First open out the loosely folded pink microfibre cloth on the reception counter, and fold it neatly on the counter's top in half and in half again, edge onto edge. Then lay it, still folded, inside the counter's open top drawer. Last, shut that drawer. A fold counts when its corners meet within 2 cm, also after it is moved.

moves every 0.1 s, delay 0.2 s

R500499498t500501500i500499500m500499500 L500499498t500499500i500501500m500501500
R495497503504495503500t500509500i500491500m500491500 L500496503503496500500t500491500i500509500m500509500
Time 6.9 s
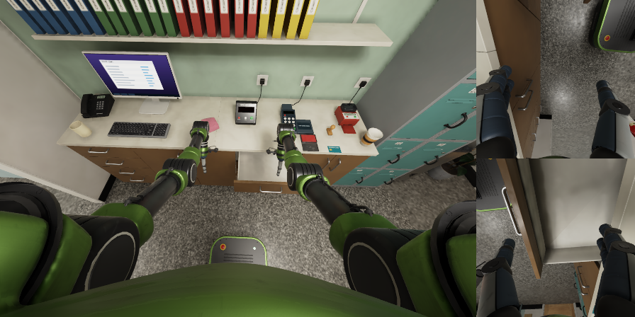C559 R563716373500600500503500600126t500425646i512574647m488574647e561630309 L452716377500600500497500400126t500575645i512426647m488426647e450630313

R487492509511488509500t500512500i500488500m500488500 L499492511508489499500t500488500i500512500m500512500
R480488514517481513500t500511499i500489499m500489499 L498489519512482498500t500489500i500511500m500511500
R476485517520476515500t500510499i500490499m500490499 L497487524514478498500t500489500i500511500m500511500
R474484518521474514500t500511500i500489500m500489500 L496486526514476497500t500489500i500511500m500511500
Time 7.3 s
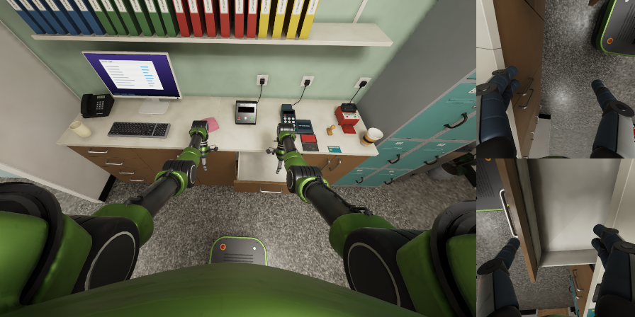C559 R557714373495600506497494600111t500435646i512563647m488563647e556630305 L449714378500600504502504400111t500565646i512436647m488436647e446629311

R474484518521473513500t500512500i500488500m500488500 L495486527513475497500t500489500i500511500m500511500
R475485517521472512500t500512500i500488500m500488500 L495486528512474496500t500489500i500511500m500511500
R476485515521471510500t500512500i500488500m500488500 L495486528511473496500t500489500i500511500m500511500
R477485512522471508500t500501500i500499500m500499500 L493486527510472495500t500489500i500511500m500511500
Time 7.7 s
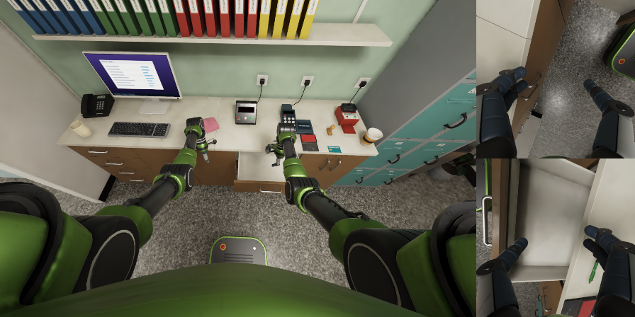C559 R552710382475594524472469591084t500449645i512550647m488550647e559638300 L451711388500598519529518406086t500552646i512449647m488449647e447633310

R478485510522470507500t500510500i500492500m500492500 L492487525510472495500t500489500i500511500m500511500
R479486507521470506500t500504500i500496500m500496500 L492487524509471494500t500489500i500512500m500512500
R480486505521470504500t500505500i500495500m500495500 L491487523509471493500t500496499i500503499m500503499
R482486503521470502500t500510498i500492499m500492499 L490487523508470492500t500485497i500512498m500512498
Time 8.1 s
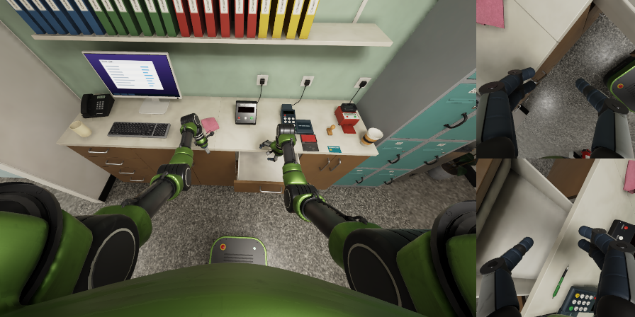C559 R544705386456584533449447567066t500458646i512541647m488541647e559642293 L449707398497595530557526422059t500539646i512462647m488462647e445633309

R483487501521470500500t500520496i500485498m500485498 L490488523507470492500t500497500i500502500m500502500
R485487499521470499500t500499500i500501500m500501500 L489489521506470491500t500487497i500511498m500511498
R486488497521470497500i500505501m500505501 L489489520505470490500t500503501i500499501m500499501
R488488496521470496500 L488489519505469489500
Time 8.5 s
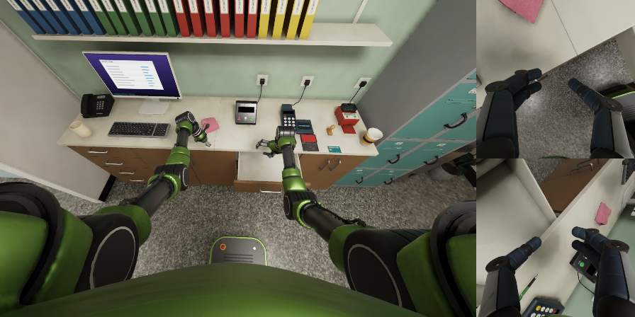C559 R538701388443575534433433533041t500472643i512530645m488530645e558645288 L446703406493593536582526448041t500529645i512470646m488470646e443633309

R489489495521470494500 L488489519504469488500
R491489495522471492500 L487490518504469487500
R493490494522471491500 L487491517503469487500
R495490493522472489500 L487491516503469486500
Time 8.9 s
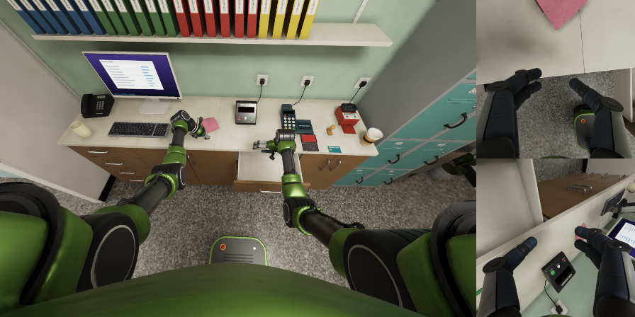C559 R533697387435570530426434493058t500462645i512537647m488537647e558648283 L442700413492592538597516480043t500531645i512470647m488470647e440632310

R497490493521473488500 L486491515502469485500
R498491493521474486500 L486491515502470484500
R500491494522475485500 L486492514502470483500
R502493494522476484500 L486493514501470482500
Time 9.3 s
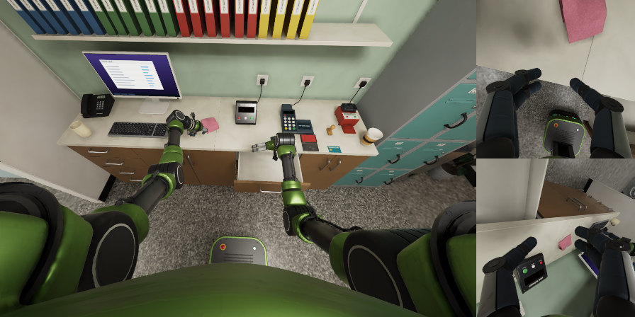C559 R532694385435571526427449455059t500461645i512537647m488537647e558651276 L437698418494593537599501515044t500531645i512470647m488470647e438632310

R504493495522477483500 L485494513501470481500
R505493495522478481500 L485494513501470481500
R506494496522479480500 L485495513501471480500
R508495497522480479500 L484496513501471479500
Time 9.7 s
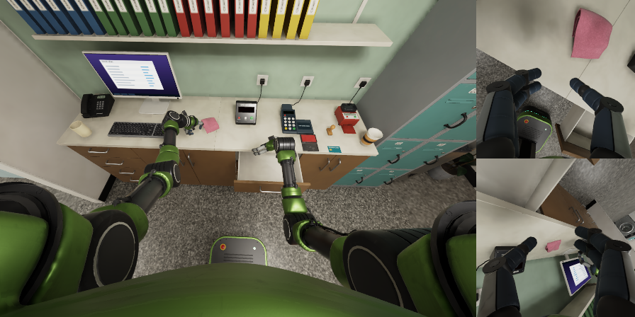C559 R532692384441576527436476427059t500461645i512537647m488537647e558653270 L433696423500593537586481547044t500531645i512470647m488470647e435631311

R510496498522481478500 L484496513501471478500
R511496498522483477500 L483497512501471478500
R512498498522485476500 L482497512501472477500
R510498499518489480500 L485498509501477481500
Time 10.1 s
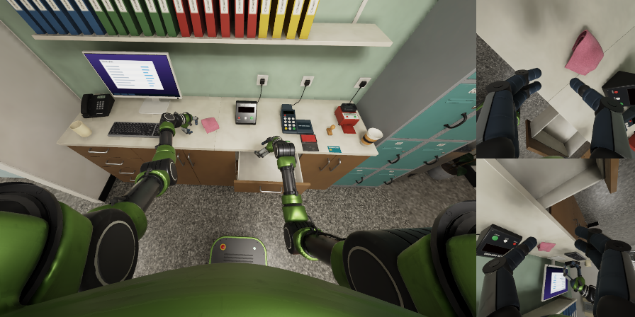C559 R535691383453581534453510412059t500461645i512537647m488537647e558655263 L428695428510592539560464571044t500531645i512470647m488470647e432629312

R506499499512493488500
R503499499
L499498500501498499500
L500498499
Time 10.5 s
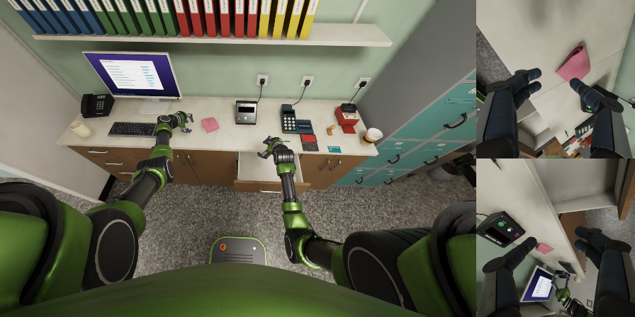C559 R538690384464582544468534412059t500461645i512537647m488537647e558656257 L423694431518589543534454582044t500531645i512470647m488470647e430627313

R501499499500500500500
hold
L501498498
hold
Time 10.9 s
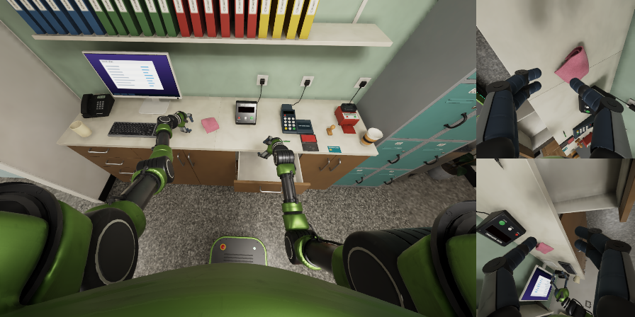C559 R538690384465582545469535412059t500461645i512537647m488537647e558656256 L423694432517588544533453582044t500531645i512470647m488470647e430628313

Re500504503 Le500503501
Le500507500
Re500509503 Le501511499
Re500510503 Le501512499
Re500512503 L501498498e501514498
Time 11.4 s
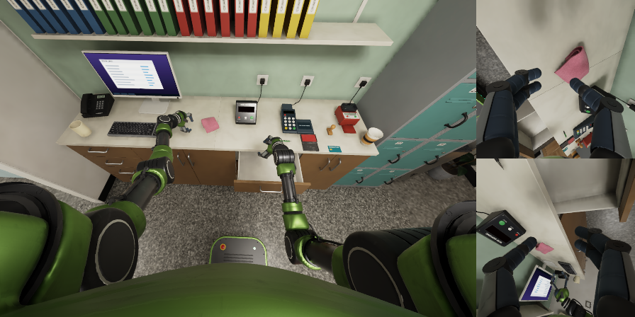C559 R537690380465582546468535412059t500461645i512537647m488537647e555656252 L422694429518588543534453581044t500531645i512470647m488470647e428628310

Re500513504 Le501516498
Re500515504 Le501517498
Re500516505 Le501519499
Re500518505 Le500520499
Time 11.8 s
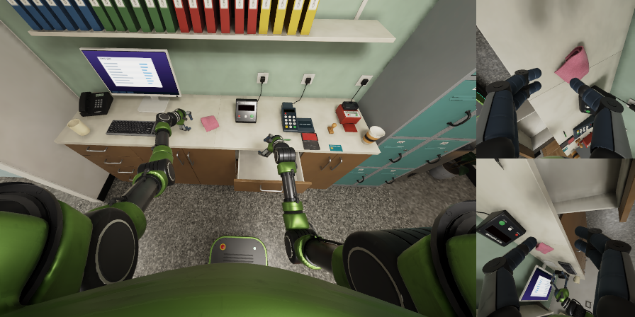C558 R538684385465582545468535412059t500461645i512537647m488537647e557654258 L423688434518588543534453582044t500531645i512470647m488470647e430627313

R500498499e500520506 Le500522499
Re500521506 Le500523499
Re500522507 Le500524500
Re500523508 Le500524500
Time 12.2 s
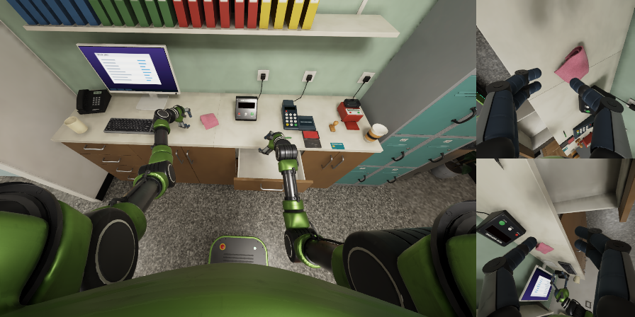C560 R536681380466582546467535412059t500461645i512537647m488537647e552657253 L422685430518588543535453581044t500531645i512470647m488470647e426632308

Re500524509 Le500525501
Re500525509 Le500525502
Re500525510 Le499525502
Re500525511 Le499524503
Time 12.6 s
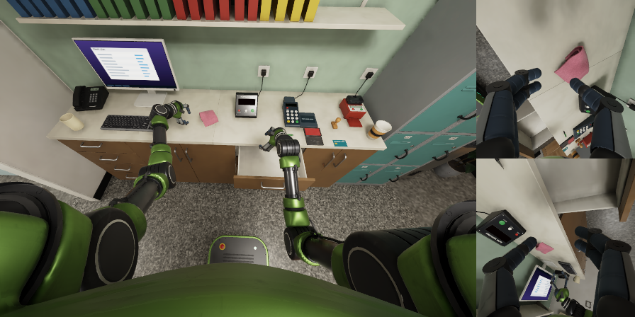C559 R537670384465582545468535412059t500461645i512537647m488537647e556653260 L423674433518588543534453582044t500531645i512470647m488470647e430629310

Re499525512 Le499524503
Re499525512 Le499524504
Re499525513 Le499523505
Re499524514 Le499523505
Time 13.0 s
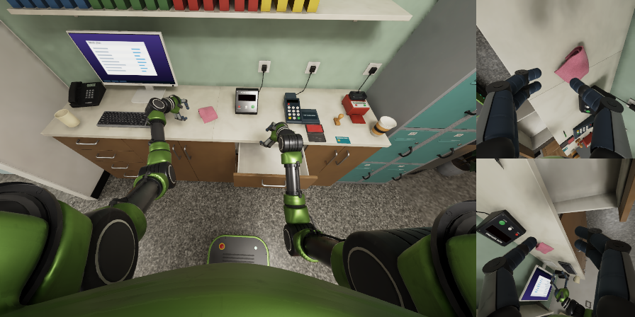C559 R535667383465582545469535412059t500461645i512537647m488537647e555658261 L420671430517588544533453582044t500531645i512470647m488470647e428635308

Re499524514 Le499522505
Re499524515 Le499522506
Re499524516 Le498522506
Re499524516 Le498521507
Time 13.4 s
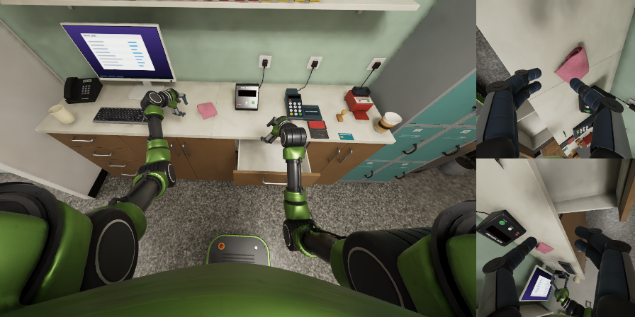C559 R534655381466582546467535412059t500461645i512537647m488537647e550654263 L420659431518588543535453581044t500531645i512470647m488470647e425631310

Re499523517 Le498521507
Re499523517 Le498520507
Re499522518 Le498520508
Re499522518 Le498519508
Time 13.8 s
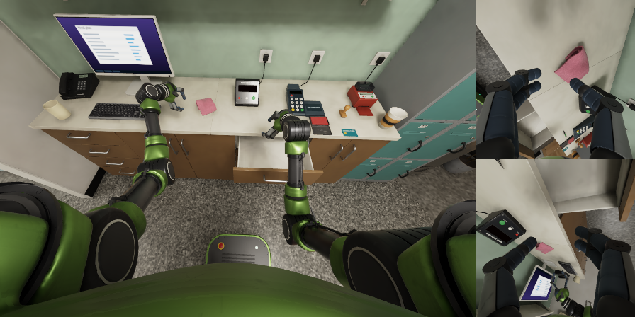C559 R533648384465582545469535412059t500461645i512537647m488537647e552655270 L418652432517588544533453582044t500531645i512470647m488470647e425631312

Re499521519 Le498519508
Re499521519 Le498518508
Re499520519 Le498518509
R501500499e499519520 Le498517509
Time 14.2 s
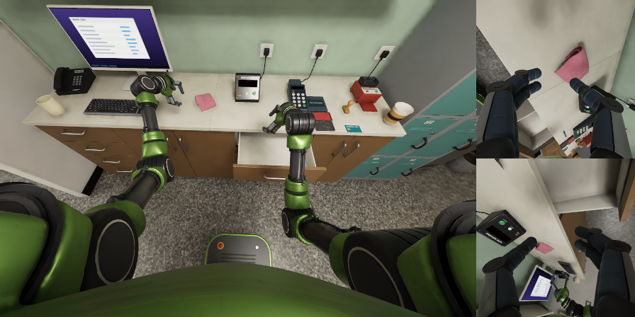C559 R535636386465582545469535412059t500461645i512537647m488537647e554651278 L420640434517588543533453582044t500531645i512470647m488470647e427626316

Re499519520 Le498517509
Re499518520 Le498517509
Re499518520 Le498516509
Re499517521 Le498516509
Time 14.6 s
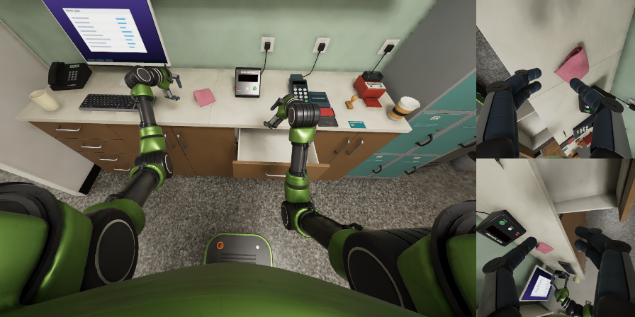C558 R537628382465582546468535412059t500461645i512537647m488537647e554649280 L422632432518588543534453581044t500531645i512470647m488470647e427625316

Re499517521 Le498515510
Re499514519 Le498514509
Re499512517 Le498511508
Re499510514 Le498509507
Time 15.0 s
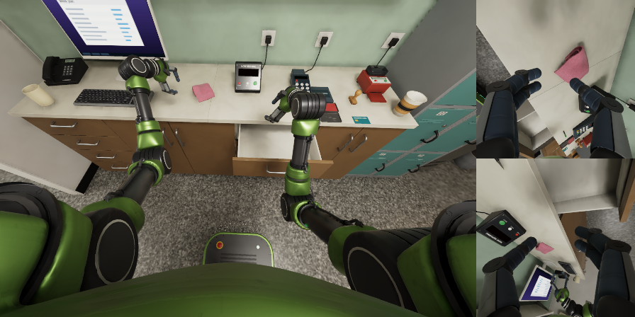C558 R535616386465582545469535412059t500461645i512537647m488537647e552642289 L420619434517588543533453582044t500531645i512470647m488470647e425618320

Re499508512 Le499508506
Re500507511 Le499507505
Re500506509 Le499506505
L501500499
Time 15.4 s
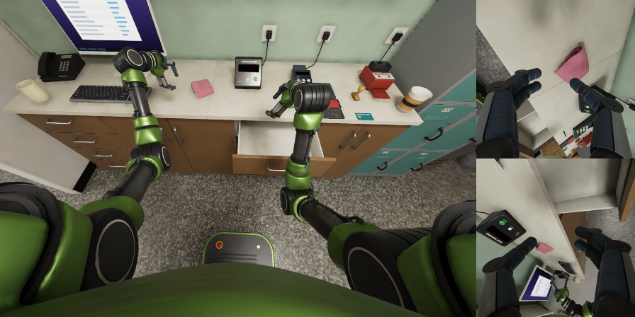C560 R541611379465582545469535412059t500461645i512537647m488537647e558641287 L426615427518588543533453582044t500531645i512470647m488470647e430617316

R501501498e500504506 Le499504503
Re500504505
hold
hold
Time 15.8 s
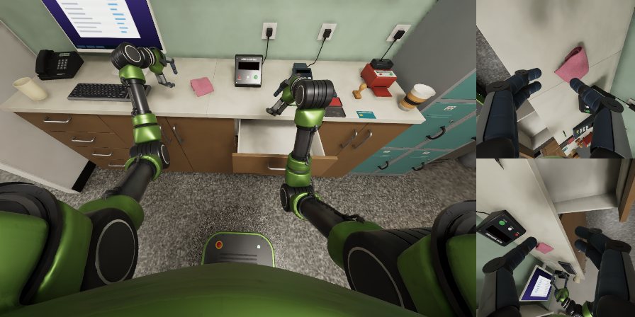C559 R536607382465582545468535412059t500461645i512537647m488537647e553639293 L422611431518588543534453582044t500531645i512470647m488470647e425615321

hold
R500500499
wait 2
L508509502494498502500t500507500i500493500m500493500
L517519506488495503500t500516500i500484500m500484500
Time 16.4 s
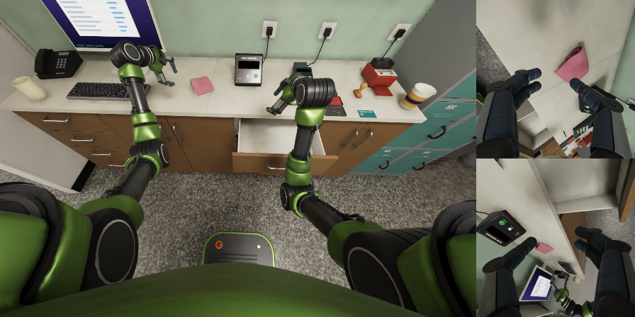C559 R536606382465582545468535412059t500461645i512537647m488537647e552639294 L422610431518588543534453582044t500531645i512470647m488470647e425614322

L524527509484493505500t500519500i500481500m500481500
L528530510482493506500
L528531509482492506500
L527531509482492506500t500502500
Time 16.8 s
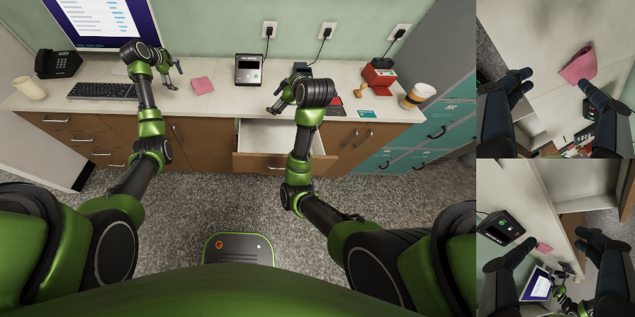C559 R536606382465582545468535412059t500461645i512537647m488537647e553639294 L426616433513594533531465588075t500547646i512454647m488454647e428612324

L525531509483493506500
L524531509484494505500
L522532508486496504500
L519532508489497504500
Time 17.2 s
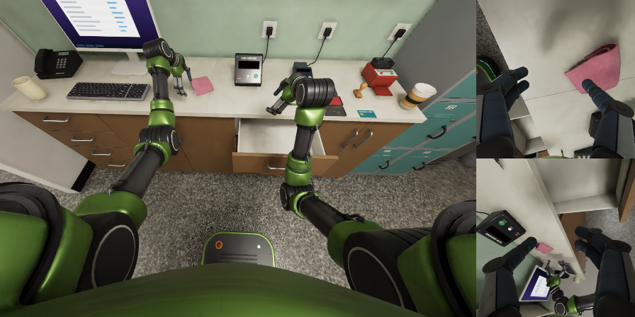C559 R536606382465582545468535412059t500461645i512537647m488537647e552639294 L434627436505599514525485596083t500551646i512450647m488450647e435604330

L515531506492498503500
L512528505495499502500
L507523503
L504517501499500500500
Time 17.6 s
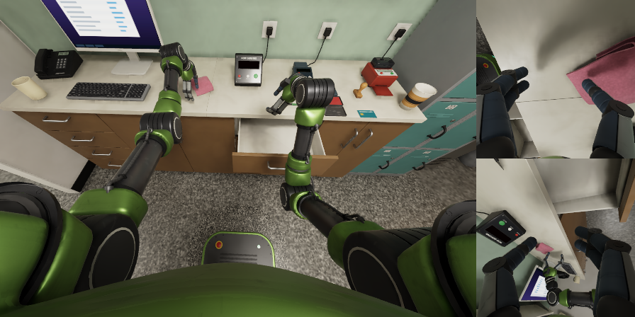C559 R536606382465582545468535412059t500461645i512537647m488537647e552639294 L440637439500600501522499598083t500551646i512450647m488450647e440594335

L501511499
R500499499
hold
Lt500501500
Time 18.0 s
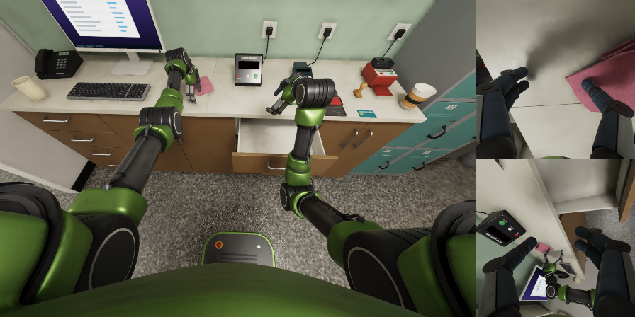C559 R536606382465582545468535412059t500461645i512537647m488537647e552639294 L441642440500600500522500598083t500550645i512450647m488450647e441590336

hold
hold
L500502488t500492500i500508500m500508500
L499502480t500488500i500511500m500511500
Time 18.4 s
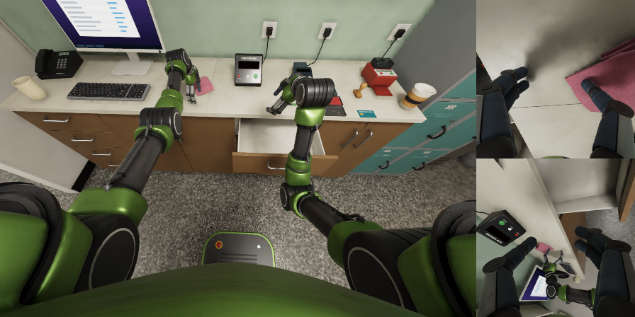C558 R536606383465582545468535412059t500461645i512537647m488537647e552639295 L441642441500600501522499598082t500550645i512450647m488450647e441590336

L498502471t500488500i500511500m500511500
L498500468t500488500i500512500m500512500
L498500465t500496500i500503500m500503500
L499500465t500485497i500510498m500510498
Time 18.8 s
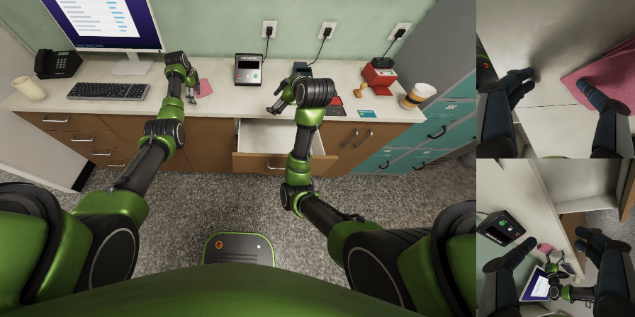C559 R536606382465582545468535412059t500461645i512537647m488537647e552638294 L441642435500600500522499598062t500541645i512461647m488461647e441599333

L499501466t500495500i500505500m500505500
L499501466i500503500m500503500
L499500467t500488498i500511498m500511498
L498501467501500500500t500500501i500500501m500500501
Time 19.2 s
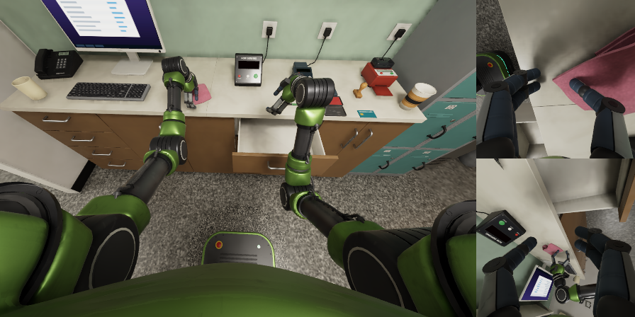C559 R536606382465582545468535412059t500461645i512537647m488537647e552639294 L441643425500600500522500598045t500531644i512469646m488469646e441612326

L498503469507500499500i500498500m500498500
L498505471514500497500t500507502i500495501m500495501
L499508473522500495500t500504501
L499510475528500493500
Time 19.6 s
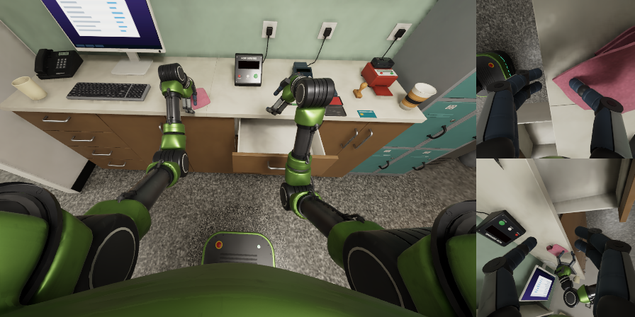C559 R536606382465582545468535412059t500461645i512537647m488537647e552639294 L440643416501600505522495598044t500532646i512470646m488470646e441622318

L499511476531500493500
L499510477531500493500t500498500
L499506483523500495500t500497499
L499503489514500497500t500496499
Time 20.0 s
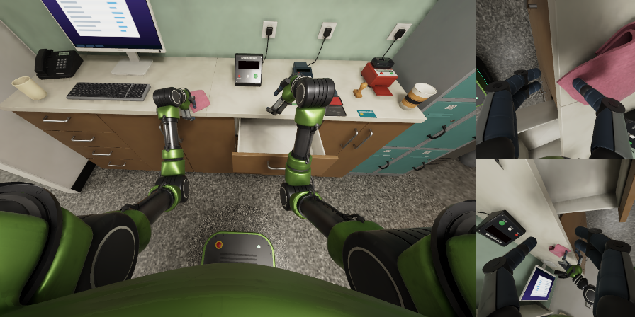C559 R536606383465582545468535412059t500461645i512537647m488537647e552639295 L440646409508594534520465591049t500536646i512469647m488469647e440638300

hold
hold
hold
hold
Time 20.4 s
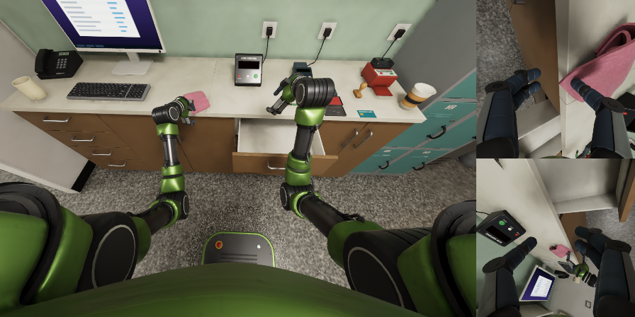C558 R536606383465582545468535412059t500461645i512537647m488537647e552639295 L440647406511587549519450585046t500532645i512469647m488469647e440645287

L501499496
L501499494501500500500
L501497495505500499500
L502494500509500498500
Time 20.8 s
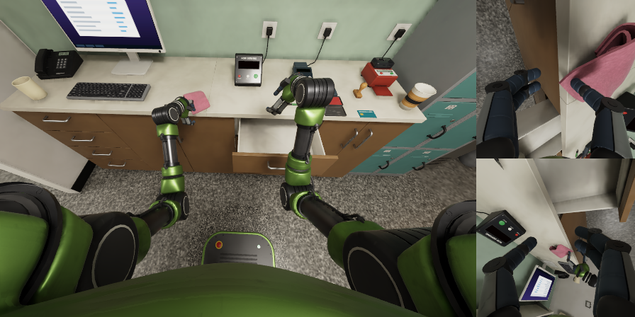C559 R536606383465582545468535412059t500461645i512537647m488537647e552639295 L440647406511586549519450584046t500532645i512469647m488469647e440646287

L503493508510500497500
L505493516508500498500
L506493521505500499500
L507493522
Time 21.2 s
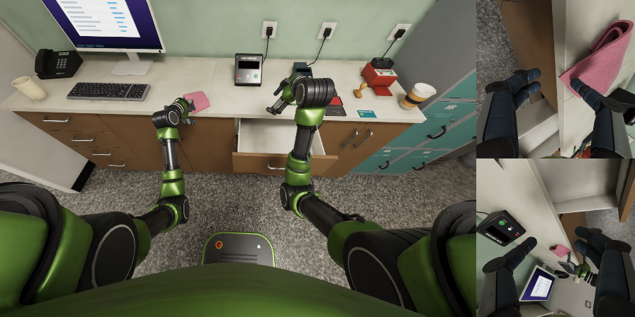C559 R536606383465582545468535412059t500461645i512537647m488537647e552639295 L441646407513582556518443580045t500532645i512469647m488469647e440647284

L505489518495500501500
L503485513489500502500
L501486507489500503500
hold
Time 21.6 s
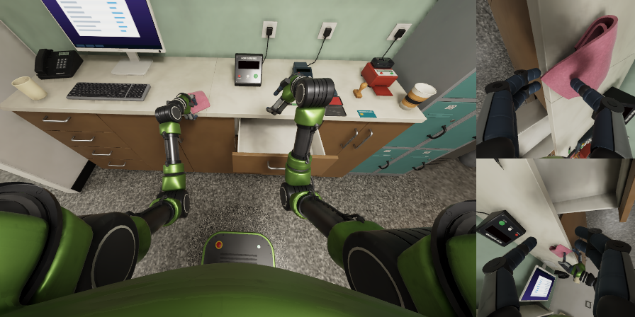C559 R536606383465582545468535412059t500461645i512537647m488537647e552639295 L443643414513582556518443580045t500532645i512469647m488469647e440645289

hold
L500498499499500500500
hold
hold
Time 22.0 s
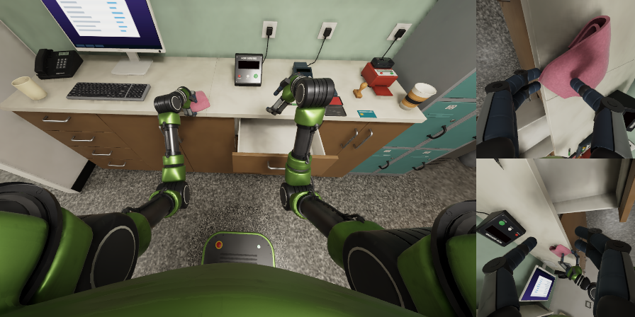C559 R536606383465582545468535412059t500461645i512537647m488537647e552639295 L443641415511586549519450584045t500532645i512469647m488469647e440641296

L500500497t500495500i500505500m500505500
L500500496
L500500495t500495500i500505500m500505500
L499500494t500495500i500505500m500505500
L499500494t500495500i500505500m500505500
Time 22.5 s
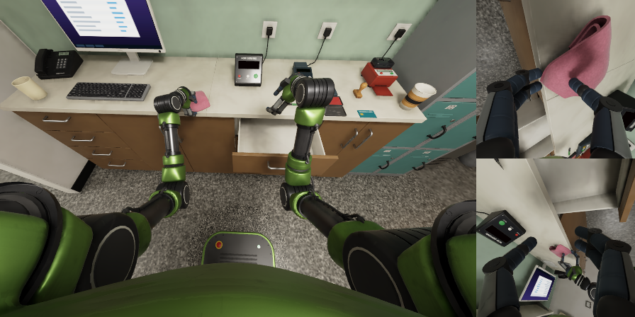C559 R536606383465582545468535412059t500461645i512537647m488537647e552639295 L443641414511586549519450584039t500528645i512472647m488472647e440641296

L499500494t500495500i500505500m500505500
L499500494t500495500i500505500m500505500
L499500494t500495500i500505500m500505500
L499500494t500495500i500505500m500505500
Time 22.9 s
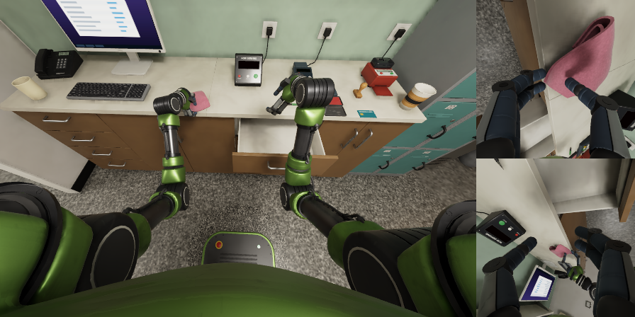C559 R536606383465582545468535412059t500461645i512537647m488537647e552639295 L442641413511586549519450584029t500523645i512477647m488477647e440642294

L499501495t500495500i500505500m500505500
L499501495t500495500i500505500m500505500
L499500495t500495500i500505500m500505500
Lt500495500i500505500m500505500
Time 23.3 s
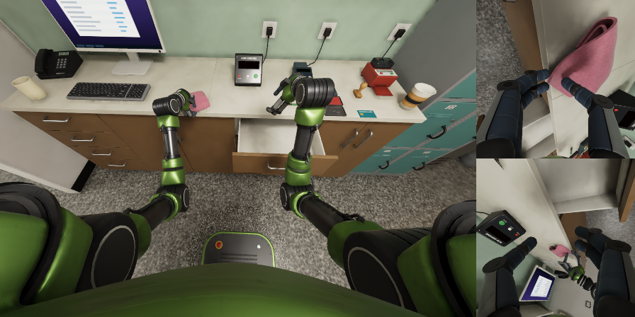C559 R536606383465582545468535412059t500461645i512537647m488537647e552639295 L442641411511586549519450584016t500517645i512484647m488484647e440642293

L500499497t500495500i500505500m500505500
Lt500495500i500505500m500505500
Lt500495500i500505500m500505500
Lt500495500i500506500m500506500
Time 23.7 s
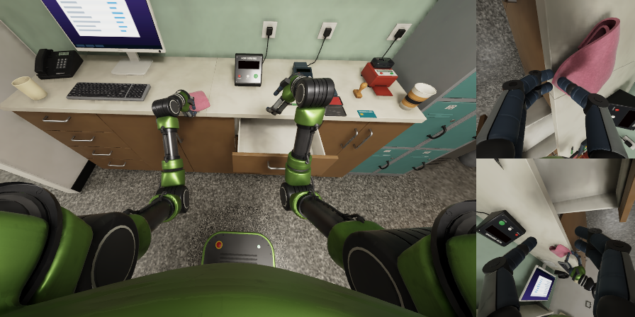C559 R536606383465582545468535412059t500461645i512537647m488537647e552639295 L442642410511586549519450584004t500511645i512489647m488489647e440643292

Lt500494499i500506499m500507499
Lt500498499i500507499m500508499
Lt500494498i500504498m500505498
L500498498t500490496i500507497m500508497
Lt500485493i500510495m500510494
Lt500484493i500511495m500512494
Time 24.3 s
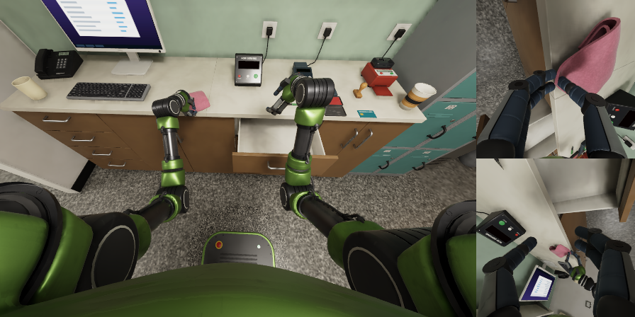C559 R536606383465582545468535412059t500461645i512537647m488537647e552639295 L442642410511586549519450584000t500511647i512493648m488493648e440643292

hold
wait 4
L501487503497501501500
L503475506494503502500
L504465510492504502500
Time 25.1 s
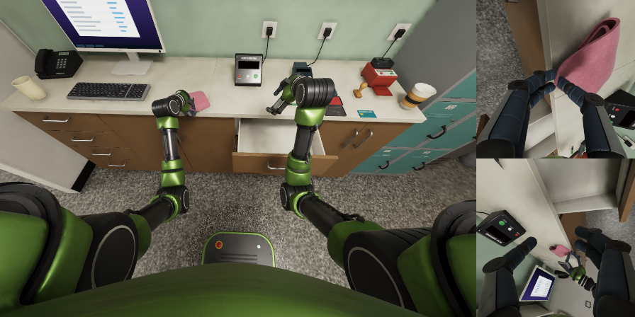C559 R536606383465582545468535412059t500461645i512537647m488537647e552639295 L442641410511586549519450584000t500508647i512494647m488493648e440643292

L504462511491505502500
L505458512490505503500
L506456513489505503500
L509451515489505504500
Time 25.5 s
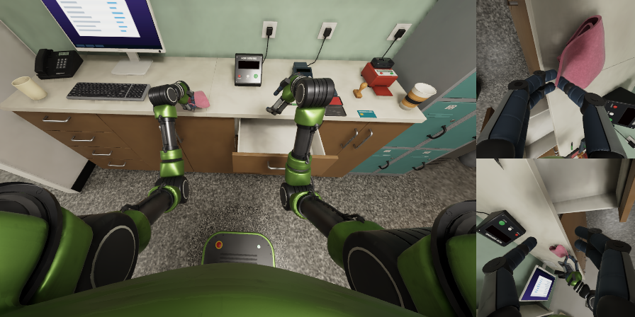C559 R536606383465582545468535412059t500461645i512537647m488537647e552639295 L443633413511590542523456587000t500508647i512494647m488493648e439637301

L511448517489505504500
L512446518488506504500
L512445519488506504500
L512444518488506504500
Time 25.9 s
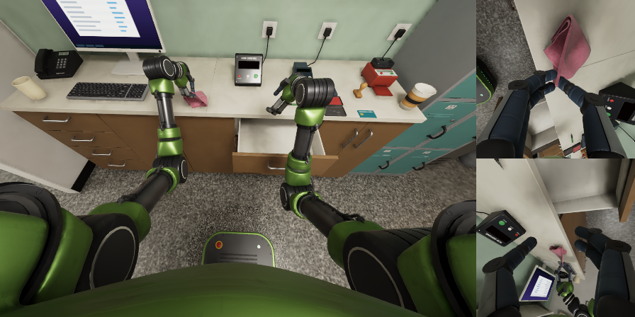C559 R536606383465582545468535412059t500461645i512537647m488537647e552639295 L445619417510595530529468590000t500508647i512494647m488493648e440624316

L513444516489505504500
L514443512489505504500
L514443509490505504500
L514442507491505505500
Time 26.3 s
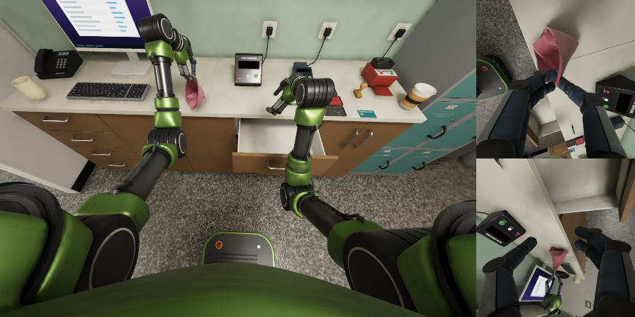C559 R536606382465582545468535412059t500461645i512537647m488537647e552639294 L449601423507598516536482591000t500508647i512494647m488493648e441603330

L514442505491505505500
L514442504491505505500
L514445503492505504500
L511460501494504503500
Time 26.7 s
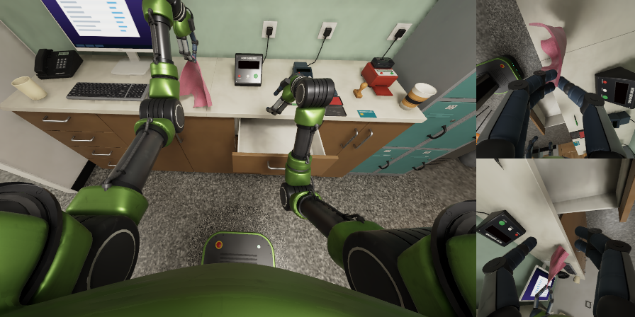C559 R536606382465582545468535412059t500461645i512537647m488537647e552639294 L453583426502600505542495591000t500508647i512494647m488493648e444581339

hold
hold
L500497499
hold
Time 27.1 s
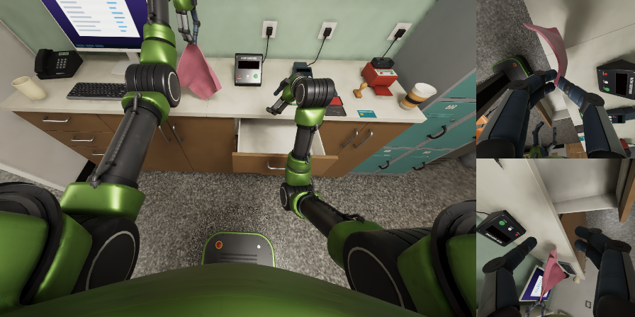C559 R536606382465582545468535412059t500461645i512537647m488537647e552639294 L457569427498600497546504589000t500508647i512494647m488493648e447560341

hold
hold
hold
hold
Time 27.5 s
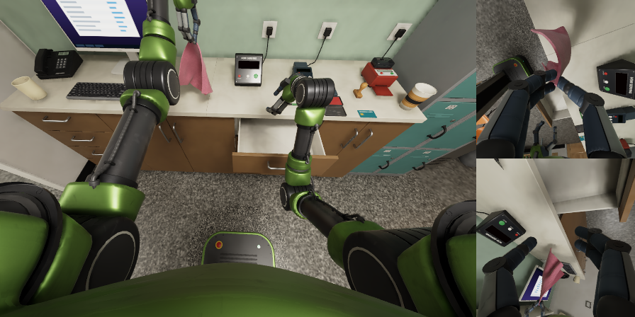C559 R536606382465582545468535412059t500461645i512537647m488537647e552639294 L457569427498600497547504588000t500508647i512494647m488493648e447559341

L500500498
hold
hold
hold
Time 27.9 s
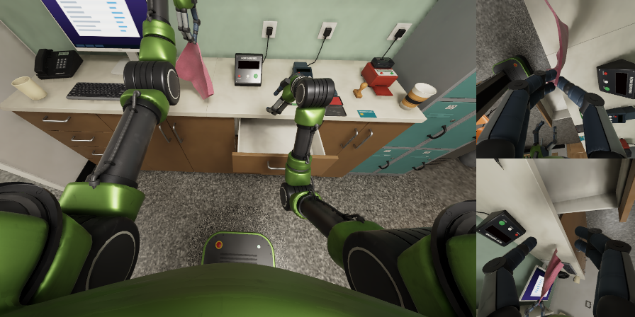C559 R536606382465582545468535412059t500461645i512537647m488537647e552639294 L457569427498600497546504588000t500508647i512494647m488493648e447559341

hold
hold
hold
hold
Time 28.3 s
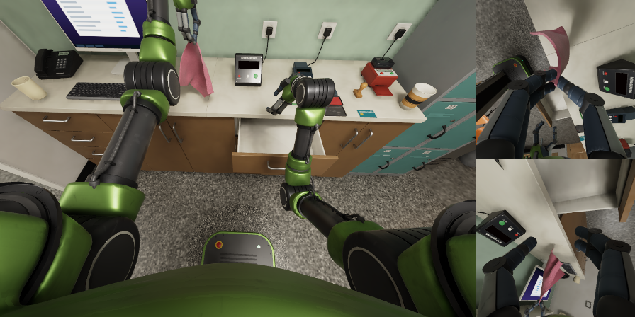C559 R536606382465582545468535412059t500461645i512537647m488537647e552639294 L457569427498600497546504588000t500508647i512494647m488493648e447560341

hold
hold
hold
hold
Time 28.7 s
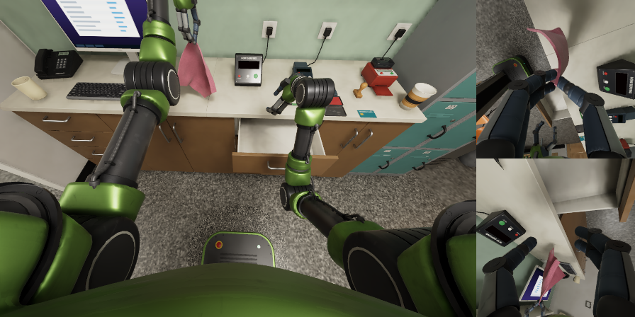C559 R536606382465582545468535412059t500461645i512537647m488537647e552639294 L457569427498600497546504588000t500508647i512494647m488493648e447560341

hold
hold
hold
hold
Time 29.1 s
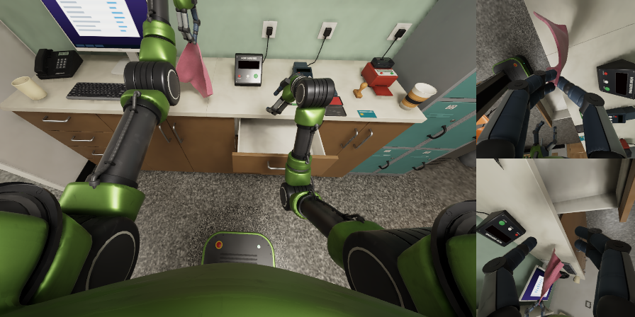C559 R536606382465582545468535412059t500461645i512537647m488537647e552639294 L457569427498600497546504588000t500508647i512494647m488493648e447560341

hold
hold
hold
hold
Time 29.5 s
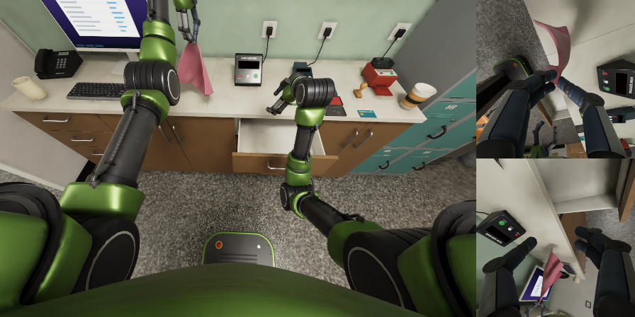C559 R536606382465582545468535412059t500461645i512537647m488537647e552639294 L457569427498600497546504588000t500508647i512494647m488493648e447560341

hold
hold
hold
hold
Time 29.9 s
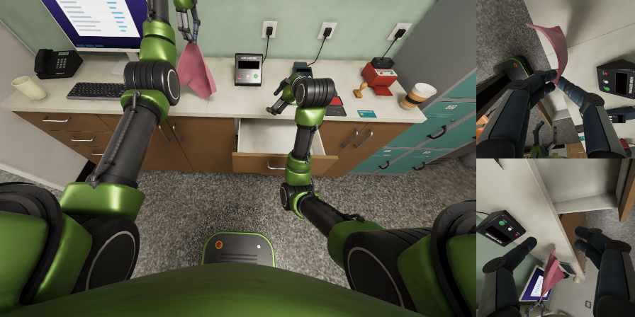C559 R536606382465582545468535412059t500461645i512537647m488537647e552639294 L457569427498600497546504588000t500508647i512494647m488493648e447560341

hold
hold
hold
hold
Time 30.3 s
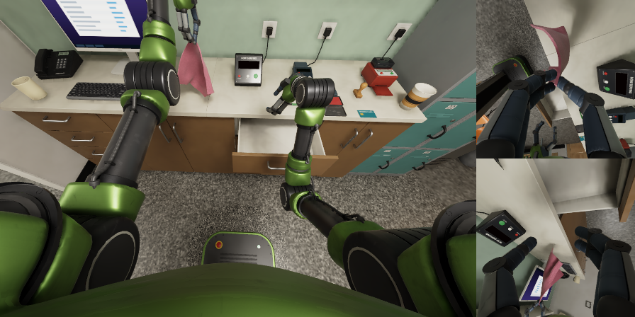C559 R536606382465582545468535412059t500461645i512537647m488537647e552639294 L457569427498600497546504588000t500508647i512494647m488493648e447560341

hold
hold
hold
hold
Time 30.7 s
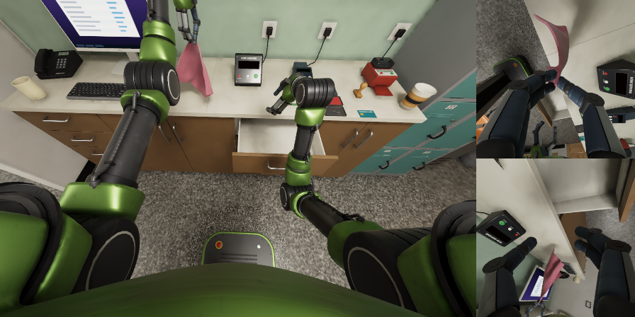C559 R536606382465582545468535412059t500461645i512537647m488537647e552639294 L457569427498600497546504588000t500508647i512494647m488493648e447560341

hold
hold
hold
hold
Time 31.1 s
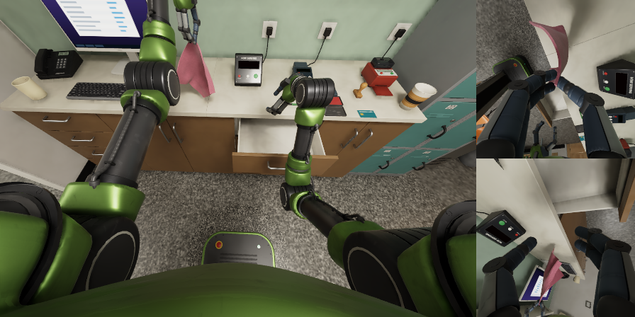C559 R536606382465582545468535412059t500461645i512537647m488537647e552639294 L457569427498600497546504588000t500508647i512494647m488493648e447560341

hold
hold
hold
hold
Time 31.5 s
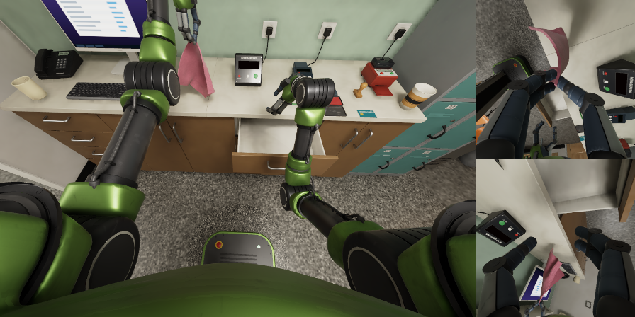C559 R536606382465582545468535412059t500461645i512537647m488537647e552639294 L457569427498600497546504588000t500508647i512494647m488493648e447560341

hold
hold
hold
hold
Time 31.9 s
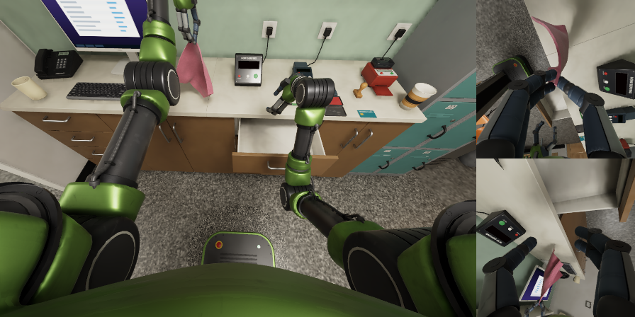C559 R536606382465582545468535412059t500461645i512537647m488537647e552639294 L457569427498600497546504588000t500508647i512494647m488493648e447560341

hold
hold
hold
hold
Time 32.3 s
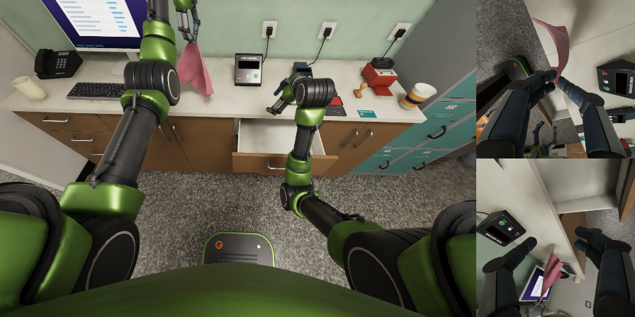C559 R536606382465582545468535412059t500461645i512537647m488537647e552639294 L457569427498600497546504588000t500508647i512494647m488493648e447560341

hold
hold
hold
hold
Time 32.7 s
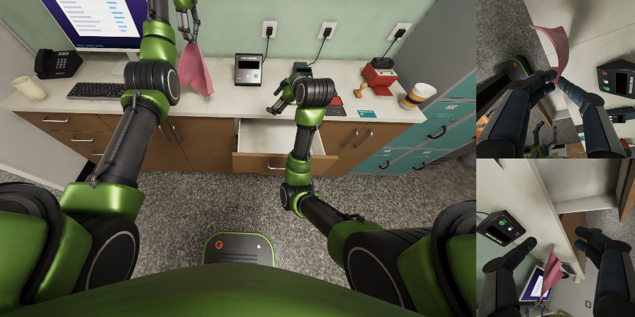C559 R536606382465582545468535412059t500461645i512537647m488537647e552639294 L457569427498600497546504588000t500508647i512494647m488493648e447560341

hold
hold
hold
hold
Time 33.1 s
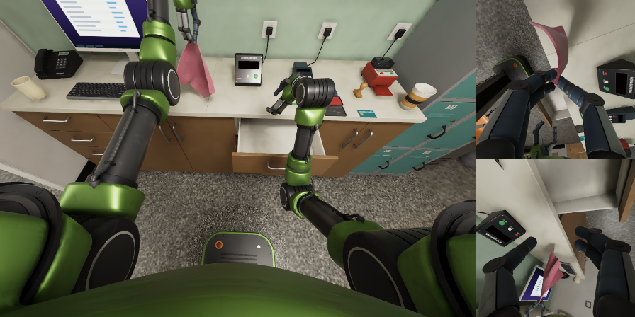C559 R536606382465582545468535412059t500461645i512537647m488537647e552639294 L457569427498600497546504588000t500508647i512494647m488493648e447560341

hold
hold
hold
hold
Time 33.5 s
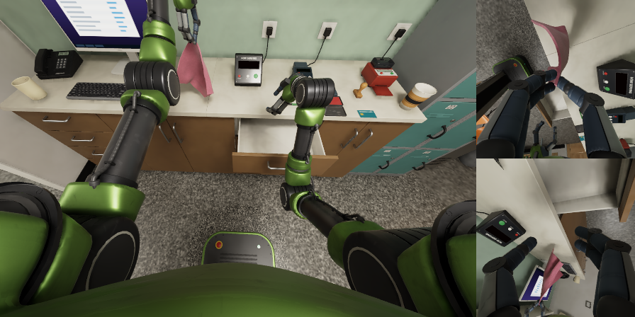C559 R536606382465582545468535412059t500461645i512537647m488537647e552639294 L457569427498600497546504588000t500508647i512494647m488493648e447560341

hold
R486500501502505505500t500505500i500495500m500495500
R472501504505511510500
R460501506506515514500t500505500i500495500m500495500
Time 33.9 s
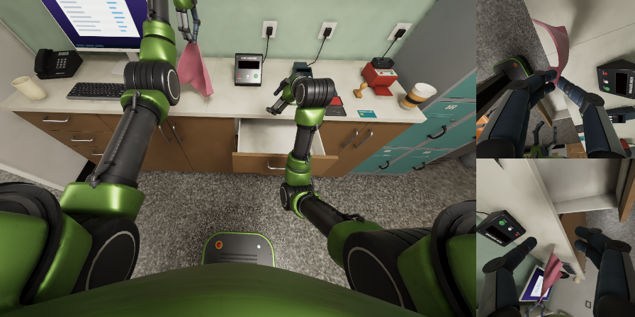C559 R536606382465582545468535412059t500461645i512537647m488537647e552639294 L457569427498600497546504588000t500508647i512494647m488493648e447560341

R456501507507516515500t500503500
R455502507507517516500t500511498i500491498m500491498
R455502507508517516500t500504499i500497499m500497499
R454502507508517516500t500499500i500501500m500501500
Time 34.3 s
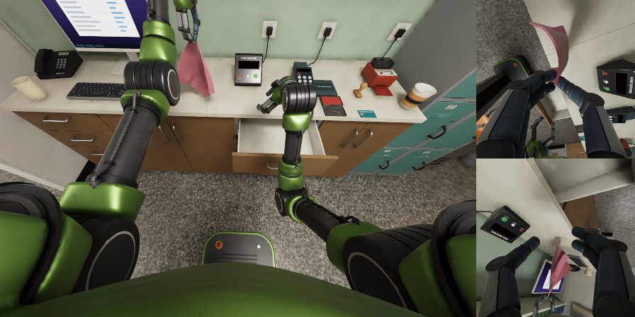C559 R526606384462575554452535419049t500467645i512533647m488533647e547641290 L457569427498600497546504588000t500508647i512494647m488493648e447560341

R454502507508517515500t500495501i500503501m500503501
R454502507508517515500
R454502508507517516500
R455502509507516516500
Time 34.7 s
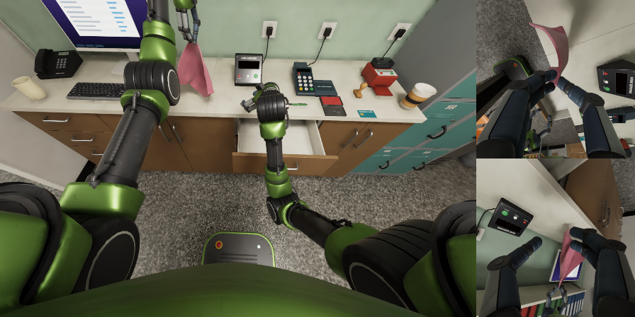C559 R511607388462563568432531433044t500469645i512530646m488530646e539643285 L457569427498600497546504588000t500508647i512494647m488493648e447560341

R455501510507516515500
R454502511507516515500
R452501512508516515500
R451502514507516515500
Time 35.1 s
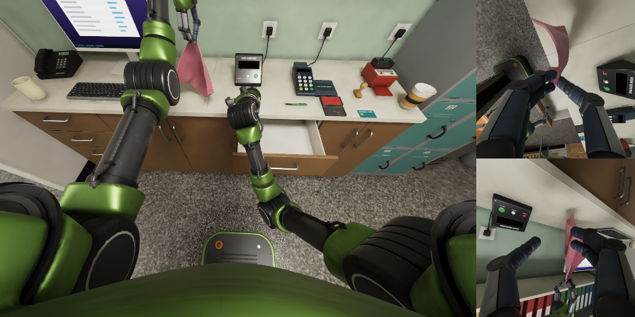C559 R496608391466551579417522449046t500468645i512531647m488531647e532642283 L457569427498600497546504588000t500508647i512494647m488493648e448560341

R451502515507516515500
R451502516507515514500
R454502516507514513500
R467501511505510510500
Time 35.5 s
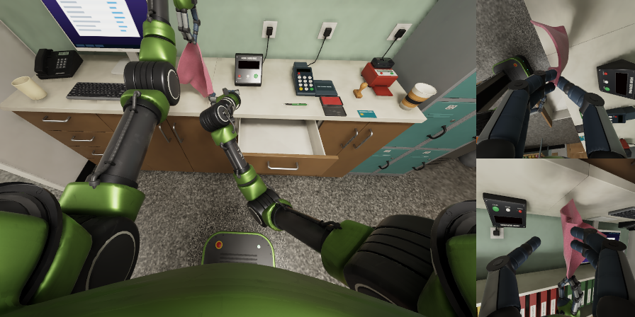C559 R481608396473539588406511467046t500468645i512531647m488531647e522637285 L457569427498600497546504588000t500508647i512494647m488493648e448560341

hold
R495499501
hold
hold
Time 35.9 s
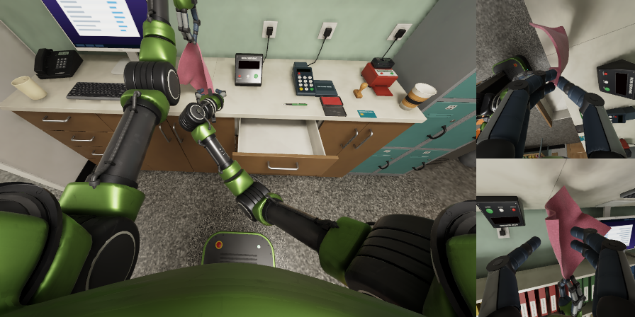C559 R468611398481531593402501480046t500468645i512531647m488531647e513634285 L456571424498600497547504588000t500508647i512494647m488493648e447562338

hold
hold
hold
R502498498
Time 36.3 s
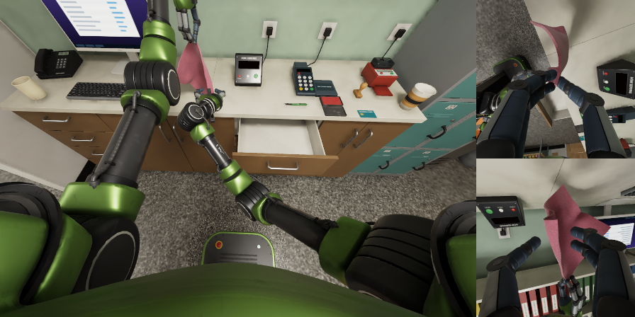C559 R469609401481531593402500480046t500468645i512531647m488531647e513631288 L457569427498600497546504588000t500508647i512494647m488493648e448560341

hold
hold
hold
hold
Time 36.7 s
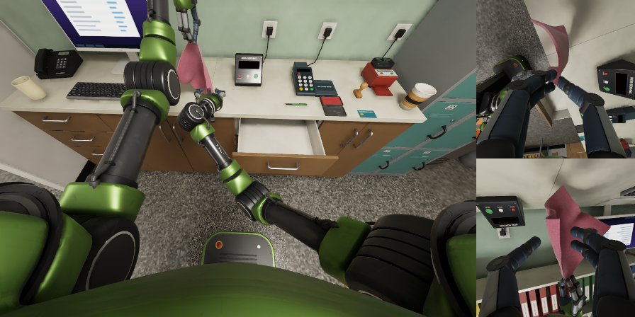C559 R469609401481531593402500480046t500468645i512531647m488531647e513631288 L457569427498600497546504588000t500508647i512494647m488493648e448560341

hold
hold
hold
hold
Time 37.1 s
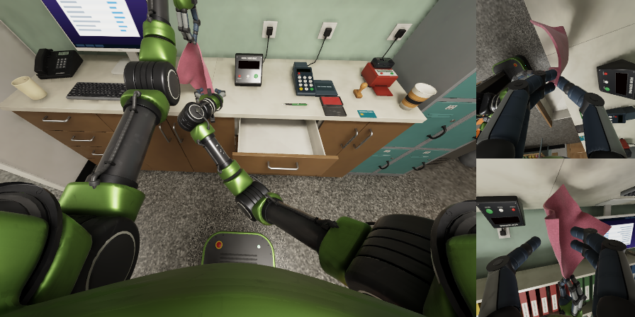C559 R469609401481531593402500480046t500468645i512531647m488531647e514631288 L457569427498600497546504588000t500508647i512494647m488493648e448560341

hold
hold
hold
hold
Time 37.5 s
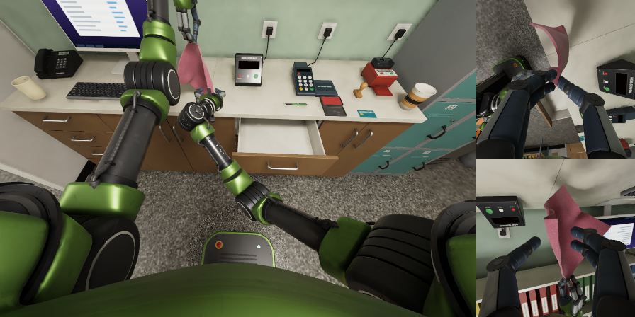C559 R469609401481531593402500480046t500468645i512531647m488531647e514631288 L457569427498600497546504588000t500508647i512494647m488493648e448560341

hold
hold
hold
hold
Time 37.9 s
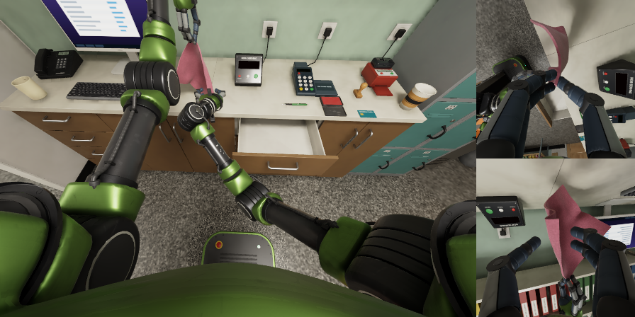C559 R469609401481531593402500480046t500468645i512531647m488531647e514631288 L457569427498600497546504588000t500508647i512494647m488493648e448560341

hold
hold
hold
R500502506500503500500
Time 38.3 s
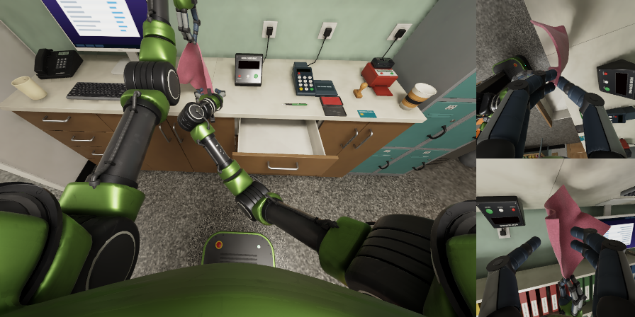C559 R469609401481531593402500480046t500468645i512531647m488531647e514631288 L457569427498600497546504588000t500508647i512494647m488493648e448560341

R499505514500505500500
R499507521500507500500
R499508523500507500500
R499508524500507500500 L501499498
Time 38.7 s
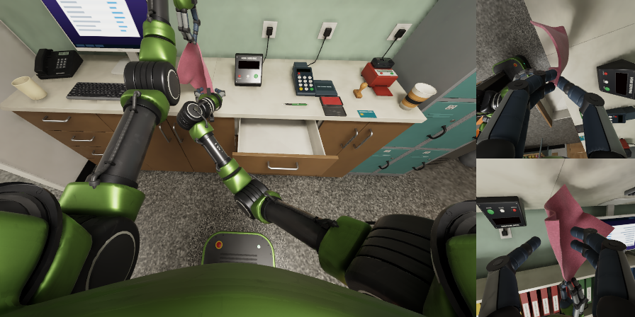C559 R468610404484531594401500483046t500468645i512531647m488531647e512630289 L457569427498600497546504588000t500508647i512494647m488493648e448560341

R499507522500507500500
R500505516
R500503508
hold
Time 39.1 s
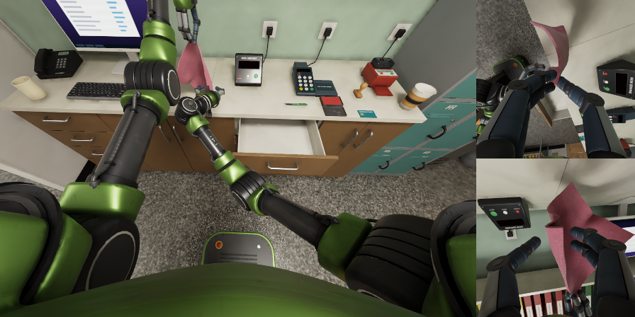C559 R468613411491531595400500491046t500468645i512531647m488531647e509624294 L457569427498600497546504588000t500508647i512494647m488493648e448560341

hold
hold
hold
hold
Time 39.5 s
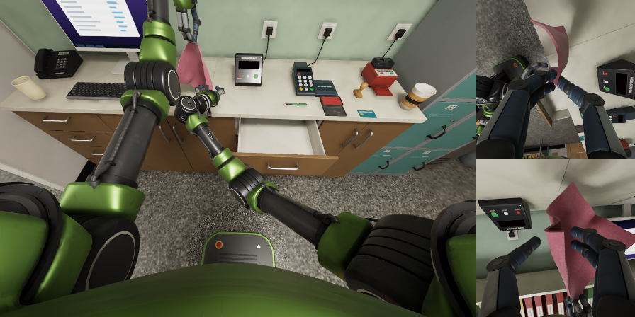C559 R468613413493531595400500492046t500468645i512531647m488531647e508622296 L457569427498600497546504588000t500508647i512494647m488493648e448560341

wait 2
R501498498t500503500i500497500m500497500
R502498497t500504500i500495500m500495500
Rt500504500i500495500m500495500
R502499496t500504500i500495500m500495500
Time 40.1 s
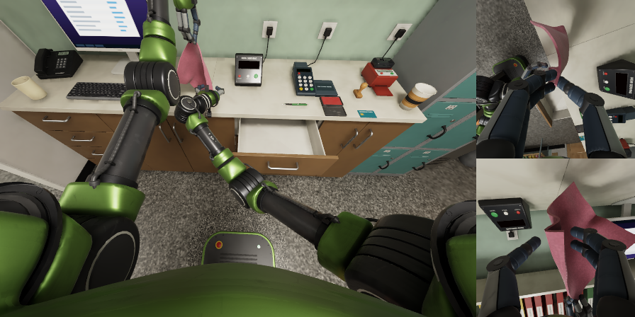C559 R468613413493531595400500492045t500468645i512530647m488530647e508622296 L457569427498600497546504588000t500508647i512494647m488493648e448560341

Rt500504500i500495500m500495500
R502499496t500504500i500495500m500495500
Rt500504500i500495500m500495500
R503499497t500504500i500495500m500495500
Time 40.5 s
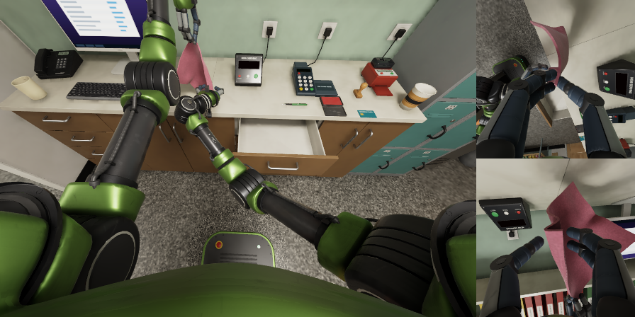C559 R468613412493531595400500492033t500473645i512524647m488524647e509622295 L457569427498600497546504588000t500508647i512494647m488493648e448560341

Rt500504500i500495500m500495500
R503499498t500504500i500495500m500495500
R503498499t500504500i500495500m500495500
R503498498t500504500i500495500m500495500
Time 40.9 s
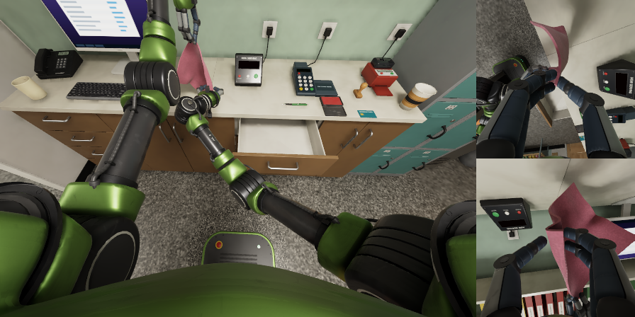C559 R468613412493531595400500492023t500478645i512518647m488518647e509623295 L457569427498600497546504588000t500508647i512494647m488493648e448560341

R503499498t500504500i500495500m500495500
R503499498t500504500i500495500m500495500
R503499498t500504500i500495500m500495500
Rt500504500i500495500m500495500
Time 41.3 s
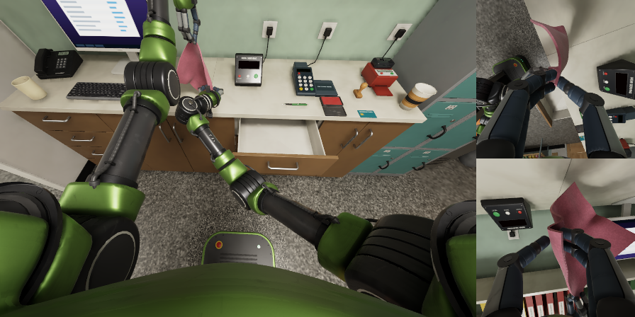C559 R469613411493531595400500492012t500483645i512513647m488513647e509623295 L457569427498600497546504588000t500508647i512494647m488493648e448560341

R503499498t500504500i500495500m500495500
Rt500504500i500495500m500495500
R503499498t500504501i500494500m500494500
R503499498t500505500i500494499m500494499
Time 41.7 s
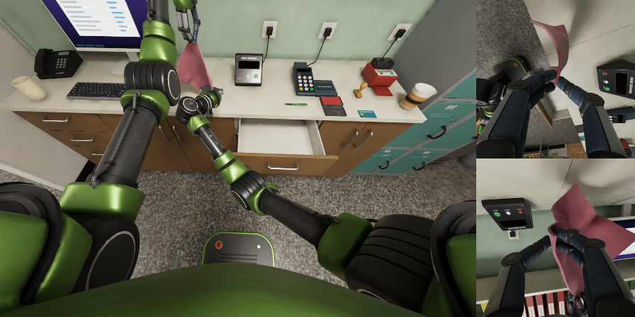C559 R470613411493531595400500492002t500488645i512507647m488507647e510624294 L457569427498600497546504588000t500508647i512494647m488493648e448560341

Rt500502499i500497499m500496499
Rt500508497i500493497m500493497
Rt500512495i500490496m500489495
R501499499t500515494i500489495m500487494
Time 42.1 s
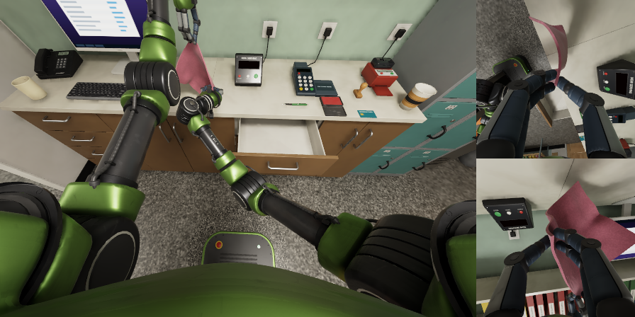C559 R470613411493531595400500492001t500488647i512505648m488506648e510624294 L457569427498600497546504588000t500508647i512494647m488493648e448560341

hold
Rt500514494i500489495
hold
hold
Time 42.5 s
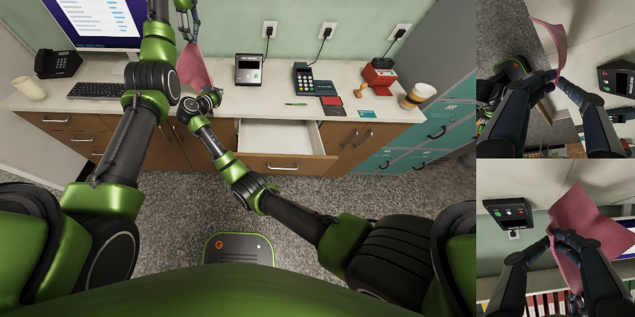C559 R470613411493531595400500492000t500489646i512504648m488506648e510624294 L457569427498600497547504588000t500508647i512494647m488493648e448560341

hold
hold
hold
hold
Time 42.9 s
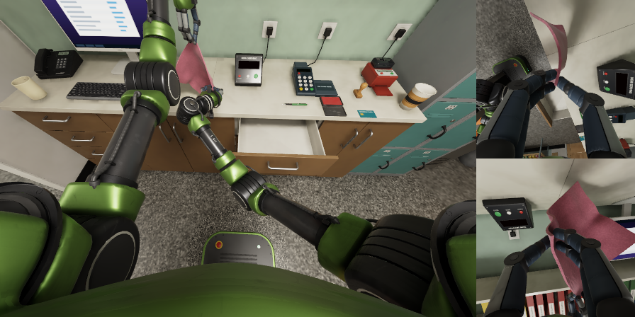C559 R470613411493531595400500492000t500489646i512504648m488506648e510624294 L457569427498600497546504588000t500508647i512494647m488493648e448560341

hold
hold
hold
hold
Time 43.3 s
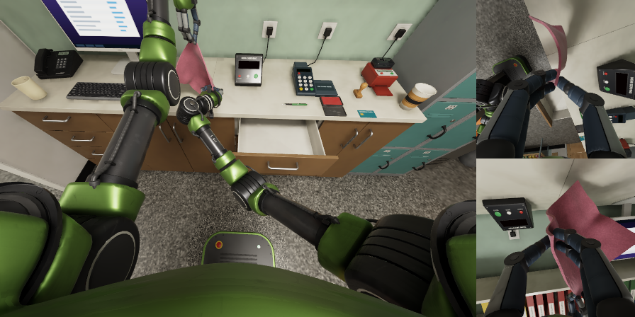C559 R470613411493531595400500492000t500489646i512504648m488506648e510624294 L457569427498600497546504588000t500508647i512494647m488493648e448560341

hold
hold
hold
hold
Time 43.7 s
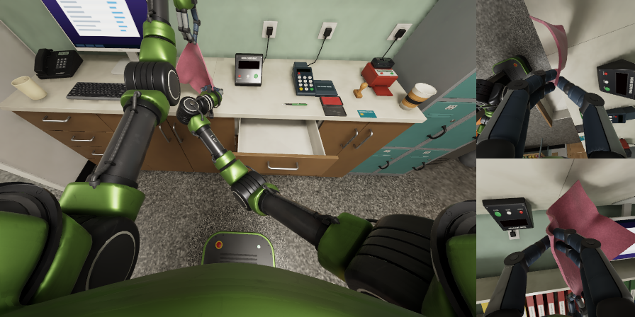C559 R470613411493531595400500492000t500489646i512504648m488506648e510624294 L457569427498600497546504588000t500508647i512494647m488493648e448560341

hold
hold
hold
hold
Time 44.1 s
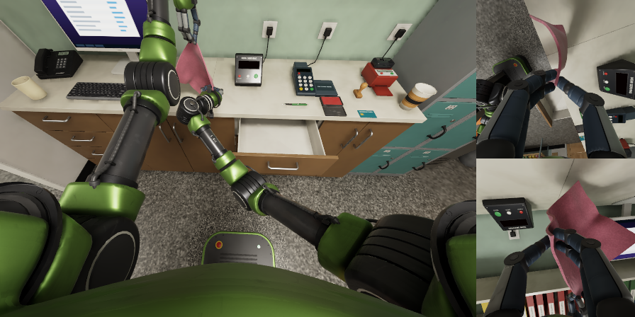C559 R470613411493531595400500492000t500489646i512504648m488506648e510624294 L457569427498600497546504588000t500508647i512494647m488493648e448560341

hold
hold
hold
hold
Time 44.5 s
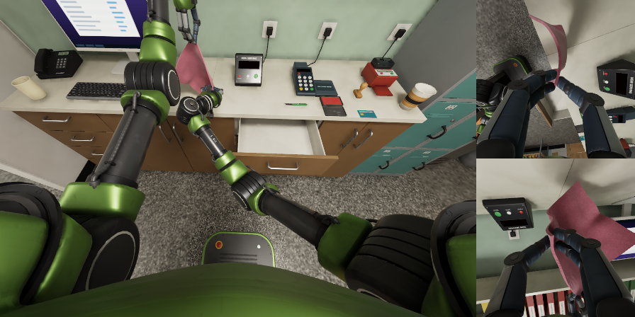C559 R470613411493531595400500492000t500489646i512504648m488506648e510624294 L457569427498600497546504588000t500508647i512494647m488493648e448560341

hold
R509494500498496494500 L501496499503499496500
R517489503496493487500 L501494500505499493500
R524484506495490482500 L501493502507499490500
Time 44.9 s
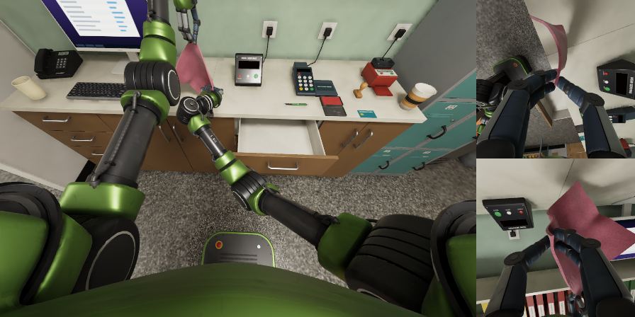C559 R470613411492531595400501492000t500489646i512504648m488506648e510624294 L457569427499600497546503588000t500508647i512494647m488493648e448560341

R527482509494488480500 L502493504507499489500
R529480511494488479500 L502494506508499489500
R530479513494488478500 L503495507508499489500
R532477515495488478500 L503497509509499488500
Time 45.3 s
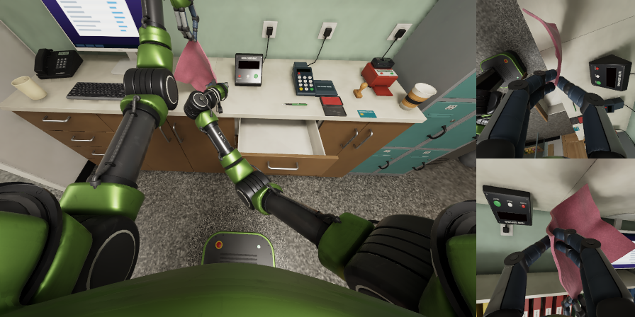C559 R477608413489539591404518480000t500489646i512504648m488506648e513626295 L457567429509599504545492589000t500508646i512494647m488493648e445564341

R534475518495487478500 L503500510509499487500
R535474521494487478500 L504502513509499487500
R536473524494487477500 L505503515509499487500
R536475527494487477500 L505504517509499487500
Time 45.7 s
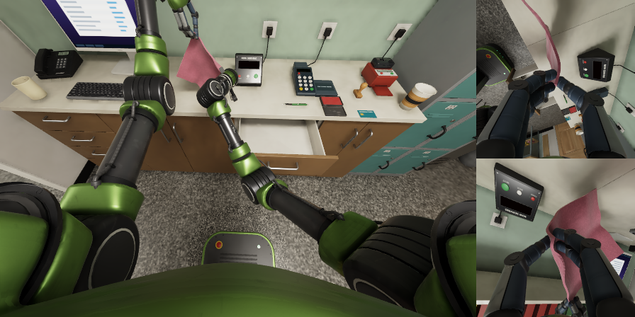C559 R487602419487548587415539465000t500489646i512504648m488505648e518625299 L458567432522597514542478588000t500508646i512494647m488493648e442568340

R534476529494487477500 L505505518510499487500
R531480530494487478500 L505508519510499487500
R528482531494488479500 L505512520510499487500
R526485533495488479500 L504518521509499487500
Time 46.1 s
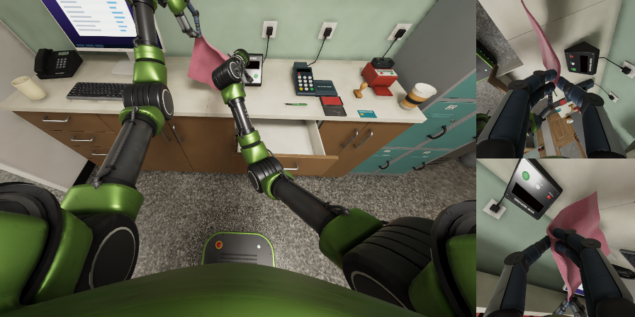C559 R498594428488557581433556451000t500489646i512504648m488505648e523620307 L460568439536590523537464585000t500507646i512494648m488493648e439573340

R523487534495488480500 L505522521509498488500
R520490533495488480500 L505525521508498488500
R517492532494488480500 L505526521509499488500t500487494
R514495529495489481500 L504525519508499489500
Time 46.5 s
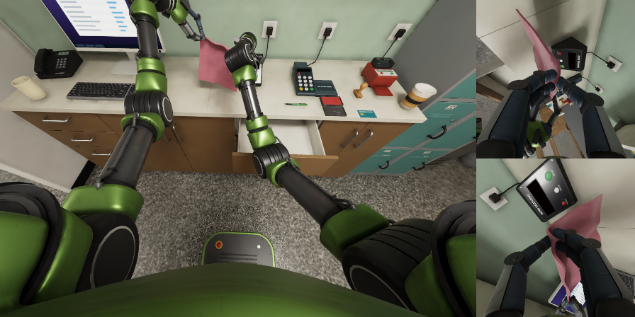C559 R505590439492565575455565439000t500490646i512504648m488505648e527612315 L461574446548582532530451582000t500507646i512493648m488493648e437579339

R511496526496491483500 L503523518507499490500
R508499523496492485500 L503521516506499491500
R507500522496492486500 L502520515506499492500
R505502520496492486500 L502520514506499492500
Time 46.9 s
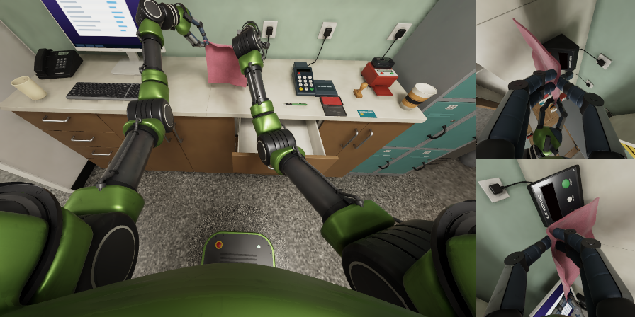C559 R509589448497571571477568431000t500490646i512504648m488505648e530602322 L463582453557572539522441577000t500507646i512493648m488493648e436584337

R504503518496492487500 L502518512506499493500
R503503512498494491500 L501513508504499495500
R502501505499497495500
hold
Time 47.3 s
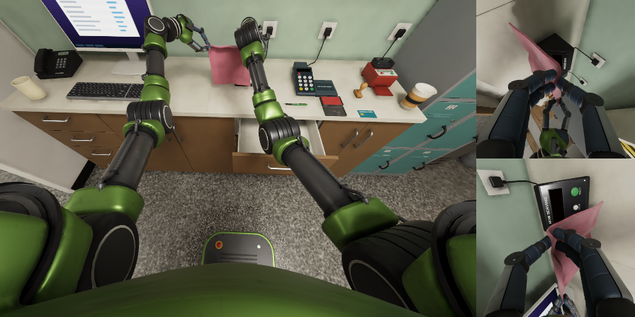C559 R511590455502574567493567426000t500490646i512504648m488505648e531593326 L464589458563565543516435574000t500507646i512493648m488493648e435585337

hold
hold
hold
hold
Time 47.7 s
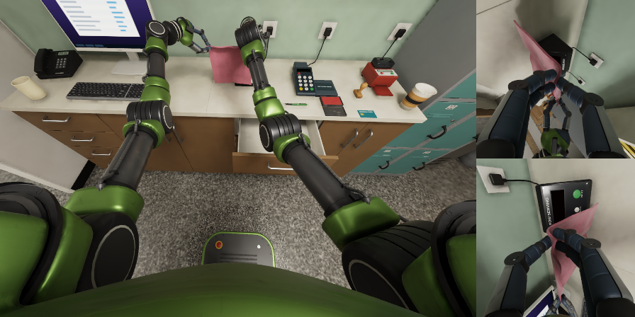C559 R511590456503574567497567426000t500490646i512504648m488505648e531591327 L464590459563563544515433573000t500507646i512493648m488493648e435585337

hold
L502498497
hold
L503498497
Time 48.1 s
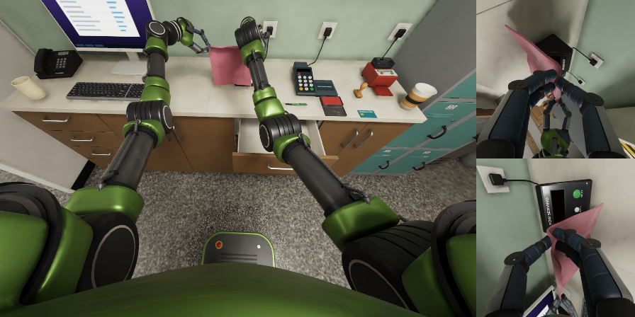C559 R511590456503574567497567426000t500490646i512504648m488505648e531591327 L464590459563563544515433573000t500507646i512493648m488493648e435585337

hold
hold
hold
hold
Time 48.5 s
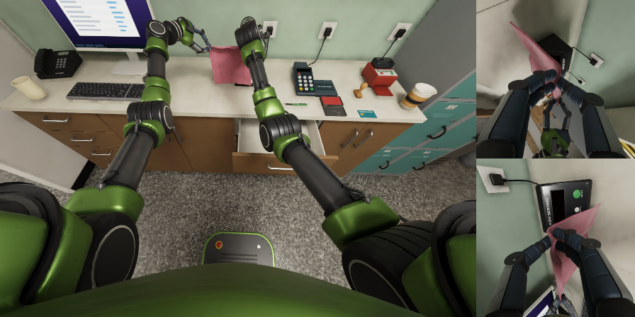C559 R511590456503574567497567426000t500490646i512504648m488505648e531591327 L464590459563563545515433573000t500507646i512493648m488493648e435585337

L500498497501500500500
hold
hold
L501499498
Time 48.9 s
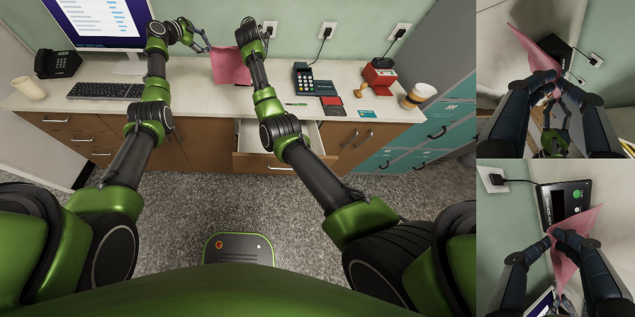C559 R511590456503574567497567426000t500490646i512504648m488505648e531591327 L464590459563563545515433573000t500507646i512493648m488493648e435585337

hold
hold
hold
hold
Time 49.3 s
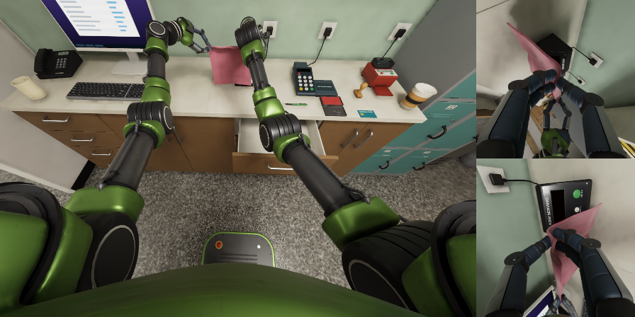C559 R511590456503574567497567426000t500490646i512504648m488505648e531591327 L464590459563563545515433573000t500507646i512493648m488493648e435586337

hold
hold
hold
hold
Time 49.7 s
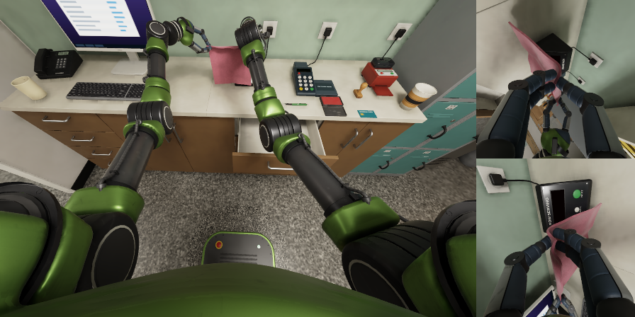C559 R511590456503574567497567426000t500490646i512504648m488505648e531591327 L464590459563563545515433573000t500507646i512493648m488493648e435585337

hold
hold
hold
hold
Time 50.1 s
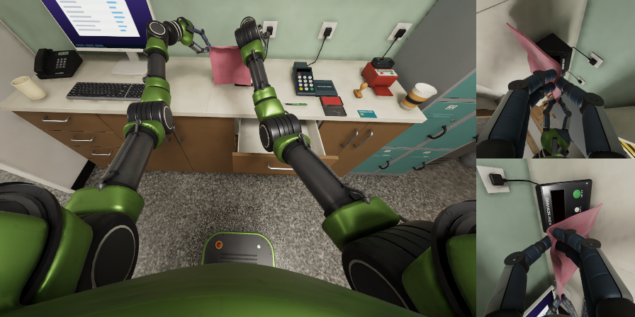C559 R511590456503574567497567426000t500490646i512504648m488505648e531591327 L464590459563563545515433573000t500507646i512493648m488493648e435585337

hold
hold
hold
hold
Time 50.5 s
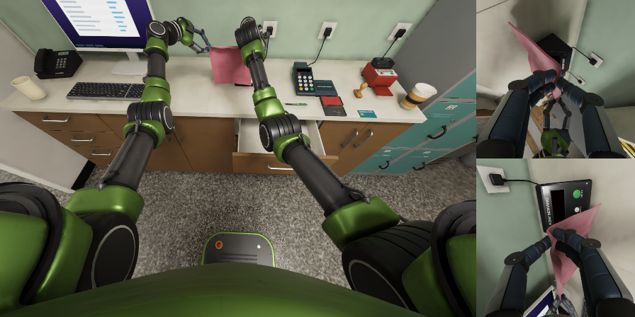C559 R511590456503574567497567426000t500490646i512504648m488505648e531591327 L464590459563563545515433573000t500507646i512493648m488493648e435585337

R502503506502500500500 L502500503503496503500
R503506512504500500500 L502502508505493506500
R503510514505500500500 L503505509507490509500
R503512511506500500500 L503507507508490509500
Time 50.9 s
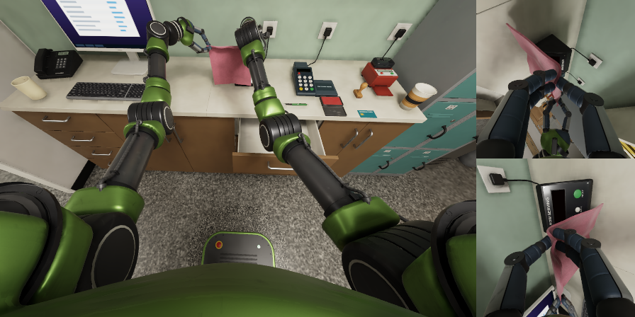C559 R511590457503574568497568426000t500490646i512504648m488505648e531591327 L464590460562563547515432572000t500507646i512493648m488493648e435586337

R502516503 L502509500506492508500
R502518495 L501511493504494506500
R501519486 L500513485502496504500
R500520479 L500517479501497502500
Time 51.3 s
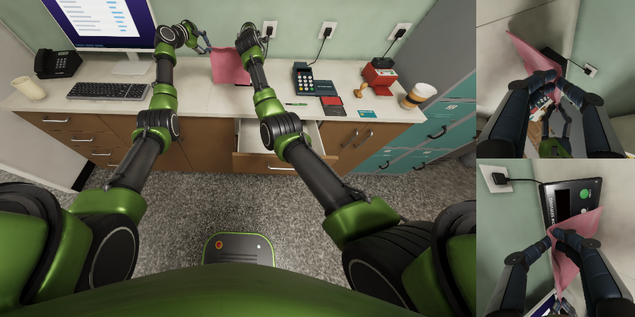C559 R509596462502570571498571430000t500490646i512504648m488505648e530591329 L461594463550565558513428569000t500507646i512493648m488493648e437593335

R500522470 L500520470
R500524462 L500523463
R500527458 L499528459
R500531456 L499532457
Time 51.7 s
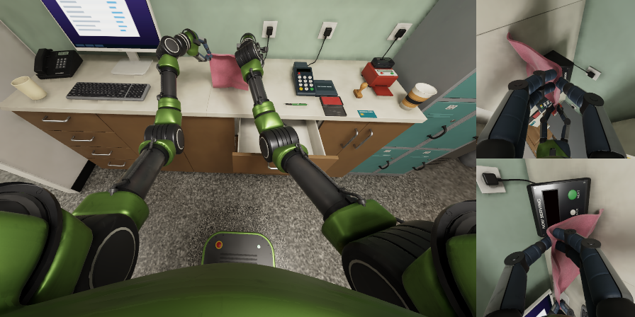C559 R511602454503570572497572430000t500490646i512504648m488505648e532600324 L464599456547565559514428568000t500507646i512493648m488493648e440603330

R500535457 L499537457
R500539457 L499540456
R500541456501500500500 L498543455501500500500
R499542455502500500500 L498544454502500500500
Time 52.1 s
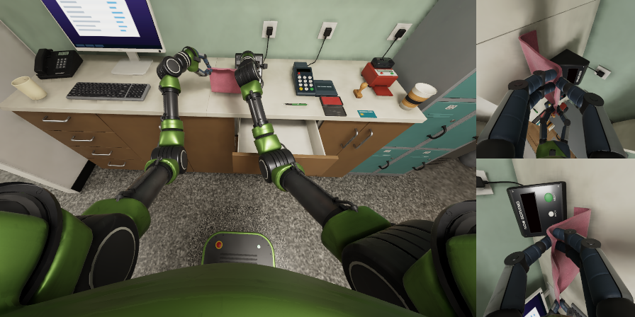C559 R511612441503569572497572431000t500490646i512504648m488505648e532617314 L463609443547565560514428568000t500507646i512493648m488493647e440619320

R499541455503500499500 L498544454
R499539457503500499500 L498542455503500500500
R500535461503500500500 L498538459503500499500
R500530465503500500500 L499534462503501499500
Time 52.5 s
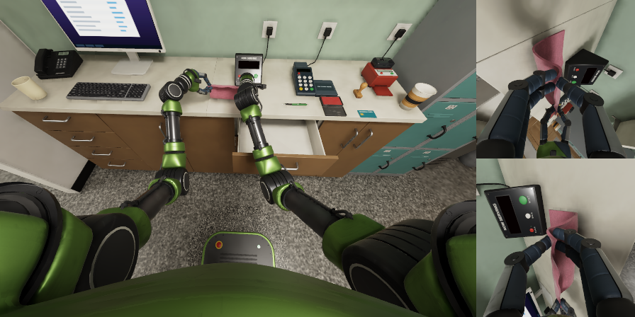C559 R510626427503568573497573432000t500490646i512504648m488505648e534631300 L463623429547564561513427567000t500507646i512493648m488493647e440634306

R500525469503500500500 L499529467503501499500
R500521473503500500500 L500525470503500499500
R500518477503500500500 L500520475503500500500
R500516479503500500500 L500516478503500500500
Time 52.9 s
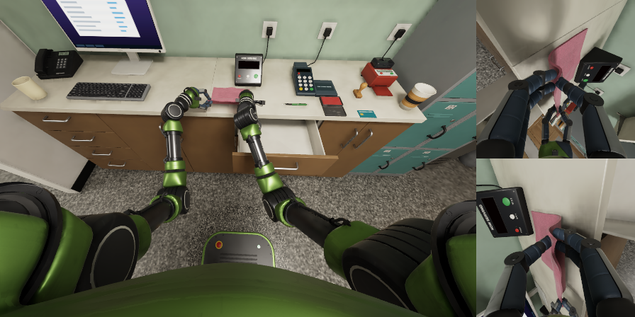C559 R510635416503565576497576435000t500490646i512504648m488505648e537641288 L462634417548561563513424564000t500507646i512493648m488493648e441643292

R500513482503500500500 L499513482503500500500
R500510485503500500500 L499510485503500499500
R500505490 L499506490
hold
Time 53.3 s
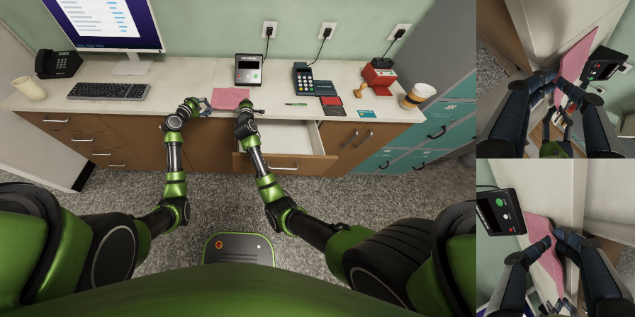C559 R509641410503563578497578437000t500490646i512504648m488505648e539645280 L462640411548559565513422561000t500507646i512493648m488493648e441648283

hold
R501500499
hold
hold
R501499497 L501500495
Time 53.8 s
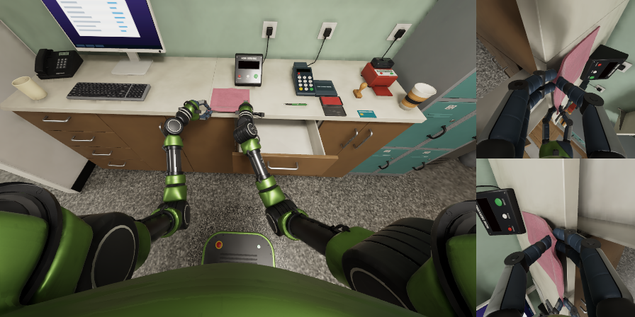C559 R509642409503562579497579438000t500490646i512504648m488505648e540646278 L462641409549558566512421560000t500507646i512493648m488493648e441649280

R501500494 L501500492
R501500493 L500501490
R501501492 L500502491
hold
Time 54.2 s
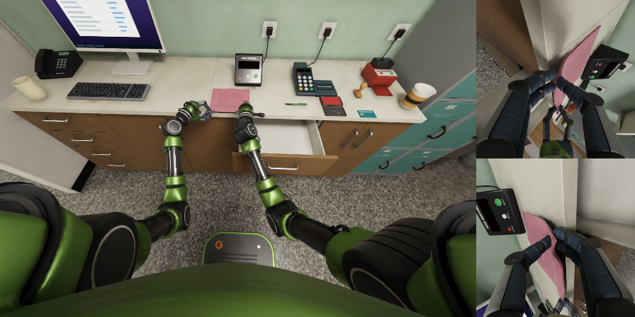C559 R509642408503562579497579438000t500490646i512504648m488505648e540646277 L462641408549558566512421560000t500507646i512493648m488493648e441649279

L500501496
hold
hold
hold
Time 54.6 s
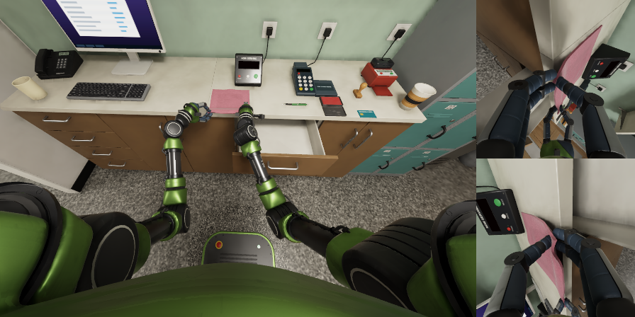C558 R509642406503562579497579438000t500490646i512504648m488505648e540647276 L462642406549558566512421560000t500507646i512493648m488493648e442650277

Rt500512494m500489495 Lt500488494m500511495
R501500498t500505496i500497497m500497497 Lt500496496i500503497m500503497
Rt500492499i500512499m500512499 L500500499t500511499i500489499m500490499
R501501498t500483500i500521499m500522499 L501501499t500521500i500480499m500481499
R500501499499500500500t500481501i500524500m500523500 L501501500499498503500t500522501i500479500m500478501
R500501499497500500500t500488500i500515500m500515500 L503501500498497505500t500514500i500487500m500486500
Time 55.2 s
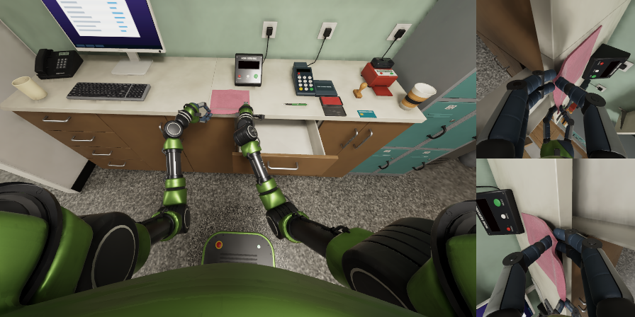C559 R509643406503562579497579438001t500488645i512506646m488507646e540647276 L462642406549558566512421560000t500508645i512491647m488492646e442650277

R500501500496499500500t500495500m500506500 L504501501497496506500t500505500m500494500
R500502500495499500500t500499500 L504502501497495507500
R501502501495499500500 L506502502496494508500
R501502502494499500500 L507501503496492510500
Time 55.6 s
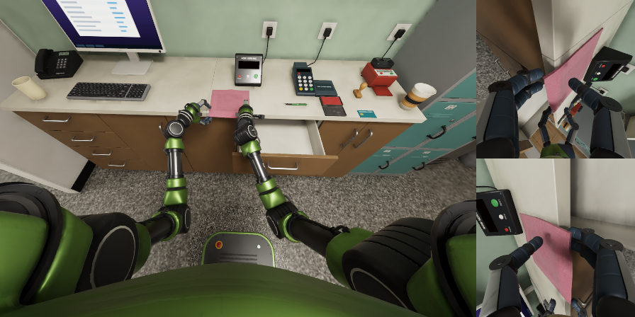C559 R509643406503564577497577436039t500471645i512527646m488528646e540647276 L462643406544561566514423562039t500529645i512472647m488472647e442650277

R501501504493499500500 L510500505496492511500
R500501505493498500500 L511500506496491512500
R500501506493498500500 L514501508495492511500
R500501506493498500500 L514501508496492511500
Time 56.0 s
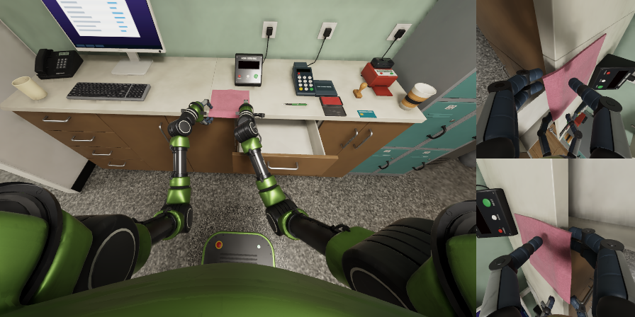C559 R509644407502568573498573432040t500471645i512528646m488528646e540646278 L464644408533567566516427566040t500529646i512472647m488472647e444649278

R500500505 L511500506497494508500
L506499503
hold
hold
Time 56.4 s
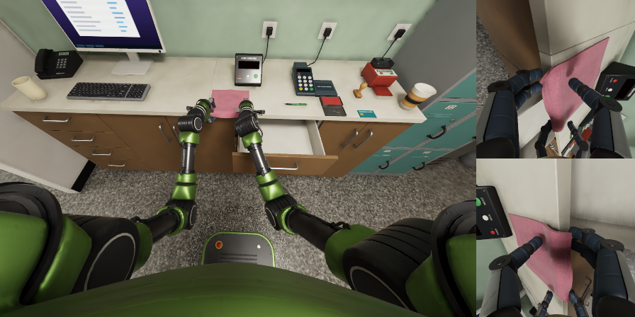C559 R509645409501574568500568426040t500471645i512528646m488528646e539644282 L467645410519574565519432571040t500529646i512472647m488472647e447648281

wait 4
L499500500
hold
hold
L500499500
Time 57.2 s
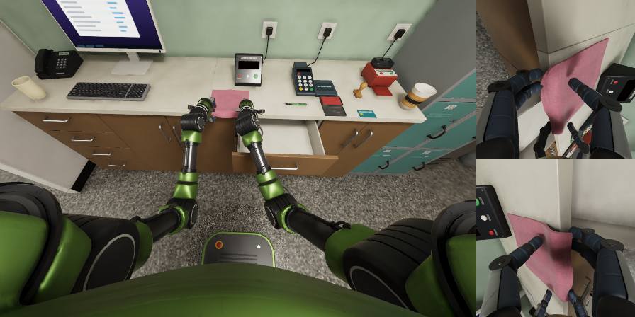C559 R509645409501574567500567426040t500471645i512528646m488528646e539644283 L468645411517574565519433572040t500529646i512472647m488472647e448648282

hold
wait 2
R501500494502500500500t500493500i500507500m500507500 L500499494502500499500t500507500i500493500m500493500
R500500489504500500500 L499500489504500499500
R500501486505500500500 L499501487505500499500
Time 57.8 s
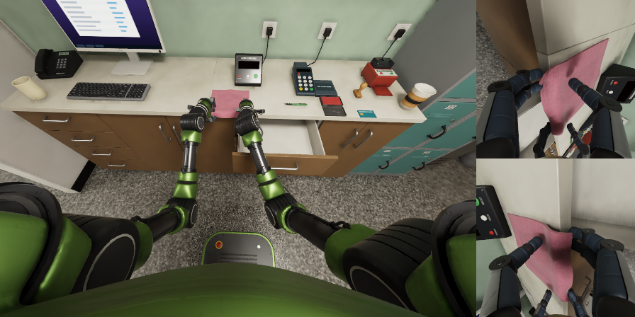C559 R509645409501574567500567426040t500471645i512528646m488528646e539644283 L467645411517574565519433572040t500529646i512472647m488472647e448648282

R499501487506500500500 L499501488506500499500
R500503491507500501500 L499503491507500498500
R500505495508500500500 L499504495508500498500
R500507497509501500500 L499506497509500498500
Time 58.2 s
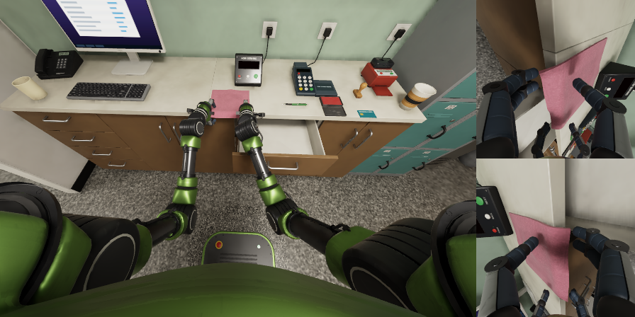C558 R509645406501570571500571430053t500464645i512534646m488535646e540646279 L467645408518570569518429568053t500536646i512466647m488466647e447650278

R500507497509500500500 L499507498509500498500
R500506499 L499506499
R500505501 L500505501
R500503504502500500500 L500503503
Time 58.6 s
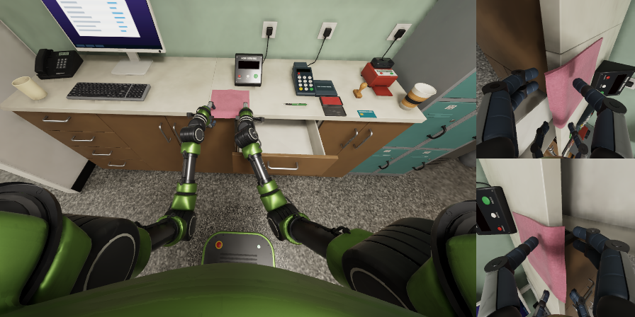C559 R509647405501563577499577437053t500464645i512535646m488535646e541648274 L467647407520563575516422561053t500536646i512465647m488465647e447651272

R501502505 L501503505
R501501504 L501501504
hold
hold
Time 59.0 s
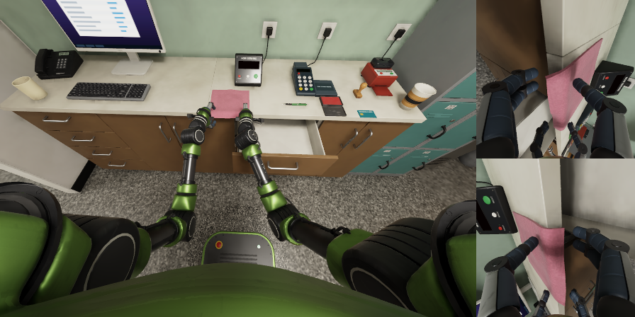C558 R509649407501562579500579438053t500464645i512535646m488535646e541648274 L467649408520562576516421560053t500536646i512465647m488465647e447651272

hold
R501497496493500500500 L500497497494500501500
R501495494486500500500 L499495494487500503500
R501494493481500500500 L499494494482500505500
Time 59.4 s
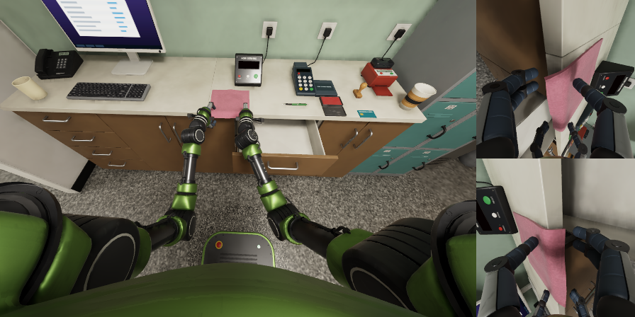C559 R509649407501562579500579438053t500464645i512535646m488535646e541648274 L467649409520562576516421560053t500536646i512465647m488465647e447651273

R500496494480500500500 L498496494481500505500
R499499495485499500500 L499499496485499504500
R499502497 L499502497
R499503498 L500502499
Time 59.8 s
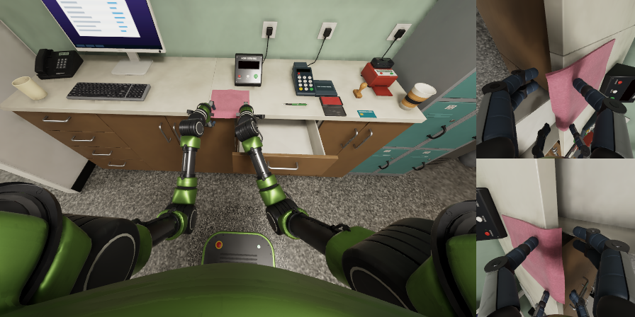C558 R509648405501575566499566425053t500464645i512535646m488535646e540646279 L466648407517575563519434573053t500536646i512465647m488465647e447650278

R500501500 L500501500499500500500
R500500503 L500500503
R501500506 L500500505
R501500509 L500500508
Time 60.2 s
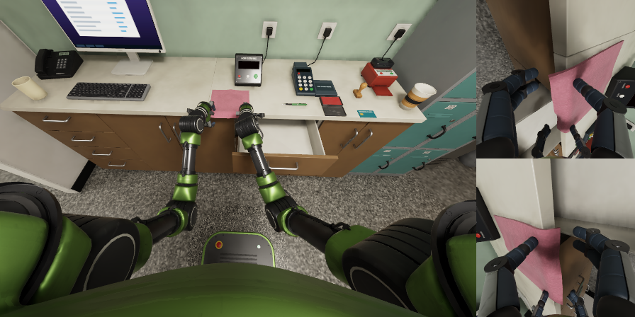C559 R509649405501579562500562421054t500464645i512535646m488535646e539645281 L466649407516579560520438576054t500536646i512465647m488465647e447649280

R501500509 L500500509
R501500507 L500499507
hold
Lt500499500
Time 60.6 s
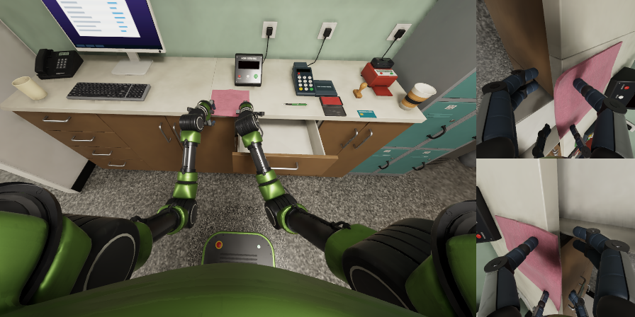C558 R509649407501579562500562421054t500464645i512535646m488535646e539644283 L466649409516579560520438576054t500536646i512465647m488465647e448648282

hold
Rt500501500
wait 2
R500500498 L501500497
R500500496 L501500495
R500500495 L501500495
R500499496 L500499495
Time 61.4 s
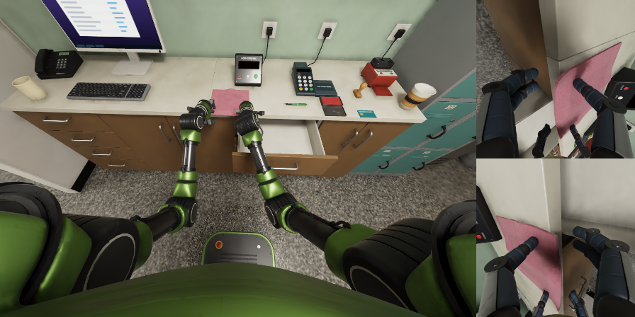C558 R509649408500579562500562421054t500464645i512535646m488535646e539644283 L466649410516579560520438576053t500536646i512465647m488465647e448647283

R500495497 L500496497
R500492498 L500492498
hold
hold
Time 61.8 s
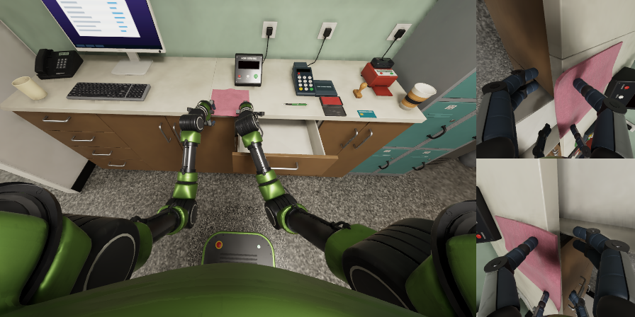C559 R509649407501579562500562421054t500463645i512535646m488535646e539644283 L466649409516579560520438576054t500536646i512465647m488465647e448648282

hold
hold
Rt500499500
hold
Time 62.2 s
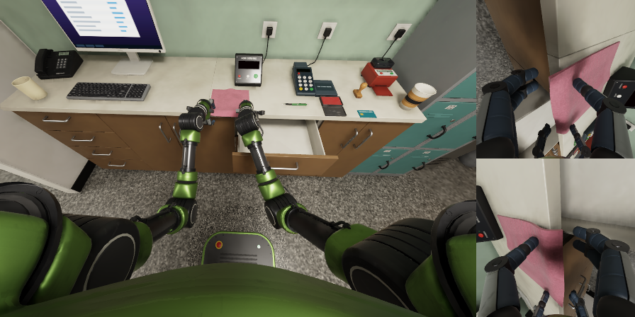C559 R509647407500579562500562421053t500464645i512535646m488535646e539644283 L466647408516579559520439576053t500536646i512465647m488465647e448648282

R500498501t500505500i500495500m500495500 L502498501t500495500i500505500m500505500
R499496505t500506500 L505496504
R498494508i500495500m500495500 L507494507t500495500i500505500m500505500
R497494508t500505500i500495500m500495500 L507494507t500495500i500505500m500505500
R498494505t500505500i500495500m500495500 L505494505t500495500i500505500m500505500
R499496502t500501500i500499500m500499500 Lt500497500i500502500m500502500
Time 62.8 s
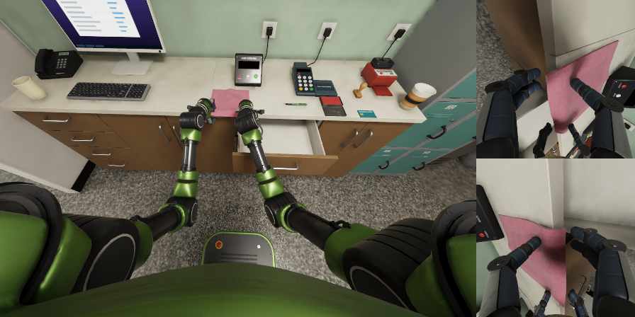C559 R509646408501579562500562421044t500469645i512530646m488531647e538643284 L467646410516579559520439576044t500531646i512470647m488470647e448647284

R500496500t500504499i500497499m500497499 L501496500t500494498i500505499m500505499
Rt500501500i500498500m500498500 Lt500498500i500502500m500502500
R500497499t500504500i500497500m500497500 L500497499t500495499i500504499m500504499
Rt500507498i500495499m500495499 Lt500502501i500500501m500500501
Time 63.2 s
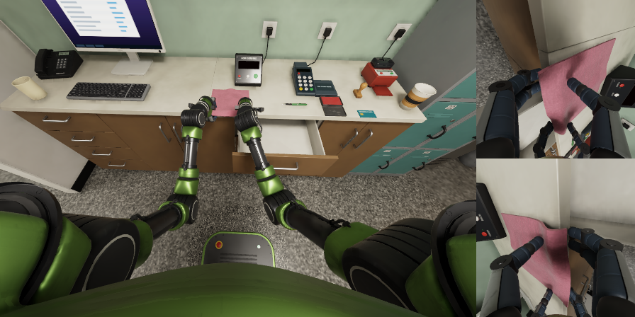C559 R508645410501579562500562421037t500473645i512527646m488527646e538642286 L468645411516579559520439576035t500526645i512474647m488474646e448646285

Rt500499500i500500501m500500501 Li500499500m500499500
Ri500501501m500501501
hold
L500499499
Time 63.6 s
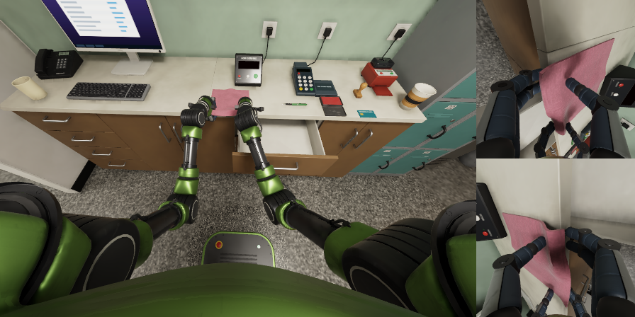C559 R508645410501579562500562421028t500478644i512523646m488523646e537642286 L468645411516579559520439576032t500525645i512476647m488476647e448646286

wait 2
R501496495502500500500 L500498500499500500500
R501492491504500500500 L500497500498500501500
R500493487506500500500 L501496500497500501500
R500496487506500500500 L501495500497500501500
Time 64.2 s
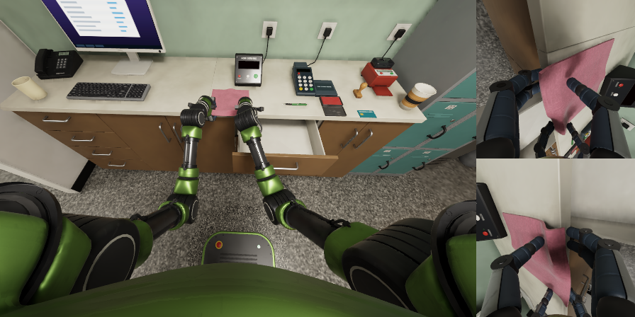C559 R508644410501578562500562422034t500474645i512525647m488525647e538642286 L468645411516579559520439576034t500526646i512475646m488475646e448646286

R500503490506500500500 L501495500497500501500
R500507494505500500500 L501495500496500501500
R500512497505500500500 L501496500496500501500
R500513498504500500500 L501495500496500501500
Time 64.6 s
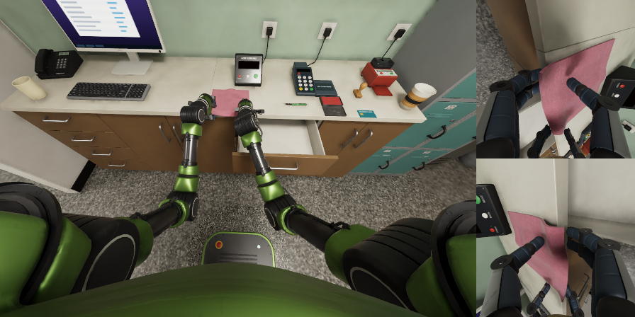C559 R508643406500574567500567426034t500474645i512525647m488525647e539644281 L468643411515581557520441578034t500526646i512475646m488475646e449645288

R501512499503500500500 L500495500497500501500
R501508499 L500495500497500501500
hold
hold
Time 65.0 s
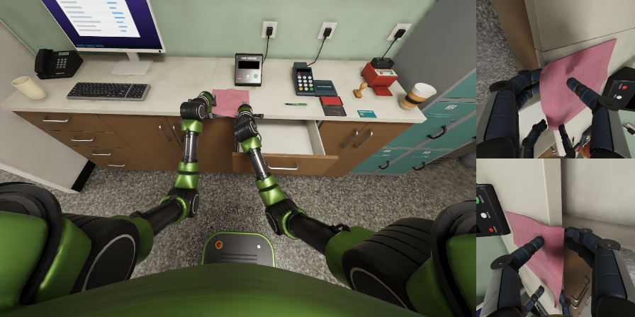C559 R508647406501571570500570429034t500474645i512525647m488525647e540646278 L468642412514584553521445581034t500526646i512475646m488475646e449644291

hold
hold
R500498500t500504501i500494500m500494500 L501500498t500495500i500504500m500504500
R500497501 L500500497500501500500
R500496501t500505500i500494500m500494500 L500501496t500495500i500504500m500504500
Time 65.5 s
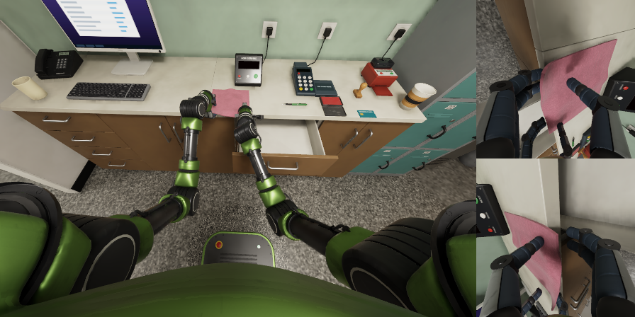C559 R508648406501571571500571429034t500473645i512525647m488525647e540646278 L468642412514585552521447582034t500526646i512475646m488475646e449643292

R501496501t500506500i500494500m500494500 L499501496500502500500t500495500i500504500m500504500
R500496501t500506500i500494500m500494500 L500501496t500495500i500504500m500504500
R500496501t500506500i500494500m500494500 L499500496t500495500i500504500m500504500
R500495501497500500500t500507499i500494499m500494499 L499500495500501500500t500495500i500504500m500504500
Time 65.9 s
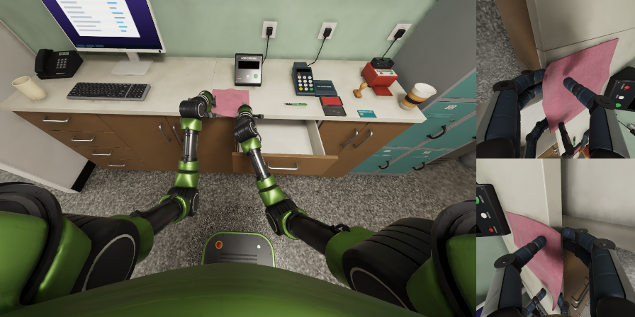C559 R508647406501571571500571429023t500478646i512518647m488518647e540646278 L468642411514585551522447582023t500520646i512479646m488479646e449643291

R501495501494500500500t500507499i500494499m500494499 L499500495t500495500i500504500m500504500
R501494501488500500500t500507500i500494500m500494500 L499501495500502500500t500495500i500504500m500504500
R501494501483500500500t500506500i500495500m500495500 L500501496t500495500i500504500m500504500
R500493502480500500500t500506499i500495500m500495500 L499501496t500495500i500504500m500504500
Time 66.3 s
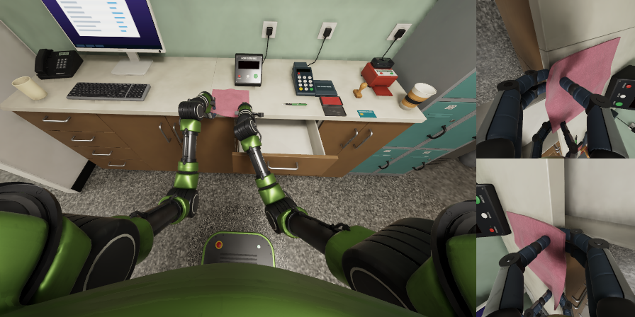C559 R508646407501572569500569428010t500484646i512511647m488511647e539645280 L468642410515585551523447581013t500514646i512484646m488484646e449644290

R499493503480500500500t500507499i500494500m500494500 L499500496500501500500t500494500i500504500m500504500
R500493502485500500500t500507499i500494500m500494500 L499499497500501500500t500494500i500504500m500504500
R500493500t500502499i500493499m500494499 L500499497500502500500t500494499i500505500m500505500
Rt500507497i500493497m500494497 Lt500494499i500505500m500505500
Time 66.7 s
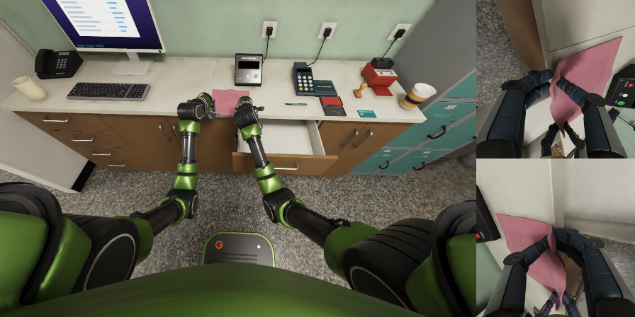C559 R508644407501584554499554416001t500489646i512507648m488506647e537640288 L467643409516585551524447581002t500508646i512488646m488488646e448644289

Rt500512495i500490496m500491496 Lt500498499i500505500m500506500
Rt500516493i500489494m500489494 Li500506499m500507499
Rm500489495 Li500507499m500508499
Li500507499m500508499
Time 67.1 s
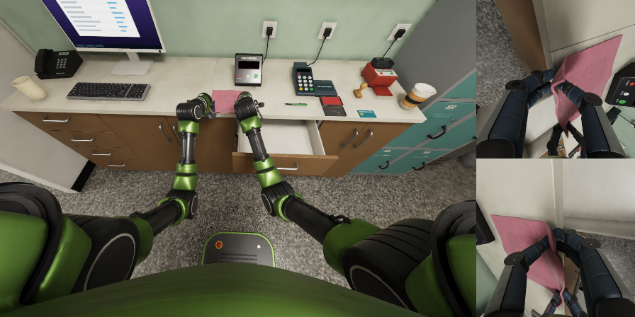C559 R508643407501588547499547412000t500489647i512505648m488505648e536638292 L467643408516585551526447581000t500506647i512491647m488490648e448645289

Lt500495498i500503499m500504498
Lt500490496i500506497m500507497
Lt500485494i500509496m500510495
Lt500484493i500510495m500512495
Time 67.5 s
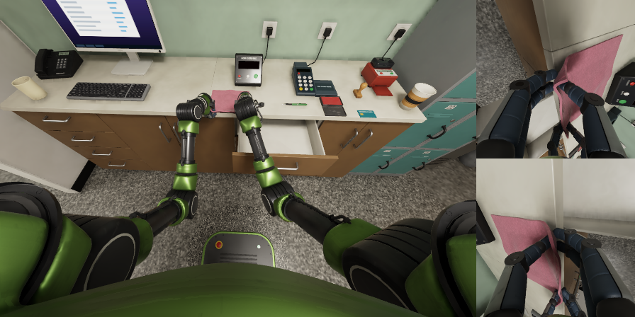C559 R508643407501588547499547412000t500489646i512505648m488505648e536638292 L467643408517585550526447581000t500509647i512494648m488493648e448645289

Li500510495
hold
Lt500485493
hold
R501498491 L500497491
R501495477502499500500 L499493477
R501491466503499500500 L498489467
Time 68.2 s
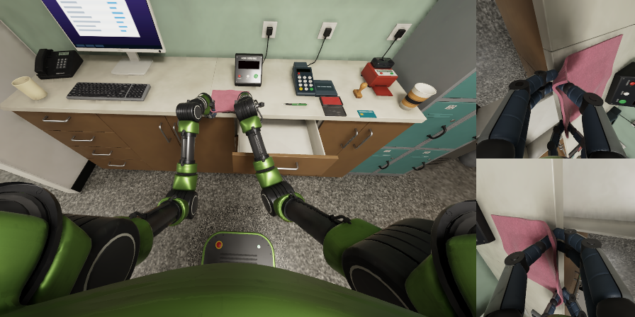C559 R508643407501588547499547412000t500489646i512505648m488505648e536638292 L467643408517585551526447581000t500507647i512495647m488493648e448645289

R501488464504499500500 L498486464500501500500
R501486470504499500500 L498484470
R501486479504499500500 L498483479
R501484490501499500500 L499481491497501501500
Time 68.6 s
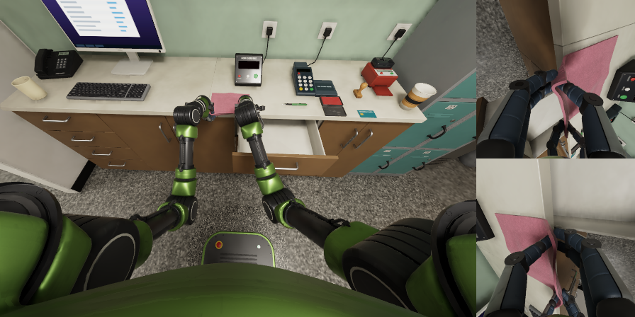C559 R508641399500587550500550413000t500489646i512505647m488505648e537642286 L467640400517585551526447580000t500507647i512495647m488493648e448647284

R501481501495500500500 L500478501493501503500
R501477510489500500500 L501476511489502504500
R502476518486500500500 L501475519486502505500
R502478523484500500500 L501476526485502505500
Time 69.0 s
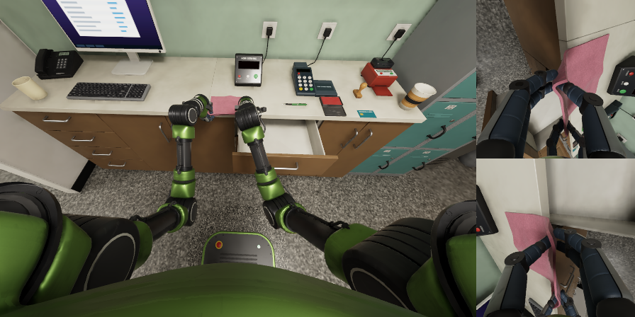C558 R508636395500586551501551414000t500490646i512505647m488505648e537643284 L466635396517586548527449582000t500507647i512495647m488493648e447647285

R502480528483500500500 L502478531484501506500
R502483531482500500500 L502482534483501506500
R502486534482500500500 L502486537483501506500
R503491535482500500500 L502491538484501506500m500512494
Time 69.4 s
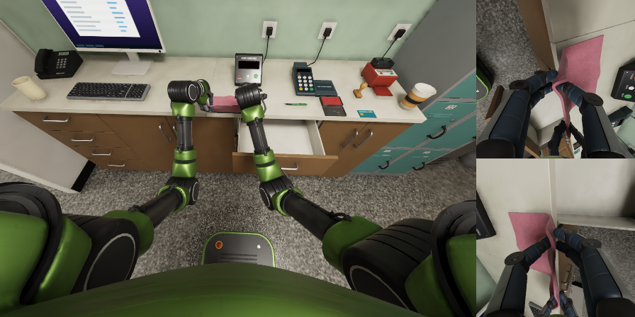C559 R508630401500593536501536407000t500490646i512505648m488505648e534633298 L467628403512593533532464588000t500507647i512495647m488493648e449637302

R503497535484500500500 L502497538486501506500
R503502534486500500500 L503502536487501505500
R503506531488500500500 L502507533488500505500
R502508526489500500500 L502509528490500504500
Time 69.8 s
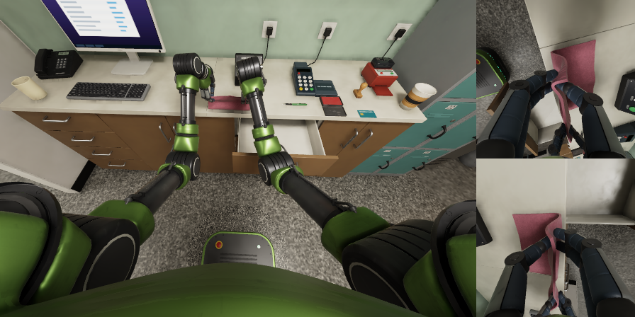C559 R508627412500599516501516401000t500490646i512505648m488505648e532617314 L467625415506599515534484592000t500507647i512495647m488493648e451621318

R502510522491501500500 L501511523492500504500
R502510517493501500500 L501511519494500503500
R502511514494500500500 L501512515495500503500
R502509509496500500500 L501510510496500502500
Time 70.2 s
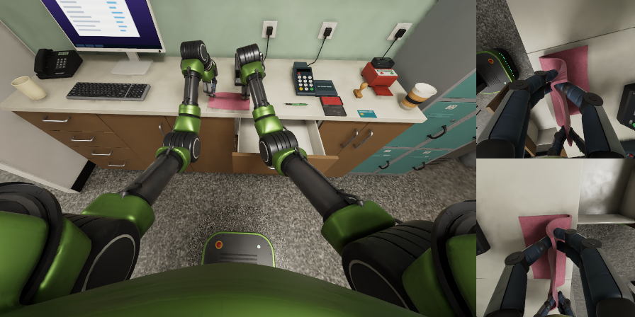C559 R509629421500600503501503400000t500490646i512505648m488505648e531602323 L468628425502600502535497594000t500507647i512495647m488493648e453607328

L501507505
hold
R501501499500500500500
hold
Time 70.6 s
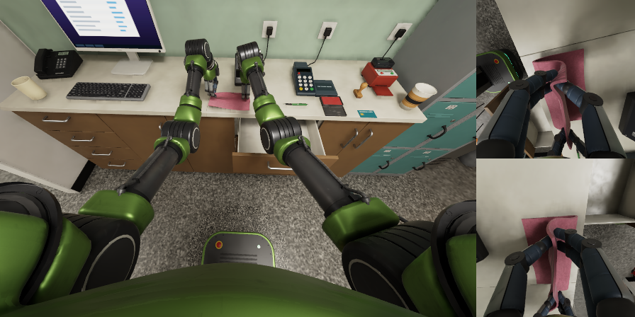C559 R509632425500600497501497400000t500490646i512505648m488505648e532593327 L468631429499600496535504594000t500507647i512495647m488493648e454600331

hold
hold
hold
R502504502502500500500 L500504502499499501500
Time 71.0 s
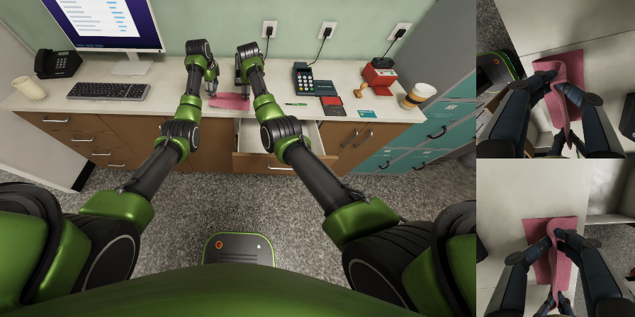C559 R509632425500600496501496400000t500490646i512505648m488505648e532592327 L468631429499600496535504594000t500507647i512495647m488493648e454600332

R503508506503500500500 L500507505498499501500
R504512508504500500500 L501511507496499502500
R504513509504500500500 L500512507496499502500
R503513508504500500500 L500512505
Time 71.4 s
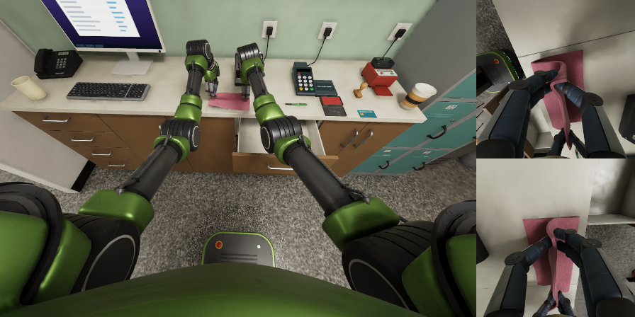C559 R509634426500600498501498400000t500490646i512505648m488505648e532592327 L468632430499600495535505594000t500507647i512495647m488493648e454598332

R503513507504501500500 L499511504
R502512506504501500500 L499510503
R502511504504500500500 L499509502
R502509502 L499508501
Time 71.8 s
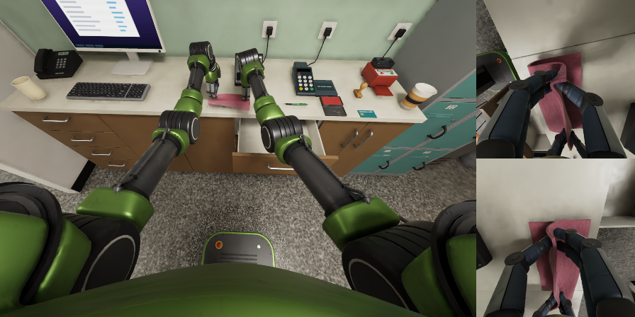C559 R507639431500600502503502400000t500490646i512505648m488505648e531593329 L466638433497600491533509594000t500507647i512495647m488493648e453593335

hold
L499503499
hold
R502503499500501500500
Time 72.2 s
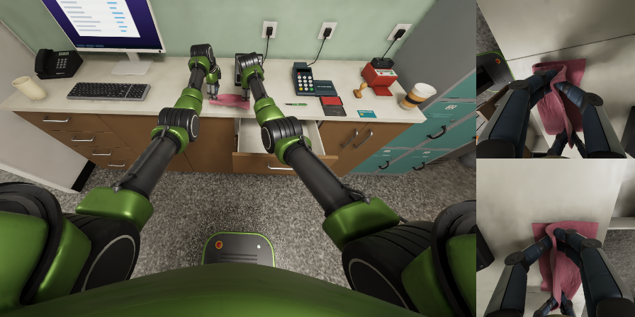C559 R510640432500600505502505400000t500489646i512505648m488505648e532593327 L469638433497600492534509594000t500507646i512495647m488493648e455590336

hold
hold
hold
R501500498 L499495498
R501497497 L499489496499500501500
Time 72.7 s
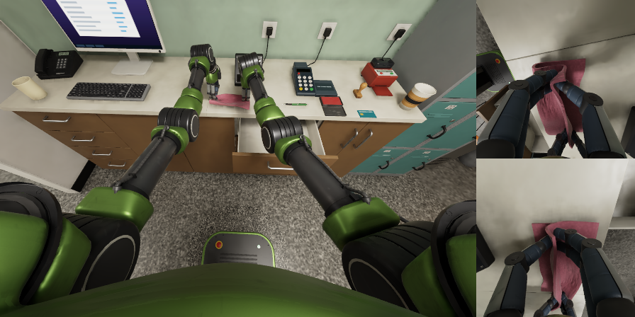C559 R510640432500600505501505400000t500489646i512505648m488505648e532593328 L469639433497600492534509594000t500507646i512495647m488493648e455590336

R501497497 L498486495
R501497497 L498487494
L498490492499499501500
L497493491498499501500
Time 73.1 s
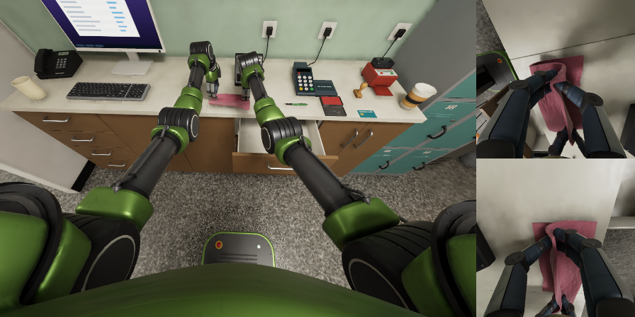C559 R510639431500600505501505400000t500490646i512505647m488505648e532593327 L468636433497600491534510594000t500506646i512495647m488492648e455590335

L497495490498499501500
L497496488498499501500
R502500497 L497497487498499501500
L497498486498499501500
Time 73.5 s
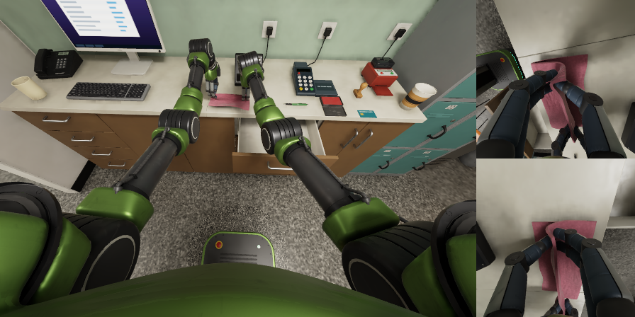C559 R510639431500600505501505400000t500490646i512505647m488506648e532594327 L468634430496599489533511594000t500507646i512495647m488492648e455592335

L497498489
hold
hold
hold
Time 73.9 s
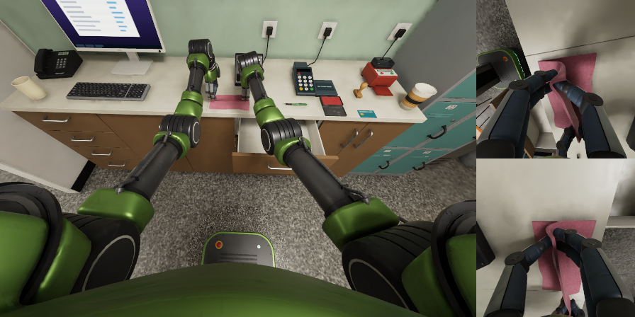C559 R509639431500600505501505400000t500490646i512505647m488506648e532594326 L468633427496599487532513594000t500507646i512495647m488492648e455596333

hold
R502500500501500500500t500514494 L499499500i500509496m500512495
R500500502502500500500t500505497i500498498m500497497 L500499502501500500500t500496496i500501498m500503497
R499500503503500500500t500489499i500515500m500514499 L502500503503500500500t500514499i500485500m500487499
R499499504504501499500t500478499i500526499m500522499 L503500504504500499500t500526500i500477500m500478499
R498499504505500500500t500476500i500525500m500526500 L503500505505500499500t500527500i500474500m500475500
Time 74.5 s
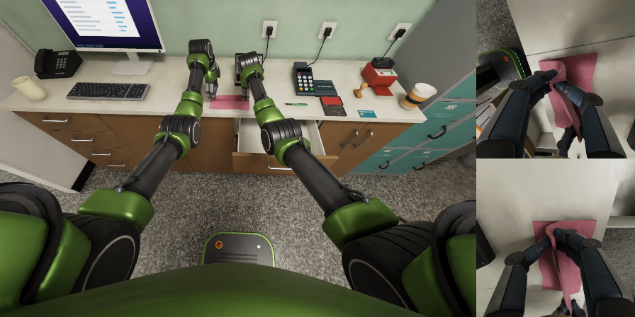C559 R509639431499600506501506400000t500489646i512505647m488507648e532594326 L468633427496599487532513594000t500507646i512494647m488492648e455596333

R498498505505500500500t500485500i500517500m500517500 L504500505505500498500t500516500i500483500m500484500
R499498506506500500500 L503500506506500498500
R500498506506500500500t500499500 L503500508507500497500
R501498507508500500500 L502500510509500497500
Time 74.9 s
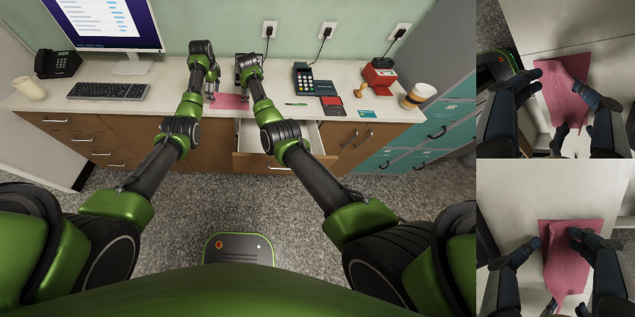C559 R509639433500599511501511401046t500467646i512530647m488531647e532595326 L469634429497600492532509594046t500533646i512470647m488469647e455597333

R502498508508500500500 L502500512510501497500
R502497509509500500500 L501500513511501497500
R502498509509500500500 L501500514511501496500
R501498510510500500500 L502500514511501496500
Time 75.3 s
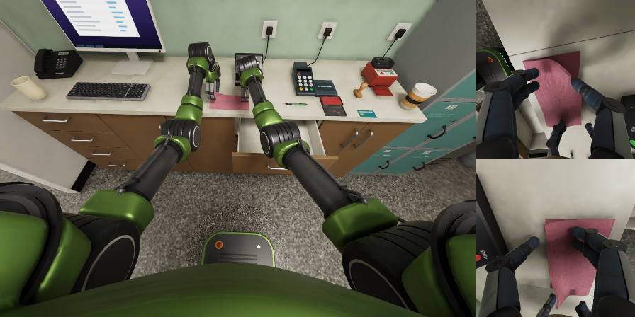C559 R509638436500598518501518402050t500466646i512533647m488533647e532597325 L469634432500600500532500595050t500534646i512467647m488467647e454599332

R501498512511500500500 L502499515512501496500
R501497512511500501500 L502500515512502496500
R502498512511500501500 L502501515512502496500
R502498510510500500500 L502501514510501496500
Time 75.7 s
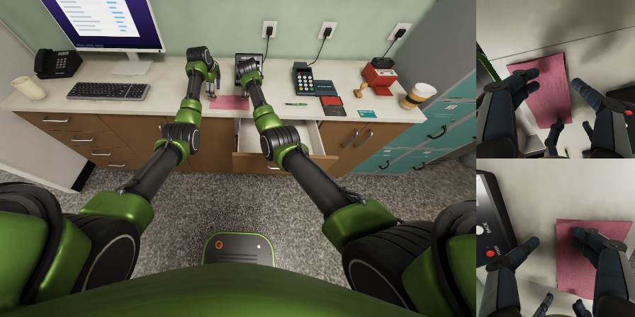C559 R509638440500596528501528404050t500466646i512533647m488533647e532600324 L470634438505599512533487593050t500534646i512467647m488467647e453602330

R502497508508500500500 L502499512508501497500
R501493505 L501495508505500498500
R501488502 L501490504
R502481500 L501482502
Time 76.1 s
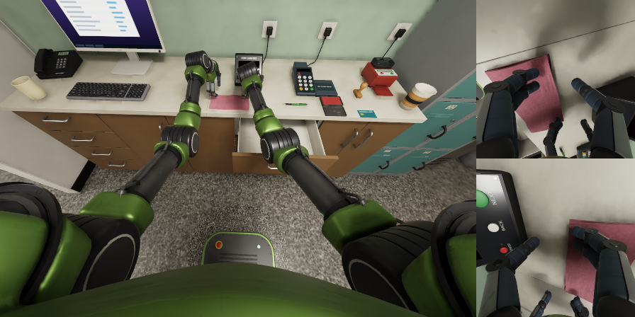C559 R509637444500592539501539408050t500466646i512533647m488533647e533602323 L471635443509597524534475591050t500534646i512467647m488467647e452604329

R503475498 L500477500
R504470495499500500500 L500472498499500501500
R504466491496500500500 L499470494496500502500
R506461485493500500500 L498466491493500503500
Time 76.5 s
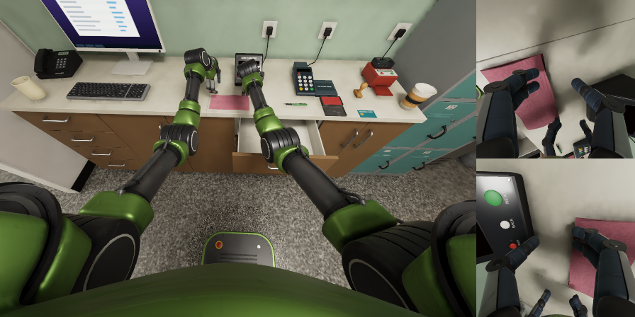C559 R510633445500591540501540409050t500466646i512533647m488533647e533601323 L471630445510596526534472590050t500534646i512467647m488467647e452602330

R506459481491500500500 L498465489491500503500
R506469483492500500500 L498473490
hold
L500493496498500501500
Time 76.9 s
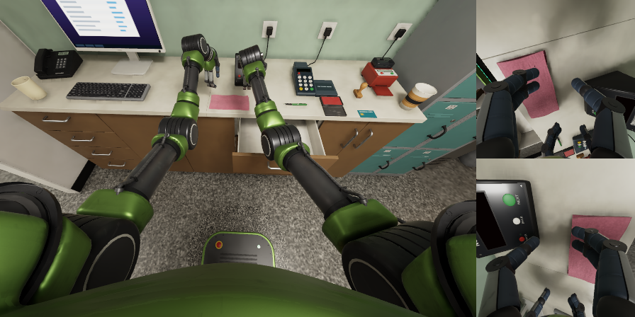C559 R511621442500594535501535406050t500466646i512533647m488533647e533599325 L470620443508598520534478591050t500534646i512467647m488467647e453596333

hold
hold
hold
R515498492498502502500t500492500i500508500m500508500 L506503495501511503500t500498500i500502500m500502500
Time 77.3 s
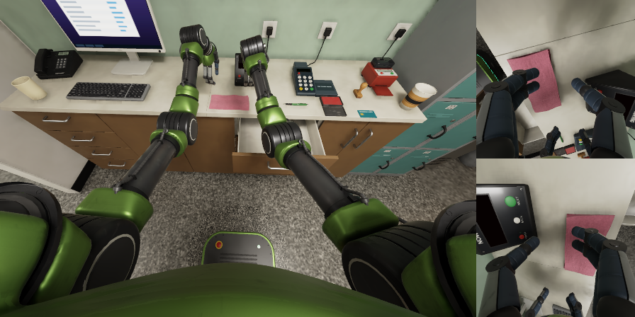C559 R512617440500595531501531405050t500466646i512533647m488533647e533597326 L470617442506598516535482592050t500534646i512467647m488467647e453593334

R529498486497504504500t500483500i500517500m500516500 L512507493501522505500t500494499i500505499m500505499
R541498481495506506500t500477500i500524500m500523500 L516511491502531508500t500498500i500502500m500502500
R545498479495507507500t500474500i500526500m500526500 L518511490502534508500t500494499i500505499m500505499
R546498478494507507500t500477500i500523500m500523500 L519511489502536509500t500501500i500501500m500500501
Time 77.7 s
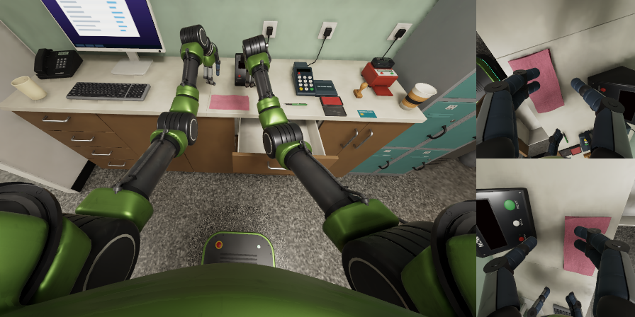C559 R515617438499596529499529404064t500459646i512540647m488540647e535599325 L471618441505599516543483589046t500532646i512468647m488469647e453594334

R545498478494507507500t500485500 L518511489502536508500m500499500
R545498477494507506500t500490499i500510499m500510499 L518511490502536508500i500499500
R545498478494508506500 L517512490502535508500m500499500
R545498478494508507500 L518511490502535508500
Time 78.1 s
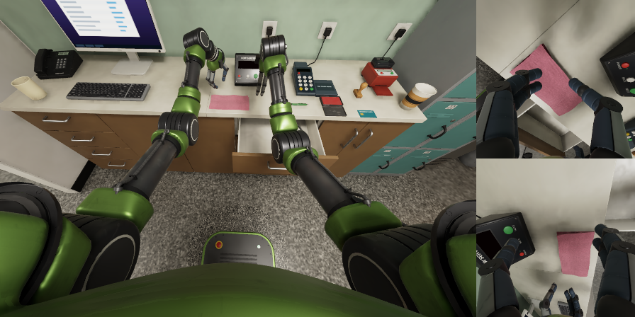C559 R529617431493597524489523403122t500429646i512569648m488569647e543605324 L476622438502599517575488565042t500530645i512471646m488471647e454593334

R546498478494507507500 L517511489502534508500
R546498478494507507500 L516512490502532508500
R543498479494507506500 L515513490502529507500
R531498484 L514519491502526506500
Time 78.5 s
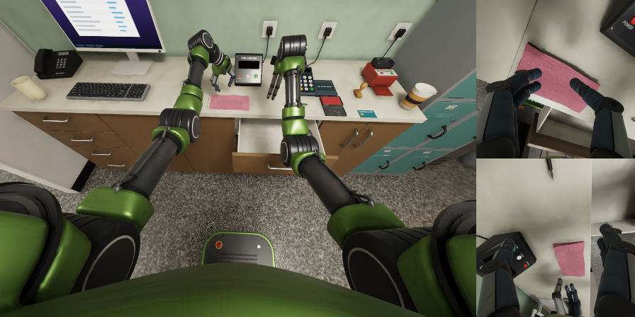C559 R544616424488597519479516403126t500424645i512574647m488574647e551609322 L482626435500598519595495531044t500531645i512471646m488470647e455591335

L513526492501522505500
R506499496499501501500 L509530494501515504500
L505529496
R500499499 L502524497
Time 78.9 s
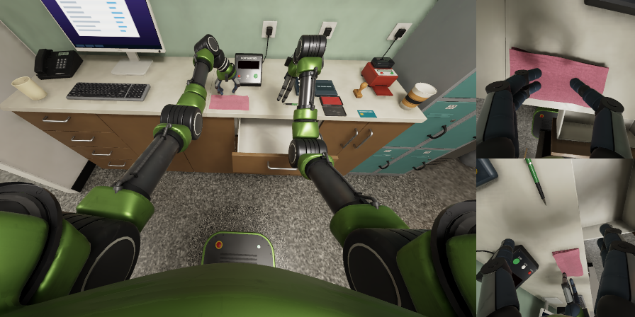C559 R555616419483597515473510404126t500424645i512574647m488574647e557611321 L487632433498598521600502501044t500531645i512470646m488470647e457588336

L500518497
L500511497
hold
hold
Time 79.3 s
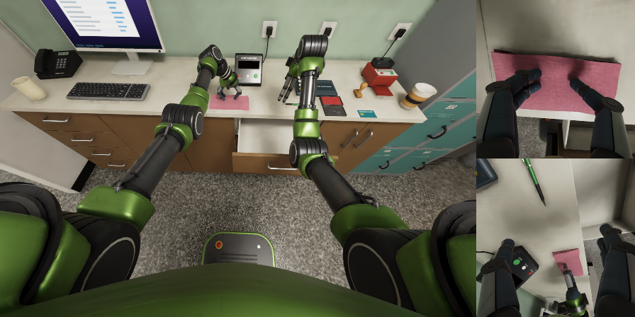C559 R555616419483597514473509404126t500424645i512574647m488574647e557610321 L488641433498598522600504494044t500531645i512470646m488470647e459587336

hold
Lm500501500
hold
R499499499
Lt500500501
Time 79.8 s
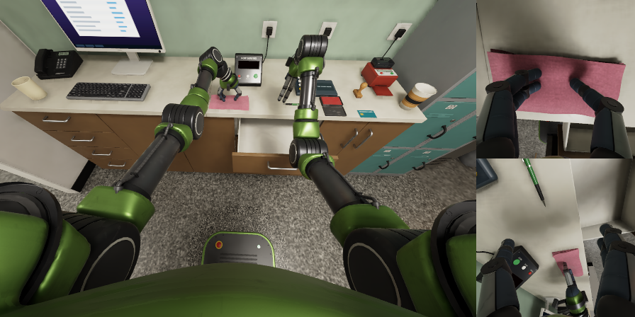C559 R555616419483597514473509404126t500424645i512574647m488574647e557611321 L488642433498598522600504494044t500531645i512470646m488470647e459587336

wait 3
Lt500495500i500504500m500505500
Lt500494499
Lt500494499i500504500m500505500
Lt500494500i500504501m500505500
Li500504500m500505500
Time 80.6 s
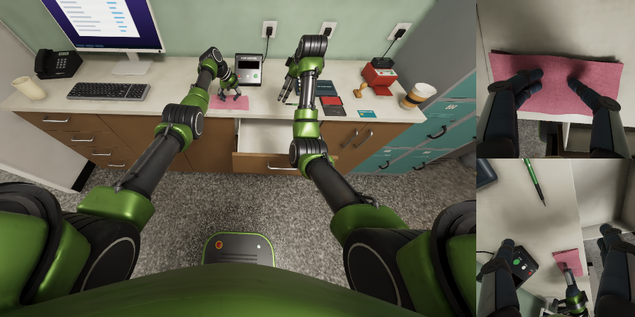C559 R555616419483597514473509404126t500424645i512574647m488574647e557611321 L488642433498598522600504494037t500527646i512474646m488472647e459587336

Lt500495500i500505500m500505500
Lt500494500i500505500m500506500
Lt500494500i500505500
Lt500494500i500505500m500506500
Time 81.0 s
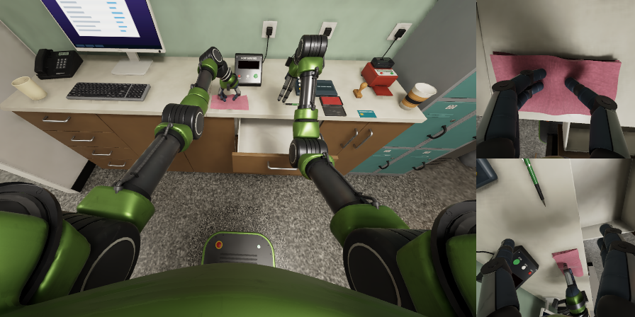C559 R555616419483597514473509404126t500424645i512574647m488574647e557610322 L488642433498598522600504494029t500522646i512478647m488474647e459587336

Lt500494500i500505500m500507500
Lt500493499i500506500m500507499
Lt500498499i500506500m500508499
Li500507499m500508499
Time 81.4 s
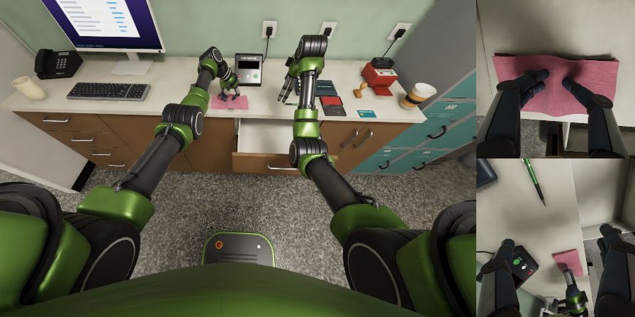C559 R555616419483597514473509404126t500424645i512574647m488574647e557610322 L488641433498598522600504494022t500518647i512482647m488477648e459587336

Li500508499m500507499
Li500508499m500507499
Li500502499m500507499
L500502497m500507499
Lm500507499
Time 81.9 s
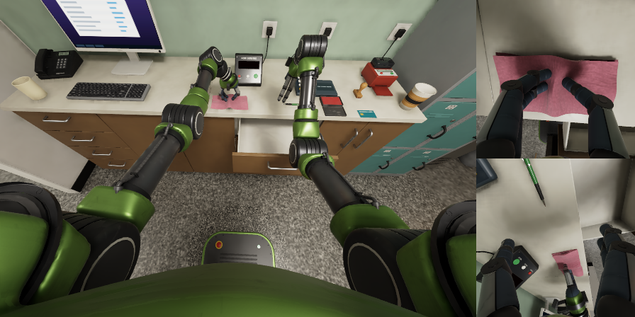C559 R555616419483597514473509404126t500424645i512574647m488574647e557610322 L488641433498598522600504494017t500519646i512486648m488482647e459587336

Lm500507499
Lt500495498i500505498m500505498
Lt500491497i500508498m500508497
Lt500487495i500511496m500510495
Lm500509496
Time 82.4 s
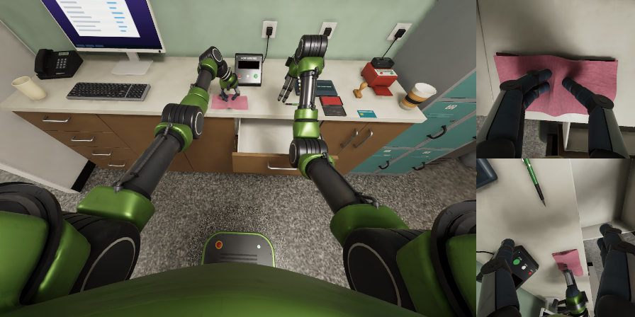C559 R555616419483597514473509404126t500424645i512574647m488574647e557610322 L488641433498598522600504494016t500518646i512486647m488485647e459587336

hold
L499502497
Li500508498
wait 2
R500497500 L499500497
R500491500e500490501 L499494497e500487502
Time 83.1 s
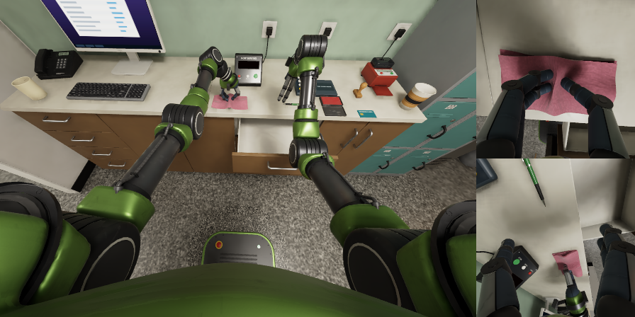C559 R555616419483597514473509404126t500424645i512574647m488574647e557610322 L488641433498597522600504494011t500516645i512488646m488488645e458587336

R500483499e500481501 L499485497e500477502
R500473499e500473501 L499475497m500506498e500468502
R499466498e500468502 L499466497e500465502
R499464498e500466503 L499463496e500465502
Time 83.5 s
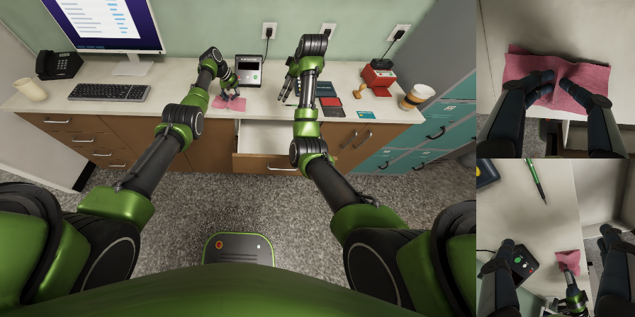C559 R555615419483597514473509404126t500424645i512574647m488574647e557610321 L488641433498598522600504494006t500513644i512490646m488490645e458587335

R499465498e500466503 L499464496e500465502
R500468499e500467502 L499467497e500464502
R500470499e500469501 L499470497e500464502
R500475499e500471500 L500474497e500464502
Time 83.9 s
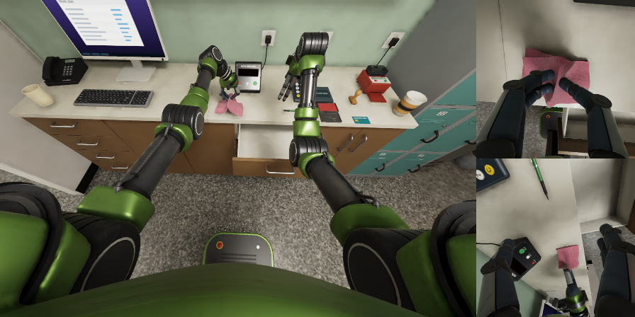C558 R554612422483597514473509404126t500424645i512574647m488574647e557608325 L487638436497598522600504495006t500513644i512490646m488490645e458586338

R500482499e500478499 L500482497e500471502
R500491498
hold
hold
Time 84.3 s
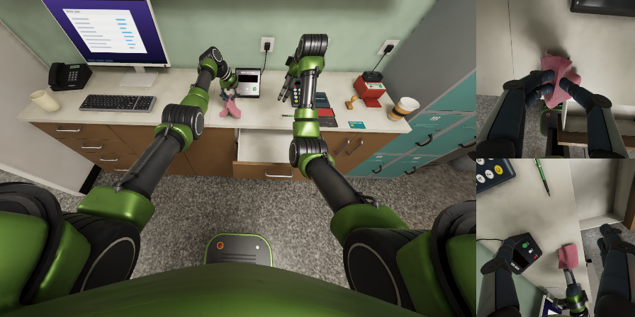C558 R556618419483597515472509404126t500424645i512574647m488574647e558613321 L489644433498598522600504494006t500513644i512490646m488490645e459590336

hold
hold
hold
hold
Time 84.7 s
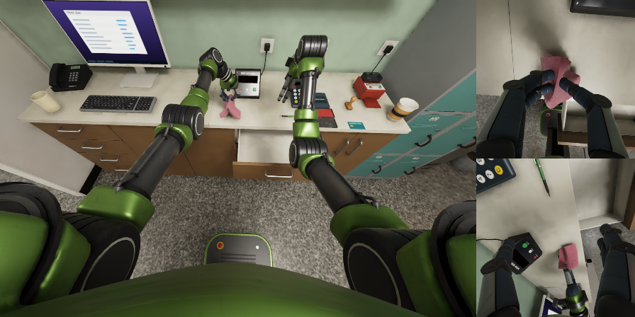C559 R557619420483597515471509405126t500424645i512574647m488574647e557613322 L490645435498598522600504492006t500513644i512490646m488490645e459590338

hold
L499489493500508501500
L499481490501516503500
L499479489502522505500
L500484488503524506500
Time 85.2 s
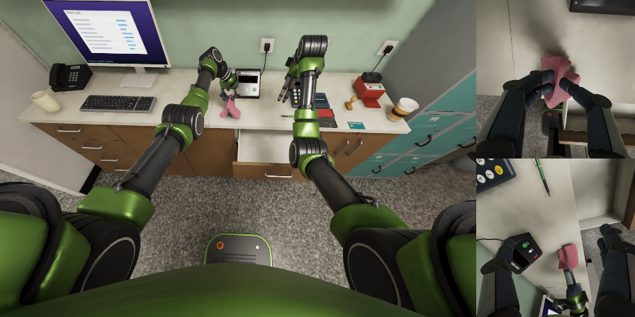C558 R556619419483597514472509404126t500424645i512574647m488574647e558613321 L489643432498598522599504490006t500513644i512490646m488490645e459590336

L501490489504524506500
L501494489504524506500
L501497490504524506500
L501498490505524507500m500505499
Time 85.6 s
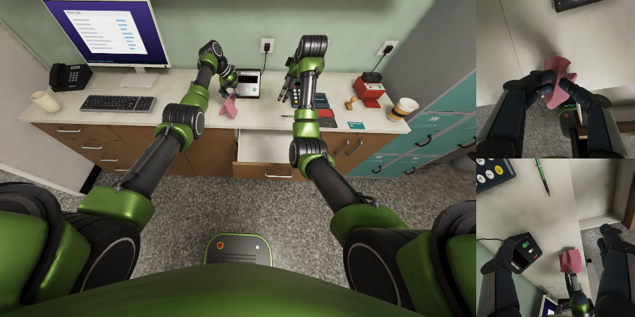C558 R556619419483597514472509404126t500424645i512574647m488574647e558613321 L489639430498597526593511465005t500513644i512490646m488490645e459590336

L501499489505525507500
L501499489505525507500
L501499489505525507500m500505498
L501499490505525507500i500506497
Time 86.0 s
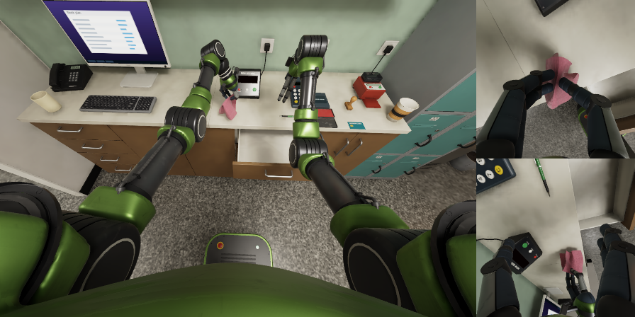C559 R557619419483597515471509405126t500424645i512574647m488574647e557613322 L491639429499595532578520441005t500513644i512490646m488490645e460592337

L501499490505526508500
L501499491505524507500
L501499493503518505500i500506498
L500499495
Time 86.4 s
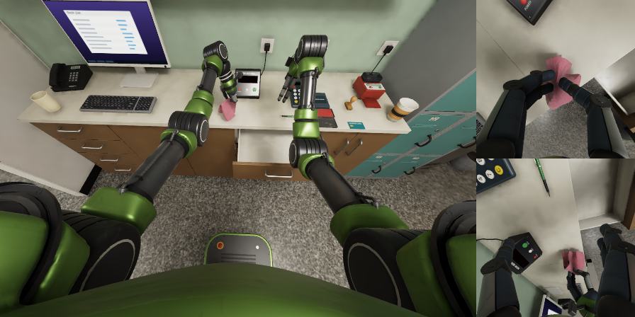C558 R556619419483597514472509404126t500424645i512574647m488574647e558613321 L490638425501593537557530424004t500513644i512491645m488491645e462595333

hold
R499499499
hold
hold
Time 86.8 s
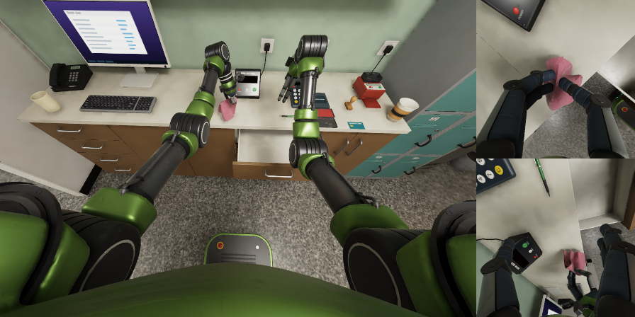C558 R556619419483597514472509404126t500424645i512574647m488574647e558613321 L490638424503592539547533418004t500513644i512491646m488491645e463596333

hold
hold
L499499497
L498499497
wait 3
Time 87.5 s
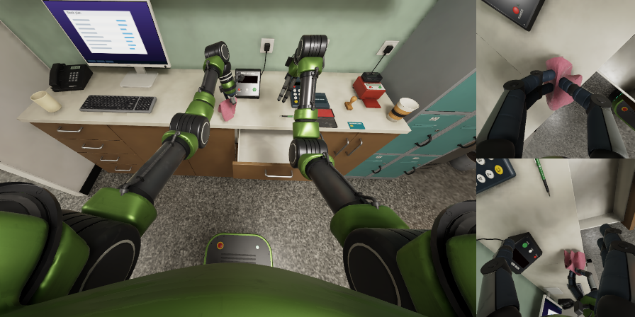C558 R556619419483597514472509404126t500424645i512574647m488574647e558613321 L490638424503592539547533418004t500513644i512491646m488491645e463597333

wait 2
L500498504504506502500
L501498509508511504500
L501498513511515505500
L501498514511517505500
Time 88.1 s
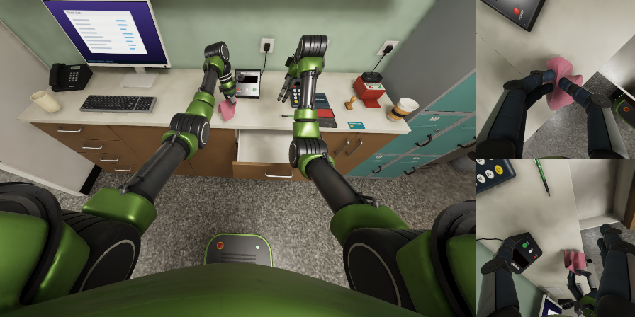C558 R556619419483597514472509404126t500424645i512574647m488574647e558613321 L490638425503591540544535417004t500513644i512491646m488491645e463597333

L501498514512517504500
L501498513512517504500
L501499512512517503500
L501500511513517503500
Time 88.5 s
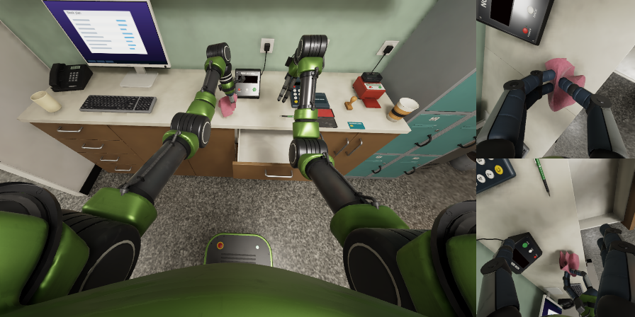C558 R556619419483597514472509404126t500424645i512574647m488574647e558613321 L491638430507586551527547416004t500512644i512491646m488491645e464596333

L502501510513517502500t500493498
L502503510514518502500
L502505509513516501500
L502507506512514501500t500493497m500505498
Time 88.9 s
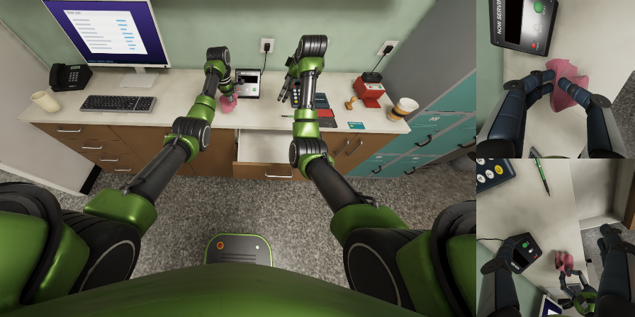C558 R556619419483597514472509404126t500424645i512574647m488574647e558613321 L492638434516578560510559420004t500512644i512491646m488491645e463599331

L501509501510509500500i500507497
L501511495508505500500
L500512488
L501513484504500500500
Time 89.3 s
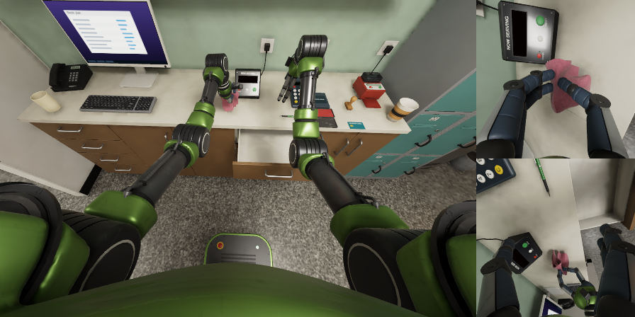C558 R556619419483597514472509404126t500424645i512574647m488574647e558613321 L492640437524571567498569428003t500512644i512491646m488491645e462605329

L500514481503500500500
L500515480503500500500
L499515479
L499516478502500500500
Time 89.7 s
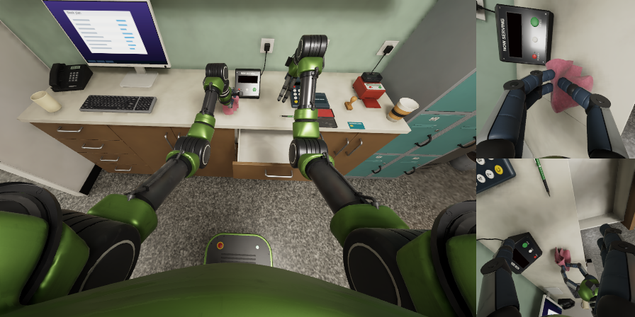C558 R556619419483597514472509404126t500424645i512574647m488574647e558613321 L493645432525568569498572431003t500512644i512491646m488491645e462614324

L499517477
L500517477
L500518478
L500518479
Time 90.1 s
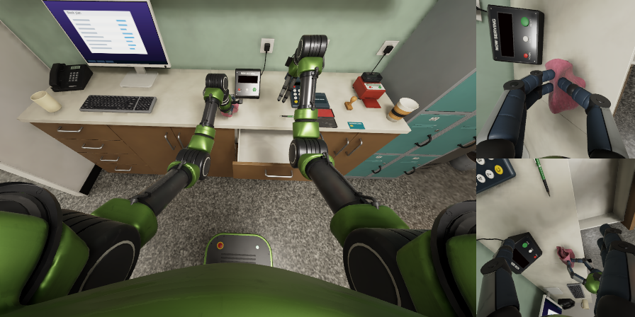C558 R556619419483597514472509404126t500424645i512574647m488574647e558613321 L492650426525566571498573432003t500511644i512491646m488491645e461623317

L500519480
L500518481
L499517483
L499515484
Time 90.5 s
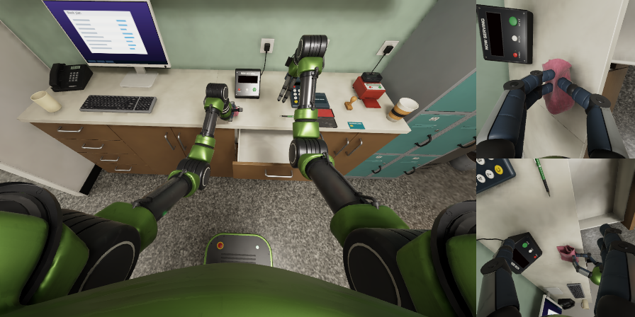C558 R556619419483597514472509404126t500424645i512574647m488574647e558613321 L493657419525566571498574432003t500511644i512491646m488491645e460630311

L499513487
L499512488
L499510490
L499509491
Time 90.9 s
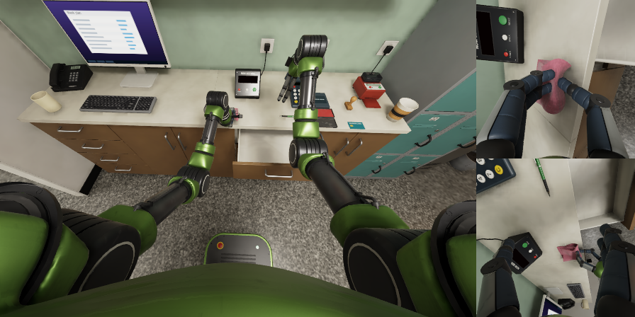C558 R556619419483597514472509404126t500424645i512574647m488574647e558613321 L492662415525566571498574432003t500511644i512491646m488491645e459635306

hold
hold
hold
hold
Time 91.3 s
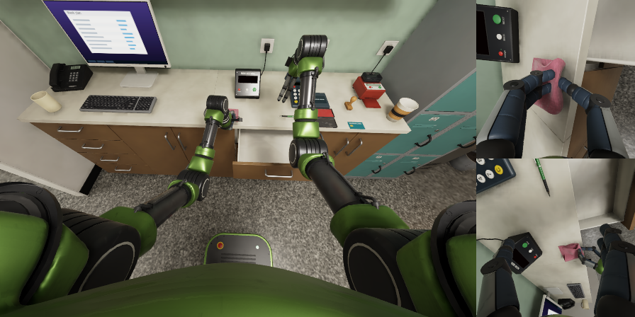C558 R556619419483597514472509404126t500424645i512574647m488574647e558613321 L492664412525566571498574432003t500511644i512491646m488491645e459637303

hold
hold
hold
L500500500
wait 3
L500498498i500506498
Lt500501499i500499499m500498500
L500497497t500515502i500484501m500484502
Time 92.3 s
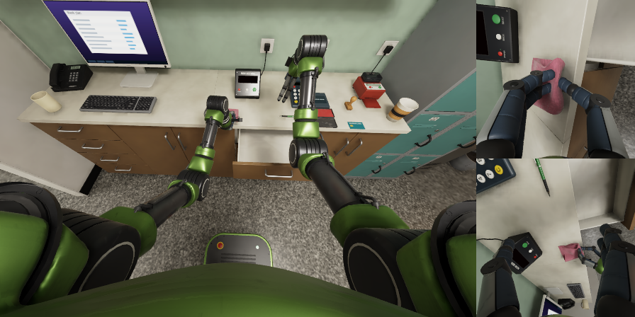C558 R556619419483597514472509404126t500424645i512574647m488574647e558613321 L492665413525566571497574432003t500512644i512491646m488491645e459637303

L499496497t500524502i500475501m500475501
L499495497t500522502i500477501m500477501
L499495497
L499497496t500509500
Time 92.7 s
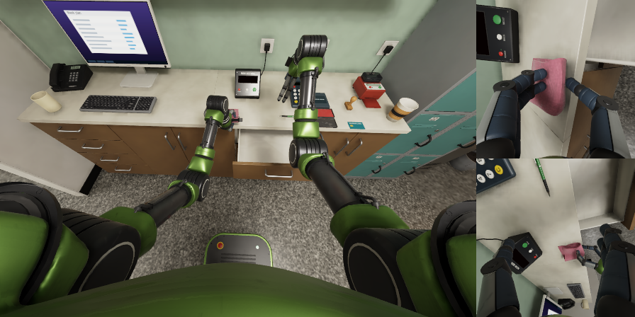C558 R556619419483597514472509404126t500424645i512574647m488574647e558613321 L492664412525566571498574432036t500527645i512474647m488474647e459637303

L500497496
L500496495t500501500i500499500
L500495495
L500494496
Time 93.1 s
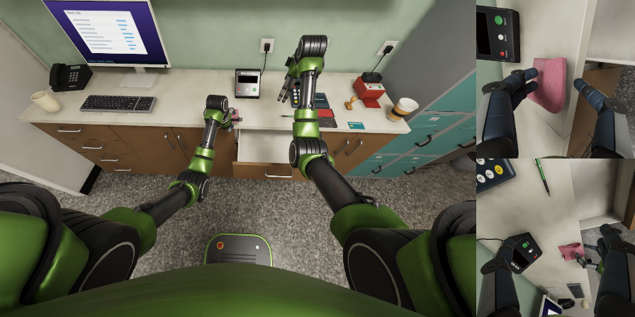C558 R556619419483597514472509404126t500424645i512574647m488574647e558613321 L492663411525566571497573432056t500538645i512465647m488464647e459637303

L500493497
L499490498501499500500
L499486500502498500500
L498481503502497500500
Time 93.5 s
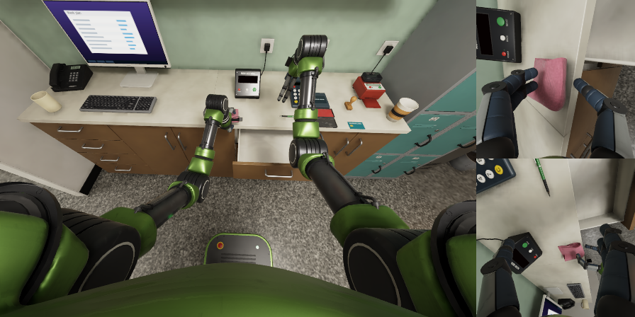C558 R556619419483597514472509404126t500424645i512574647m488574647e558613321 L492661410525566571498574432055t500537646i512465647m488464647e459638302

L497478505503495500500
L497475507502494500500
L497475508502494500500
L497474511501493500500
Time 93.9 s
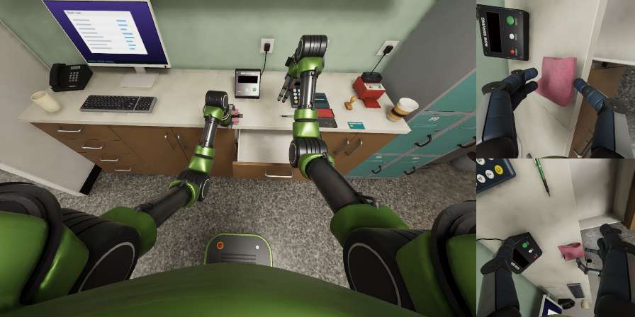C558 R556619419483597514472509404126t500424645i512574647m488574647e558613321 L492656412522564573500575434055t500537646i512465647m488464647e459637303

L497475513500493499500
L497475516498492499500
L496477518497493499500
L497483513497495500500
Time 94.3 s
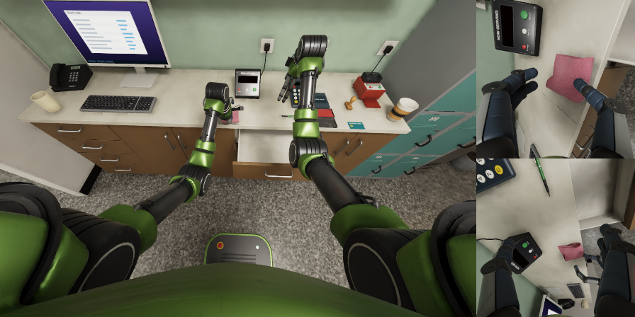C558 R556619419483597514472509404126t500424645i512574647m488574647e558613321 L491648415516564575505576435055t500537646i512465647m488464647e460634307

L498490507
hold
hold
hold
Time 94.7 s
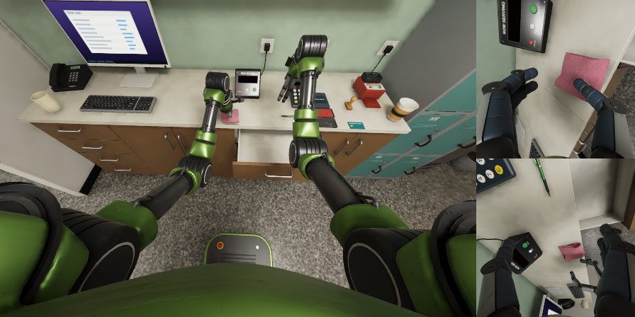C558 R556619419483597514472509404126t500424645i512574647m488574647e558613321 L490643420513566574509574433055t500537646i512465647m488464647e462628313

hold
L497510492497498506500t500503500i500496500m500497500
L494520485494497511500
L493528481492497513500
L493530482492498511500
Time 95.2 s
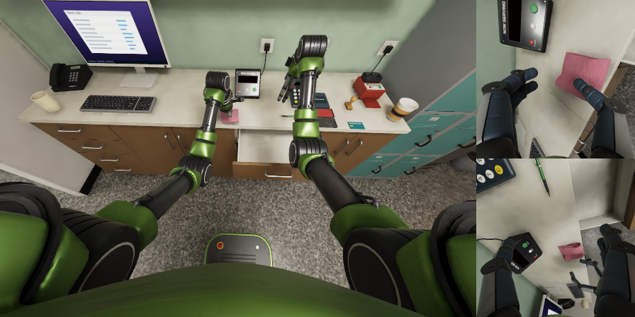C558 R556619419483597514472509404126t500424645i512574647m488574647e558613321 L490643420511566574509573433057t500538646i512464647m488464647e462627313

L493533486492500508500
L493535490493502504500
L494535494494504502500
L495533496496504500500
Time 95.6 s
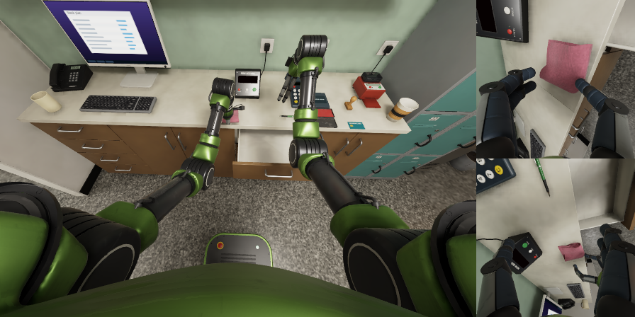C558 R556619419483597514472509404126t500424645i512574647m488574647e558613321 L487653414501573568501568427061t500540646i512461647m488462647e463629311

L497529498497503500500
L498525499
L499520500
L499515499
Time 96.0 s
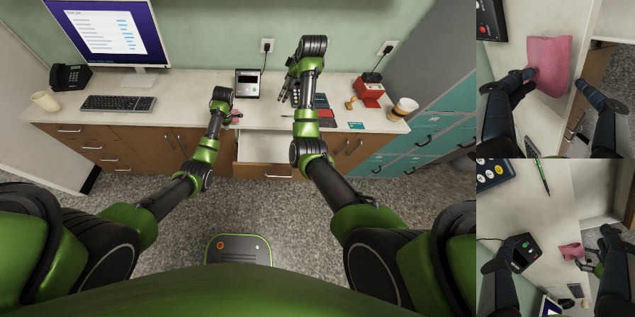C558 R556619419483597514472509404126t500424645i512574647m488574647e558613321 L486664413502577564497564423061t500540646i512461647m488462647e462631309

L499509498502500500500
L499505496505500500500
L500504493508500499500
L499504490512500499500i500501500
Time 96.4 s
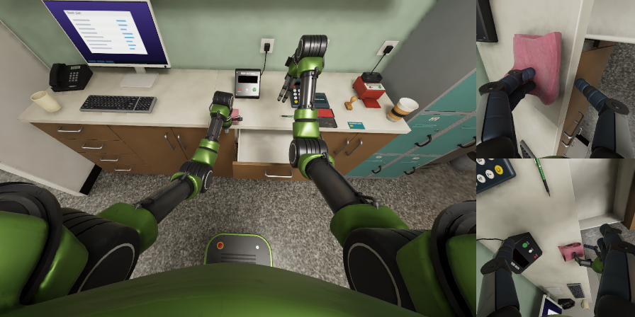C558 R556619419483597515472509404126t500424645i512574647m488574647e558613321 L485670413502577563497563423062t500540646i512461647m488461647e462632309

L499505486515500499500
L499506484517500500500
L499505484518500499500
L499505486519500499500m500502500
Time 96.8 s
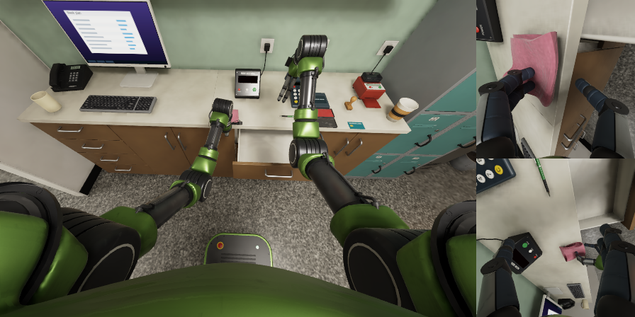C558 R556619419483597514472509404126t500424645i512574647m488574647e558613321 L485671411503570572497572430063t500540646i512460647m488460647e461638301

L499505487519500499500i500502500
L499505489518500499500
L499503492513500500500m500503500
Li500502499
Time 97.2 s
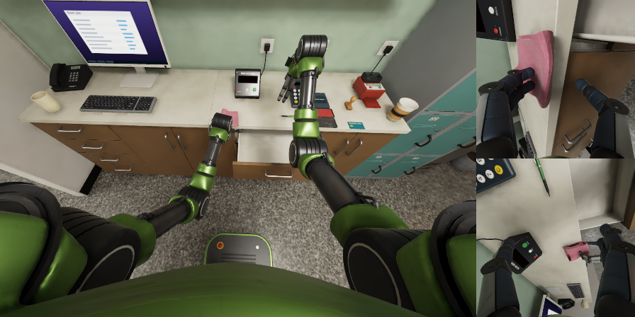C558 R556619419483597514472509404126t500424645i512574647m488574647e558613321 L485673407504554584498584446063t500540646i512460647m488460647e458646288

Lm500503499
hold
hold
Lm500501500
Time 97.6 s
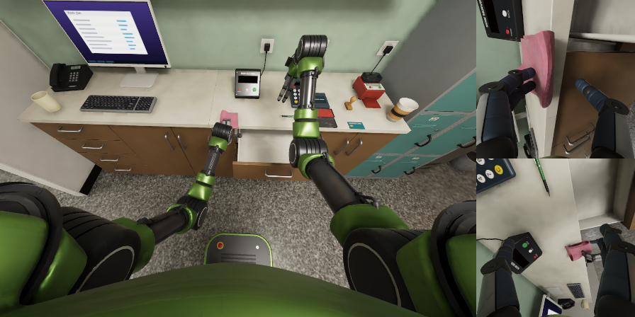C558 R556619419483597514472509404126t500424645i512574647m488574647e558613322 L485673405504544590498590456061t500540646i512462646m488461647e457649282

L500499499
hold
Li500500501m500501500
R499500498499500502500
R492507496496502512500
R484515494493504524500 Lm500500501
R477523492490506533500
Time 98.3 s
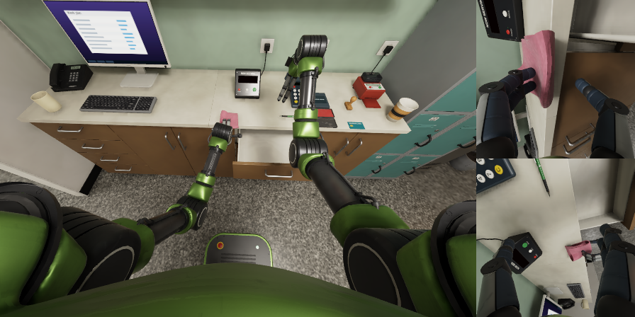C558 R556619419483597514472509404126t500424645i512574647m488574647e558613321 L485673405504544590498590456061t500540646i512461647m488462646e457649282

R473526490489507537500 Li500499500
R472528490488508537500
R470530490488507537500
R470532491489507534500
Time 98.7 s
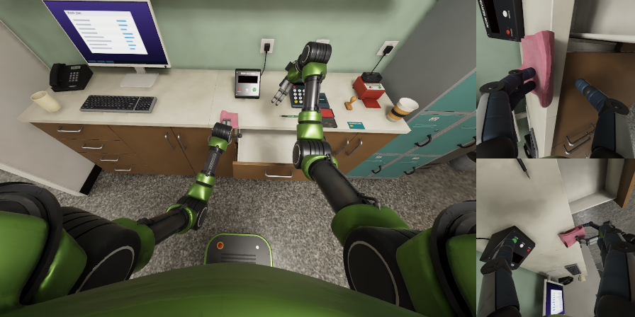C558 R549625417455589508467491406126t500424645i512574647m488574647e562615320 L485673405504544590498590456061t500540646i512461647m488461647e457649282

R470532492491506532500
R470533493491506529500 Lm500501499
R470534493492505527500
R469536494492505526500 Lm500500499
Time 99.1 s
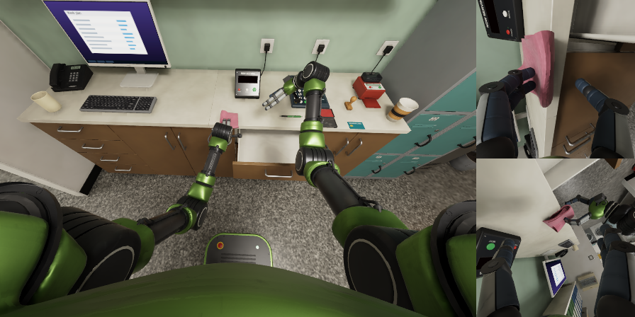C558 R538634414425566503468467411126t500424645i512574647m488574647e564620316 L485673405504544590498590456062t500540646i512461647m488461647e456649282

R468537493492505525500
R467538494492505525500
R469536494493505524500
R478526495495504517500 Lm500501500
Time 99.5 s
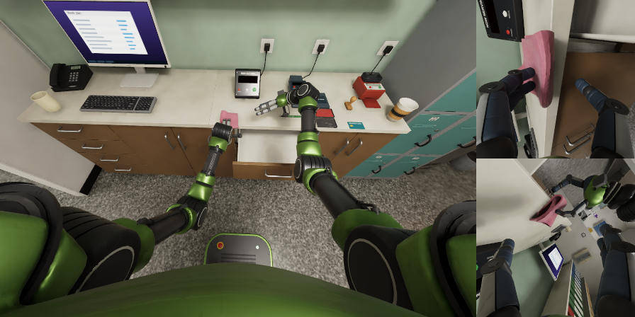C558 R528645413409541502476450417126t500424645i512574647m488574647e564626312 L485673405504544590498590456062t500540646i512461647m488461646e456649282

Li500501499
R495504498
hold
hold
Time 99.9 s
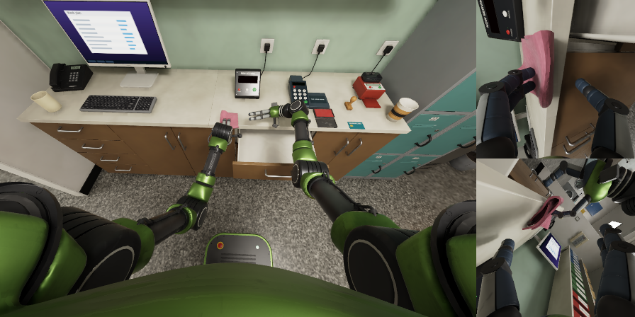C558 R520655412402521504484441421126t500424645i512574647m488574647e562628309 L485673405504544590498590456062t500540646i512461647m488461646e457649282

hold
hold
R486495504489507497500 Li500500501
R473492510478513494500
R463490515471518491500 Lm500500501
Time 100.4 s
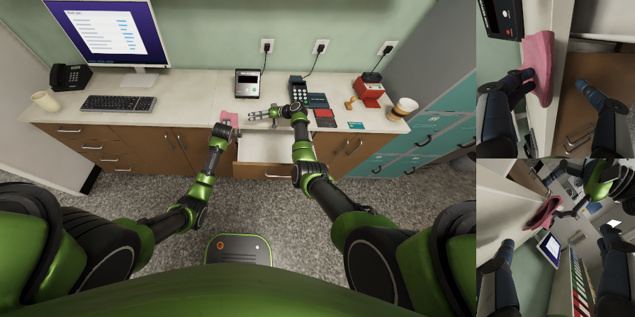C558 R520655412402520505484441421126t500424645i512574647m488574647e562629309 L485673405504544590498590456062t500540646i512461646m488461646e457649282

R462491518470519490500
R464493518472518491500
R467495516476515492500 Li500501500m500501500
R471497512482512494500
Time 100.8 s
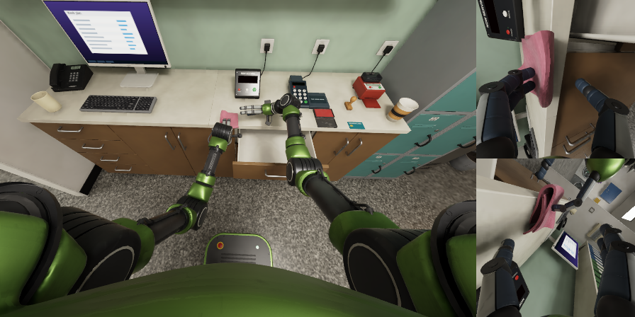C558 R510653416405530513468424443126t500424645i512574647m488574647e556626312 L485673405504544590498590456062t500540646i512461647m488460647e456649282

R474498508487508496500
R477500504
R479500502496502499500
R480501501
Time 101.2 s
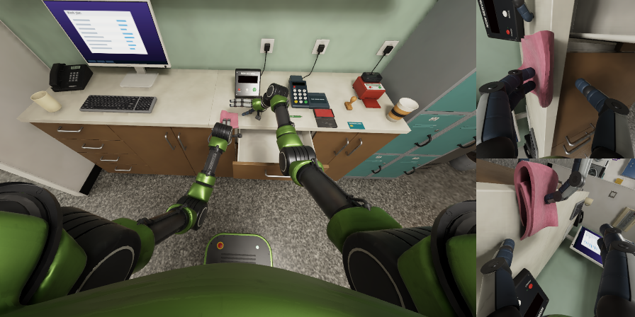C558 R501652421410540519456416468126t500424645i512574647m488574647e549618318 L485673405504544590498590456062t500540646i512461647m488461647e457649282

R481500500
R483500499
R486500499 Lm500501499
R490496499
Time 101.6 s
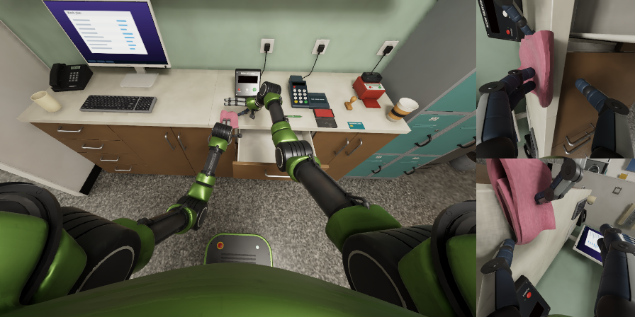C558 R494653422411541519455416471126t500425645i512574647m488574647e546614320 L485673405504544590498590456062t500540646i512461647m488461647e457649282

R493491498 Li500501499
R495487498
R496486498 Lm500501500
R493489499501501499500
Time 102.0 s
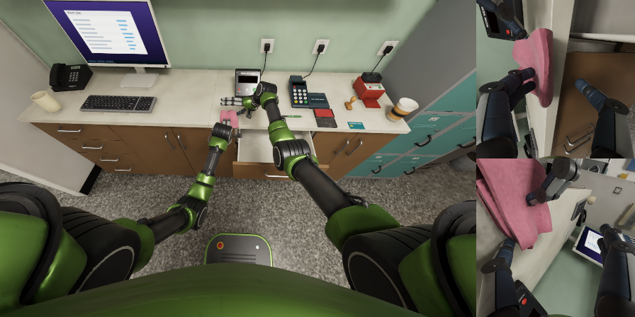C558 R490652422411541519455416471126t500425645i512574647m488574647e544613321 L485673405504544590498590456062t500540646i512461647m488461646e457649282

R489494499500501497500
R484498500500502495500
R482499500500502493500 Li500500501m500500501
R483500500500502493500
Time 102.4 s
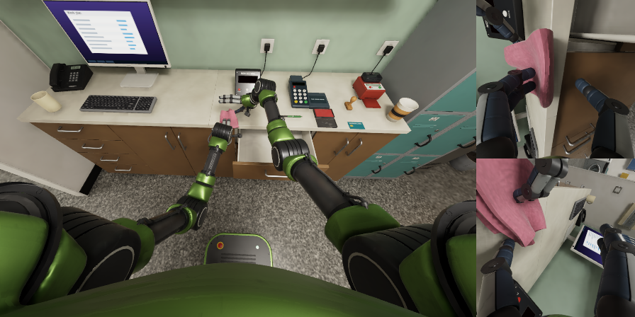C558 R488649422412542520453416471126t500425645i512574647m488574647e543613320 L485673405504544590498590456061t500540646i512461646m488461646e457649282

R486500499500502494500
R491501499
R495502499 Li500501500m500501500
R499504499
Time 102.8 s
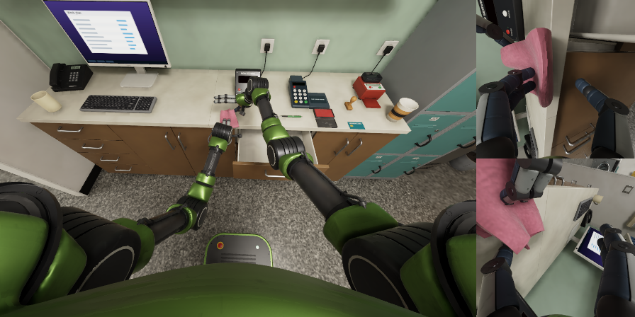C558 R483649423415549521447420473126t500425645i512574647m488574647e539611321 L485673405504544590498590456062t500540646i512461647m488461647e457649282

R500506499
R501509498
R500510498
R500507498
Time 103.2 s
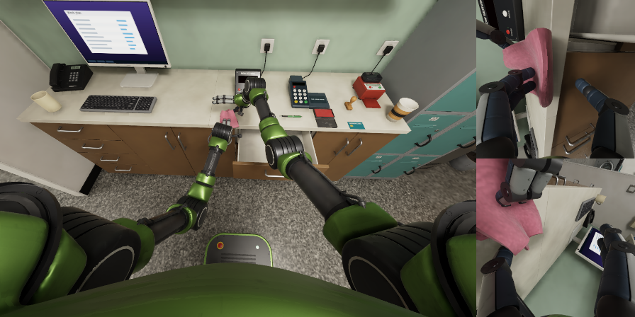C558 R482650423416550522446420473126t500425645i512574647m488574647e538610321 L485673405504544590498590456062t500540646i512461647m488461647e457649282

R500504498
hold
hold
hold
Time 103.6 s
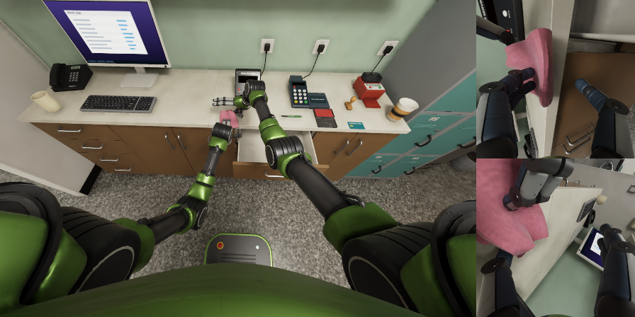C558 R482653423416550522446420473126t500425645i512574647m488574647e538610321 L485673405504544590498590456062t500540646i512461647m488461647e457649282

hold
Rt500501500 Li500502499
hold
R501499498
Li500501500m500500499
hold
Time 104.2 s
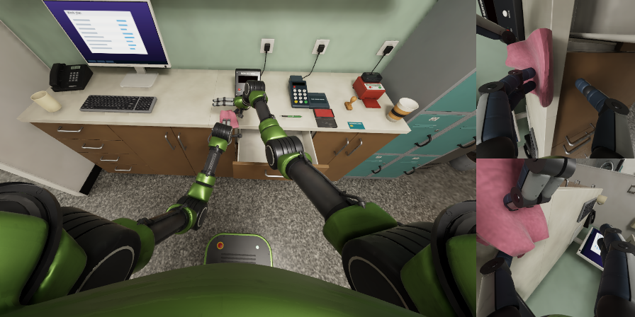C558 R482653423416550522446420473126t500425645i512574647m488574647e538611321 L485673405504544590498590456061t500540646i512462646m488461647e457649282

Rt500499500
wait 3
R503499498 Li500500501m500500501
R506499498
R509499498
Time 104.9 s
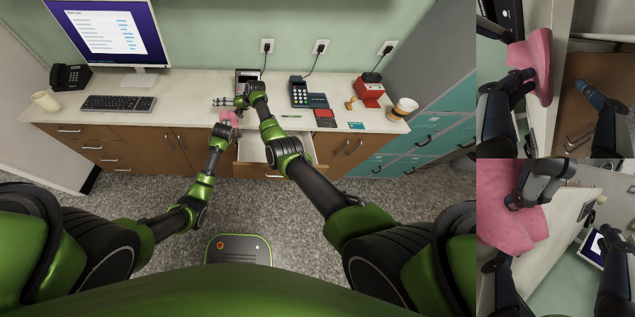C558 R482653423416550522446420473126t500425645i512574647m488574647e538611321 L485673405504544590498590456062t500540646i512461646m488461646e457649282

R511499498
R512499498500500501500 Li500501500
R513499497500499503500
R515498496500498505500 Li500500499
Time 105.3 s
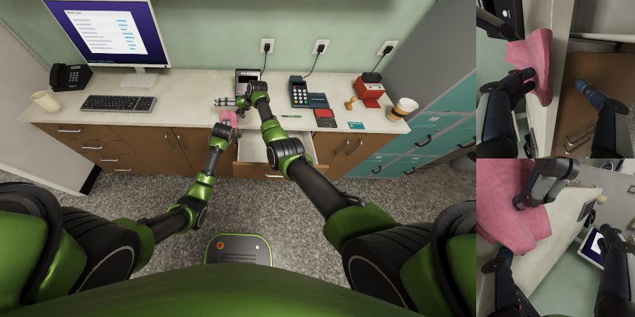C558 R485653423416550522446420473126t500425645i512574647m488574647e539612320 L485673405504544590498590456062t500540646i512461647m488460647e457649282

R517498496501498507500
R518498496501498507500
R518498496500498506500
R518497496 Li500501500
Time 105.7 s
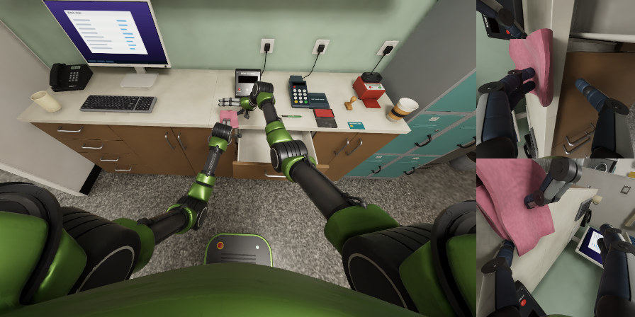C558 R489653422413545521451418472126t500425646i512574647m488574647e542614320 L485673405504544590498590456062t500540646i512461646m488460647e457649282

R519496496500499502500 Lm500501500
R520495496
R521494497
R522493496503498501500
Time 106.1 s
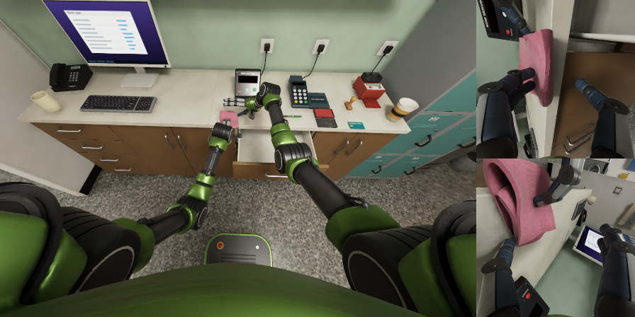C558 R495652421411541519454416471126t500425645i512574647m488574647e546616319 L485673405504544590498590456062t500540646i512461646m488461647e457649282

R522494494505497502500 Lm500501499
R525496491510494503500
R526498488515491504500
R529501485522487506500
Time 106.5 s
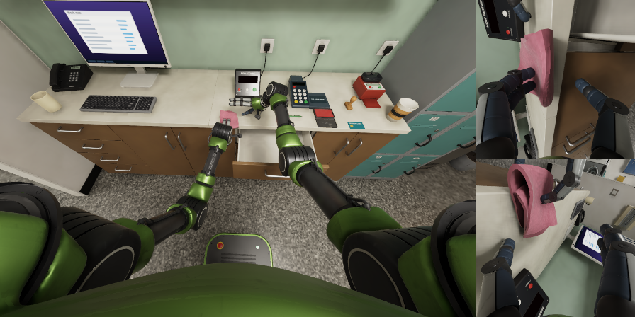C558 R502651420410540519456416468126t500425645i512574647m488574647e550619317 L485673405504544590498590456062t500540646i512461646m488461646e457649282

R530503483527484508500 Lm500501500
R533507482531481510500
R533508484532481510500 Li500500501
R525507488525486507500
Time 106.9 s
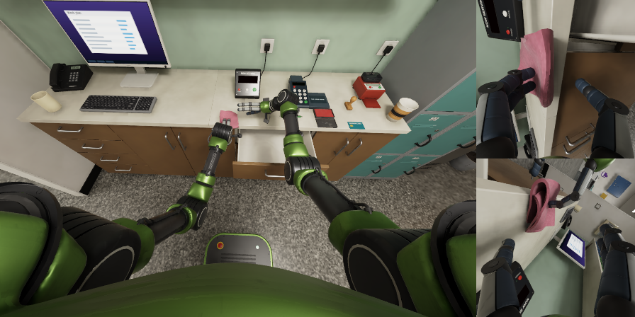C558 R511651415405530513468424443126t500425645i512574647m488574647e555626312 L485673405504544590498590456062t500540646i512461646m488461646e457649282

Lm500501501
R505501496
hold
Li500501499
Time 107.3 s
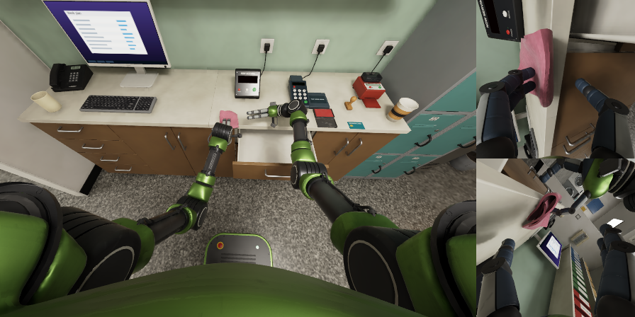C558 R518653412402520505483440422126t500425645i512574647m488574647e561629308 L485673405504544590498590456062t500540646i512461647m488461647e456649282

hold
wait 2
R510496501500501500500 L501498498496497500500
R520494503500503500500 L501497497492494500500
R529491504500504500500 L503496497489490500500
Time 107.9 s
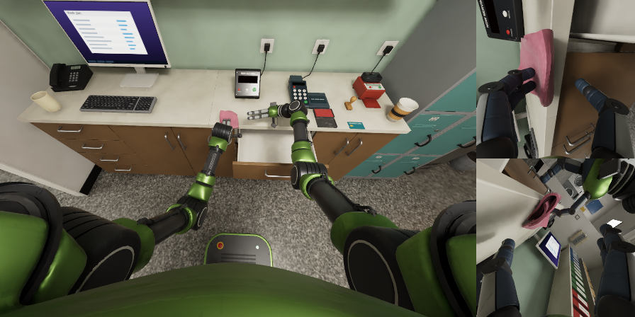C558 R519653412402520505484441421126t500425645i512574647m488574647e562629308 L485673405504544590498590456061t500540646i512461646m488461647e456649282

R532491505500505500500 L504497497489487499500m500500499
R533490505500505500500 L506496497489482499500
R533490505500506500500 L507496498489477498500i500500501
R533490505500506500500 L509496499489472498500
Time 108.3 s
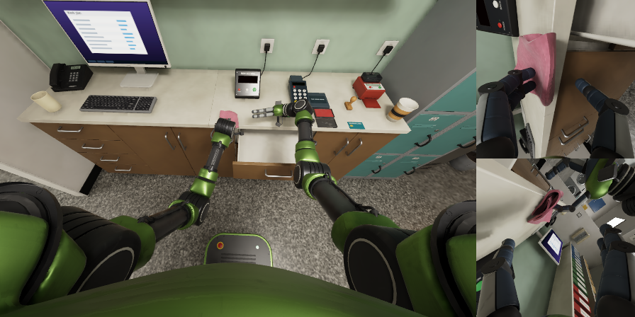C558 R526651413402520509481441422126t500425645i512574647m488574647e565629308 L486673405496552585503585448061t500540646i512461646m488461647e459647287

R531491505500505500500 L510496501491468497500
R523493503500504500500 L511496502493465497500
L510497504495464498500
L510498505497462498500
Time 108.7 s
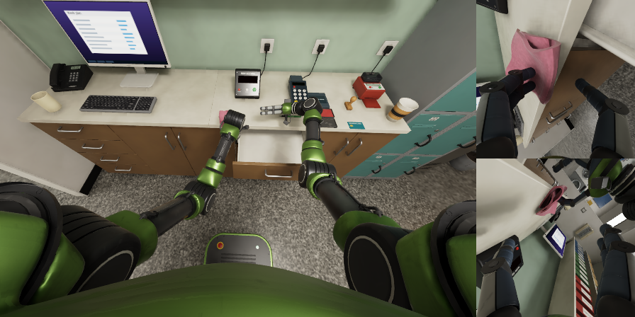C558 R537648415403520515476440423126t500425645i512574647m488574647e569628308 L488672404474562574521578441062t500540646i512461647m488461646e465641295

L509498506498462498500
L507498506499466499500
R499499499 L505498505500473499500i500499500
L502495503501483501500
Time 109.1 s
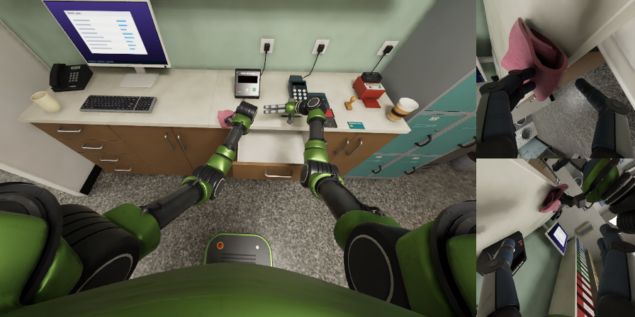C558 R540647416403520517474440424126t500425645i512574647m488574647e570628308 L491672406448566555545575452062t500540646i512461647m488461646e473630306

L500492500503492504500
L498489499505499507500
L496489498508504510500
L494492498511511513500i500500499m500500501
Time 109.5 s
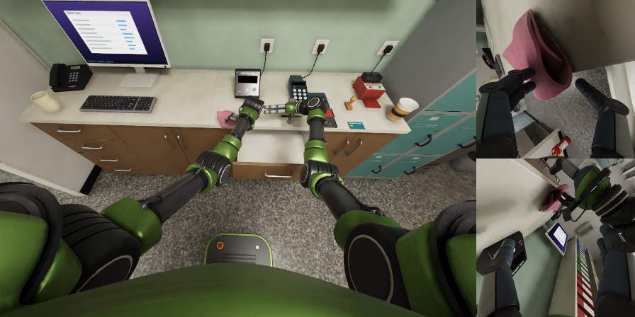C558 R540647416403520517474440424126t500425645i512574647m488574647e570628308 L492671407436565541554576464062t500540646i512461647m488461646e478621312

L491497497513519515500
L489500496514529515500
L487501494514537513500
L485501493511542509500i500500501
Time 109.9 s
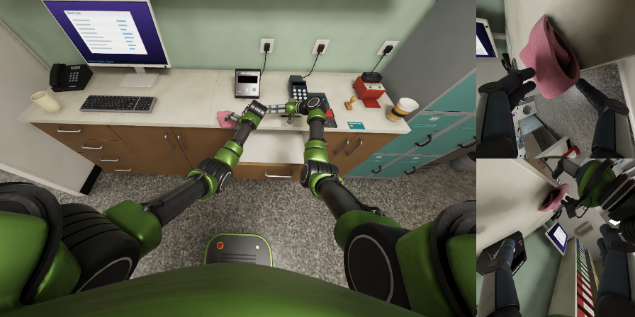C558 R540647416403520517474440424126t500425645i512574647m488574647e570628308 L490668407433551554541586469062t500540646i512461646m488461647e478627307

L484500493508544506500
L485499494506545503500
L485499495504547502500
L485499497503547501500
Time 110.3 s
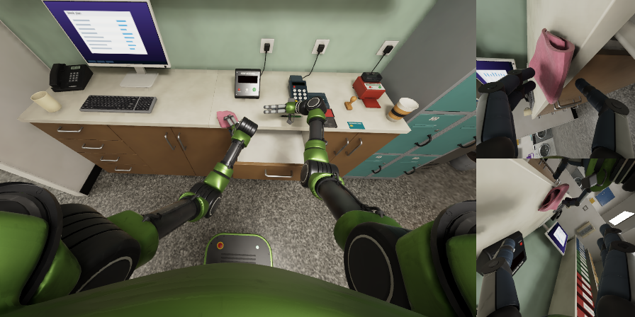C558 R540647416403520517474440424126t500425645i512574647m488574647e570628308 L487668407459536584517593468062t500540646i512460647m488461647e467644289

L486499498502547500500
L486498498502546500500
L487498499501544500500
L487498500500542501500
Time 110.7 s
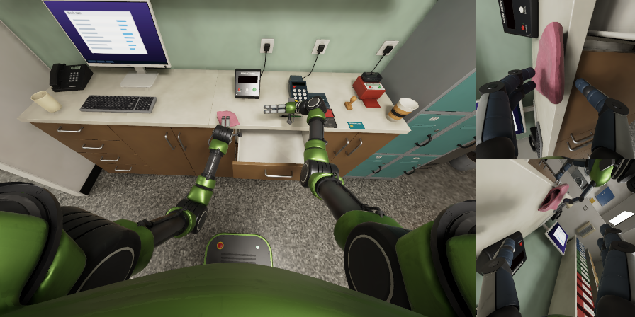C558 R540647416403520517474440424126t500425645i512574647m488574647e570628308 L484669406505534594498594466062t500540646i512461647m488461647e455651279

L489498501500539501500
L492497500500528500500
L495498500500516500500
hold
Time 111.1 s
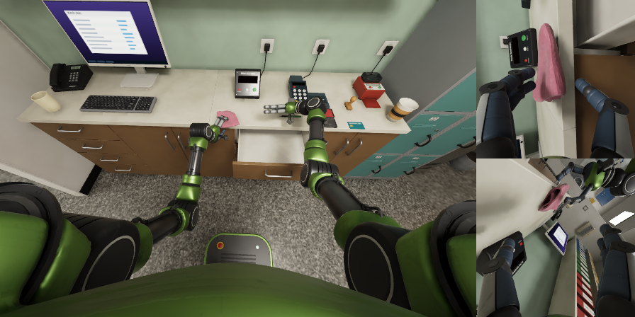C558 R540647416403520517474440424126t500425645i512574647m488574647e570628308 L481668406548533581483594471062t500540646i512461647m488461647e448650281

hold
hold
L500499499
L498500501498502502500t500495500i500505500m500505500
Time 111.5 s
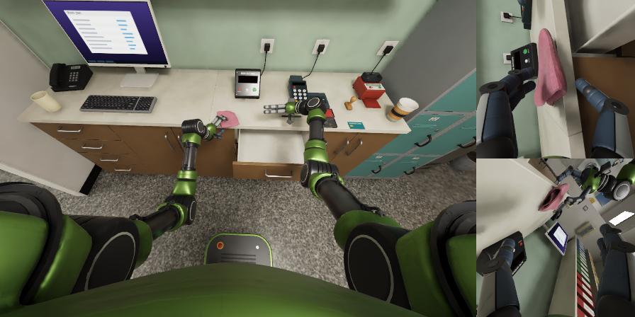C558 R540647416403520517474440424126t500425645i512574647m488574647e570628308 L480668406559533574479594474062t500540646i512461647m488461647e447649284

L493501503494505505500
L489502506492507507500t500495500i500505500m500505500
L488502506491507508500t500495500i500506500m500505500
L490503506493506506500t500495500i500506500m500505500
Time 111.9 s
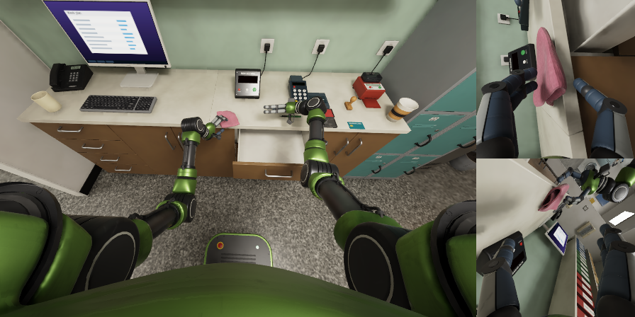C558 R540647416403520517474440424126t500425645i512574647m488574647e570628308 L479669407560538571476593471054t500536646i512464647m488465647e446648286

L493502504495505505500t500495500i500506500m500506500
L496502502t500495500i500506500m500506500
L498502501499502501500t500495500i500506500m500506500
L500501499501501498500t500495500i500506500m500506500
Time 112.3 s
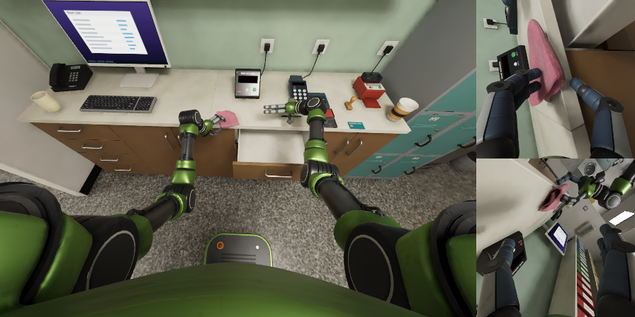C558 R540647416403520517474440424126t500425645i512574647m488574647e570628308 L476670409561547564467588466043t500531646i512471647m488470647e446645293

L501500498504500496500t500495500i500506500m500506500
L501499495506500494500t500495500i500506500m500506500
L502499494508500493500t500495500i500507499m500507499
L502498493508500492500t500495500i500507499m500507499
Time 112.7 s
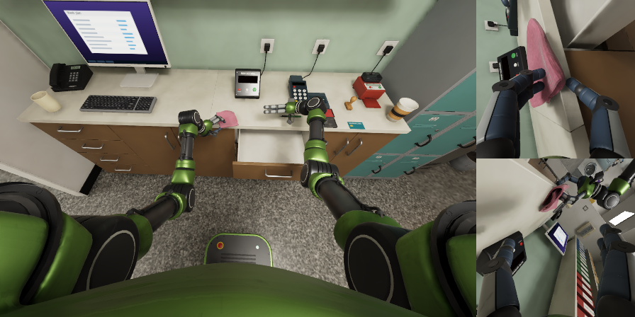C558 R540647416403520517474440424126t500425645i512574647m488574647e570628308 L476670409563545564469589468031t500525646i512477647m488476647e445644294

L502498494508500492500t500495500i500507499m500507499
L501497496507500493500t500494500i500506500m500506500
L501496498505500495500t500494500i500506500m500506500
L500496499504500496500t500494500i500506500m500506500
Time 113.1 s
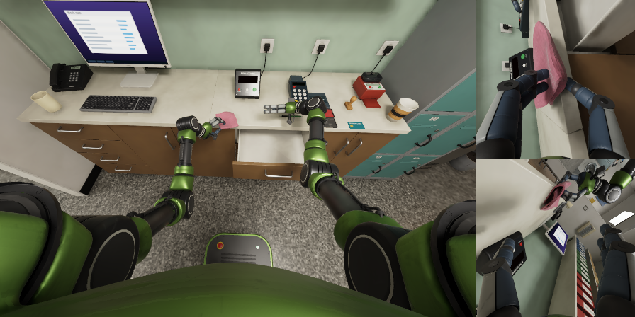C558 R540647416403520517474440424126t500425645i512574647m488574647e570628308 L477670407566533567477594476019t500519646i512483647m488482647e445647289

L500497499t500494499i500507499m500507499
Lt500493499i500508499m500508499
L500498499501500499500t500498499i500509498m500508499
Li500504498m500508499
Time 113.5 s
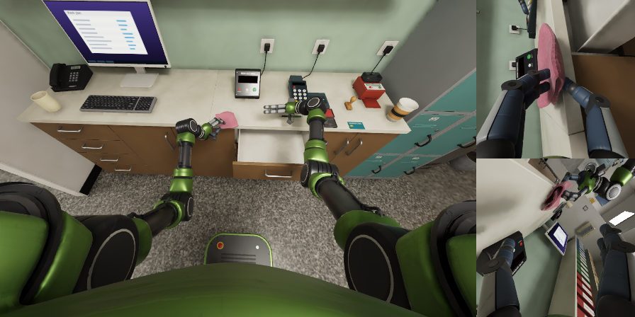C558 R540647416403520517474440424126t500425645i512574647m488574647e570628308 L477669407568528568481596480012t500515646i512485648m488486648e444648287

Lm500509498
Lm500510498
Lt500495498i500507498m500506497
Lt500491497i500509497m500508496
Lt500488496i500511496m500510495
Lt500489496i500511496
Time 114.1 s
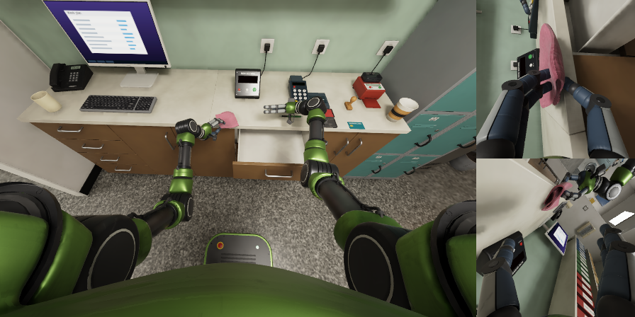C558 R540647416403520517474440424126t500425645i512574647m488574647e570628308 L477668407568527569481596481011t500516646i512487648m488489649e444648286

hold
L500498499500500501500
L500490499501500505500
L500480500502500510500
L501471500503501515500
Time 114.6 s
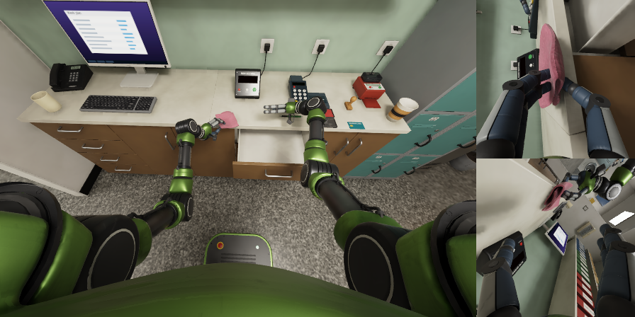C558 R540647416403520517474440424126t500425645i512574647m488574647e570628308 L477668407568527569481596481009t500514646i512487648m488489648e444648286

L501466501504501519500
L502464503505502523500
L503462506505502526500
L505461509506502529500
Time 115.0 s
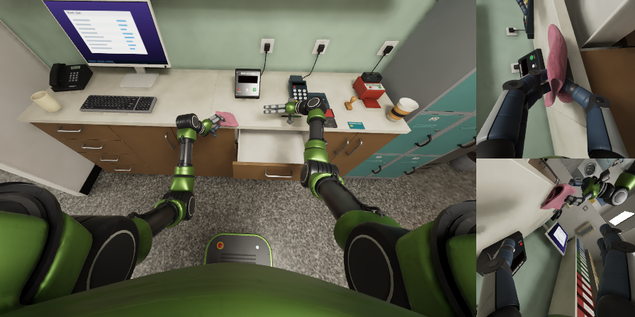C558 R540647416403520517474440424126t500425645i512574647m488574647e570628308 L477661407564534569468593483008t500514645i512487648m488490648e446648288

L507461511507502532500
L508463513507503534500
L509467513507503534500
L509472512506502533500
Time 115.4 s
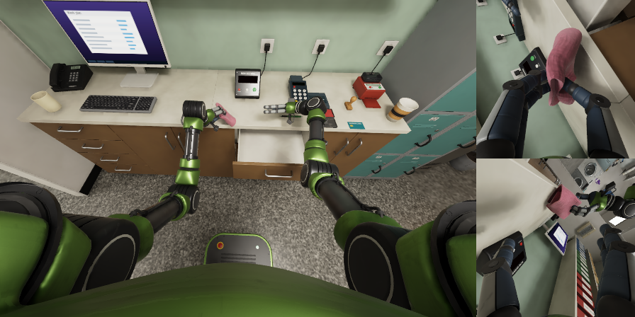C558 R540647416403520517474440424126t500425645i512574647m488574647e570628308 L478650410553548570440580490008t500514645i512487648m488490648e450644294

L508477511506502531500
L508480510506502530500
L507482510506502529500
L508485510506502528500
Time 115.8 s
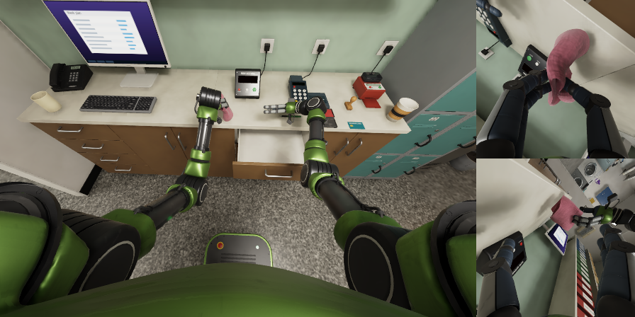C558 R540647416403520517474440424126t500425645i512574647m488574647e570628308 L481641414535559572415553497008t500514646i512488648m488490647e458639300

L508487510506502527500
L507490510506502527500
L507493509506502525500
L505495506504502518500
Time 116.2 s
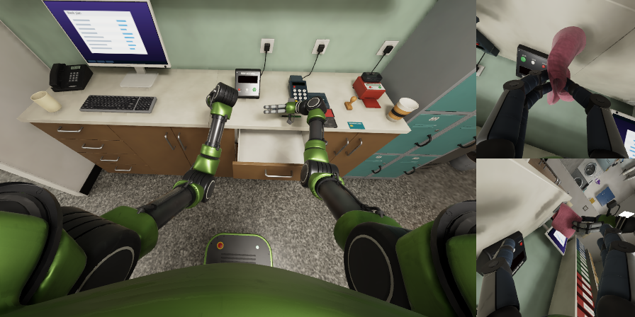C558 R540647416403520517474440424126t500425645i512574647m488574647e570628308 L483636418517563576403524502008t500515646i512488647m488490647e464636303

hold
hold
L499499499501500501500
hold
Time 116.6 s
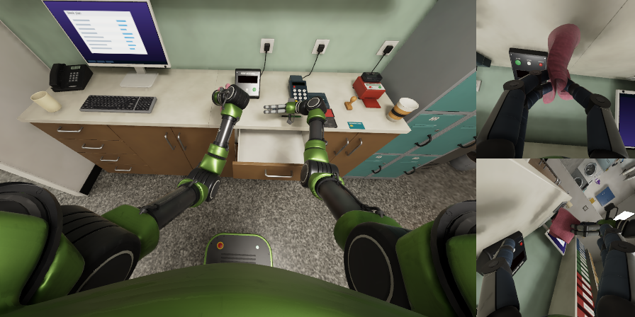C558 R540647416403520517474440424126t500425645i512574647m488574647e570628308 L484634421505562578400502505008t500515646i512489647m488491647e468635303

hold
hold
hold
hold
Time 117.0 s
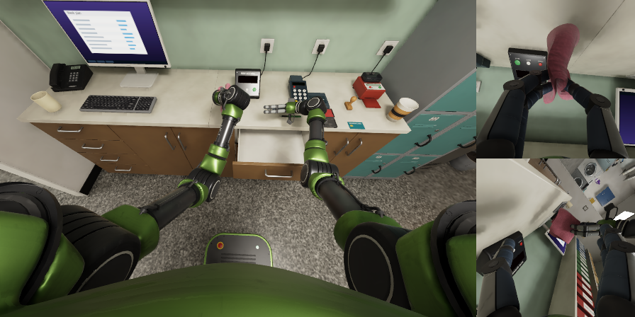C558 R540647416403520517474440424126t500425645i512574647m488574647e570628308 L484634421504561579400501505008t500515646i512489647m488491647e469635303

L497499499500509500500
L496500499500519500500
L494500499500527500500
L494499499500530500500
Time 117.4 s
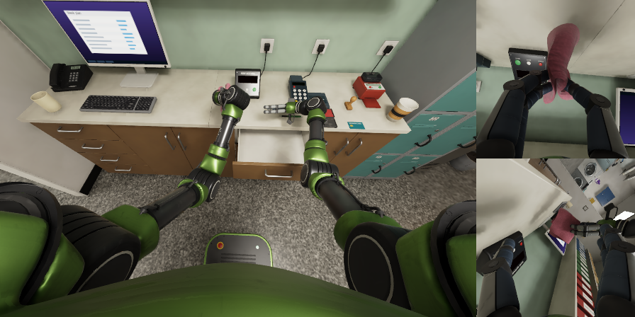C558 R540647416403520517474440424126t500425645i512574647m488574647e570628308 L485634421506561579400501507008t500515646i512489647m488491647e468635303

L494499500500532500500
L494498500501533500500
L494499500501534500500
L494498500501534500500
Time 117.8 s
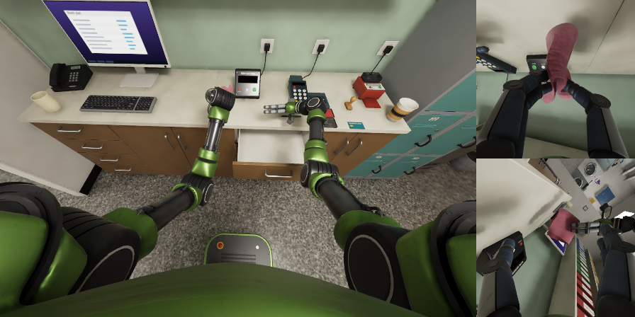C558 R540647416403520517474440424126t500425645i512574647m488574647e570628308 L484635421530562573407501537008t500514646i512488647m488490647e461639300

L495498500501535500500
L495498500501535500500
L495497500501536500500
L495498499500537500500
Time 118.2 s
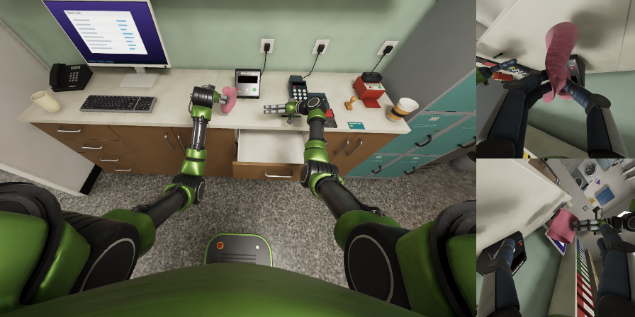C558 R540647416403520517474440424126t500425645i512574647m488574647e570628308 L483635421554562557427501569007t500514645i512488648m488490648e453639301

L496498499500539499500
L496498498500538499500
L497497498501528499500
L498497498
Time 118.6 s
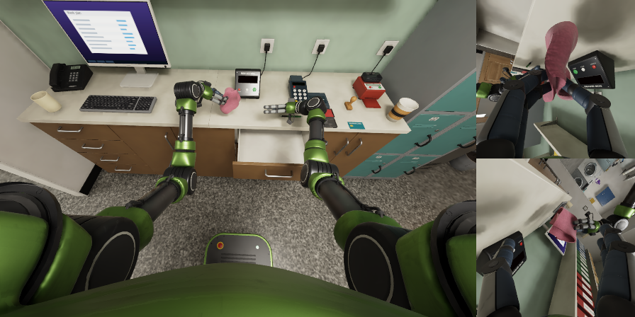C558 R540647416403520517474440424126t500425645i512574647m488574647e570628308 L482635421572562530461501592007t500514645i512488648m488490648e446634308

hold
hold
hold
hold
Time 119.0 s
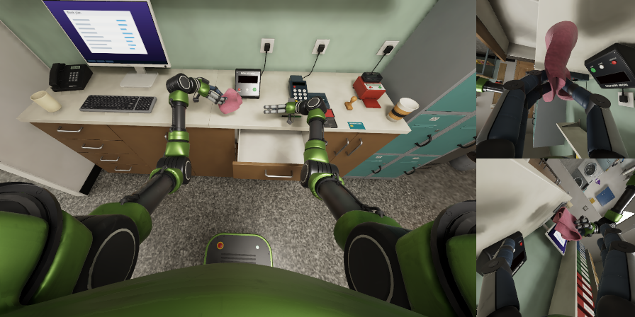C558 R540647415403520517474440424126t500425645i512574647m488574647e570628308 L481634420578562512484501599007t500513645i512488648m488490648e443629314

hold
hold
hold
hold
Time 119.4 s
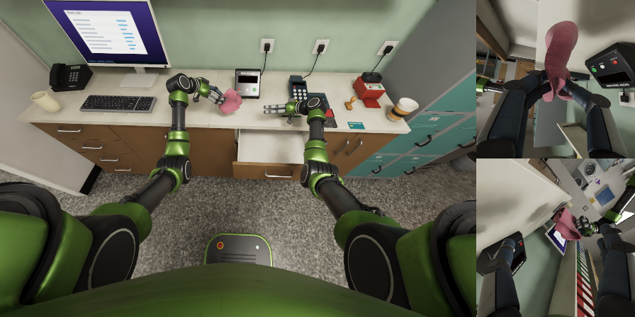C558 R540647416403520517474440424126t500425645i512574647m488574647e570628308 L481634420578561512484501599007t500513645i512488648m488490648e443629314

hold
hold
hold
R496496499504498499500t500508500i500491500m500491500
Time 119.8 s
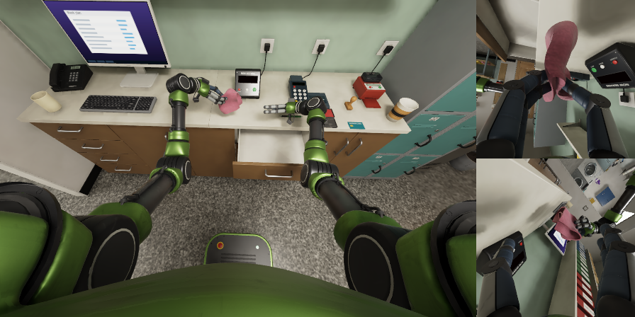C558 R540647416403520517474440424126t500425645i512574647m488574647e570628308 L482634420578561512484501599007t500513645i512488648m488490648e443629314

R492492500509496499500t500512500i500488500m500488500
R489489500512495498500t500512500i500489500m500489500
R488488500513495498500t500511499i500490499m500490499
R487489500512495498500t500511500i500489500m500489500
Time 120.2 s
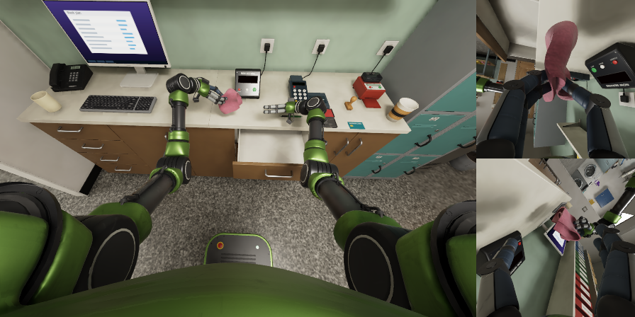C558 R539647416403520516475443421117t500432646i512566647m488566647e570628308 L482634420578562512484501599007t500513645i512488648m488490648e443629314

R487489500512495498500t500511500i500489500m500489500
R487489501512495498500t500512500i500489500m500488500
R487489501511496498500t500512500i500489500m500489500
R486490501511496498500t500512500i500489500m500488500
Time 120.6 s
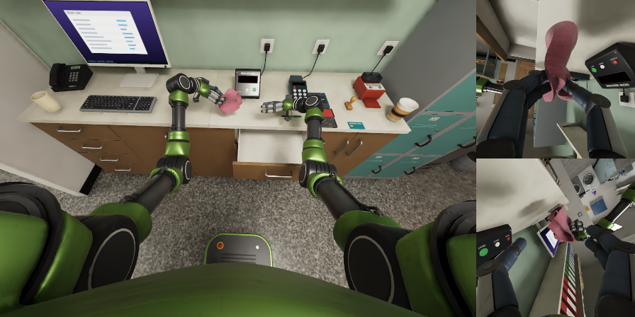C558 R535643416403520513479455413090t500446646i512553647m488553647e569628308 L482634420578561512484501599007t500513645i512488648m488490648e443629314

R486490500510496499500t500512500i500488500m500488500
R485490501510496499500t500510500i500488500m500489500
R485489501509496499500t500503500i500497500m500498500
R484490501509496498500t500503500i500497500m500497500
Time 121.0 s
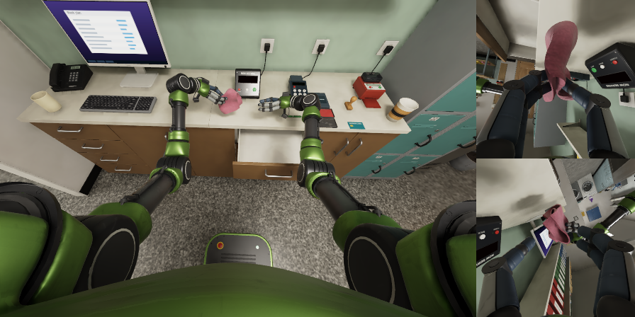C558 R531640417403521511482467407061t500461646i512540647m488539647e567628309 L482634420578561512484501599007t500513645i512488648m488490648e443629314

R484490501509496498500t500503500
R482490501509496498500t500506499i500495499m500495499
R480490502509496499500t500502500i500498500m500498500
R478490502509497499500t500499500i500498500
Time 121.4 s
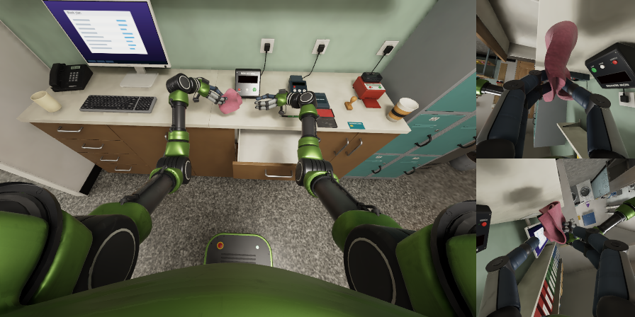C558 R526637418403522509486477404050t500466646i512534647m488534647e565627310 L482634420578561512484501599007t500513645i512488648m488490648e443629314

R478490503509497499500t500498500
R477490503508497499500
R478490503508497499500
R479490503507497499500
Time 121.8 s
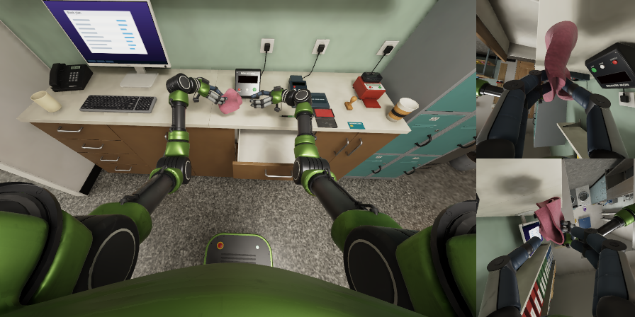C558 R520634419403523507490487401047t500468645i512531647m488532647e563626311 L482634420578561512484501599007t500513645i512488648m488490648e443629314

R480491502506497499500
R482492502506498499500
R486493501505498499500
R489494501
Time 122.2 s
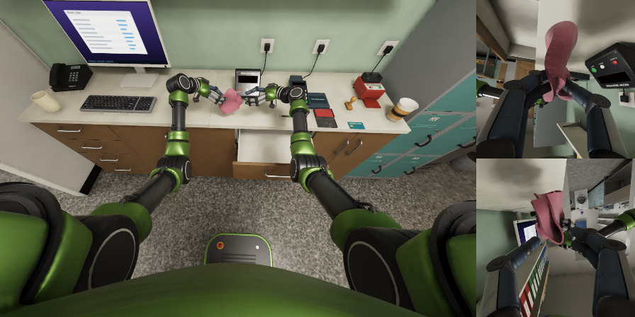C558 R513632420403523505493495400047t500467645i512531647m488532647e560624313 L482634420578561512484501599007t500513645i512488648m488490648e443629314

R492496500503499499500
hold
R498499499501500500500
hold
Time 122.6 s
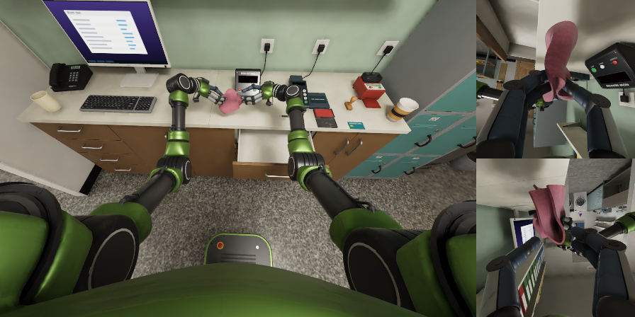C558 R509630421403524505495499400047t500467645i512531647m488532647e558623314 L482634420578561512484501599007t500513645i512488648m488490648e443629314

R500499498
hold
hold
hold
R494501498505505499500t500505500i500495500m500495500
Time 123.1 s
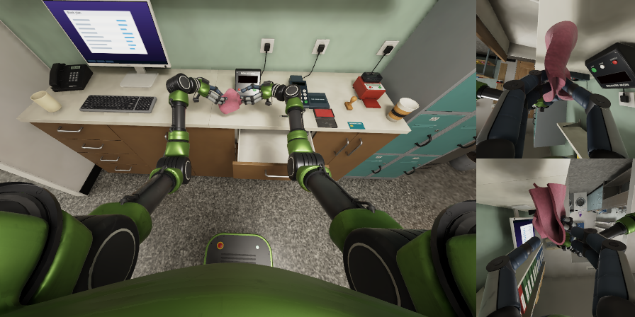C558 R508630421403524505495500400047t500467645i512531647m488532647e558623314 L482634420578561512484501599007t500513645i512488648m488490648e443629314

R487503498509509498500
R482505497511512498500t500505500i500495500m500495500
R481504497511512499500t500505500i500495500m500495500
R483504497510510499500t500505500i500495500m500495500
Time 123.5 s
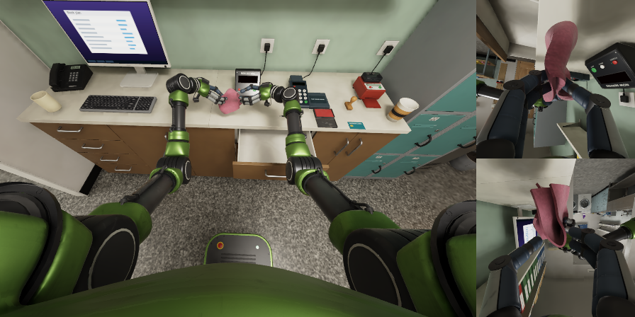C558 R506631421404525512489506401039t500471645i512527647m488528647e557626311 L482634420578561512484501599007t500513645i512488648m488490648e443629314

R484504498509509499500t500505500i500495500m500495500
R487503498507507499500t500505500i500495500m500495500
R490502498505505499500t500505500i500495500m500495500
R493500497t500505500i500495500m500495500
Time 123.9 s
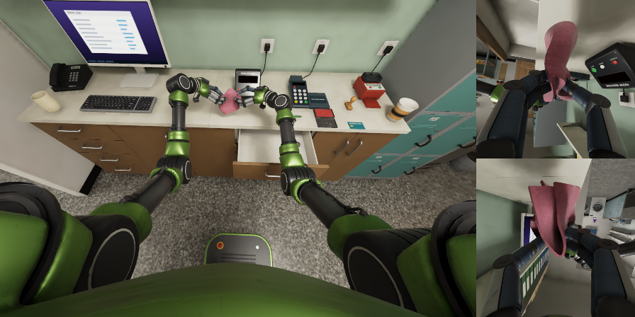C558 R500632421406525525478517404028t500477645i512522647m488522647e553633305 L482634420578561512484501599007t500513645i512488648m488490648e443629314

Rt500505500i500495500m500495500
R498499498501501500500t500505500i500495500m500495500
R499499498t500505500i500495500m500495500
Rt500505500i500495500m500494500
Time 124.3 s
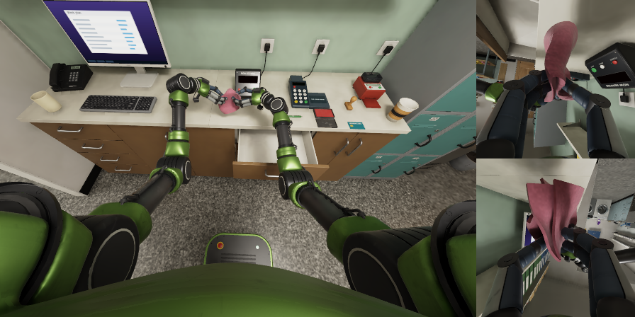C558 R498633421408525529475520405016t500483645i512516647m488517647e551635302 L482634420578561512484501599007t500513645i512488648m488490648e443629314

R500499497t500505500i500495500m500494500
Rt500505500i500494500m500494500
Rt500505500i500494499m500493499
Rt500506500i500493499m500492499
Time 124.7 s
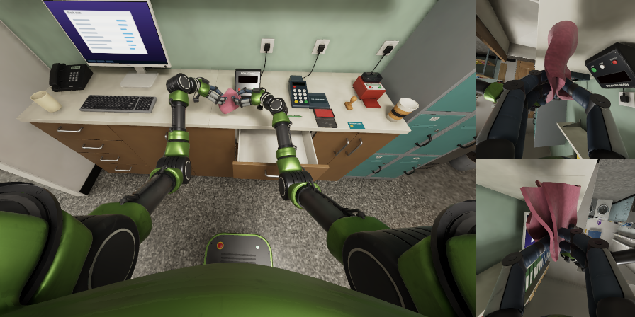C558 R498633421408524530475521405007t500488646i512512647m488512648e551635302 L482634420578561512484501599007t500513645i512488648m488490648e443629314

Rt500501499i500492499m500494498
Ri500492499m500496498
Ri500490498
Rt500507497i500495497m500493497
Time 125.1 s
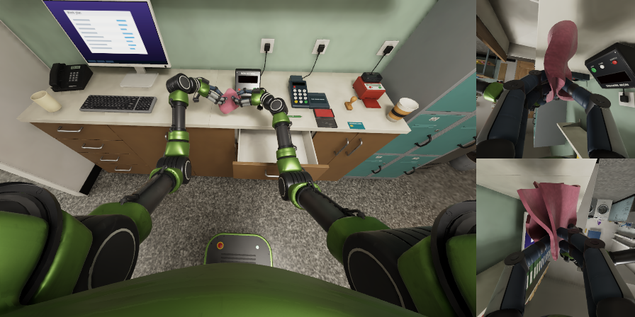C558 R498633421408524530475521405005t500487647i512509649m488511649e551635301 L482634420578561512484501599007t500513645i512488648m488490648e443629314

Rt500511496i500493496m500491497
Rt500514495i500491495m500489496
hold
hold
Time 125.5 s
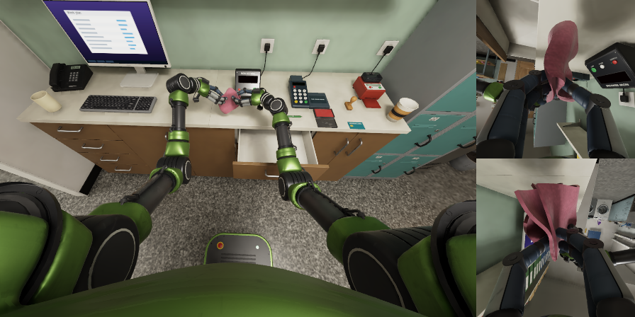C558 R498633421408524530475520405004t500488646i512508648m488510648e551635301 L482634420578561512484501599007t500514645i512488648m488490648e443629314

hold
hold
hold
hold
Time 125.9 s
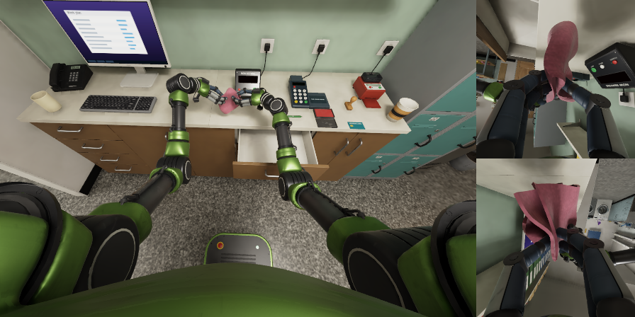C558 R498633421408524530475520405003t500489646i512508648m488511648e551635301 L482634420578561512484501599007t500514645i512488648m488490648e443629314

Li500510496
Lt500498499i500503498m500502498
Lt500510500i500490499m500488499
Lt500518500i500482498m500479499
Lt500517500i500482499m500479500
Lt500514500i500487499
Lt500505500i500495500m500494500
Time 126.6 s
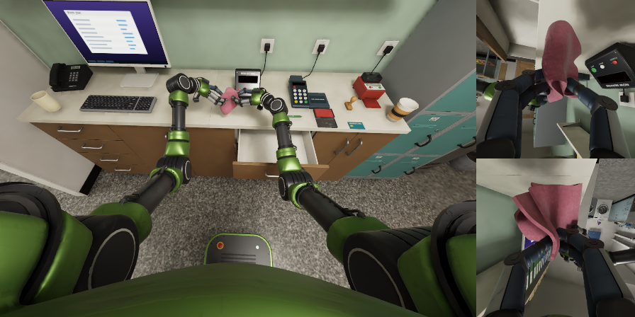C558 R498633421408524530475521405002t500490646i512508648m488509648e551635301 L482634420578561512484501599033t500527645i512476647m488477647e443629314

Lt500501500
Lt500498500
hold
hold
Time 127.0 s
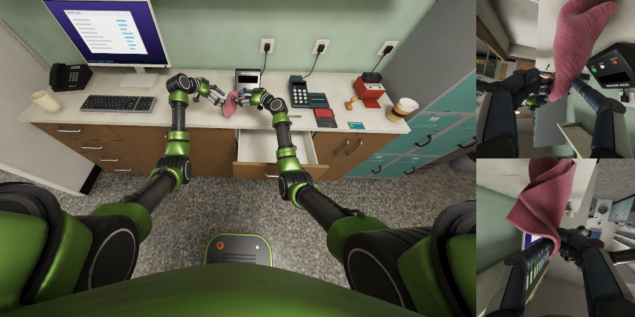C558 R498633421408524530475520405001t500490646i512508648m488509648e551635301 L482634420578561512484501599049t500535645i512468647m488468647e443629314

hold
hold
hold
L499498498
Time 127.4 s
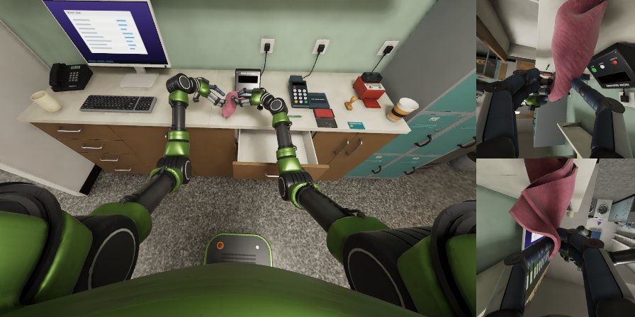C558 R498633421408524530475520405001t500490646i512508648m488509648e551635301 L482634420578561512484501599048t500533646i512468647m488468647e443629314

L493492497
R501497498 L486486496
R504491498500501496500 L481481495
R507483499499502491500 L479481495
R511477500499503486500 L480483496
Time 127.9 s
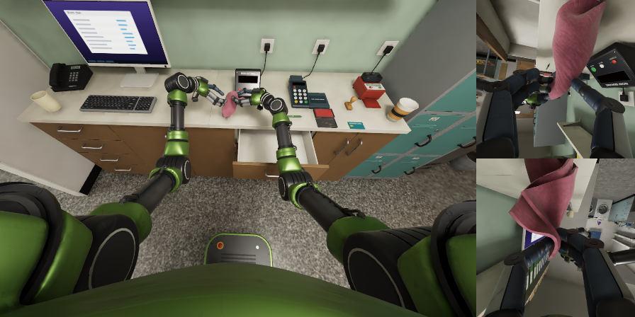C558 R498633421408524530475520405001t500490646i512508648m488509648e551635301 L480633420578561512484501599048t500533646i512468647m488468647e442628314

R513474501499504483500 L483488496
R515474501499505480500 L484492497
R516474502498505478500 L486496497500499500500
R517473504498506476500 L487498498500498500500
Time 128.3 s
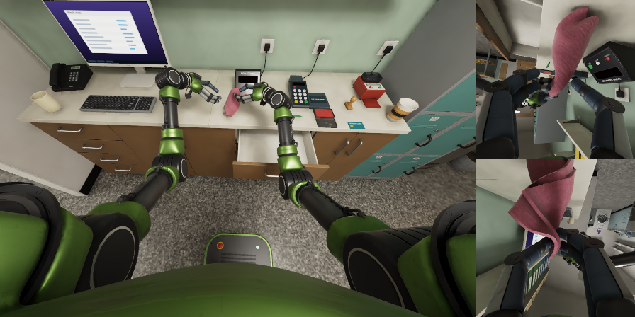C558 R501628421412536532475523406001t500490646i512508648m488509648e551634303 L473627419578561512484501599048t500533646i512468647m488468647e439627315

R518473506498506475500 L488500498500497500500
R519472509498507472500 L489500498500496500500
R520473511498507470500 L490501498500495500500
R520476513497507469500 L491502498500495500500
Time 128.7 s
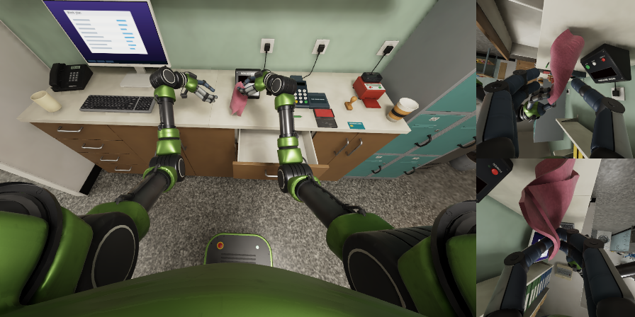C558 R506620422426557536476527407001t500490646i512508648m488509648e550630308 L469627418578561514482501598048t500533646i512468647m488468647e437628315

R519479514497507469500 L492503498500494500500
R519483515498507470500 L493505498500493500500
R518486515498507471500 L494506498500493500500
R517489516498507472500
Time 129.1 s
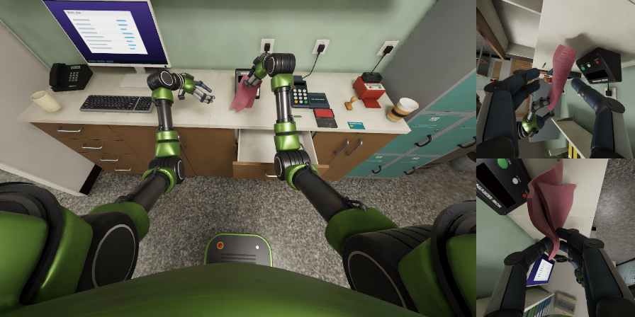C558 R513613427452579538479532408001t500490646i512508648m488509648e546620316 L466627418577561518477501597048t500533646i512468647m488468647e437629313

R517491518498506473500
R516493519498506473500
R516495518499506475500
R511496513499504482500
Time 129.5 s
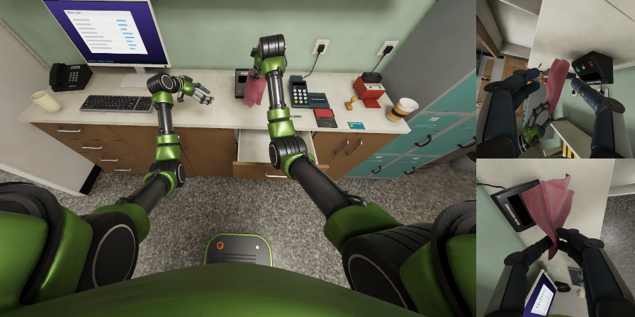C558 R519610432482591538483535408001t500490646i512508648m488508647e540610322 L464629418576561522471501596048t500533646i512468647m488468647e437631311

L501499499
hold
hold
hold
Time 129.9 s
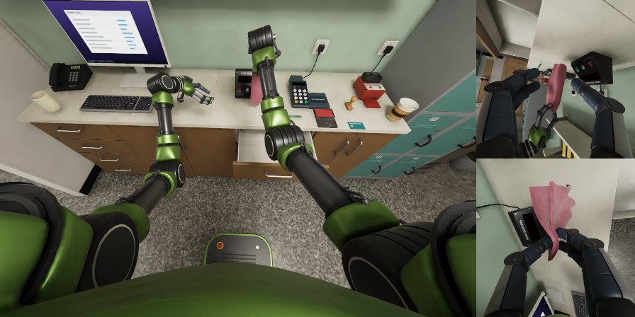C558 R524609437504593537486537408001t500490646i512508648m488508647e536602325 L464629418576561523471501596048t500533646i512468647m488468647e437631311

R501499498501500500500
hold
hold
hold
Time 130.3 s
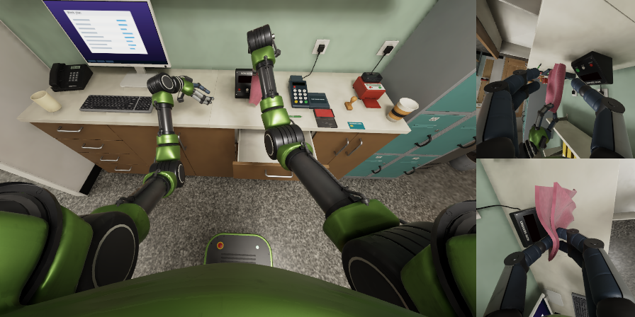C558 R524609438505593537486537408001t500490646i512508648m488508647e536602325 L464629418576561522471501596048t500533646i512468647m488468647e437631311

hold
hold
R502500499 L502499499
hold
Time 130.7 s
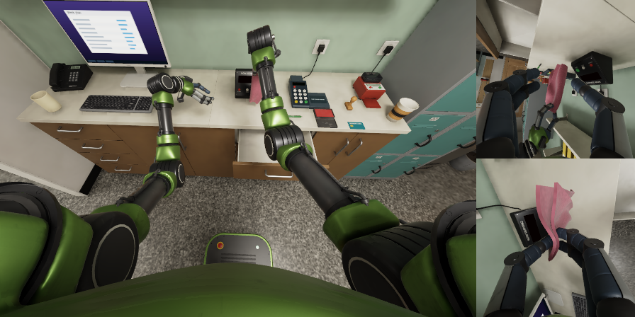C558 R524609438505593537486538408001t500490646i512508648m488508647e536602325 L464629418576561522471501596048t500533646i512468647m488468647e437631311

hold
hold
hold
hold
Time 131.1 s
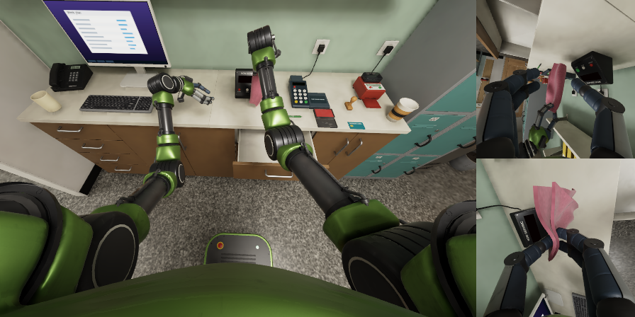C558 R524609438505593537486538408001t500490646i512508648m488508647e536602325 L464629418576561522471501596048t500533646i512468647m488468647e437631311

hold
hold
hold
hold
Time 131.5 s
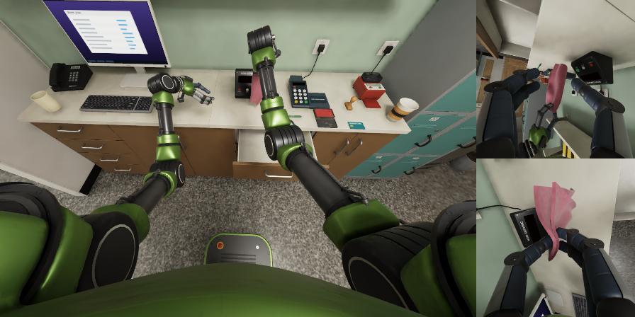C558 R524609438505593537486538408001t500490646i512508648m488508647e536602325 L464629418576561522471501596048t500533646i512468647m488468647e437631311

hold
hold
hold
R506505513
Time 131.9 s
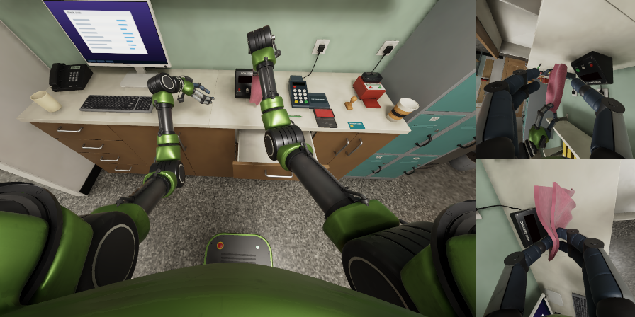C558 R524609438505593537486538408001t500490646i512508648m488508647e536602325 L464629418576561522471501596048t500533646i512468647m488468647e437631311

R510510527501500500500
R513515531502500499500
R512517525504500499500
R508519509506500499500
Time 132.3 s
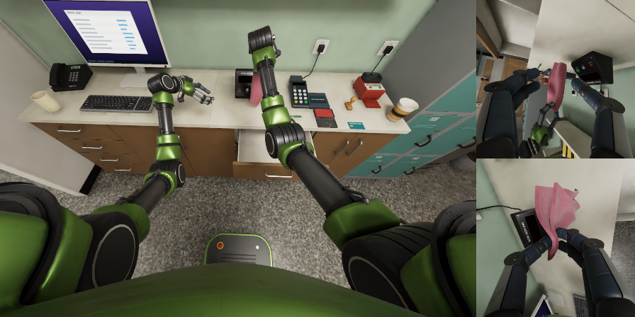C558 R525610441506593537486538408001t500490646i512508648m488508647e537599326 L464629418576561523471501596048t500533646i512468647m488468647e437631311

R505519495507500499500
R503520482509500499500
R502520473510500499500
R501520464510499499500
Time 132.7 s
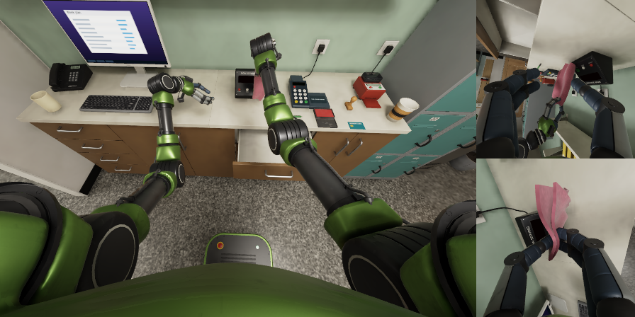C559 R530617448507591542485542410001t500490646i512508648m488508647e538600327 L465630420576561521472501596048t500533646i512468647m488468647e436632313

R500519456510498499500
R501519453511498498500
R501520453511499498500
R501523456511500498500
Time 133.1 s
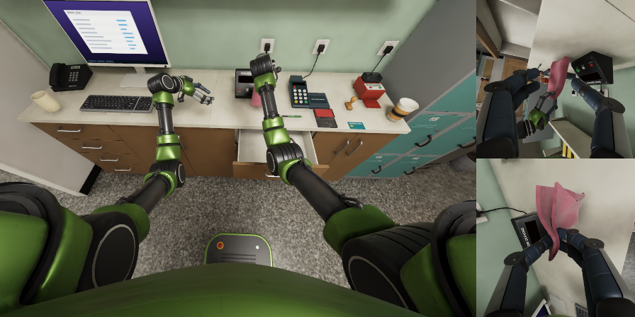C558 R528623437507585551488552415001t500489646i512508648m488508647e539618316 L464629418576561522471501596048t500533646i512468647m488468647e437631311

R500526458511500499500
R500530462511500499500
R500532464511500499500
R500535467511500498500
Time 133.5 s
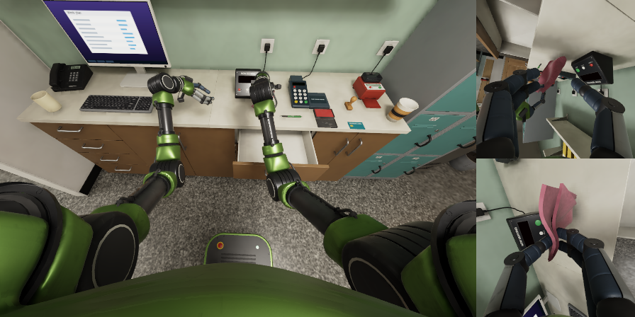C558 R528630424508578562490562422001t500489646i512508648m488508647e541635300 L464629419576561522471501596048t500533646i512468647m488468647e437631311

R500538469511499498500
R500541471511499498500
R500542474510498499500
R500540478509499499500
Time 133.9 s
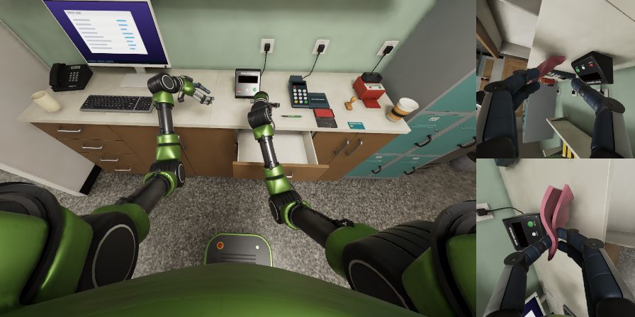C558 R528641413510570571491572431001t500489646i512507647m488508647e543646284 L464629419576561522471501596048t500533646i512468647m488468647e437631311

R499537483508499499500
R499534486506499499500
R499531489505499500500
R500527491504500500500
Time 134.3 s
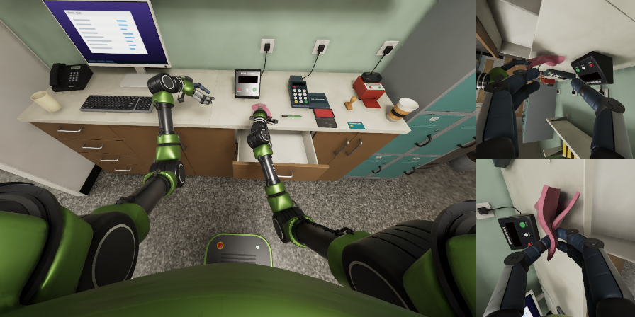C558 R528654406510562578493579439001t500489646i512507647m488507647e546652271 L464629419576561522471501596048t500533646i512468647m488468647e437631311

R500523493503500500500
R500516496
hold
hold
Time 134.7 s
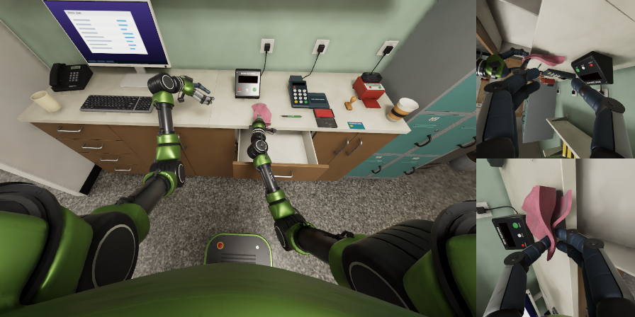C558 R528663403509558581493582442001t500489646i512507647m488507647e548654266 L464629419576561522471501596048t500533646i512468647m488468647e437631311

hold
hold
hold
hold
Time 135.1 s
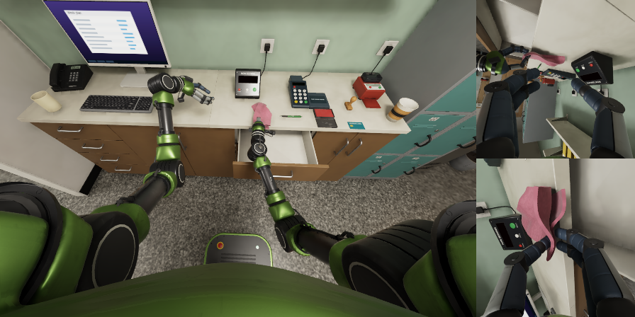C558 R528666403509557581493582443001t500489646i512507647m488507647e548654265 L464629419576561522471501596048t500533646i512468647m488468647e437631311

R495500499500497500500
R488502500500494500500
R482503501500492500500
R478503501500491500500
R474501502500491500500
R470501501501491500500
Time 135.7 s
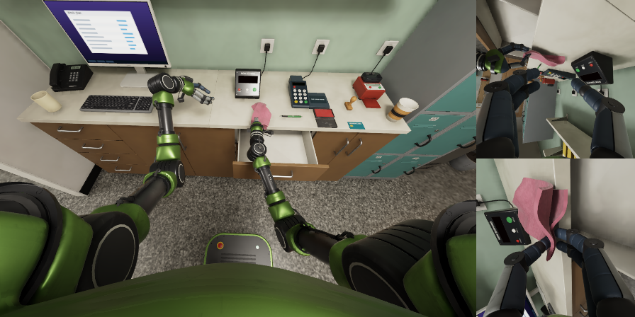C558 R524667404505558582497582443001t500489646i512507647m488507647e548654265 L464629419576561522471501596048t500533646i512468647m488468647e437631311

R466500501501492500500
R465500501500492500500
R464500501500494500500
R465500501500495500500
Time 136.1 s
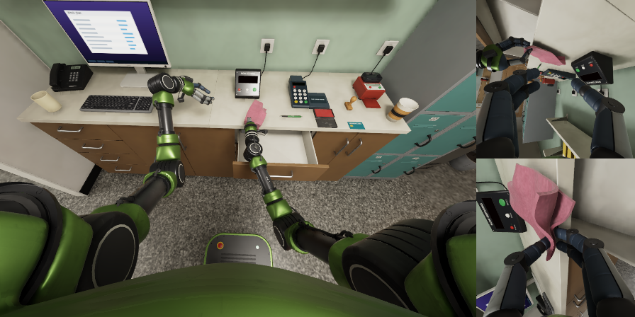C558 R514667404497557582502582443001t500489646i512507647m488507647e546653267 L464629419576561522471501596048t500533646i512468647m488468647e437631311

R467499501
R469499500
R471499500
R473499500500501500500
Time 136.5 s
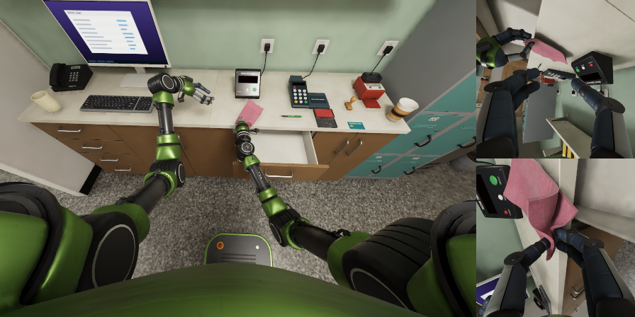C558 R502667405493557582505582443001t500489646i512507647m488507647e543652270 L464629419576561522471501596048t500533646i512468647m488468647e437631311

R475499500500502500500
R478499500500503500500
R485499499
R492499499
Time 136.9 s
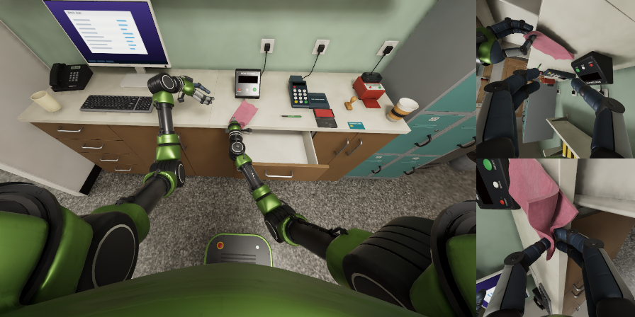C558 R493667406494557582505582443001t500489646i512507647m488507647e539650273 L464629419576561522471501596048t500533646i512468647m488468647e437631311

hold
hold
hold
R505497495500501500500 L508505505499497502500
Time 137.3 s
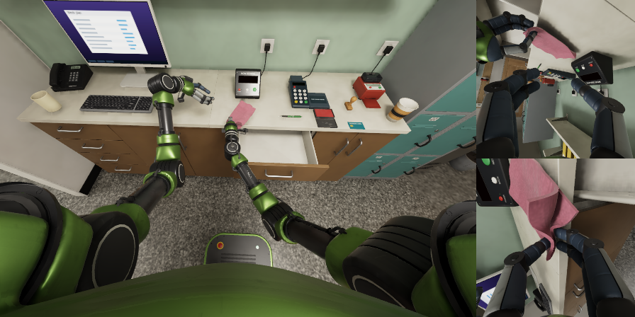C558 R490667406495557582504582443001t500489646i512507647m488507647e537649274 L464629419576561522471501596048t500533646i512468647m488468647e437631311

R508496492499502500500 L514511511498494505500
R511495488 L520515516497491507500
R512493487499502500500 L522516518497491508500
R513493485499502500500 L523517518497490508500
R512492484499503500500 L522517518497491507500
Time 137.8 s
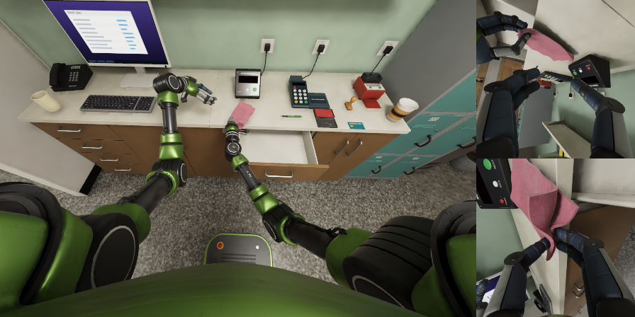C558 R492667404497558581503582442001t500489646i512507647m488507647e538650273 L468632422572565525466501594048t500533646i512468647m488468647e440631312

R511492483499503500500 L522517518497490507500
R511491481498503500500 L522517518497491508500
R511491479 L522517519496490508500
R511490478498503500500 L522516519496491508500
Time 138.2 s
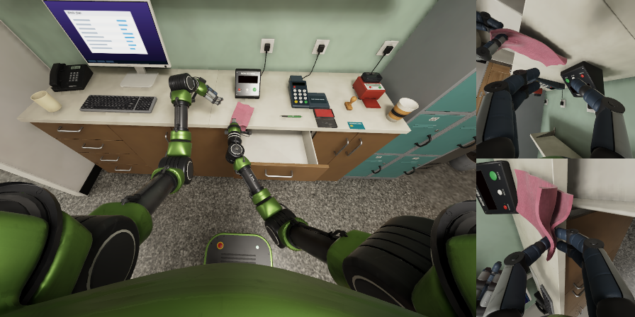C558 R496665399499559581501581441001t500489646i512507647m488507647e540652269 L474638428564571529457502590048t500533646i512468647m488468647e446628315

R510490476 L522517518497490508500
R509490476498503500500 L521516517497491507500
R506492482 L515511512498493505500
hold
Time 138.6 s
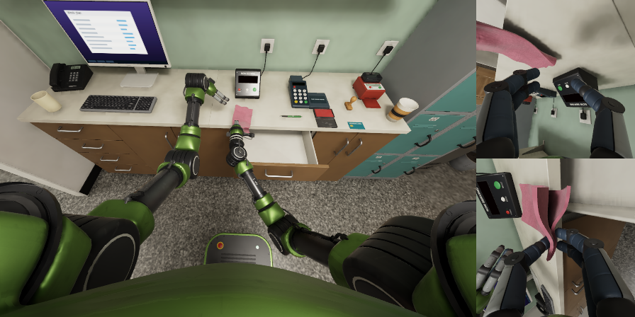C558 R499662392501561580500580439001t500489646i512507647m488508647e542654263 L481644435554578532447502585048t500533646i512468647m488468647e452624319

hold
R500499498 L501500499
hold
hold
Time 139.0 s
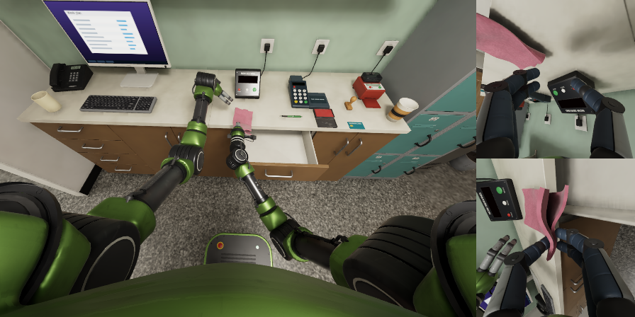C558 R500660388502562579499579438001t500489646i512507647m488508647e543654261 L484647438549581534442501582048t500533646i512468647m488468647e455620321

hold
L500499499
R500498500
hold
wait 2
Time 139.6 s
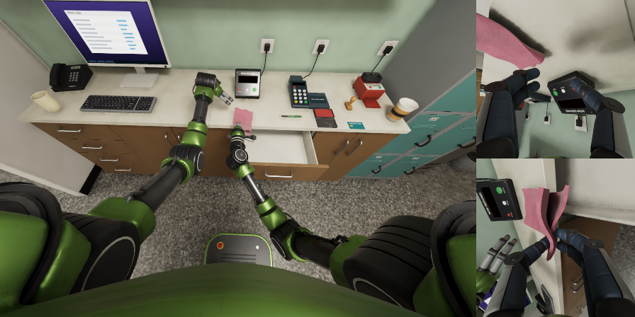C558 R500660388502562579499579438001t500489646i512507647m488508647e544654261 L484648438549581534442501582048t500533646i512468647m488468647e456621321

L511506501
L521513502
L527519503
L525521502
L519521501
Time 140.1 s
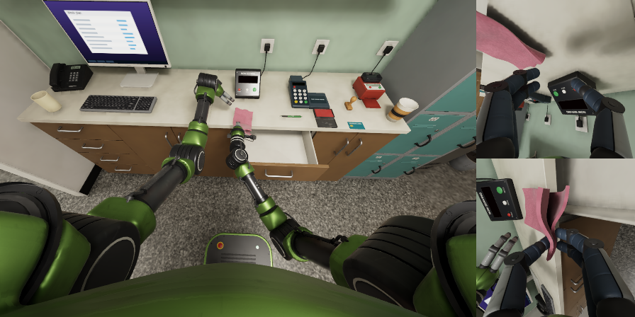C558 R500660388502562579499579438001t500489646i512507647m488508647e544654261 L487649439549581534442501582048t500533646i512468647m488468647e457620321

L512520501
L504517500
L497515499
L491513500
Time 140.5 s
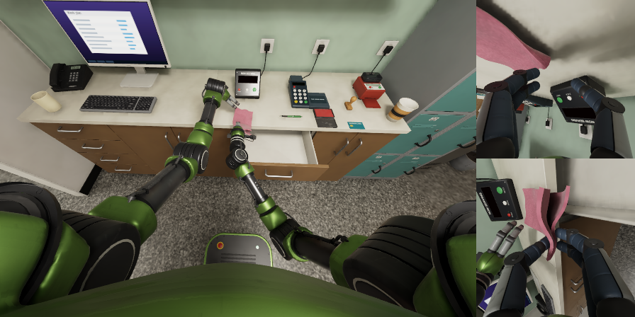C558 R500660388502562579499579438001t500489646i512507647m488508647e543654261 L493656439549581534442501582048t500533646i512468647m488468647e460619321

L488514500
L488513501
L490512500
L494508500
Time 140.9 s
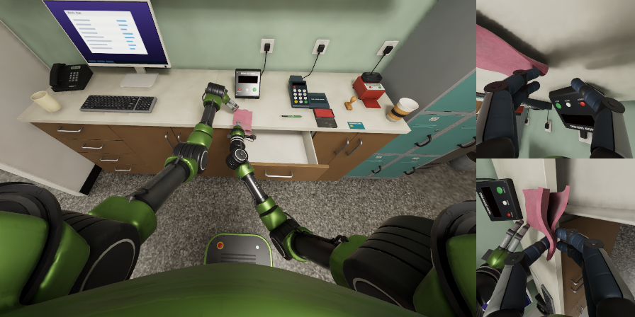C558 R500660388502562579499579438001t500489646i512507647m488508647e543654261 L492661440549581534442501582048t500533646i512468647m488468647e459619321

L497503499
L498494498
L497486497
L495477496
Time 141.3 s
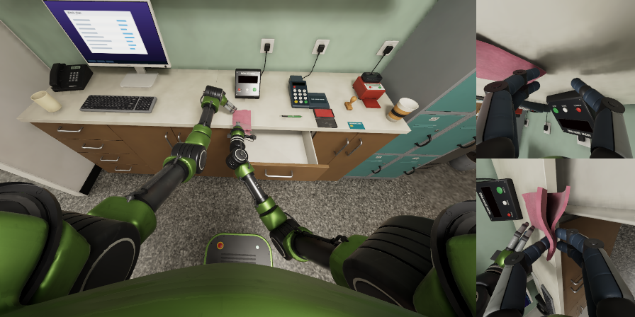C558 R500660388502562579499579438001t500489646i512507647m488508647e544654261 L489665440549581534442501582048t500533646i512468647m488468647e458619321

L493472496
L490471495
L487474494
L490482495
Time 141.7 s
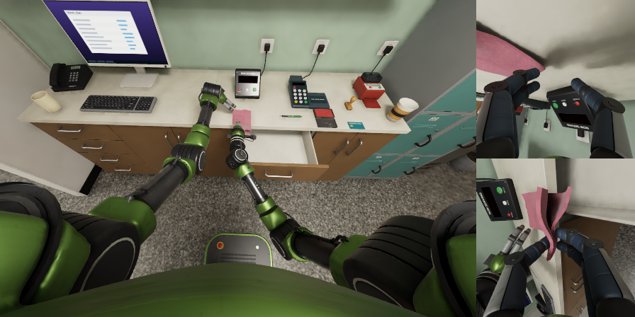C558 R500660388502562579499579438001t500489646i512507647m488508647e543654261 L488659440549580534442501581048t500533646i512468647m488468647e457620321

hold
hold
L499498499
hold
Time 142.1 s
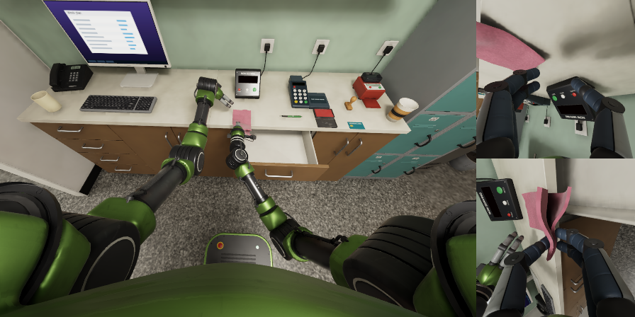C558 R500660388502562579499579438001t500489646i512507647m488508647e544654261 L485653439549581534442501582048t500533646i512468647m488468647e456621320

hold
hold
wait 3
R501492503494501501500 L492496496502503498500
R501485508487502501500 L484494494503505495500
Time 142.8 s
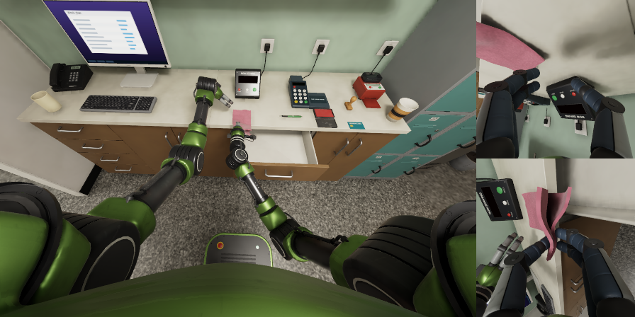C558 R500660388502562579499579438001t500489646i512507647m488508647e543654261 L484653439549581534442501582048t500533646i512468647m488468647e455621320

R500479513482502501500 L477492492504507493500
R499479516479501500500 L475492491505507492500
R499479518477500500500 L474492491505508492500
R500480521475500501500 L474491491505508492500
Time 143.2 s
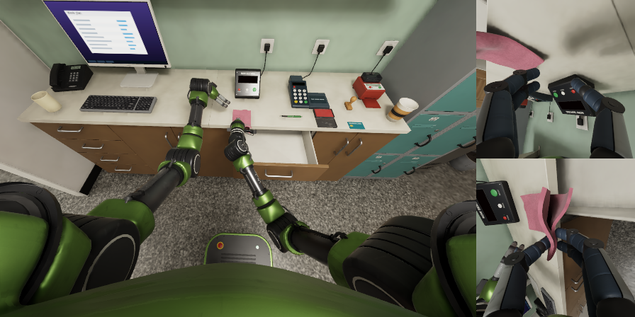C558 R500656391503572570496570429001t500489646i512507647m488508647e541653266 L479651437554577533446501584048t500533646i512468647m488468647e452623319

R500481523475499501500 L475491491505508492500
R501483526475499501500 L477491491505507492500
R501485528475499501500 L483494493
R502488530476500501500 L491496495502503497500
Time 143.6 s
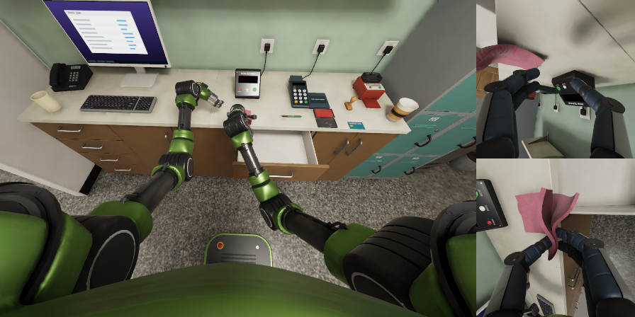C558 R501651398503588548496548412001t500490646i512508648m488508647e535646282 L472648435564570532454501589048t500533646i512468647m488468647e446627316

R502490531477500501500
R503493531479500501500
R503497532482500501500
R503501531486500501500
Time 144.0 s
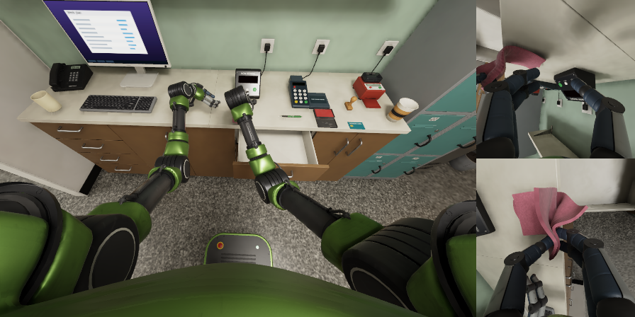C558 R501648407502597523496523403001t500490645i512508648m488508648e530632301 L468647433568567532457500590048t500533646i512468647m488468647e442628315

R503506530489500501500
R502509528492500501500
R502511524
R502512520
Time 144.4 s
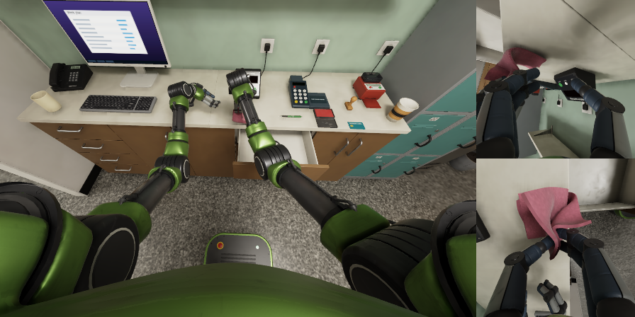C558 R501649417501600506496506400001t500490645i512508648m488509648e529616315 L468647433568567532457500590048t500533646i512468647m488468647e442628315

R502513516
R502513514
R501512511
R501510508
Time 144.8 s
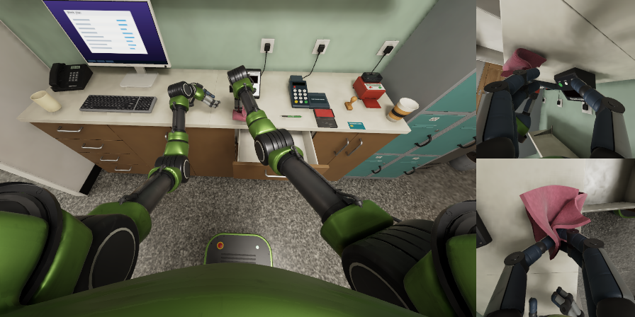C558 R502653424500600503495503400001t500491645i512508648m488509648e528604322 L468647433568567532457500590048t500533646i512468647m488468647e442628314

R501506504
hold
hold
hold
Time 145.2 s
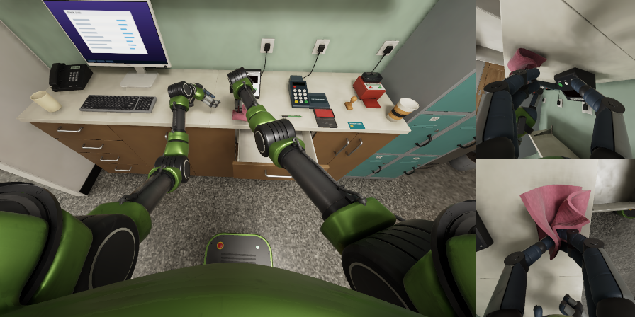C558 R502656427500600503496503400001t500491645i512508648m488509648e528596325 L468647433568567532457500590048t500533646i512468647m488468647e442628314

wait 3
R502499496 L501499499
hold
hold
R502499496
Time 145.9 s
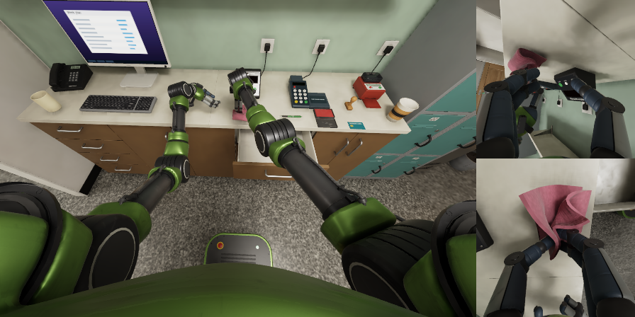C558 R502656427500600504496504400001t500491645i512508648m488509648e528596325 L468647433568567532457500590048t500533646i512468647m488468647e442628315

hold
hold
hold
L511505481500506501500
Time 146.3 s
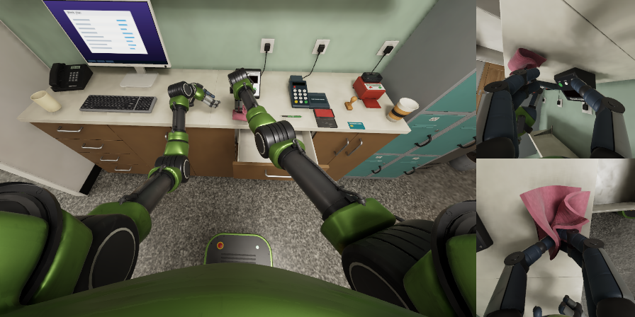C558 R502657427500600504496504400001t500491645i512508648m488509648e528598325 L468647433568567532457500590048t500533646i512468647m488468647e442628315

L522510465499511502500
L530515454499514502500
L533514454499514502500
L533514460499513502500
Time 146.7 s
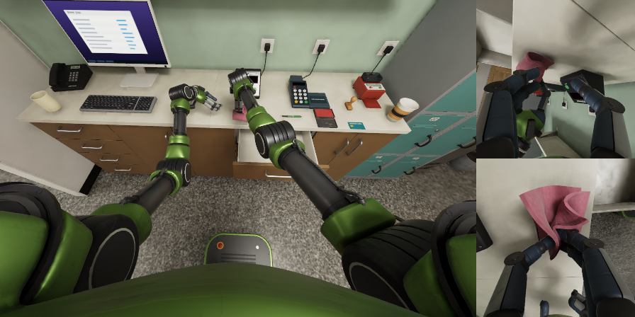C558 R502657427500600504496504400001t500491645i512508648m488509648e528598324 L472649427569568527463500593048t500533646i512468647m488468647e443630312

L533513468500511501500
L532512479
R501499498 L533511487500504500500
L533509495
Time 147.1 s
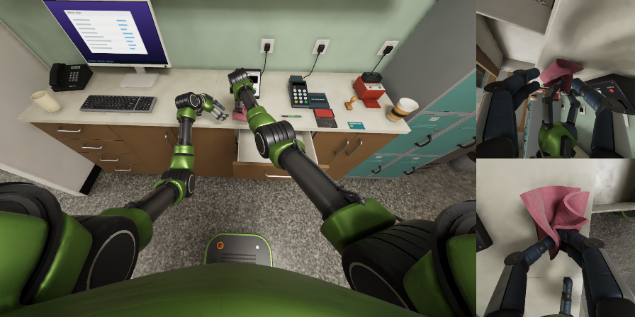C558 R502656427500600504496504400001t500491645i512508648m488509648e528598325 L482654415570569517476500597048t500533646i512468647m488468647e446637305

L532509498
L526509500
L518510498
L510511494
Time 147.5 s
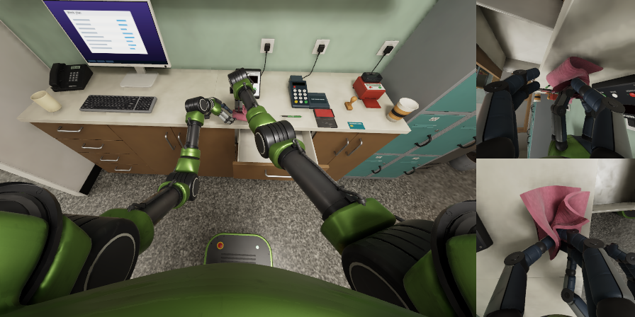C558 R502656427500600504496504400001t500491645i512508648m488509648e528598325 L493658413571569515479500598048t500533646i512468647m488468647e449638303

L505512489
L502512485
L500510483
L500508485
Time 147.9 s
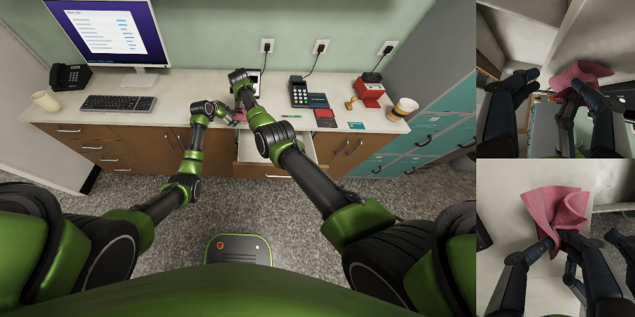C558 R502656427500600504496504400001t500491645i512508648m488508648e528598325 L496662411571569515479500598048t500533646i512468647m488468647e451639301

L500506488
L499502492
L497497496
L491487500
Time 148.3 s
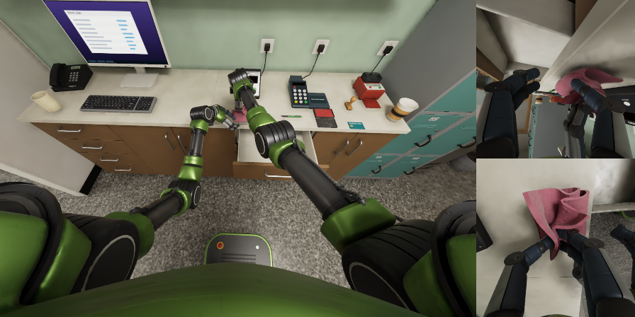C558 R502656427500600504496504400001t500490645i512508648m488509648e528598325 L496664407571569516479500598048t500533645i512468647m488468647e451642297

L485479503
L478477505
L471480508
L462486512
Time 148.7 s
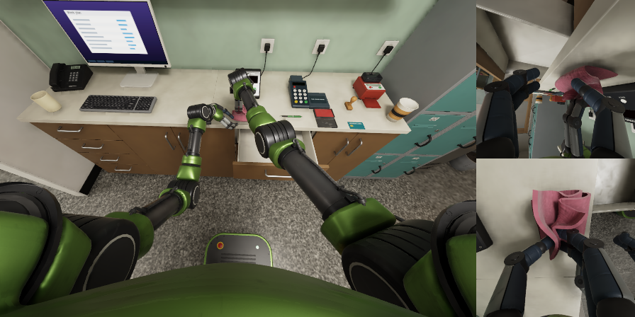C558 R502656427500600504496504400001t500491645i512508648m488509648e528598325 L493660407571569515479500598048t500533645i512468647m488468647e450642297

L458490514
L467493512
L481497506
hold
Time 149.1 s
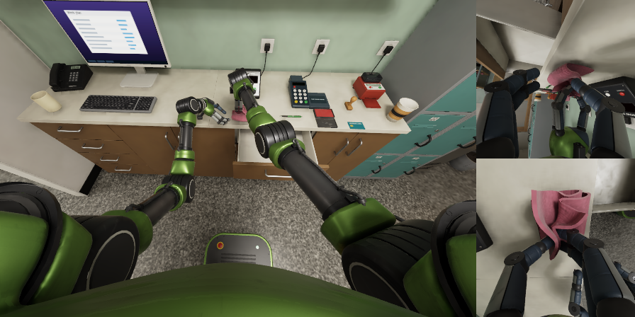C558 R502656427500600504496504400001t500491645i512508648m488509648e528598325 L481656411571569515479500598048t500533645i512468647m488468647e446640301

hold
hold
R501491494 L494496500500498500500
R501483491501500500500 L486494502500496500500
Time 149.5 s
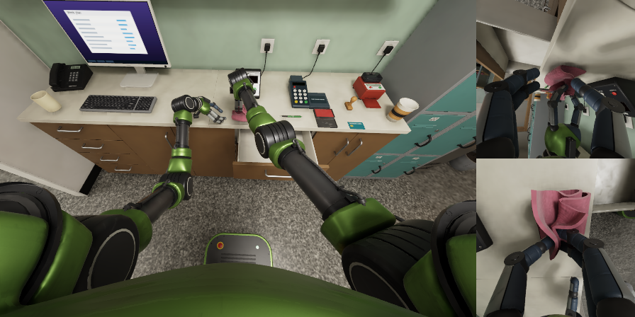C558 R502656427500600504496504400001t500491645i512508648m488509648e528598325 L478655412571569515479500598048t500533645i512468647m488468647e444639303

R500478486503500500500 L481492504500494500500
R500478483504500500500 L481491505500492500500
R500481478505500500500 L484491505500491500500
R500483475507500500500 L487492506500491500500
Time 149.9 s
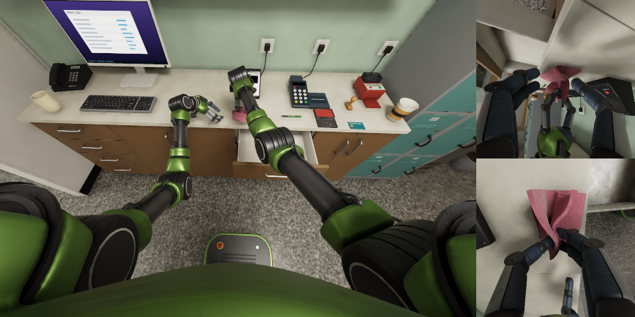C558 R502652425500600506495506400001t500491645i512508648m488509648e528603322 L474654413570569518474501597048t500533645i512468647m488468647e443639302

R500486471509500500500 L490494506500491500500
R500489468512500499500 L493494507500491500500
R500493466514500499500 L496495508500490501500
R499497465516500499500 L499495509500489501500
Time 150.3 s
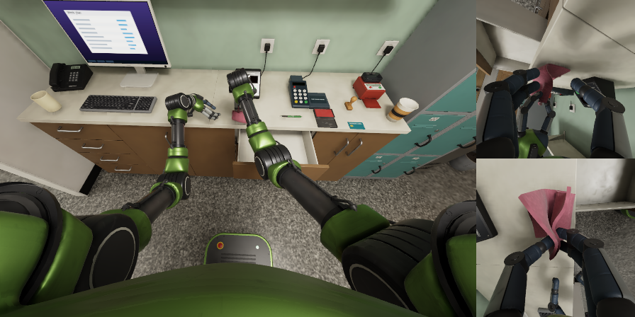C558 R502647417500599514496514401001t500490645i512508648m488509648e529616315 L469652416568569525465501594048t500533645i512468647m488468647e442639303

R500503465520500499500 L502495511500488501500
R501508464523500499500 L504496512500488501500
R501512465525500499500 L505496513500487501500
R501515466525500499500 L507497513500487501500
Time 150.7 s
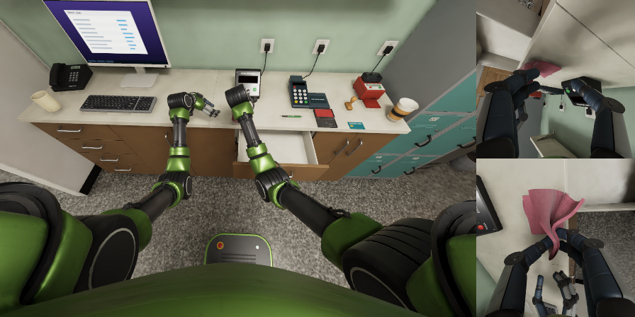C558 R501646407501594533496533406001t500490646i512508648m488508647e530631301 L468651420564569533454501589048t500533645i512468647m488468647e443638303

R500518469525500499500 L508497512500487501500
R500521471525500499500 L510498512500487501500
R500523475524500499500 L513499511500487501500
R499525477523500499500 L516500510500487501500
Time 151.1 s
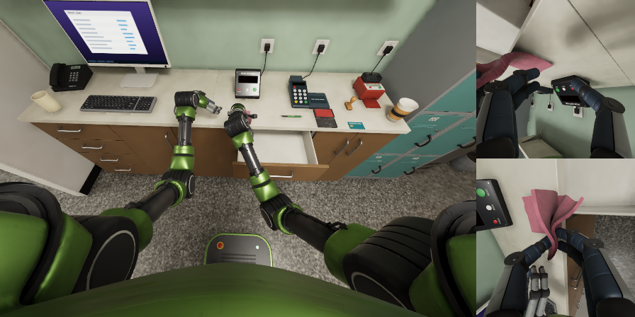C558 R501651398503582558496558418001t500490646i512507647m488508647e535646282 L470650424558570541442501581048t500533645i512468647m488468647e446637304

R499524481521500499500 L520501509500488500500
R499523485519499499500 L523501508500488500500
R500520490516499499500 L526502508500488500500
R499518493513499499500 L527502507500488500500
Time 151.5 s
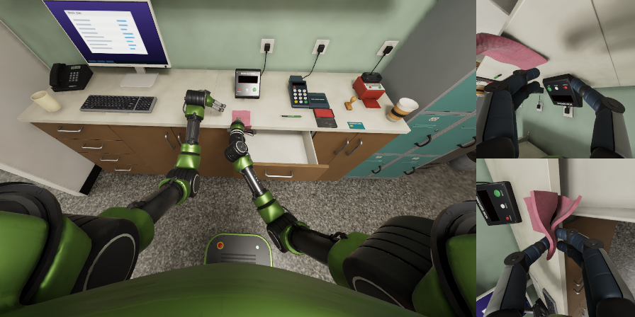C558 R501658391504565576496576435001t500489646i512507647m488507647e541653266 L475650428552570549431501572048t500533645i512468647m488468647e450636306

R499512496509500499500 L521501505501491500500
hold
hold
hold
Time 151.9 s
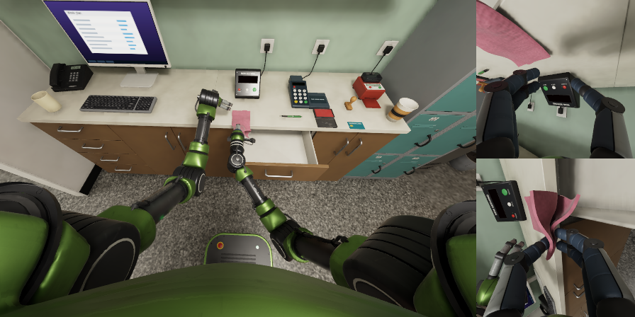C558 R500664390504554584498584446001t500489646i512507647m488507647e544655260 L483651431545570555423501563048t500533645i512468647m488468647e456635307

hold
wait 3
R500499500
hold
hold
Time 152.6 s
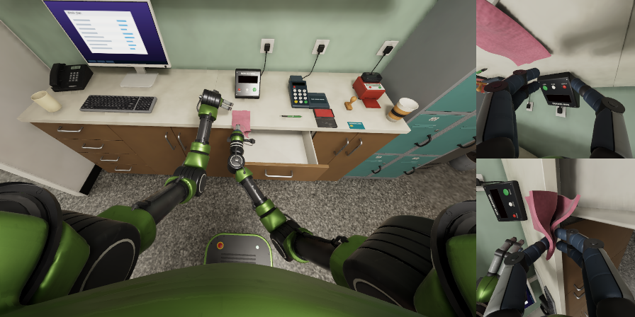C558 R500664390504553585498585447001t500489646i512507647m488507647e544655260 L483651431545570555422500563048t500533645i512468647m488468647e456635307

hold
R501501499504500500500 L514506497500503500500
R501501497508500500500 L527513495500506500500
R501502496510500500500 L536518493499507500500
R500502496510499500500 L535519493500507500500
R499502497508499500500 L529518494500506500500
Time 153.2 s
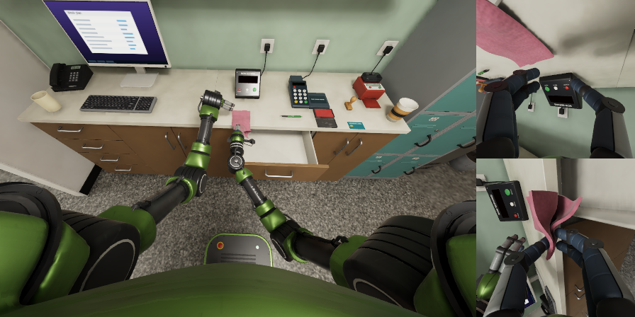C558 R501664390505550586498586450001t500489646i512507647m488507647e544655260 L486653431546570554424501565048t500533645i512468647m488468647e457635307

R499501497506499500500 L522517495
R499500498 L514516497
L509516497500501500500
R500499500 L506513498
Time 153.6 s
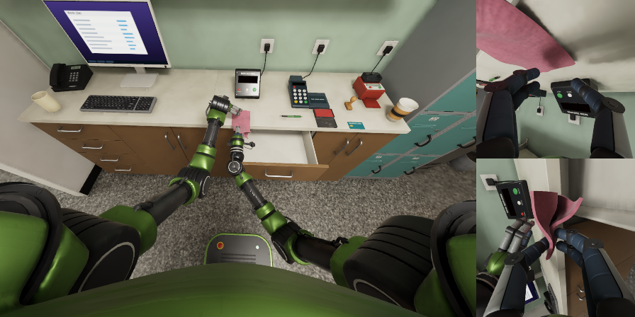C558 R500665389504542591498591458001t500489646i512507647m488507647e544655258 L496659429550570551428501570048t500533645i512468647m488468647e460635306

L504510499
L502506502
R500500501 L501502505
R500500503 L500500510
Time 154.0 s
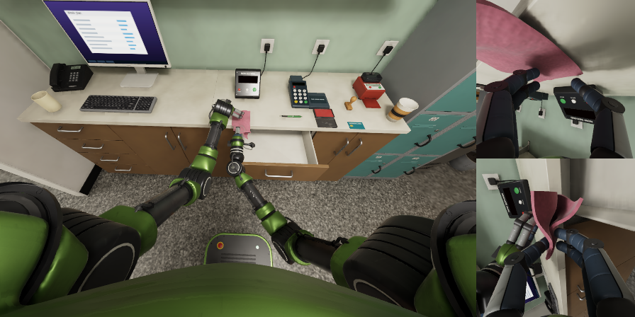C558 R500665389504541591498591459001t500489646i512507647m488507647e545655258 L499664428550570550429501570048t500533645i512468647m488468647e461635305

R500500507 L500499514
R501500512 L500500519
R501501517499500500500 L501499524i500501500
R502501523 L501500529
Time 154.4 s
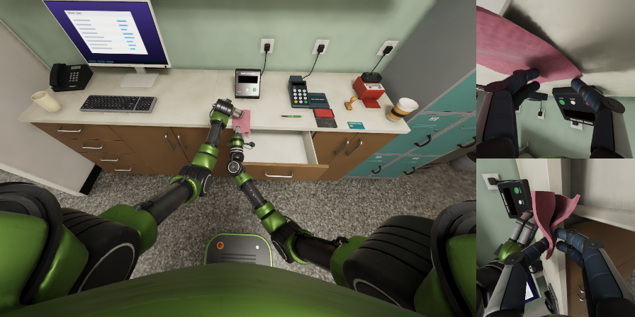C558 R500665390504541591498591459001t500489646i512507647m488507647e544655259 L499665431550570550429501570048t500533645i512468647m488468647e461633308

R502501527498500500500 L502499532
R502500529 L502499534
R501500529498500500500 L501499535
R501500525 L501498529
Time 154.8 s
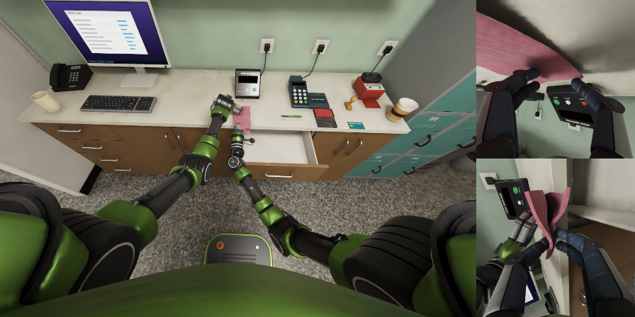C558 R501666397504542591498591458001t500489646i512507647m488507647e542653265 L500665440550570550429501570048t500533645i512468647m488468647e463625316

L500498518
Li500503500
hold
R500498499
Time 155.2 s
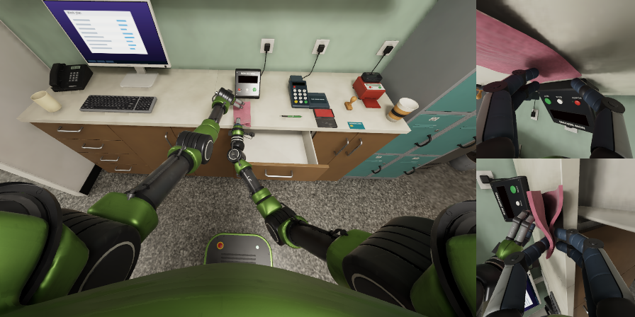C558 R501666406504543590498590457001t500489646i512507647m488507647e539651271 L500665450551570550429501571049t500533645i512466647m488468647e464608327

Li500504499
hold
Li500504499
hold
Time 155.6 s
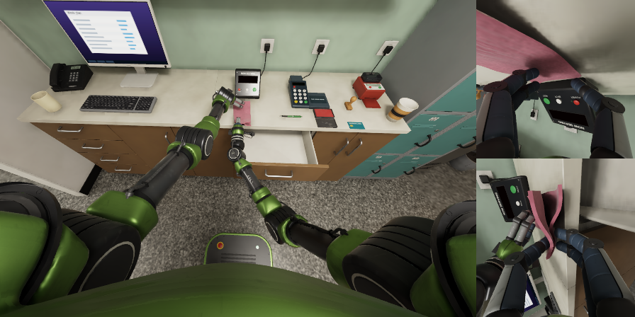C558 R501666406504544590498590457001t500489646i512507647m488507647e539651272 L500665451550570550429501570048t500533645i512467646m488468647e465606328

Rt500510495i500494497m500494497
R500500498t500500498i500504499m500504499 Li500503500
R500502498t500487499i500516500m500516500
R500503498t500483500i500520500m500520501
R501503498499501500500t500484500i500518500m500518500
R502502499t500492500i500510500m500509500
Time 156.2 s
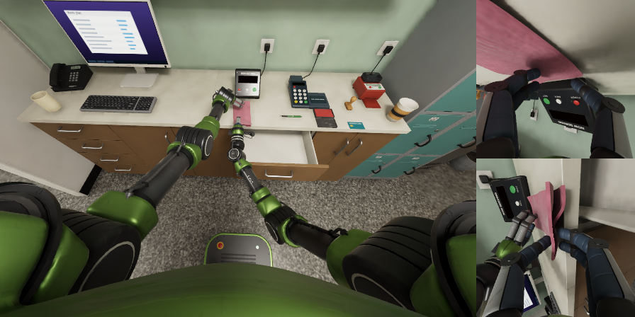C558 R501666406504543590498590457015t500482645i512515647m488515646e539651272 L500665451550570550429501570047t500533645i512469646m488468647e465606328

R503502499498502500500i500504500
R504502499497503500500 Li500500501
R505502499497504500500
R505501499497504500500
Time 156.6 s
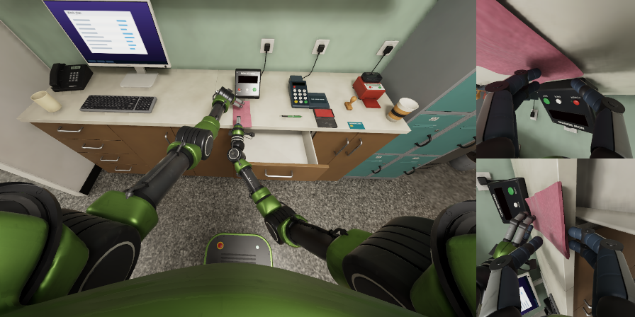C558 R502668406505545589498589455039t500471646i512528647m488528647e539651272 L500665451550570550429501570047t500533645i512470646m488468647e465606328

R505501499497503500500 Li500499500
R504500500497503500500
R504500500497502501500
R503499500498502500500 Li500498500
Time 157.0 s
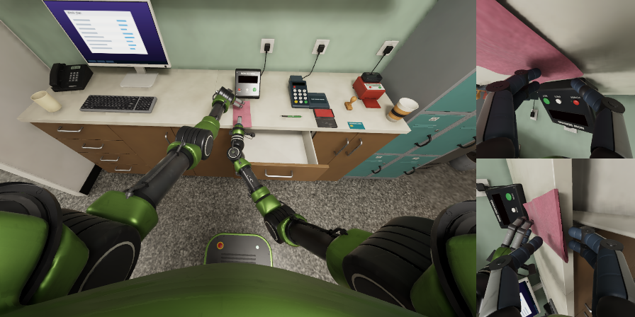C558 R503668406508548587496588452039t500471646i512528647m488528647e539650272 L500665451550570550429501570047t500533645i512469647m488468647e465606328

hold
hold
Li500498500
hold
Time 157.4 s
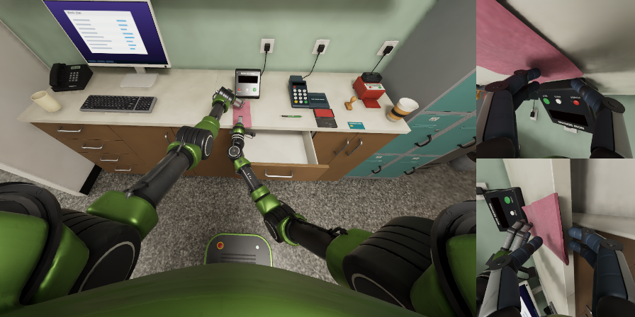C558 R504668406510550586495587450039t500471646i512528647m488528647e538650273 L500665451550570550429501570047t500533645i512469647m488468647e465606328

Rt500504500i500496500m500497500
R502500499500498500500t500505500i500495500m500495500
R505500499500495500500t500505500i500495500m500495500 Li500498500
R507501499500493500500t500505500i500495500m500495500
R508501498500493500500t500505500i500495500m500495500
R507500499500494501500t500505500i500495500m500495500
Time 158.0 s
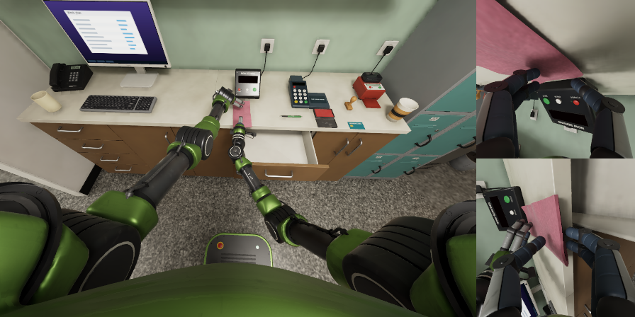C558 R505669406508550586496587450030t500476646i512523647m488523647e539650272 L500665451550570550429501570048t500533645i512468646m488468647e465606328

R506500499500495500500t500505500i500495500m500495500
R504500499500496500500t500505500i500495500m500495500
R504499500500497500500t500505500i500495500m500495500 Li500499501
R503498500t500505500i500495500m500495500
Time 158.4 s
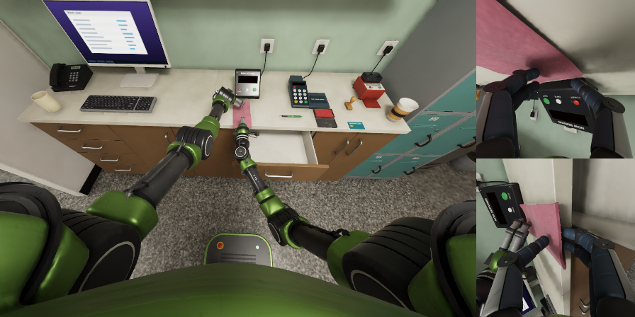C558 R507669406502550586499586450018t500482646i512518647m488518647e542652270 L500665451550570550429501570048t500533645i512468646m488468647e465606328

R503498499501498500500t500505500i500495500m500495500
Rt500505500i500494500m500495500
R501499498t500505500i500494500m500495500
R500499498500500500500t500506500i500494500m500494500
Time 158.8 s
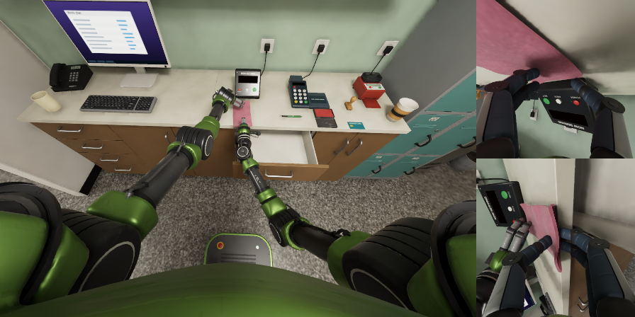C558 R508669406500550587501587450007t500488646i512512647m488512647e543652270 L500665451550570550429501570048t500533645i512468647m488468647e465606328

R500499498t500507499i500493499m500494499 Li500499500
Rt500503499i500492499m500494500
Ri500491498m500493499
R500499499t500503498i500496498m500493499
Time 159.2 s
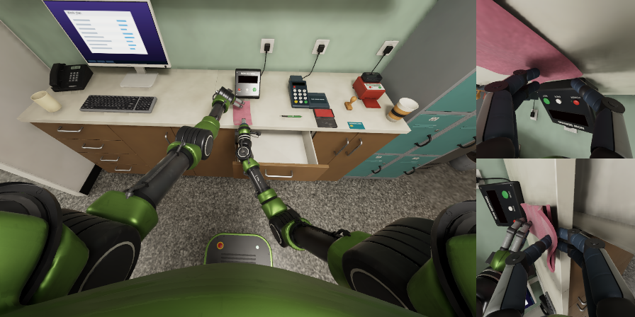C558 R508669406500550587501587450002t500489647i512509648m488508647e543652269 L500665451550570550429501570048t500533645i512468647m488468647e465606328

Rt500509497i500494497m500496498
Rt500513495i500492496m500495497
Rt500516494i500490496m500492496
Rm500492496
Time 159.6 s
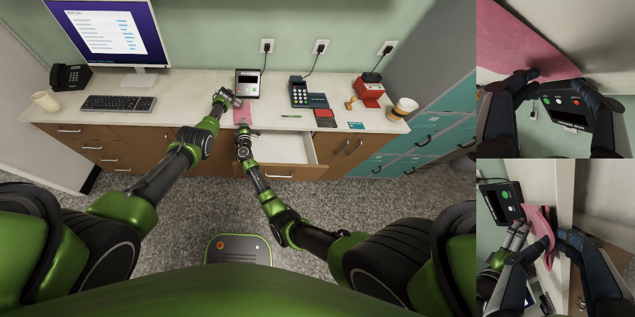C558 R508669406500550587501587450002t500487647i512507648m488505648e543652269 L500665451550570550429501570048t500533645i512468647m488468647e465606328

R500499499
hold
R501498500497500500500
R501495503491500500500
R501491505486500500500t500513495i500490496
R500489507482500500500t500510496i500492497m500495498
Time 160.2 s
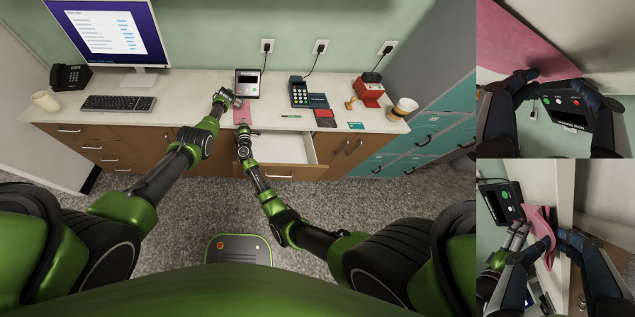C558 R508669406500551586500586449001t500489647i512507648m488506647e543652269 L500665451550570550429501570048t500533645i512468647m488468647e465606328

R500487508479500500500
R499488506477499500500t500511495i500491496m500493497 L498495497
R498487504475499500500i500490496 L495490495i500500499
R497487502473499499500t500512495m500492497 L491483493
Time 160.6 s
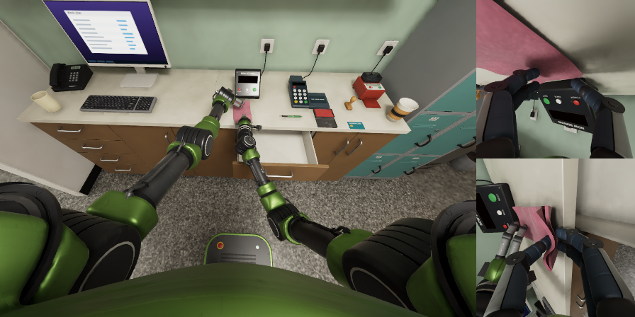C558 R509666408500567574499574433001t500489647i512508648m488506648e542650274 L500665451550570550429501570048t500533645i512467647m488468647e465606328

R497486502470499499500t500513494i500489495m500491496 L488479491i500501500
R498486501468498499500 L485478490499499499500
R499486501467499500500t500512495 L482481489498497496500
R499487499469499500500 L477484488495493492500
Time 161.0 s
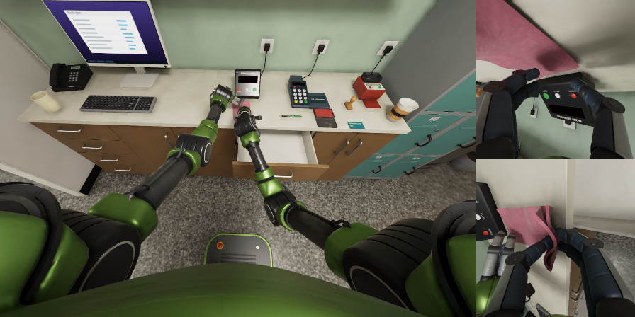C558 R508663409501586551500551414000t500490646i512508648m488506648e538645285 L497660449550571550429501570048t500533645i512468646m488468647e463612325

R499488498473499500500 L472487486493489488500
R500490492478499500500 L469489484491485484500
R500492486484500500500 L468492481489482480500
R500494478488500500500 L468494479487480478500
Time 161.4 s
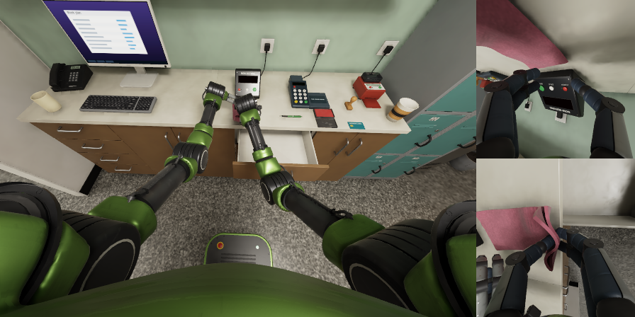C558 R508659408500598520501520402000t500491646i512508648m488507648e535634300 L490655446552569551424511564048t500533645i512468647m488468647e459619321

R500496472492500500500 L470496478487479477500
R500496469495500500500 L474498477486479478500
R500497467 L479500475487480478500
R500497469 L483501473486479477500
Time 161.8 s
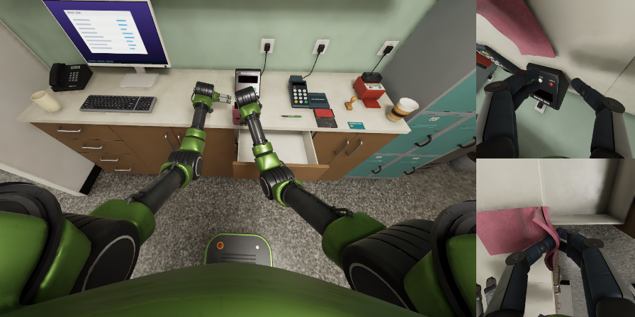C558 R508658401500600507501507400000t500491646i512508648m488507648e534631303 L480653440557562554418538542048t500533645i512468647m488468647e454625317

R501497473 L486504469486478476500
R501493484499500500500 L488504465484476474500
R500488496498500500500 L490505462484475473500
R500482507496500500500 L492504461483475472500
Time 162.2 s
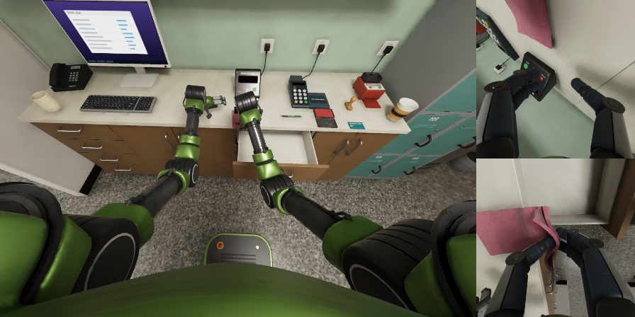C558 R508657392500600506501506400000t500491646i512508648m488507648e535636297 L474654431558556559424563515048t500533645i512468647m488468647e450630312

R500479515495500500500 L493504462484475473500
R501479521493500500500 L496503465485477475500
R501480524492500500500 L497503468487480477500
R501483527492500500500 L499502474489484482500
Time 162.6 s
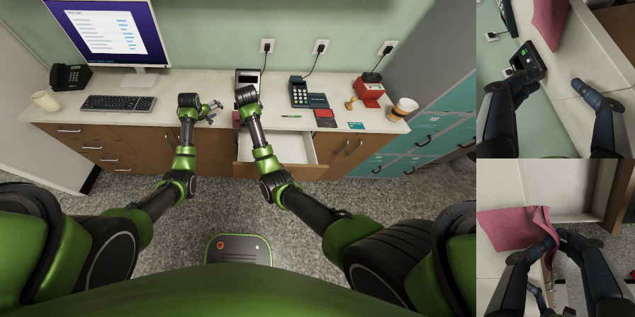C558 R507652394500600501501501400000t500491646i512508648m488507648e534633301 L471656420557550566447583482048t500533645i512468647m488468647e447638304

R501486527492500500500 L500501481492489487500
R501490525492500500500 L501499488495493492500
R501492523493500500500
R501495519495500500500
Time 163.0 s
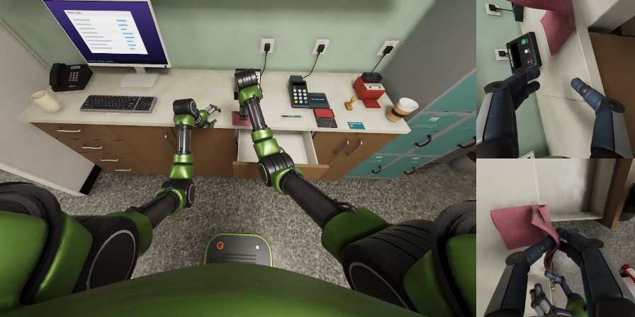C558 R507647403500600492501492400000t500491646i512509648m488507648e533622311 L470656412554547570469588465048t500533645i512468647m488468647e446642297

R501496516496500500500
R501497511
hold
hold
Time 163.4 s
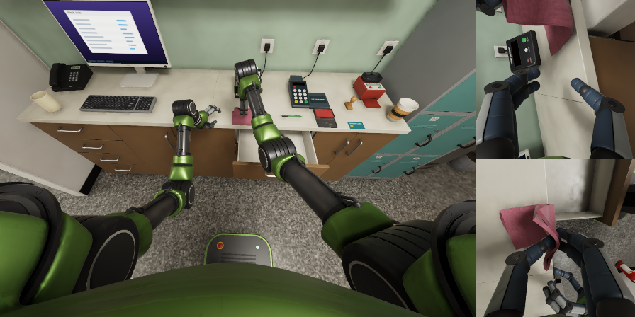C558 R508646409500599485501485401000t500491646i512509648m488507648e532611319 L470656411554547570472588463048t500533645i512468647m488468647e445643296

hold
hold
R500501504
R499502509501499500500
R499503513
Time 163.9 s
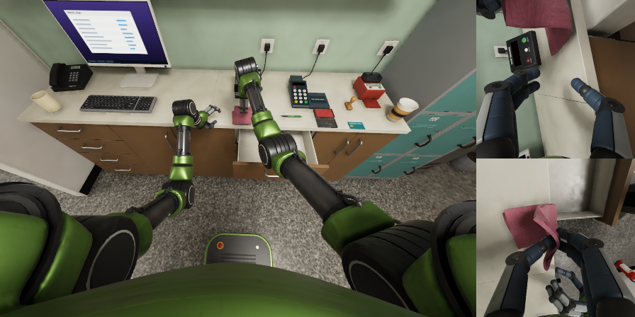C558 R508645411500599485501485401000t500491646i512509648m488507648e532608321 L470656411554547570472588463048t500533645i512468647m488468647e445643296

R499504515502498500500
R499506515503498500500
R499509514505498500500
R499512513506499501500
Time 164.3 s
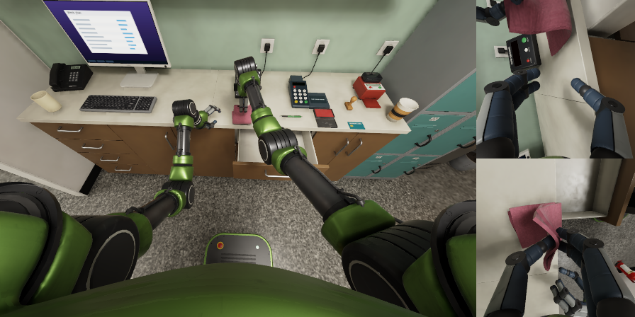C558 R507646414500599485502485401000t500491646i512509648m488507648e531604323 L470656411554547570472588463048t500533645i512468647m488468647e445643296

R499514512507499501500
R499514511507499501500
R499514510507499500500
R499514509507500500500
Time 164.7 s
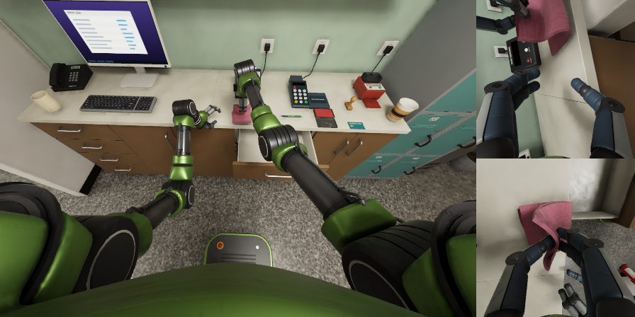C558 R507650420500600491504491400000t500491646i512509648m488507648e531602324 L470656411554547570472588463048t500533645i512468647m488468647e445643296

R499513507506500500500
R500509504
hold
R501501499
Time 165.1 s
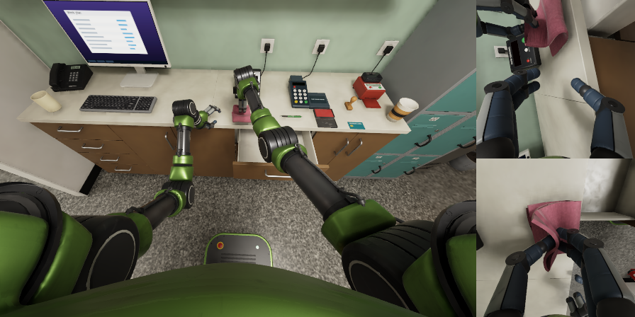C558 R506655423500600498504498400000t500491646i512509648m488507648e531603323 L470656411554547570472588463048t500533645i512468647m488468647e445643296

R501500498501500500500
hold
hold
hold
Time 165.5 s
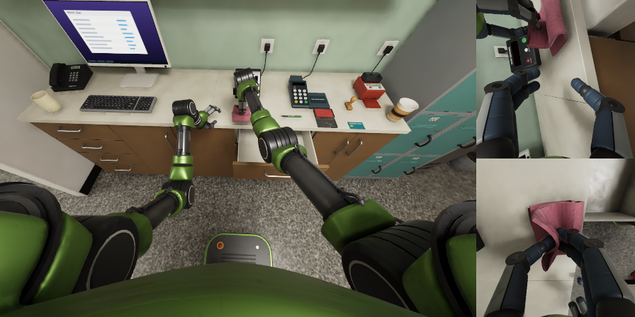C558 R506656424500600500504500400000t500491646i512509648m488507648e531603323 L470656411554547570472588463048t500533645i512468647m488468647e445643296

R501490496499500500500
R501482493497500500500
R501474491496500500500
R501470489496500500500
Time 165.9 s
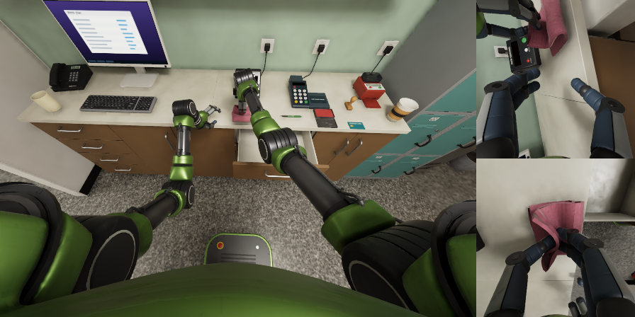C558 R506656424500600500504500400000t500491646i512509648m488507648e531604323 L470656411554547570472588463048t500533645i512468647m488468647e445643296

R501466487496500500500
R501463485496500500500
R501460483
R501458482497500500500
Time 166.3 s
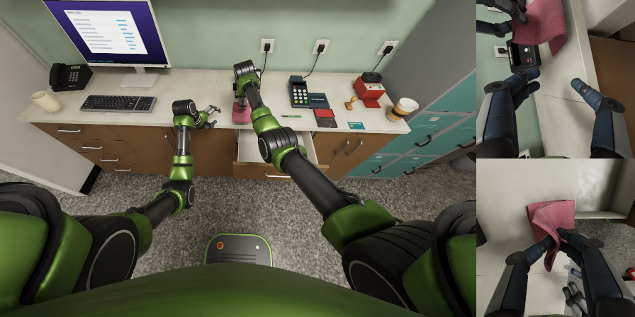C558 R506647421500600496504496400000t500491646i512509648m488507648e531603323 L470656411554547570472588463048t500533645i512468647m488468647e445643296

R501459481
R501461481498500500500
R501464480
R501467481
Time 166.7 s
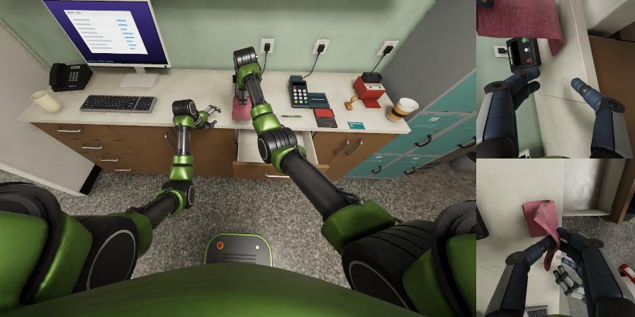C558 R506635416500600493504493400000t500491646i512509648m488507648e531603323 L470656411554547570472588463048t500533645i512468647m488468647e445643296

R501469481499501500500
R502472481
R502477482
R501483482500501500500
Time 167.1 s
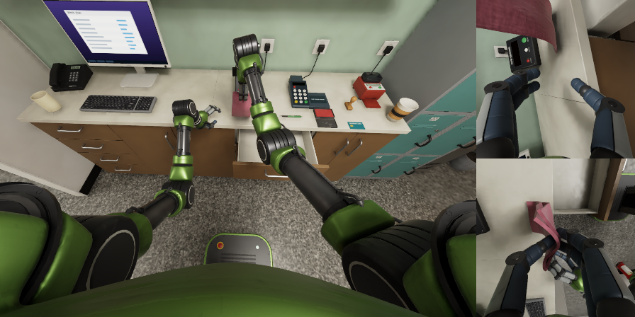C558 R506624410500600492504492400000t500491646i512509648m488507648e530604322 L470656411554547570472588463048t500533645i512468647m488468647e445643296

R501491481
R501497480
R501501481
R501503483
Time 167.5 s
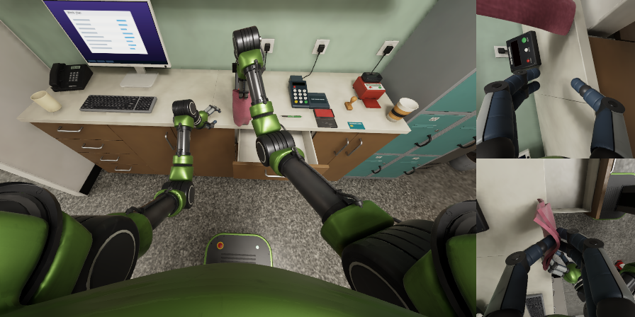C558 R506618405500600492503492400000t500491646i512509648m488507648e529606321 L470656411554547570472588463048t500533645i512468647m488468647e445643296

R501507486
R501511490
R500516494
R500519496
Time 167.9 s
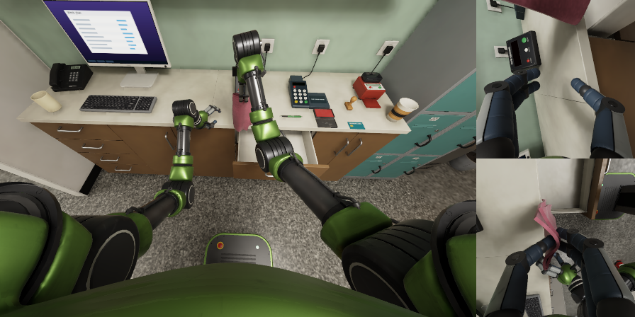C558 R506619399500600492503492400000t500491646i512509648m488507648e529611319 L470656411554547570472588463048t500533645i512468647m488468647e445643296

R500515497
hold
hold
R501500499
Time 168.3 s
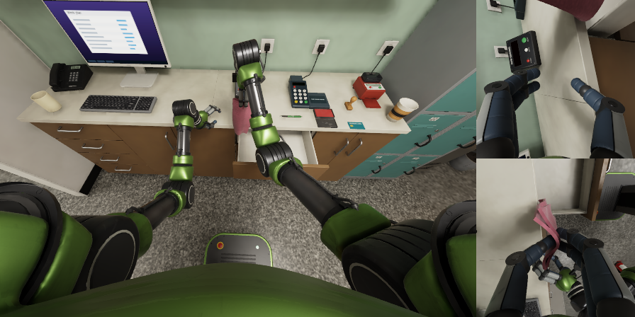C558 R506624398500600491503491400000t500491646i512509648m488507648e530614316 L470656411554547570472588463048t500533645i512468647m488468647e445643296

hold
hold
hold
hold
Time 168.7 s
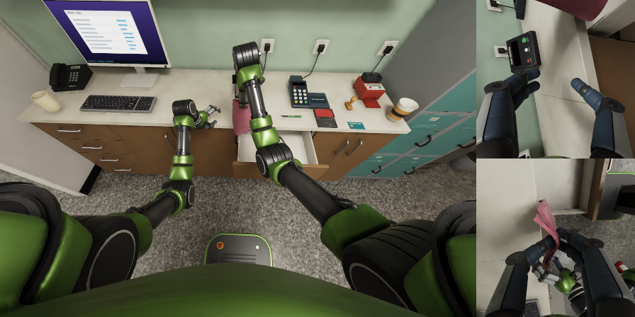C558 R506625398500600492503492400000t500491646i512509648m488507648e530615316 L470656411554547570472588463048t500533645i512468647m488468647e445643296

hold
hold
hold
hold
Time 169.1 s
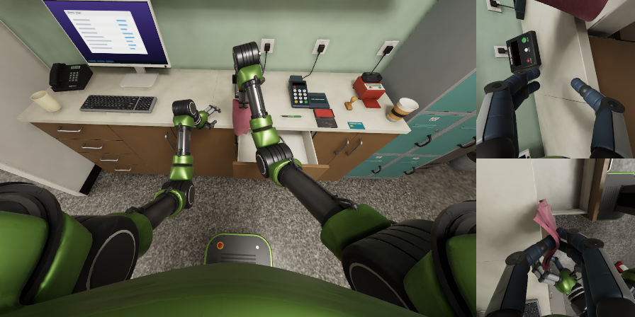C558 R506625398500600492503492400000t500491646i512509648m488507648e530615316 L470656411554547570472588463048t500533645i512468647m488468647e445643296

R501503505
R501507512
R501509518501500500500
R501509522502500500500
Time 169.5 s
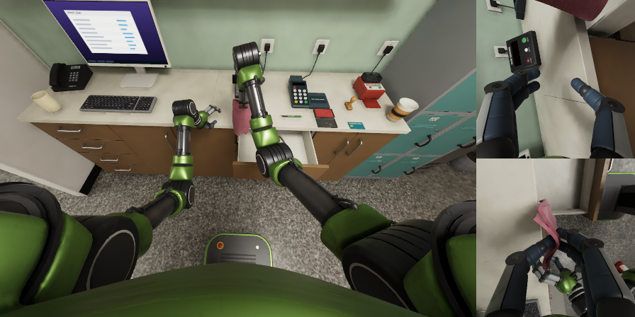C558 R506626399500600492503492400000t500491646i512509648m488507648e530615316 L470656411554547570472588463048t500533645i512468647m488468647e445643296

R501507524503500500500
R501505527504500500500
R501503529505500500500
R501503531506500500500
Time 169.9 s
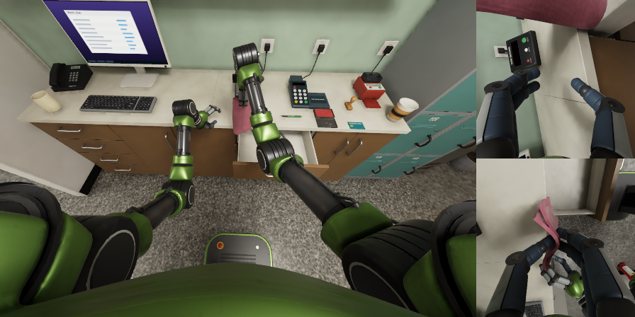C558 R506629406500600493503493400000t500491646i512509648m488507648e530611318 L470656411554547570472588463048t500533645i512468647m488468647e445643296

R502503531507500501500
R502504531508500501500
R501505531509500501500
R501508530510500500500
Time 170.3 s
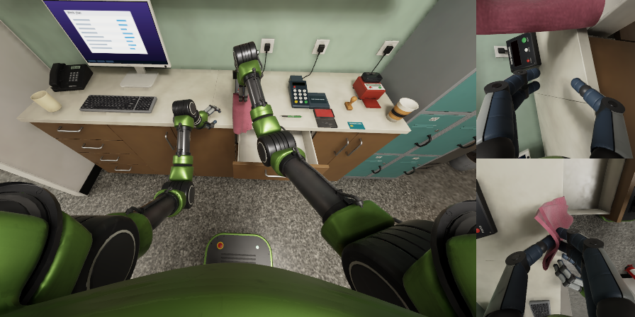C558 R507630417500600499503499400000t500491646i512509648m488507648e531606322 L470656411554547570472588463048t500533645i512468647m488468647e445643296

R501511529511500500500
R501514528511500500500
R501516527511500501500
R501516525511500501500
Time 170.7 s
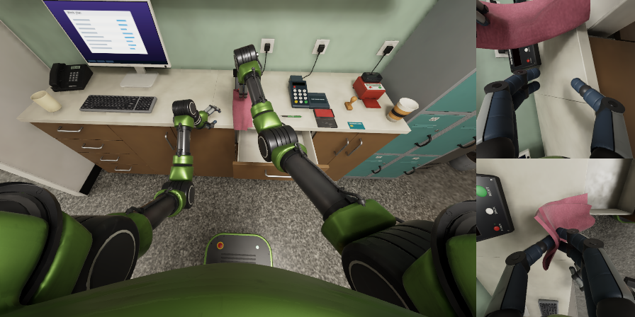C558 R507633427500600509503509400000t500491646i512508648m488507648e531602324 L470656411554547570472588463048t500533645i512468647m488468647e445643296

R501517521511500501500
R501516518511500500500
R501517515511500500500
R500516514511500500500
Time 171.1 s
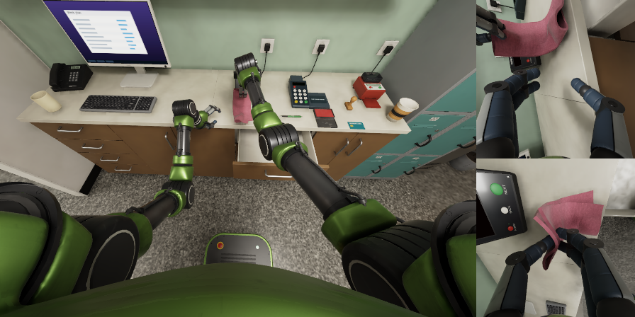C558 R507639436499598521503521402000t500491646i512508648m488507648e531601324 L470656411554547570472588463048t500533645i512468647m488468647e445643296

R500517512510500500500
R500516510509500501500
R500512505
R501506502504500500500
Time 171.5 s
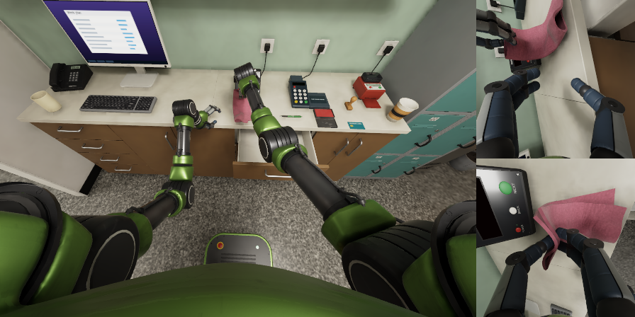C558 R507644441500595532503532405000t500491646i512508648m488507647e532603323 L470656411554547570472588463048t500533645i512468647m488468647e445643296

R501501500502500500500
hold
hold
R501499498
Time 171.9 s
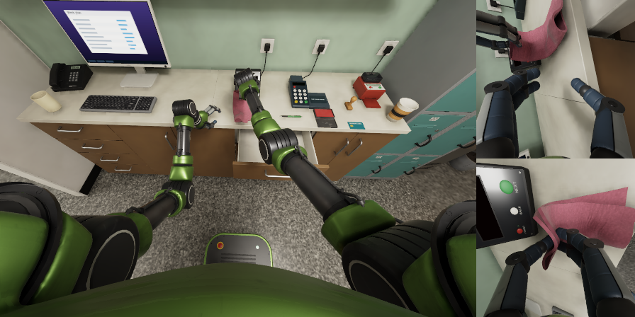C558 R507647443499593536502536407000t500491646i512508648m488507647e532604323 L470656411554547570472588463048t500533645i512468647m488468647e445643296

hold
hold
R501499497
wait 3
L513501497500499500500t500496500i500504500m500505500
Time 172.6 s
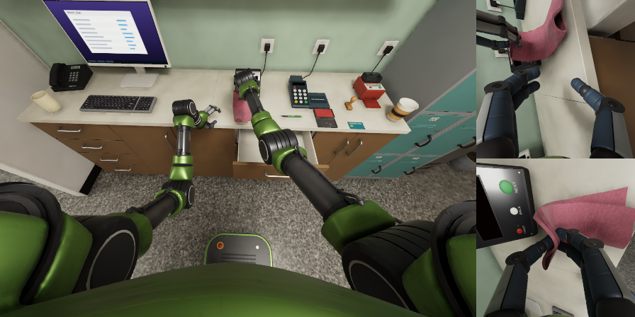C558 R507647443499593536502536407000t500491646i512508648m488507647e532605323 L470656411554547570472588463048t500533645i512468647m488468647e445643296

L526503495500498500500t500492500i500507500m500508500
L536505494t500496499i500503499m500503499
L538505493500497500500t500497500i500502500m500503500
L537505494500497500500t500495500i500504500m500505500
L535506495500497500500t500496500m500505500
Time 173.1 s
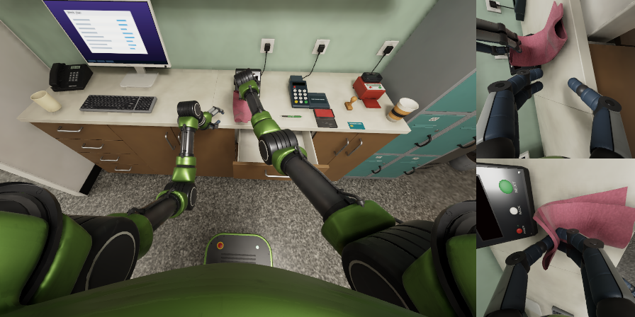C558 R507647442499593536502536407000t500491646i512508648m488507647e532605322 L476657410553547571472588462037t500528645i512473646m488473647e448644295

L534506497501497500500t500496500i500504500m500505500
L532507499501497500500t500499500i500501500m500501500
L530505502500497500500t500495499i500503499m500504499
L527504506500497500500t500499500i500501500m500501500
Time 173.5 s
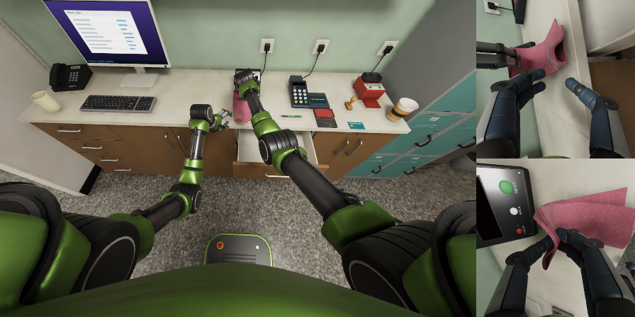C558 R507647443499593536502536407000t500491646i512508648m488507647e532605323 L488659409550547573474588461029t500524645i512477646m488478647e452644293

L522502510t500496499i500503499m500503499
L517502512t500501501i500501501m500499501
L514501514
L511500515
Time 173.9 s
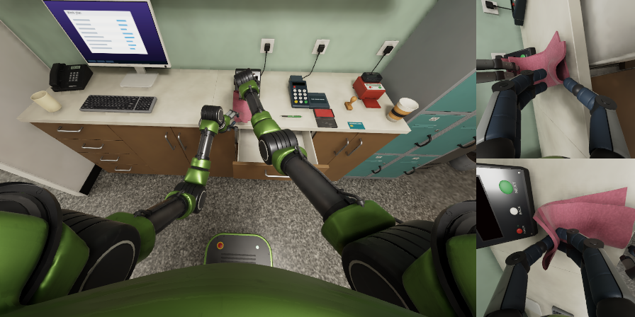C558 R507647443499593536502536407000t500491646i512508648m488507647e532605323 L497661411548547575475588461024t500521645i512478646m488480646e456643295

L510500515500501500500t500501500
L509500513500502500500
L509500509500504500500
L510500505501505499500
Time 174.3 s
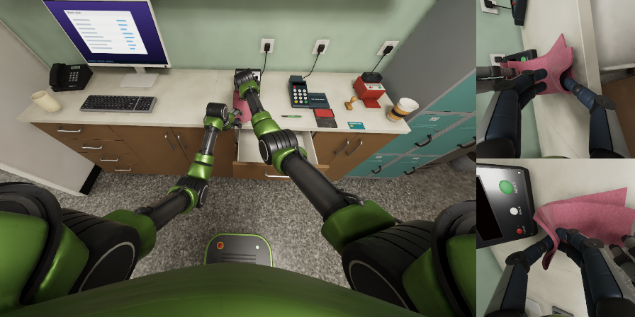C558 R507647443499593536502536407000t500491646i512508648m488507647e532605322 L501662416548547575475588461026t500522646i512479647m488479647e458640299

L511500502501505499500
L511500500501505499500
L511499500501505500500
L511499500501505500500
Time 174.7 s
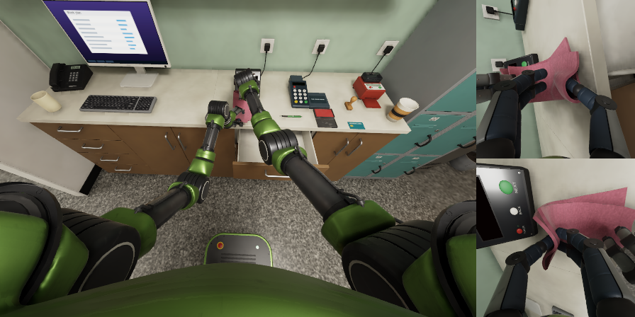C558 R507647442499593536502536407000t500491646i512508648m488507647e532605322 L504662418551546572474589462026t500522645i512479647m488479647e459638302

L512498500501504500500
L512499499500504500500
L512499498500503500500
L511499498500503500500
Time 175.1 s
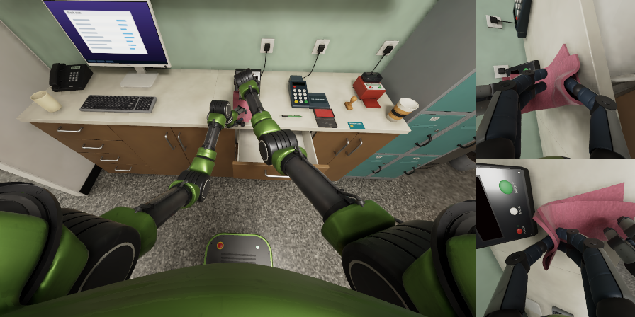C558 R507647442499593536502536407000t500491646i512508648m488507647e532605322 L507662418555545570472589465026t500522645i512479647m488479647e460637303

L508499498
hold
L502499499
hold
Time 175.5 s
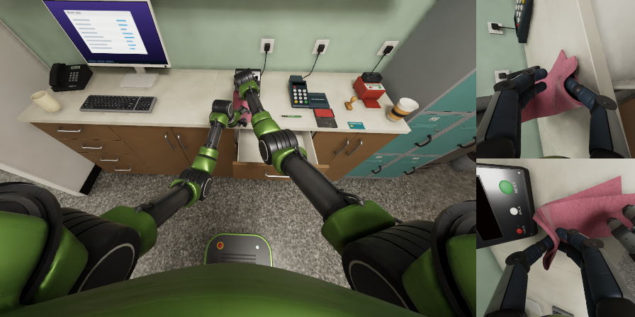C558 R507647442499593536502536407000t500491646i512508648m488507647e532605322 L511662418558545568471589465026t500522645i512479647m488479647e461636304

hold
L496499494
L492499488
L488499484
R501498498 L485498482
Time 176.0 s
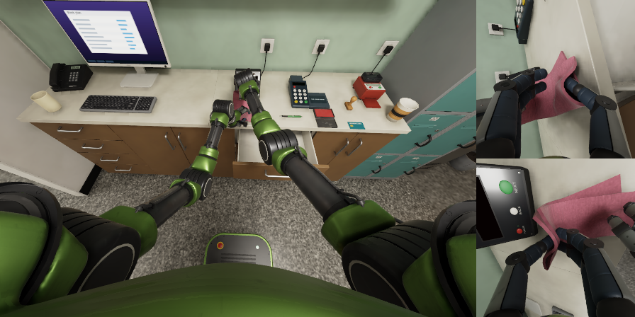C558 R507647442499593536502536407000t500491646i512508648m488507647e532605322 L511662418558545568471589466026t500522645i512479647m488479647e461636304

R502493499 L481496480
R504488501500501500500 L477495479
R506478504 L473492480
R508471506500502500500 L470490484
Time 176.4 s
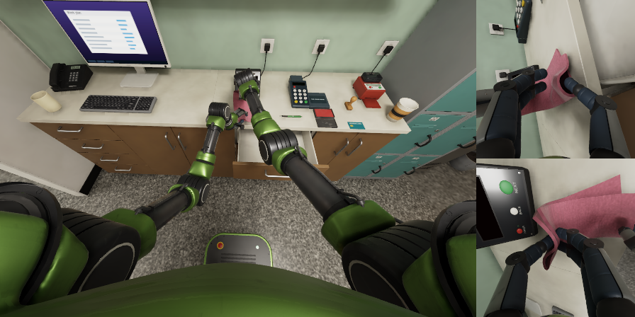C558 R507647442499593536502536407000t500491646i512508648m488507647e532605322 L507662413558545568471589465026t500522645i512479647m488479647e459640299

R509466508500502500500 L465488490502503502500
R510465508500503500500 L461486497505506505500
R511465509501503500500 L457485502508511510500
R511466509502503500500 L455484506511515515500
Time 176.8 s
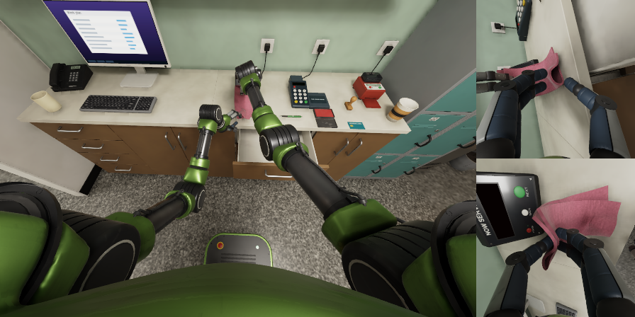C558 R509639445500593536501536407000t500491646i512508648m488507647e532601325 L497659408558545568470589466026t500522645i512479647m488479647e454644294

R512467509503504500500 L458483508514518518500
R512467509503504500500 L464485509515520520500
R513470509504505500500 L472488510516520520500
R513473509504504500500 L479490512516520520500
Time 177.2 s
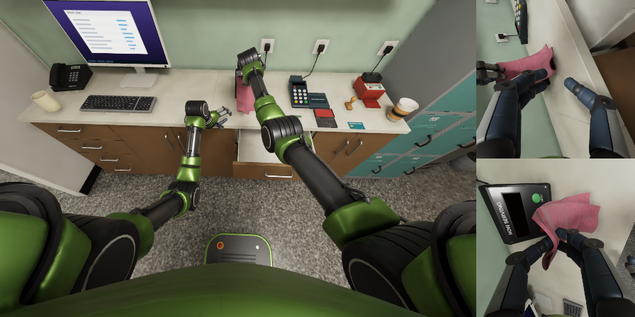C558 R512628448501593537497537407000t500491646i512508648m488507647e533594328 L483654409562546564455587481026t500522645i512479647m488479647e450643296

R513478509503504500500 L484492515516521520500
R513480509503504500500 L487493518517522521500
R511485507502504500500 L490494521517522522500
R509488505 L491495523518522522500
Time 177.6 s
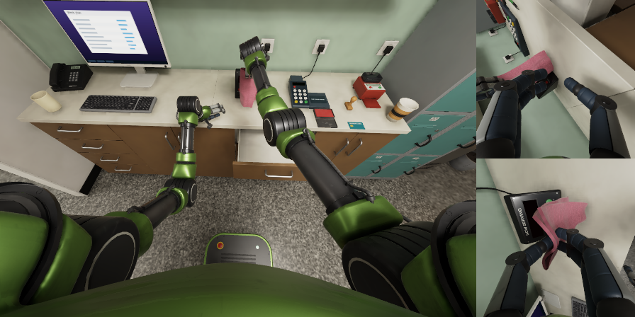C558 R516620452503591540493541409000t500491646i512508648m488507647e534588330 L475651413565549558435576509026t500522645i512479647m488479647e447641299

R506493501 L494497523518522522500
R504496498 L495498523517522522500
R502500494499501500500 L498501523517521521500
R501502492498501500500 L501501523516520520500
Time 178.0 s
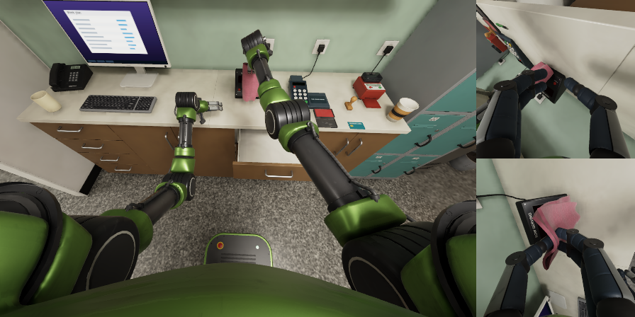C558 R519616455504591542490542410000t500491646i512508648m488507647e534583331 L472650421567554551426554540026t500522645i512479647m488479647e446638303

R500502489496500500500 L504503523516520520500
R500504484493500501500 L506502523516519519500
R499505479489500501500 L509503523515519519500
R499507474485500502500 L510503522514518517500
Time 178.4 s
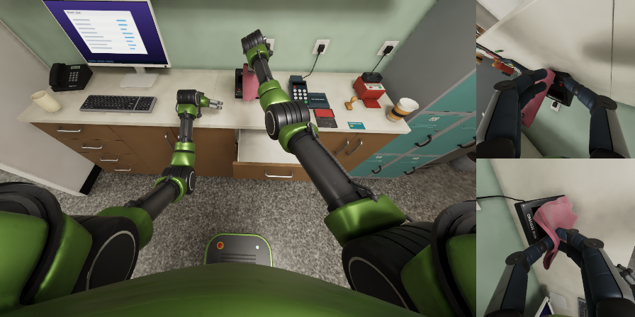C558 R519616453505592540489540409000t500491646i512508648m488507647e534584331 L472651428565561545429528565026t500522645i512479647m488479647e447635308

R498509471483500502500 L508502516510513513500
R498510469482500502500
R498512468483500502500
R498514468483500502500
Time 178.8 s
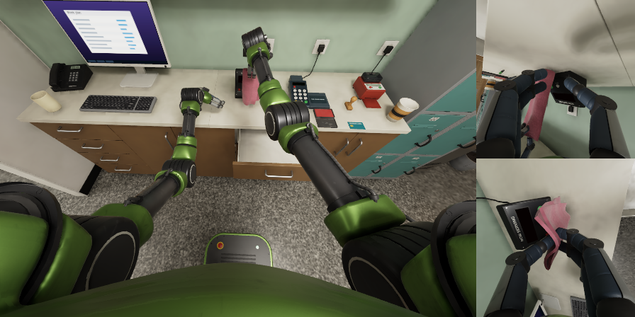C558 R519619446503596527489527404000t500491646i512508648m488507647e534584331 L475652436562566542441504581026t500522645i512479647m488479647e448630312

R498517467484500502500
R498519468485500501500
R498521468487500501500
R497522469490500501500
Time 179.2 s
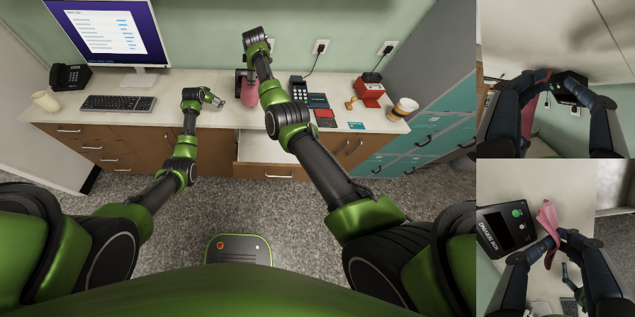C558 R517624436501600508488508401000t500491646i512508648m488507648e534584331 L475652436561567542443501582026t500522645i512479647m488479647e448630313

R498523469493500501500
R498522471
R498523473
R498523475498500500500
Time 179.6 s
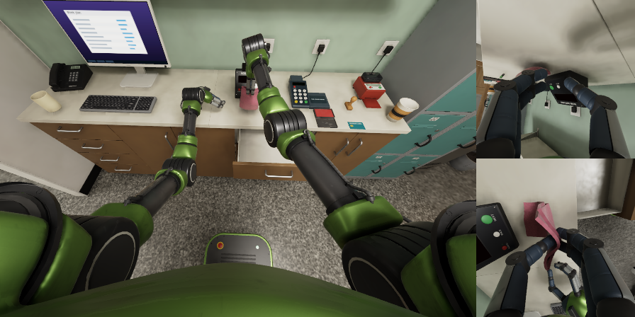C558 R516631427500600496488496401000t500491646i512508648m488507648e534592328 L475652436561567542442501582026t500522645i512479647m488479647e448630313

R498524476
R499523478
R500517484
hold
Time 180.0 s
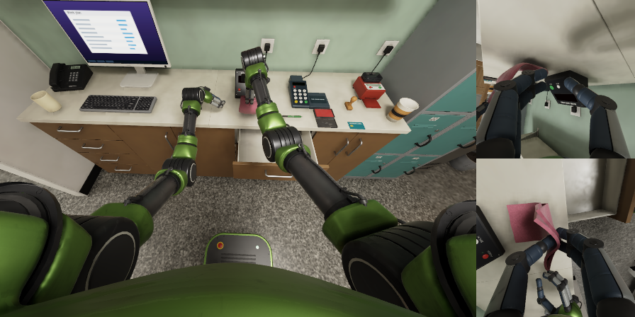C558 R515638419499600494488494401000t500491646i512508648m488507648e534604323 L475652436561567542442501582026t500522645i512479647m488479647e448630313

hold
R500500498
hold
hold
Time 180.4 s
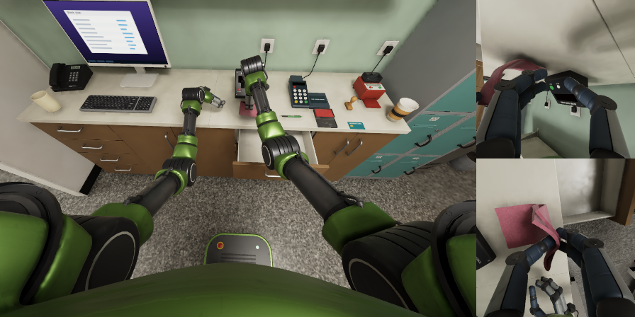C558 R515643415499600493488493401000t500491646i512508648m488507648e535610320 L475652436561567542442501582026t500522645i512479647m488479647e448630313

hold
hold
R500499499
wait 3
L516501505502497498500
L530503512504493495500
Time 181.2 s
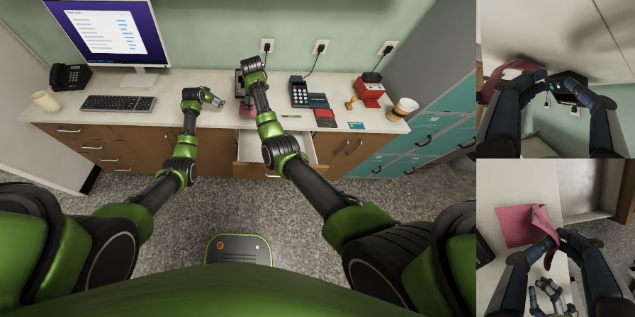C558 R515643415499600493488493401000t500491646i512508648m488507648e534610320 L475652436561567542442501582026t500522645i512479647m488479647e448630313

L541505517505491494500
L542505518505491494500
L540506516504493496500
L538506514503495497500
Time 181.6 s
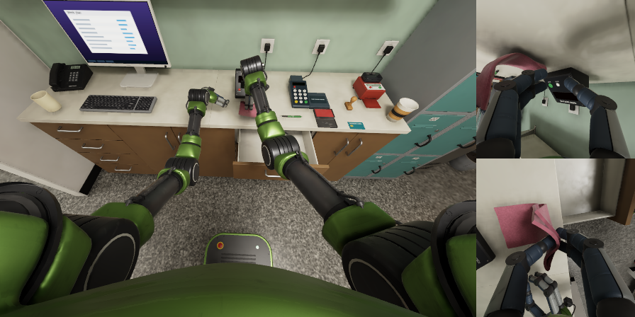C558 R515643415500600493488493401000t500491646i512508648m488507648e535610321 L482653440561563548438501578026t500522645i512479647m488479647e451629314

L536506513
L533507512
L529507510
L523508508
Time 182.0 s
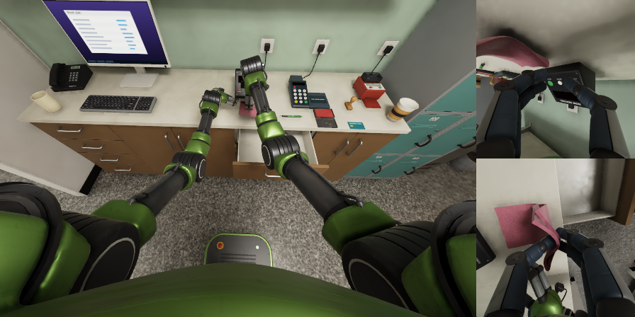C558 R515643415499600493488493401000t500491646i512508648m488507648e534610320 L494656445560559554433501574026t500522645i512479647m488479647e457625317

L514509505
L506509502
L500509500
L498510499
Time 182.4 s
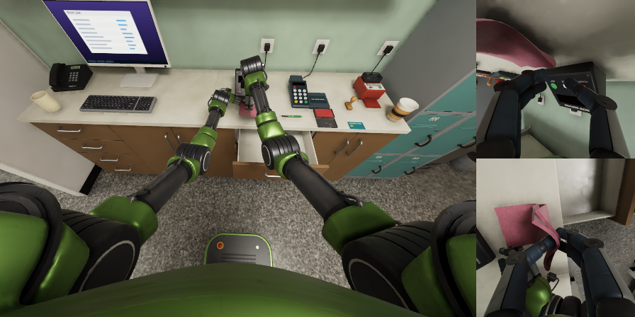C558 R515643415499600493488493401000t500491646i512508648m488507648e534610320 L502659449560559554433501574026t500522645i512479647m488479647e462618321

L496509500
L496508500
L495506499
L495504499
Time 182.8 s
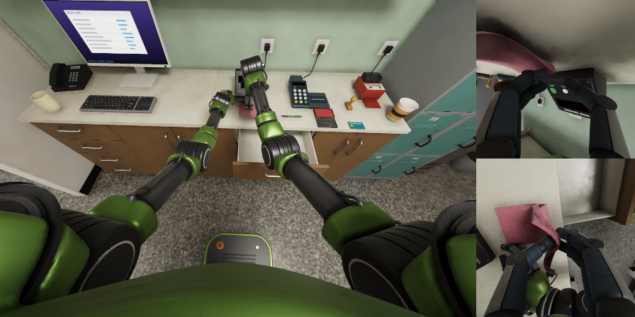C558 R515643415499600493488493401000t500491646i512508648m488507648e534610320 L503662449560559554433501574026t500522645i512479647m488479647e462617322

L496504498
L497502498
hold
hold
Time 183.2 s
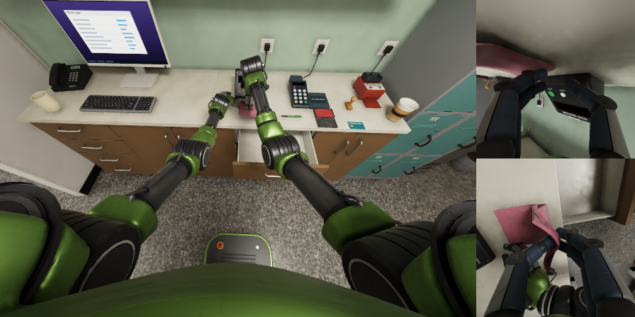C558 R515643415499600493488493401000t500491646i512508648m488507648e534610320 L501664450560559554433501574026t500522645i512479647m488479647e461616323

L499499498
hold
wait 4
L499498497
L499498496
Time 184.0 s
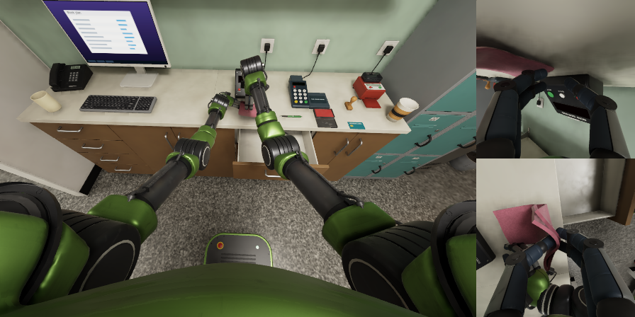C558 R515643415499600493488493401000t500491646i512508648m488507648e534610320 L501665450560559554433501574026t500522645i512479647m488479647e461615323

hold
hold
hold
L500498498
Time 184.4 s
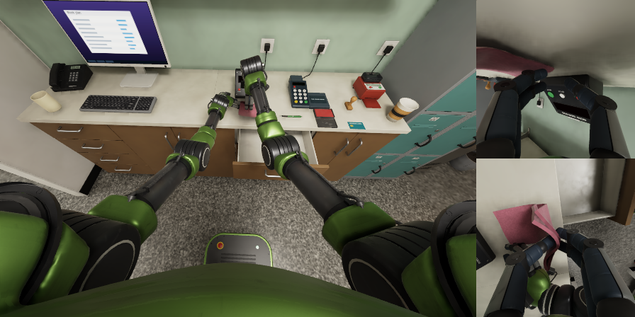C558 R515643415499600493488493401000t500491646i512508648m488507648e534610320 L500665450560559554433501574026t500522645i512479647m488479647e461616322

hold
R500502496502500500500
R500506492505499500500
R500512488509499499500
R500515485513498499500
R499518483517499498500
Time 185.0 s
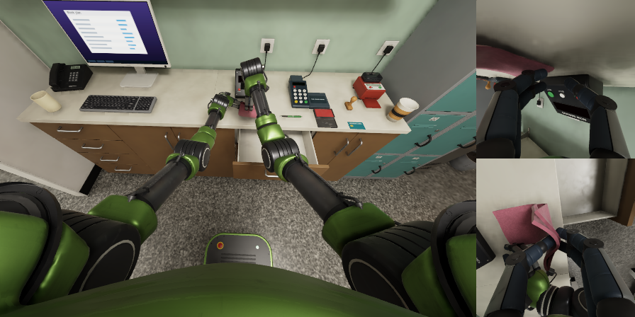C558 R515644414499600496489496401000t500491646i512508648m488507648e534612319 L500665450560559554433501574026t500522645i512479647m488479647e461616322

R499520481523499498500
R500522480528499497500
R500524479533498497500
R500524478535498497500
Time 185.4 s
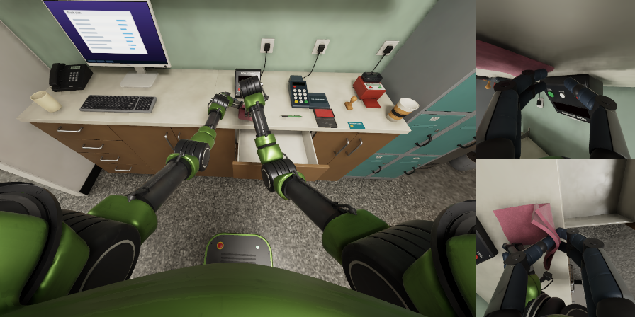C558 R515650410502599516490516402000t500491646i512508648m488507648e535626308 L500665450560559554433501574026t500522645i512479647m488479647e461616322

R500524479536498497500
R500523480535499497500
R500523482533499498500
R499522483531498498500
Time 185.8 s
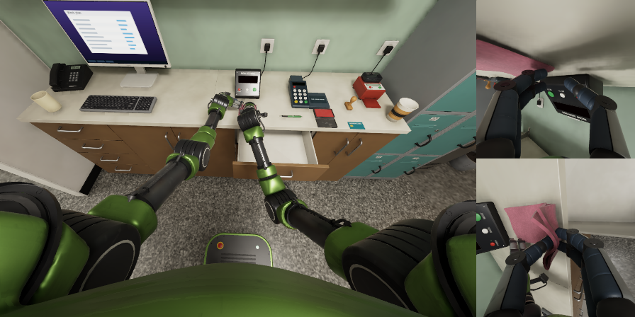C558 R515658405505585552493552415000t500491646i512508648m488506647e539644286 L501665450560559554433501574026t500522645i512479647m488479647e461616323

R498521486528497498500
R497519488524497498500
R497518490521497499500
R498513493516497499500
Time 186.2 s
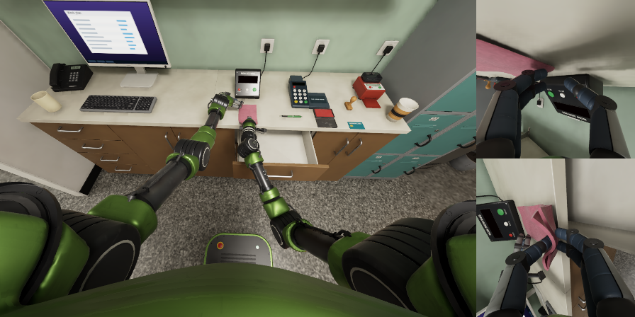C558 R515664401506563577495578437000t500490647i512507648m488506647e544653268 L500665450560559554433501574026t500522645i512479647m488479647e461616323

R498508495
hold
hold
R500499499501500500500
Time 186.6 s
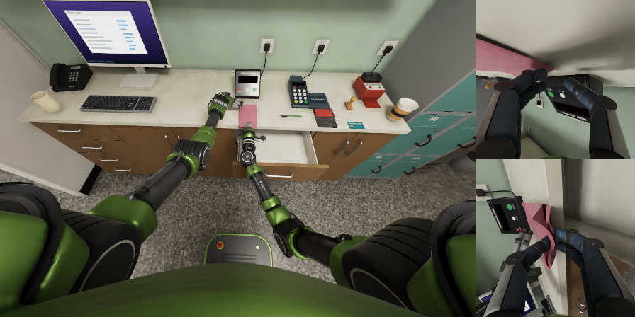C558 R514668399504550587498587450000t500490647i512507647m488506647e546654262 L500665450560559554433501574026t500522645i512479647m488479647e461616323

hold
hold
hold
R500498500i500490496 L501493497
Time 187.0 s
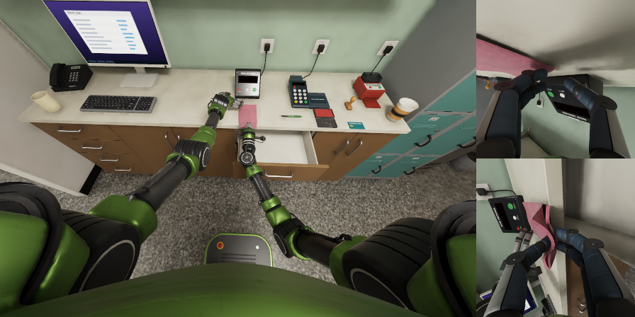C558 R514668399504549587498587451000t500490647i512507647m488506647e546654262 L500665450560559554433501574026t500522645i512479647m488479647e461616323

R500496501t500505497i500497498m500499498 L503488496
R500495501t500492498i500509499m500511499 L506486493
R500495501t500484499i500517500m500519500 L510488490
R500495501t500483500i500518500m500519500 L516493486500503500500
Rt500489500m500512500 L522495482501505500500
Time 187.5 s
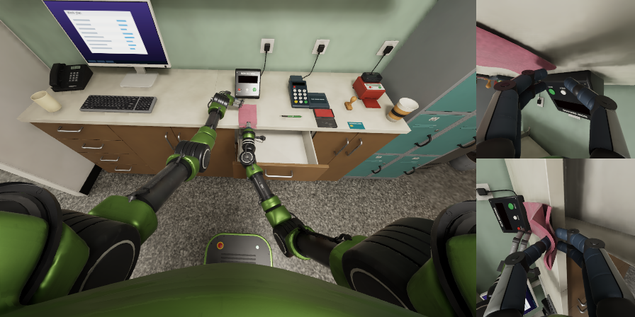C558 R514668399504549587498587451003t500489646i512509647m488509646e546654262 L501662449560559554433501574026t500522645i512479647m488479647e461618322

R500496500i500506500 L525499480500507500500
R500496500t500499500i500502500m500501500 L524501480500507500500
R501497499 L518504484
R501498498 L511507488500503500500
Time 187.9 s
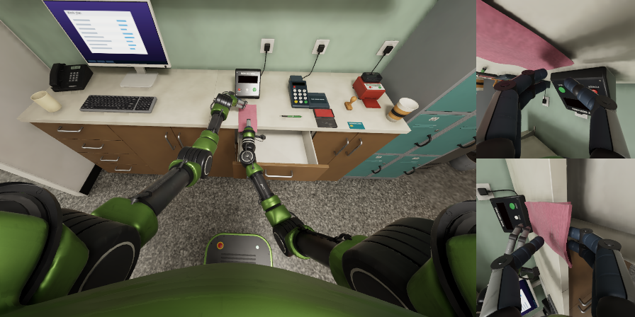C558 R514667400504549587498587451036t500473645i512526647m488526647e546654263 L507661444562559552436500577026t500522645i512479647m488479647e463622318

R501501496 L506509493
R501503495 L502510496
R502508494 L501507497
R502512493 L500503498
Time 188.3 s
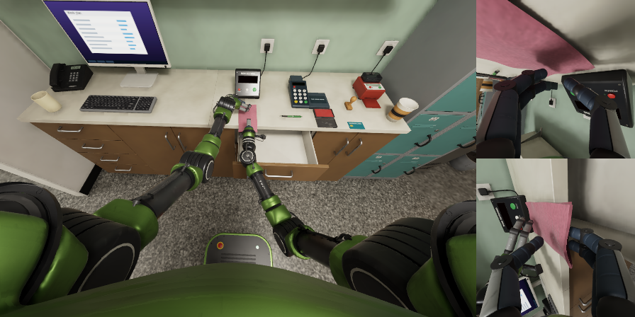C558 R514666399504549587498587451036t500473646i512526647m488526647e546654262 L512663441564559549439500579026t500522645i512479647m488479647e464625316

R503515493
R503515493
R503511496501500500500
R503507498
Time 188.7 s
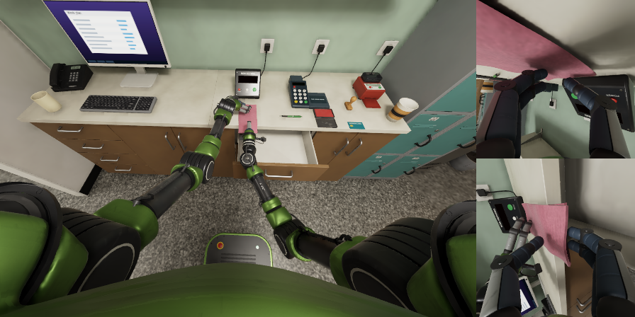C558 R515670398504549587498587451036t500473646i512526647m488526647e547655261 L512665440565559549439500580026t500522645i512479647m488479647e464625315

R503503500 L500499500
R503501502502500500500 L500499501
R503500503 L500499504
R503498504502500500500 L500499506
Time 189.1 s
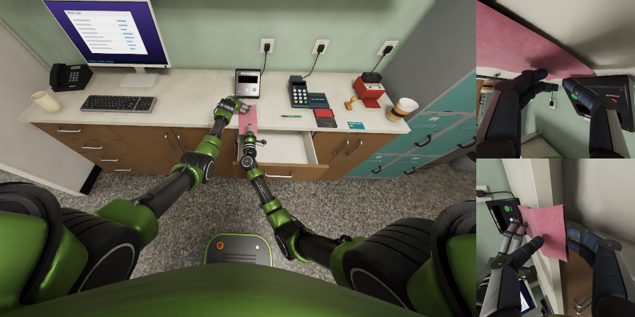C558 R516673397504548588498588452036t500473646i512526647m488526647e547655260 L512665440565559549439501580026t500522645i512479647m488479647e464625316

R503497506502500500500 L500499509
R503496507502500500500 L500499511i500500499
R502496508502500500500 L500499513
R502495508502500500500 L500498513
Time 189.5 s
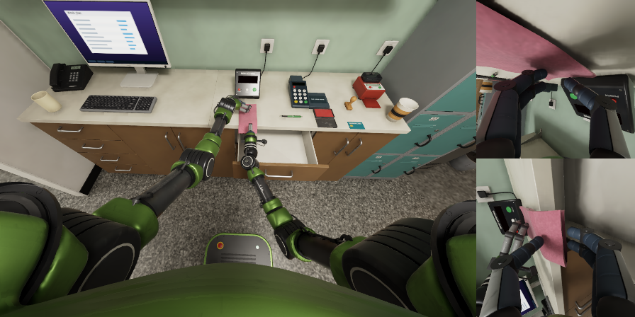C558 R517673398504546589498589454036t500473646i512526647m488526647e547655261 L512665442565559549439501580026t500522645i512479647m488479647e464622318

R501495506 L500499509
L500499504
hold
Li500500501
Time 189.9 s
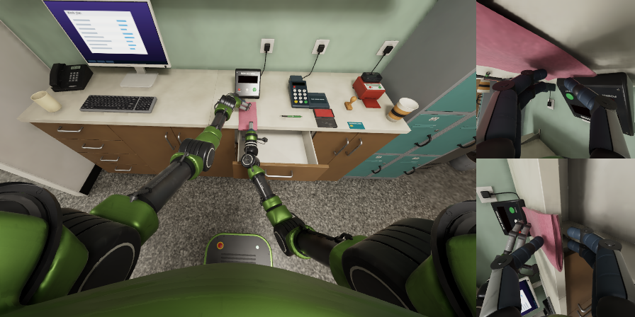C558 R518672401504544590498590456036t500473646i512526647m488526647e547654263 L512665447565559549439501580026t500522645i512479646m488479647e465614323

hold
hold
hold
R501499503501500500500t500505500i500494500m500495500
R501498506 Li500501500
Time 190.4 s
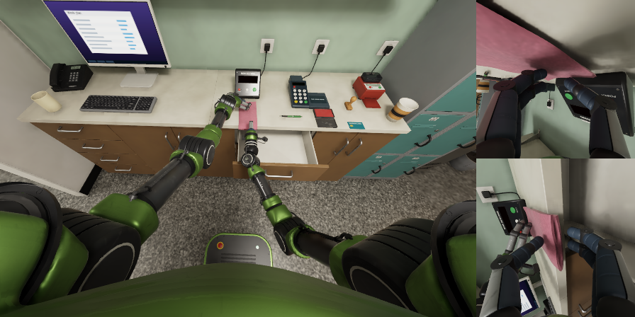C558 R518671402504544590498590456036t500473646i512526647m488526647e547654263 L513665447565559549439501580026t500522645i512479647m488479647e465613324

R502497509502500500500t500505500i500494500m500495500
R502497508t500505500i500494500m500495500
R502496507502500500500t500505500i500494500m500495500
R502496506502500500500t500505500i500494500m500495500
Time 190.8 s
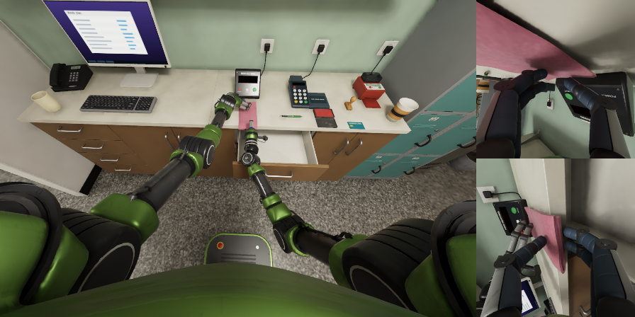C558 R518671404504543590498590457025t500478646i512520647m488521647e546654265 L513665447565559549439501580026t500522645i512479647m488479647e465613324

R501496503502500500500t500505500i500494500m500495500
R500497500t500505500i500494500m500495500
R500497497t500505500i500494500m500495500
R500497496t500505500i500494500m500495500
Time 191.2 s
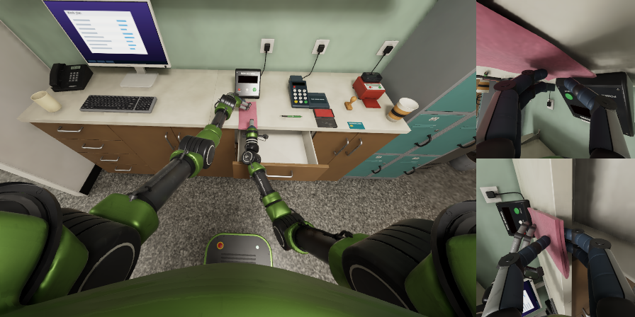C558 R519670406504541591498591459013t500484646i512513647m488515647e546653267 L513665447565559549439501580026t500522645i512479647m488479647e465613324

R500498495t500506500i500494500m500495500
R500499495t500506499i500493499m500495500
R500499495t500508499i500492499m500494500
Rt500503498i500492498m500493499
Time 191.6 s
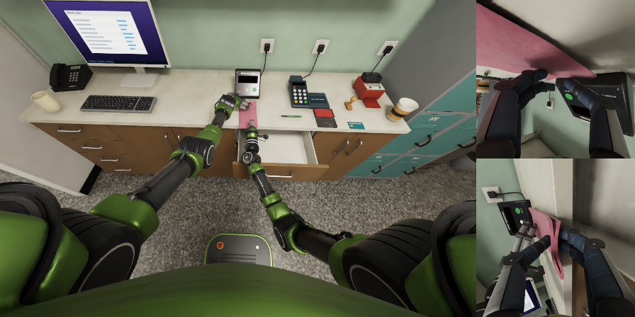C558 R519669405504541591498591459005t500487647i512509648m488511647e546653266 L513665447565559549439501580026t500522645i512479647m488479647e465613324

Rt500503498i500497498m500492499
R499499497m500491498
Rt500508497i500494498m500496498
Rt500512496i500491497m500495497
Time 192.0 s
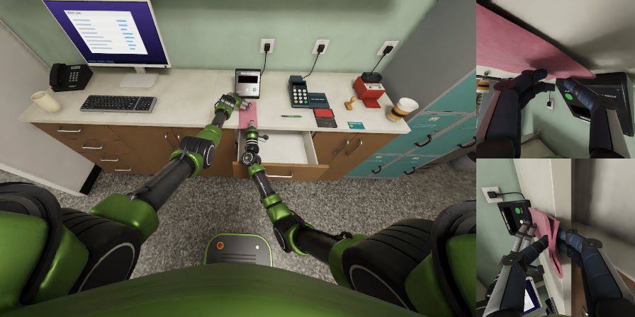C558 R519669404504541591498591459004t500485647i512507648m488507648e546654265 L513665447565559549439501580026t500522645i512479647m488479647e465613324

Rt500515495i500489496m500493496
Rm500492496
Rt500514494i500490496
hold
R501498500498500500500 L500498498
R501496502494500500500
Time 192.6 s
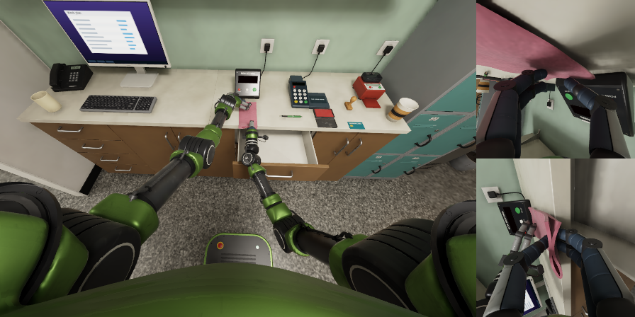C558 R519670404504541591498591459002t500487647i512506648m488507648e546654265 L513665447565559549439501580026t500522645i512479647m488479647e465613324

R501493503490500500500 L499495498i500500499
R500491503488500500500 L496491497
R500490503486500500500 L493485495
R499490503484500501500 L489480493
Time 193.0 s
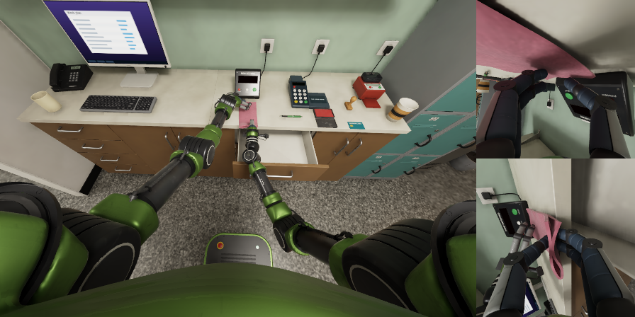C558 R519669405504547588498588453002t500487647i512506648m488507647e546654266 L513664447565559549439501580026t500522645i512479646m488479647e465613324

R499489502483500501500 L483479491499499498500i500500501
R499490502481499501500 L475479490497496495500
R499490502480499500500 L465482489492491490500
R499491501479499500500 L454484488488485485500
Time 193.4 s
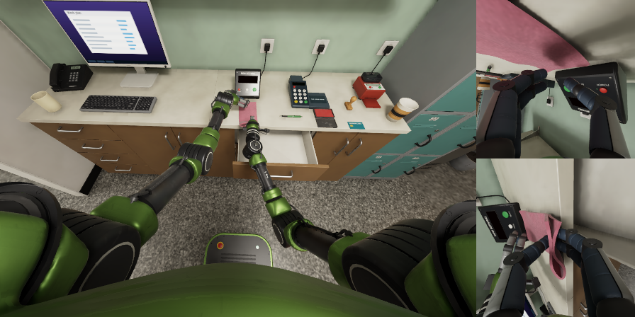C558 R519666406504561579496579439002t500487647i512506648m488507647e545653269 L509659445565559549439502579026t500522645i512479646m488479647e463619320

R498489501477499501500 L447486487483480480500
R498489500475499501500 L442489486480476476500
R498488500473499501500 L445493484478475474500
R499488499471499501500 L453496482479475474500
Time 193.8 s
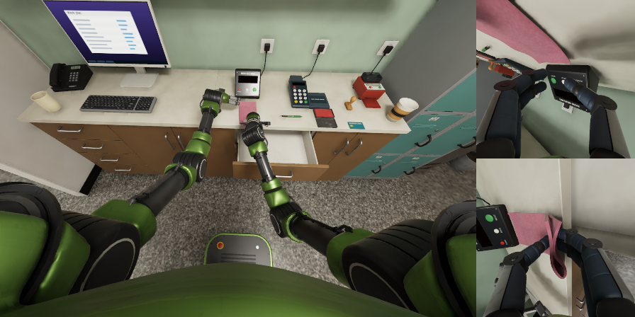C558 R519663406504578562496562422002t500488646i512507648m488507647e543650276 L494654442566555552429523566026t500522645i512479647m488479647e457625316

R499488499470499501500 L463499480480476476500
R500488498471499501500t500512495 L473501479482478479500
R500489494474500501500 L480503478483480481500
R500491489478500501500 L485504477484482482500
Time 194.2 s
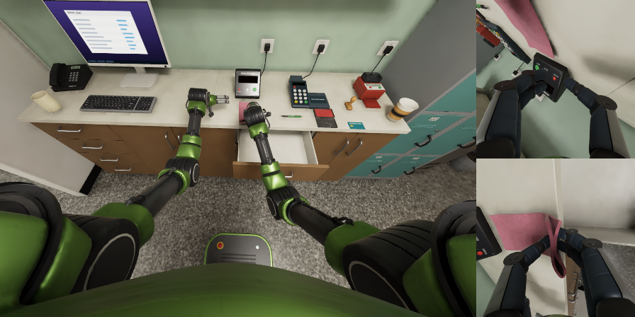C558 R519661406502594535496535406002t500488646i512507648m488507648e541643289 L479653437565549558425556536026t500522645i512479647m488479647e451630313

R500493484483500501500 L487504475484482482500
R500495480487500501500 L488503474485482482500
R500496477491500501500 L490503472485483482500
R500497475 L492503472485483483500
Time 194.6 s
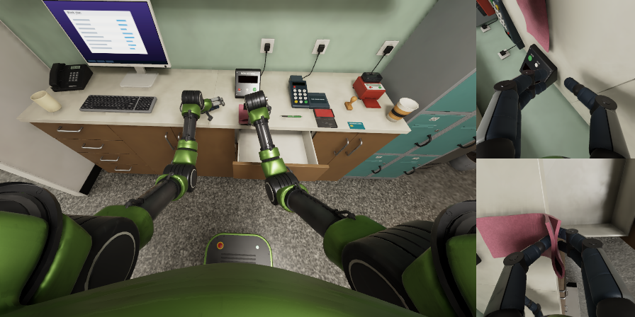C558 R519658402501599512496512401001t500489646i512508649m488507648e539636299 L474654430562547563434575508026t500522645i512479647m488479647e448634309

R499498475 L494503471485484483500
R499497478 L495503470486484484500
R500495485499500500500 L497502469487484484500
R501490494498500500500 L499502467487485484500
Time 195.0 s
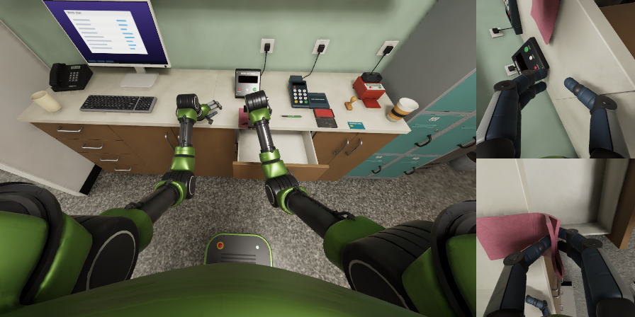C558 R518657394500600506495506400001t500489646i512508649m488507648e539637298 L471655421558546567451586484026t500522645i512479647m488479647e446638304

R501485503497500500500 L500501473489488487500
R501481511495500500500 L500500482493492492500
R501480517494500500500
R501481521492500500500
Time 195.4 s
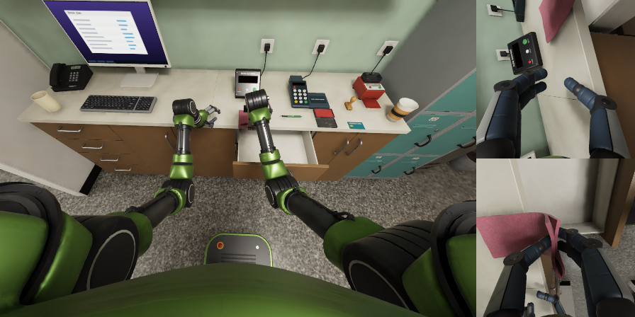C558 R518654393500600504495504400001t500489646i512508649m488507648e539637297 L470656412554546570469589465026t500522645i512479647m488479647e445642298

R502484524492500500500
R502486526491500501500
R501489525492500501500
R501492522493500501500
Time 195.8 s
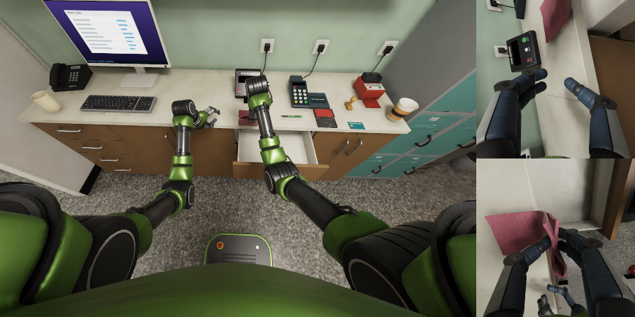C558 R519649400500600495495495400001t500489646i512508649m488507648e538629307 L470656411554547570472588463026t500522645i512479647m488479647e445643296

R502495519494500500500
R502496517495500500500
R501497513
hold
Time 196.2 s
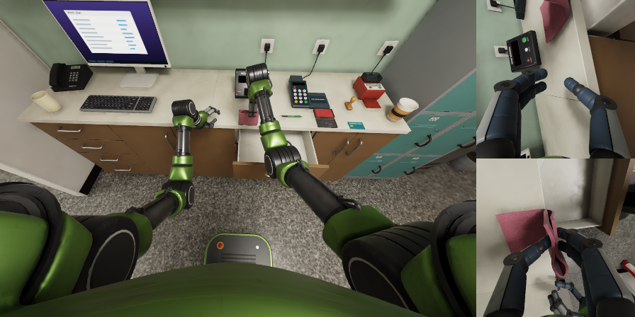C558 R519647407499599486495486401001t500489646i512508649m488508648e537618316 L470656411554547570472588463026t500522645i512479647m488479647e445643296

hold
R501499500
hold
hold
hold
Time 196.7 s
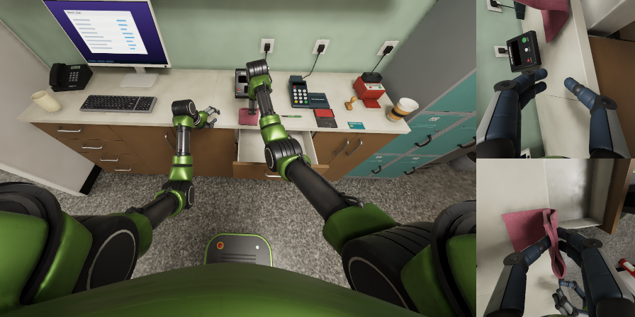C558 R519646410499599485495485401001t500489646i512508649m488508648e537612320 L470656411554547570472588463026t500522645i512479647m488479647e445643296

hold
L501500500
hold
hold
L501499500
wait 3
R500500505498500500500 L502499499500503500500
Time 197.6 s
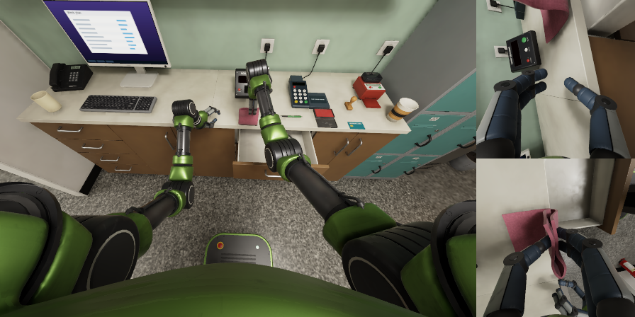C558 R519646410499599485495485401001t500489646i512508649m488508648e537612320 L470656411554547570472588463026t500522645i512479647m488479647e445643296

R501501510496500500500 L503500500500507499500
R501501515495500501500 L504500501501509499500
R501503515 L504501502501510499500
R501506515 L504500501501510499500
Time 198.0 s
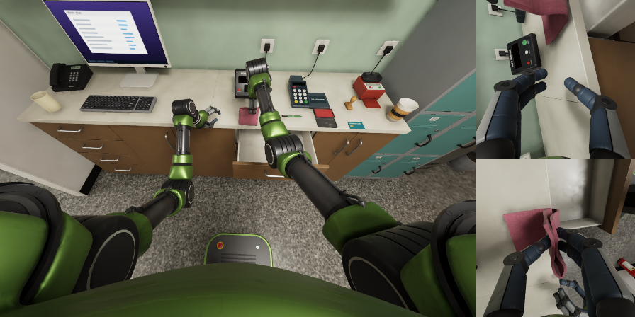C558 R519647412500598482495482402001t500489646i512508649m488508648e537610321 L471656411557546568471589464026t500522645i512479647m488479647e445643297

R501508514502500500500 L504501501501510500500
R501510513504500500500 L504500500501510500500
R501511512505500500500 L505500501501510500500
R501512510505500500500 L505500501500510499500
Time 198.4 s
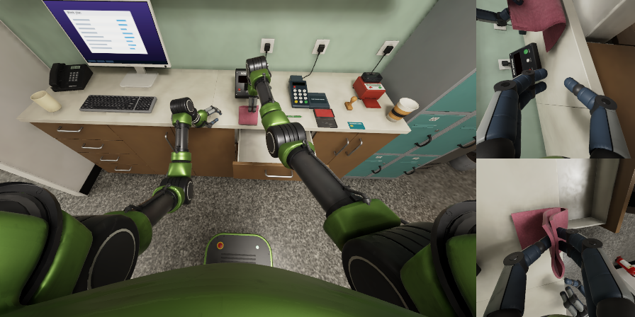C558 R519649417499598480496480402001t500489646i512508649m488508648e537600326 L472657412564545562468589469026t500522645i512479647m488479647e444641299

R501511508505500500500 L505501501500510499500
R501509506505500500500 L505500501500511499500
R501509505505500500500 L504500501501511499500
R501508503505500500500 L504500501501510499500
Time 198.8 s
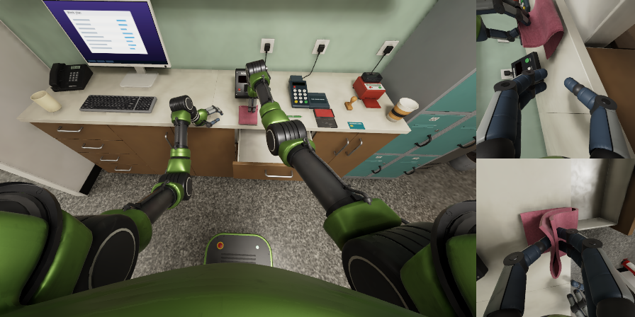C558 R519653421499599485496485401001t500489646i512508649m488508648e537599327 L474657412571544554465590473026t500522645i512479647m488479647e443639302

R501507501505500500500 L504500501501509500500
R501505499 L503500500500507500500
L502500499500504500500
hold
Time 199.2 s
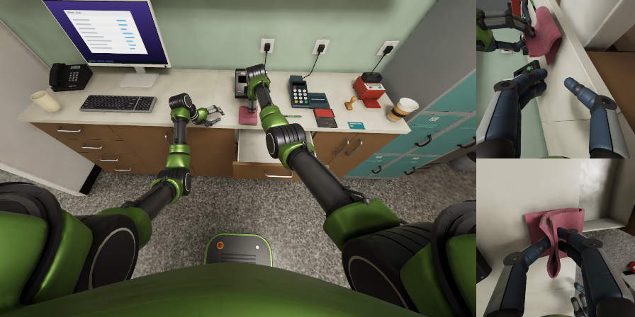C558 R519656423499600491496491401001t500489646i512508649m488508648e537601326 L475658413577543546463590478026t500522645i512479647m488479647e442636306

L501499499
L501499499
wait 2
R501499500501500500500t500509496i500491495m500493496
R501500502503500500500t500499498i500502497m500503498
R501500504505500499500t500488499i500514498m500514499
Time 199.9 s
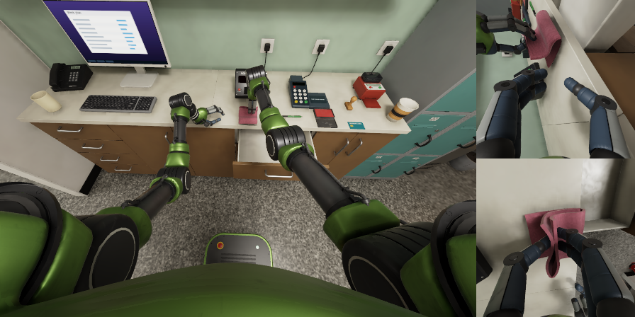C558 R519656423499600492496492400001t500489646i512508649m488508648e537603325 L475658413579543544462590478026t500522645i512479647m488479647e442635307

R501501504507500499500t500485500i500517498m500517499
R501501506509500499500t500485501i500516500m500515500
R501502506511500500500t500493500i500508500m500508500
R501503507513500500500t500498500
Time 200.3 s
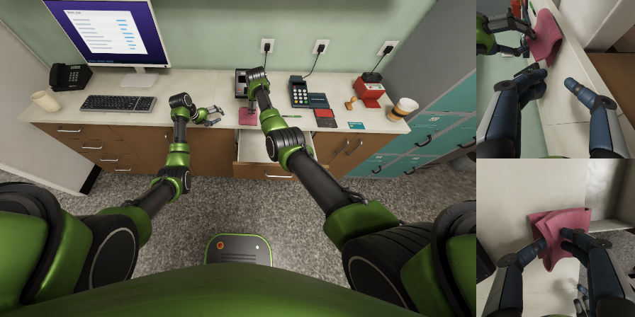C558 R519657424500600496496496400021t500479645i512518646m488518646e537604324 L476658413579543544462590478026t500522645i512479647m488479647e442635307

R501502508514500500500
R501502509514500499500
R501503509514500499500
R501503509513500499500
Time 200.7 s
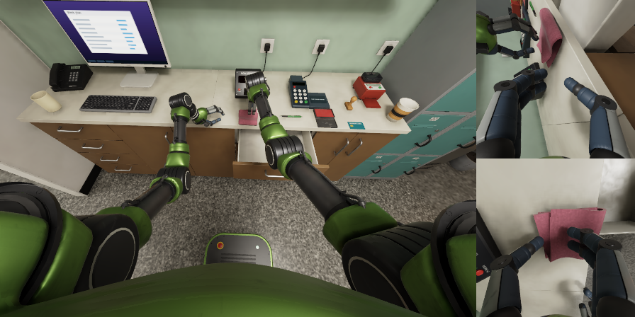C558 R520658428500600509496509401036t500473645i512526647m488526647e538611320 L476658413579543544462590478026t500522645i512479647m488479647e442635307

R501503509513500500500
R501502507512500500500
R501502506511500500500
R500502504510500500500
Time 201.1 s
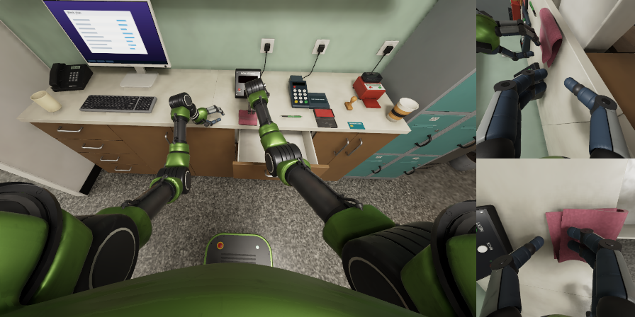C558 R520659431501597523496523403036t500473645i512526647m488526647e538617317 L475658413579543544462590478026t500522645i512479647m488479647e442635307

R500501503509500500500
hold
R501500500504500500500
hold
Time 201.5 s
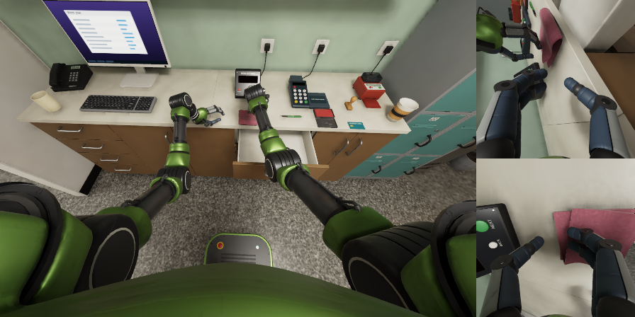C558 R520660434502594535496535406036t500473645i512526647m488526647e538621314 L475658413579543544462590478026t500522645i512479647m488479647e442635307

hold
hold
hold
hold
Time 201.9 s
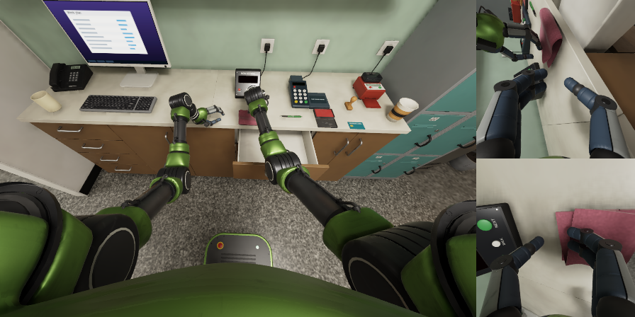C558 R520660434502593538496538408036t500473645i512526647m488526647e538622313 L476658413579543544462590478026t500522645i512479647m488479647e442635307

R501492497499502501500t500501500i500499500m500499500
R502486496498504503500t500505499i500496499m500496499
R503481495498507506500t500501500i500499500m500499500
R504481493497510508500t500504499i500497499m500497499
R507484491495515512500t500501500i500500501m500500501
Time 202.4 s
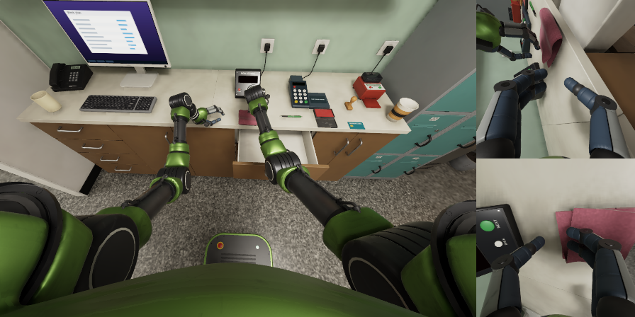C558 R520658434501593537493537407031t500475645i512524646m488524646e538622313 L475658413579543544462590478026t500522645i512479647m488479647e442635307

R510487490493521517500t500504500i500497500m500497500
R515489488491528523500t500500501i500500501m500500501
R519491486489534528500t500499501
R521493485488538531500
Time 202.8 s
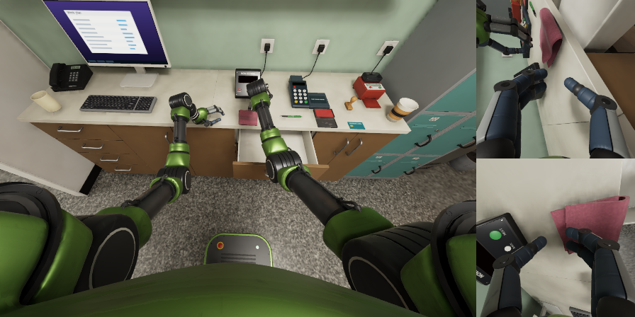C558 R522653431493595532472529408027t500478645i512523646m488523646e539621314 L476658413579543544462590478026t500522645i512479647m488479647e442635307

R521495484487540532500
R520498483487540533500t500499500
R518500481487540533500
R518504480487540532500
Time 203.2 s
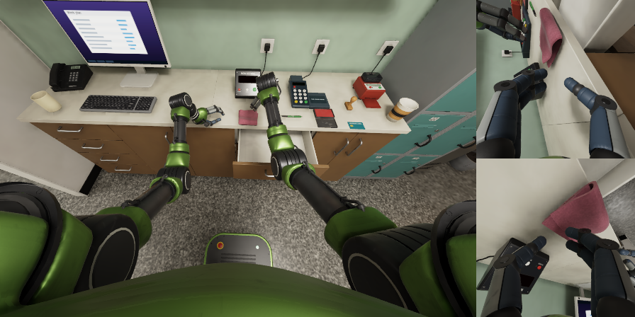C558 R528651426473592527431501427029t500477646i512523647m488523647e543620315 L475658413579543544462590478026t500522645i512479647m488479647e442635307

R516505480487540532500
R514507481488538530500
R511508483488535529500
R506508485490531526500
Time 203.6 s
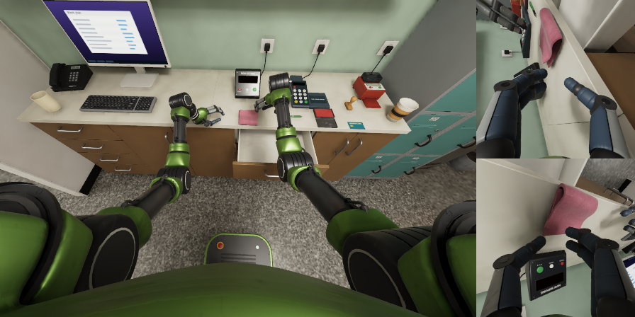C558 R533652421453582532413464466030t500476646i512523647m488523647e549623314 L475658413579543544462590478026t500522645i512479647m488479647e442635307

R503509487491527523500
R501509489492524520500
R500510490492522518500
R500510492493519516500
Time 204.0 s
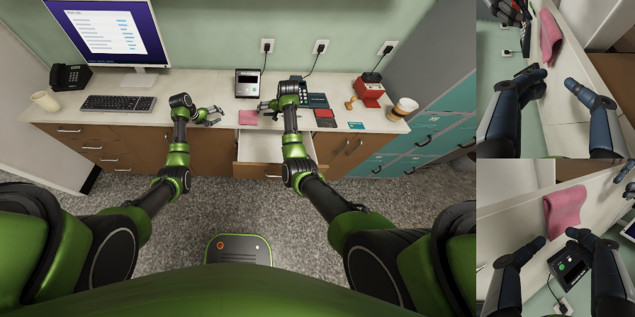C558 R534655416443571541422438500030t500476646i512523647m488523647e553627310 L475658413579543544462590478026t500522645i512479647m488479647e442635307

R499510494495516513500
R499507496497510509500
hold
R500501498499502502500
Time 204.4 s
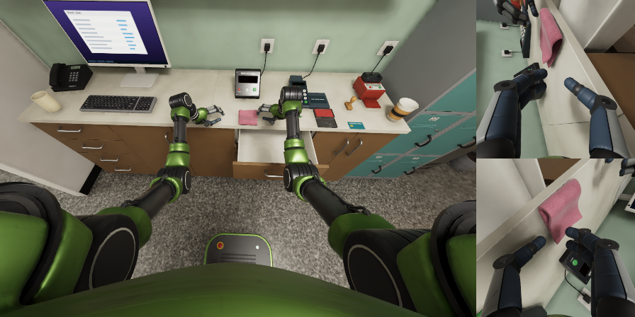C558 R534658414441565549436426521030t500476646i512523647m488523647e555631307 L475658413579543544462590478026t500522645i512479647m488479647e442635307

hold
hold
hold
R497501495
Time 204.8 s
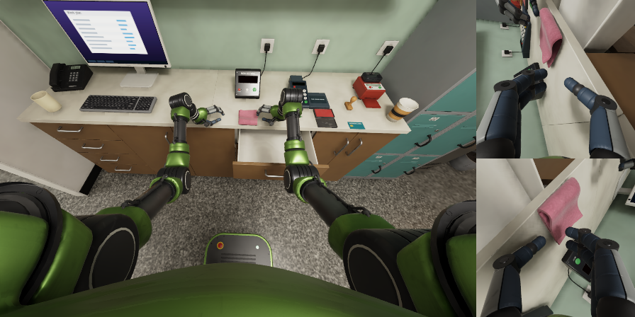C558 R534659414441563550439425523030t500476646i512523647m488523647e556631306 L475658413579543544462590478026t500522645i512479647m488479647e442635307

R494503491
R492504488
R491504489
R491503491
R491502494
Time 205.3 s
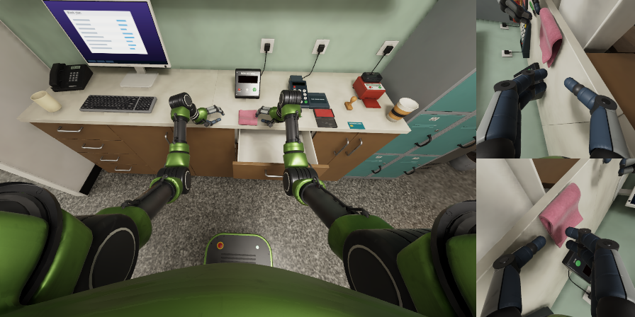C558 R532660412441563550439425523030t500476646i512523647m488523647e555633304 L475658413579543544462590478026t500522645i512479647m488479647e442635307

R491501497
R492500499
R492500501
R492499502
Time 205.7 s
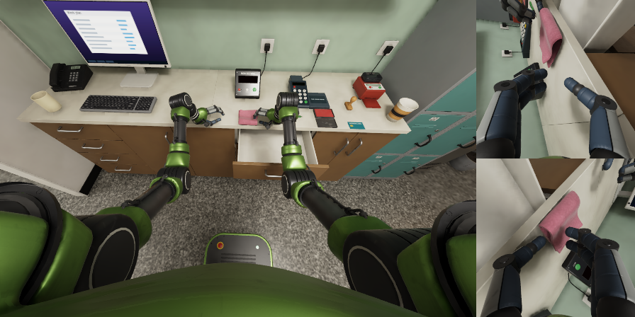C558 R529661410441563550439425523030t500476646i512523647m488523647e554635303 L475658413579543544462590478026t500522645i512479647m488479647e442635307

R493499502
R493499502
R494498502
R494498501
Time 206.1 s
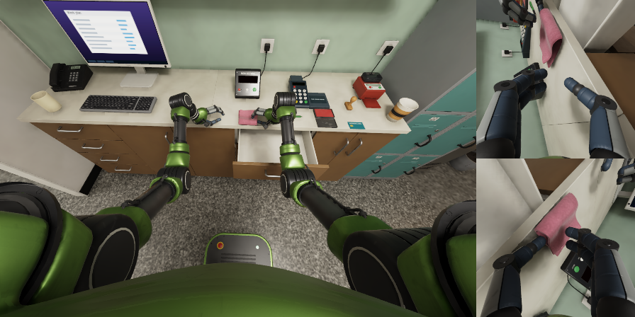C558 R527661411441564550439425523030t500476646i512523647m488523647e553634303 L475658413579543544462590478026t500522645i512479647m488479647e442635307

R495498501
R495498502
R495497503
R495497503
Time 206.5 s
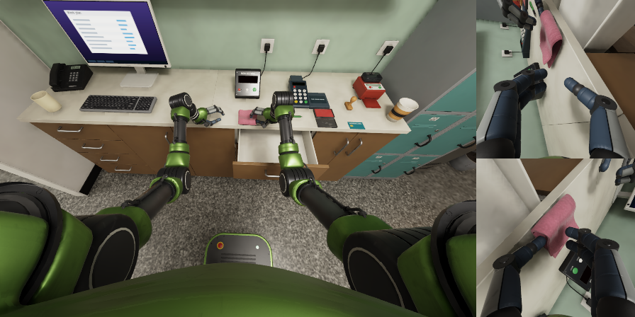C558 R525661412441563550439425523030t500476646i512523647m488523647e552633304 L475658413579543544462590478026t500522645i512479647m488479647e442635307

R495497503
R495497503
R496497504
R497497504
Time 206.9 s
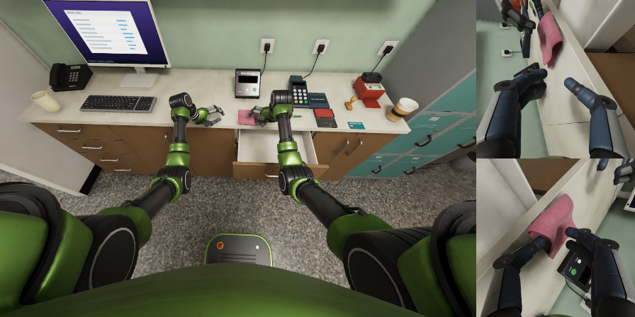C558 R523660413441563550439425523030t500476646i512523647m488523647e551632305 L475658413579543544462590478026t500522645i512479647m488479647e442635307

R498498502
hold
hold
hold
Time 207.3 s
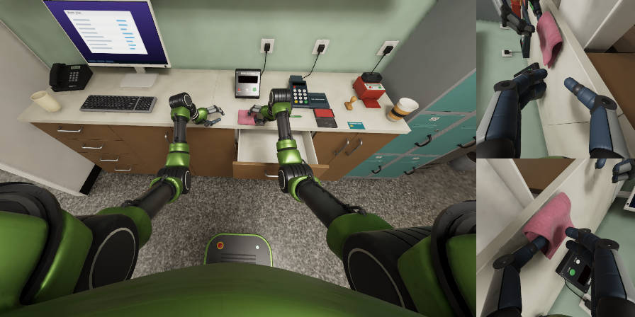C558 R522660415441563550439425523030t500476646i512523647m488523647e550631307 L475658413579543544462590478026t500522645i512479647m488479647e442635307

R500499501
R500499503
R500499505
R500499506
R500498507
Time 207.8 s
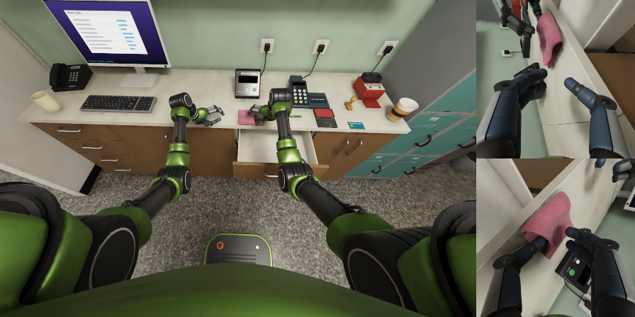C558 R522660416441563550439425523030t500476646i512523647m488523647e550630307 L475658413579543544462590478026t500522645i512479647m488479647e442635307

R500499507
R500499507
R500499508
R499498509
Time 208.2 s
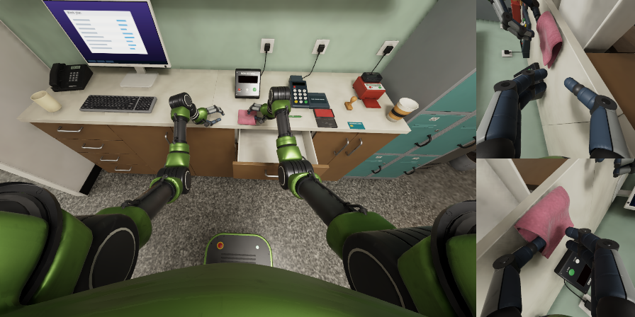C558 R522660418441563550439425523030t500476646i512523647m488523647e550628309 L475658413579543544462590478026t500522645i512479647m488479647e442635307

R499499509
R499499506
hold
hold
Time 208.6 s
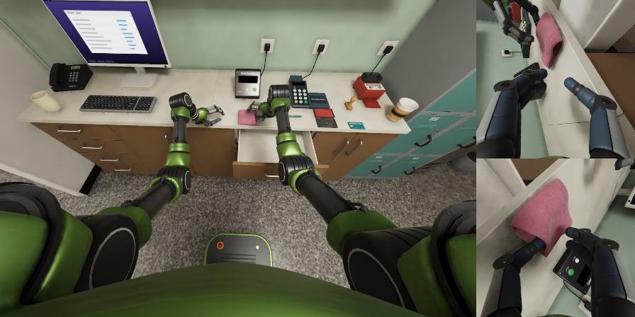C558 R522659421441563550439425523030t500476646i512523647m488523647e550626312 L475658413578543544462590478026t500522645i512479647m488479647e442635307

hold
R501499501
R503499503
R504499504
R505499505
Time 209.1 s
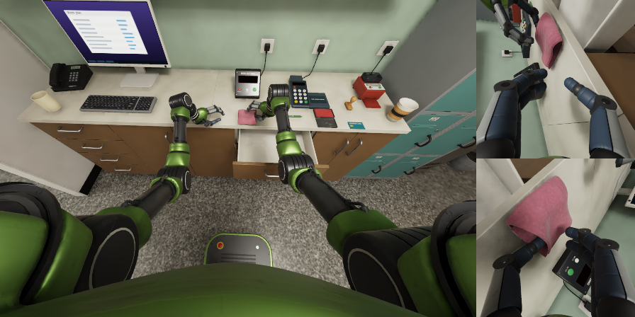C558 R522659422441563550439425523030t500476646i512523647m488523647e550624313 L475658413579543544462590478026t500522645i512479647m488479647e442635307

R505498505
R506499504
R507499503
R508499503
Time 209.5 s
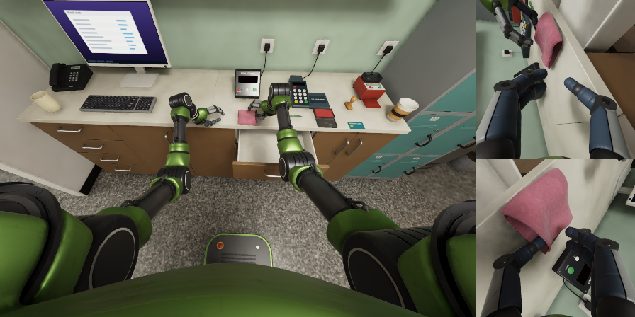C558 R523659424441563550439425523030t500476646i512523647m488523647e550623314 L475658413579543544462590478026t500522645i512479647m488479647e442635307

R509499504
R510500504
R510499504
R511500504
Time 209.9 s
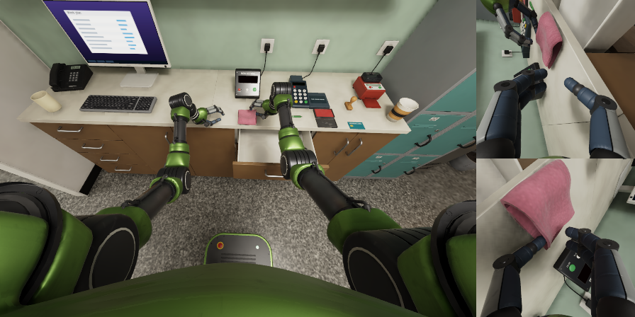C558 R525660425441563550439425523030t500476646i512523647m488523647e552621315 L475658413579543544462590478026t500522645i512479647m488479647e442635307

R511499503
R513499502
R514499501
R514499501
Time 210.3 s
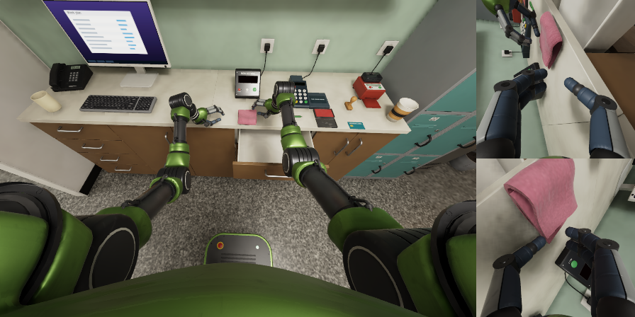C558 R529660427441563550439425523030t500476646i512523647m488523647e553619317 L475658413579543544462590478026t500522645i512479647m488479647e442635307

R510498500
hold
hold
hold
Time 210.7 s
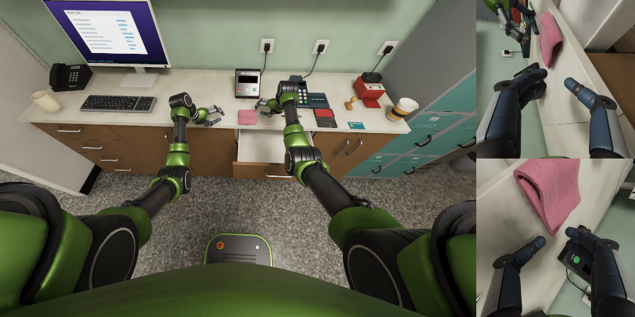C558 R533660428441563550439425523030t500476646i512523647m488523647e555619317 L475658413578543544462590478026t500522645i512479647m488479647e442635307

hold
R499495493
R497491487
R494489482
R492489478
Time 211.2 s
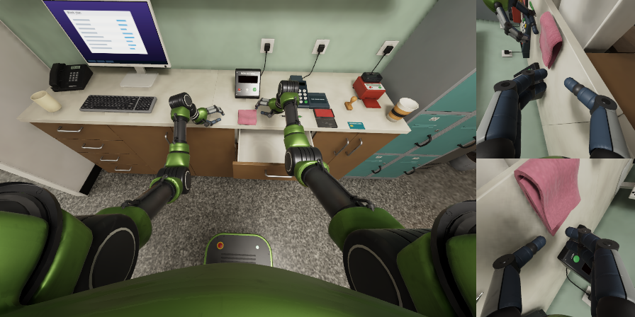C558 R533659427441563550439425523030t500476646i512523647m488523647e555619317 L475658413579543544462590478026t500522645i512479647m488479647e442635307

R489490475
R486491472
R484493472
R482494474
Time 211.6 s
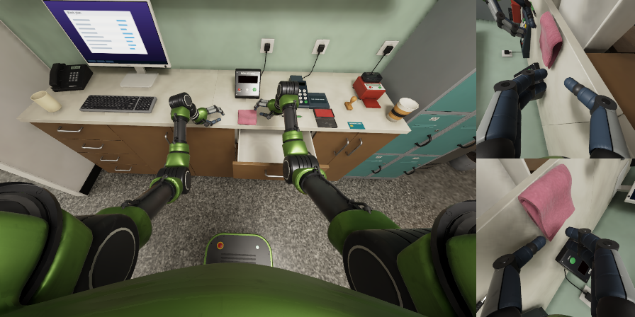C558 R530656420441563550439425523030t500476646i512523647m488523647e554625313 L475658413579543544462590478026t500522645i512479647m488479647e442635307

R482497478
R482500483
R485503488
R487504492
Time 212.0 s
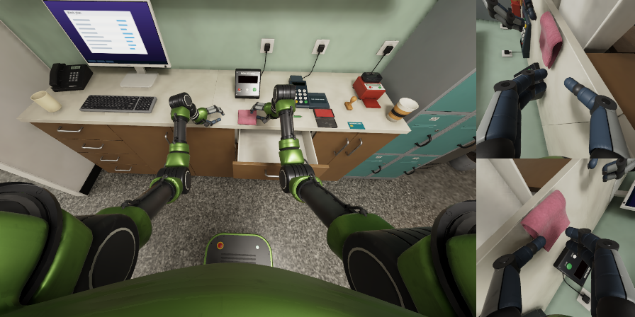C558 R524654413441563550439425523030t500476646i512523647m488523647e552631307 L475658413579543544462590478026t500522645i512479647m488479647e442635307

R491504497
R494504500
R497504502
R499503503
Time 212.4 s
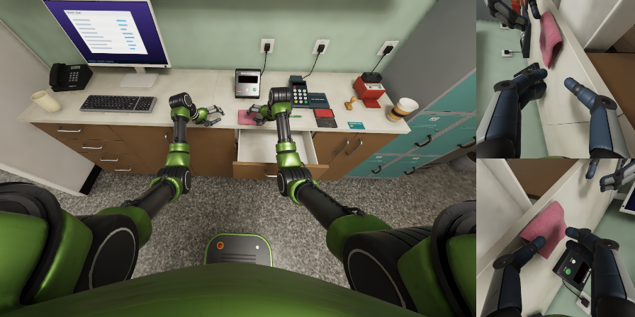C558 R520656411441563550439425523030t500476646i512523647m488523647e550633304 L475658413579543544462590478026t500522645i512479647m488479647e442635307

R500503504
R501503504
R501502504
R501502503
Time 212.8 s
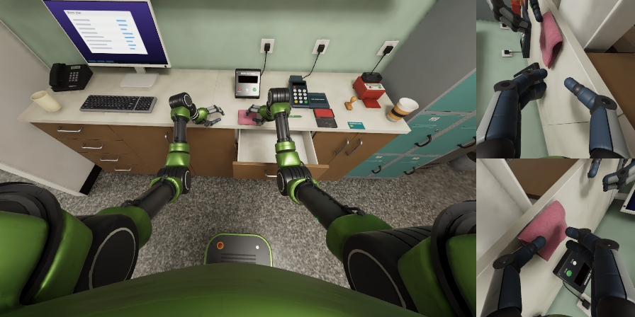C558 R520657412441564550439425523030t500476646i512523647m488523647e549632305 L475658413579543544462590478026t500522645i512479647m488479647e442635307

R500502503
R500502502
hold
hold
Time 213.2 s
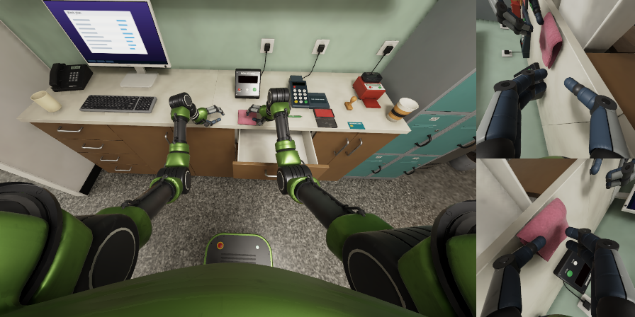C558 R520658413441563550439425523030t500476646i512523647m488523647e549631306 L475658413579543544462590478026t500522645i512479647m488479647e442635307

hold
R501494499500499499500t500498500i500502500m500502500
R502489499501498499500
R502486500501496498500
R502487500501493497500
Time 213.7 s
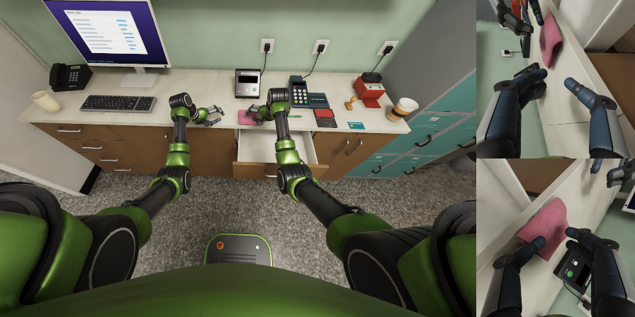C558 R520658414441564550438425523031t500475646i512523647m488524647e549631306 L475658413579543544462590478026t500522645i512479647m488479647e442635307

R501488501502487493500
R501489502504479489500
R500491505506468483500
R499492508508459478500
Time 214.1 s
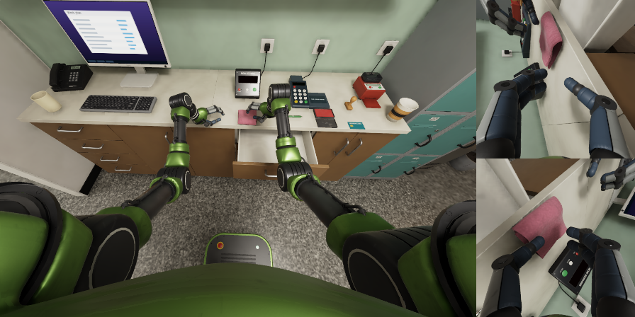C558 R520654414440565546434427518034t500474646i512525647m488525647e549629308 L475658413579543544462590478026t500522645i512479647m488479647e442635307

R498493510509453475500
R497494510509450473500
R496496510509449472500
R496498510509449472500
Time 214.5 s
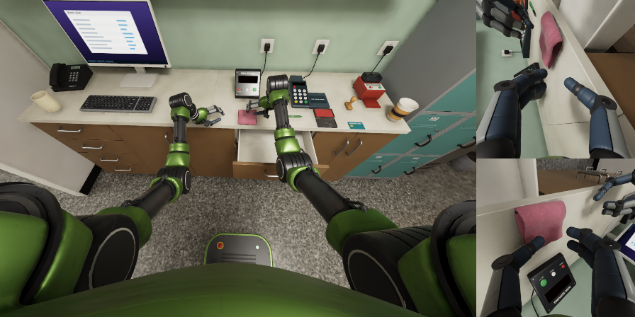C558 R520652416440575527420442483034t500474646i512525647m488525647e548622315 L475658413578543544462590478026t500522645i512479647m488479647e442635307

R495500510510448472500
R494502510510449473500
R494504510509451474500
R495505509508455476500
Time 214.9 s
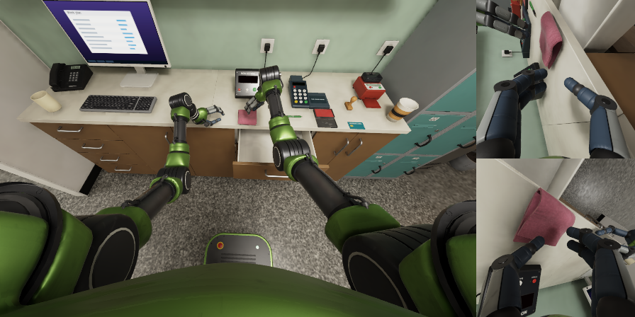C558 R519652419457590504431470434034t500474646i512525647m488525647e543612321 L475658413578543544462590478026t500522645i512479647m488479647e442635307

R495507508507461479500
R496508507507466482500
R496510505506471485500
R497510504505476488500
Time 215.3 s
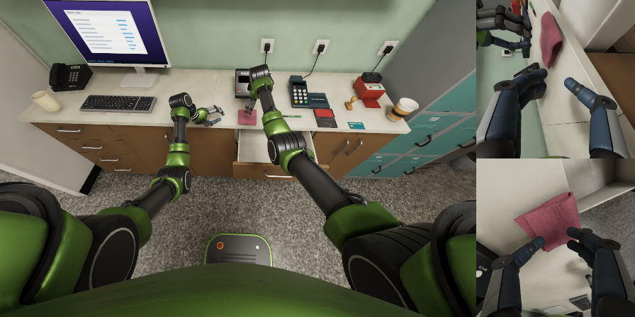C558 R518654423483599497469491405034t500474646i512525647m488525647e539607323 L475658413579543544462590478026t500522645i512479647m488479647e442635307

R498508502503484492500
R499504500502492496500
hold
hold
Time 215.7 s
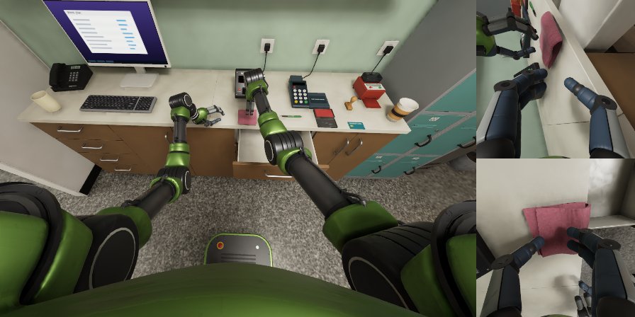C558 R517657425499600499496499400034t500474646i512525647m488525647e536606323 L476658413579543544462590478026t500522645i512479647m488479647e442635307

hold
R501503497500500501500
R501508497499500502500
R501511496
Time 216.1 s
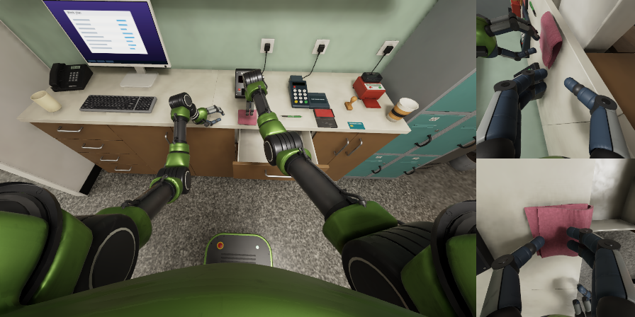C558 R516658425500600500499500400034t500474646i512525647m488525647e536607322 L475658413579543544462590478026t500522645i512479647m488479647e442635307

R501511496499500502500
R501509496499500502500
R501508496
hold
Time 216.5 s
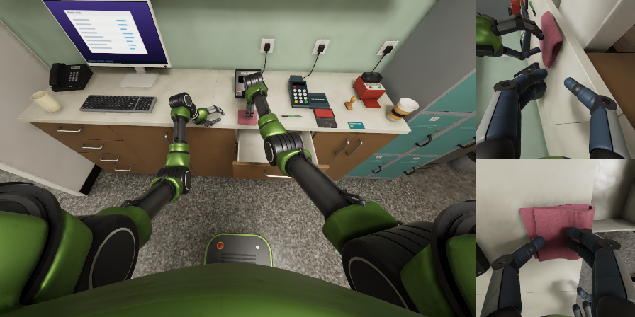C558 R516661424498600499499499400034t500474646i512525647m488525647e537607322 L475658413579543544462590478026t500522645i512479647m488479647e442635307

R501504497
R501502498500501501500
R501501498500503501500
R502500498500506501500
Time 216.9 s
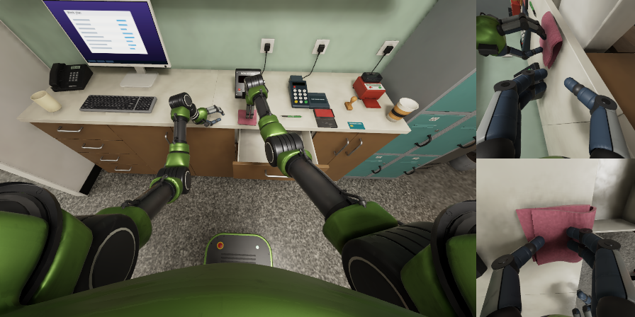C558 R516663424497600498499498400034t500474646i512525647m488525647e537608322 L475658413579543544462590478026t500522645i512479647m488479647e442635307

R503499499500509501500
R504499500500515502500
R506499501500520503500i500501500
R507499501500525504500i500501499m500500499
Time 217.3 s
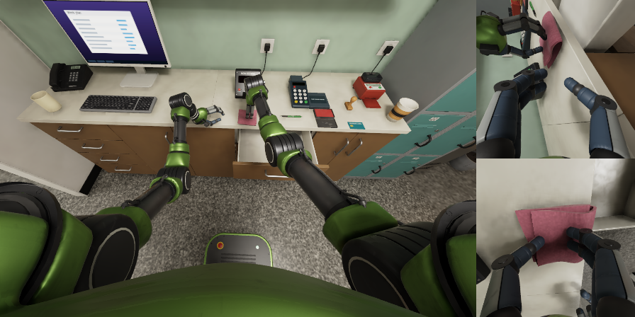C558 R517663424496600499492498400034t500474646i512525647m488525647e537608322 L475658413579543544462590478026t500522645i512479647m488479647e442635307

R508499501500527505500
R509499501501529505500
R509499500501529505500
R510499499501529505500m500500501
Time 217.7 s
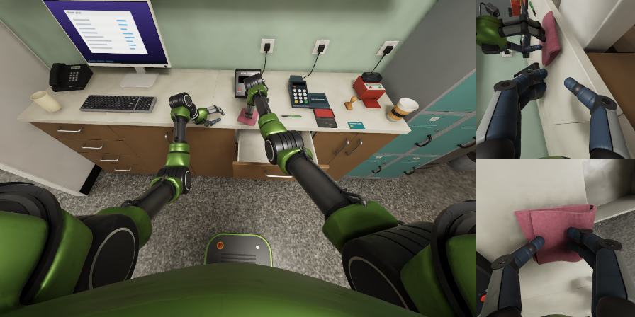C558 R519663425491600500466497406034t500474646i512525646m488525646e537606323 L476658413579543544462590478026t500522645i512479647m488479647e442635307

R510499498502529505500i500500501
R511499497502530505500
R511499495503531505500
R511499494504531505500
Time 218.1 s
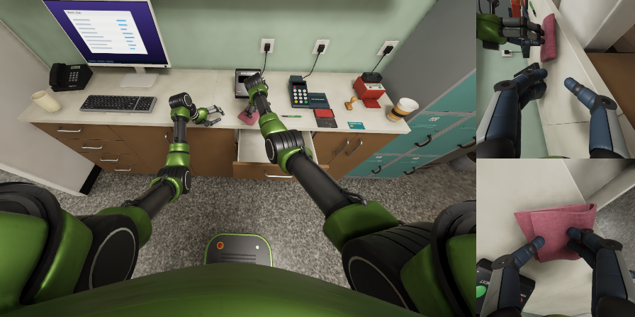C558 R521663425486599505438495422034t500474646i512526646m488525647e537606323 L476658413579543544462590478026t500522645i512479647m488479647e442635307

R511499494504531504500i500499500
R511500494504530504500
R510499494503529503500
R510499494503528502500
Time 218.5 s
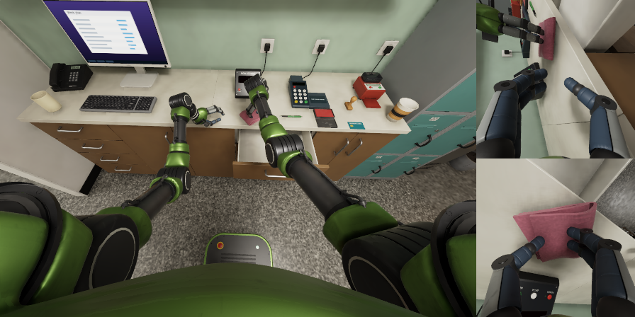C558 R525663424484598515415494447034t500474646i512525647m488525647e537609322 L476658413579543544462590478026t500522645i512479647m488479647e442635307

R509499494502527501500
R509500493502526501500t500499499
R508499493501525501500
R508499493501524501500
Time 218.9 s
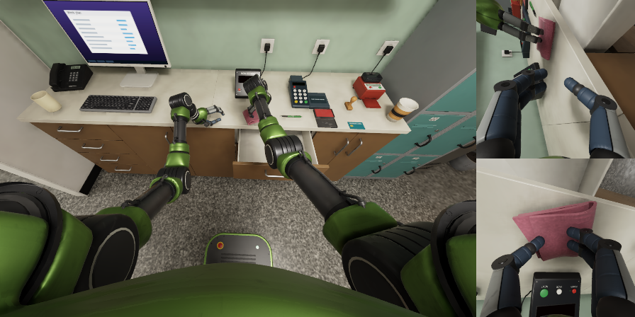C558 R528663423487597523403493476034t500474646i512525647m488525647e537610321 L476658413579543544462590478026t500522645i512479647m488479647e442635307

R508499493501523500500
R508499493501522500500t500500501
R507499493501520500500
R505499494501515500500
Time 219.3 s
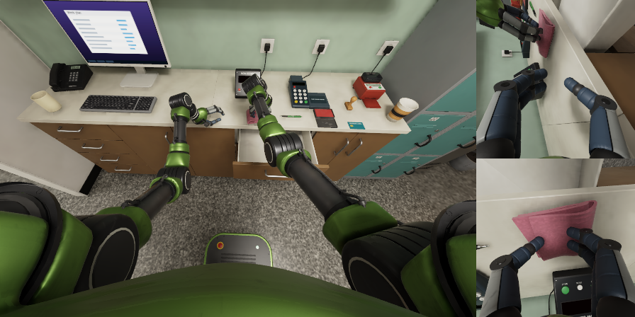C558 R530663421493596527400492503034t500474645i512525647m488525647e536608322 L476658413579543544462590478026t500522645i512479647m488479647e442635307

R503499496i500499500
hold
hold
hold
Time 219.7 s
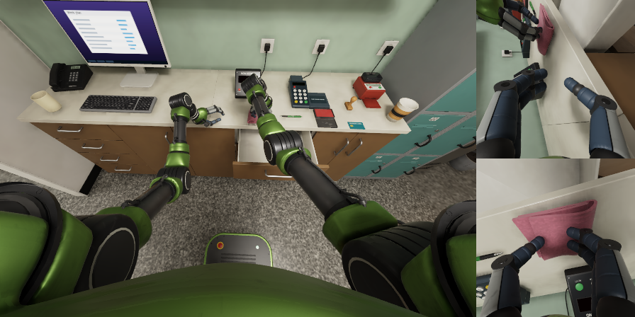C558 R531663420497596528402492518034t500474645i512525647m488525647e536606323 L476658413579543544462590478026t500522645i512479647m488479647e442635307

R502496498
R503492497499499501500
R505490497499498503500
R506491496498498504500
R509494495497497507500i500501500
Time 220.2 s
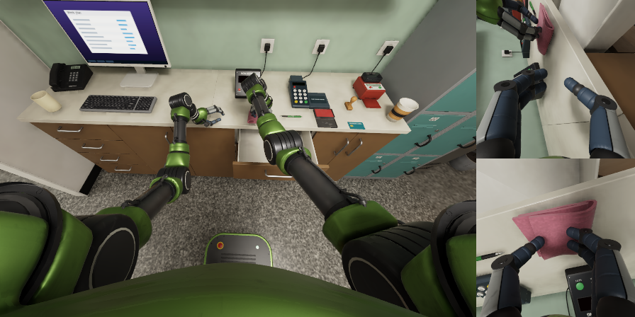C558 R532662420497596528402492519034t500474645i512525647m488525647e536606323 L476658413579543544462590478026t500522645i512479647m488479647e442635307

R513496493495496509500
R517499492494495511500
R519500491494494513500
R519501491494494512500
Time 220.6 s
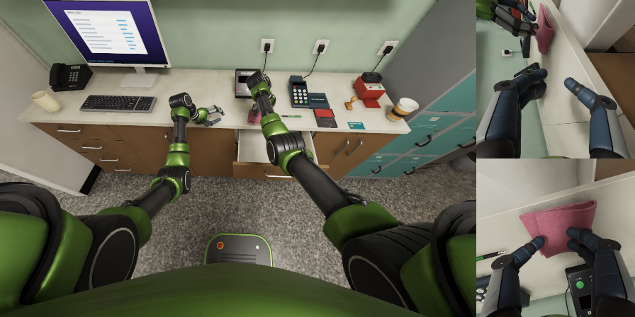C558 R533660419492596526402487516034t500474646i512525647m488525647e539608323 L476658413579543544462590478026t500522645i512479647m488479647e442635307

R515502492495495511500
R510503493496496508500
R505504495497497506500
R502505496
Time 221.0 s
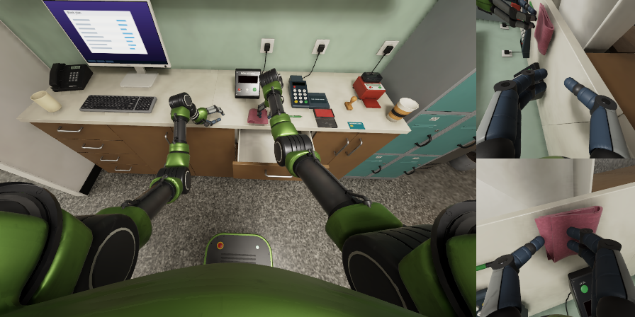C558 R539661416476596517404474511034t500474646i512525647m488525647e545610323 L475658413579543544462590478026t500522645i512479647m488479647e442635307

R501506497499499502500
R500506498
R500506498499500501500
R500504498
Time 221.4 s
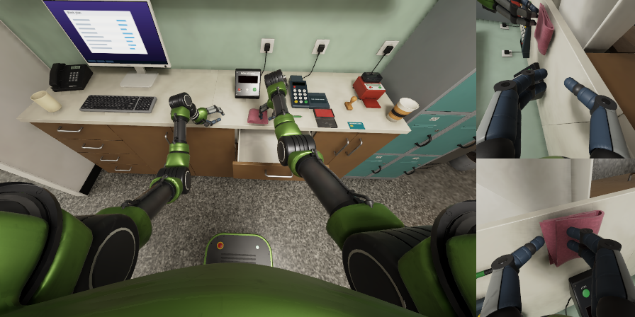C558 R540663415471595514405469509034t500474646i512525647m488525647e548610323 L475658413579543544462590478026t500522645i512479647m488479647e442635307

hold
hold
hold
Ri500497501m500496500
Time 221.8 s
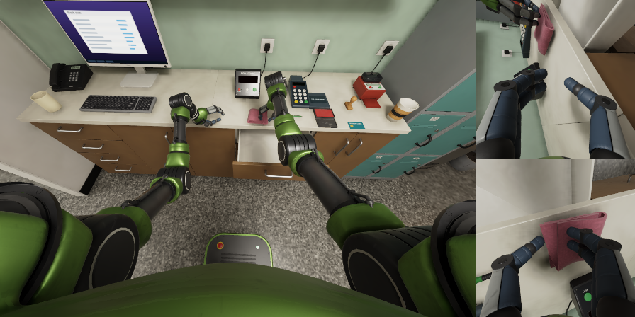C558 R540664415470594513406469510034t500474646i512525647m488525647e548610323 L475658413579543544462590478026t500522645i512479647m488479647e442635307

Rm500497501
Rm500497501
Ri500497501m500497501
Ri500496500m500496500
Ri500496500m500495500
Ri500495499m500495499
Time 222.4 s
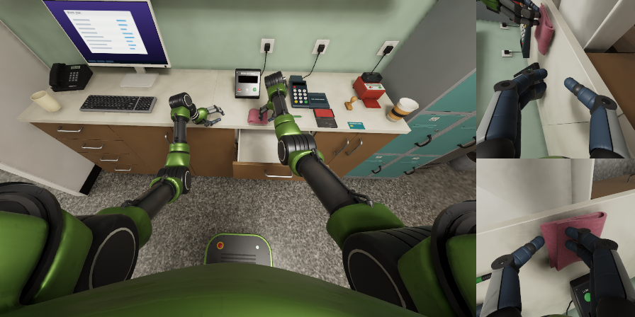C558 R540664415470595513405469510031t500474646i512523648m488522648e548610323 L475658413579543544462590478026t500522645i512479647m488479647e442635307

Ri500495499m500495499
Ri500495499m500495499
Ri500495499m500495499
Ri500495499m500496499
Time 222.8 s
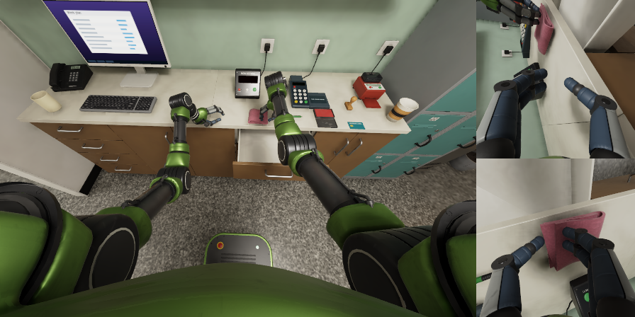C558 R540664415470594513406469510026t500474646i512518648m488517648e548610323 L475658413579543544462590478026t500522645i512479647m488479647e442635307

Ri500495499
hold
hold
hold
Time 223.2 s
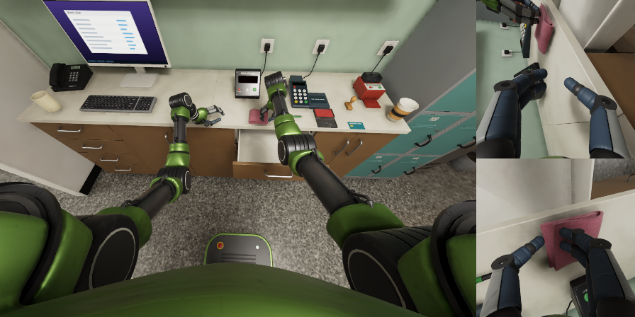C558 R540664415470594513406469510022t500474646i512513647m488513647e548610323 L475658413579543544462590478026t500522645i512479647m488479647e442635307

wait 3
R501498498
R501495498
R501492498
R502488498
R502486497m500499500
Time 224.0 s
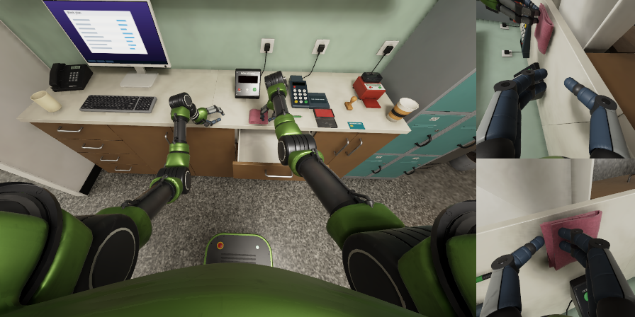C558 R540664415470595513405469510021t500474646i512512647m488512647e548610323 L475658413579543544462590478026t500522645i512479647m488479647e442635307

R501486497
R501488497
hold
hold
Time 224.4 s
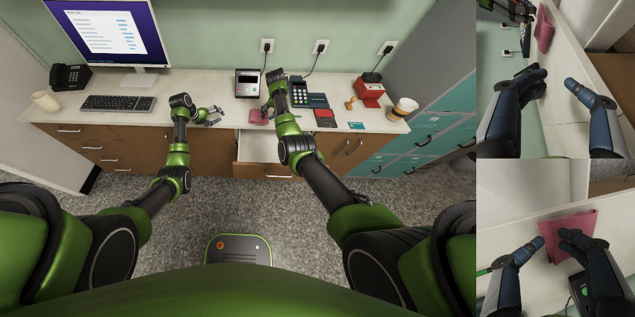C558 R540660415470594513405469510020t500474646i512511646m488512647e548610323 L475658413579543544462590478026t500522645i512479647m488479647e442635307

hold
R500498498
hold
hold
hold
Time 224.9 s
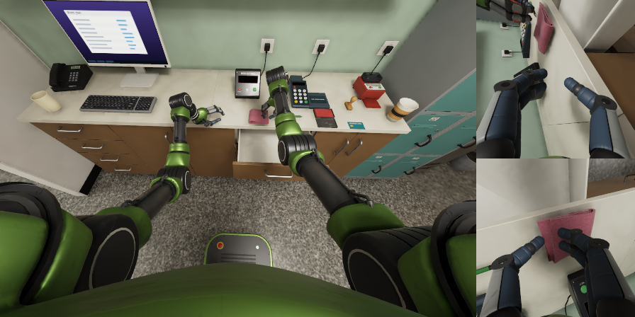C558 R540658415470595513405469510020t500474646i512511646m488511647e548610323 L475658413579543544462590478026t500522645i512479647m488479647e442635307

R503499498500499505500 L515497501499505504500t500508500i500492500m500492500
R506499497500499510500 L529495503498511508500t500509500i500491500m500491500
R509499496500499514500 L540494505497515511500
R510500496500499514500 L544495505497516512500
R509501496500499514500 L542496504496515511500
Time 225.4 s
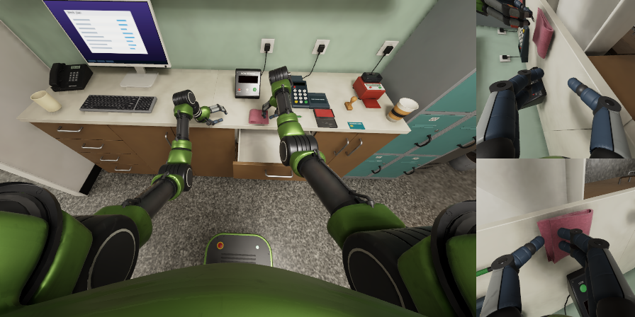C558 R541658415464593513407463509020t500474646i512511646m488511647e550610323 L481657413579548538457588480040t500529646i512472647m488472647e444633309

R506500496500499512500 L540497503497513510500
R505501496499499511500 L537497502497512509500
R503501496499499509500 L536499502498511508500
R503503497500500508500 L535500502498510507500
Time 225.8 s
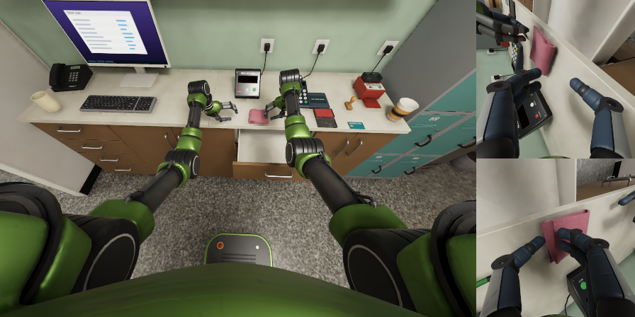C558 R543659413451586512414450508020t500474646i512511646m488511647e555612322 L494657415578558523444581485044t500531646i512470647m488470647e451624318

R502504497500500507500 L534503502498509507500
R500506497500500506500 L533506502498508506500
R500506497500500505500 L531508501499507506500
R499506497500500504500 L526509500499506505500
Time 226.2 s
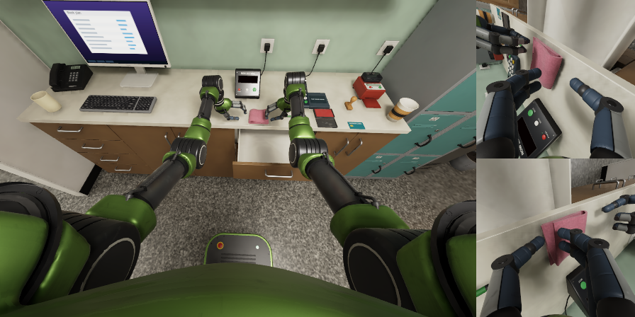C558 R544660413443582512419442508020t500474646i512511646m488511647e558613321 L505658415575565513436576490044t500531646i512470647m488470647e458615324

R499505498 L522508499
R498503498 L517505499
R498501498 L513503499500501501500
R497500498 L509501499
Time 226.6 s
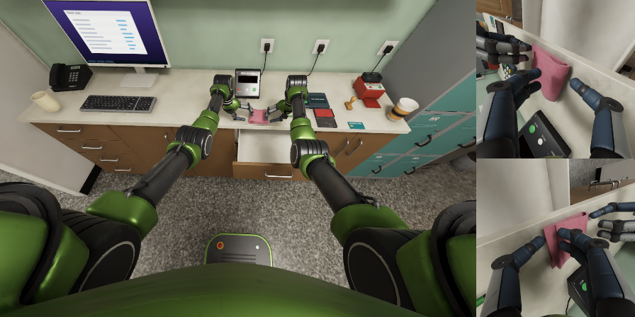C558 R544662413440579511421439508020t500474646i512511646m488511647e559613321 L514661416572569507432573493044t500531646i512470647m488470647e464606328

L506500498
L504500497
hold
hold
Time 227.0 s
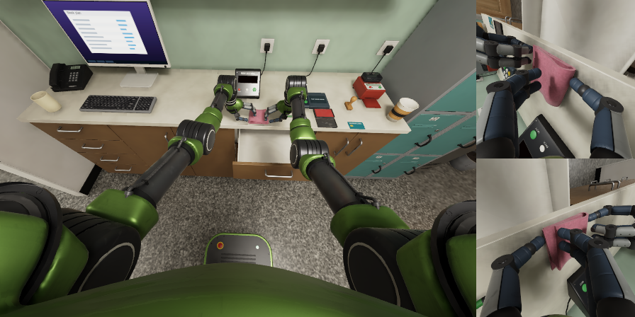C558 R543662412440579511421439508020t500474646i512511646m488511647e559614321 L517662416572569507431572493044t500531646i512470647m488470647e467601330

hold
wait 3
L498498496
R499499498 L497498496
L497498496
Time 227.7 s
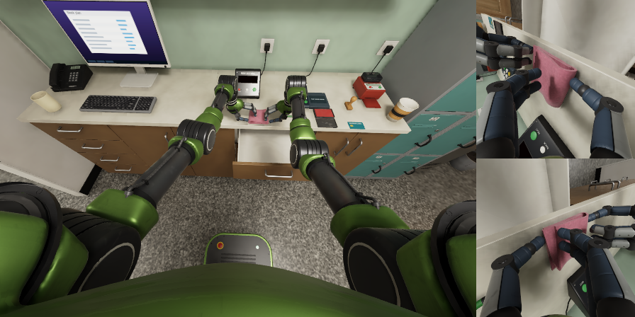C558 R543662412440579511421439508020t500474646i512511646m488511647e559614321 L517662416572569507431572493044t500531646i512470647m488470647e467601330

hold
hold
hold
R498498499 L500499497
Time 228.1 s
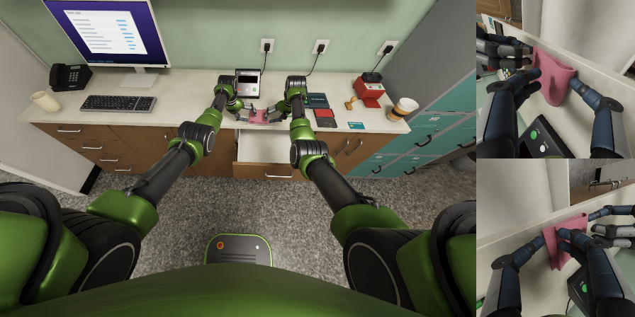C558 R543662412440579511421439508020t500474646i512511646m488511647e559614321 L517662416572569507431572493044t500531646i512470647m488470647e467602329

R497498499 L501499497
R496498499
R496499498 L501498497
R496499498 L501498497
R496499498
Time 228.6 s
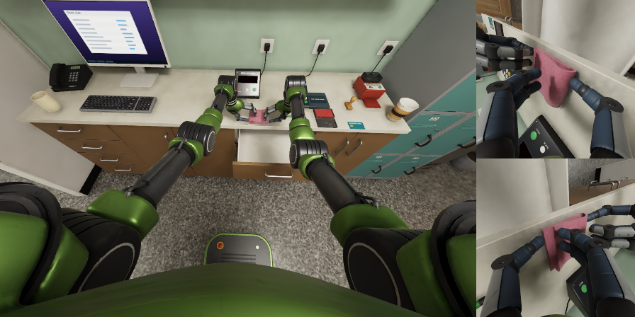C558 R542662413440579511421439508020t500474646i512511646m488511647e558614321 L517662416572569507431572493044t500531646i512470647m488470647e467602329

R495499499
R495499499
R495499499
R496499499 L499499498
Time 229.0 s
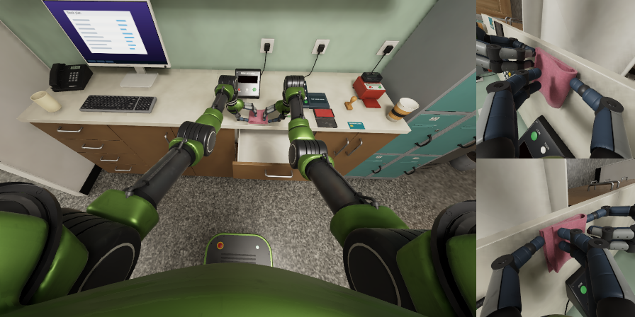C558 R541662413440579511421439508020t500474646i512511646m488511647e558614321 L518662416572569507431572493044t500531646i512470647m488470647e467602329

R497499498
R497499498
R498499498
hold
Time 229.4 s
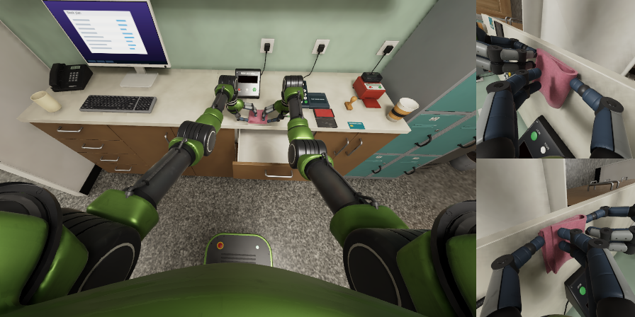C558 R540662413440579512421439508020t500474646i512511646m488511647e557613321 L518662416572569507431572493044t500531646i512470647m488470647e467602329

hold
R500499499
R501499499
R502499498
R503499498
R504499498
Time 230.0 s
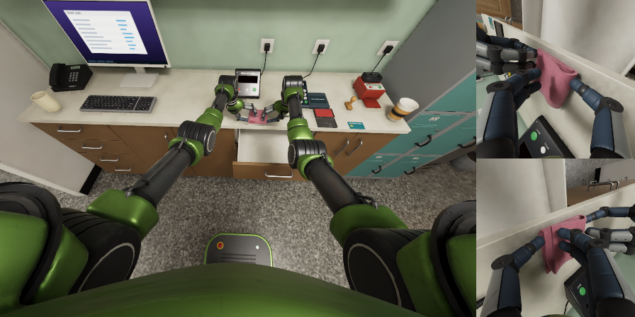C558 R539662413440579511421439508020t500474646i512511646m488511647e557613321 L518662416572569507431572493044t500531646i512470647m488470647e467602329

R504498498
R504498498
R504498498 L497499497
R504499498 L496499497
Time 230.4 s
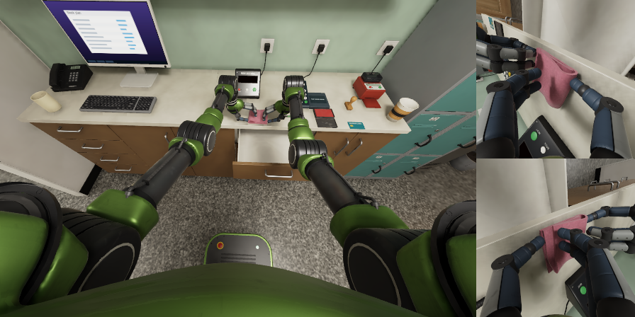C558 R541662413440579511421439508020t500474646i512511646m488511647e557614321 L518662416572569507431572493044t500531646i512470647m488470647e467602329

R504499498 L495499497
R503499499 L495498498
R503499499 L496498498
L497498498
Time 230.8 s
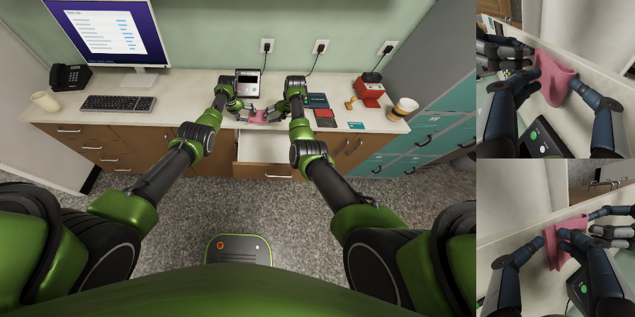C558 R542662412440579511421439508020t500474646i512511646m488511647e558614321 L517662416572569507431572493044t500531646i512470647m488470647e467603329

hold
hold
hold
R499498500500495499500t500498500i500515500m500515500 L491496497500499499500t500495500i500506500m500506500
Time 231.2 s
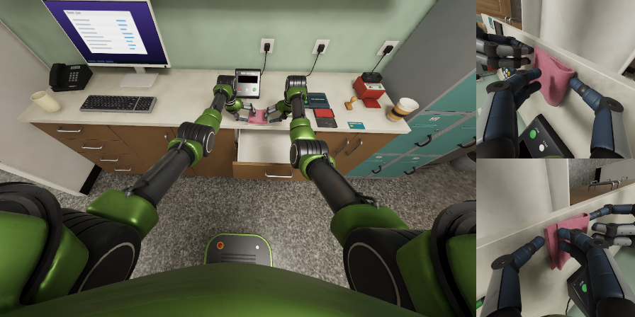C558 R543662413440579511421439508020t500474646i512511646m488511647e559614321 L516662416572569507431572493044t500531646i512470647m488470647e466603329

R498498502501492497500t500496500i500518500m500518500 L482494497500497498500
R497498503501489495500i500515500m500515500 L472492497501495496500t500495500i500506500m500506500
R497499503502489494500 L466492497501493495500t500495500i500505500m500505500
R497498503502489494500 L460492495501491493500t500498499i500502499m500503499
R497499503503490493500 L456493494502489491500t500494499i500505499m500505499
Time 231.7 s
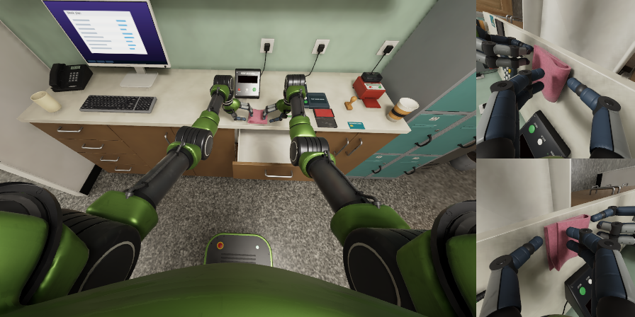C558 R543662413441580508420441502038t500471646i512526647m488526647e558611322 L512660416573568509433573492034t500526645i512476647m488475647e463608327

R496500503503490492500 L451494493502487490500t500499500i500502500m500502500
R495502502504491492500 L449495492503485489500t500496499i500503499m500504499
R494503501504492491500 L451496492503485489500t500501500i500499500m500499500
R495503501504493491500 L456498492504486489500
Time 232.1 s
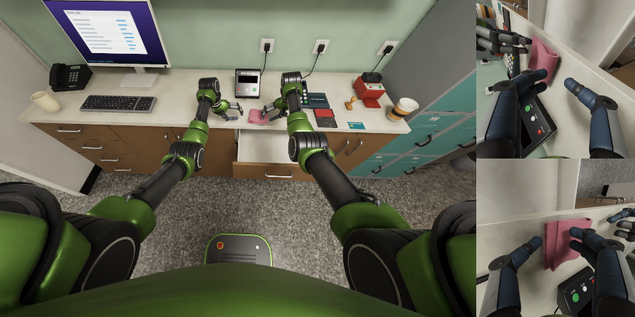C558 R542662415446584503416447491042t500470646i512529647m488529647e556607324 L499658415577561519440579486024t500522645i512480646m488480647e455619321

R495503500504495491500 L462499493504488491500t500501501
R496502499503497492500 L467500494503489492500
R497502498503499492500 L472501494503490493500
R498501498502500492500 L477501494503491494500
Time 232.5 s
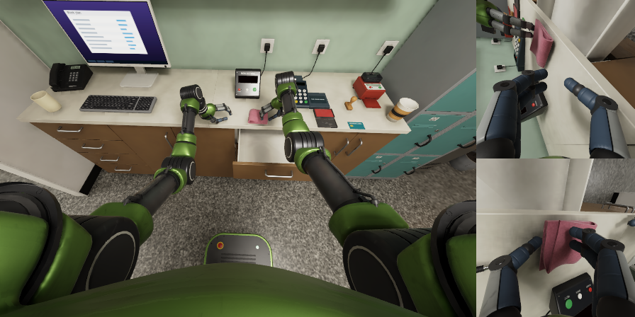C558 R541664416455589502412456482042t500470646i512529647m488529647e553608324 L484657413579551533453586480025t500522645i512479646m488479646e446630313

L485501495
hold
L497500498501499499500
L500499499
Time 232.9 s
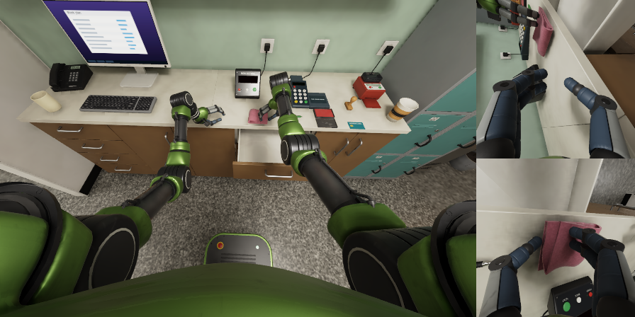C558 R540665416463593504409464480042t500470646i512529647m488529647e550610323 L476658412579545543461590478025t500522645i512479646m488479646e442635307

hold
hold
hold
hold
R501500498 L501500500
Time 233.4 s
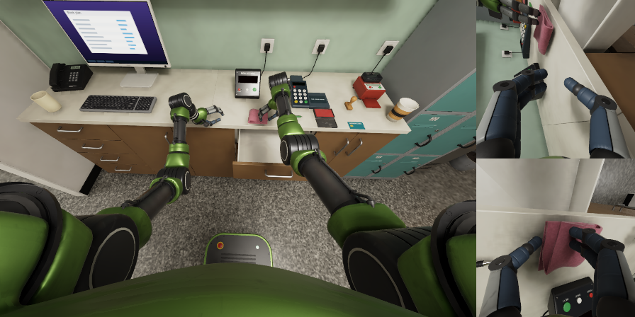C558 R540665416463593504409465480042t500470646i512529647m488529647e550610323 L475658412579543544462590479025t500522645i512479646m488479646e442636306

L502500501
hold
hold
hold
Ri500496500m500496500
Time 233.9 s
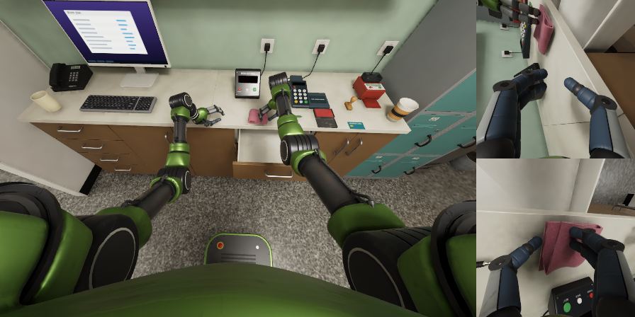C558 R540665416463593504409465480042t500470646i512529647m488529647e550610323 L476658413579543544462590479025t500522645i512479646m488479646e442635307

Ri500497501m500497501
Rm500497501
Ri500497501m500496501
Ri500496500m500495500
Ri500495500m500495500
Ri500495499m500494499
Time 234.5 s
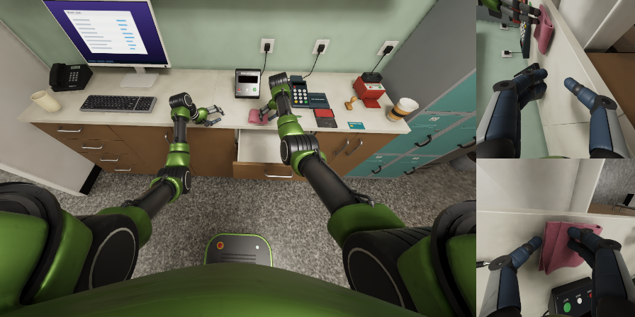C558 R540665416463593504409465480039t500470646i512526648m488525648e550610323 L476658413579543544462590479025t500522645i512479646m488479646e442635307

Ri500495499m500494499
Ri500495499
Ri500495500
hold
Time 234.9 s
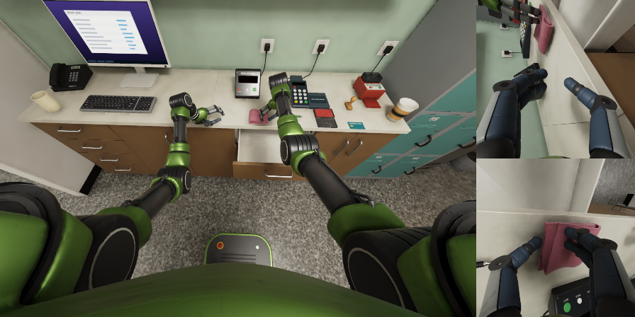C558 R540665416463593504409465480033t500470646i512521647m488519647e550610323 L476658413579543544462590479025t500522645i512479646m488479646e442635307

hold
hold
R501498498500500502500
R501498498499500504500
R502498499499501506500
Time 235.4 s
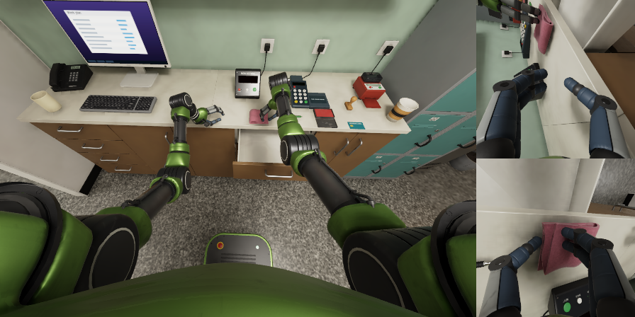C558 R540665416463593504409465480030t500470646i512517647m488517647e550610323 L476658413579543544462590479025t500522645i512479646m488479646e442635307

R502498499499501507500
R502497499499501507500
R502497499499500507500
R502497499499500507500
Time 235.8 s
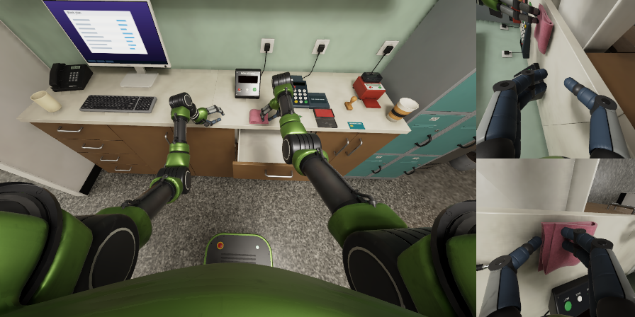C558 R540665416457590504411459481030t500470646i512517647m488517647e552609323 L476658413579544544462590479025t500522645i512479646m488479646e442635307

R502498499498501508500
R503498498498501509500
R503497499497501510500
R505497499497502511500
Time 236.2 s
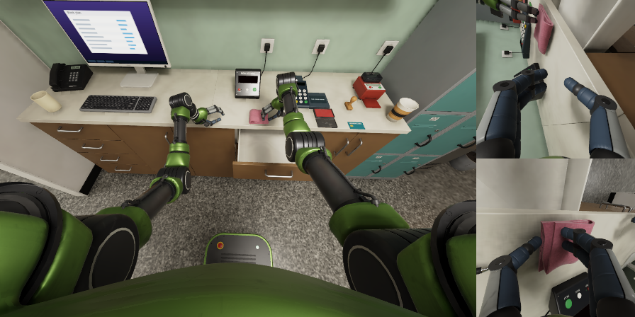C558 R541664416450587502414451483030t500470646i512516647m488517647e554608324 L476658413579543544462590479025t500522645i512479646m488479646e442635307

R506496499497503512500
R507496498497506512500
R508495498496508512500
R509495497496509511500
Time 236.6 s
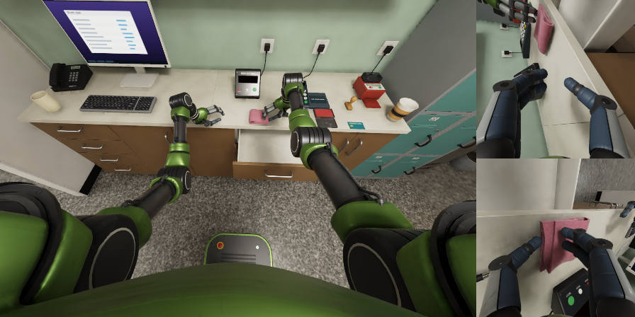C558 R542663416441581501420442486030t500470646i512516647m488517647e558604326 L476658413579544544462590479025t500522645i512479646m488479646e442635307

R508494496497509510500
R507493496498510509500
R505493495498510507500
R504494496498507505500
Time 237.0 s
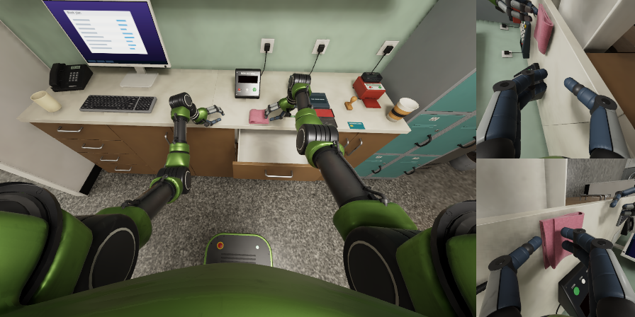C558 R544662416431572504428431496030t500470646i512516647m488517647e562602327 L476658413579544544462590479025t500522645i512479646m488479646e442635307

R502496497499504503500
hold
hold
hold
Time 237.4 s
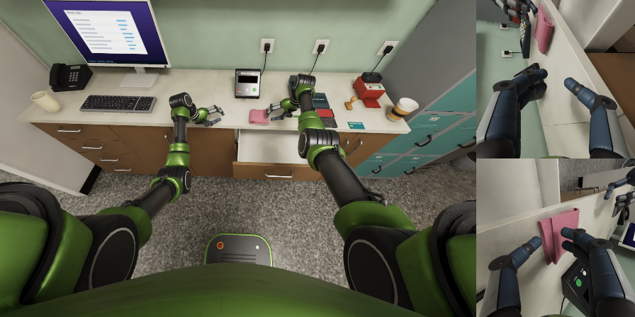C558 R545660416427568508432427503030t500470646i512516647m488517647e564605325 L475658413579544544462590479025t500522645i512479646m488479646e442635307

R499500493500501499500
R498500489500502497500
R498501486500503497500
R498501486500503497500
R497501487
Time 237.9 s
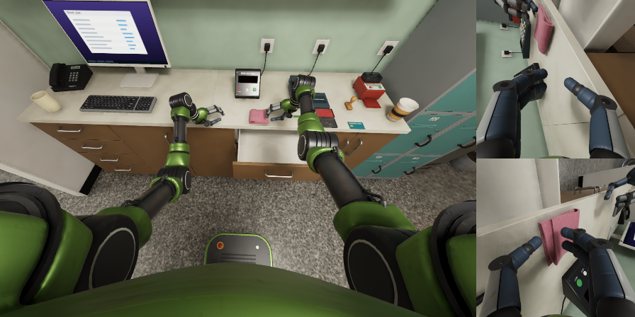C558 R545660415428569509431428504030t500470646i512516647m488517647e564608324 L476658413579544544462590479025t500522645i512479646m488479646e442635307

R496501489
R496500493
R495500495
R495499497
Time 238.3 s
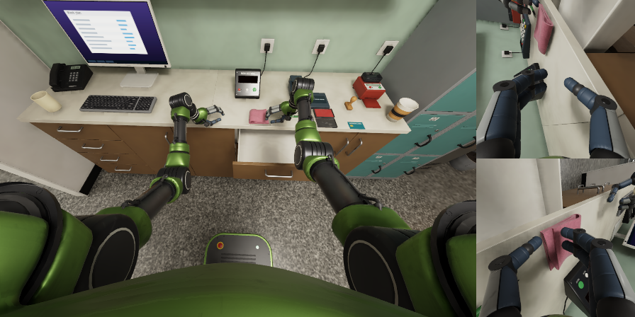C558 R544661411430571511429429506030t500470646i512516647m488517647e563615320 L476658413579544544462590479025t500522645i512479646m488479646e442635307

R494499498
R495499499
R495499499
hold
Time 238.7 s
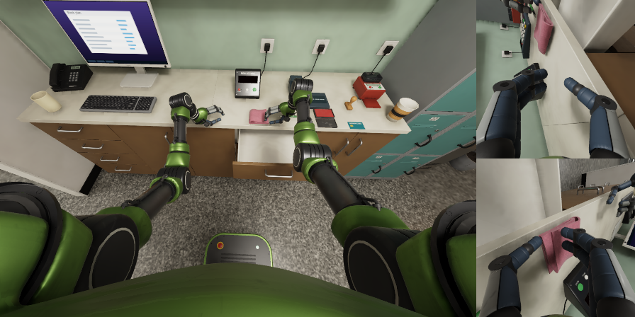C558 R543661410430571511429429506030t500470646i512516647m488517647e562616319 L476658413579544544462590479025t500522645i512479646m488479646e442635307

hold
R501499499
R503499499
R506499498
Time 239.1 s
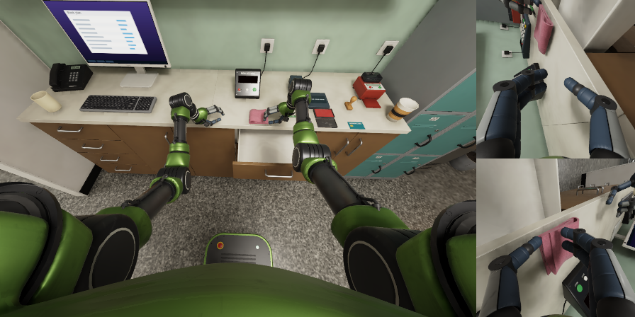C558 R542661410430571511429429506030t500470646i512516647m488517647e561616319 L476658413579544544462590479025t500522645i512479646m488479646e442635307

R507499498
R507499498
R507498498
hold
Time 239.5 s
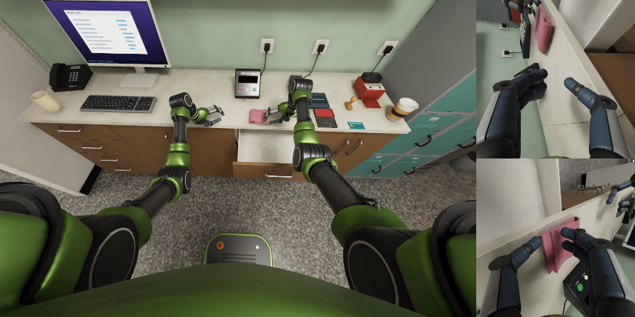C558 R543661410430571511429429506030t500470646i512516647m488517647e562616319 L476658413579544544462590479025t500522645i512479646m488479646e442635307

hold
hold
hold
R501499494499504501500t500503500i500510500m500510500
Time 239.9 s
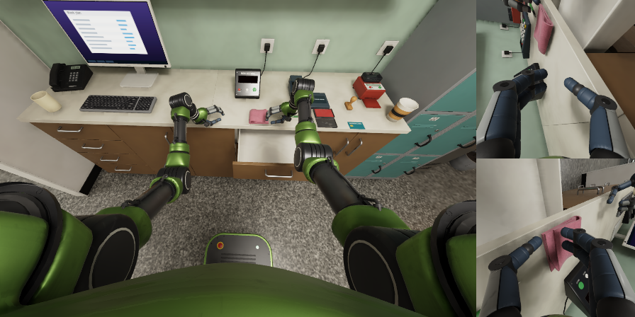C558 R545661410430571511429429506030t500470646i512516647m488517647e563616319 L476658413579544544462590479025t500522645i512479646m488479646e442635307

R501498489498509501500t500494500i500519500m500518500
R501498485497513502500t500485500i500525500m500525500
R500499485498515502500t500479500i500526499m500526500
R499500486499518503500
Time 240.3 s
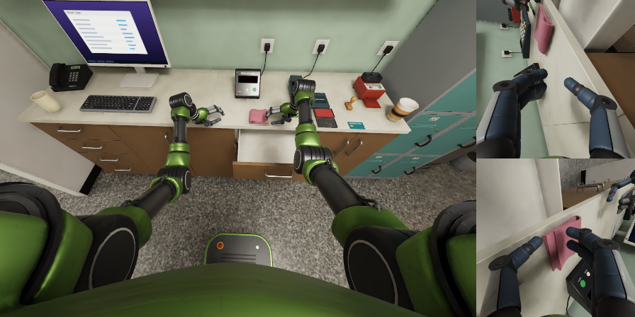C558 R545661408430570514430429510043t500468646i512528647m488528647e563618317 L476658413579544544462590479025t500522645i512479646m488479646e442635307

R498503489500520503500
R497506491500522503500
R496508494501523503500
R495509497501523503500t500499500
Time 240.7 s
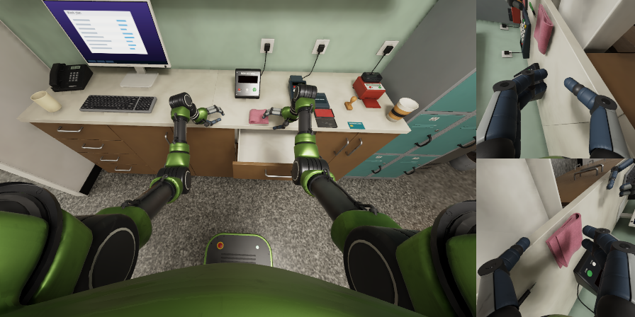C558 R545661405433569527436427525083t500450646i512549647m488550647e562626311 L476658413579544544462590479025t500522645i512479646m488479646e442635307

R495510500501522502500
R495511501501520502500
R494511502501518501500
R494511503501515501500
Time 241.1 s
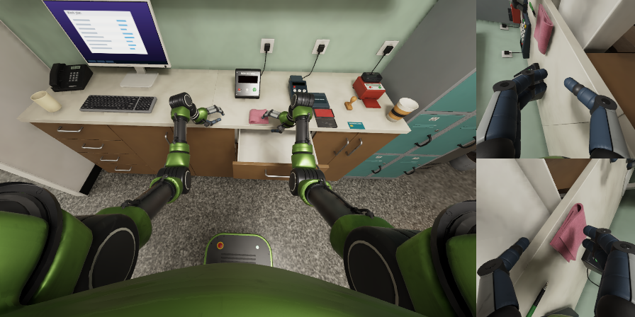C558 R544664405440567544446425539084t500449646i512550646m488550647e561633304 L476658413579544544462590479025t500522645i512479646m488479646e442635307

R494509503502513501500
R496508504502511501500
R496507504501509501500
R496506505501506501500
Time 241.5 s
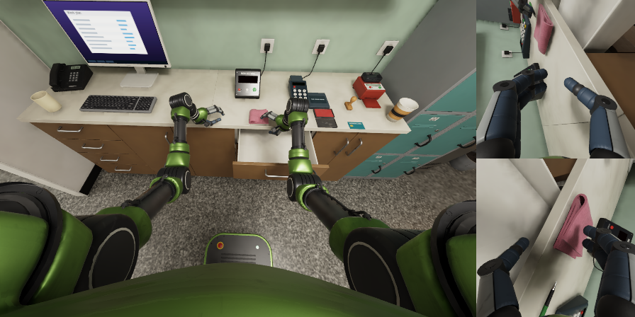C558 R542668407448565555455424547084t500449646i512550646m488550647e559637300 L476658413579544544462590479025t500522645i512479646m488479646e442635307

R496505505
R497504504500502500500
R498503503
R499502501500501500500
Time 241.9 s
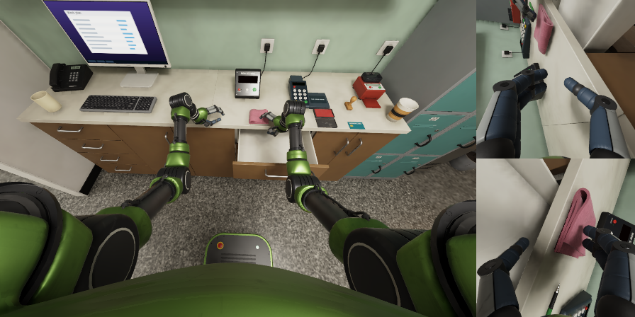C558 R541670409451564559459423549084t500449646i512550646m488550647e558637299 L476658413579544544462590479025t500522645i512479646m488479646e442635307

hold
hold
hold
R501498499497500497500t500504500i500495500m500497500
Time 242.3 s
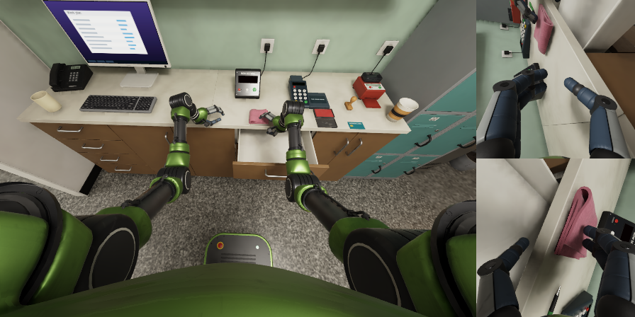C558 R540671409451564559459424550084t500449646i512550646m488550647e557637300 L476658413579544544462590479025t500522645i512479646m488479646e442635307

R501498499494500495500t500511500i500488500m500489500
R500498499493500494500t500511500i500487500
R499498499494500495500t500511500i500488501m500489500
R499498498t500505500i500495500m500495500
R498498496t500505500i500495500m500495500
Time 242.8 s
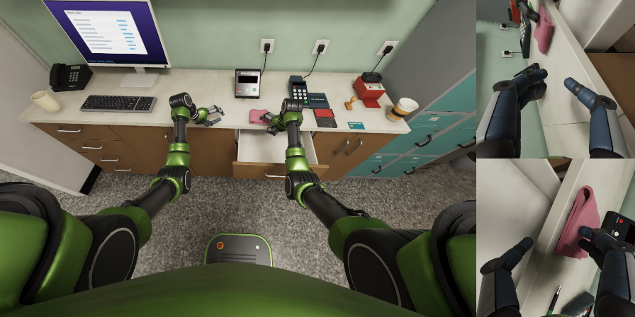C558 R541671409454569556456428553067t500457646i512541646m488542647e557635302 L476658413579544544462590479025t500522645i512479646m488479646e442635307

R498498494t500504500m500495500
R498498492501500501500m500495500
R498498491502500501500t500504499i500497499m500497499
R498499491503500502500t500501500i500498500m500497500
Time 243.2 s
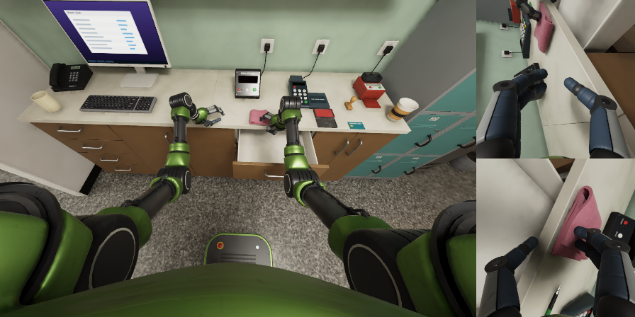C558 R540671408456572554454430555055t500464646i512536647m488537647e556634303 L476658413579544544462590479025t500522645i512479646m488479646e442635307

R497498490503500503500m500498500
R497498491504500504500t500499500m500498500
R498499490504500504500i500498500m500498500
R499499491505500504500m500498499
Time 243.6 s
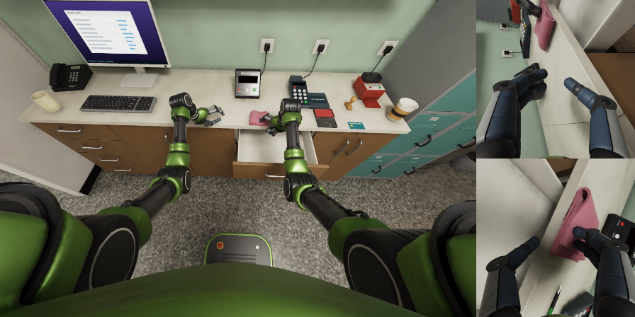C558 R539670406455570556456428554051t500466646i512534647m488535647e556637300 L476658413579544544462590479025t500522645i512479646m488479646e442635307

R499500492505500504500i500499500m500498499
R499500494505500504500
R499501495504500503500m500499500
R499501496503500503500m500500501
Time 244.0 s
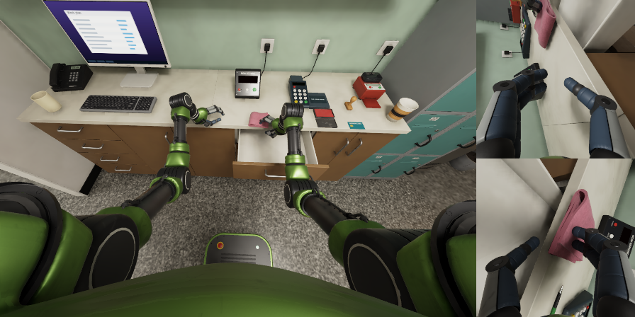C558 R539670404452565559459424550050t500466645i512533647m488533646e556640295 L476658413579544544462590479025t500522645i512479646m488479646e442635307

hold
Rm500501500
hold
hold
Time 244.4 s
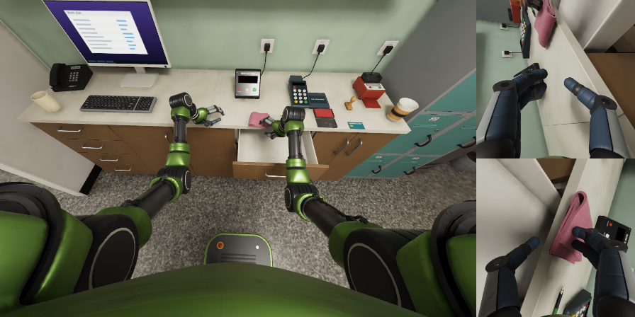C558 R538670403450561561462421547050t500466645i512533647m488533647e557642292 L476658413579544544462590479025t500522645i512479646m488479646e442635307

hold
hold
R500500500
hold
hold
Rm500499500
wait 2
R500496500501500500500
R500494501502500501500
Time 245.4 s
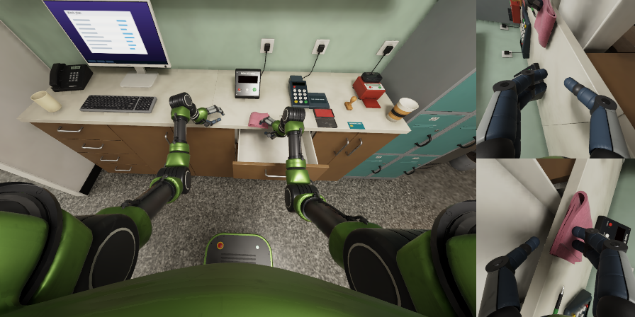C558 R538671403449560562462420547050t500466645i512533647m488533646e557642292 L476658413579544544462590479025t500522645i512479646m488479646e442635307

R499493505
R499496508
R499500509
R499504507
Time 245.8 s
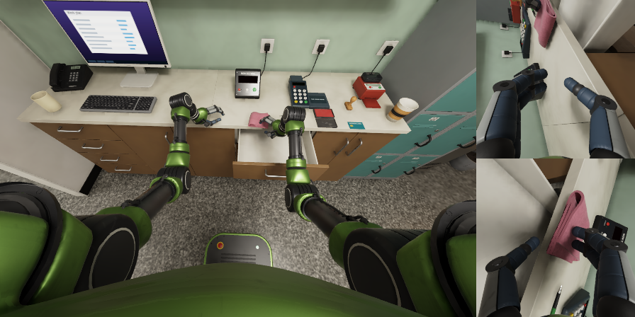C558 R538669404449559562462419546050t500466645i512533647m488533647e557642292 L476658413579544544462590479025t500522645i512479646m488479646e442635307

R499504502
R500503497
R500501493
R500500491
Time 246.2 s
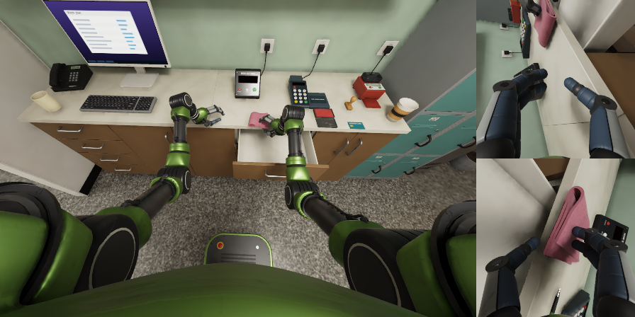C558 R538670406449559562463419546050t500466645i512533647m488533647e557641294 L476658413579544544462590479025t500522645i512479646m488479646e442635307

R500500490
R500500491
R500500493
hold
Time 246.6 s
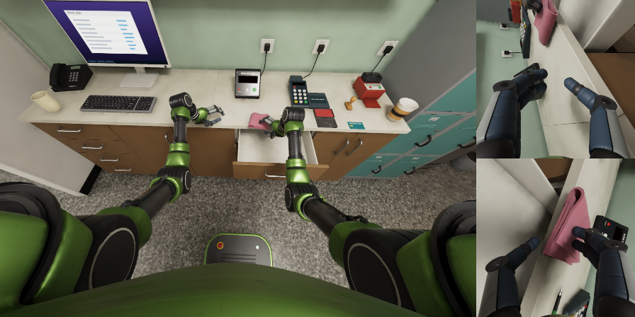C558 R538671404449559563463419546050t500466645i512533647m488533647e557642292 L476658413579544544462590479025t500522645i512479646m488479646e442635307

R500499497
hold
hold
hold
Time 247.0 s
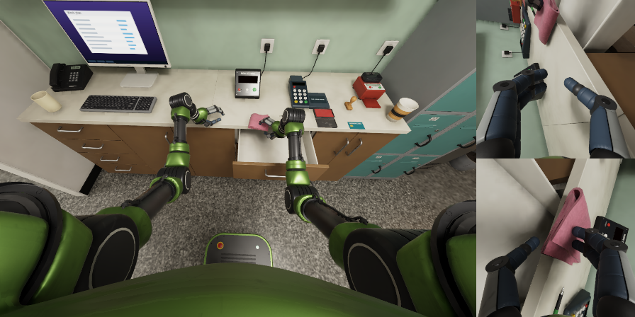C558 R538671402449559563463419546050t500466645i512533647m488533647e557643291 L476658413579544544462590479025t500522645i512479646m488479646e442635307

R499500501505500504500t500504500i500495500m500496500
R498500502510500509500t500505500m500495500
R497500502513500511500t500505500i500495500m500495500
R497499502513500511500t500505500i500494500m500495500
R498497502510500508500t500505500m500495500
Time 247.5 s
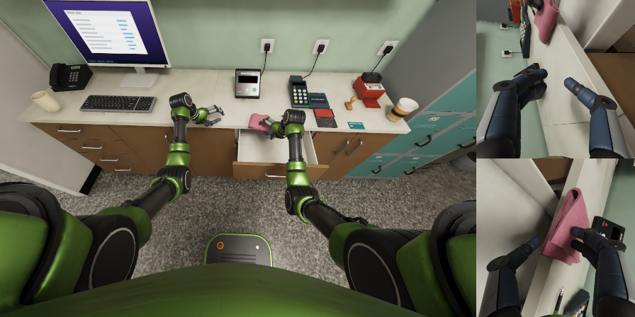C558 R537671403447555565465416542044t500469645i512530647m488530647e557644289 L476658413579544544462590479025t500522645i512479646m488479646e442635307

R498496501507500505500t500505500i500494500m500495500
R499494501503500502500t500505500i500494500m500495500
R499494500500500500500t500505500i500494500m500495500
R499493500498500498500t500505500i500494500m500495500
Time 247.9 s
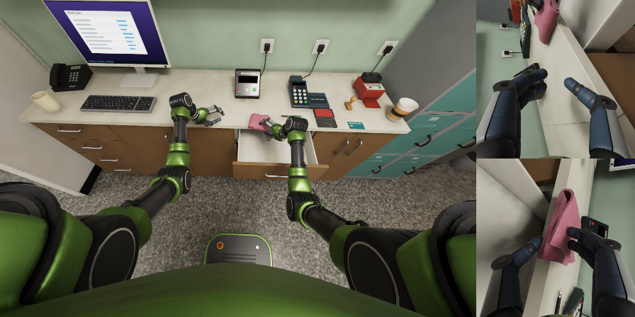C558 R536670404442541571474409532033t500474645i512525647m488525647e558646285 L475658413579544544462590479025t500522645i512479646m488479646e442635307

R499492499496500497500t500505500i500494500m500495500
R499492499496500496500t500505500i500494500m500495500
R499491500495500496500t500505500i500494499m500495500
R499492500496500496500t500505500i500493499m500495500
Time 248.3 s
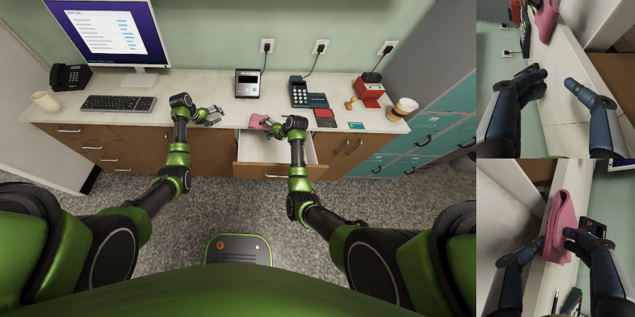C558 R536668404443542570473409533021t500480645i512518647m488519647e558646286 L476658413579544544462590479025t500522645i512479646m488479646e442635307

R499493499496500497500t500505500i500493499m500495500
R499495499497500498500t500506500m500494500
R500495499t500502499i500493499m500493499
R500496499499500499500t500501499i500492499m500492499
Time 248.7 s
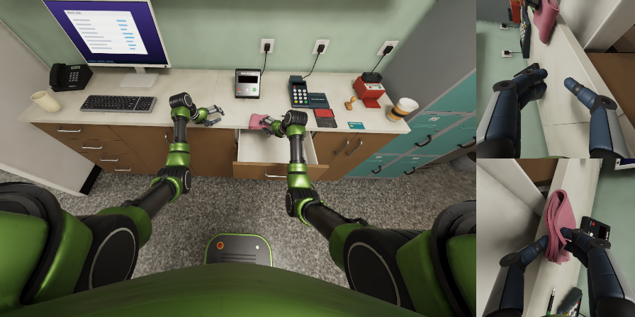C558 R536666404445548568469412537013t500484646i512514648m488516647e557644289 L476658413579544544462590479025t500522645i512479646m488479646e442635307

Rm500491498
Ri500491498m500491498
Rt500503499i500491498m500491498
Rt500503499i500491498m500496498
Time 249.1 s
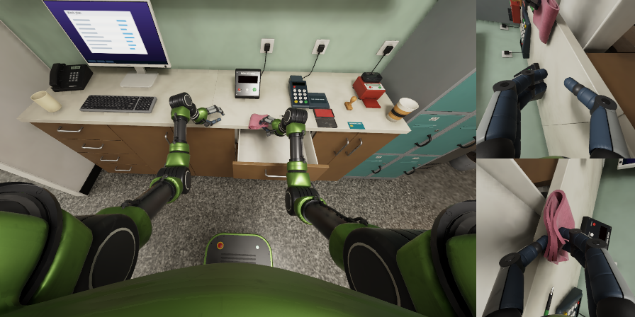C558 R536665404445550567468413539012t500482646i512511648m488513648e557644290 L476658413579544544462590479025t500522645i512479646m488479646e442635307

Rt500506498i500494497m500494497
Rt500510496i500492496m500492496
Rt500513495i500490495m500489496
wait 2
R501494498
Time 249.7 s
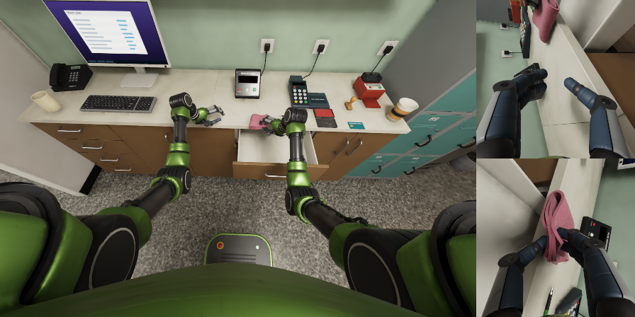C558 R536665404445550567468413539010t500482646i512509648m488511648e557644290 L476658413579544544462590479025t500522645i512479646m488479646e442635307

R502489497
R502485496500499500500
R502484495
R501482493500498500500
R501481491500497500500
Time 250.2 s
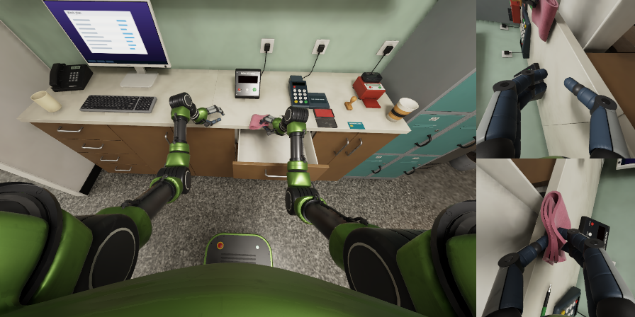C558 R536663404445550567468413539009t500483645i512509648m488510648e557644290 L476658413579544544462590479025t500522645i512479646m488479646e442635307

R501481489500495500500
R501483487500494500500
R501486484500492500500
R500488482501491500500
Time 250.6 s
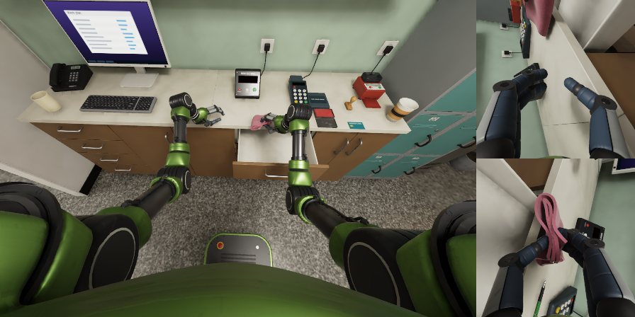C558 R536657402443550565467414538009t500483645i512509648m488510648e558643290 L476658413579544544462590479025t500522645i512479646m488479646e442635307

R499491480501490500500
R498493480500489500500
R497497479500487500500
R497500480500486500500
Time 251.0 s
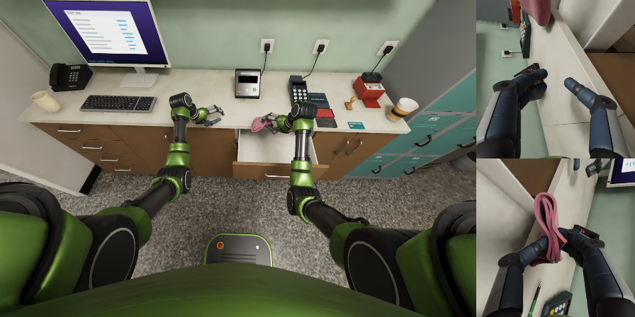C558 R536653396438550560464413535009t500483645i512509648m488510648e559644289 L476658413579544544462590479025t500522645i512479646m488479646e442635307

R496504481500486500500
R496506483500486500500
R495509485500487500500
R495512489500488500500
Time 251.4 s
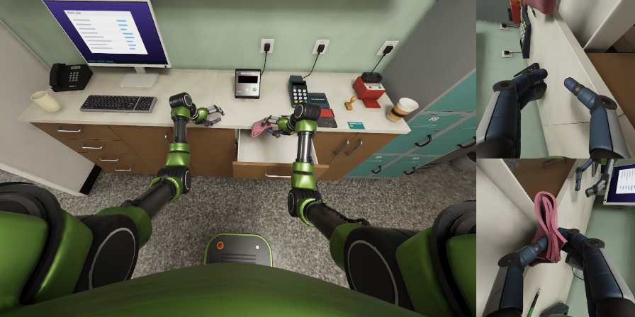C558 R535653390430550550459414529009t500483645i512509648m488510648e560645288 L476658413579544544462590479025t500522645i512479646m488479646e442635307

R495516492500489500500
R496518494501491500500
R497514496501494500500
hold
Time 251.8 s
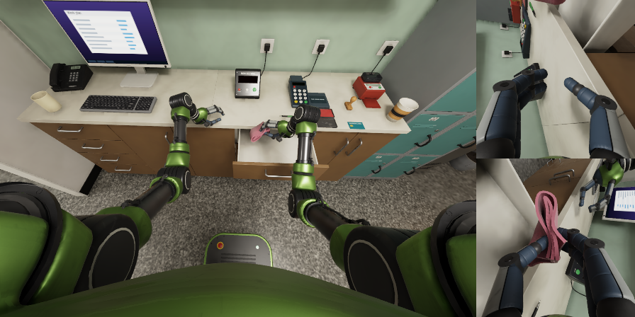C558 R533657386423550540456414524009t500483645i512509648m488510648e560645288 L476658413579544544462590479025t500522645i512479646m488479646e442635307

hold
hold
R500500499
hold
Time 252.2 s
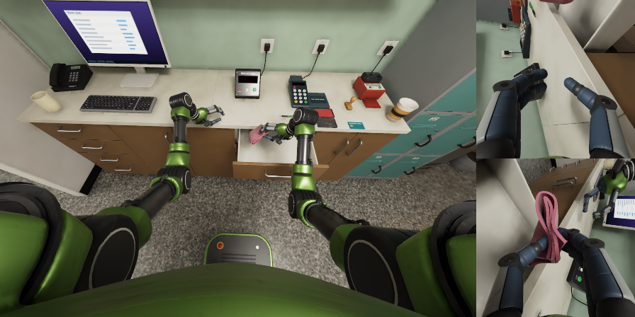C558 R532660385421550536454413521009t500483645i512509648m488510648e560645287 L476658413579544544462590479025t500522645i512479646m488479646e442635307

hold
hold
hold
hold
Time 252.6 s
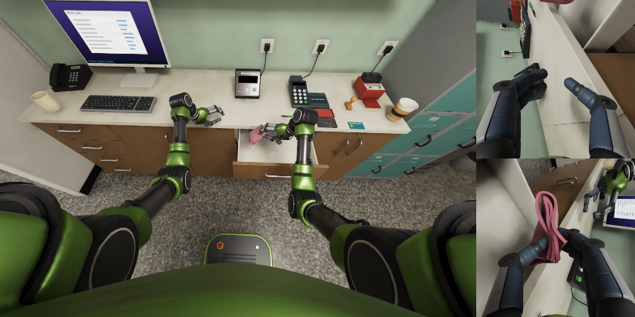C558 R532661385421550536454413521009t500483645i512509648m488510648e560645287 L476658413579544544462590479025t500522645i512479646m488479646e442635307

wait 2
R500509499
R499519499500499500500
R499528499
R498531499500498500500
R499535501500497500500
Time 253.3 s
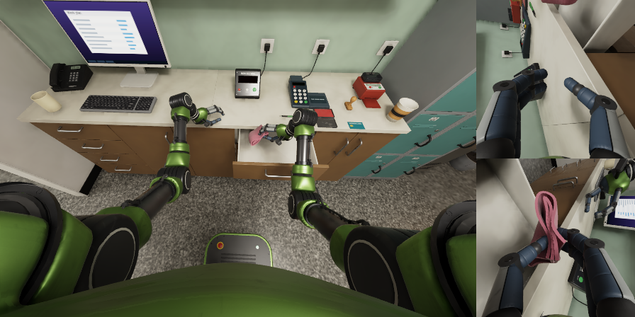C558 R532663385421550536454413521009t500483645i512509648m488510648e560646286 L476658413579544544462590479025t500522645i512479646m488479646e442635307

R499537502500496500500
R499538505501496500500
R499537508501496500500
R499535512501495499500
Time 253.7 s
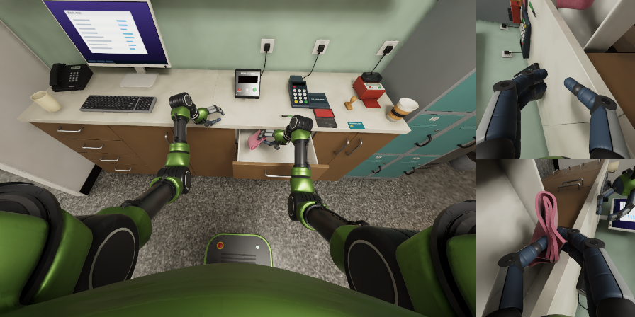C558 R532674386420550533454413520009t500483645i512509648m488510648e560646285 L476658413579544544462590479025t500522645i512479646m488479646e442635307

R500532515500495499500
R500529516500495499500
R501525517500496500500
R501521514500497500500
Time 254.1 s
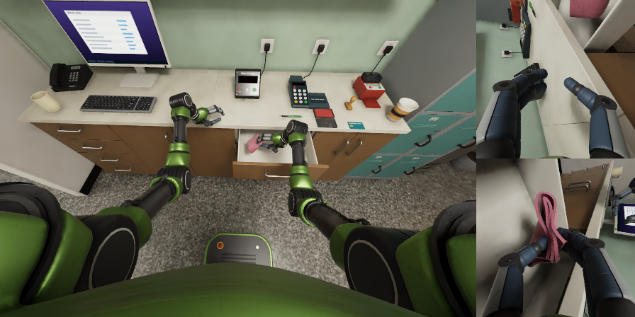C558 R531686389418550529453413517009t500483645i512509648m488510648e560644289 L476658413579544544462590479025t500522645i512479646m488479646e442635307

R501517511500498500500
R500512508501498499500
R500508506
R500505503
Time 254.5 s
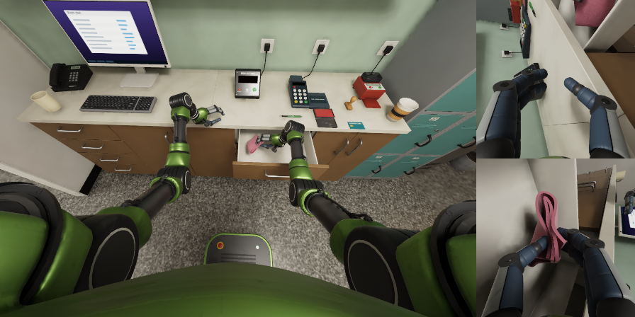C558 R532694394417550526453413515009t500483645i512509648m488510648e561639297 L476658413579544544462590479025t500522645i512479646m488479646e442635307

hold
R500500499500500500500
hold
hold
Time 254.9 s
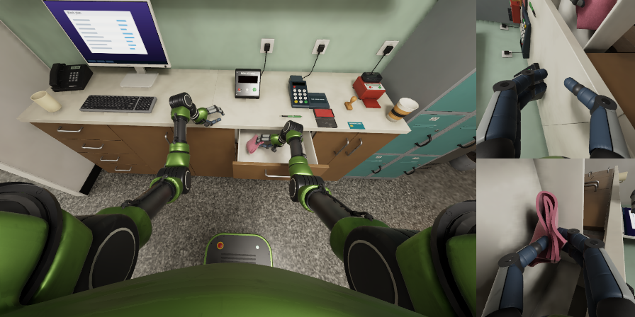C558 R532696396417550525452413514009t500483645i512509648m488510648e561637299 L476658413579544544462590479025t500522645i512479646m488479646e442635307

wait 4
R500502498
R501505497
R502507495
R503507493
R504507490
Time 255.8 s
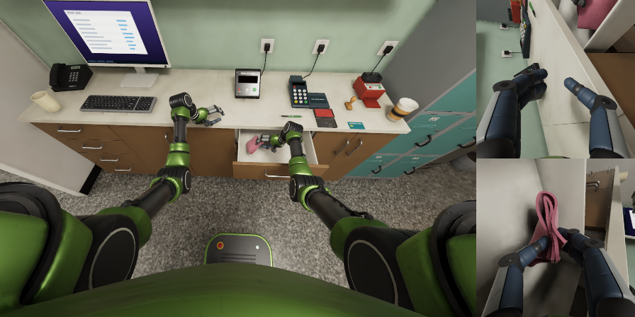C558 R532697395417550525452413514009t500483645i512509648m488510648e561637299 L476658413579544544462590479025t500522645i512479646m488479646e442635307

R505506488500499500500
R507506486
R508506485500498500500
R509507484500498500500
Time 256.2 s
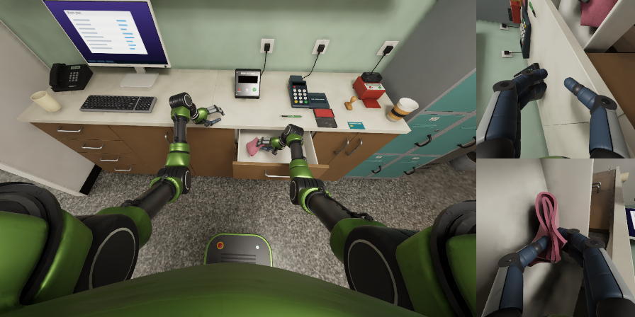C558 R533700393417550525452413514009t500483645i512509648m488510648e561639297 L476658413579544544462590479025t500522645i512479646m488479646e442635307

R511508484500498500500
R512509484500498500500
R513510485
R513510487
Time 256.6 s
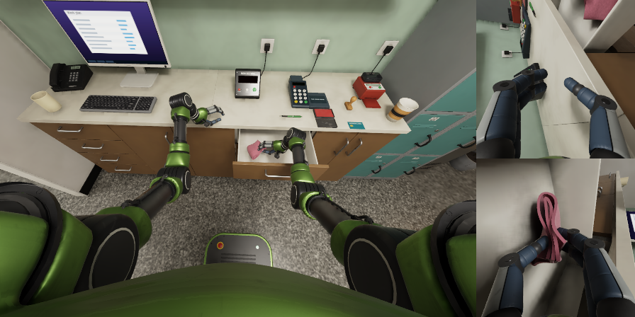C558 R536702388417550523452414514009t500483645i512509648m488510648e562641294 L476658413579544544462590479025t500522645i512479646m488479646e442635307

R514510488501499500500
R514509490
R513508492
R512506493
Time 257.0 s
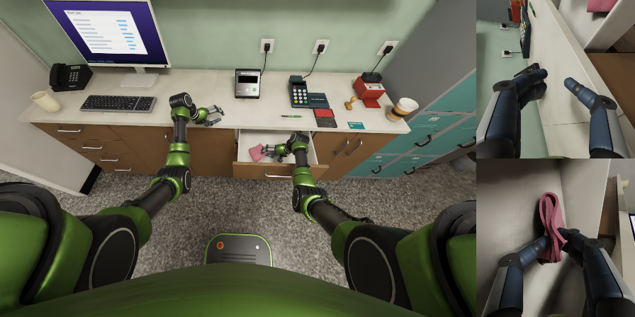C558 R541706384416550522452413513009t500483645i512509648m488510648e564643291 L476658413579544544462590479025t500522645i512479646m488479646e442635307

R511505494
R510504495
R508504497
R506502498
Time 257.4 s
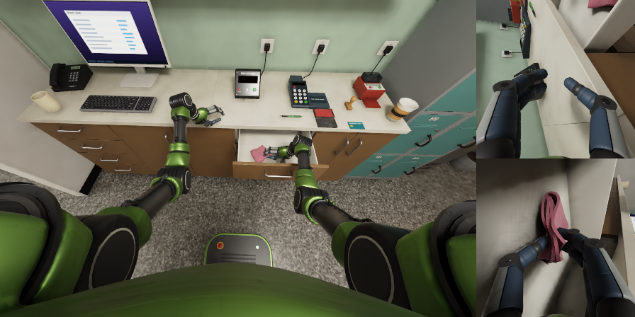C558 R544708382416550522452413512009t500483645i512509648m488510648e565643290 L476658413579544544462590479025t500522645i512479646m488479646e442635307

hold
hold
hold
hold
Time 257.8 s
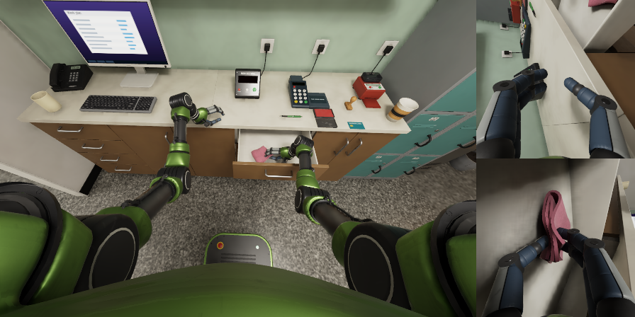C558 R546709381416550522452413512009t500483645i512509648m488510648e566643290 L476658413579544544462590479025t500522645i512479646m488479646e442635307

R500500499499500499500t500508498i500493497m500494497
R500500499499500497500t500498500i500506499m500506499
R499500499499500496500t500486500i500520499m500519499
R498499499499500495500t500483500i500523499m500522499
R498499499499500495500t500484500i500520499m500519499
R498499499499499494500t500492499i500511499m500510499
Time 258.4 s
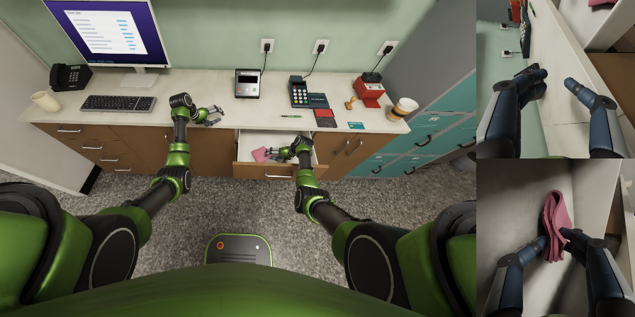C558 R546709381417552521450415513020t500479646i512516647m488517647e566643290 L476658413579544544462590479025t500522645i512479646m488479646e442635307

R498500498499499494500t500495500i500504500m500504500
R498500498498498494500t500495500i500501500
R500499498498498494500 L500499499
R501499497498497495500t500494501
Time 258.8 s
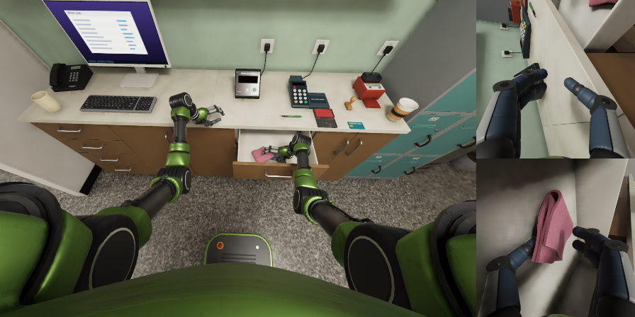C558 R546709382421557520444418514049t500468645i512534647m488534646e564644290 L476658413579543544462590479025t500522645i512479646m488479646e442635307

R503498495499496495500
R505498494499495496500
R507497493499494496500
R508497493499493497500t500496500
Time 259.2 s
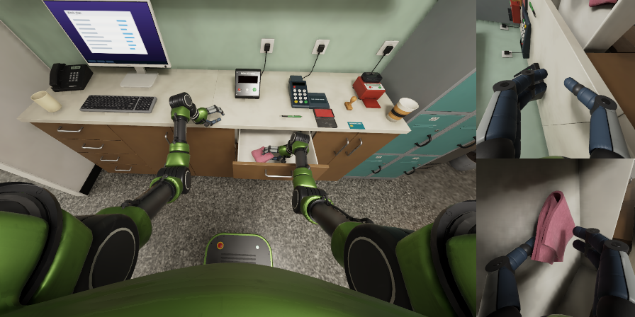C558 R546709381424562517439422514051t500466645i512534647m488535647e564643290 L476658413579544544462590479025t500522645i512479646m488479646e442635307

R510497492500492497500
R512497492500492497500
R513498493500492497500
R513498494500492497500t500501500
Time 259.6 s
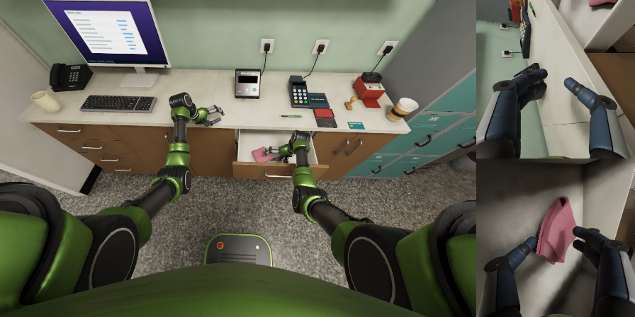C558 R549708379425565511435424510054t500463646i512534647m488535647e564643290 L475658413579544544462590479025t500522645i512479646m488479646e442635307

R513497495500492497500t500503500
R513497496500493497500
R509497497500495497500
hold
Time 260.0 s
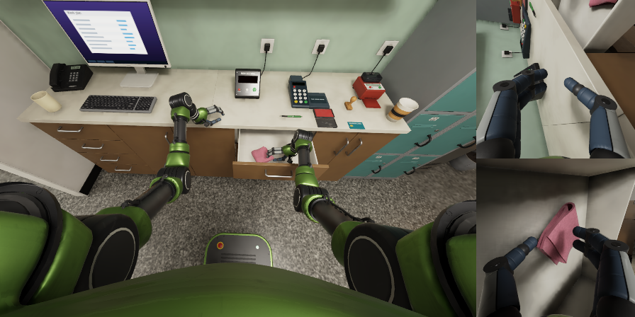C558 R553708377427568504432427504055t500463646i512534647m488535647e565642291 L475658413579544544462590479025t500522645i512479646m488479646e442635307

Rt500501500
hold
hold
R500499500500498497500t500491500i500508500m500508500
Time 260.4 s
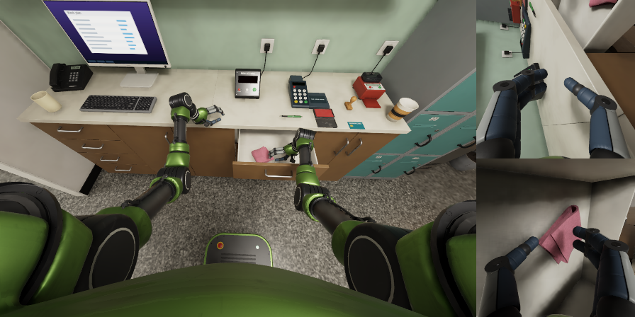C558 R555708376428570501430428501053t500464646i512534647m488535647e565642292 L475658413579544544462590479025t500522645i512479646m488479646e442635307

R500498501500496495500t500483500i500517500m500517500
R499498502500495492500t500476500i500524500m500524500
R499498502500494491500t500476500i500525500m500524500
R498499502501494491500t500475498
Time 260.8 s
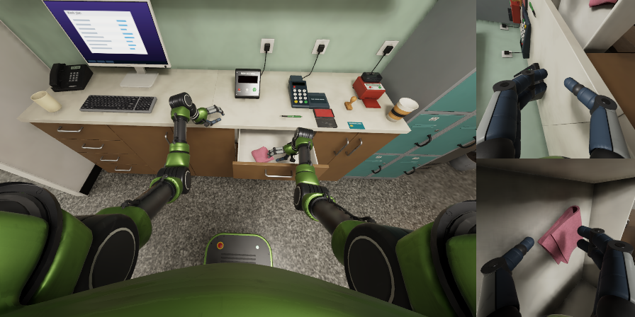C558 R555707376431572499428431499073t500455646i512545647m488545647e565642292 L475658413579544544462590479025t500522645i512479646m488479646e442635307

R497502502501493491500t500474496
R496504502501493491500t500474494
R496504502501492491500t500474493
R495505501501492491500t500474492
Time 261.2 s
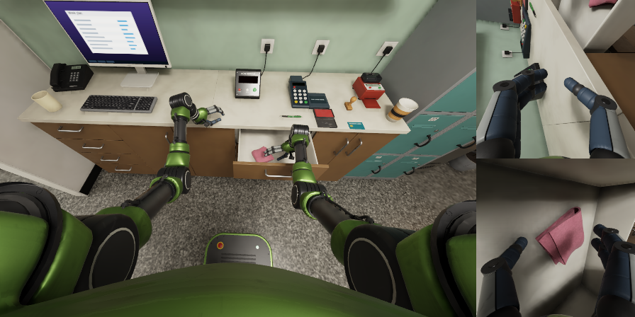C559 R555707377439579495421439493104t500444648i512566647m488565647e563642293 L475658412579543544462590479025t500522645i512479646m488479646e442636307

R494506500501491491500t500476492
R493506500501491492500t500479492
R493506499502491492500
R493506499502492493500
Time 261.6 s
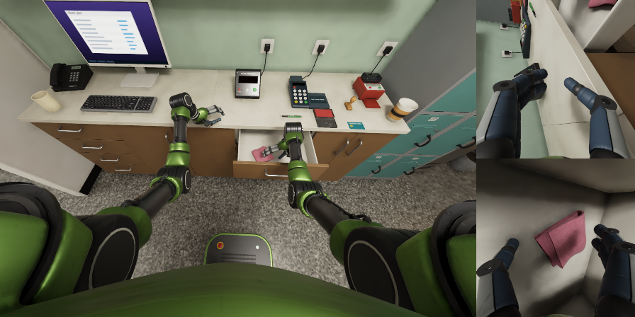C559 R553707378449586491416448486119t500430645i512566647m488565647e560641294 L475658412579543544462590479025t500522645i512479646m488479646e442636307

R493505498502493494500t500494497
R493504498502493494500t500499500
R492503498502493494500t500504502
R491502498502494494500t500508503
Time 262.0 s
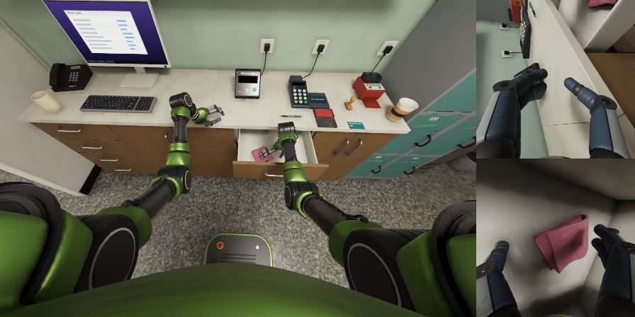C558 R551708378458590489413457478126t500417640i512566647m488565647e557641294 L476658413579544544462590479025t500522645i512479646m488479646e442635307

R492501498502495494500t500510504
R492501497503495494500t500510503
R493501496503496494500t500508503
R493502496502496494500
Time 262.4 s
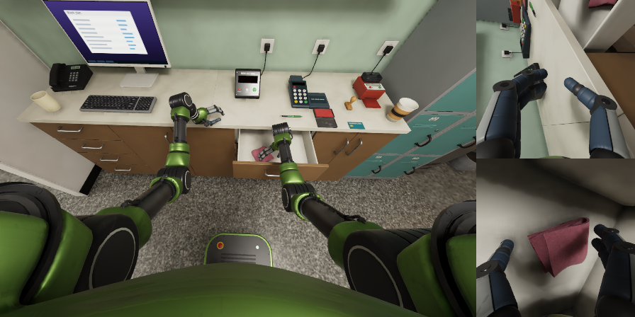C558 R548708378466593488411464471123t500426643i512566647m488565647e554642293 L475658413579544544462590479025t500522645i512479646m488479646e442635307

R493501497502497494500t500503501
R494501498502498495500
R495501498502499495500
R497502498502500495500
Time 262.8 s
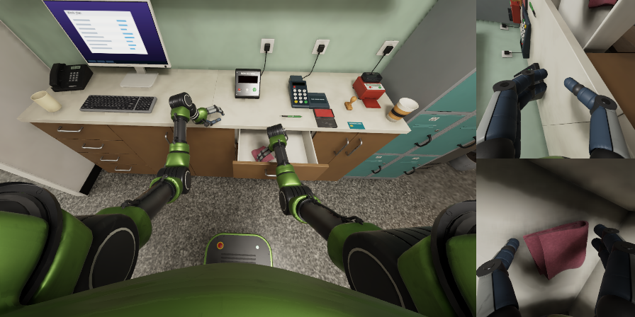C558 R546709377473596489411471466116t500432646i512566647m488565647e552643291 L475658413579544544462590479025t500522645i512479646m488479646e442635307

R498502498502500496500
R499501498
hold
hold
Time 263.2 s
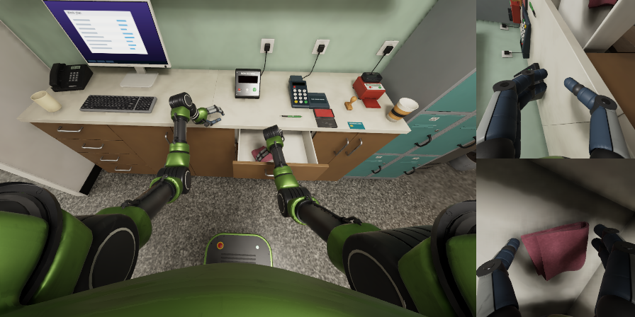C558 R545710377478597491409476465115t500433646i512566647m488565647e550644290 L476658413579544544462590479025t500522645i512479646m488479646e442635307

hold
R500499499500500499500t500508500i500493500m500493500
R501500499t500512500i500489500m500489500
Ri500490500
R501500499501500499500t500502500i500499500m500499500
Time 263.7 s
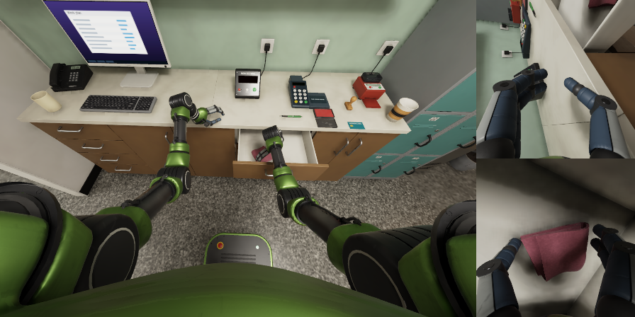C558 R545710377478597492409477465107t500437646i512562647m488562647e550644289 L476658413579544544462590479025t500522645i512479646m488479646e442635307

R501500499t500502500i500499500m500499500
R500501499501500499500t500502500
Rt500507500i500496500m500495500
R501501499500500499500t500509500i500494500m500493500
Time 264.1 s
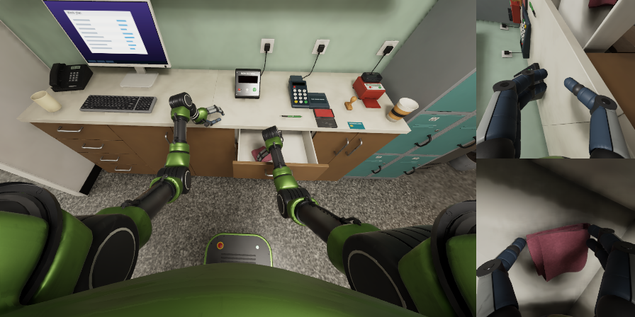C558 R545710377479598492409478465096t500443646i512557647m488556647e550644289 L476658413579544544462590479025t500522645i512479646m488479646e442635307

R501501499500500499500t500509500i500493500m500493500
Ri500494500m500494500
Rt500504500i500495500m500495500
Rt500503500i500496500
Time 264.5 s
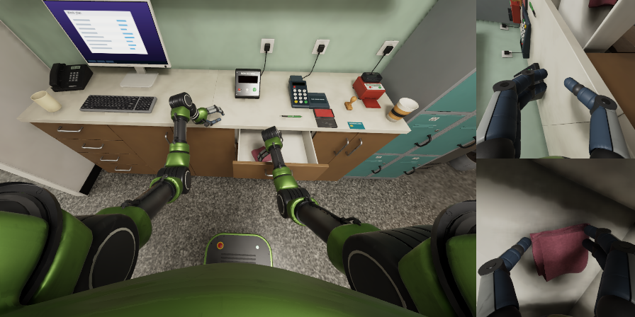C558 R545711377480598492409479465080t500453646i512550647m488549647e550644289 L476658413579544544462590479025t500522645i512479646m488479646e442635307

Rm500497500
hold
Ri500498500
hold
R500498499i500499500
R500497500499500503500t500497500i500502500m500502500
R500496500498500505500t500494500i500504500m500504500
R501496500498500507500t500494500i500505500m500505500
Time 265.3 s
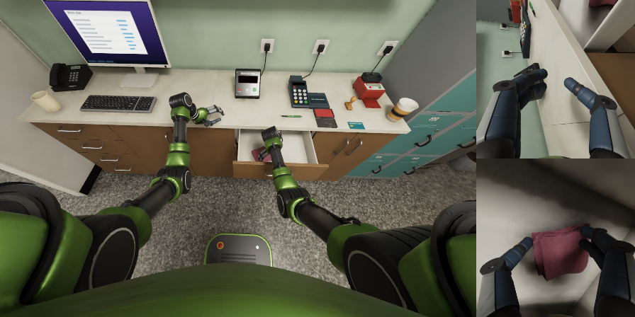C558 R545711377481598492409479465072t500456646i512545647m488545647e550644289 L476658413579544544462590479025t500522645i512479646m488479646e442635307

R502496500498500507500
R503496500498500507500t500498500
R504496501497500507500
R504497500497500506500
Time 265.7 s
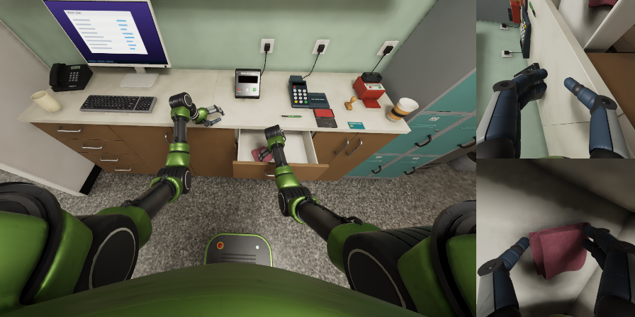C558 R545710377474596490410472466082t500450646i512550647m488549647e551644290 L476658413579544544462590479025t500522645i512479646m488479646e442635307

R504497501498500506500
R504497501498501506500
R504497501498501505500
R503498500498502504500
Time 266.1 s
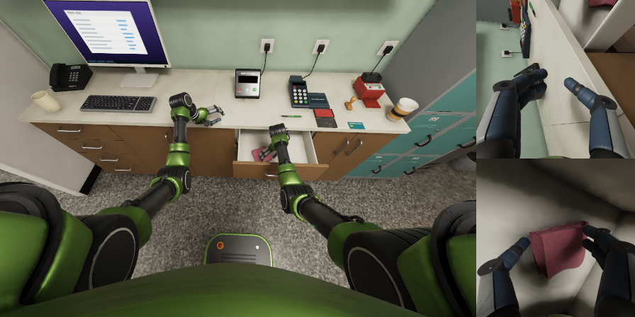C558 R546709377467594487413465467083t500449646i512550647m488549647e553642292 L475658413579544544462590479025t500522645i512479646m488479646e442635307

R503498500499502503500
hold
hold
hold
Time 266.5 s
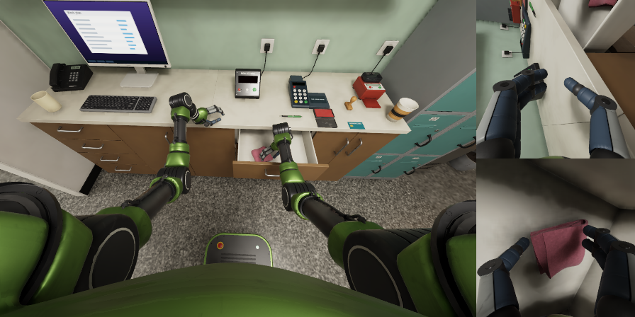C558 R547709378462592486414460469083t500449646i512550647m488549647e554642294 L475658413579544544462590479025t500522645i512479646m488479646e442635307

R499498499
R498497498
R497497497
R497497496
R496498496
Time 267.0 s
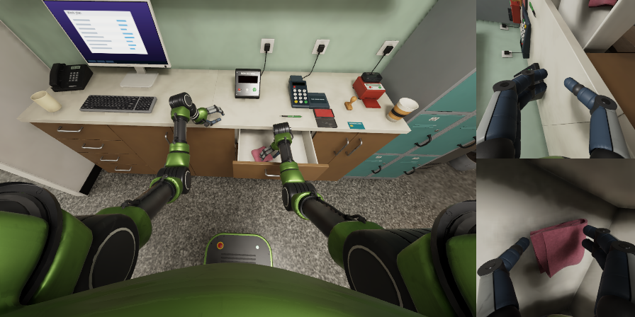C558 R547708378462591486414460469083t500449646i512550647m488549647e554642294 L475658413579544544462590479025t500522645i512479646m488479646e442635307

R496499496
hold
R498499498
hold
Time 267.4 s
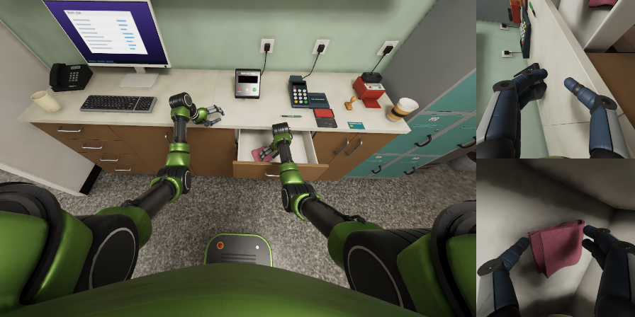C558 R546708377462592486414460469083t500449646i512550647m488549647e554642293 L475658413579544544462590479025t500522645i512479646m488479646e442635307

hold
R501499499
R503500500
R505499501
R507499502
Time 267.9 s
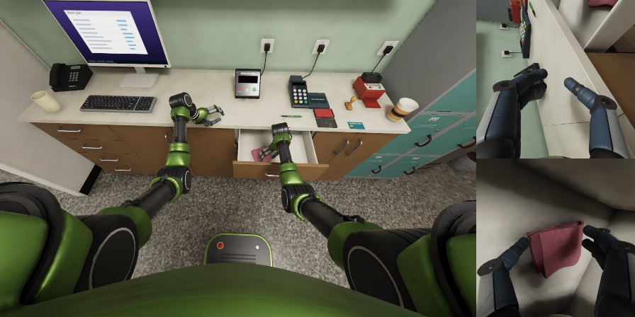C558 R545708377462591486414460469083t500449646i512550647m488549647e554642292 L475658413579544544462590479025t500522645i512479646m488479646e442635307

R507497503
R507496502
hold
hold
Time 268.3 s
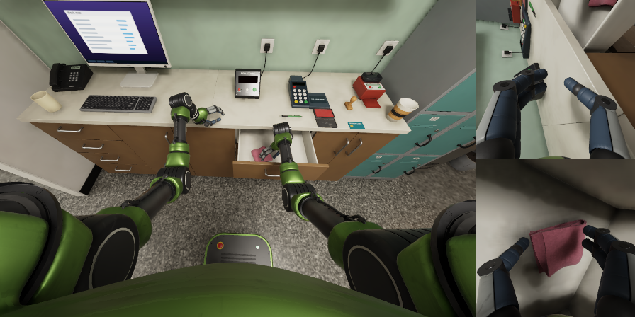C558 R547708377462591486414460469083t500449646i512550647m488549647e555642293 L475658413579544544462590479025t500522645i512479646m488479646e442635307

hold
hold
R499502499
R498505498
R497506496
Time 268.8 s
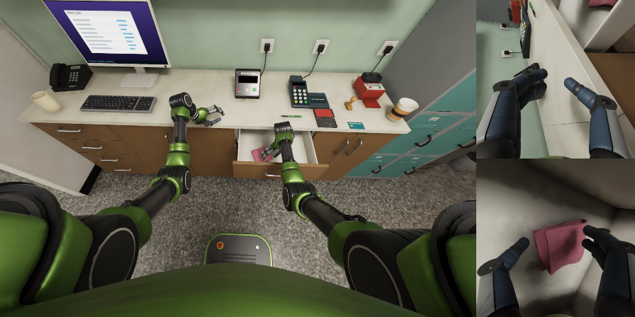C558 R548707378462591486414460469083t500449646i512550647m488549647e555642293 L475658413579544544462590479025t500522645i512479646m488479646e442635307

R496505496
R496503496
R495501496
R496500496
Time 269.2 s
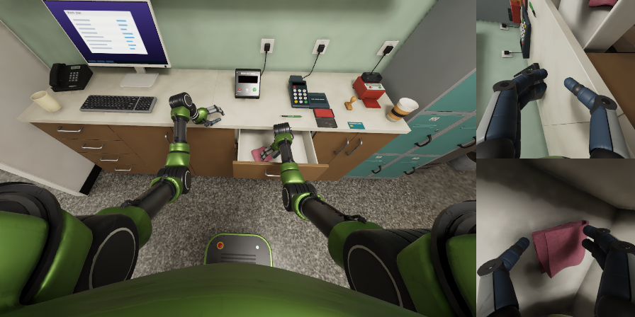C558 R548709377462591486414460469083t500449646i512550647m488549647e555642293 L475658413579544544462590479025t500522645i512479646m488479646e442635307

R496499497
hold
hold
R502499499
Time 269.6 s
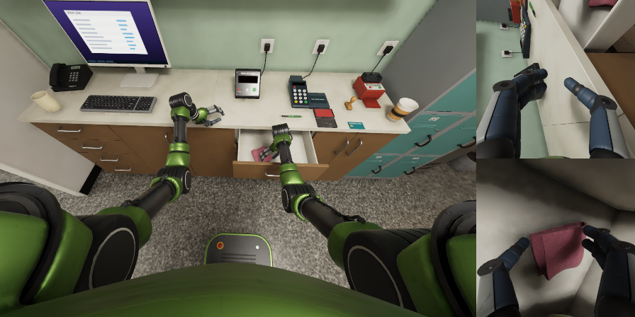C558 R546709377462592486414460469083t500449646i512550647m488549647e554642292 L475658413579544544462590479025t500522645i512479646m488479646e442635307

R503499500
R505499501
R506498502
R506495503
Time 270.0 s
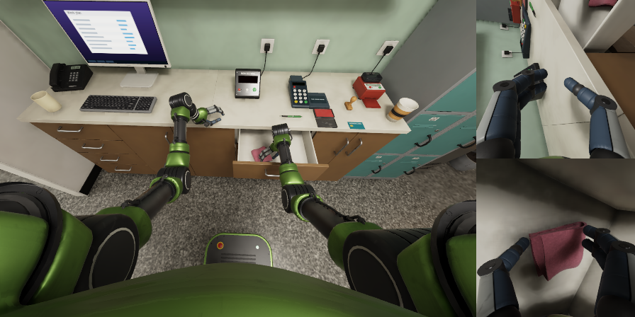C558 R546709376462592486414460469083t500449646i512550647m488549647e554642292 L475658413579544544462590479025t500522645i512479646m488479646e442635307

R506492503
R504492502
hold
hold
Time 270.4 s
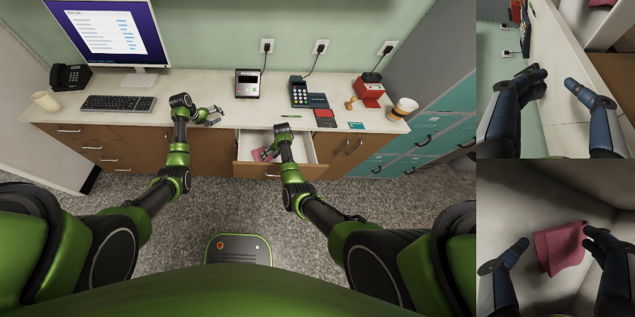C558 R548708378462591486414460469083t500449646i512550647m488549647e555642293 L475658413579544544462590479025t500522645i512479646m488479646e442635307

hold
hold
R501491499501501501500t500505500i500496500m500496500
R502482499502502501500
R504472498503504502500m500496500
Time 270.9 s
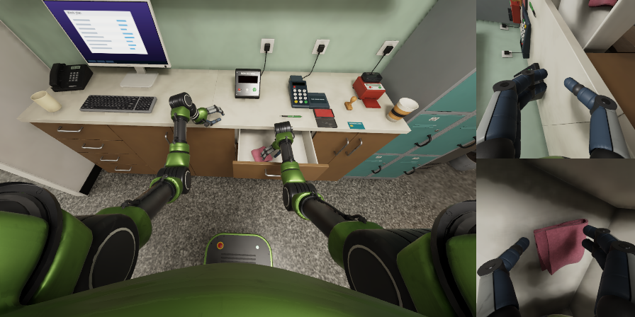C558 R549707378462591486414460469083t500449646i512550647m488549647e555642294 L475658413579544544462590479025t500522645i512479646m488479646e442635307

R506466497504506503500t500505500i500496500m500496500
R509459496506508504500t500505500i500496500m500496500
R512453496507510505500t500505500i500496500m500496500
R516449493508512505500t500505500i500496500m500496500
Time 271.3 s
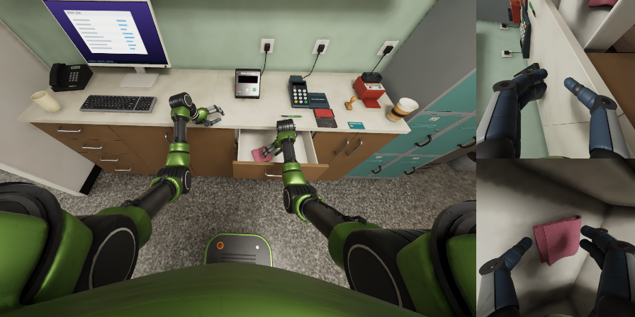C558 R550700378460591490413459471074t500454646i512546647m488545647e556643291 L475658413579543544462590479025t500522645i512479646m488479646e442635307

R519446491509514506500t500505500i500495500m500495500
R523446485510516507500t500505500m500495500
R525447479511517507500t500505500i500495500m500495500
R528453471512517507500t500505500i500495500m500495500
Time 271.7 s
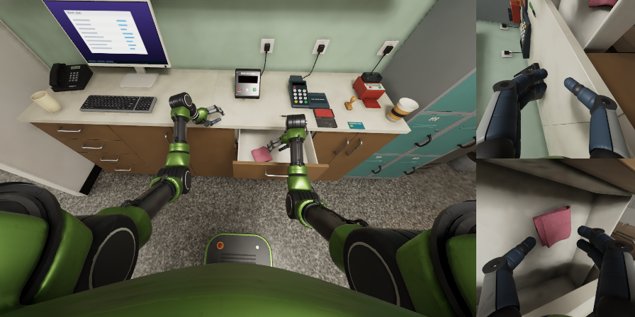C558 R554684377455589504412457479063t500461646i512541647m488540647e558646286 L475658413579543544462590479025t500522645i512479646m488479646e442635307

R530461464512518507500t500505500i500495500m500495500
R533474458512518508500t500505500i500495500m500495500
R534486454512518508500t500505500i500494500m500495500
R534494451512517508500t500505500i500494500m500494500
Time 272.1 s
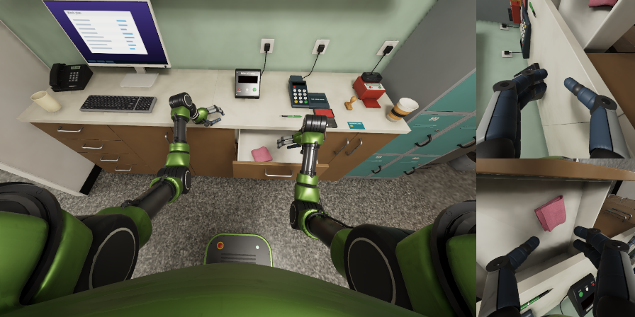C558 R562668369451584525413452490051t500467646i512535647m488535647e561650276 L475658413579543544462590479025t500522645i512479646m488479646e442635307

R533499450512517507500t500506500i500494500m500494500
R531505449512517507500t500506500i500494500m500494500
R529513451512518507500t500506500i500494500m500494500
R526523456512517507500t500506500i500494500m500494500
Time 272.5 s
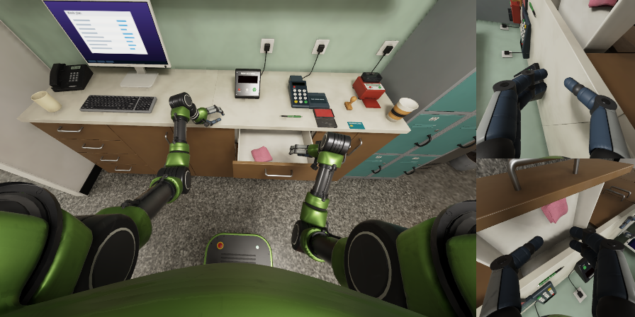C558 R573665355451574546416445500039t500473646i512529647m488528647e561656258 L475658413579543544462590479025t500522645i512479646m488479646e442635307

R523532463511516507500t500506500i500494500m500494500
R519539473510514506500t500506500i500494500m500494500
R515544482508512505500t500506500i500494500m500494500
R511547489507510503500t500506500i500493500m500494500
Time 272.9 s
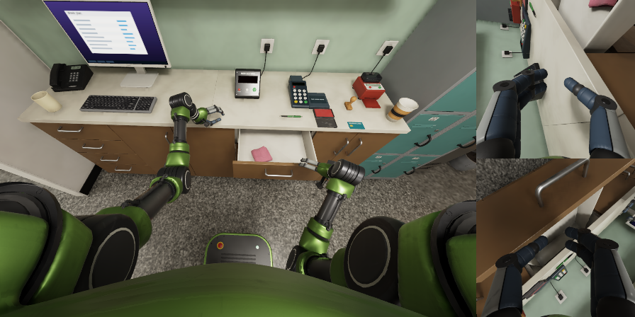C558 R582671341456563564422438507024t500480646i512522647m488521647e553657238 L475658413579543544462590479025t500522645i512479646m488479646e442635308

R509547492505508502500t500506500i500493500m500494500
R507543495504506502500t500506499i500493499m500494499
R506538497t500506499i500493499m500494499
R505532498502503501500t500505500i500494500m500494500
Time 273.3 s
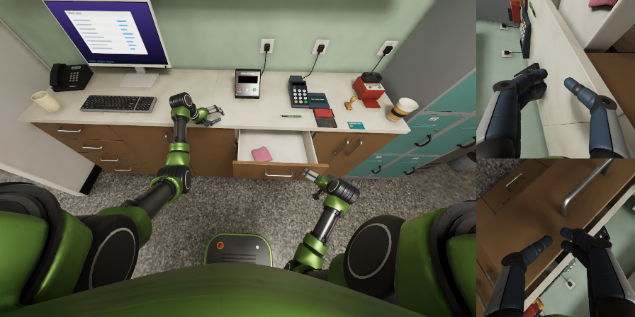C558 R587685337461556574426434511010t500487646i512514647m488515647e545656229 L475658413579544544462590479025t500522645i512479646m488479646e442635308

R504527499t500504500i500495500m500495500
R502518499i500495500m500495500
Rt500503499i500496499m500497499
Rt500513493i500490495m500490495
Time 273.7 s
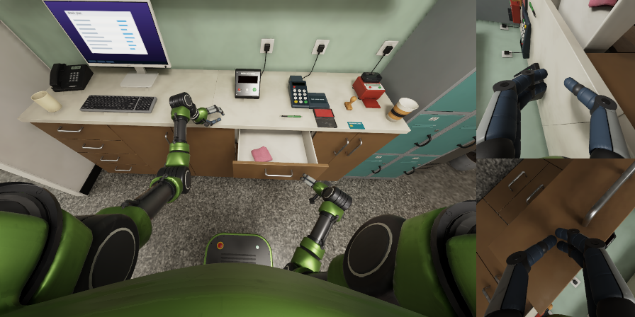C558 R589697337463553576427432512000t500494645i512507647m488508647e544655227 L476658413579544544462590479025t500522645i512479646m488479646e442635308

Rt500522487i500482491m500483491
Rt500524485i500480489m500481490
Rt500516491i500486493m500487494
R500499501t500508495i500492496m500493496
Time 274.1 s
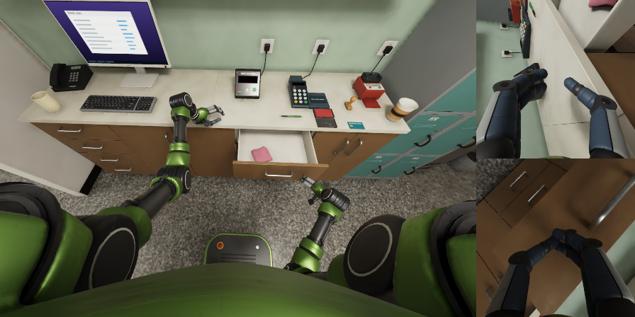C558 R589699336464553577427432512000t500499643i512503646m488504645e544655227 L475658413579544544462590479025t500522645i512479646m488479646e442635308

R500499504t500502499i500498499m500498499
R500499508t500497501i500502500m500502500
R501499510m500502501
R501499512
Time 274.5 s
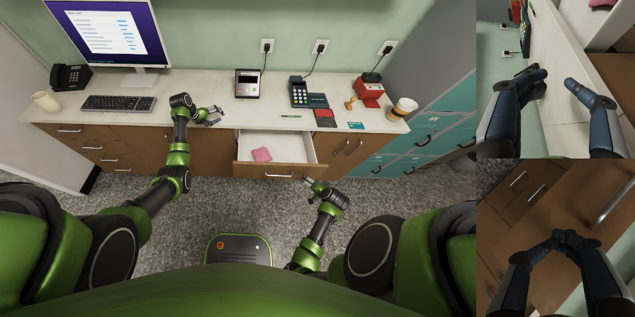C558 R589699337464553577427432512000t500498643i512503646m488504645e544655228 L475658413579544544462590479025t500522645i512479646m488479646e442635308

R501500512
R500500514
R500499515
R500499519
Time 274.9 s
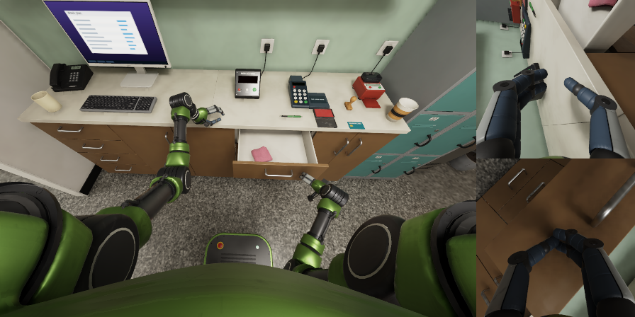C558 R589699341464553576427432512000t500497644i512505646m488505646e546656230 L475658413579544544462590479025t500522645i512479646m488479646e442635308

R501499522
R502499527
R501499530
R502499533
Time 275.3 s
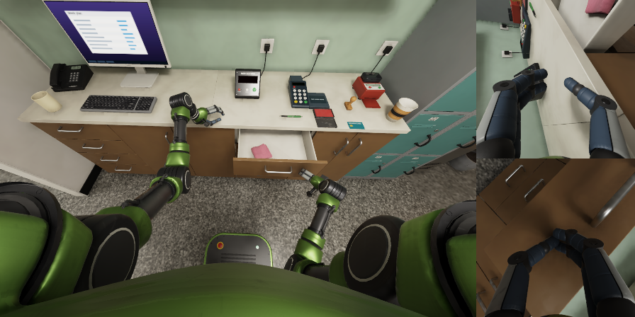C558 R589699347464553577427432512000t500497644i512505646m488505646e549657234 L475658413579544544462590479025t500522645i512479646m488479646e442635308

R501499535
R502499536
R501499536m500500501
R501499536m500500501
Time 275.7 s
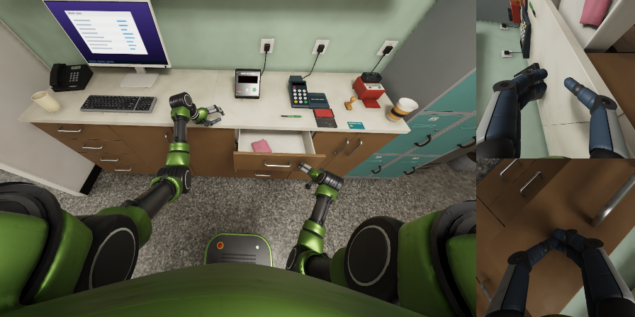C558 R590699357464553576427432512000t500497644i512505646m488505646e554657241 L475658413579544544462590479025t500522645i512479646m488479646e442635308

R501499537m500499500
R502499538m500501500
R502499538m500501500
R502499537
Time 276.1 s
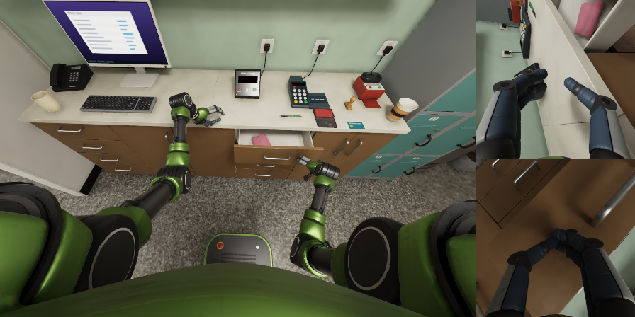C558 R590699369464553577427432512000t500497644i512505646m488505646e559657250 L475658413579544544462590479025t500522645i512479646m488479646e442635308

R501499535
R501499533
R501499532m500499500
R501499530
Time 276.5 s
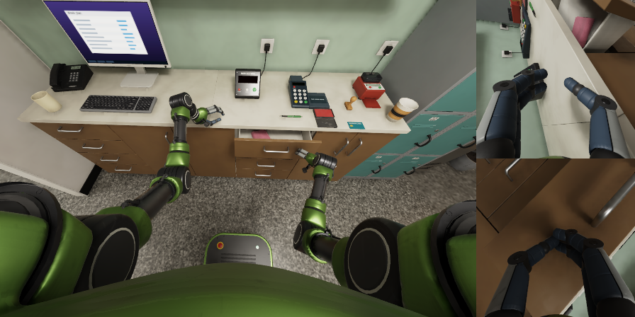C558 R591699381464553577427432512000t500497644i512505646m488505646e563655260 L475658413579544544462590479025t500522645i512479646m488479646e442635308

R501499529
R501499527
R501499525
R501499522
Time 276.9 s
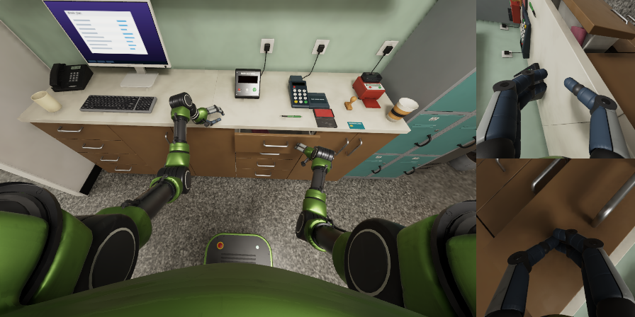C558 R591699390464553577427432512000t500497644i512505646m488505646e566653269 L475658413579544544462590479025t500522645i512479646m488479646e442635308

R501499520
R501499517
R501499515
R501499513
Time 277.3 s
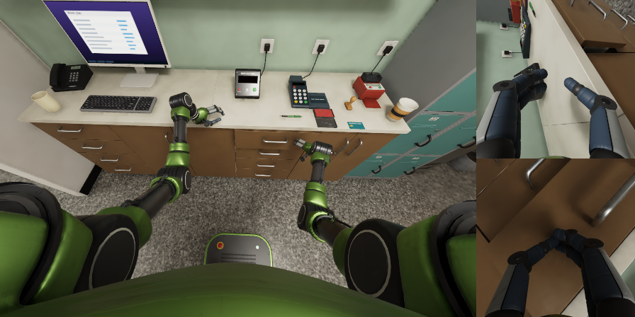C558 R592699398464553577427432512000t500497644i512505646m488505646e568650276 L475658413579544544462590479025t500522645i512479646m488479646e442635307

R500499511
R500499510
R500499508
R500499506
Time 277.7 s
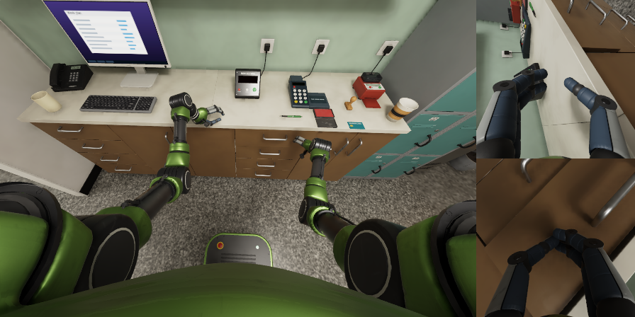C558 R592699402464553577427432512000t500497644i512505646m488505646e569648280 L475658413579544544462590479025t500522645i512479646m488479646e442635307

R500499505
R500499503
hold
hold
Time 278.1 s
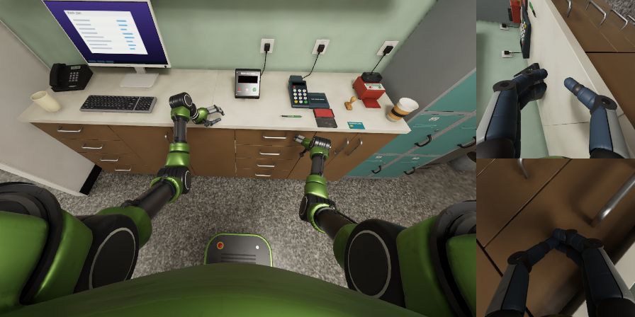C558 R592699404464553577427432512000t500497644i512505646m488505646e570646283 L475658413579544544462590479025t500522645i512479646m488479646e442635307

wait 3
R499498494t500496501i500503501m500502501 L499495496t500509500i500491500m500491500
R499497488t500482503i500516503m500515502 L498491494t500517500i500483500m500483500
R499496480t500471502i500525502m500523501 L497487490
R499495473t500469500i500530500m500525500 L497485486i500490500
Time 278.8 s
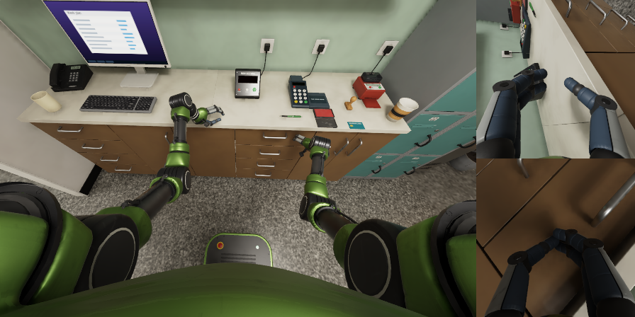C558 R592699404464553577427432512000t500496644i512505646m488505646e570646283 L475658413579544544462590479029t500524646i512477646m488477647e442635307

R498491464i500522499m500522499 L495483479
R497487455t500489499 L494482473
R497482444t500496500 L492482465
R497477438t500499500i500501499 L490482460
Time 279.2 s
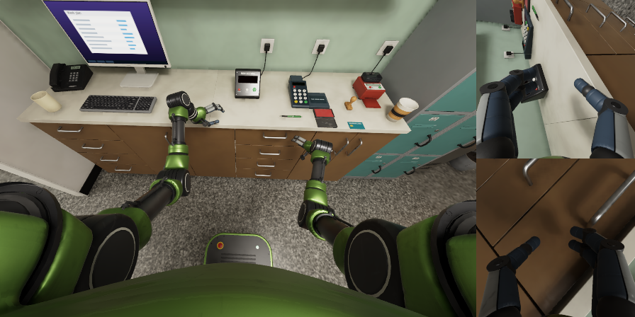C558 R592697397464553577427432513051t500464645i512534647m488531647e568650276 L474653409578544544462590479058t500538645i512463646m488463646e442637305

R497477439 L490484460
R497478446t500501500 L490487465
R498483459 L493490473
R499487472 L495494482
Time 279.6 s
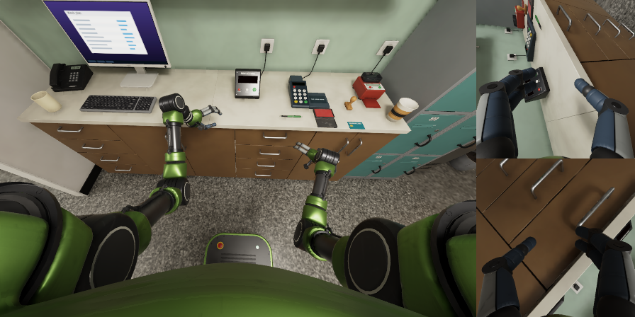C558 R591691379464553577427433513061t500460645i512538647m488538647e563655259 L471648398578544544462590479059t500539645i512462646m488462646e441642298

L497496489
R499496493
hold
hold
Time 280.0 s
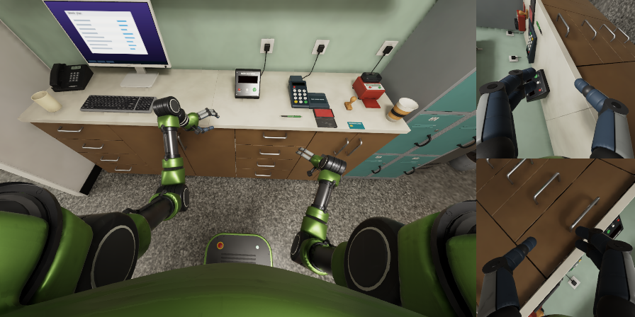C558 R591687368464553577427433512060t500461645i512538646m488538646e560657251 L470645391578544544462590479059t500539645i512462646m488462646e440645294

hold
hold
hold
L500500499
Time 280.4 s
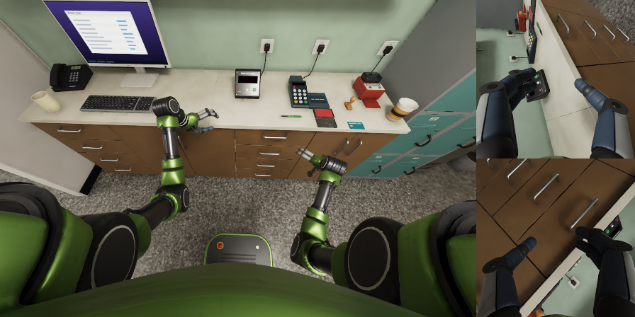C558 R590686368464553577427432512060t500461645i512538646m488538646e559657250 L469645390579544544462590479059t500539645i512462646m488462646e440645293

L499500499
hold
hold
hold
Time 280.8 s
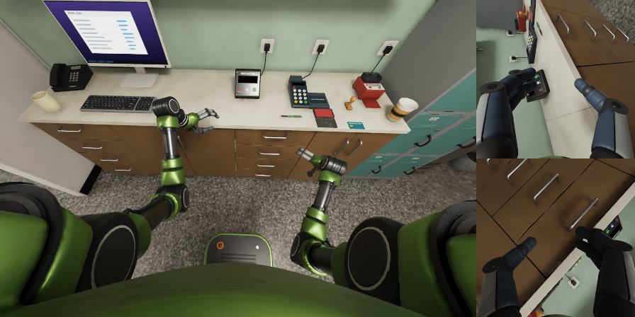C558 R590686368464553577427432512060t500461645i512538646m488538646e559657250 L469645390579544544462590479059t500539645i512462646m488462646e440645293

done
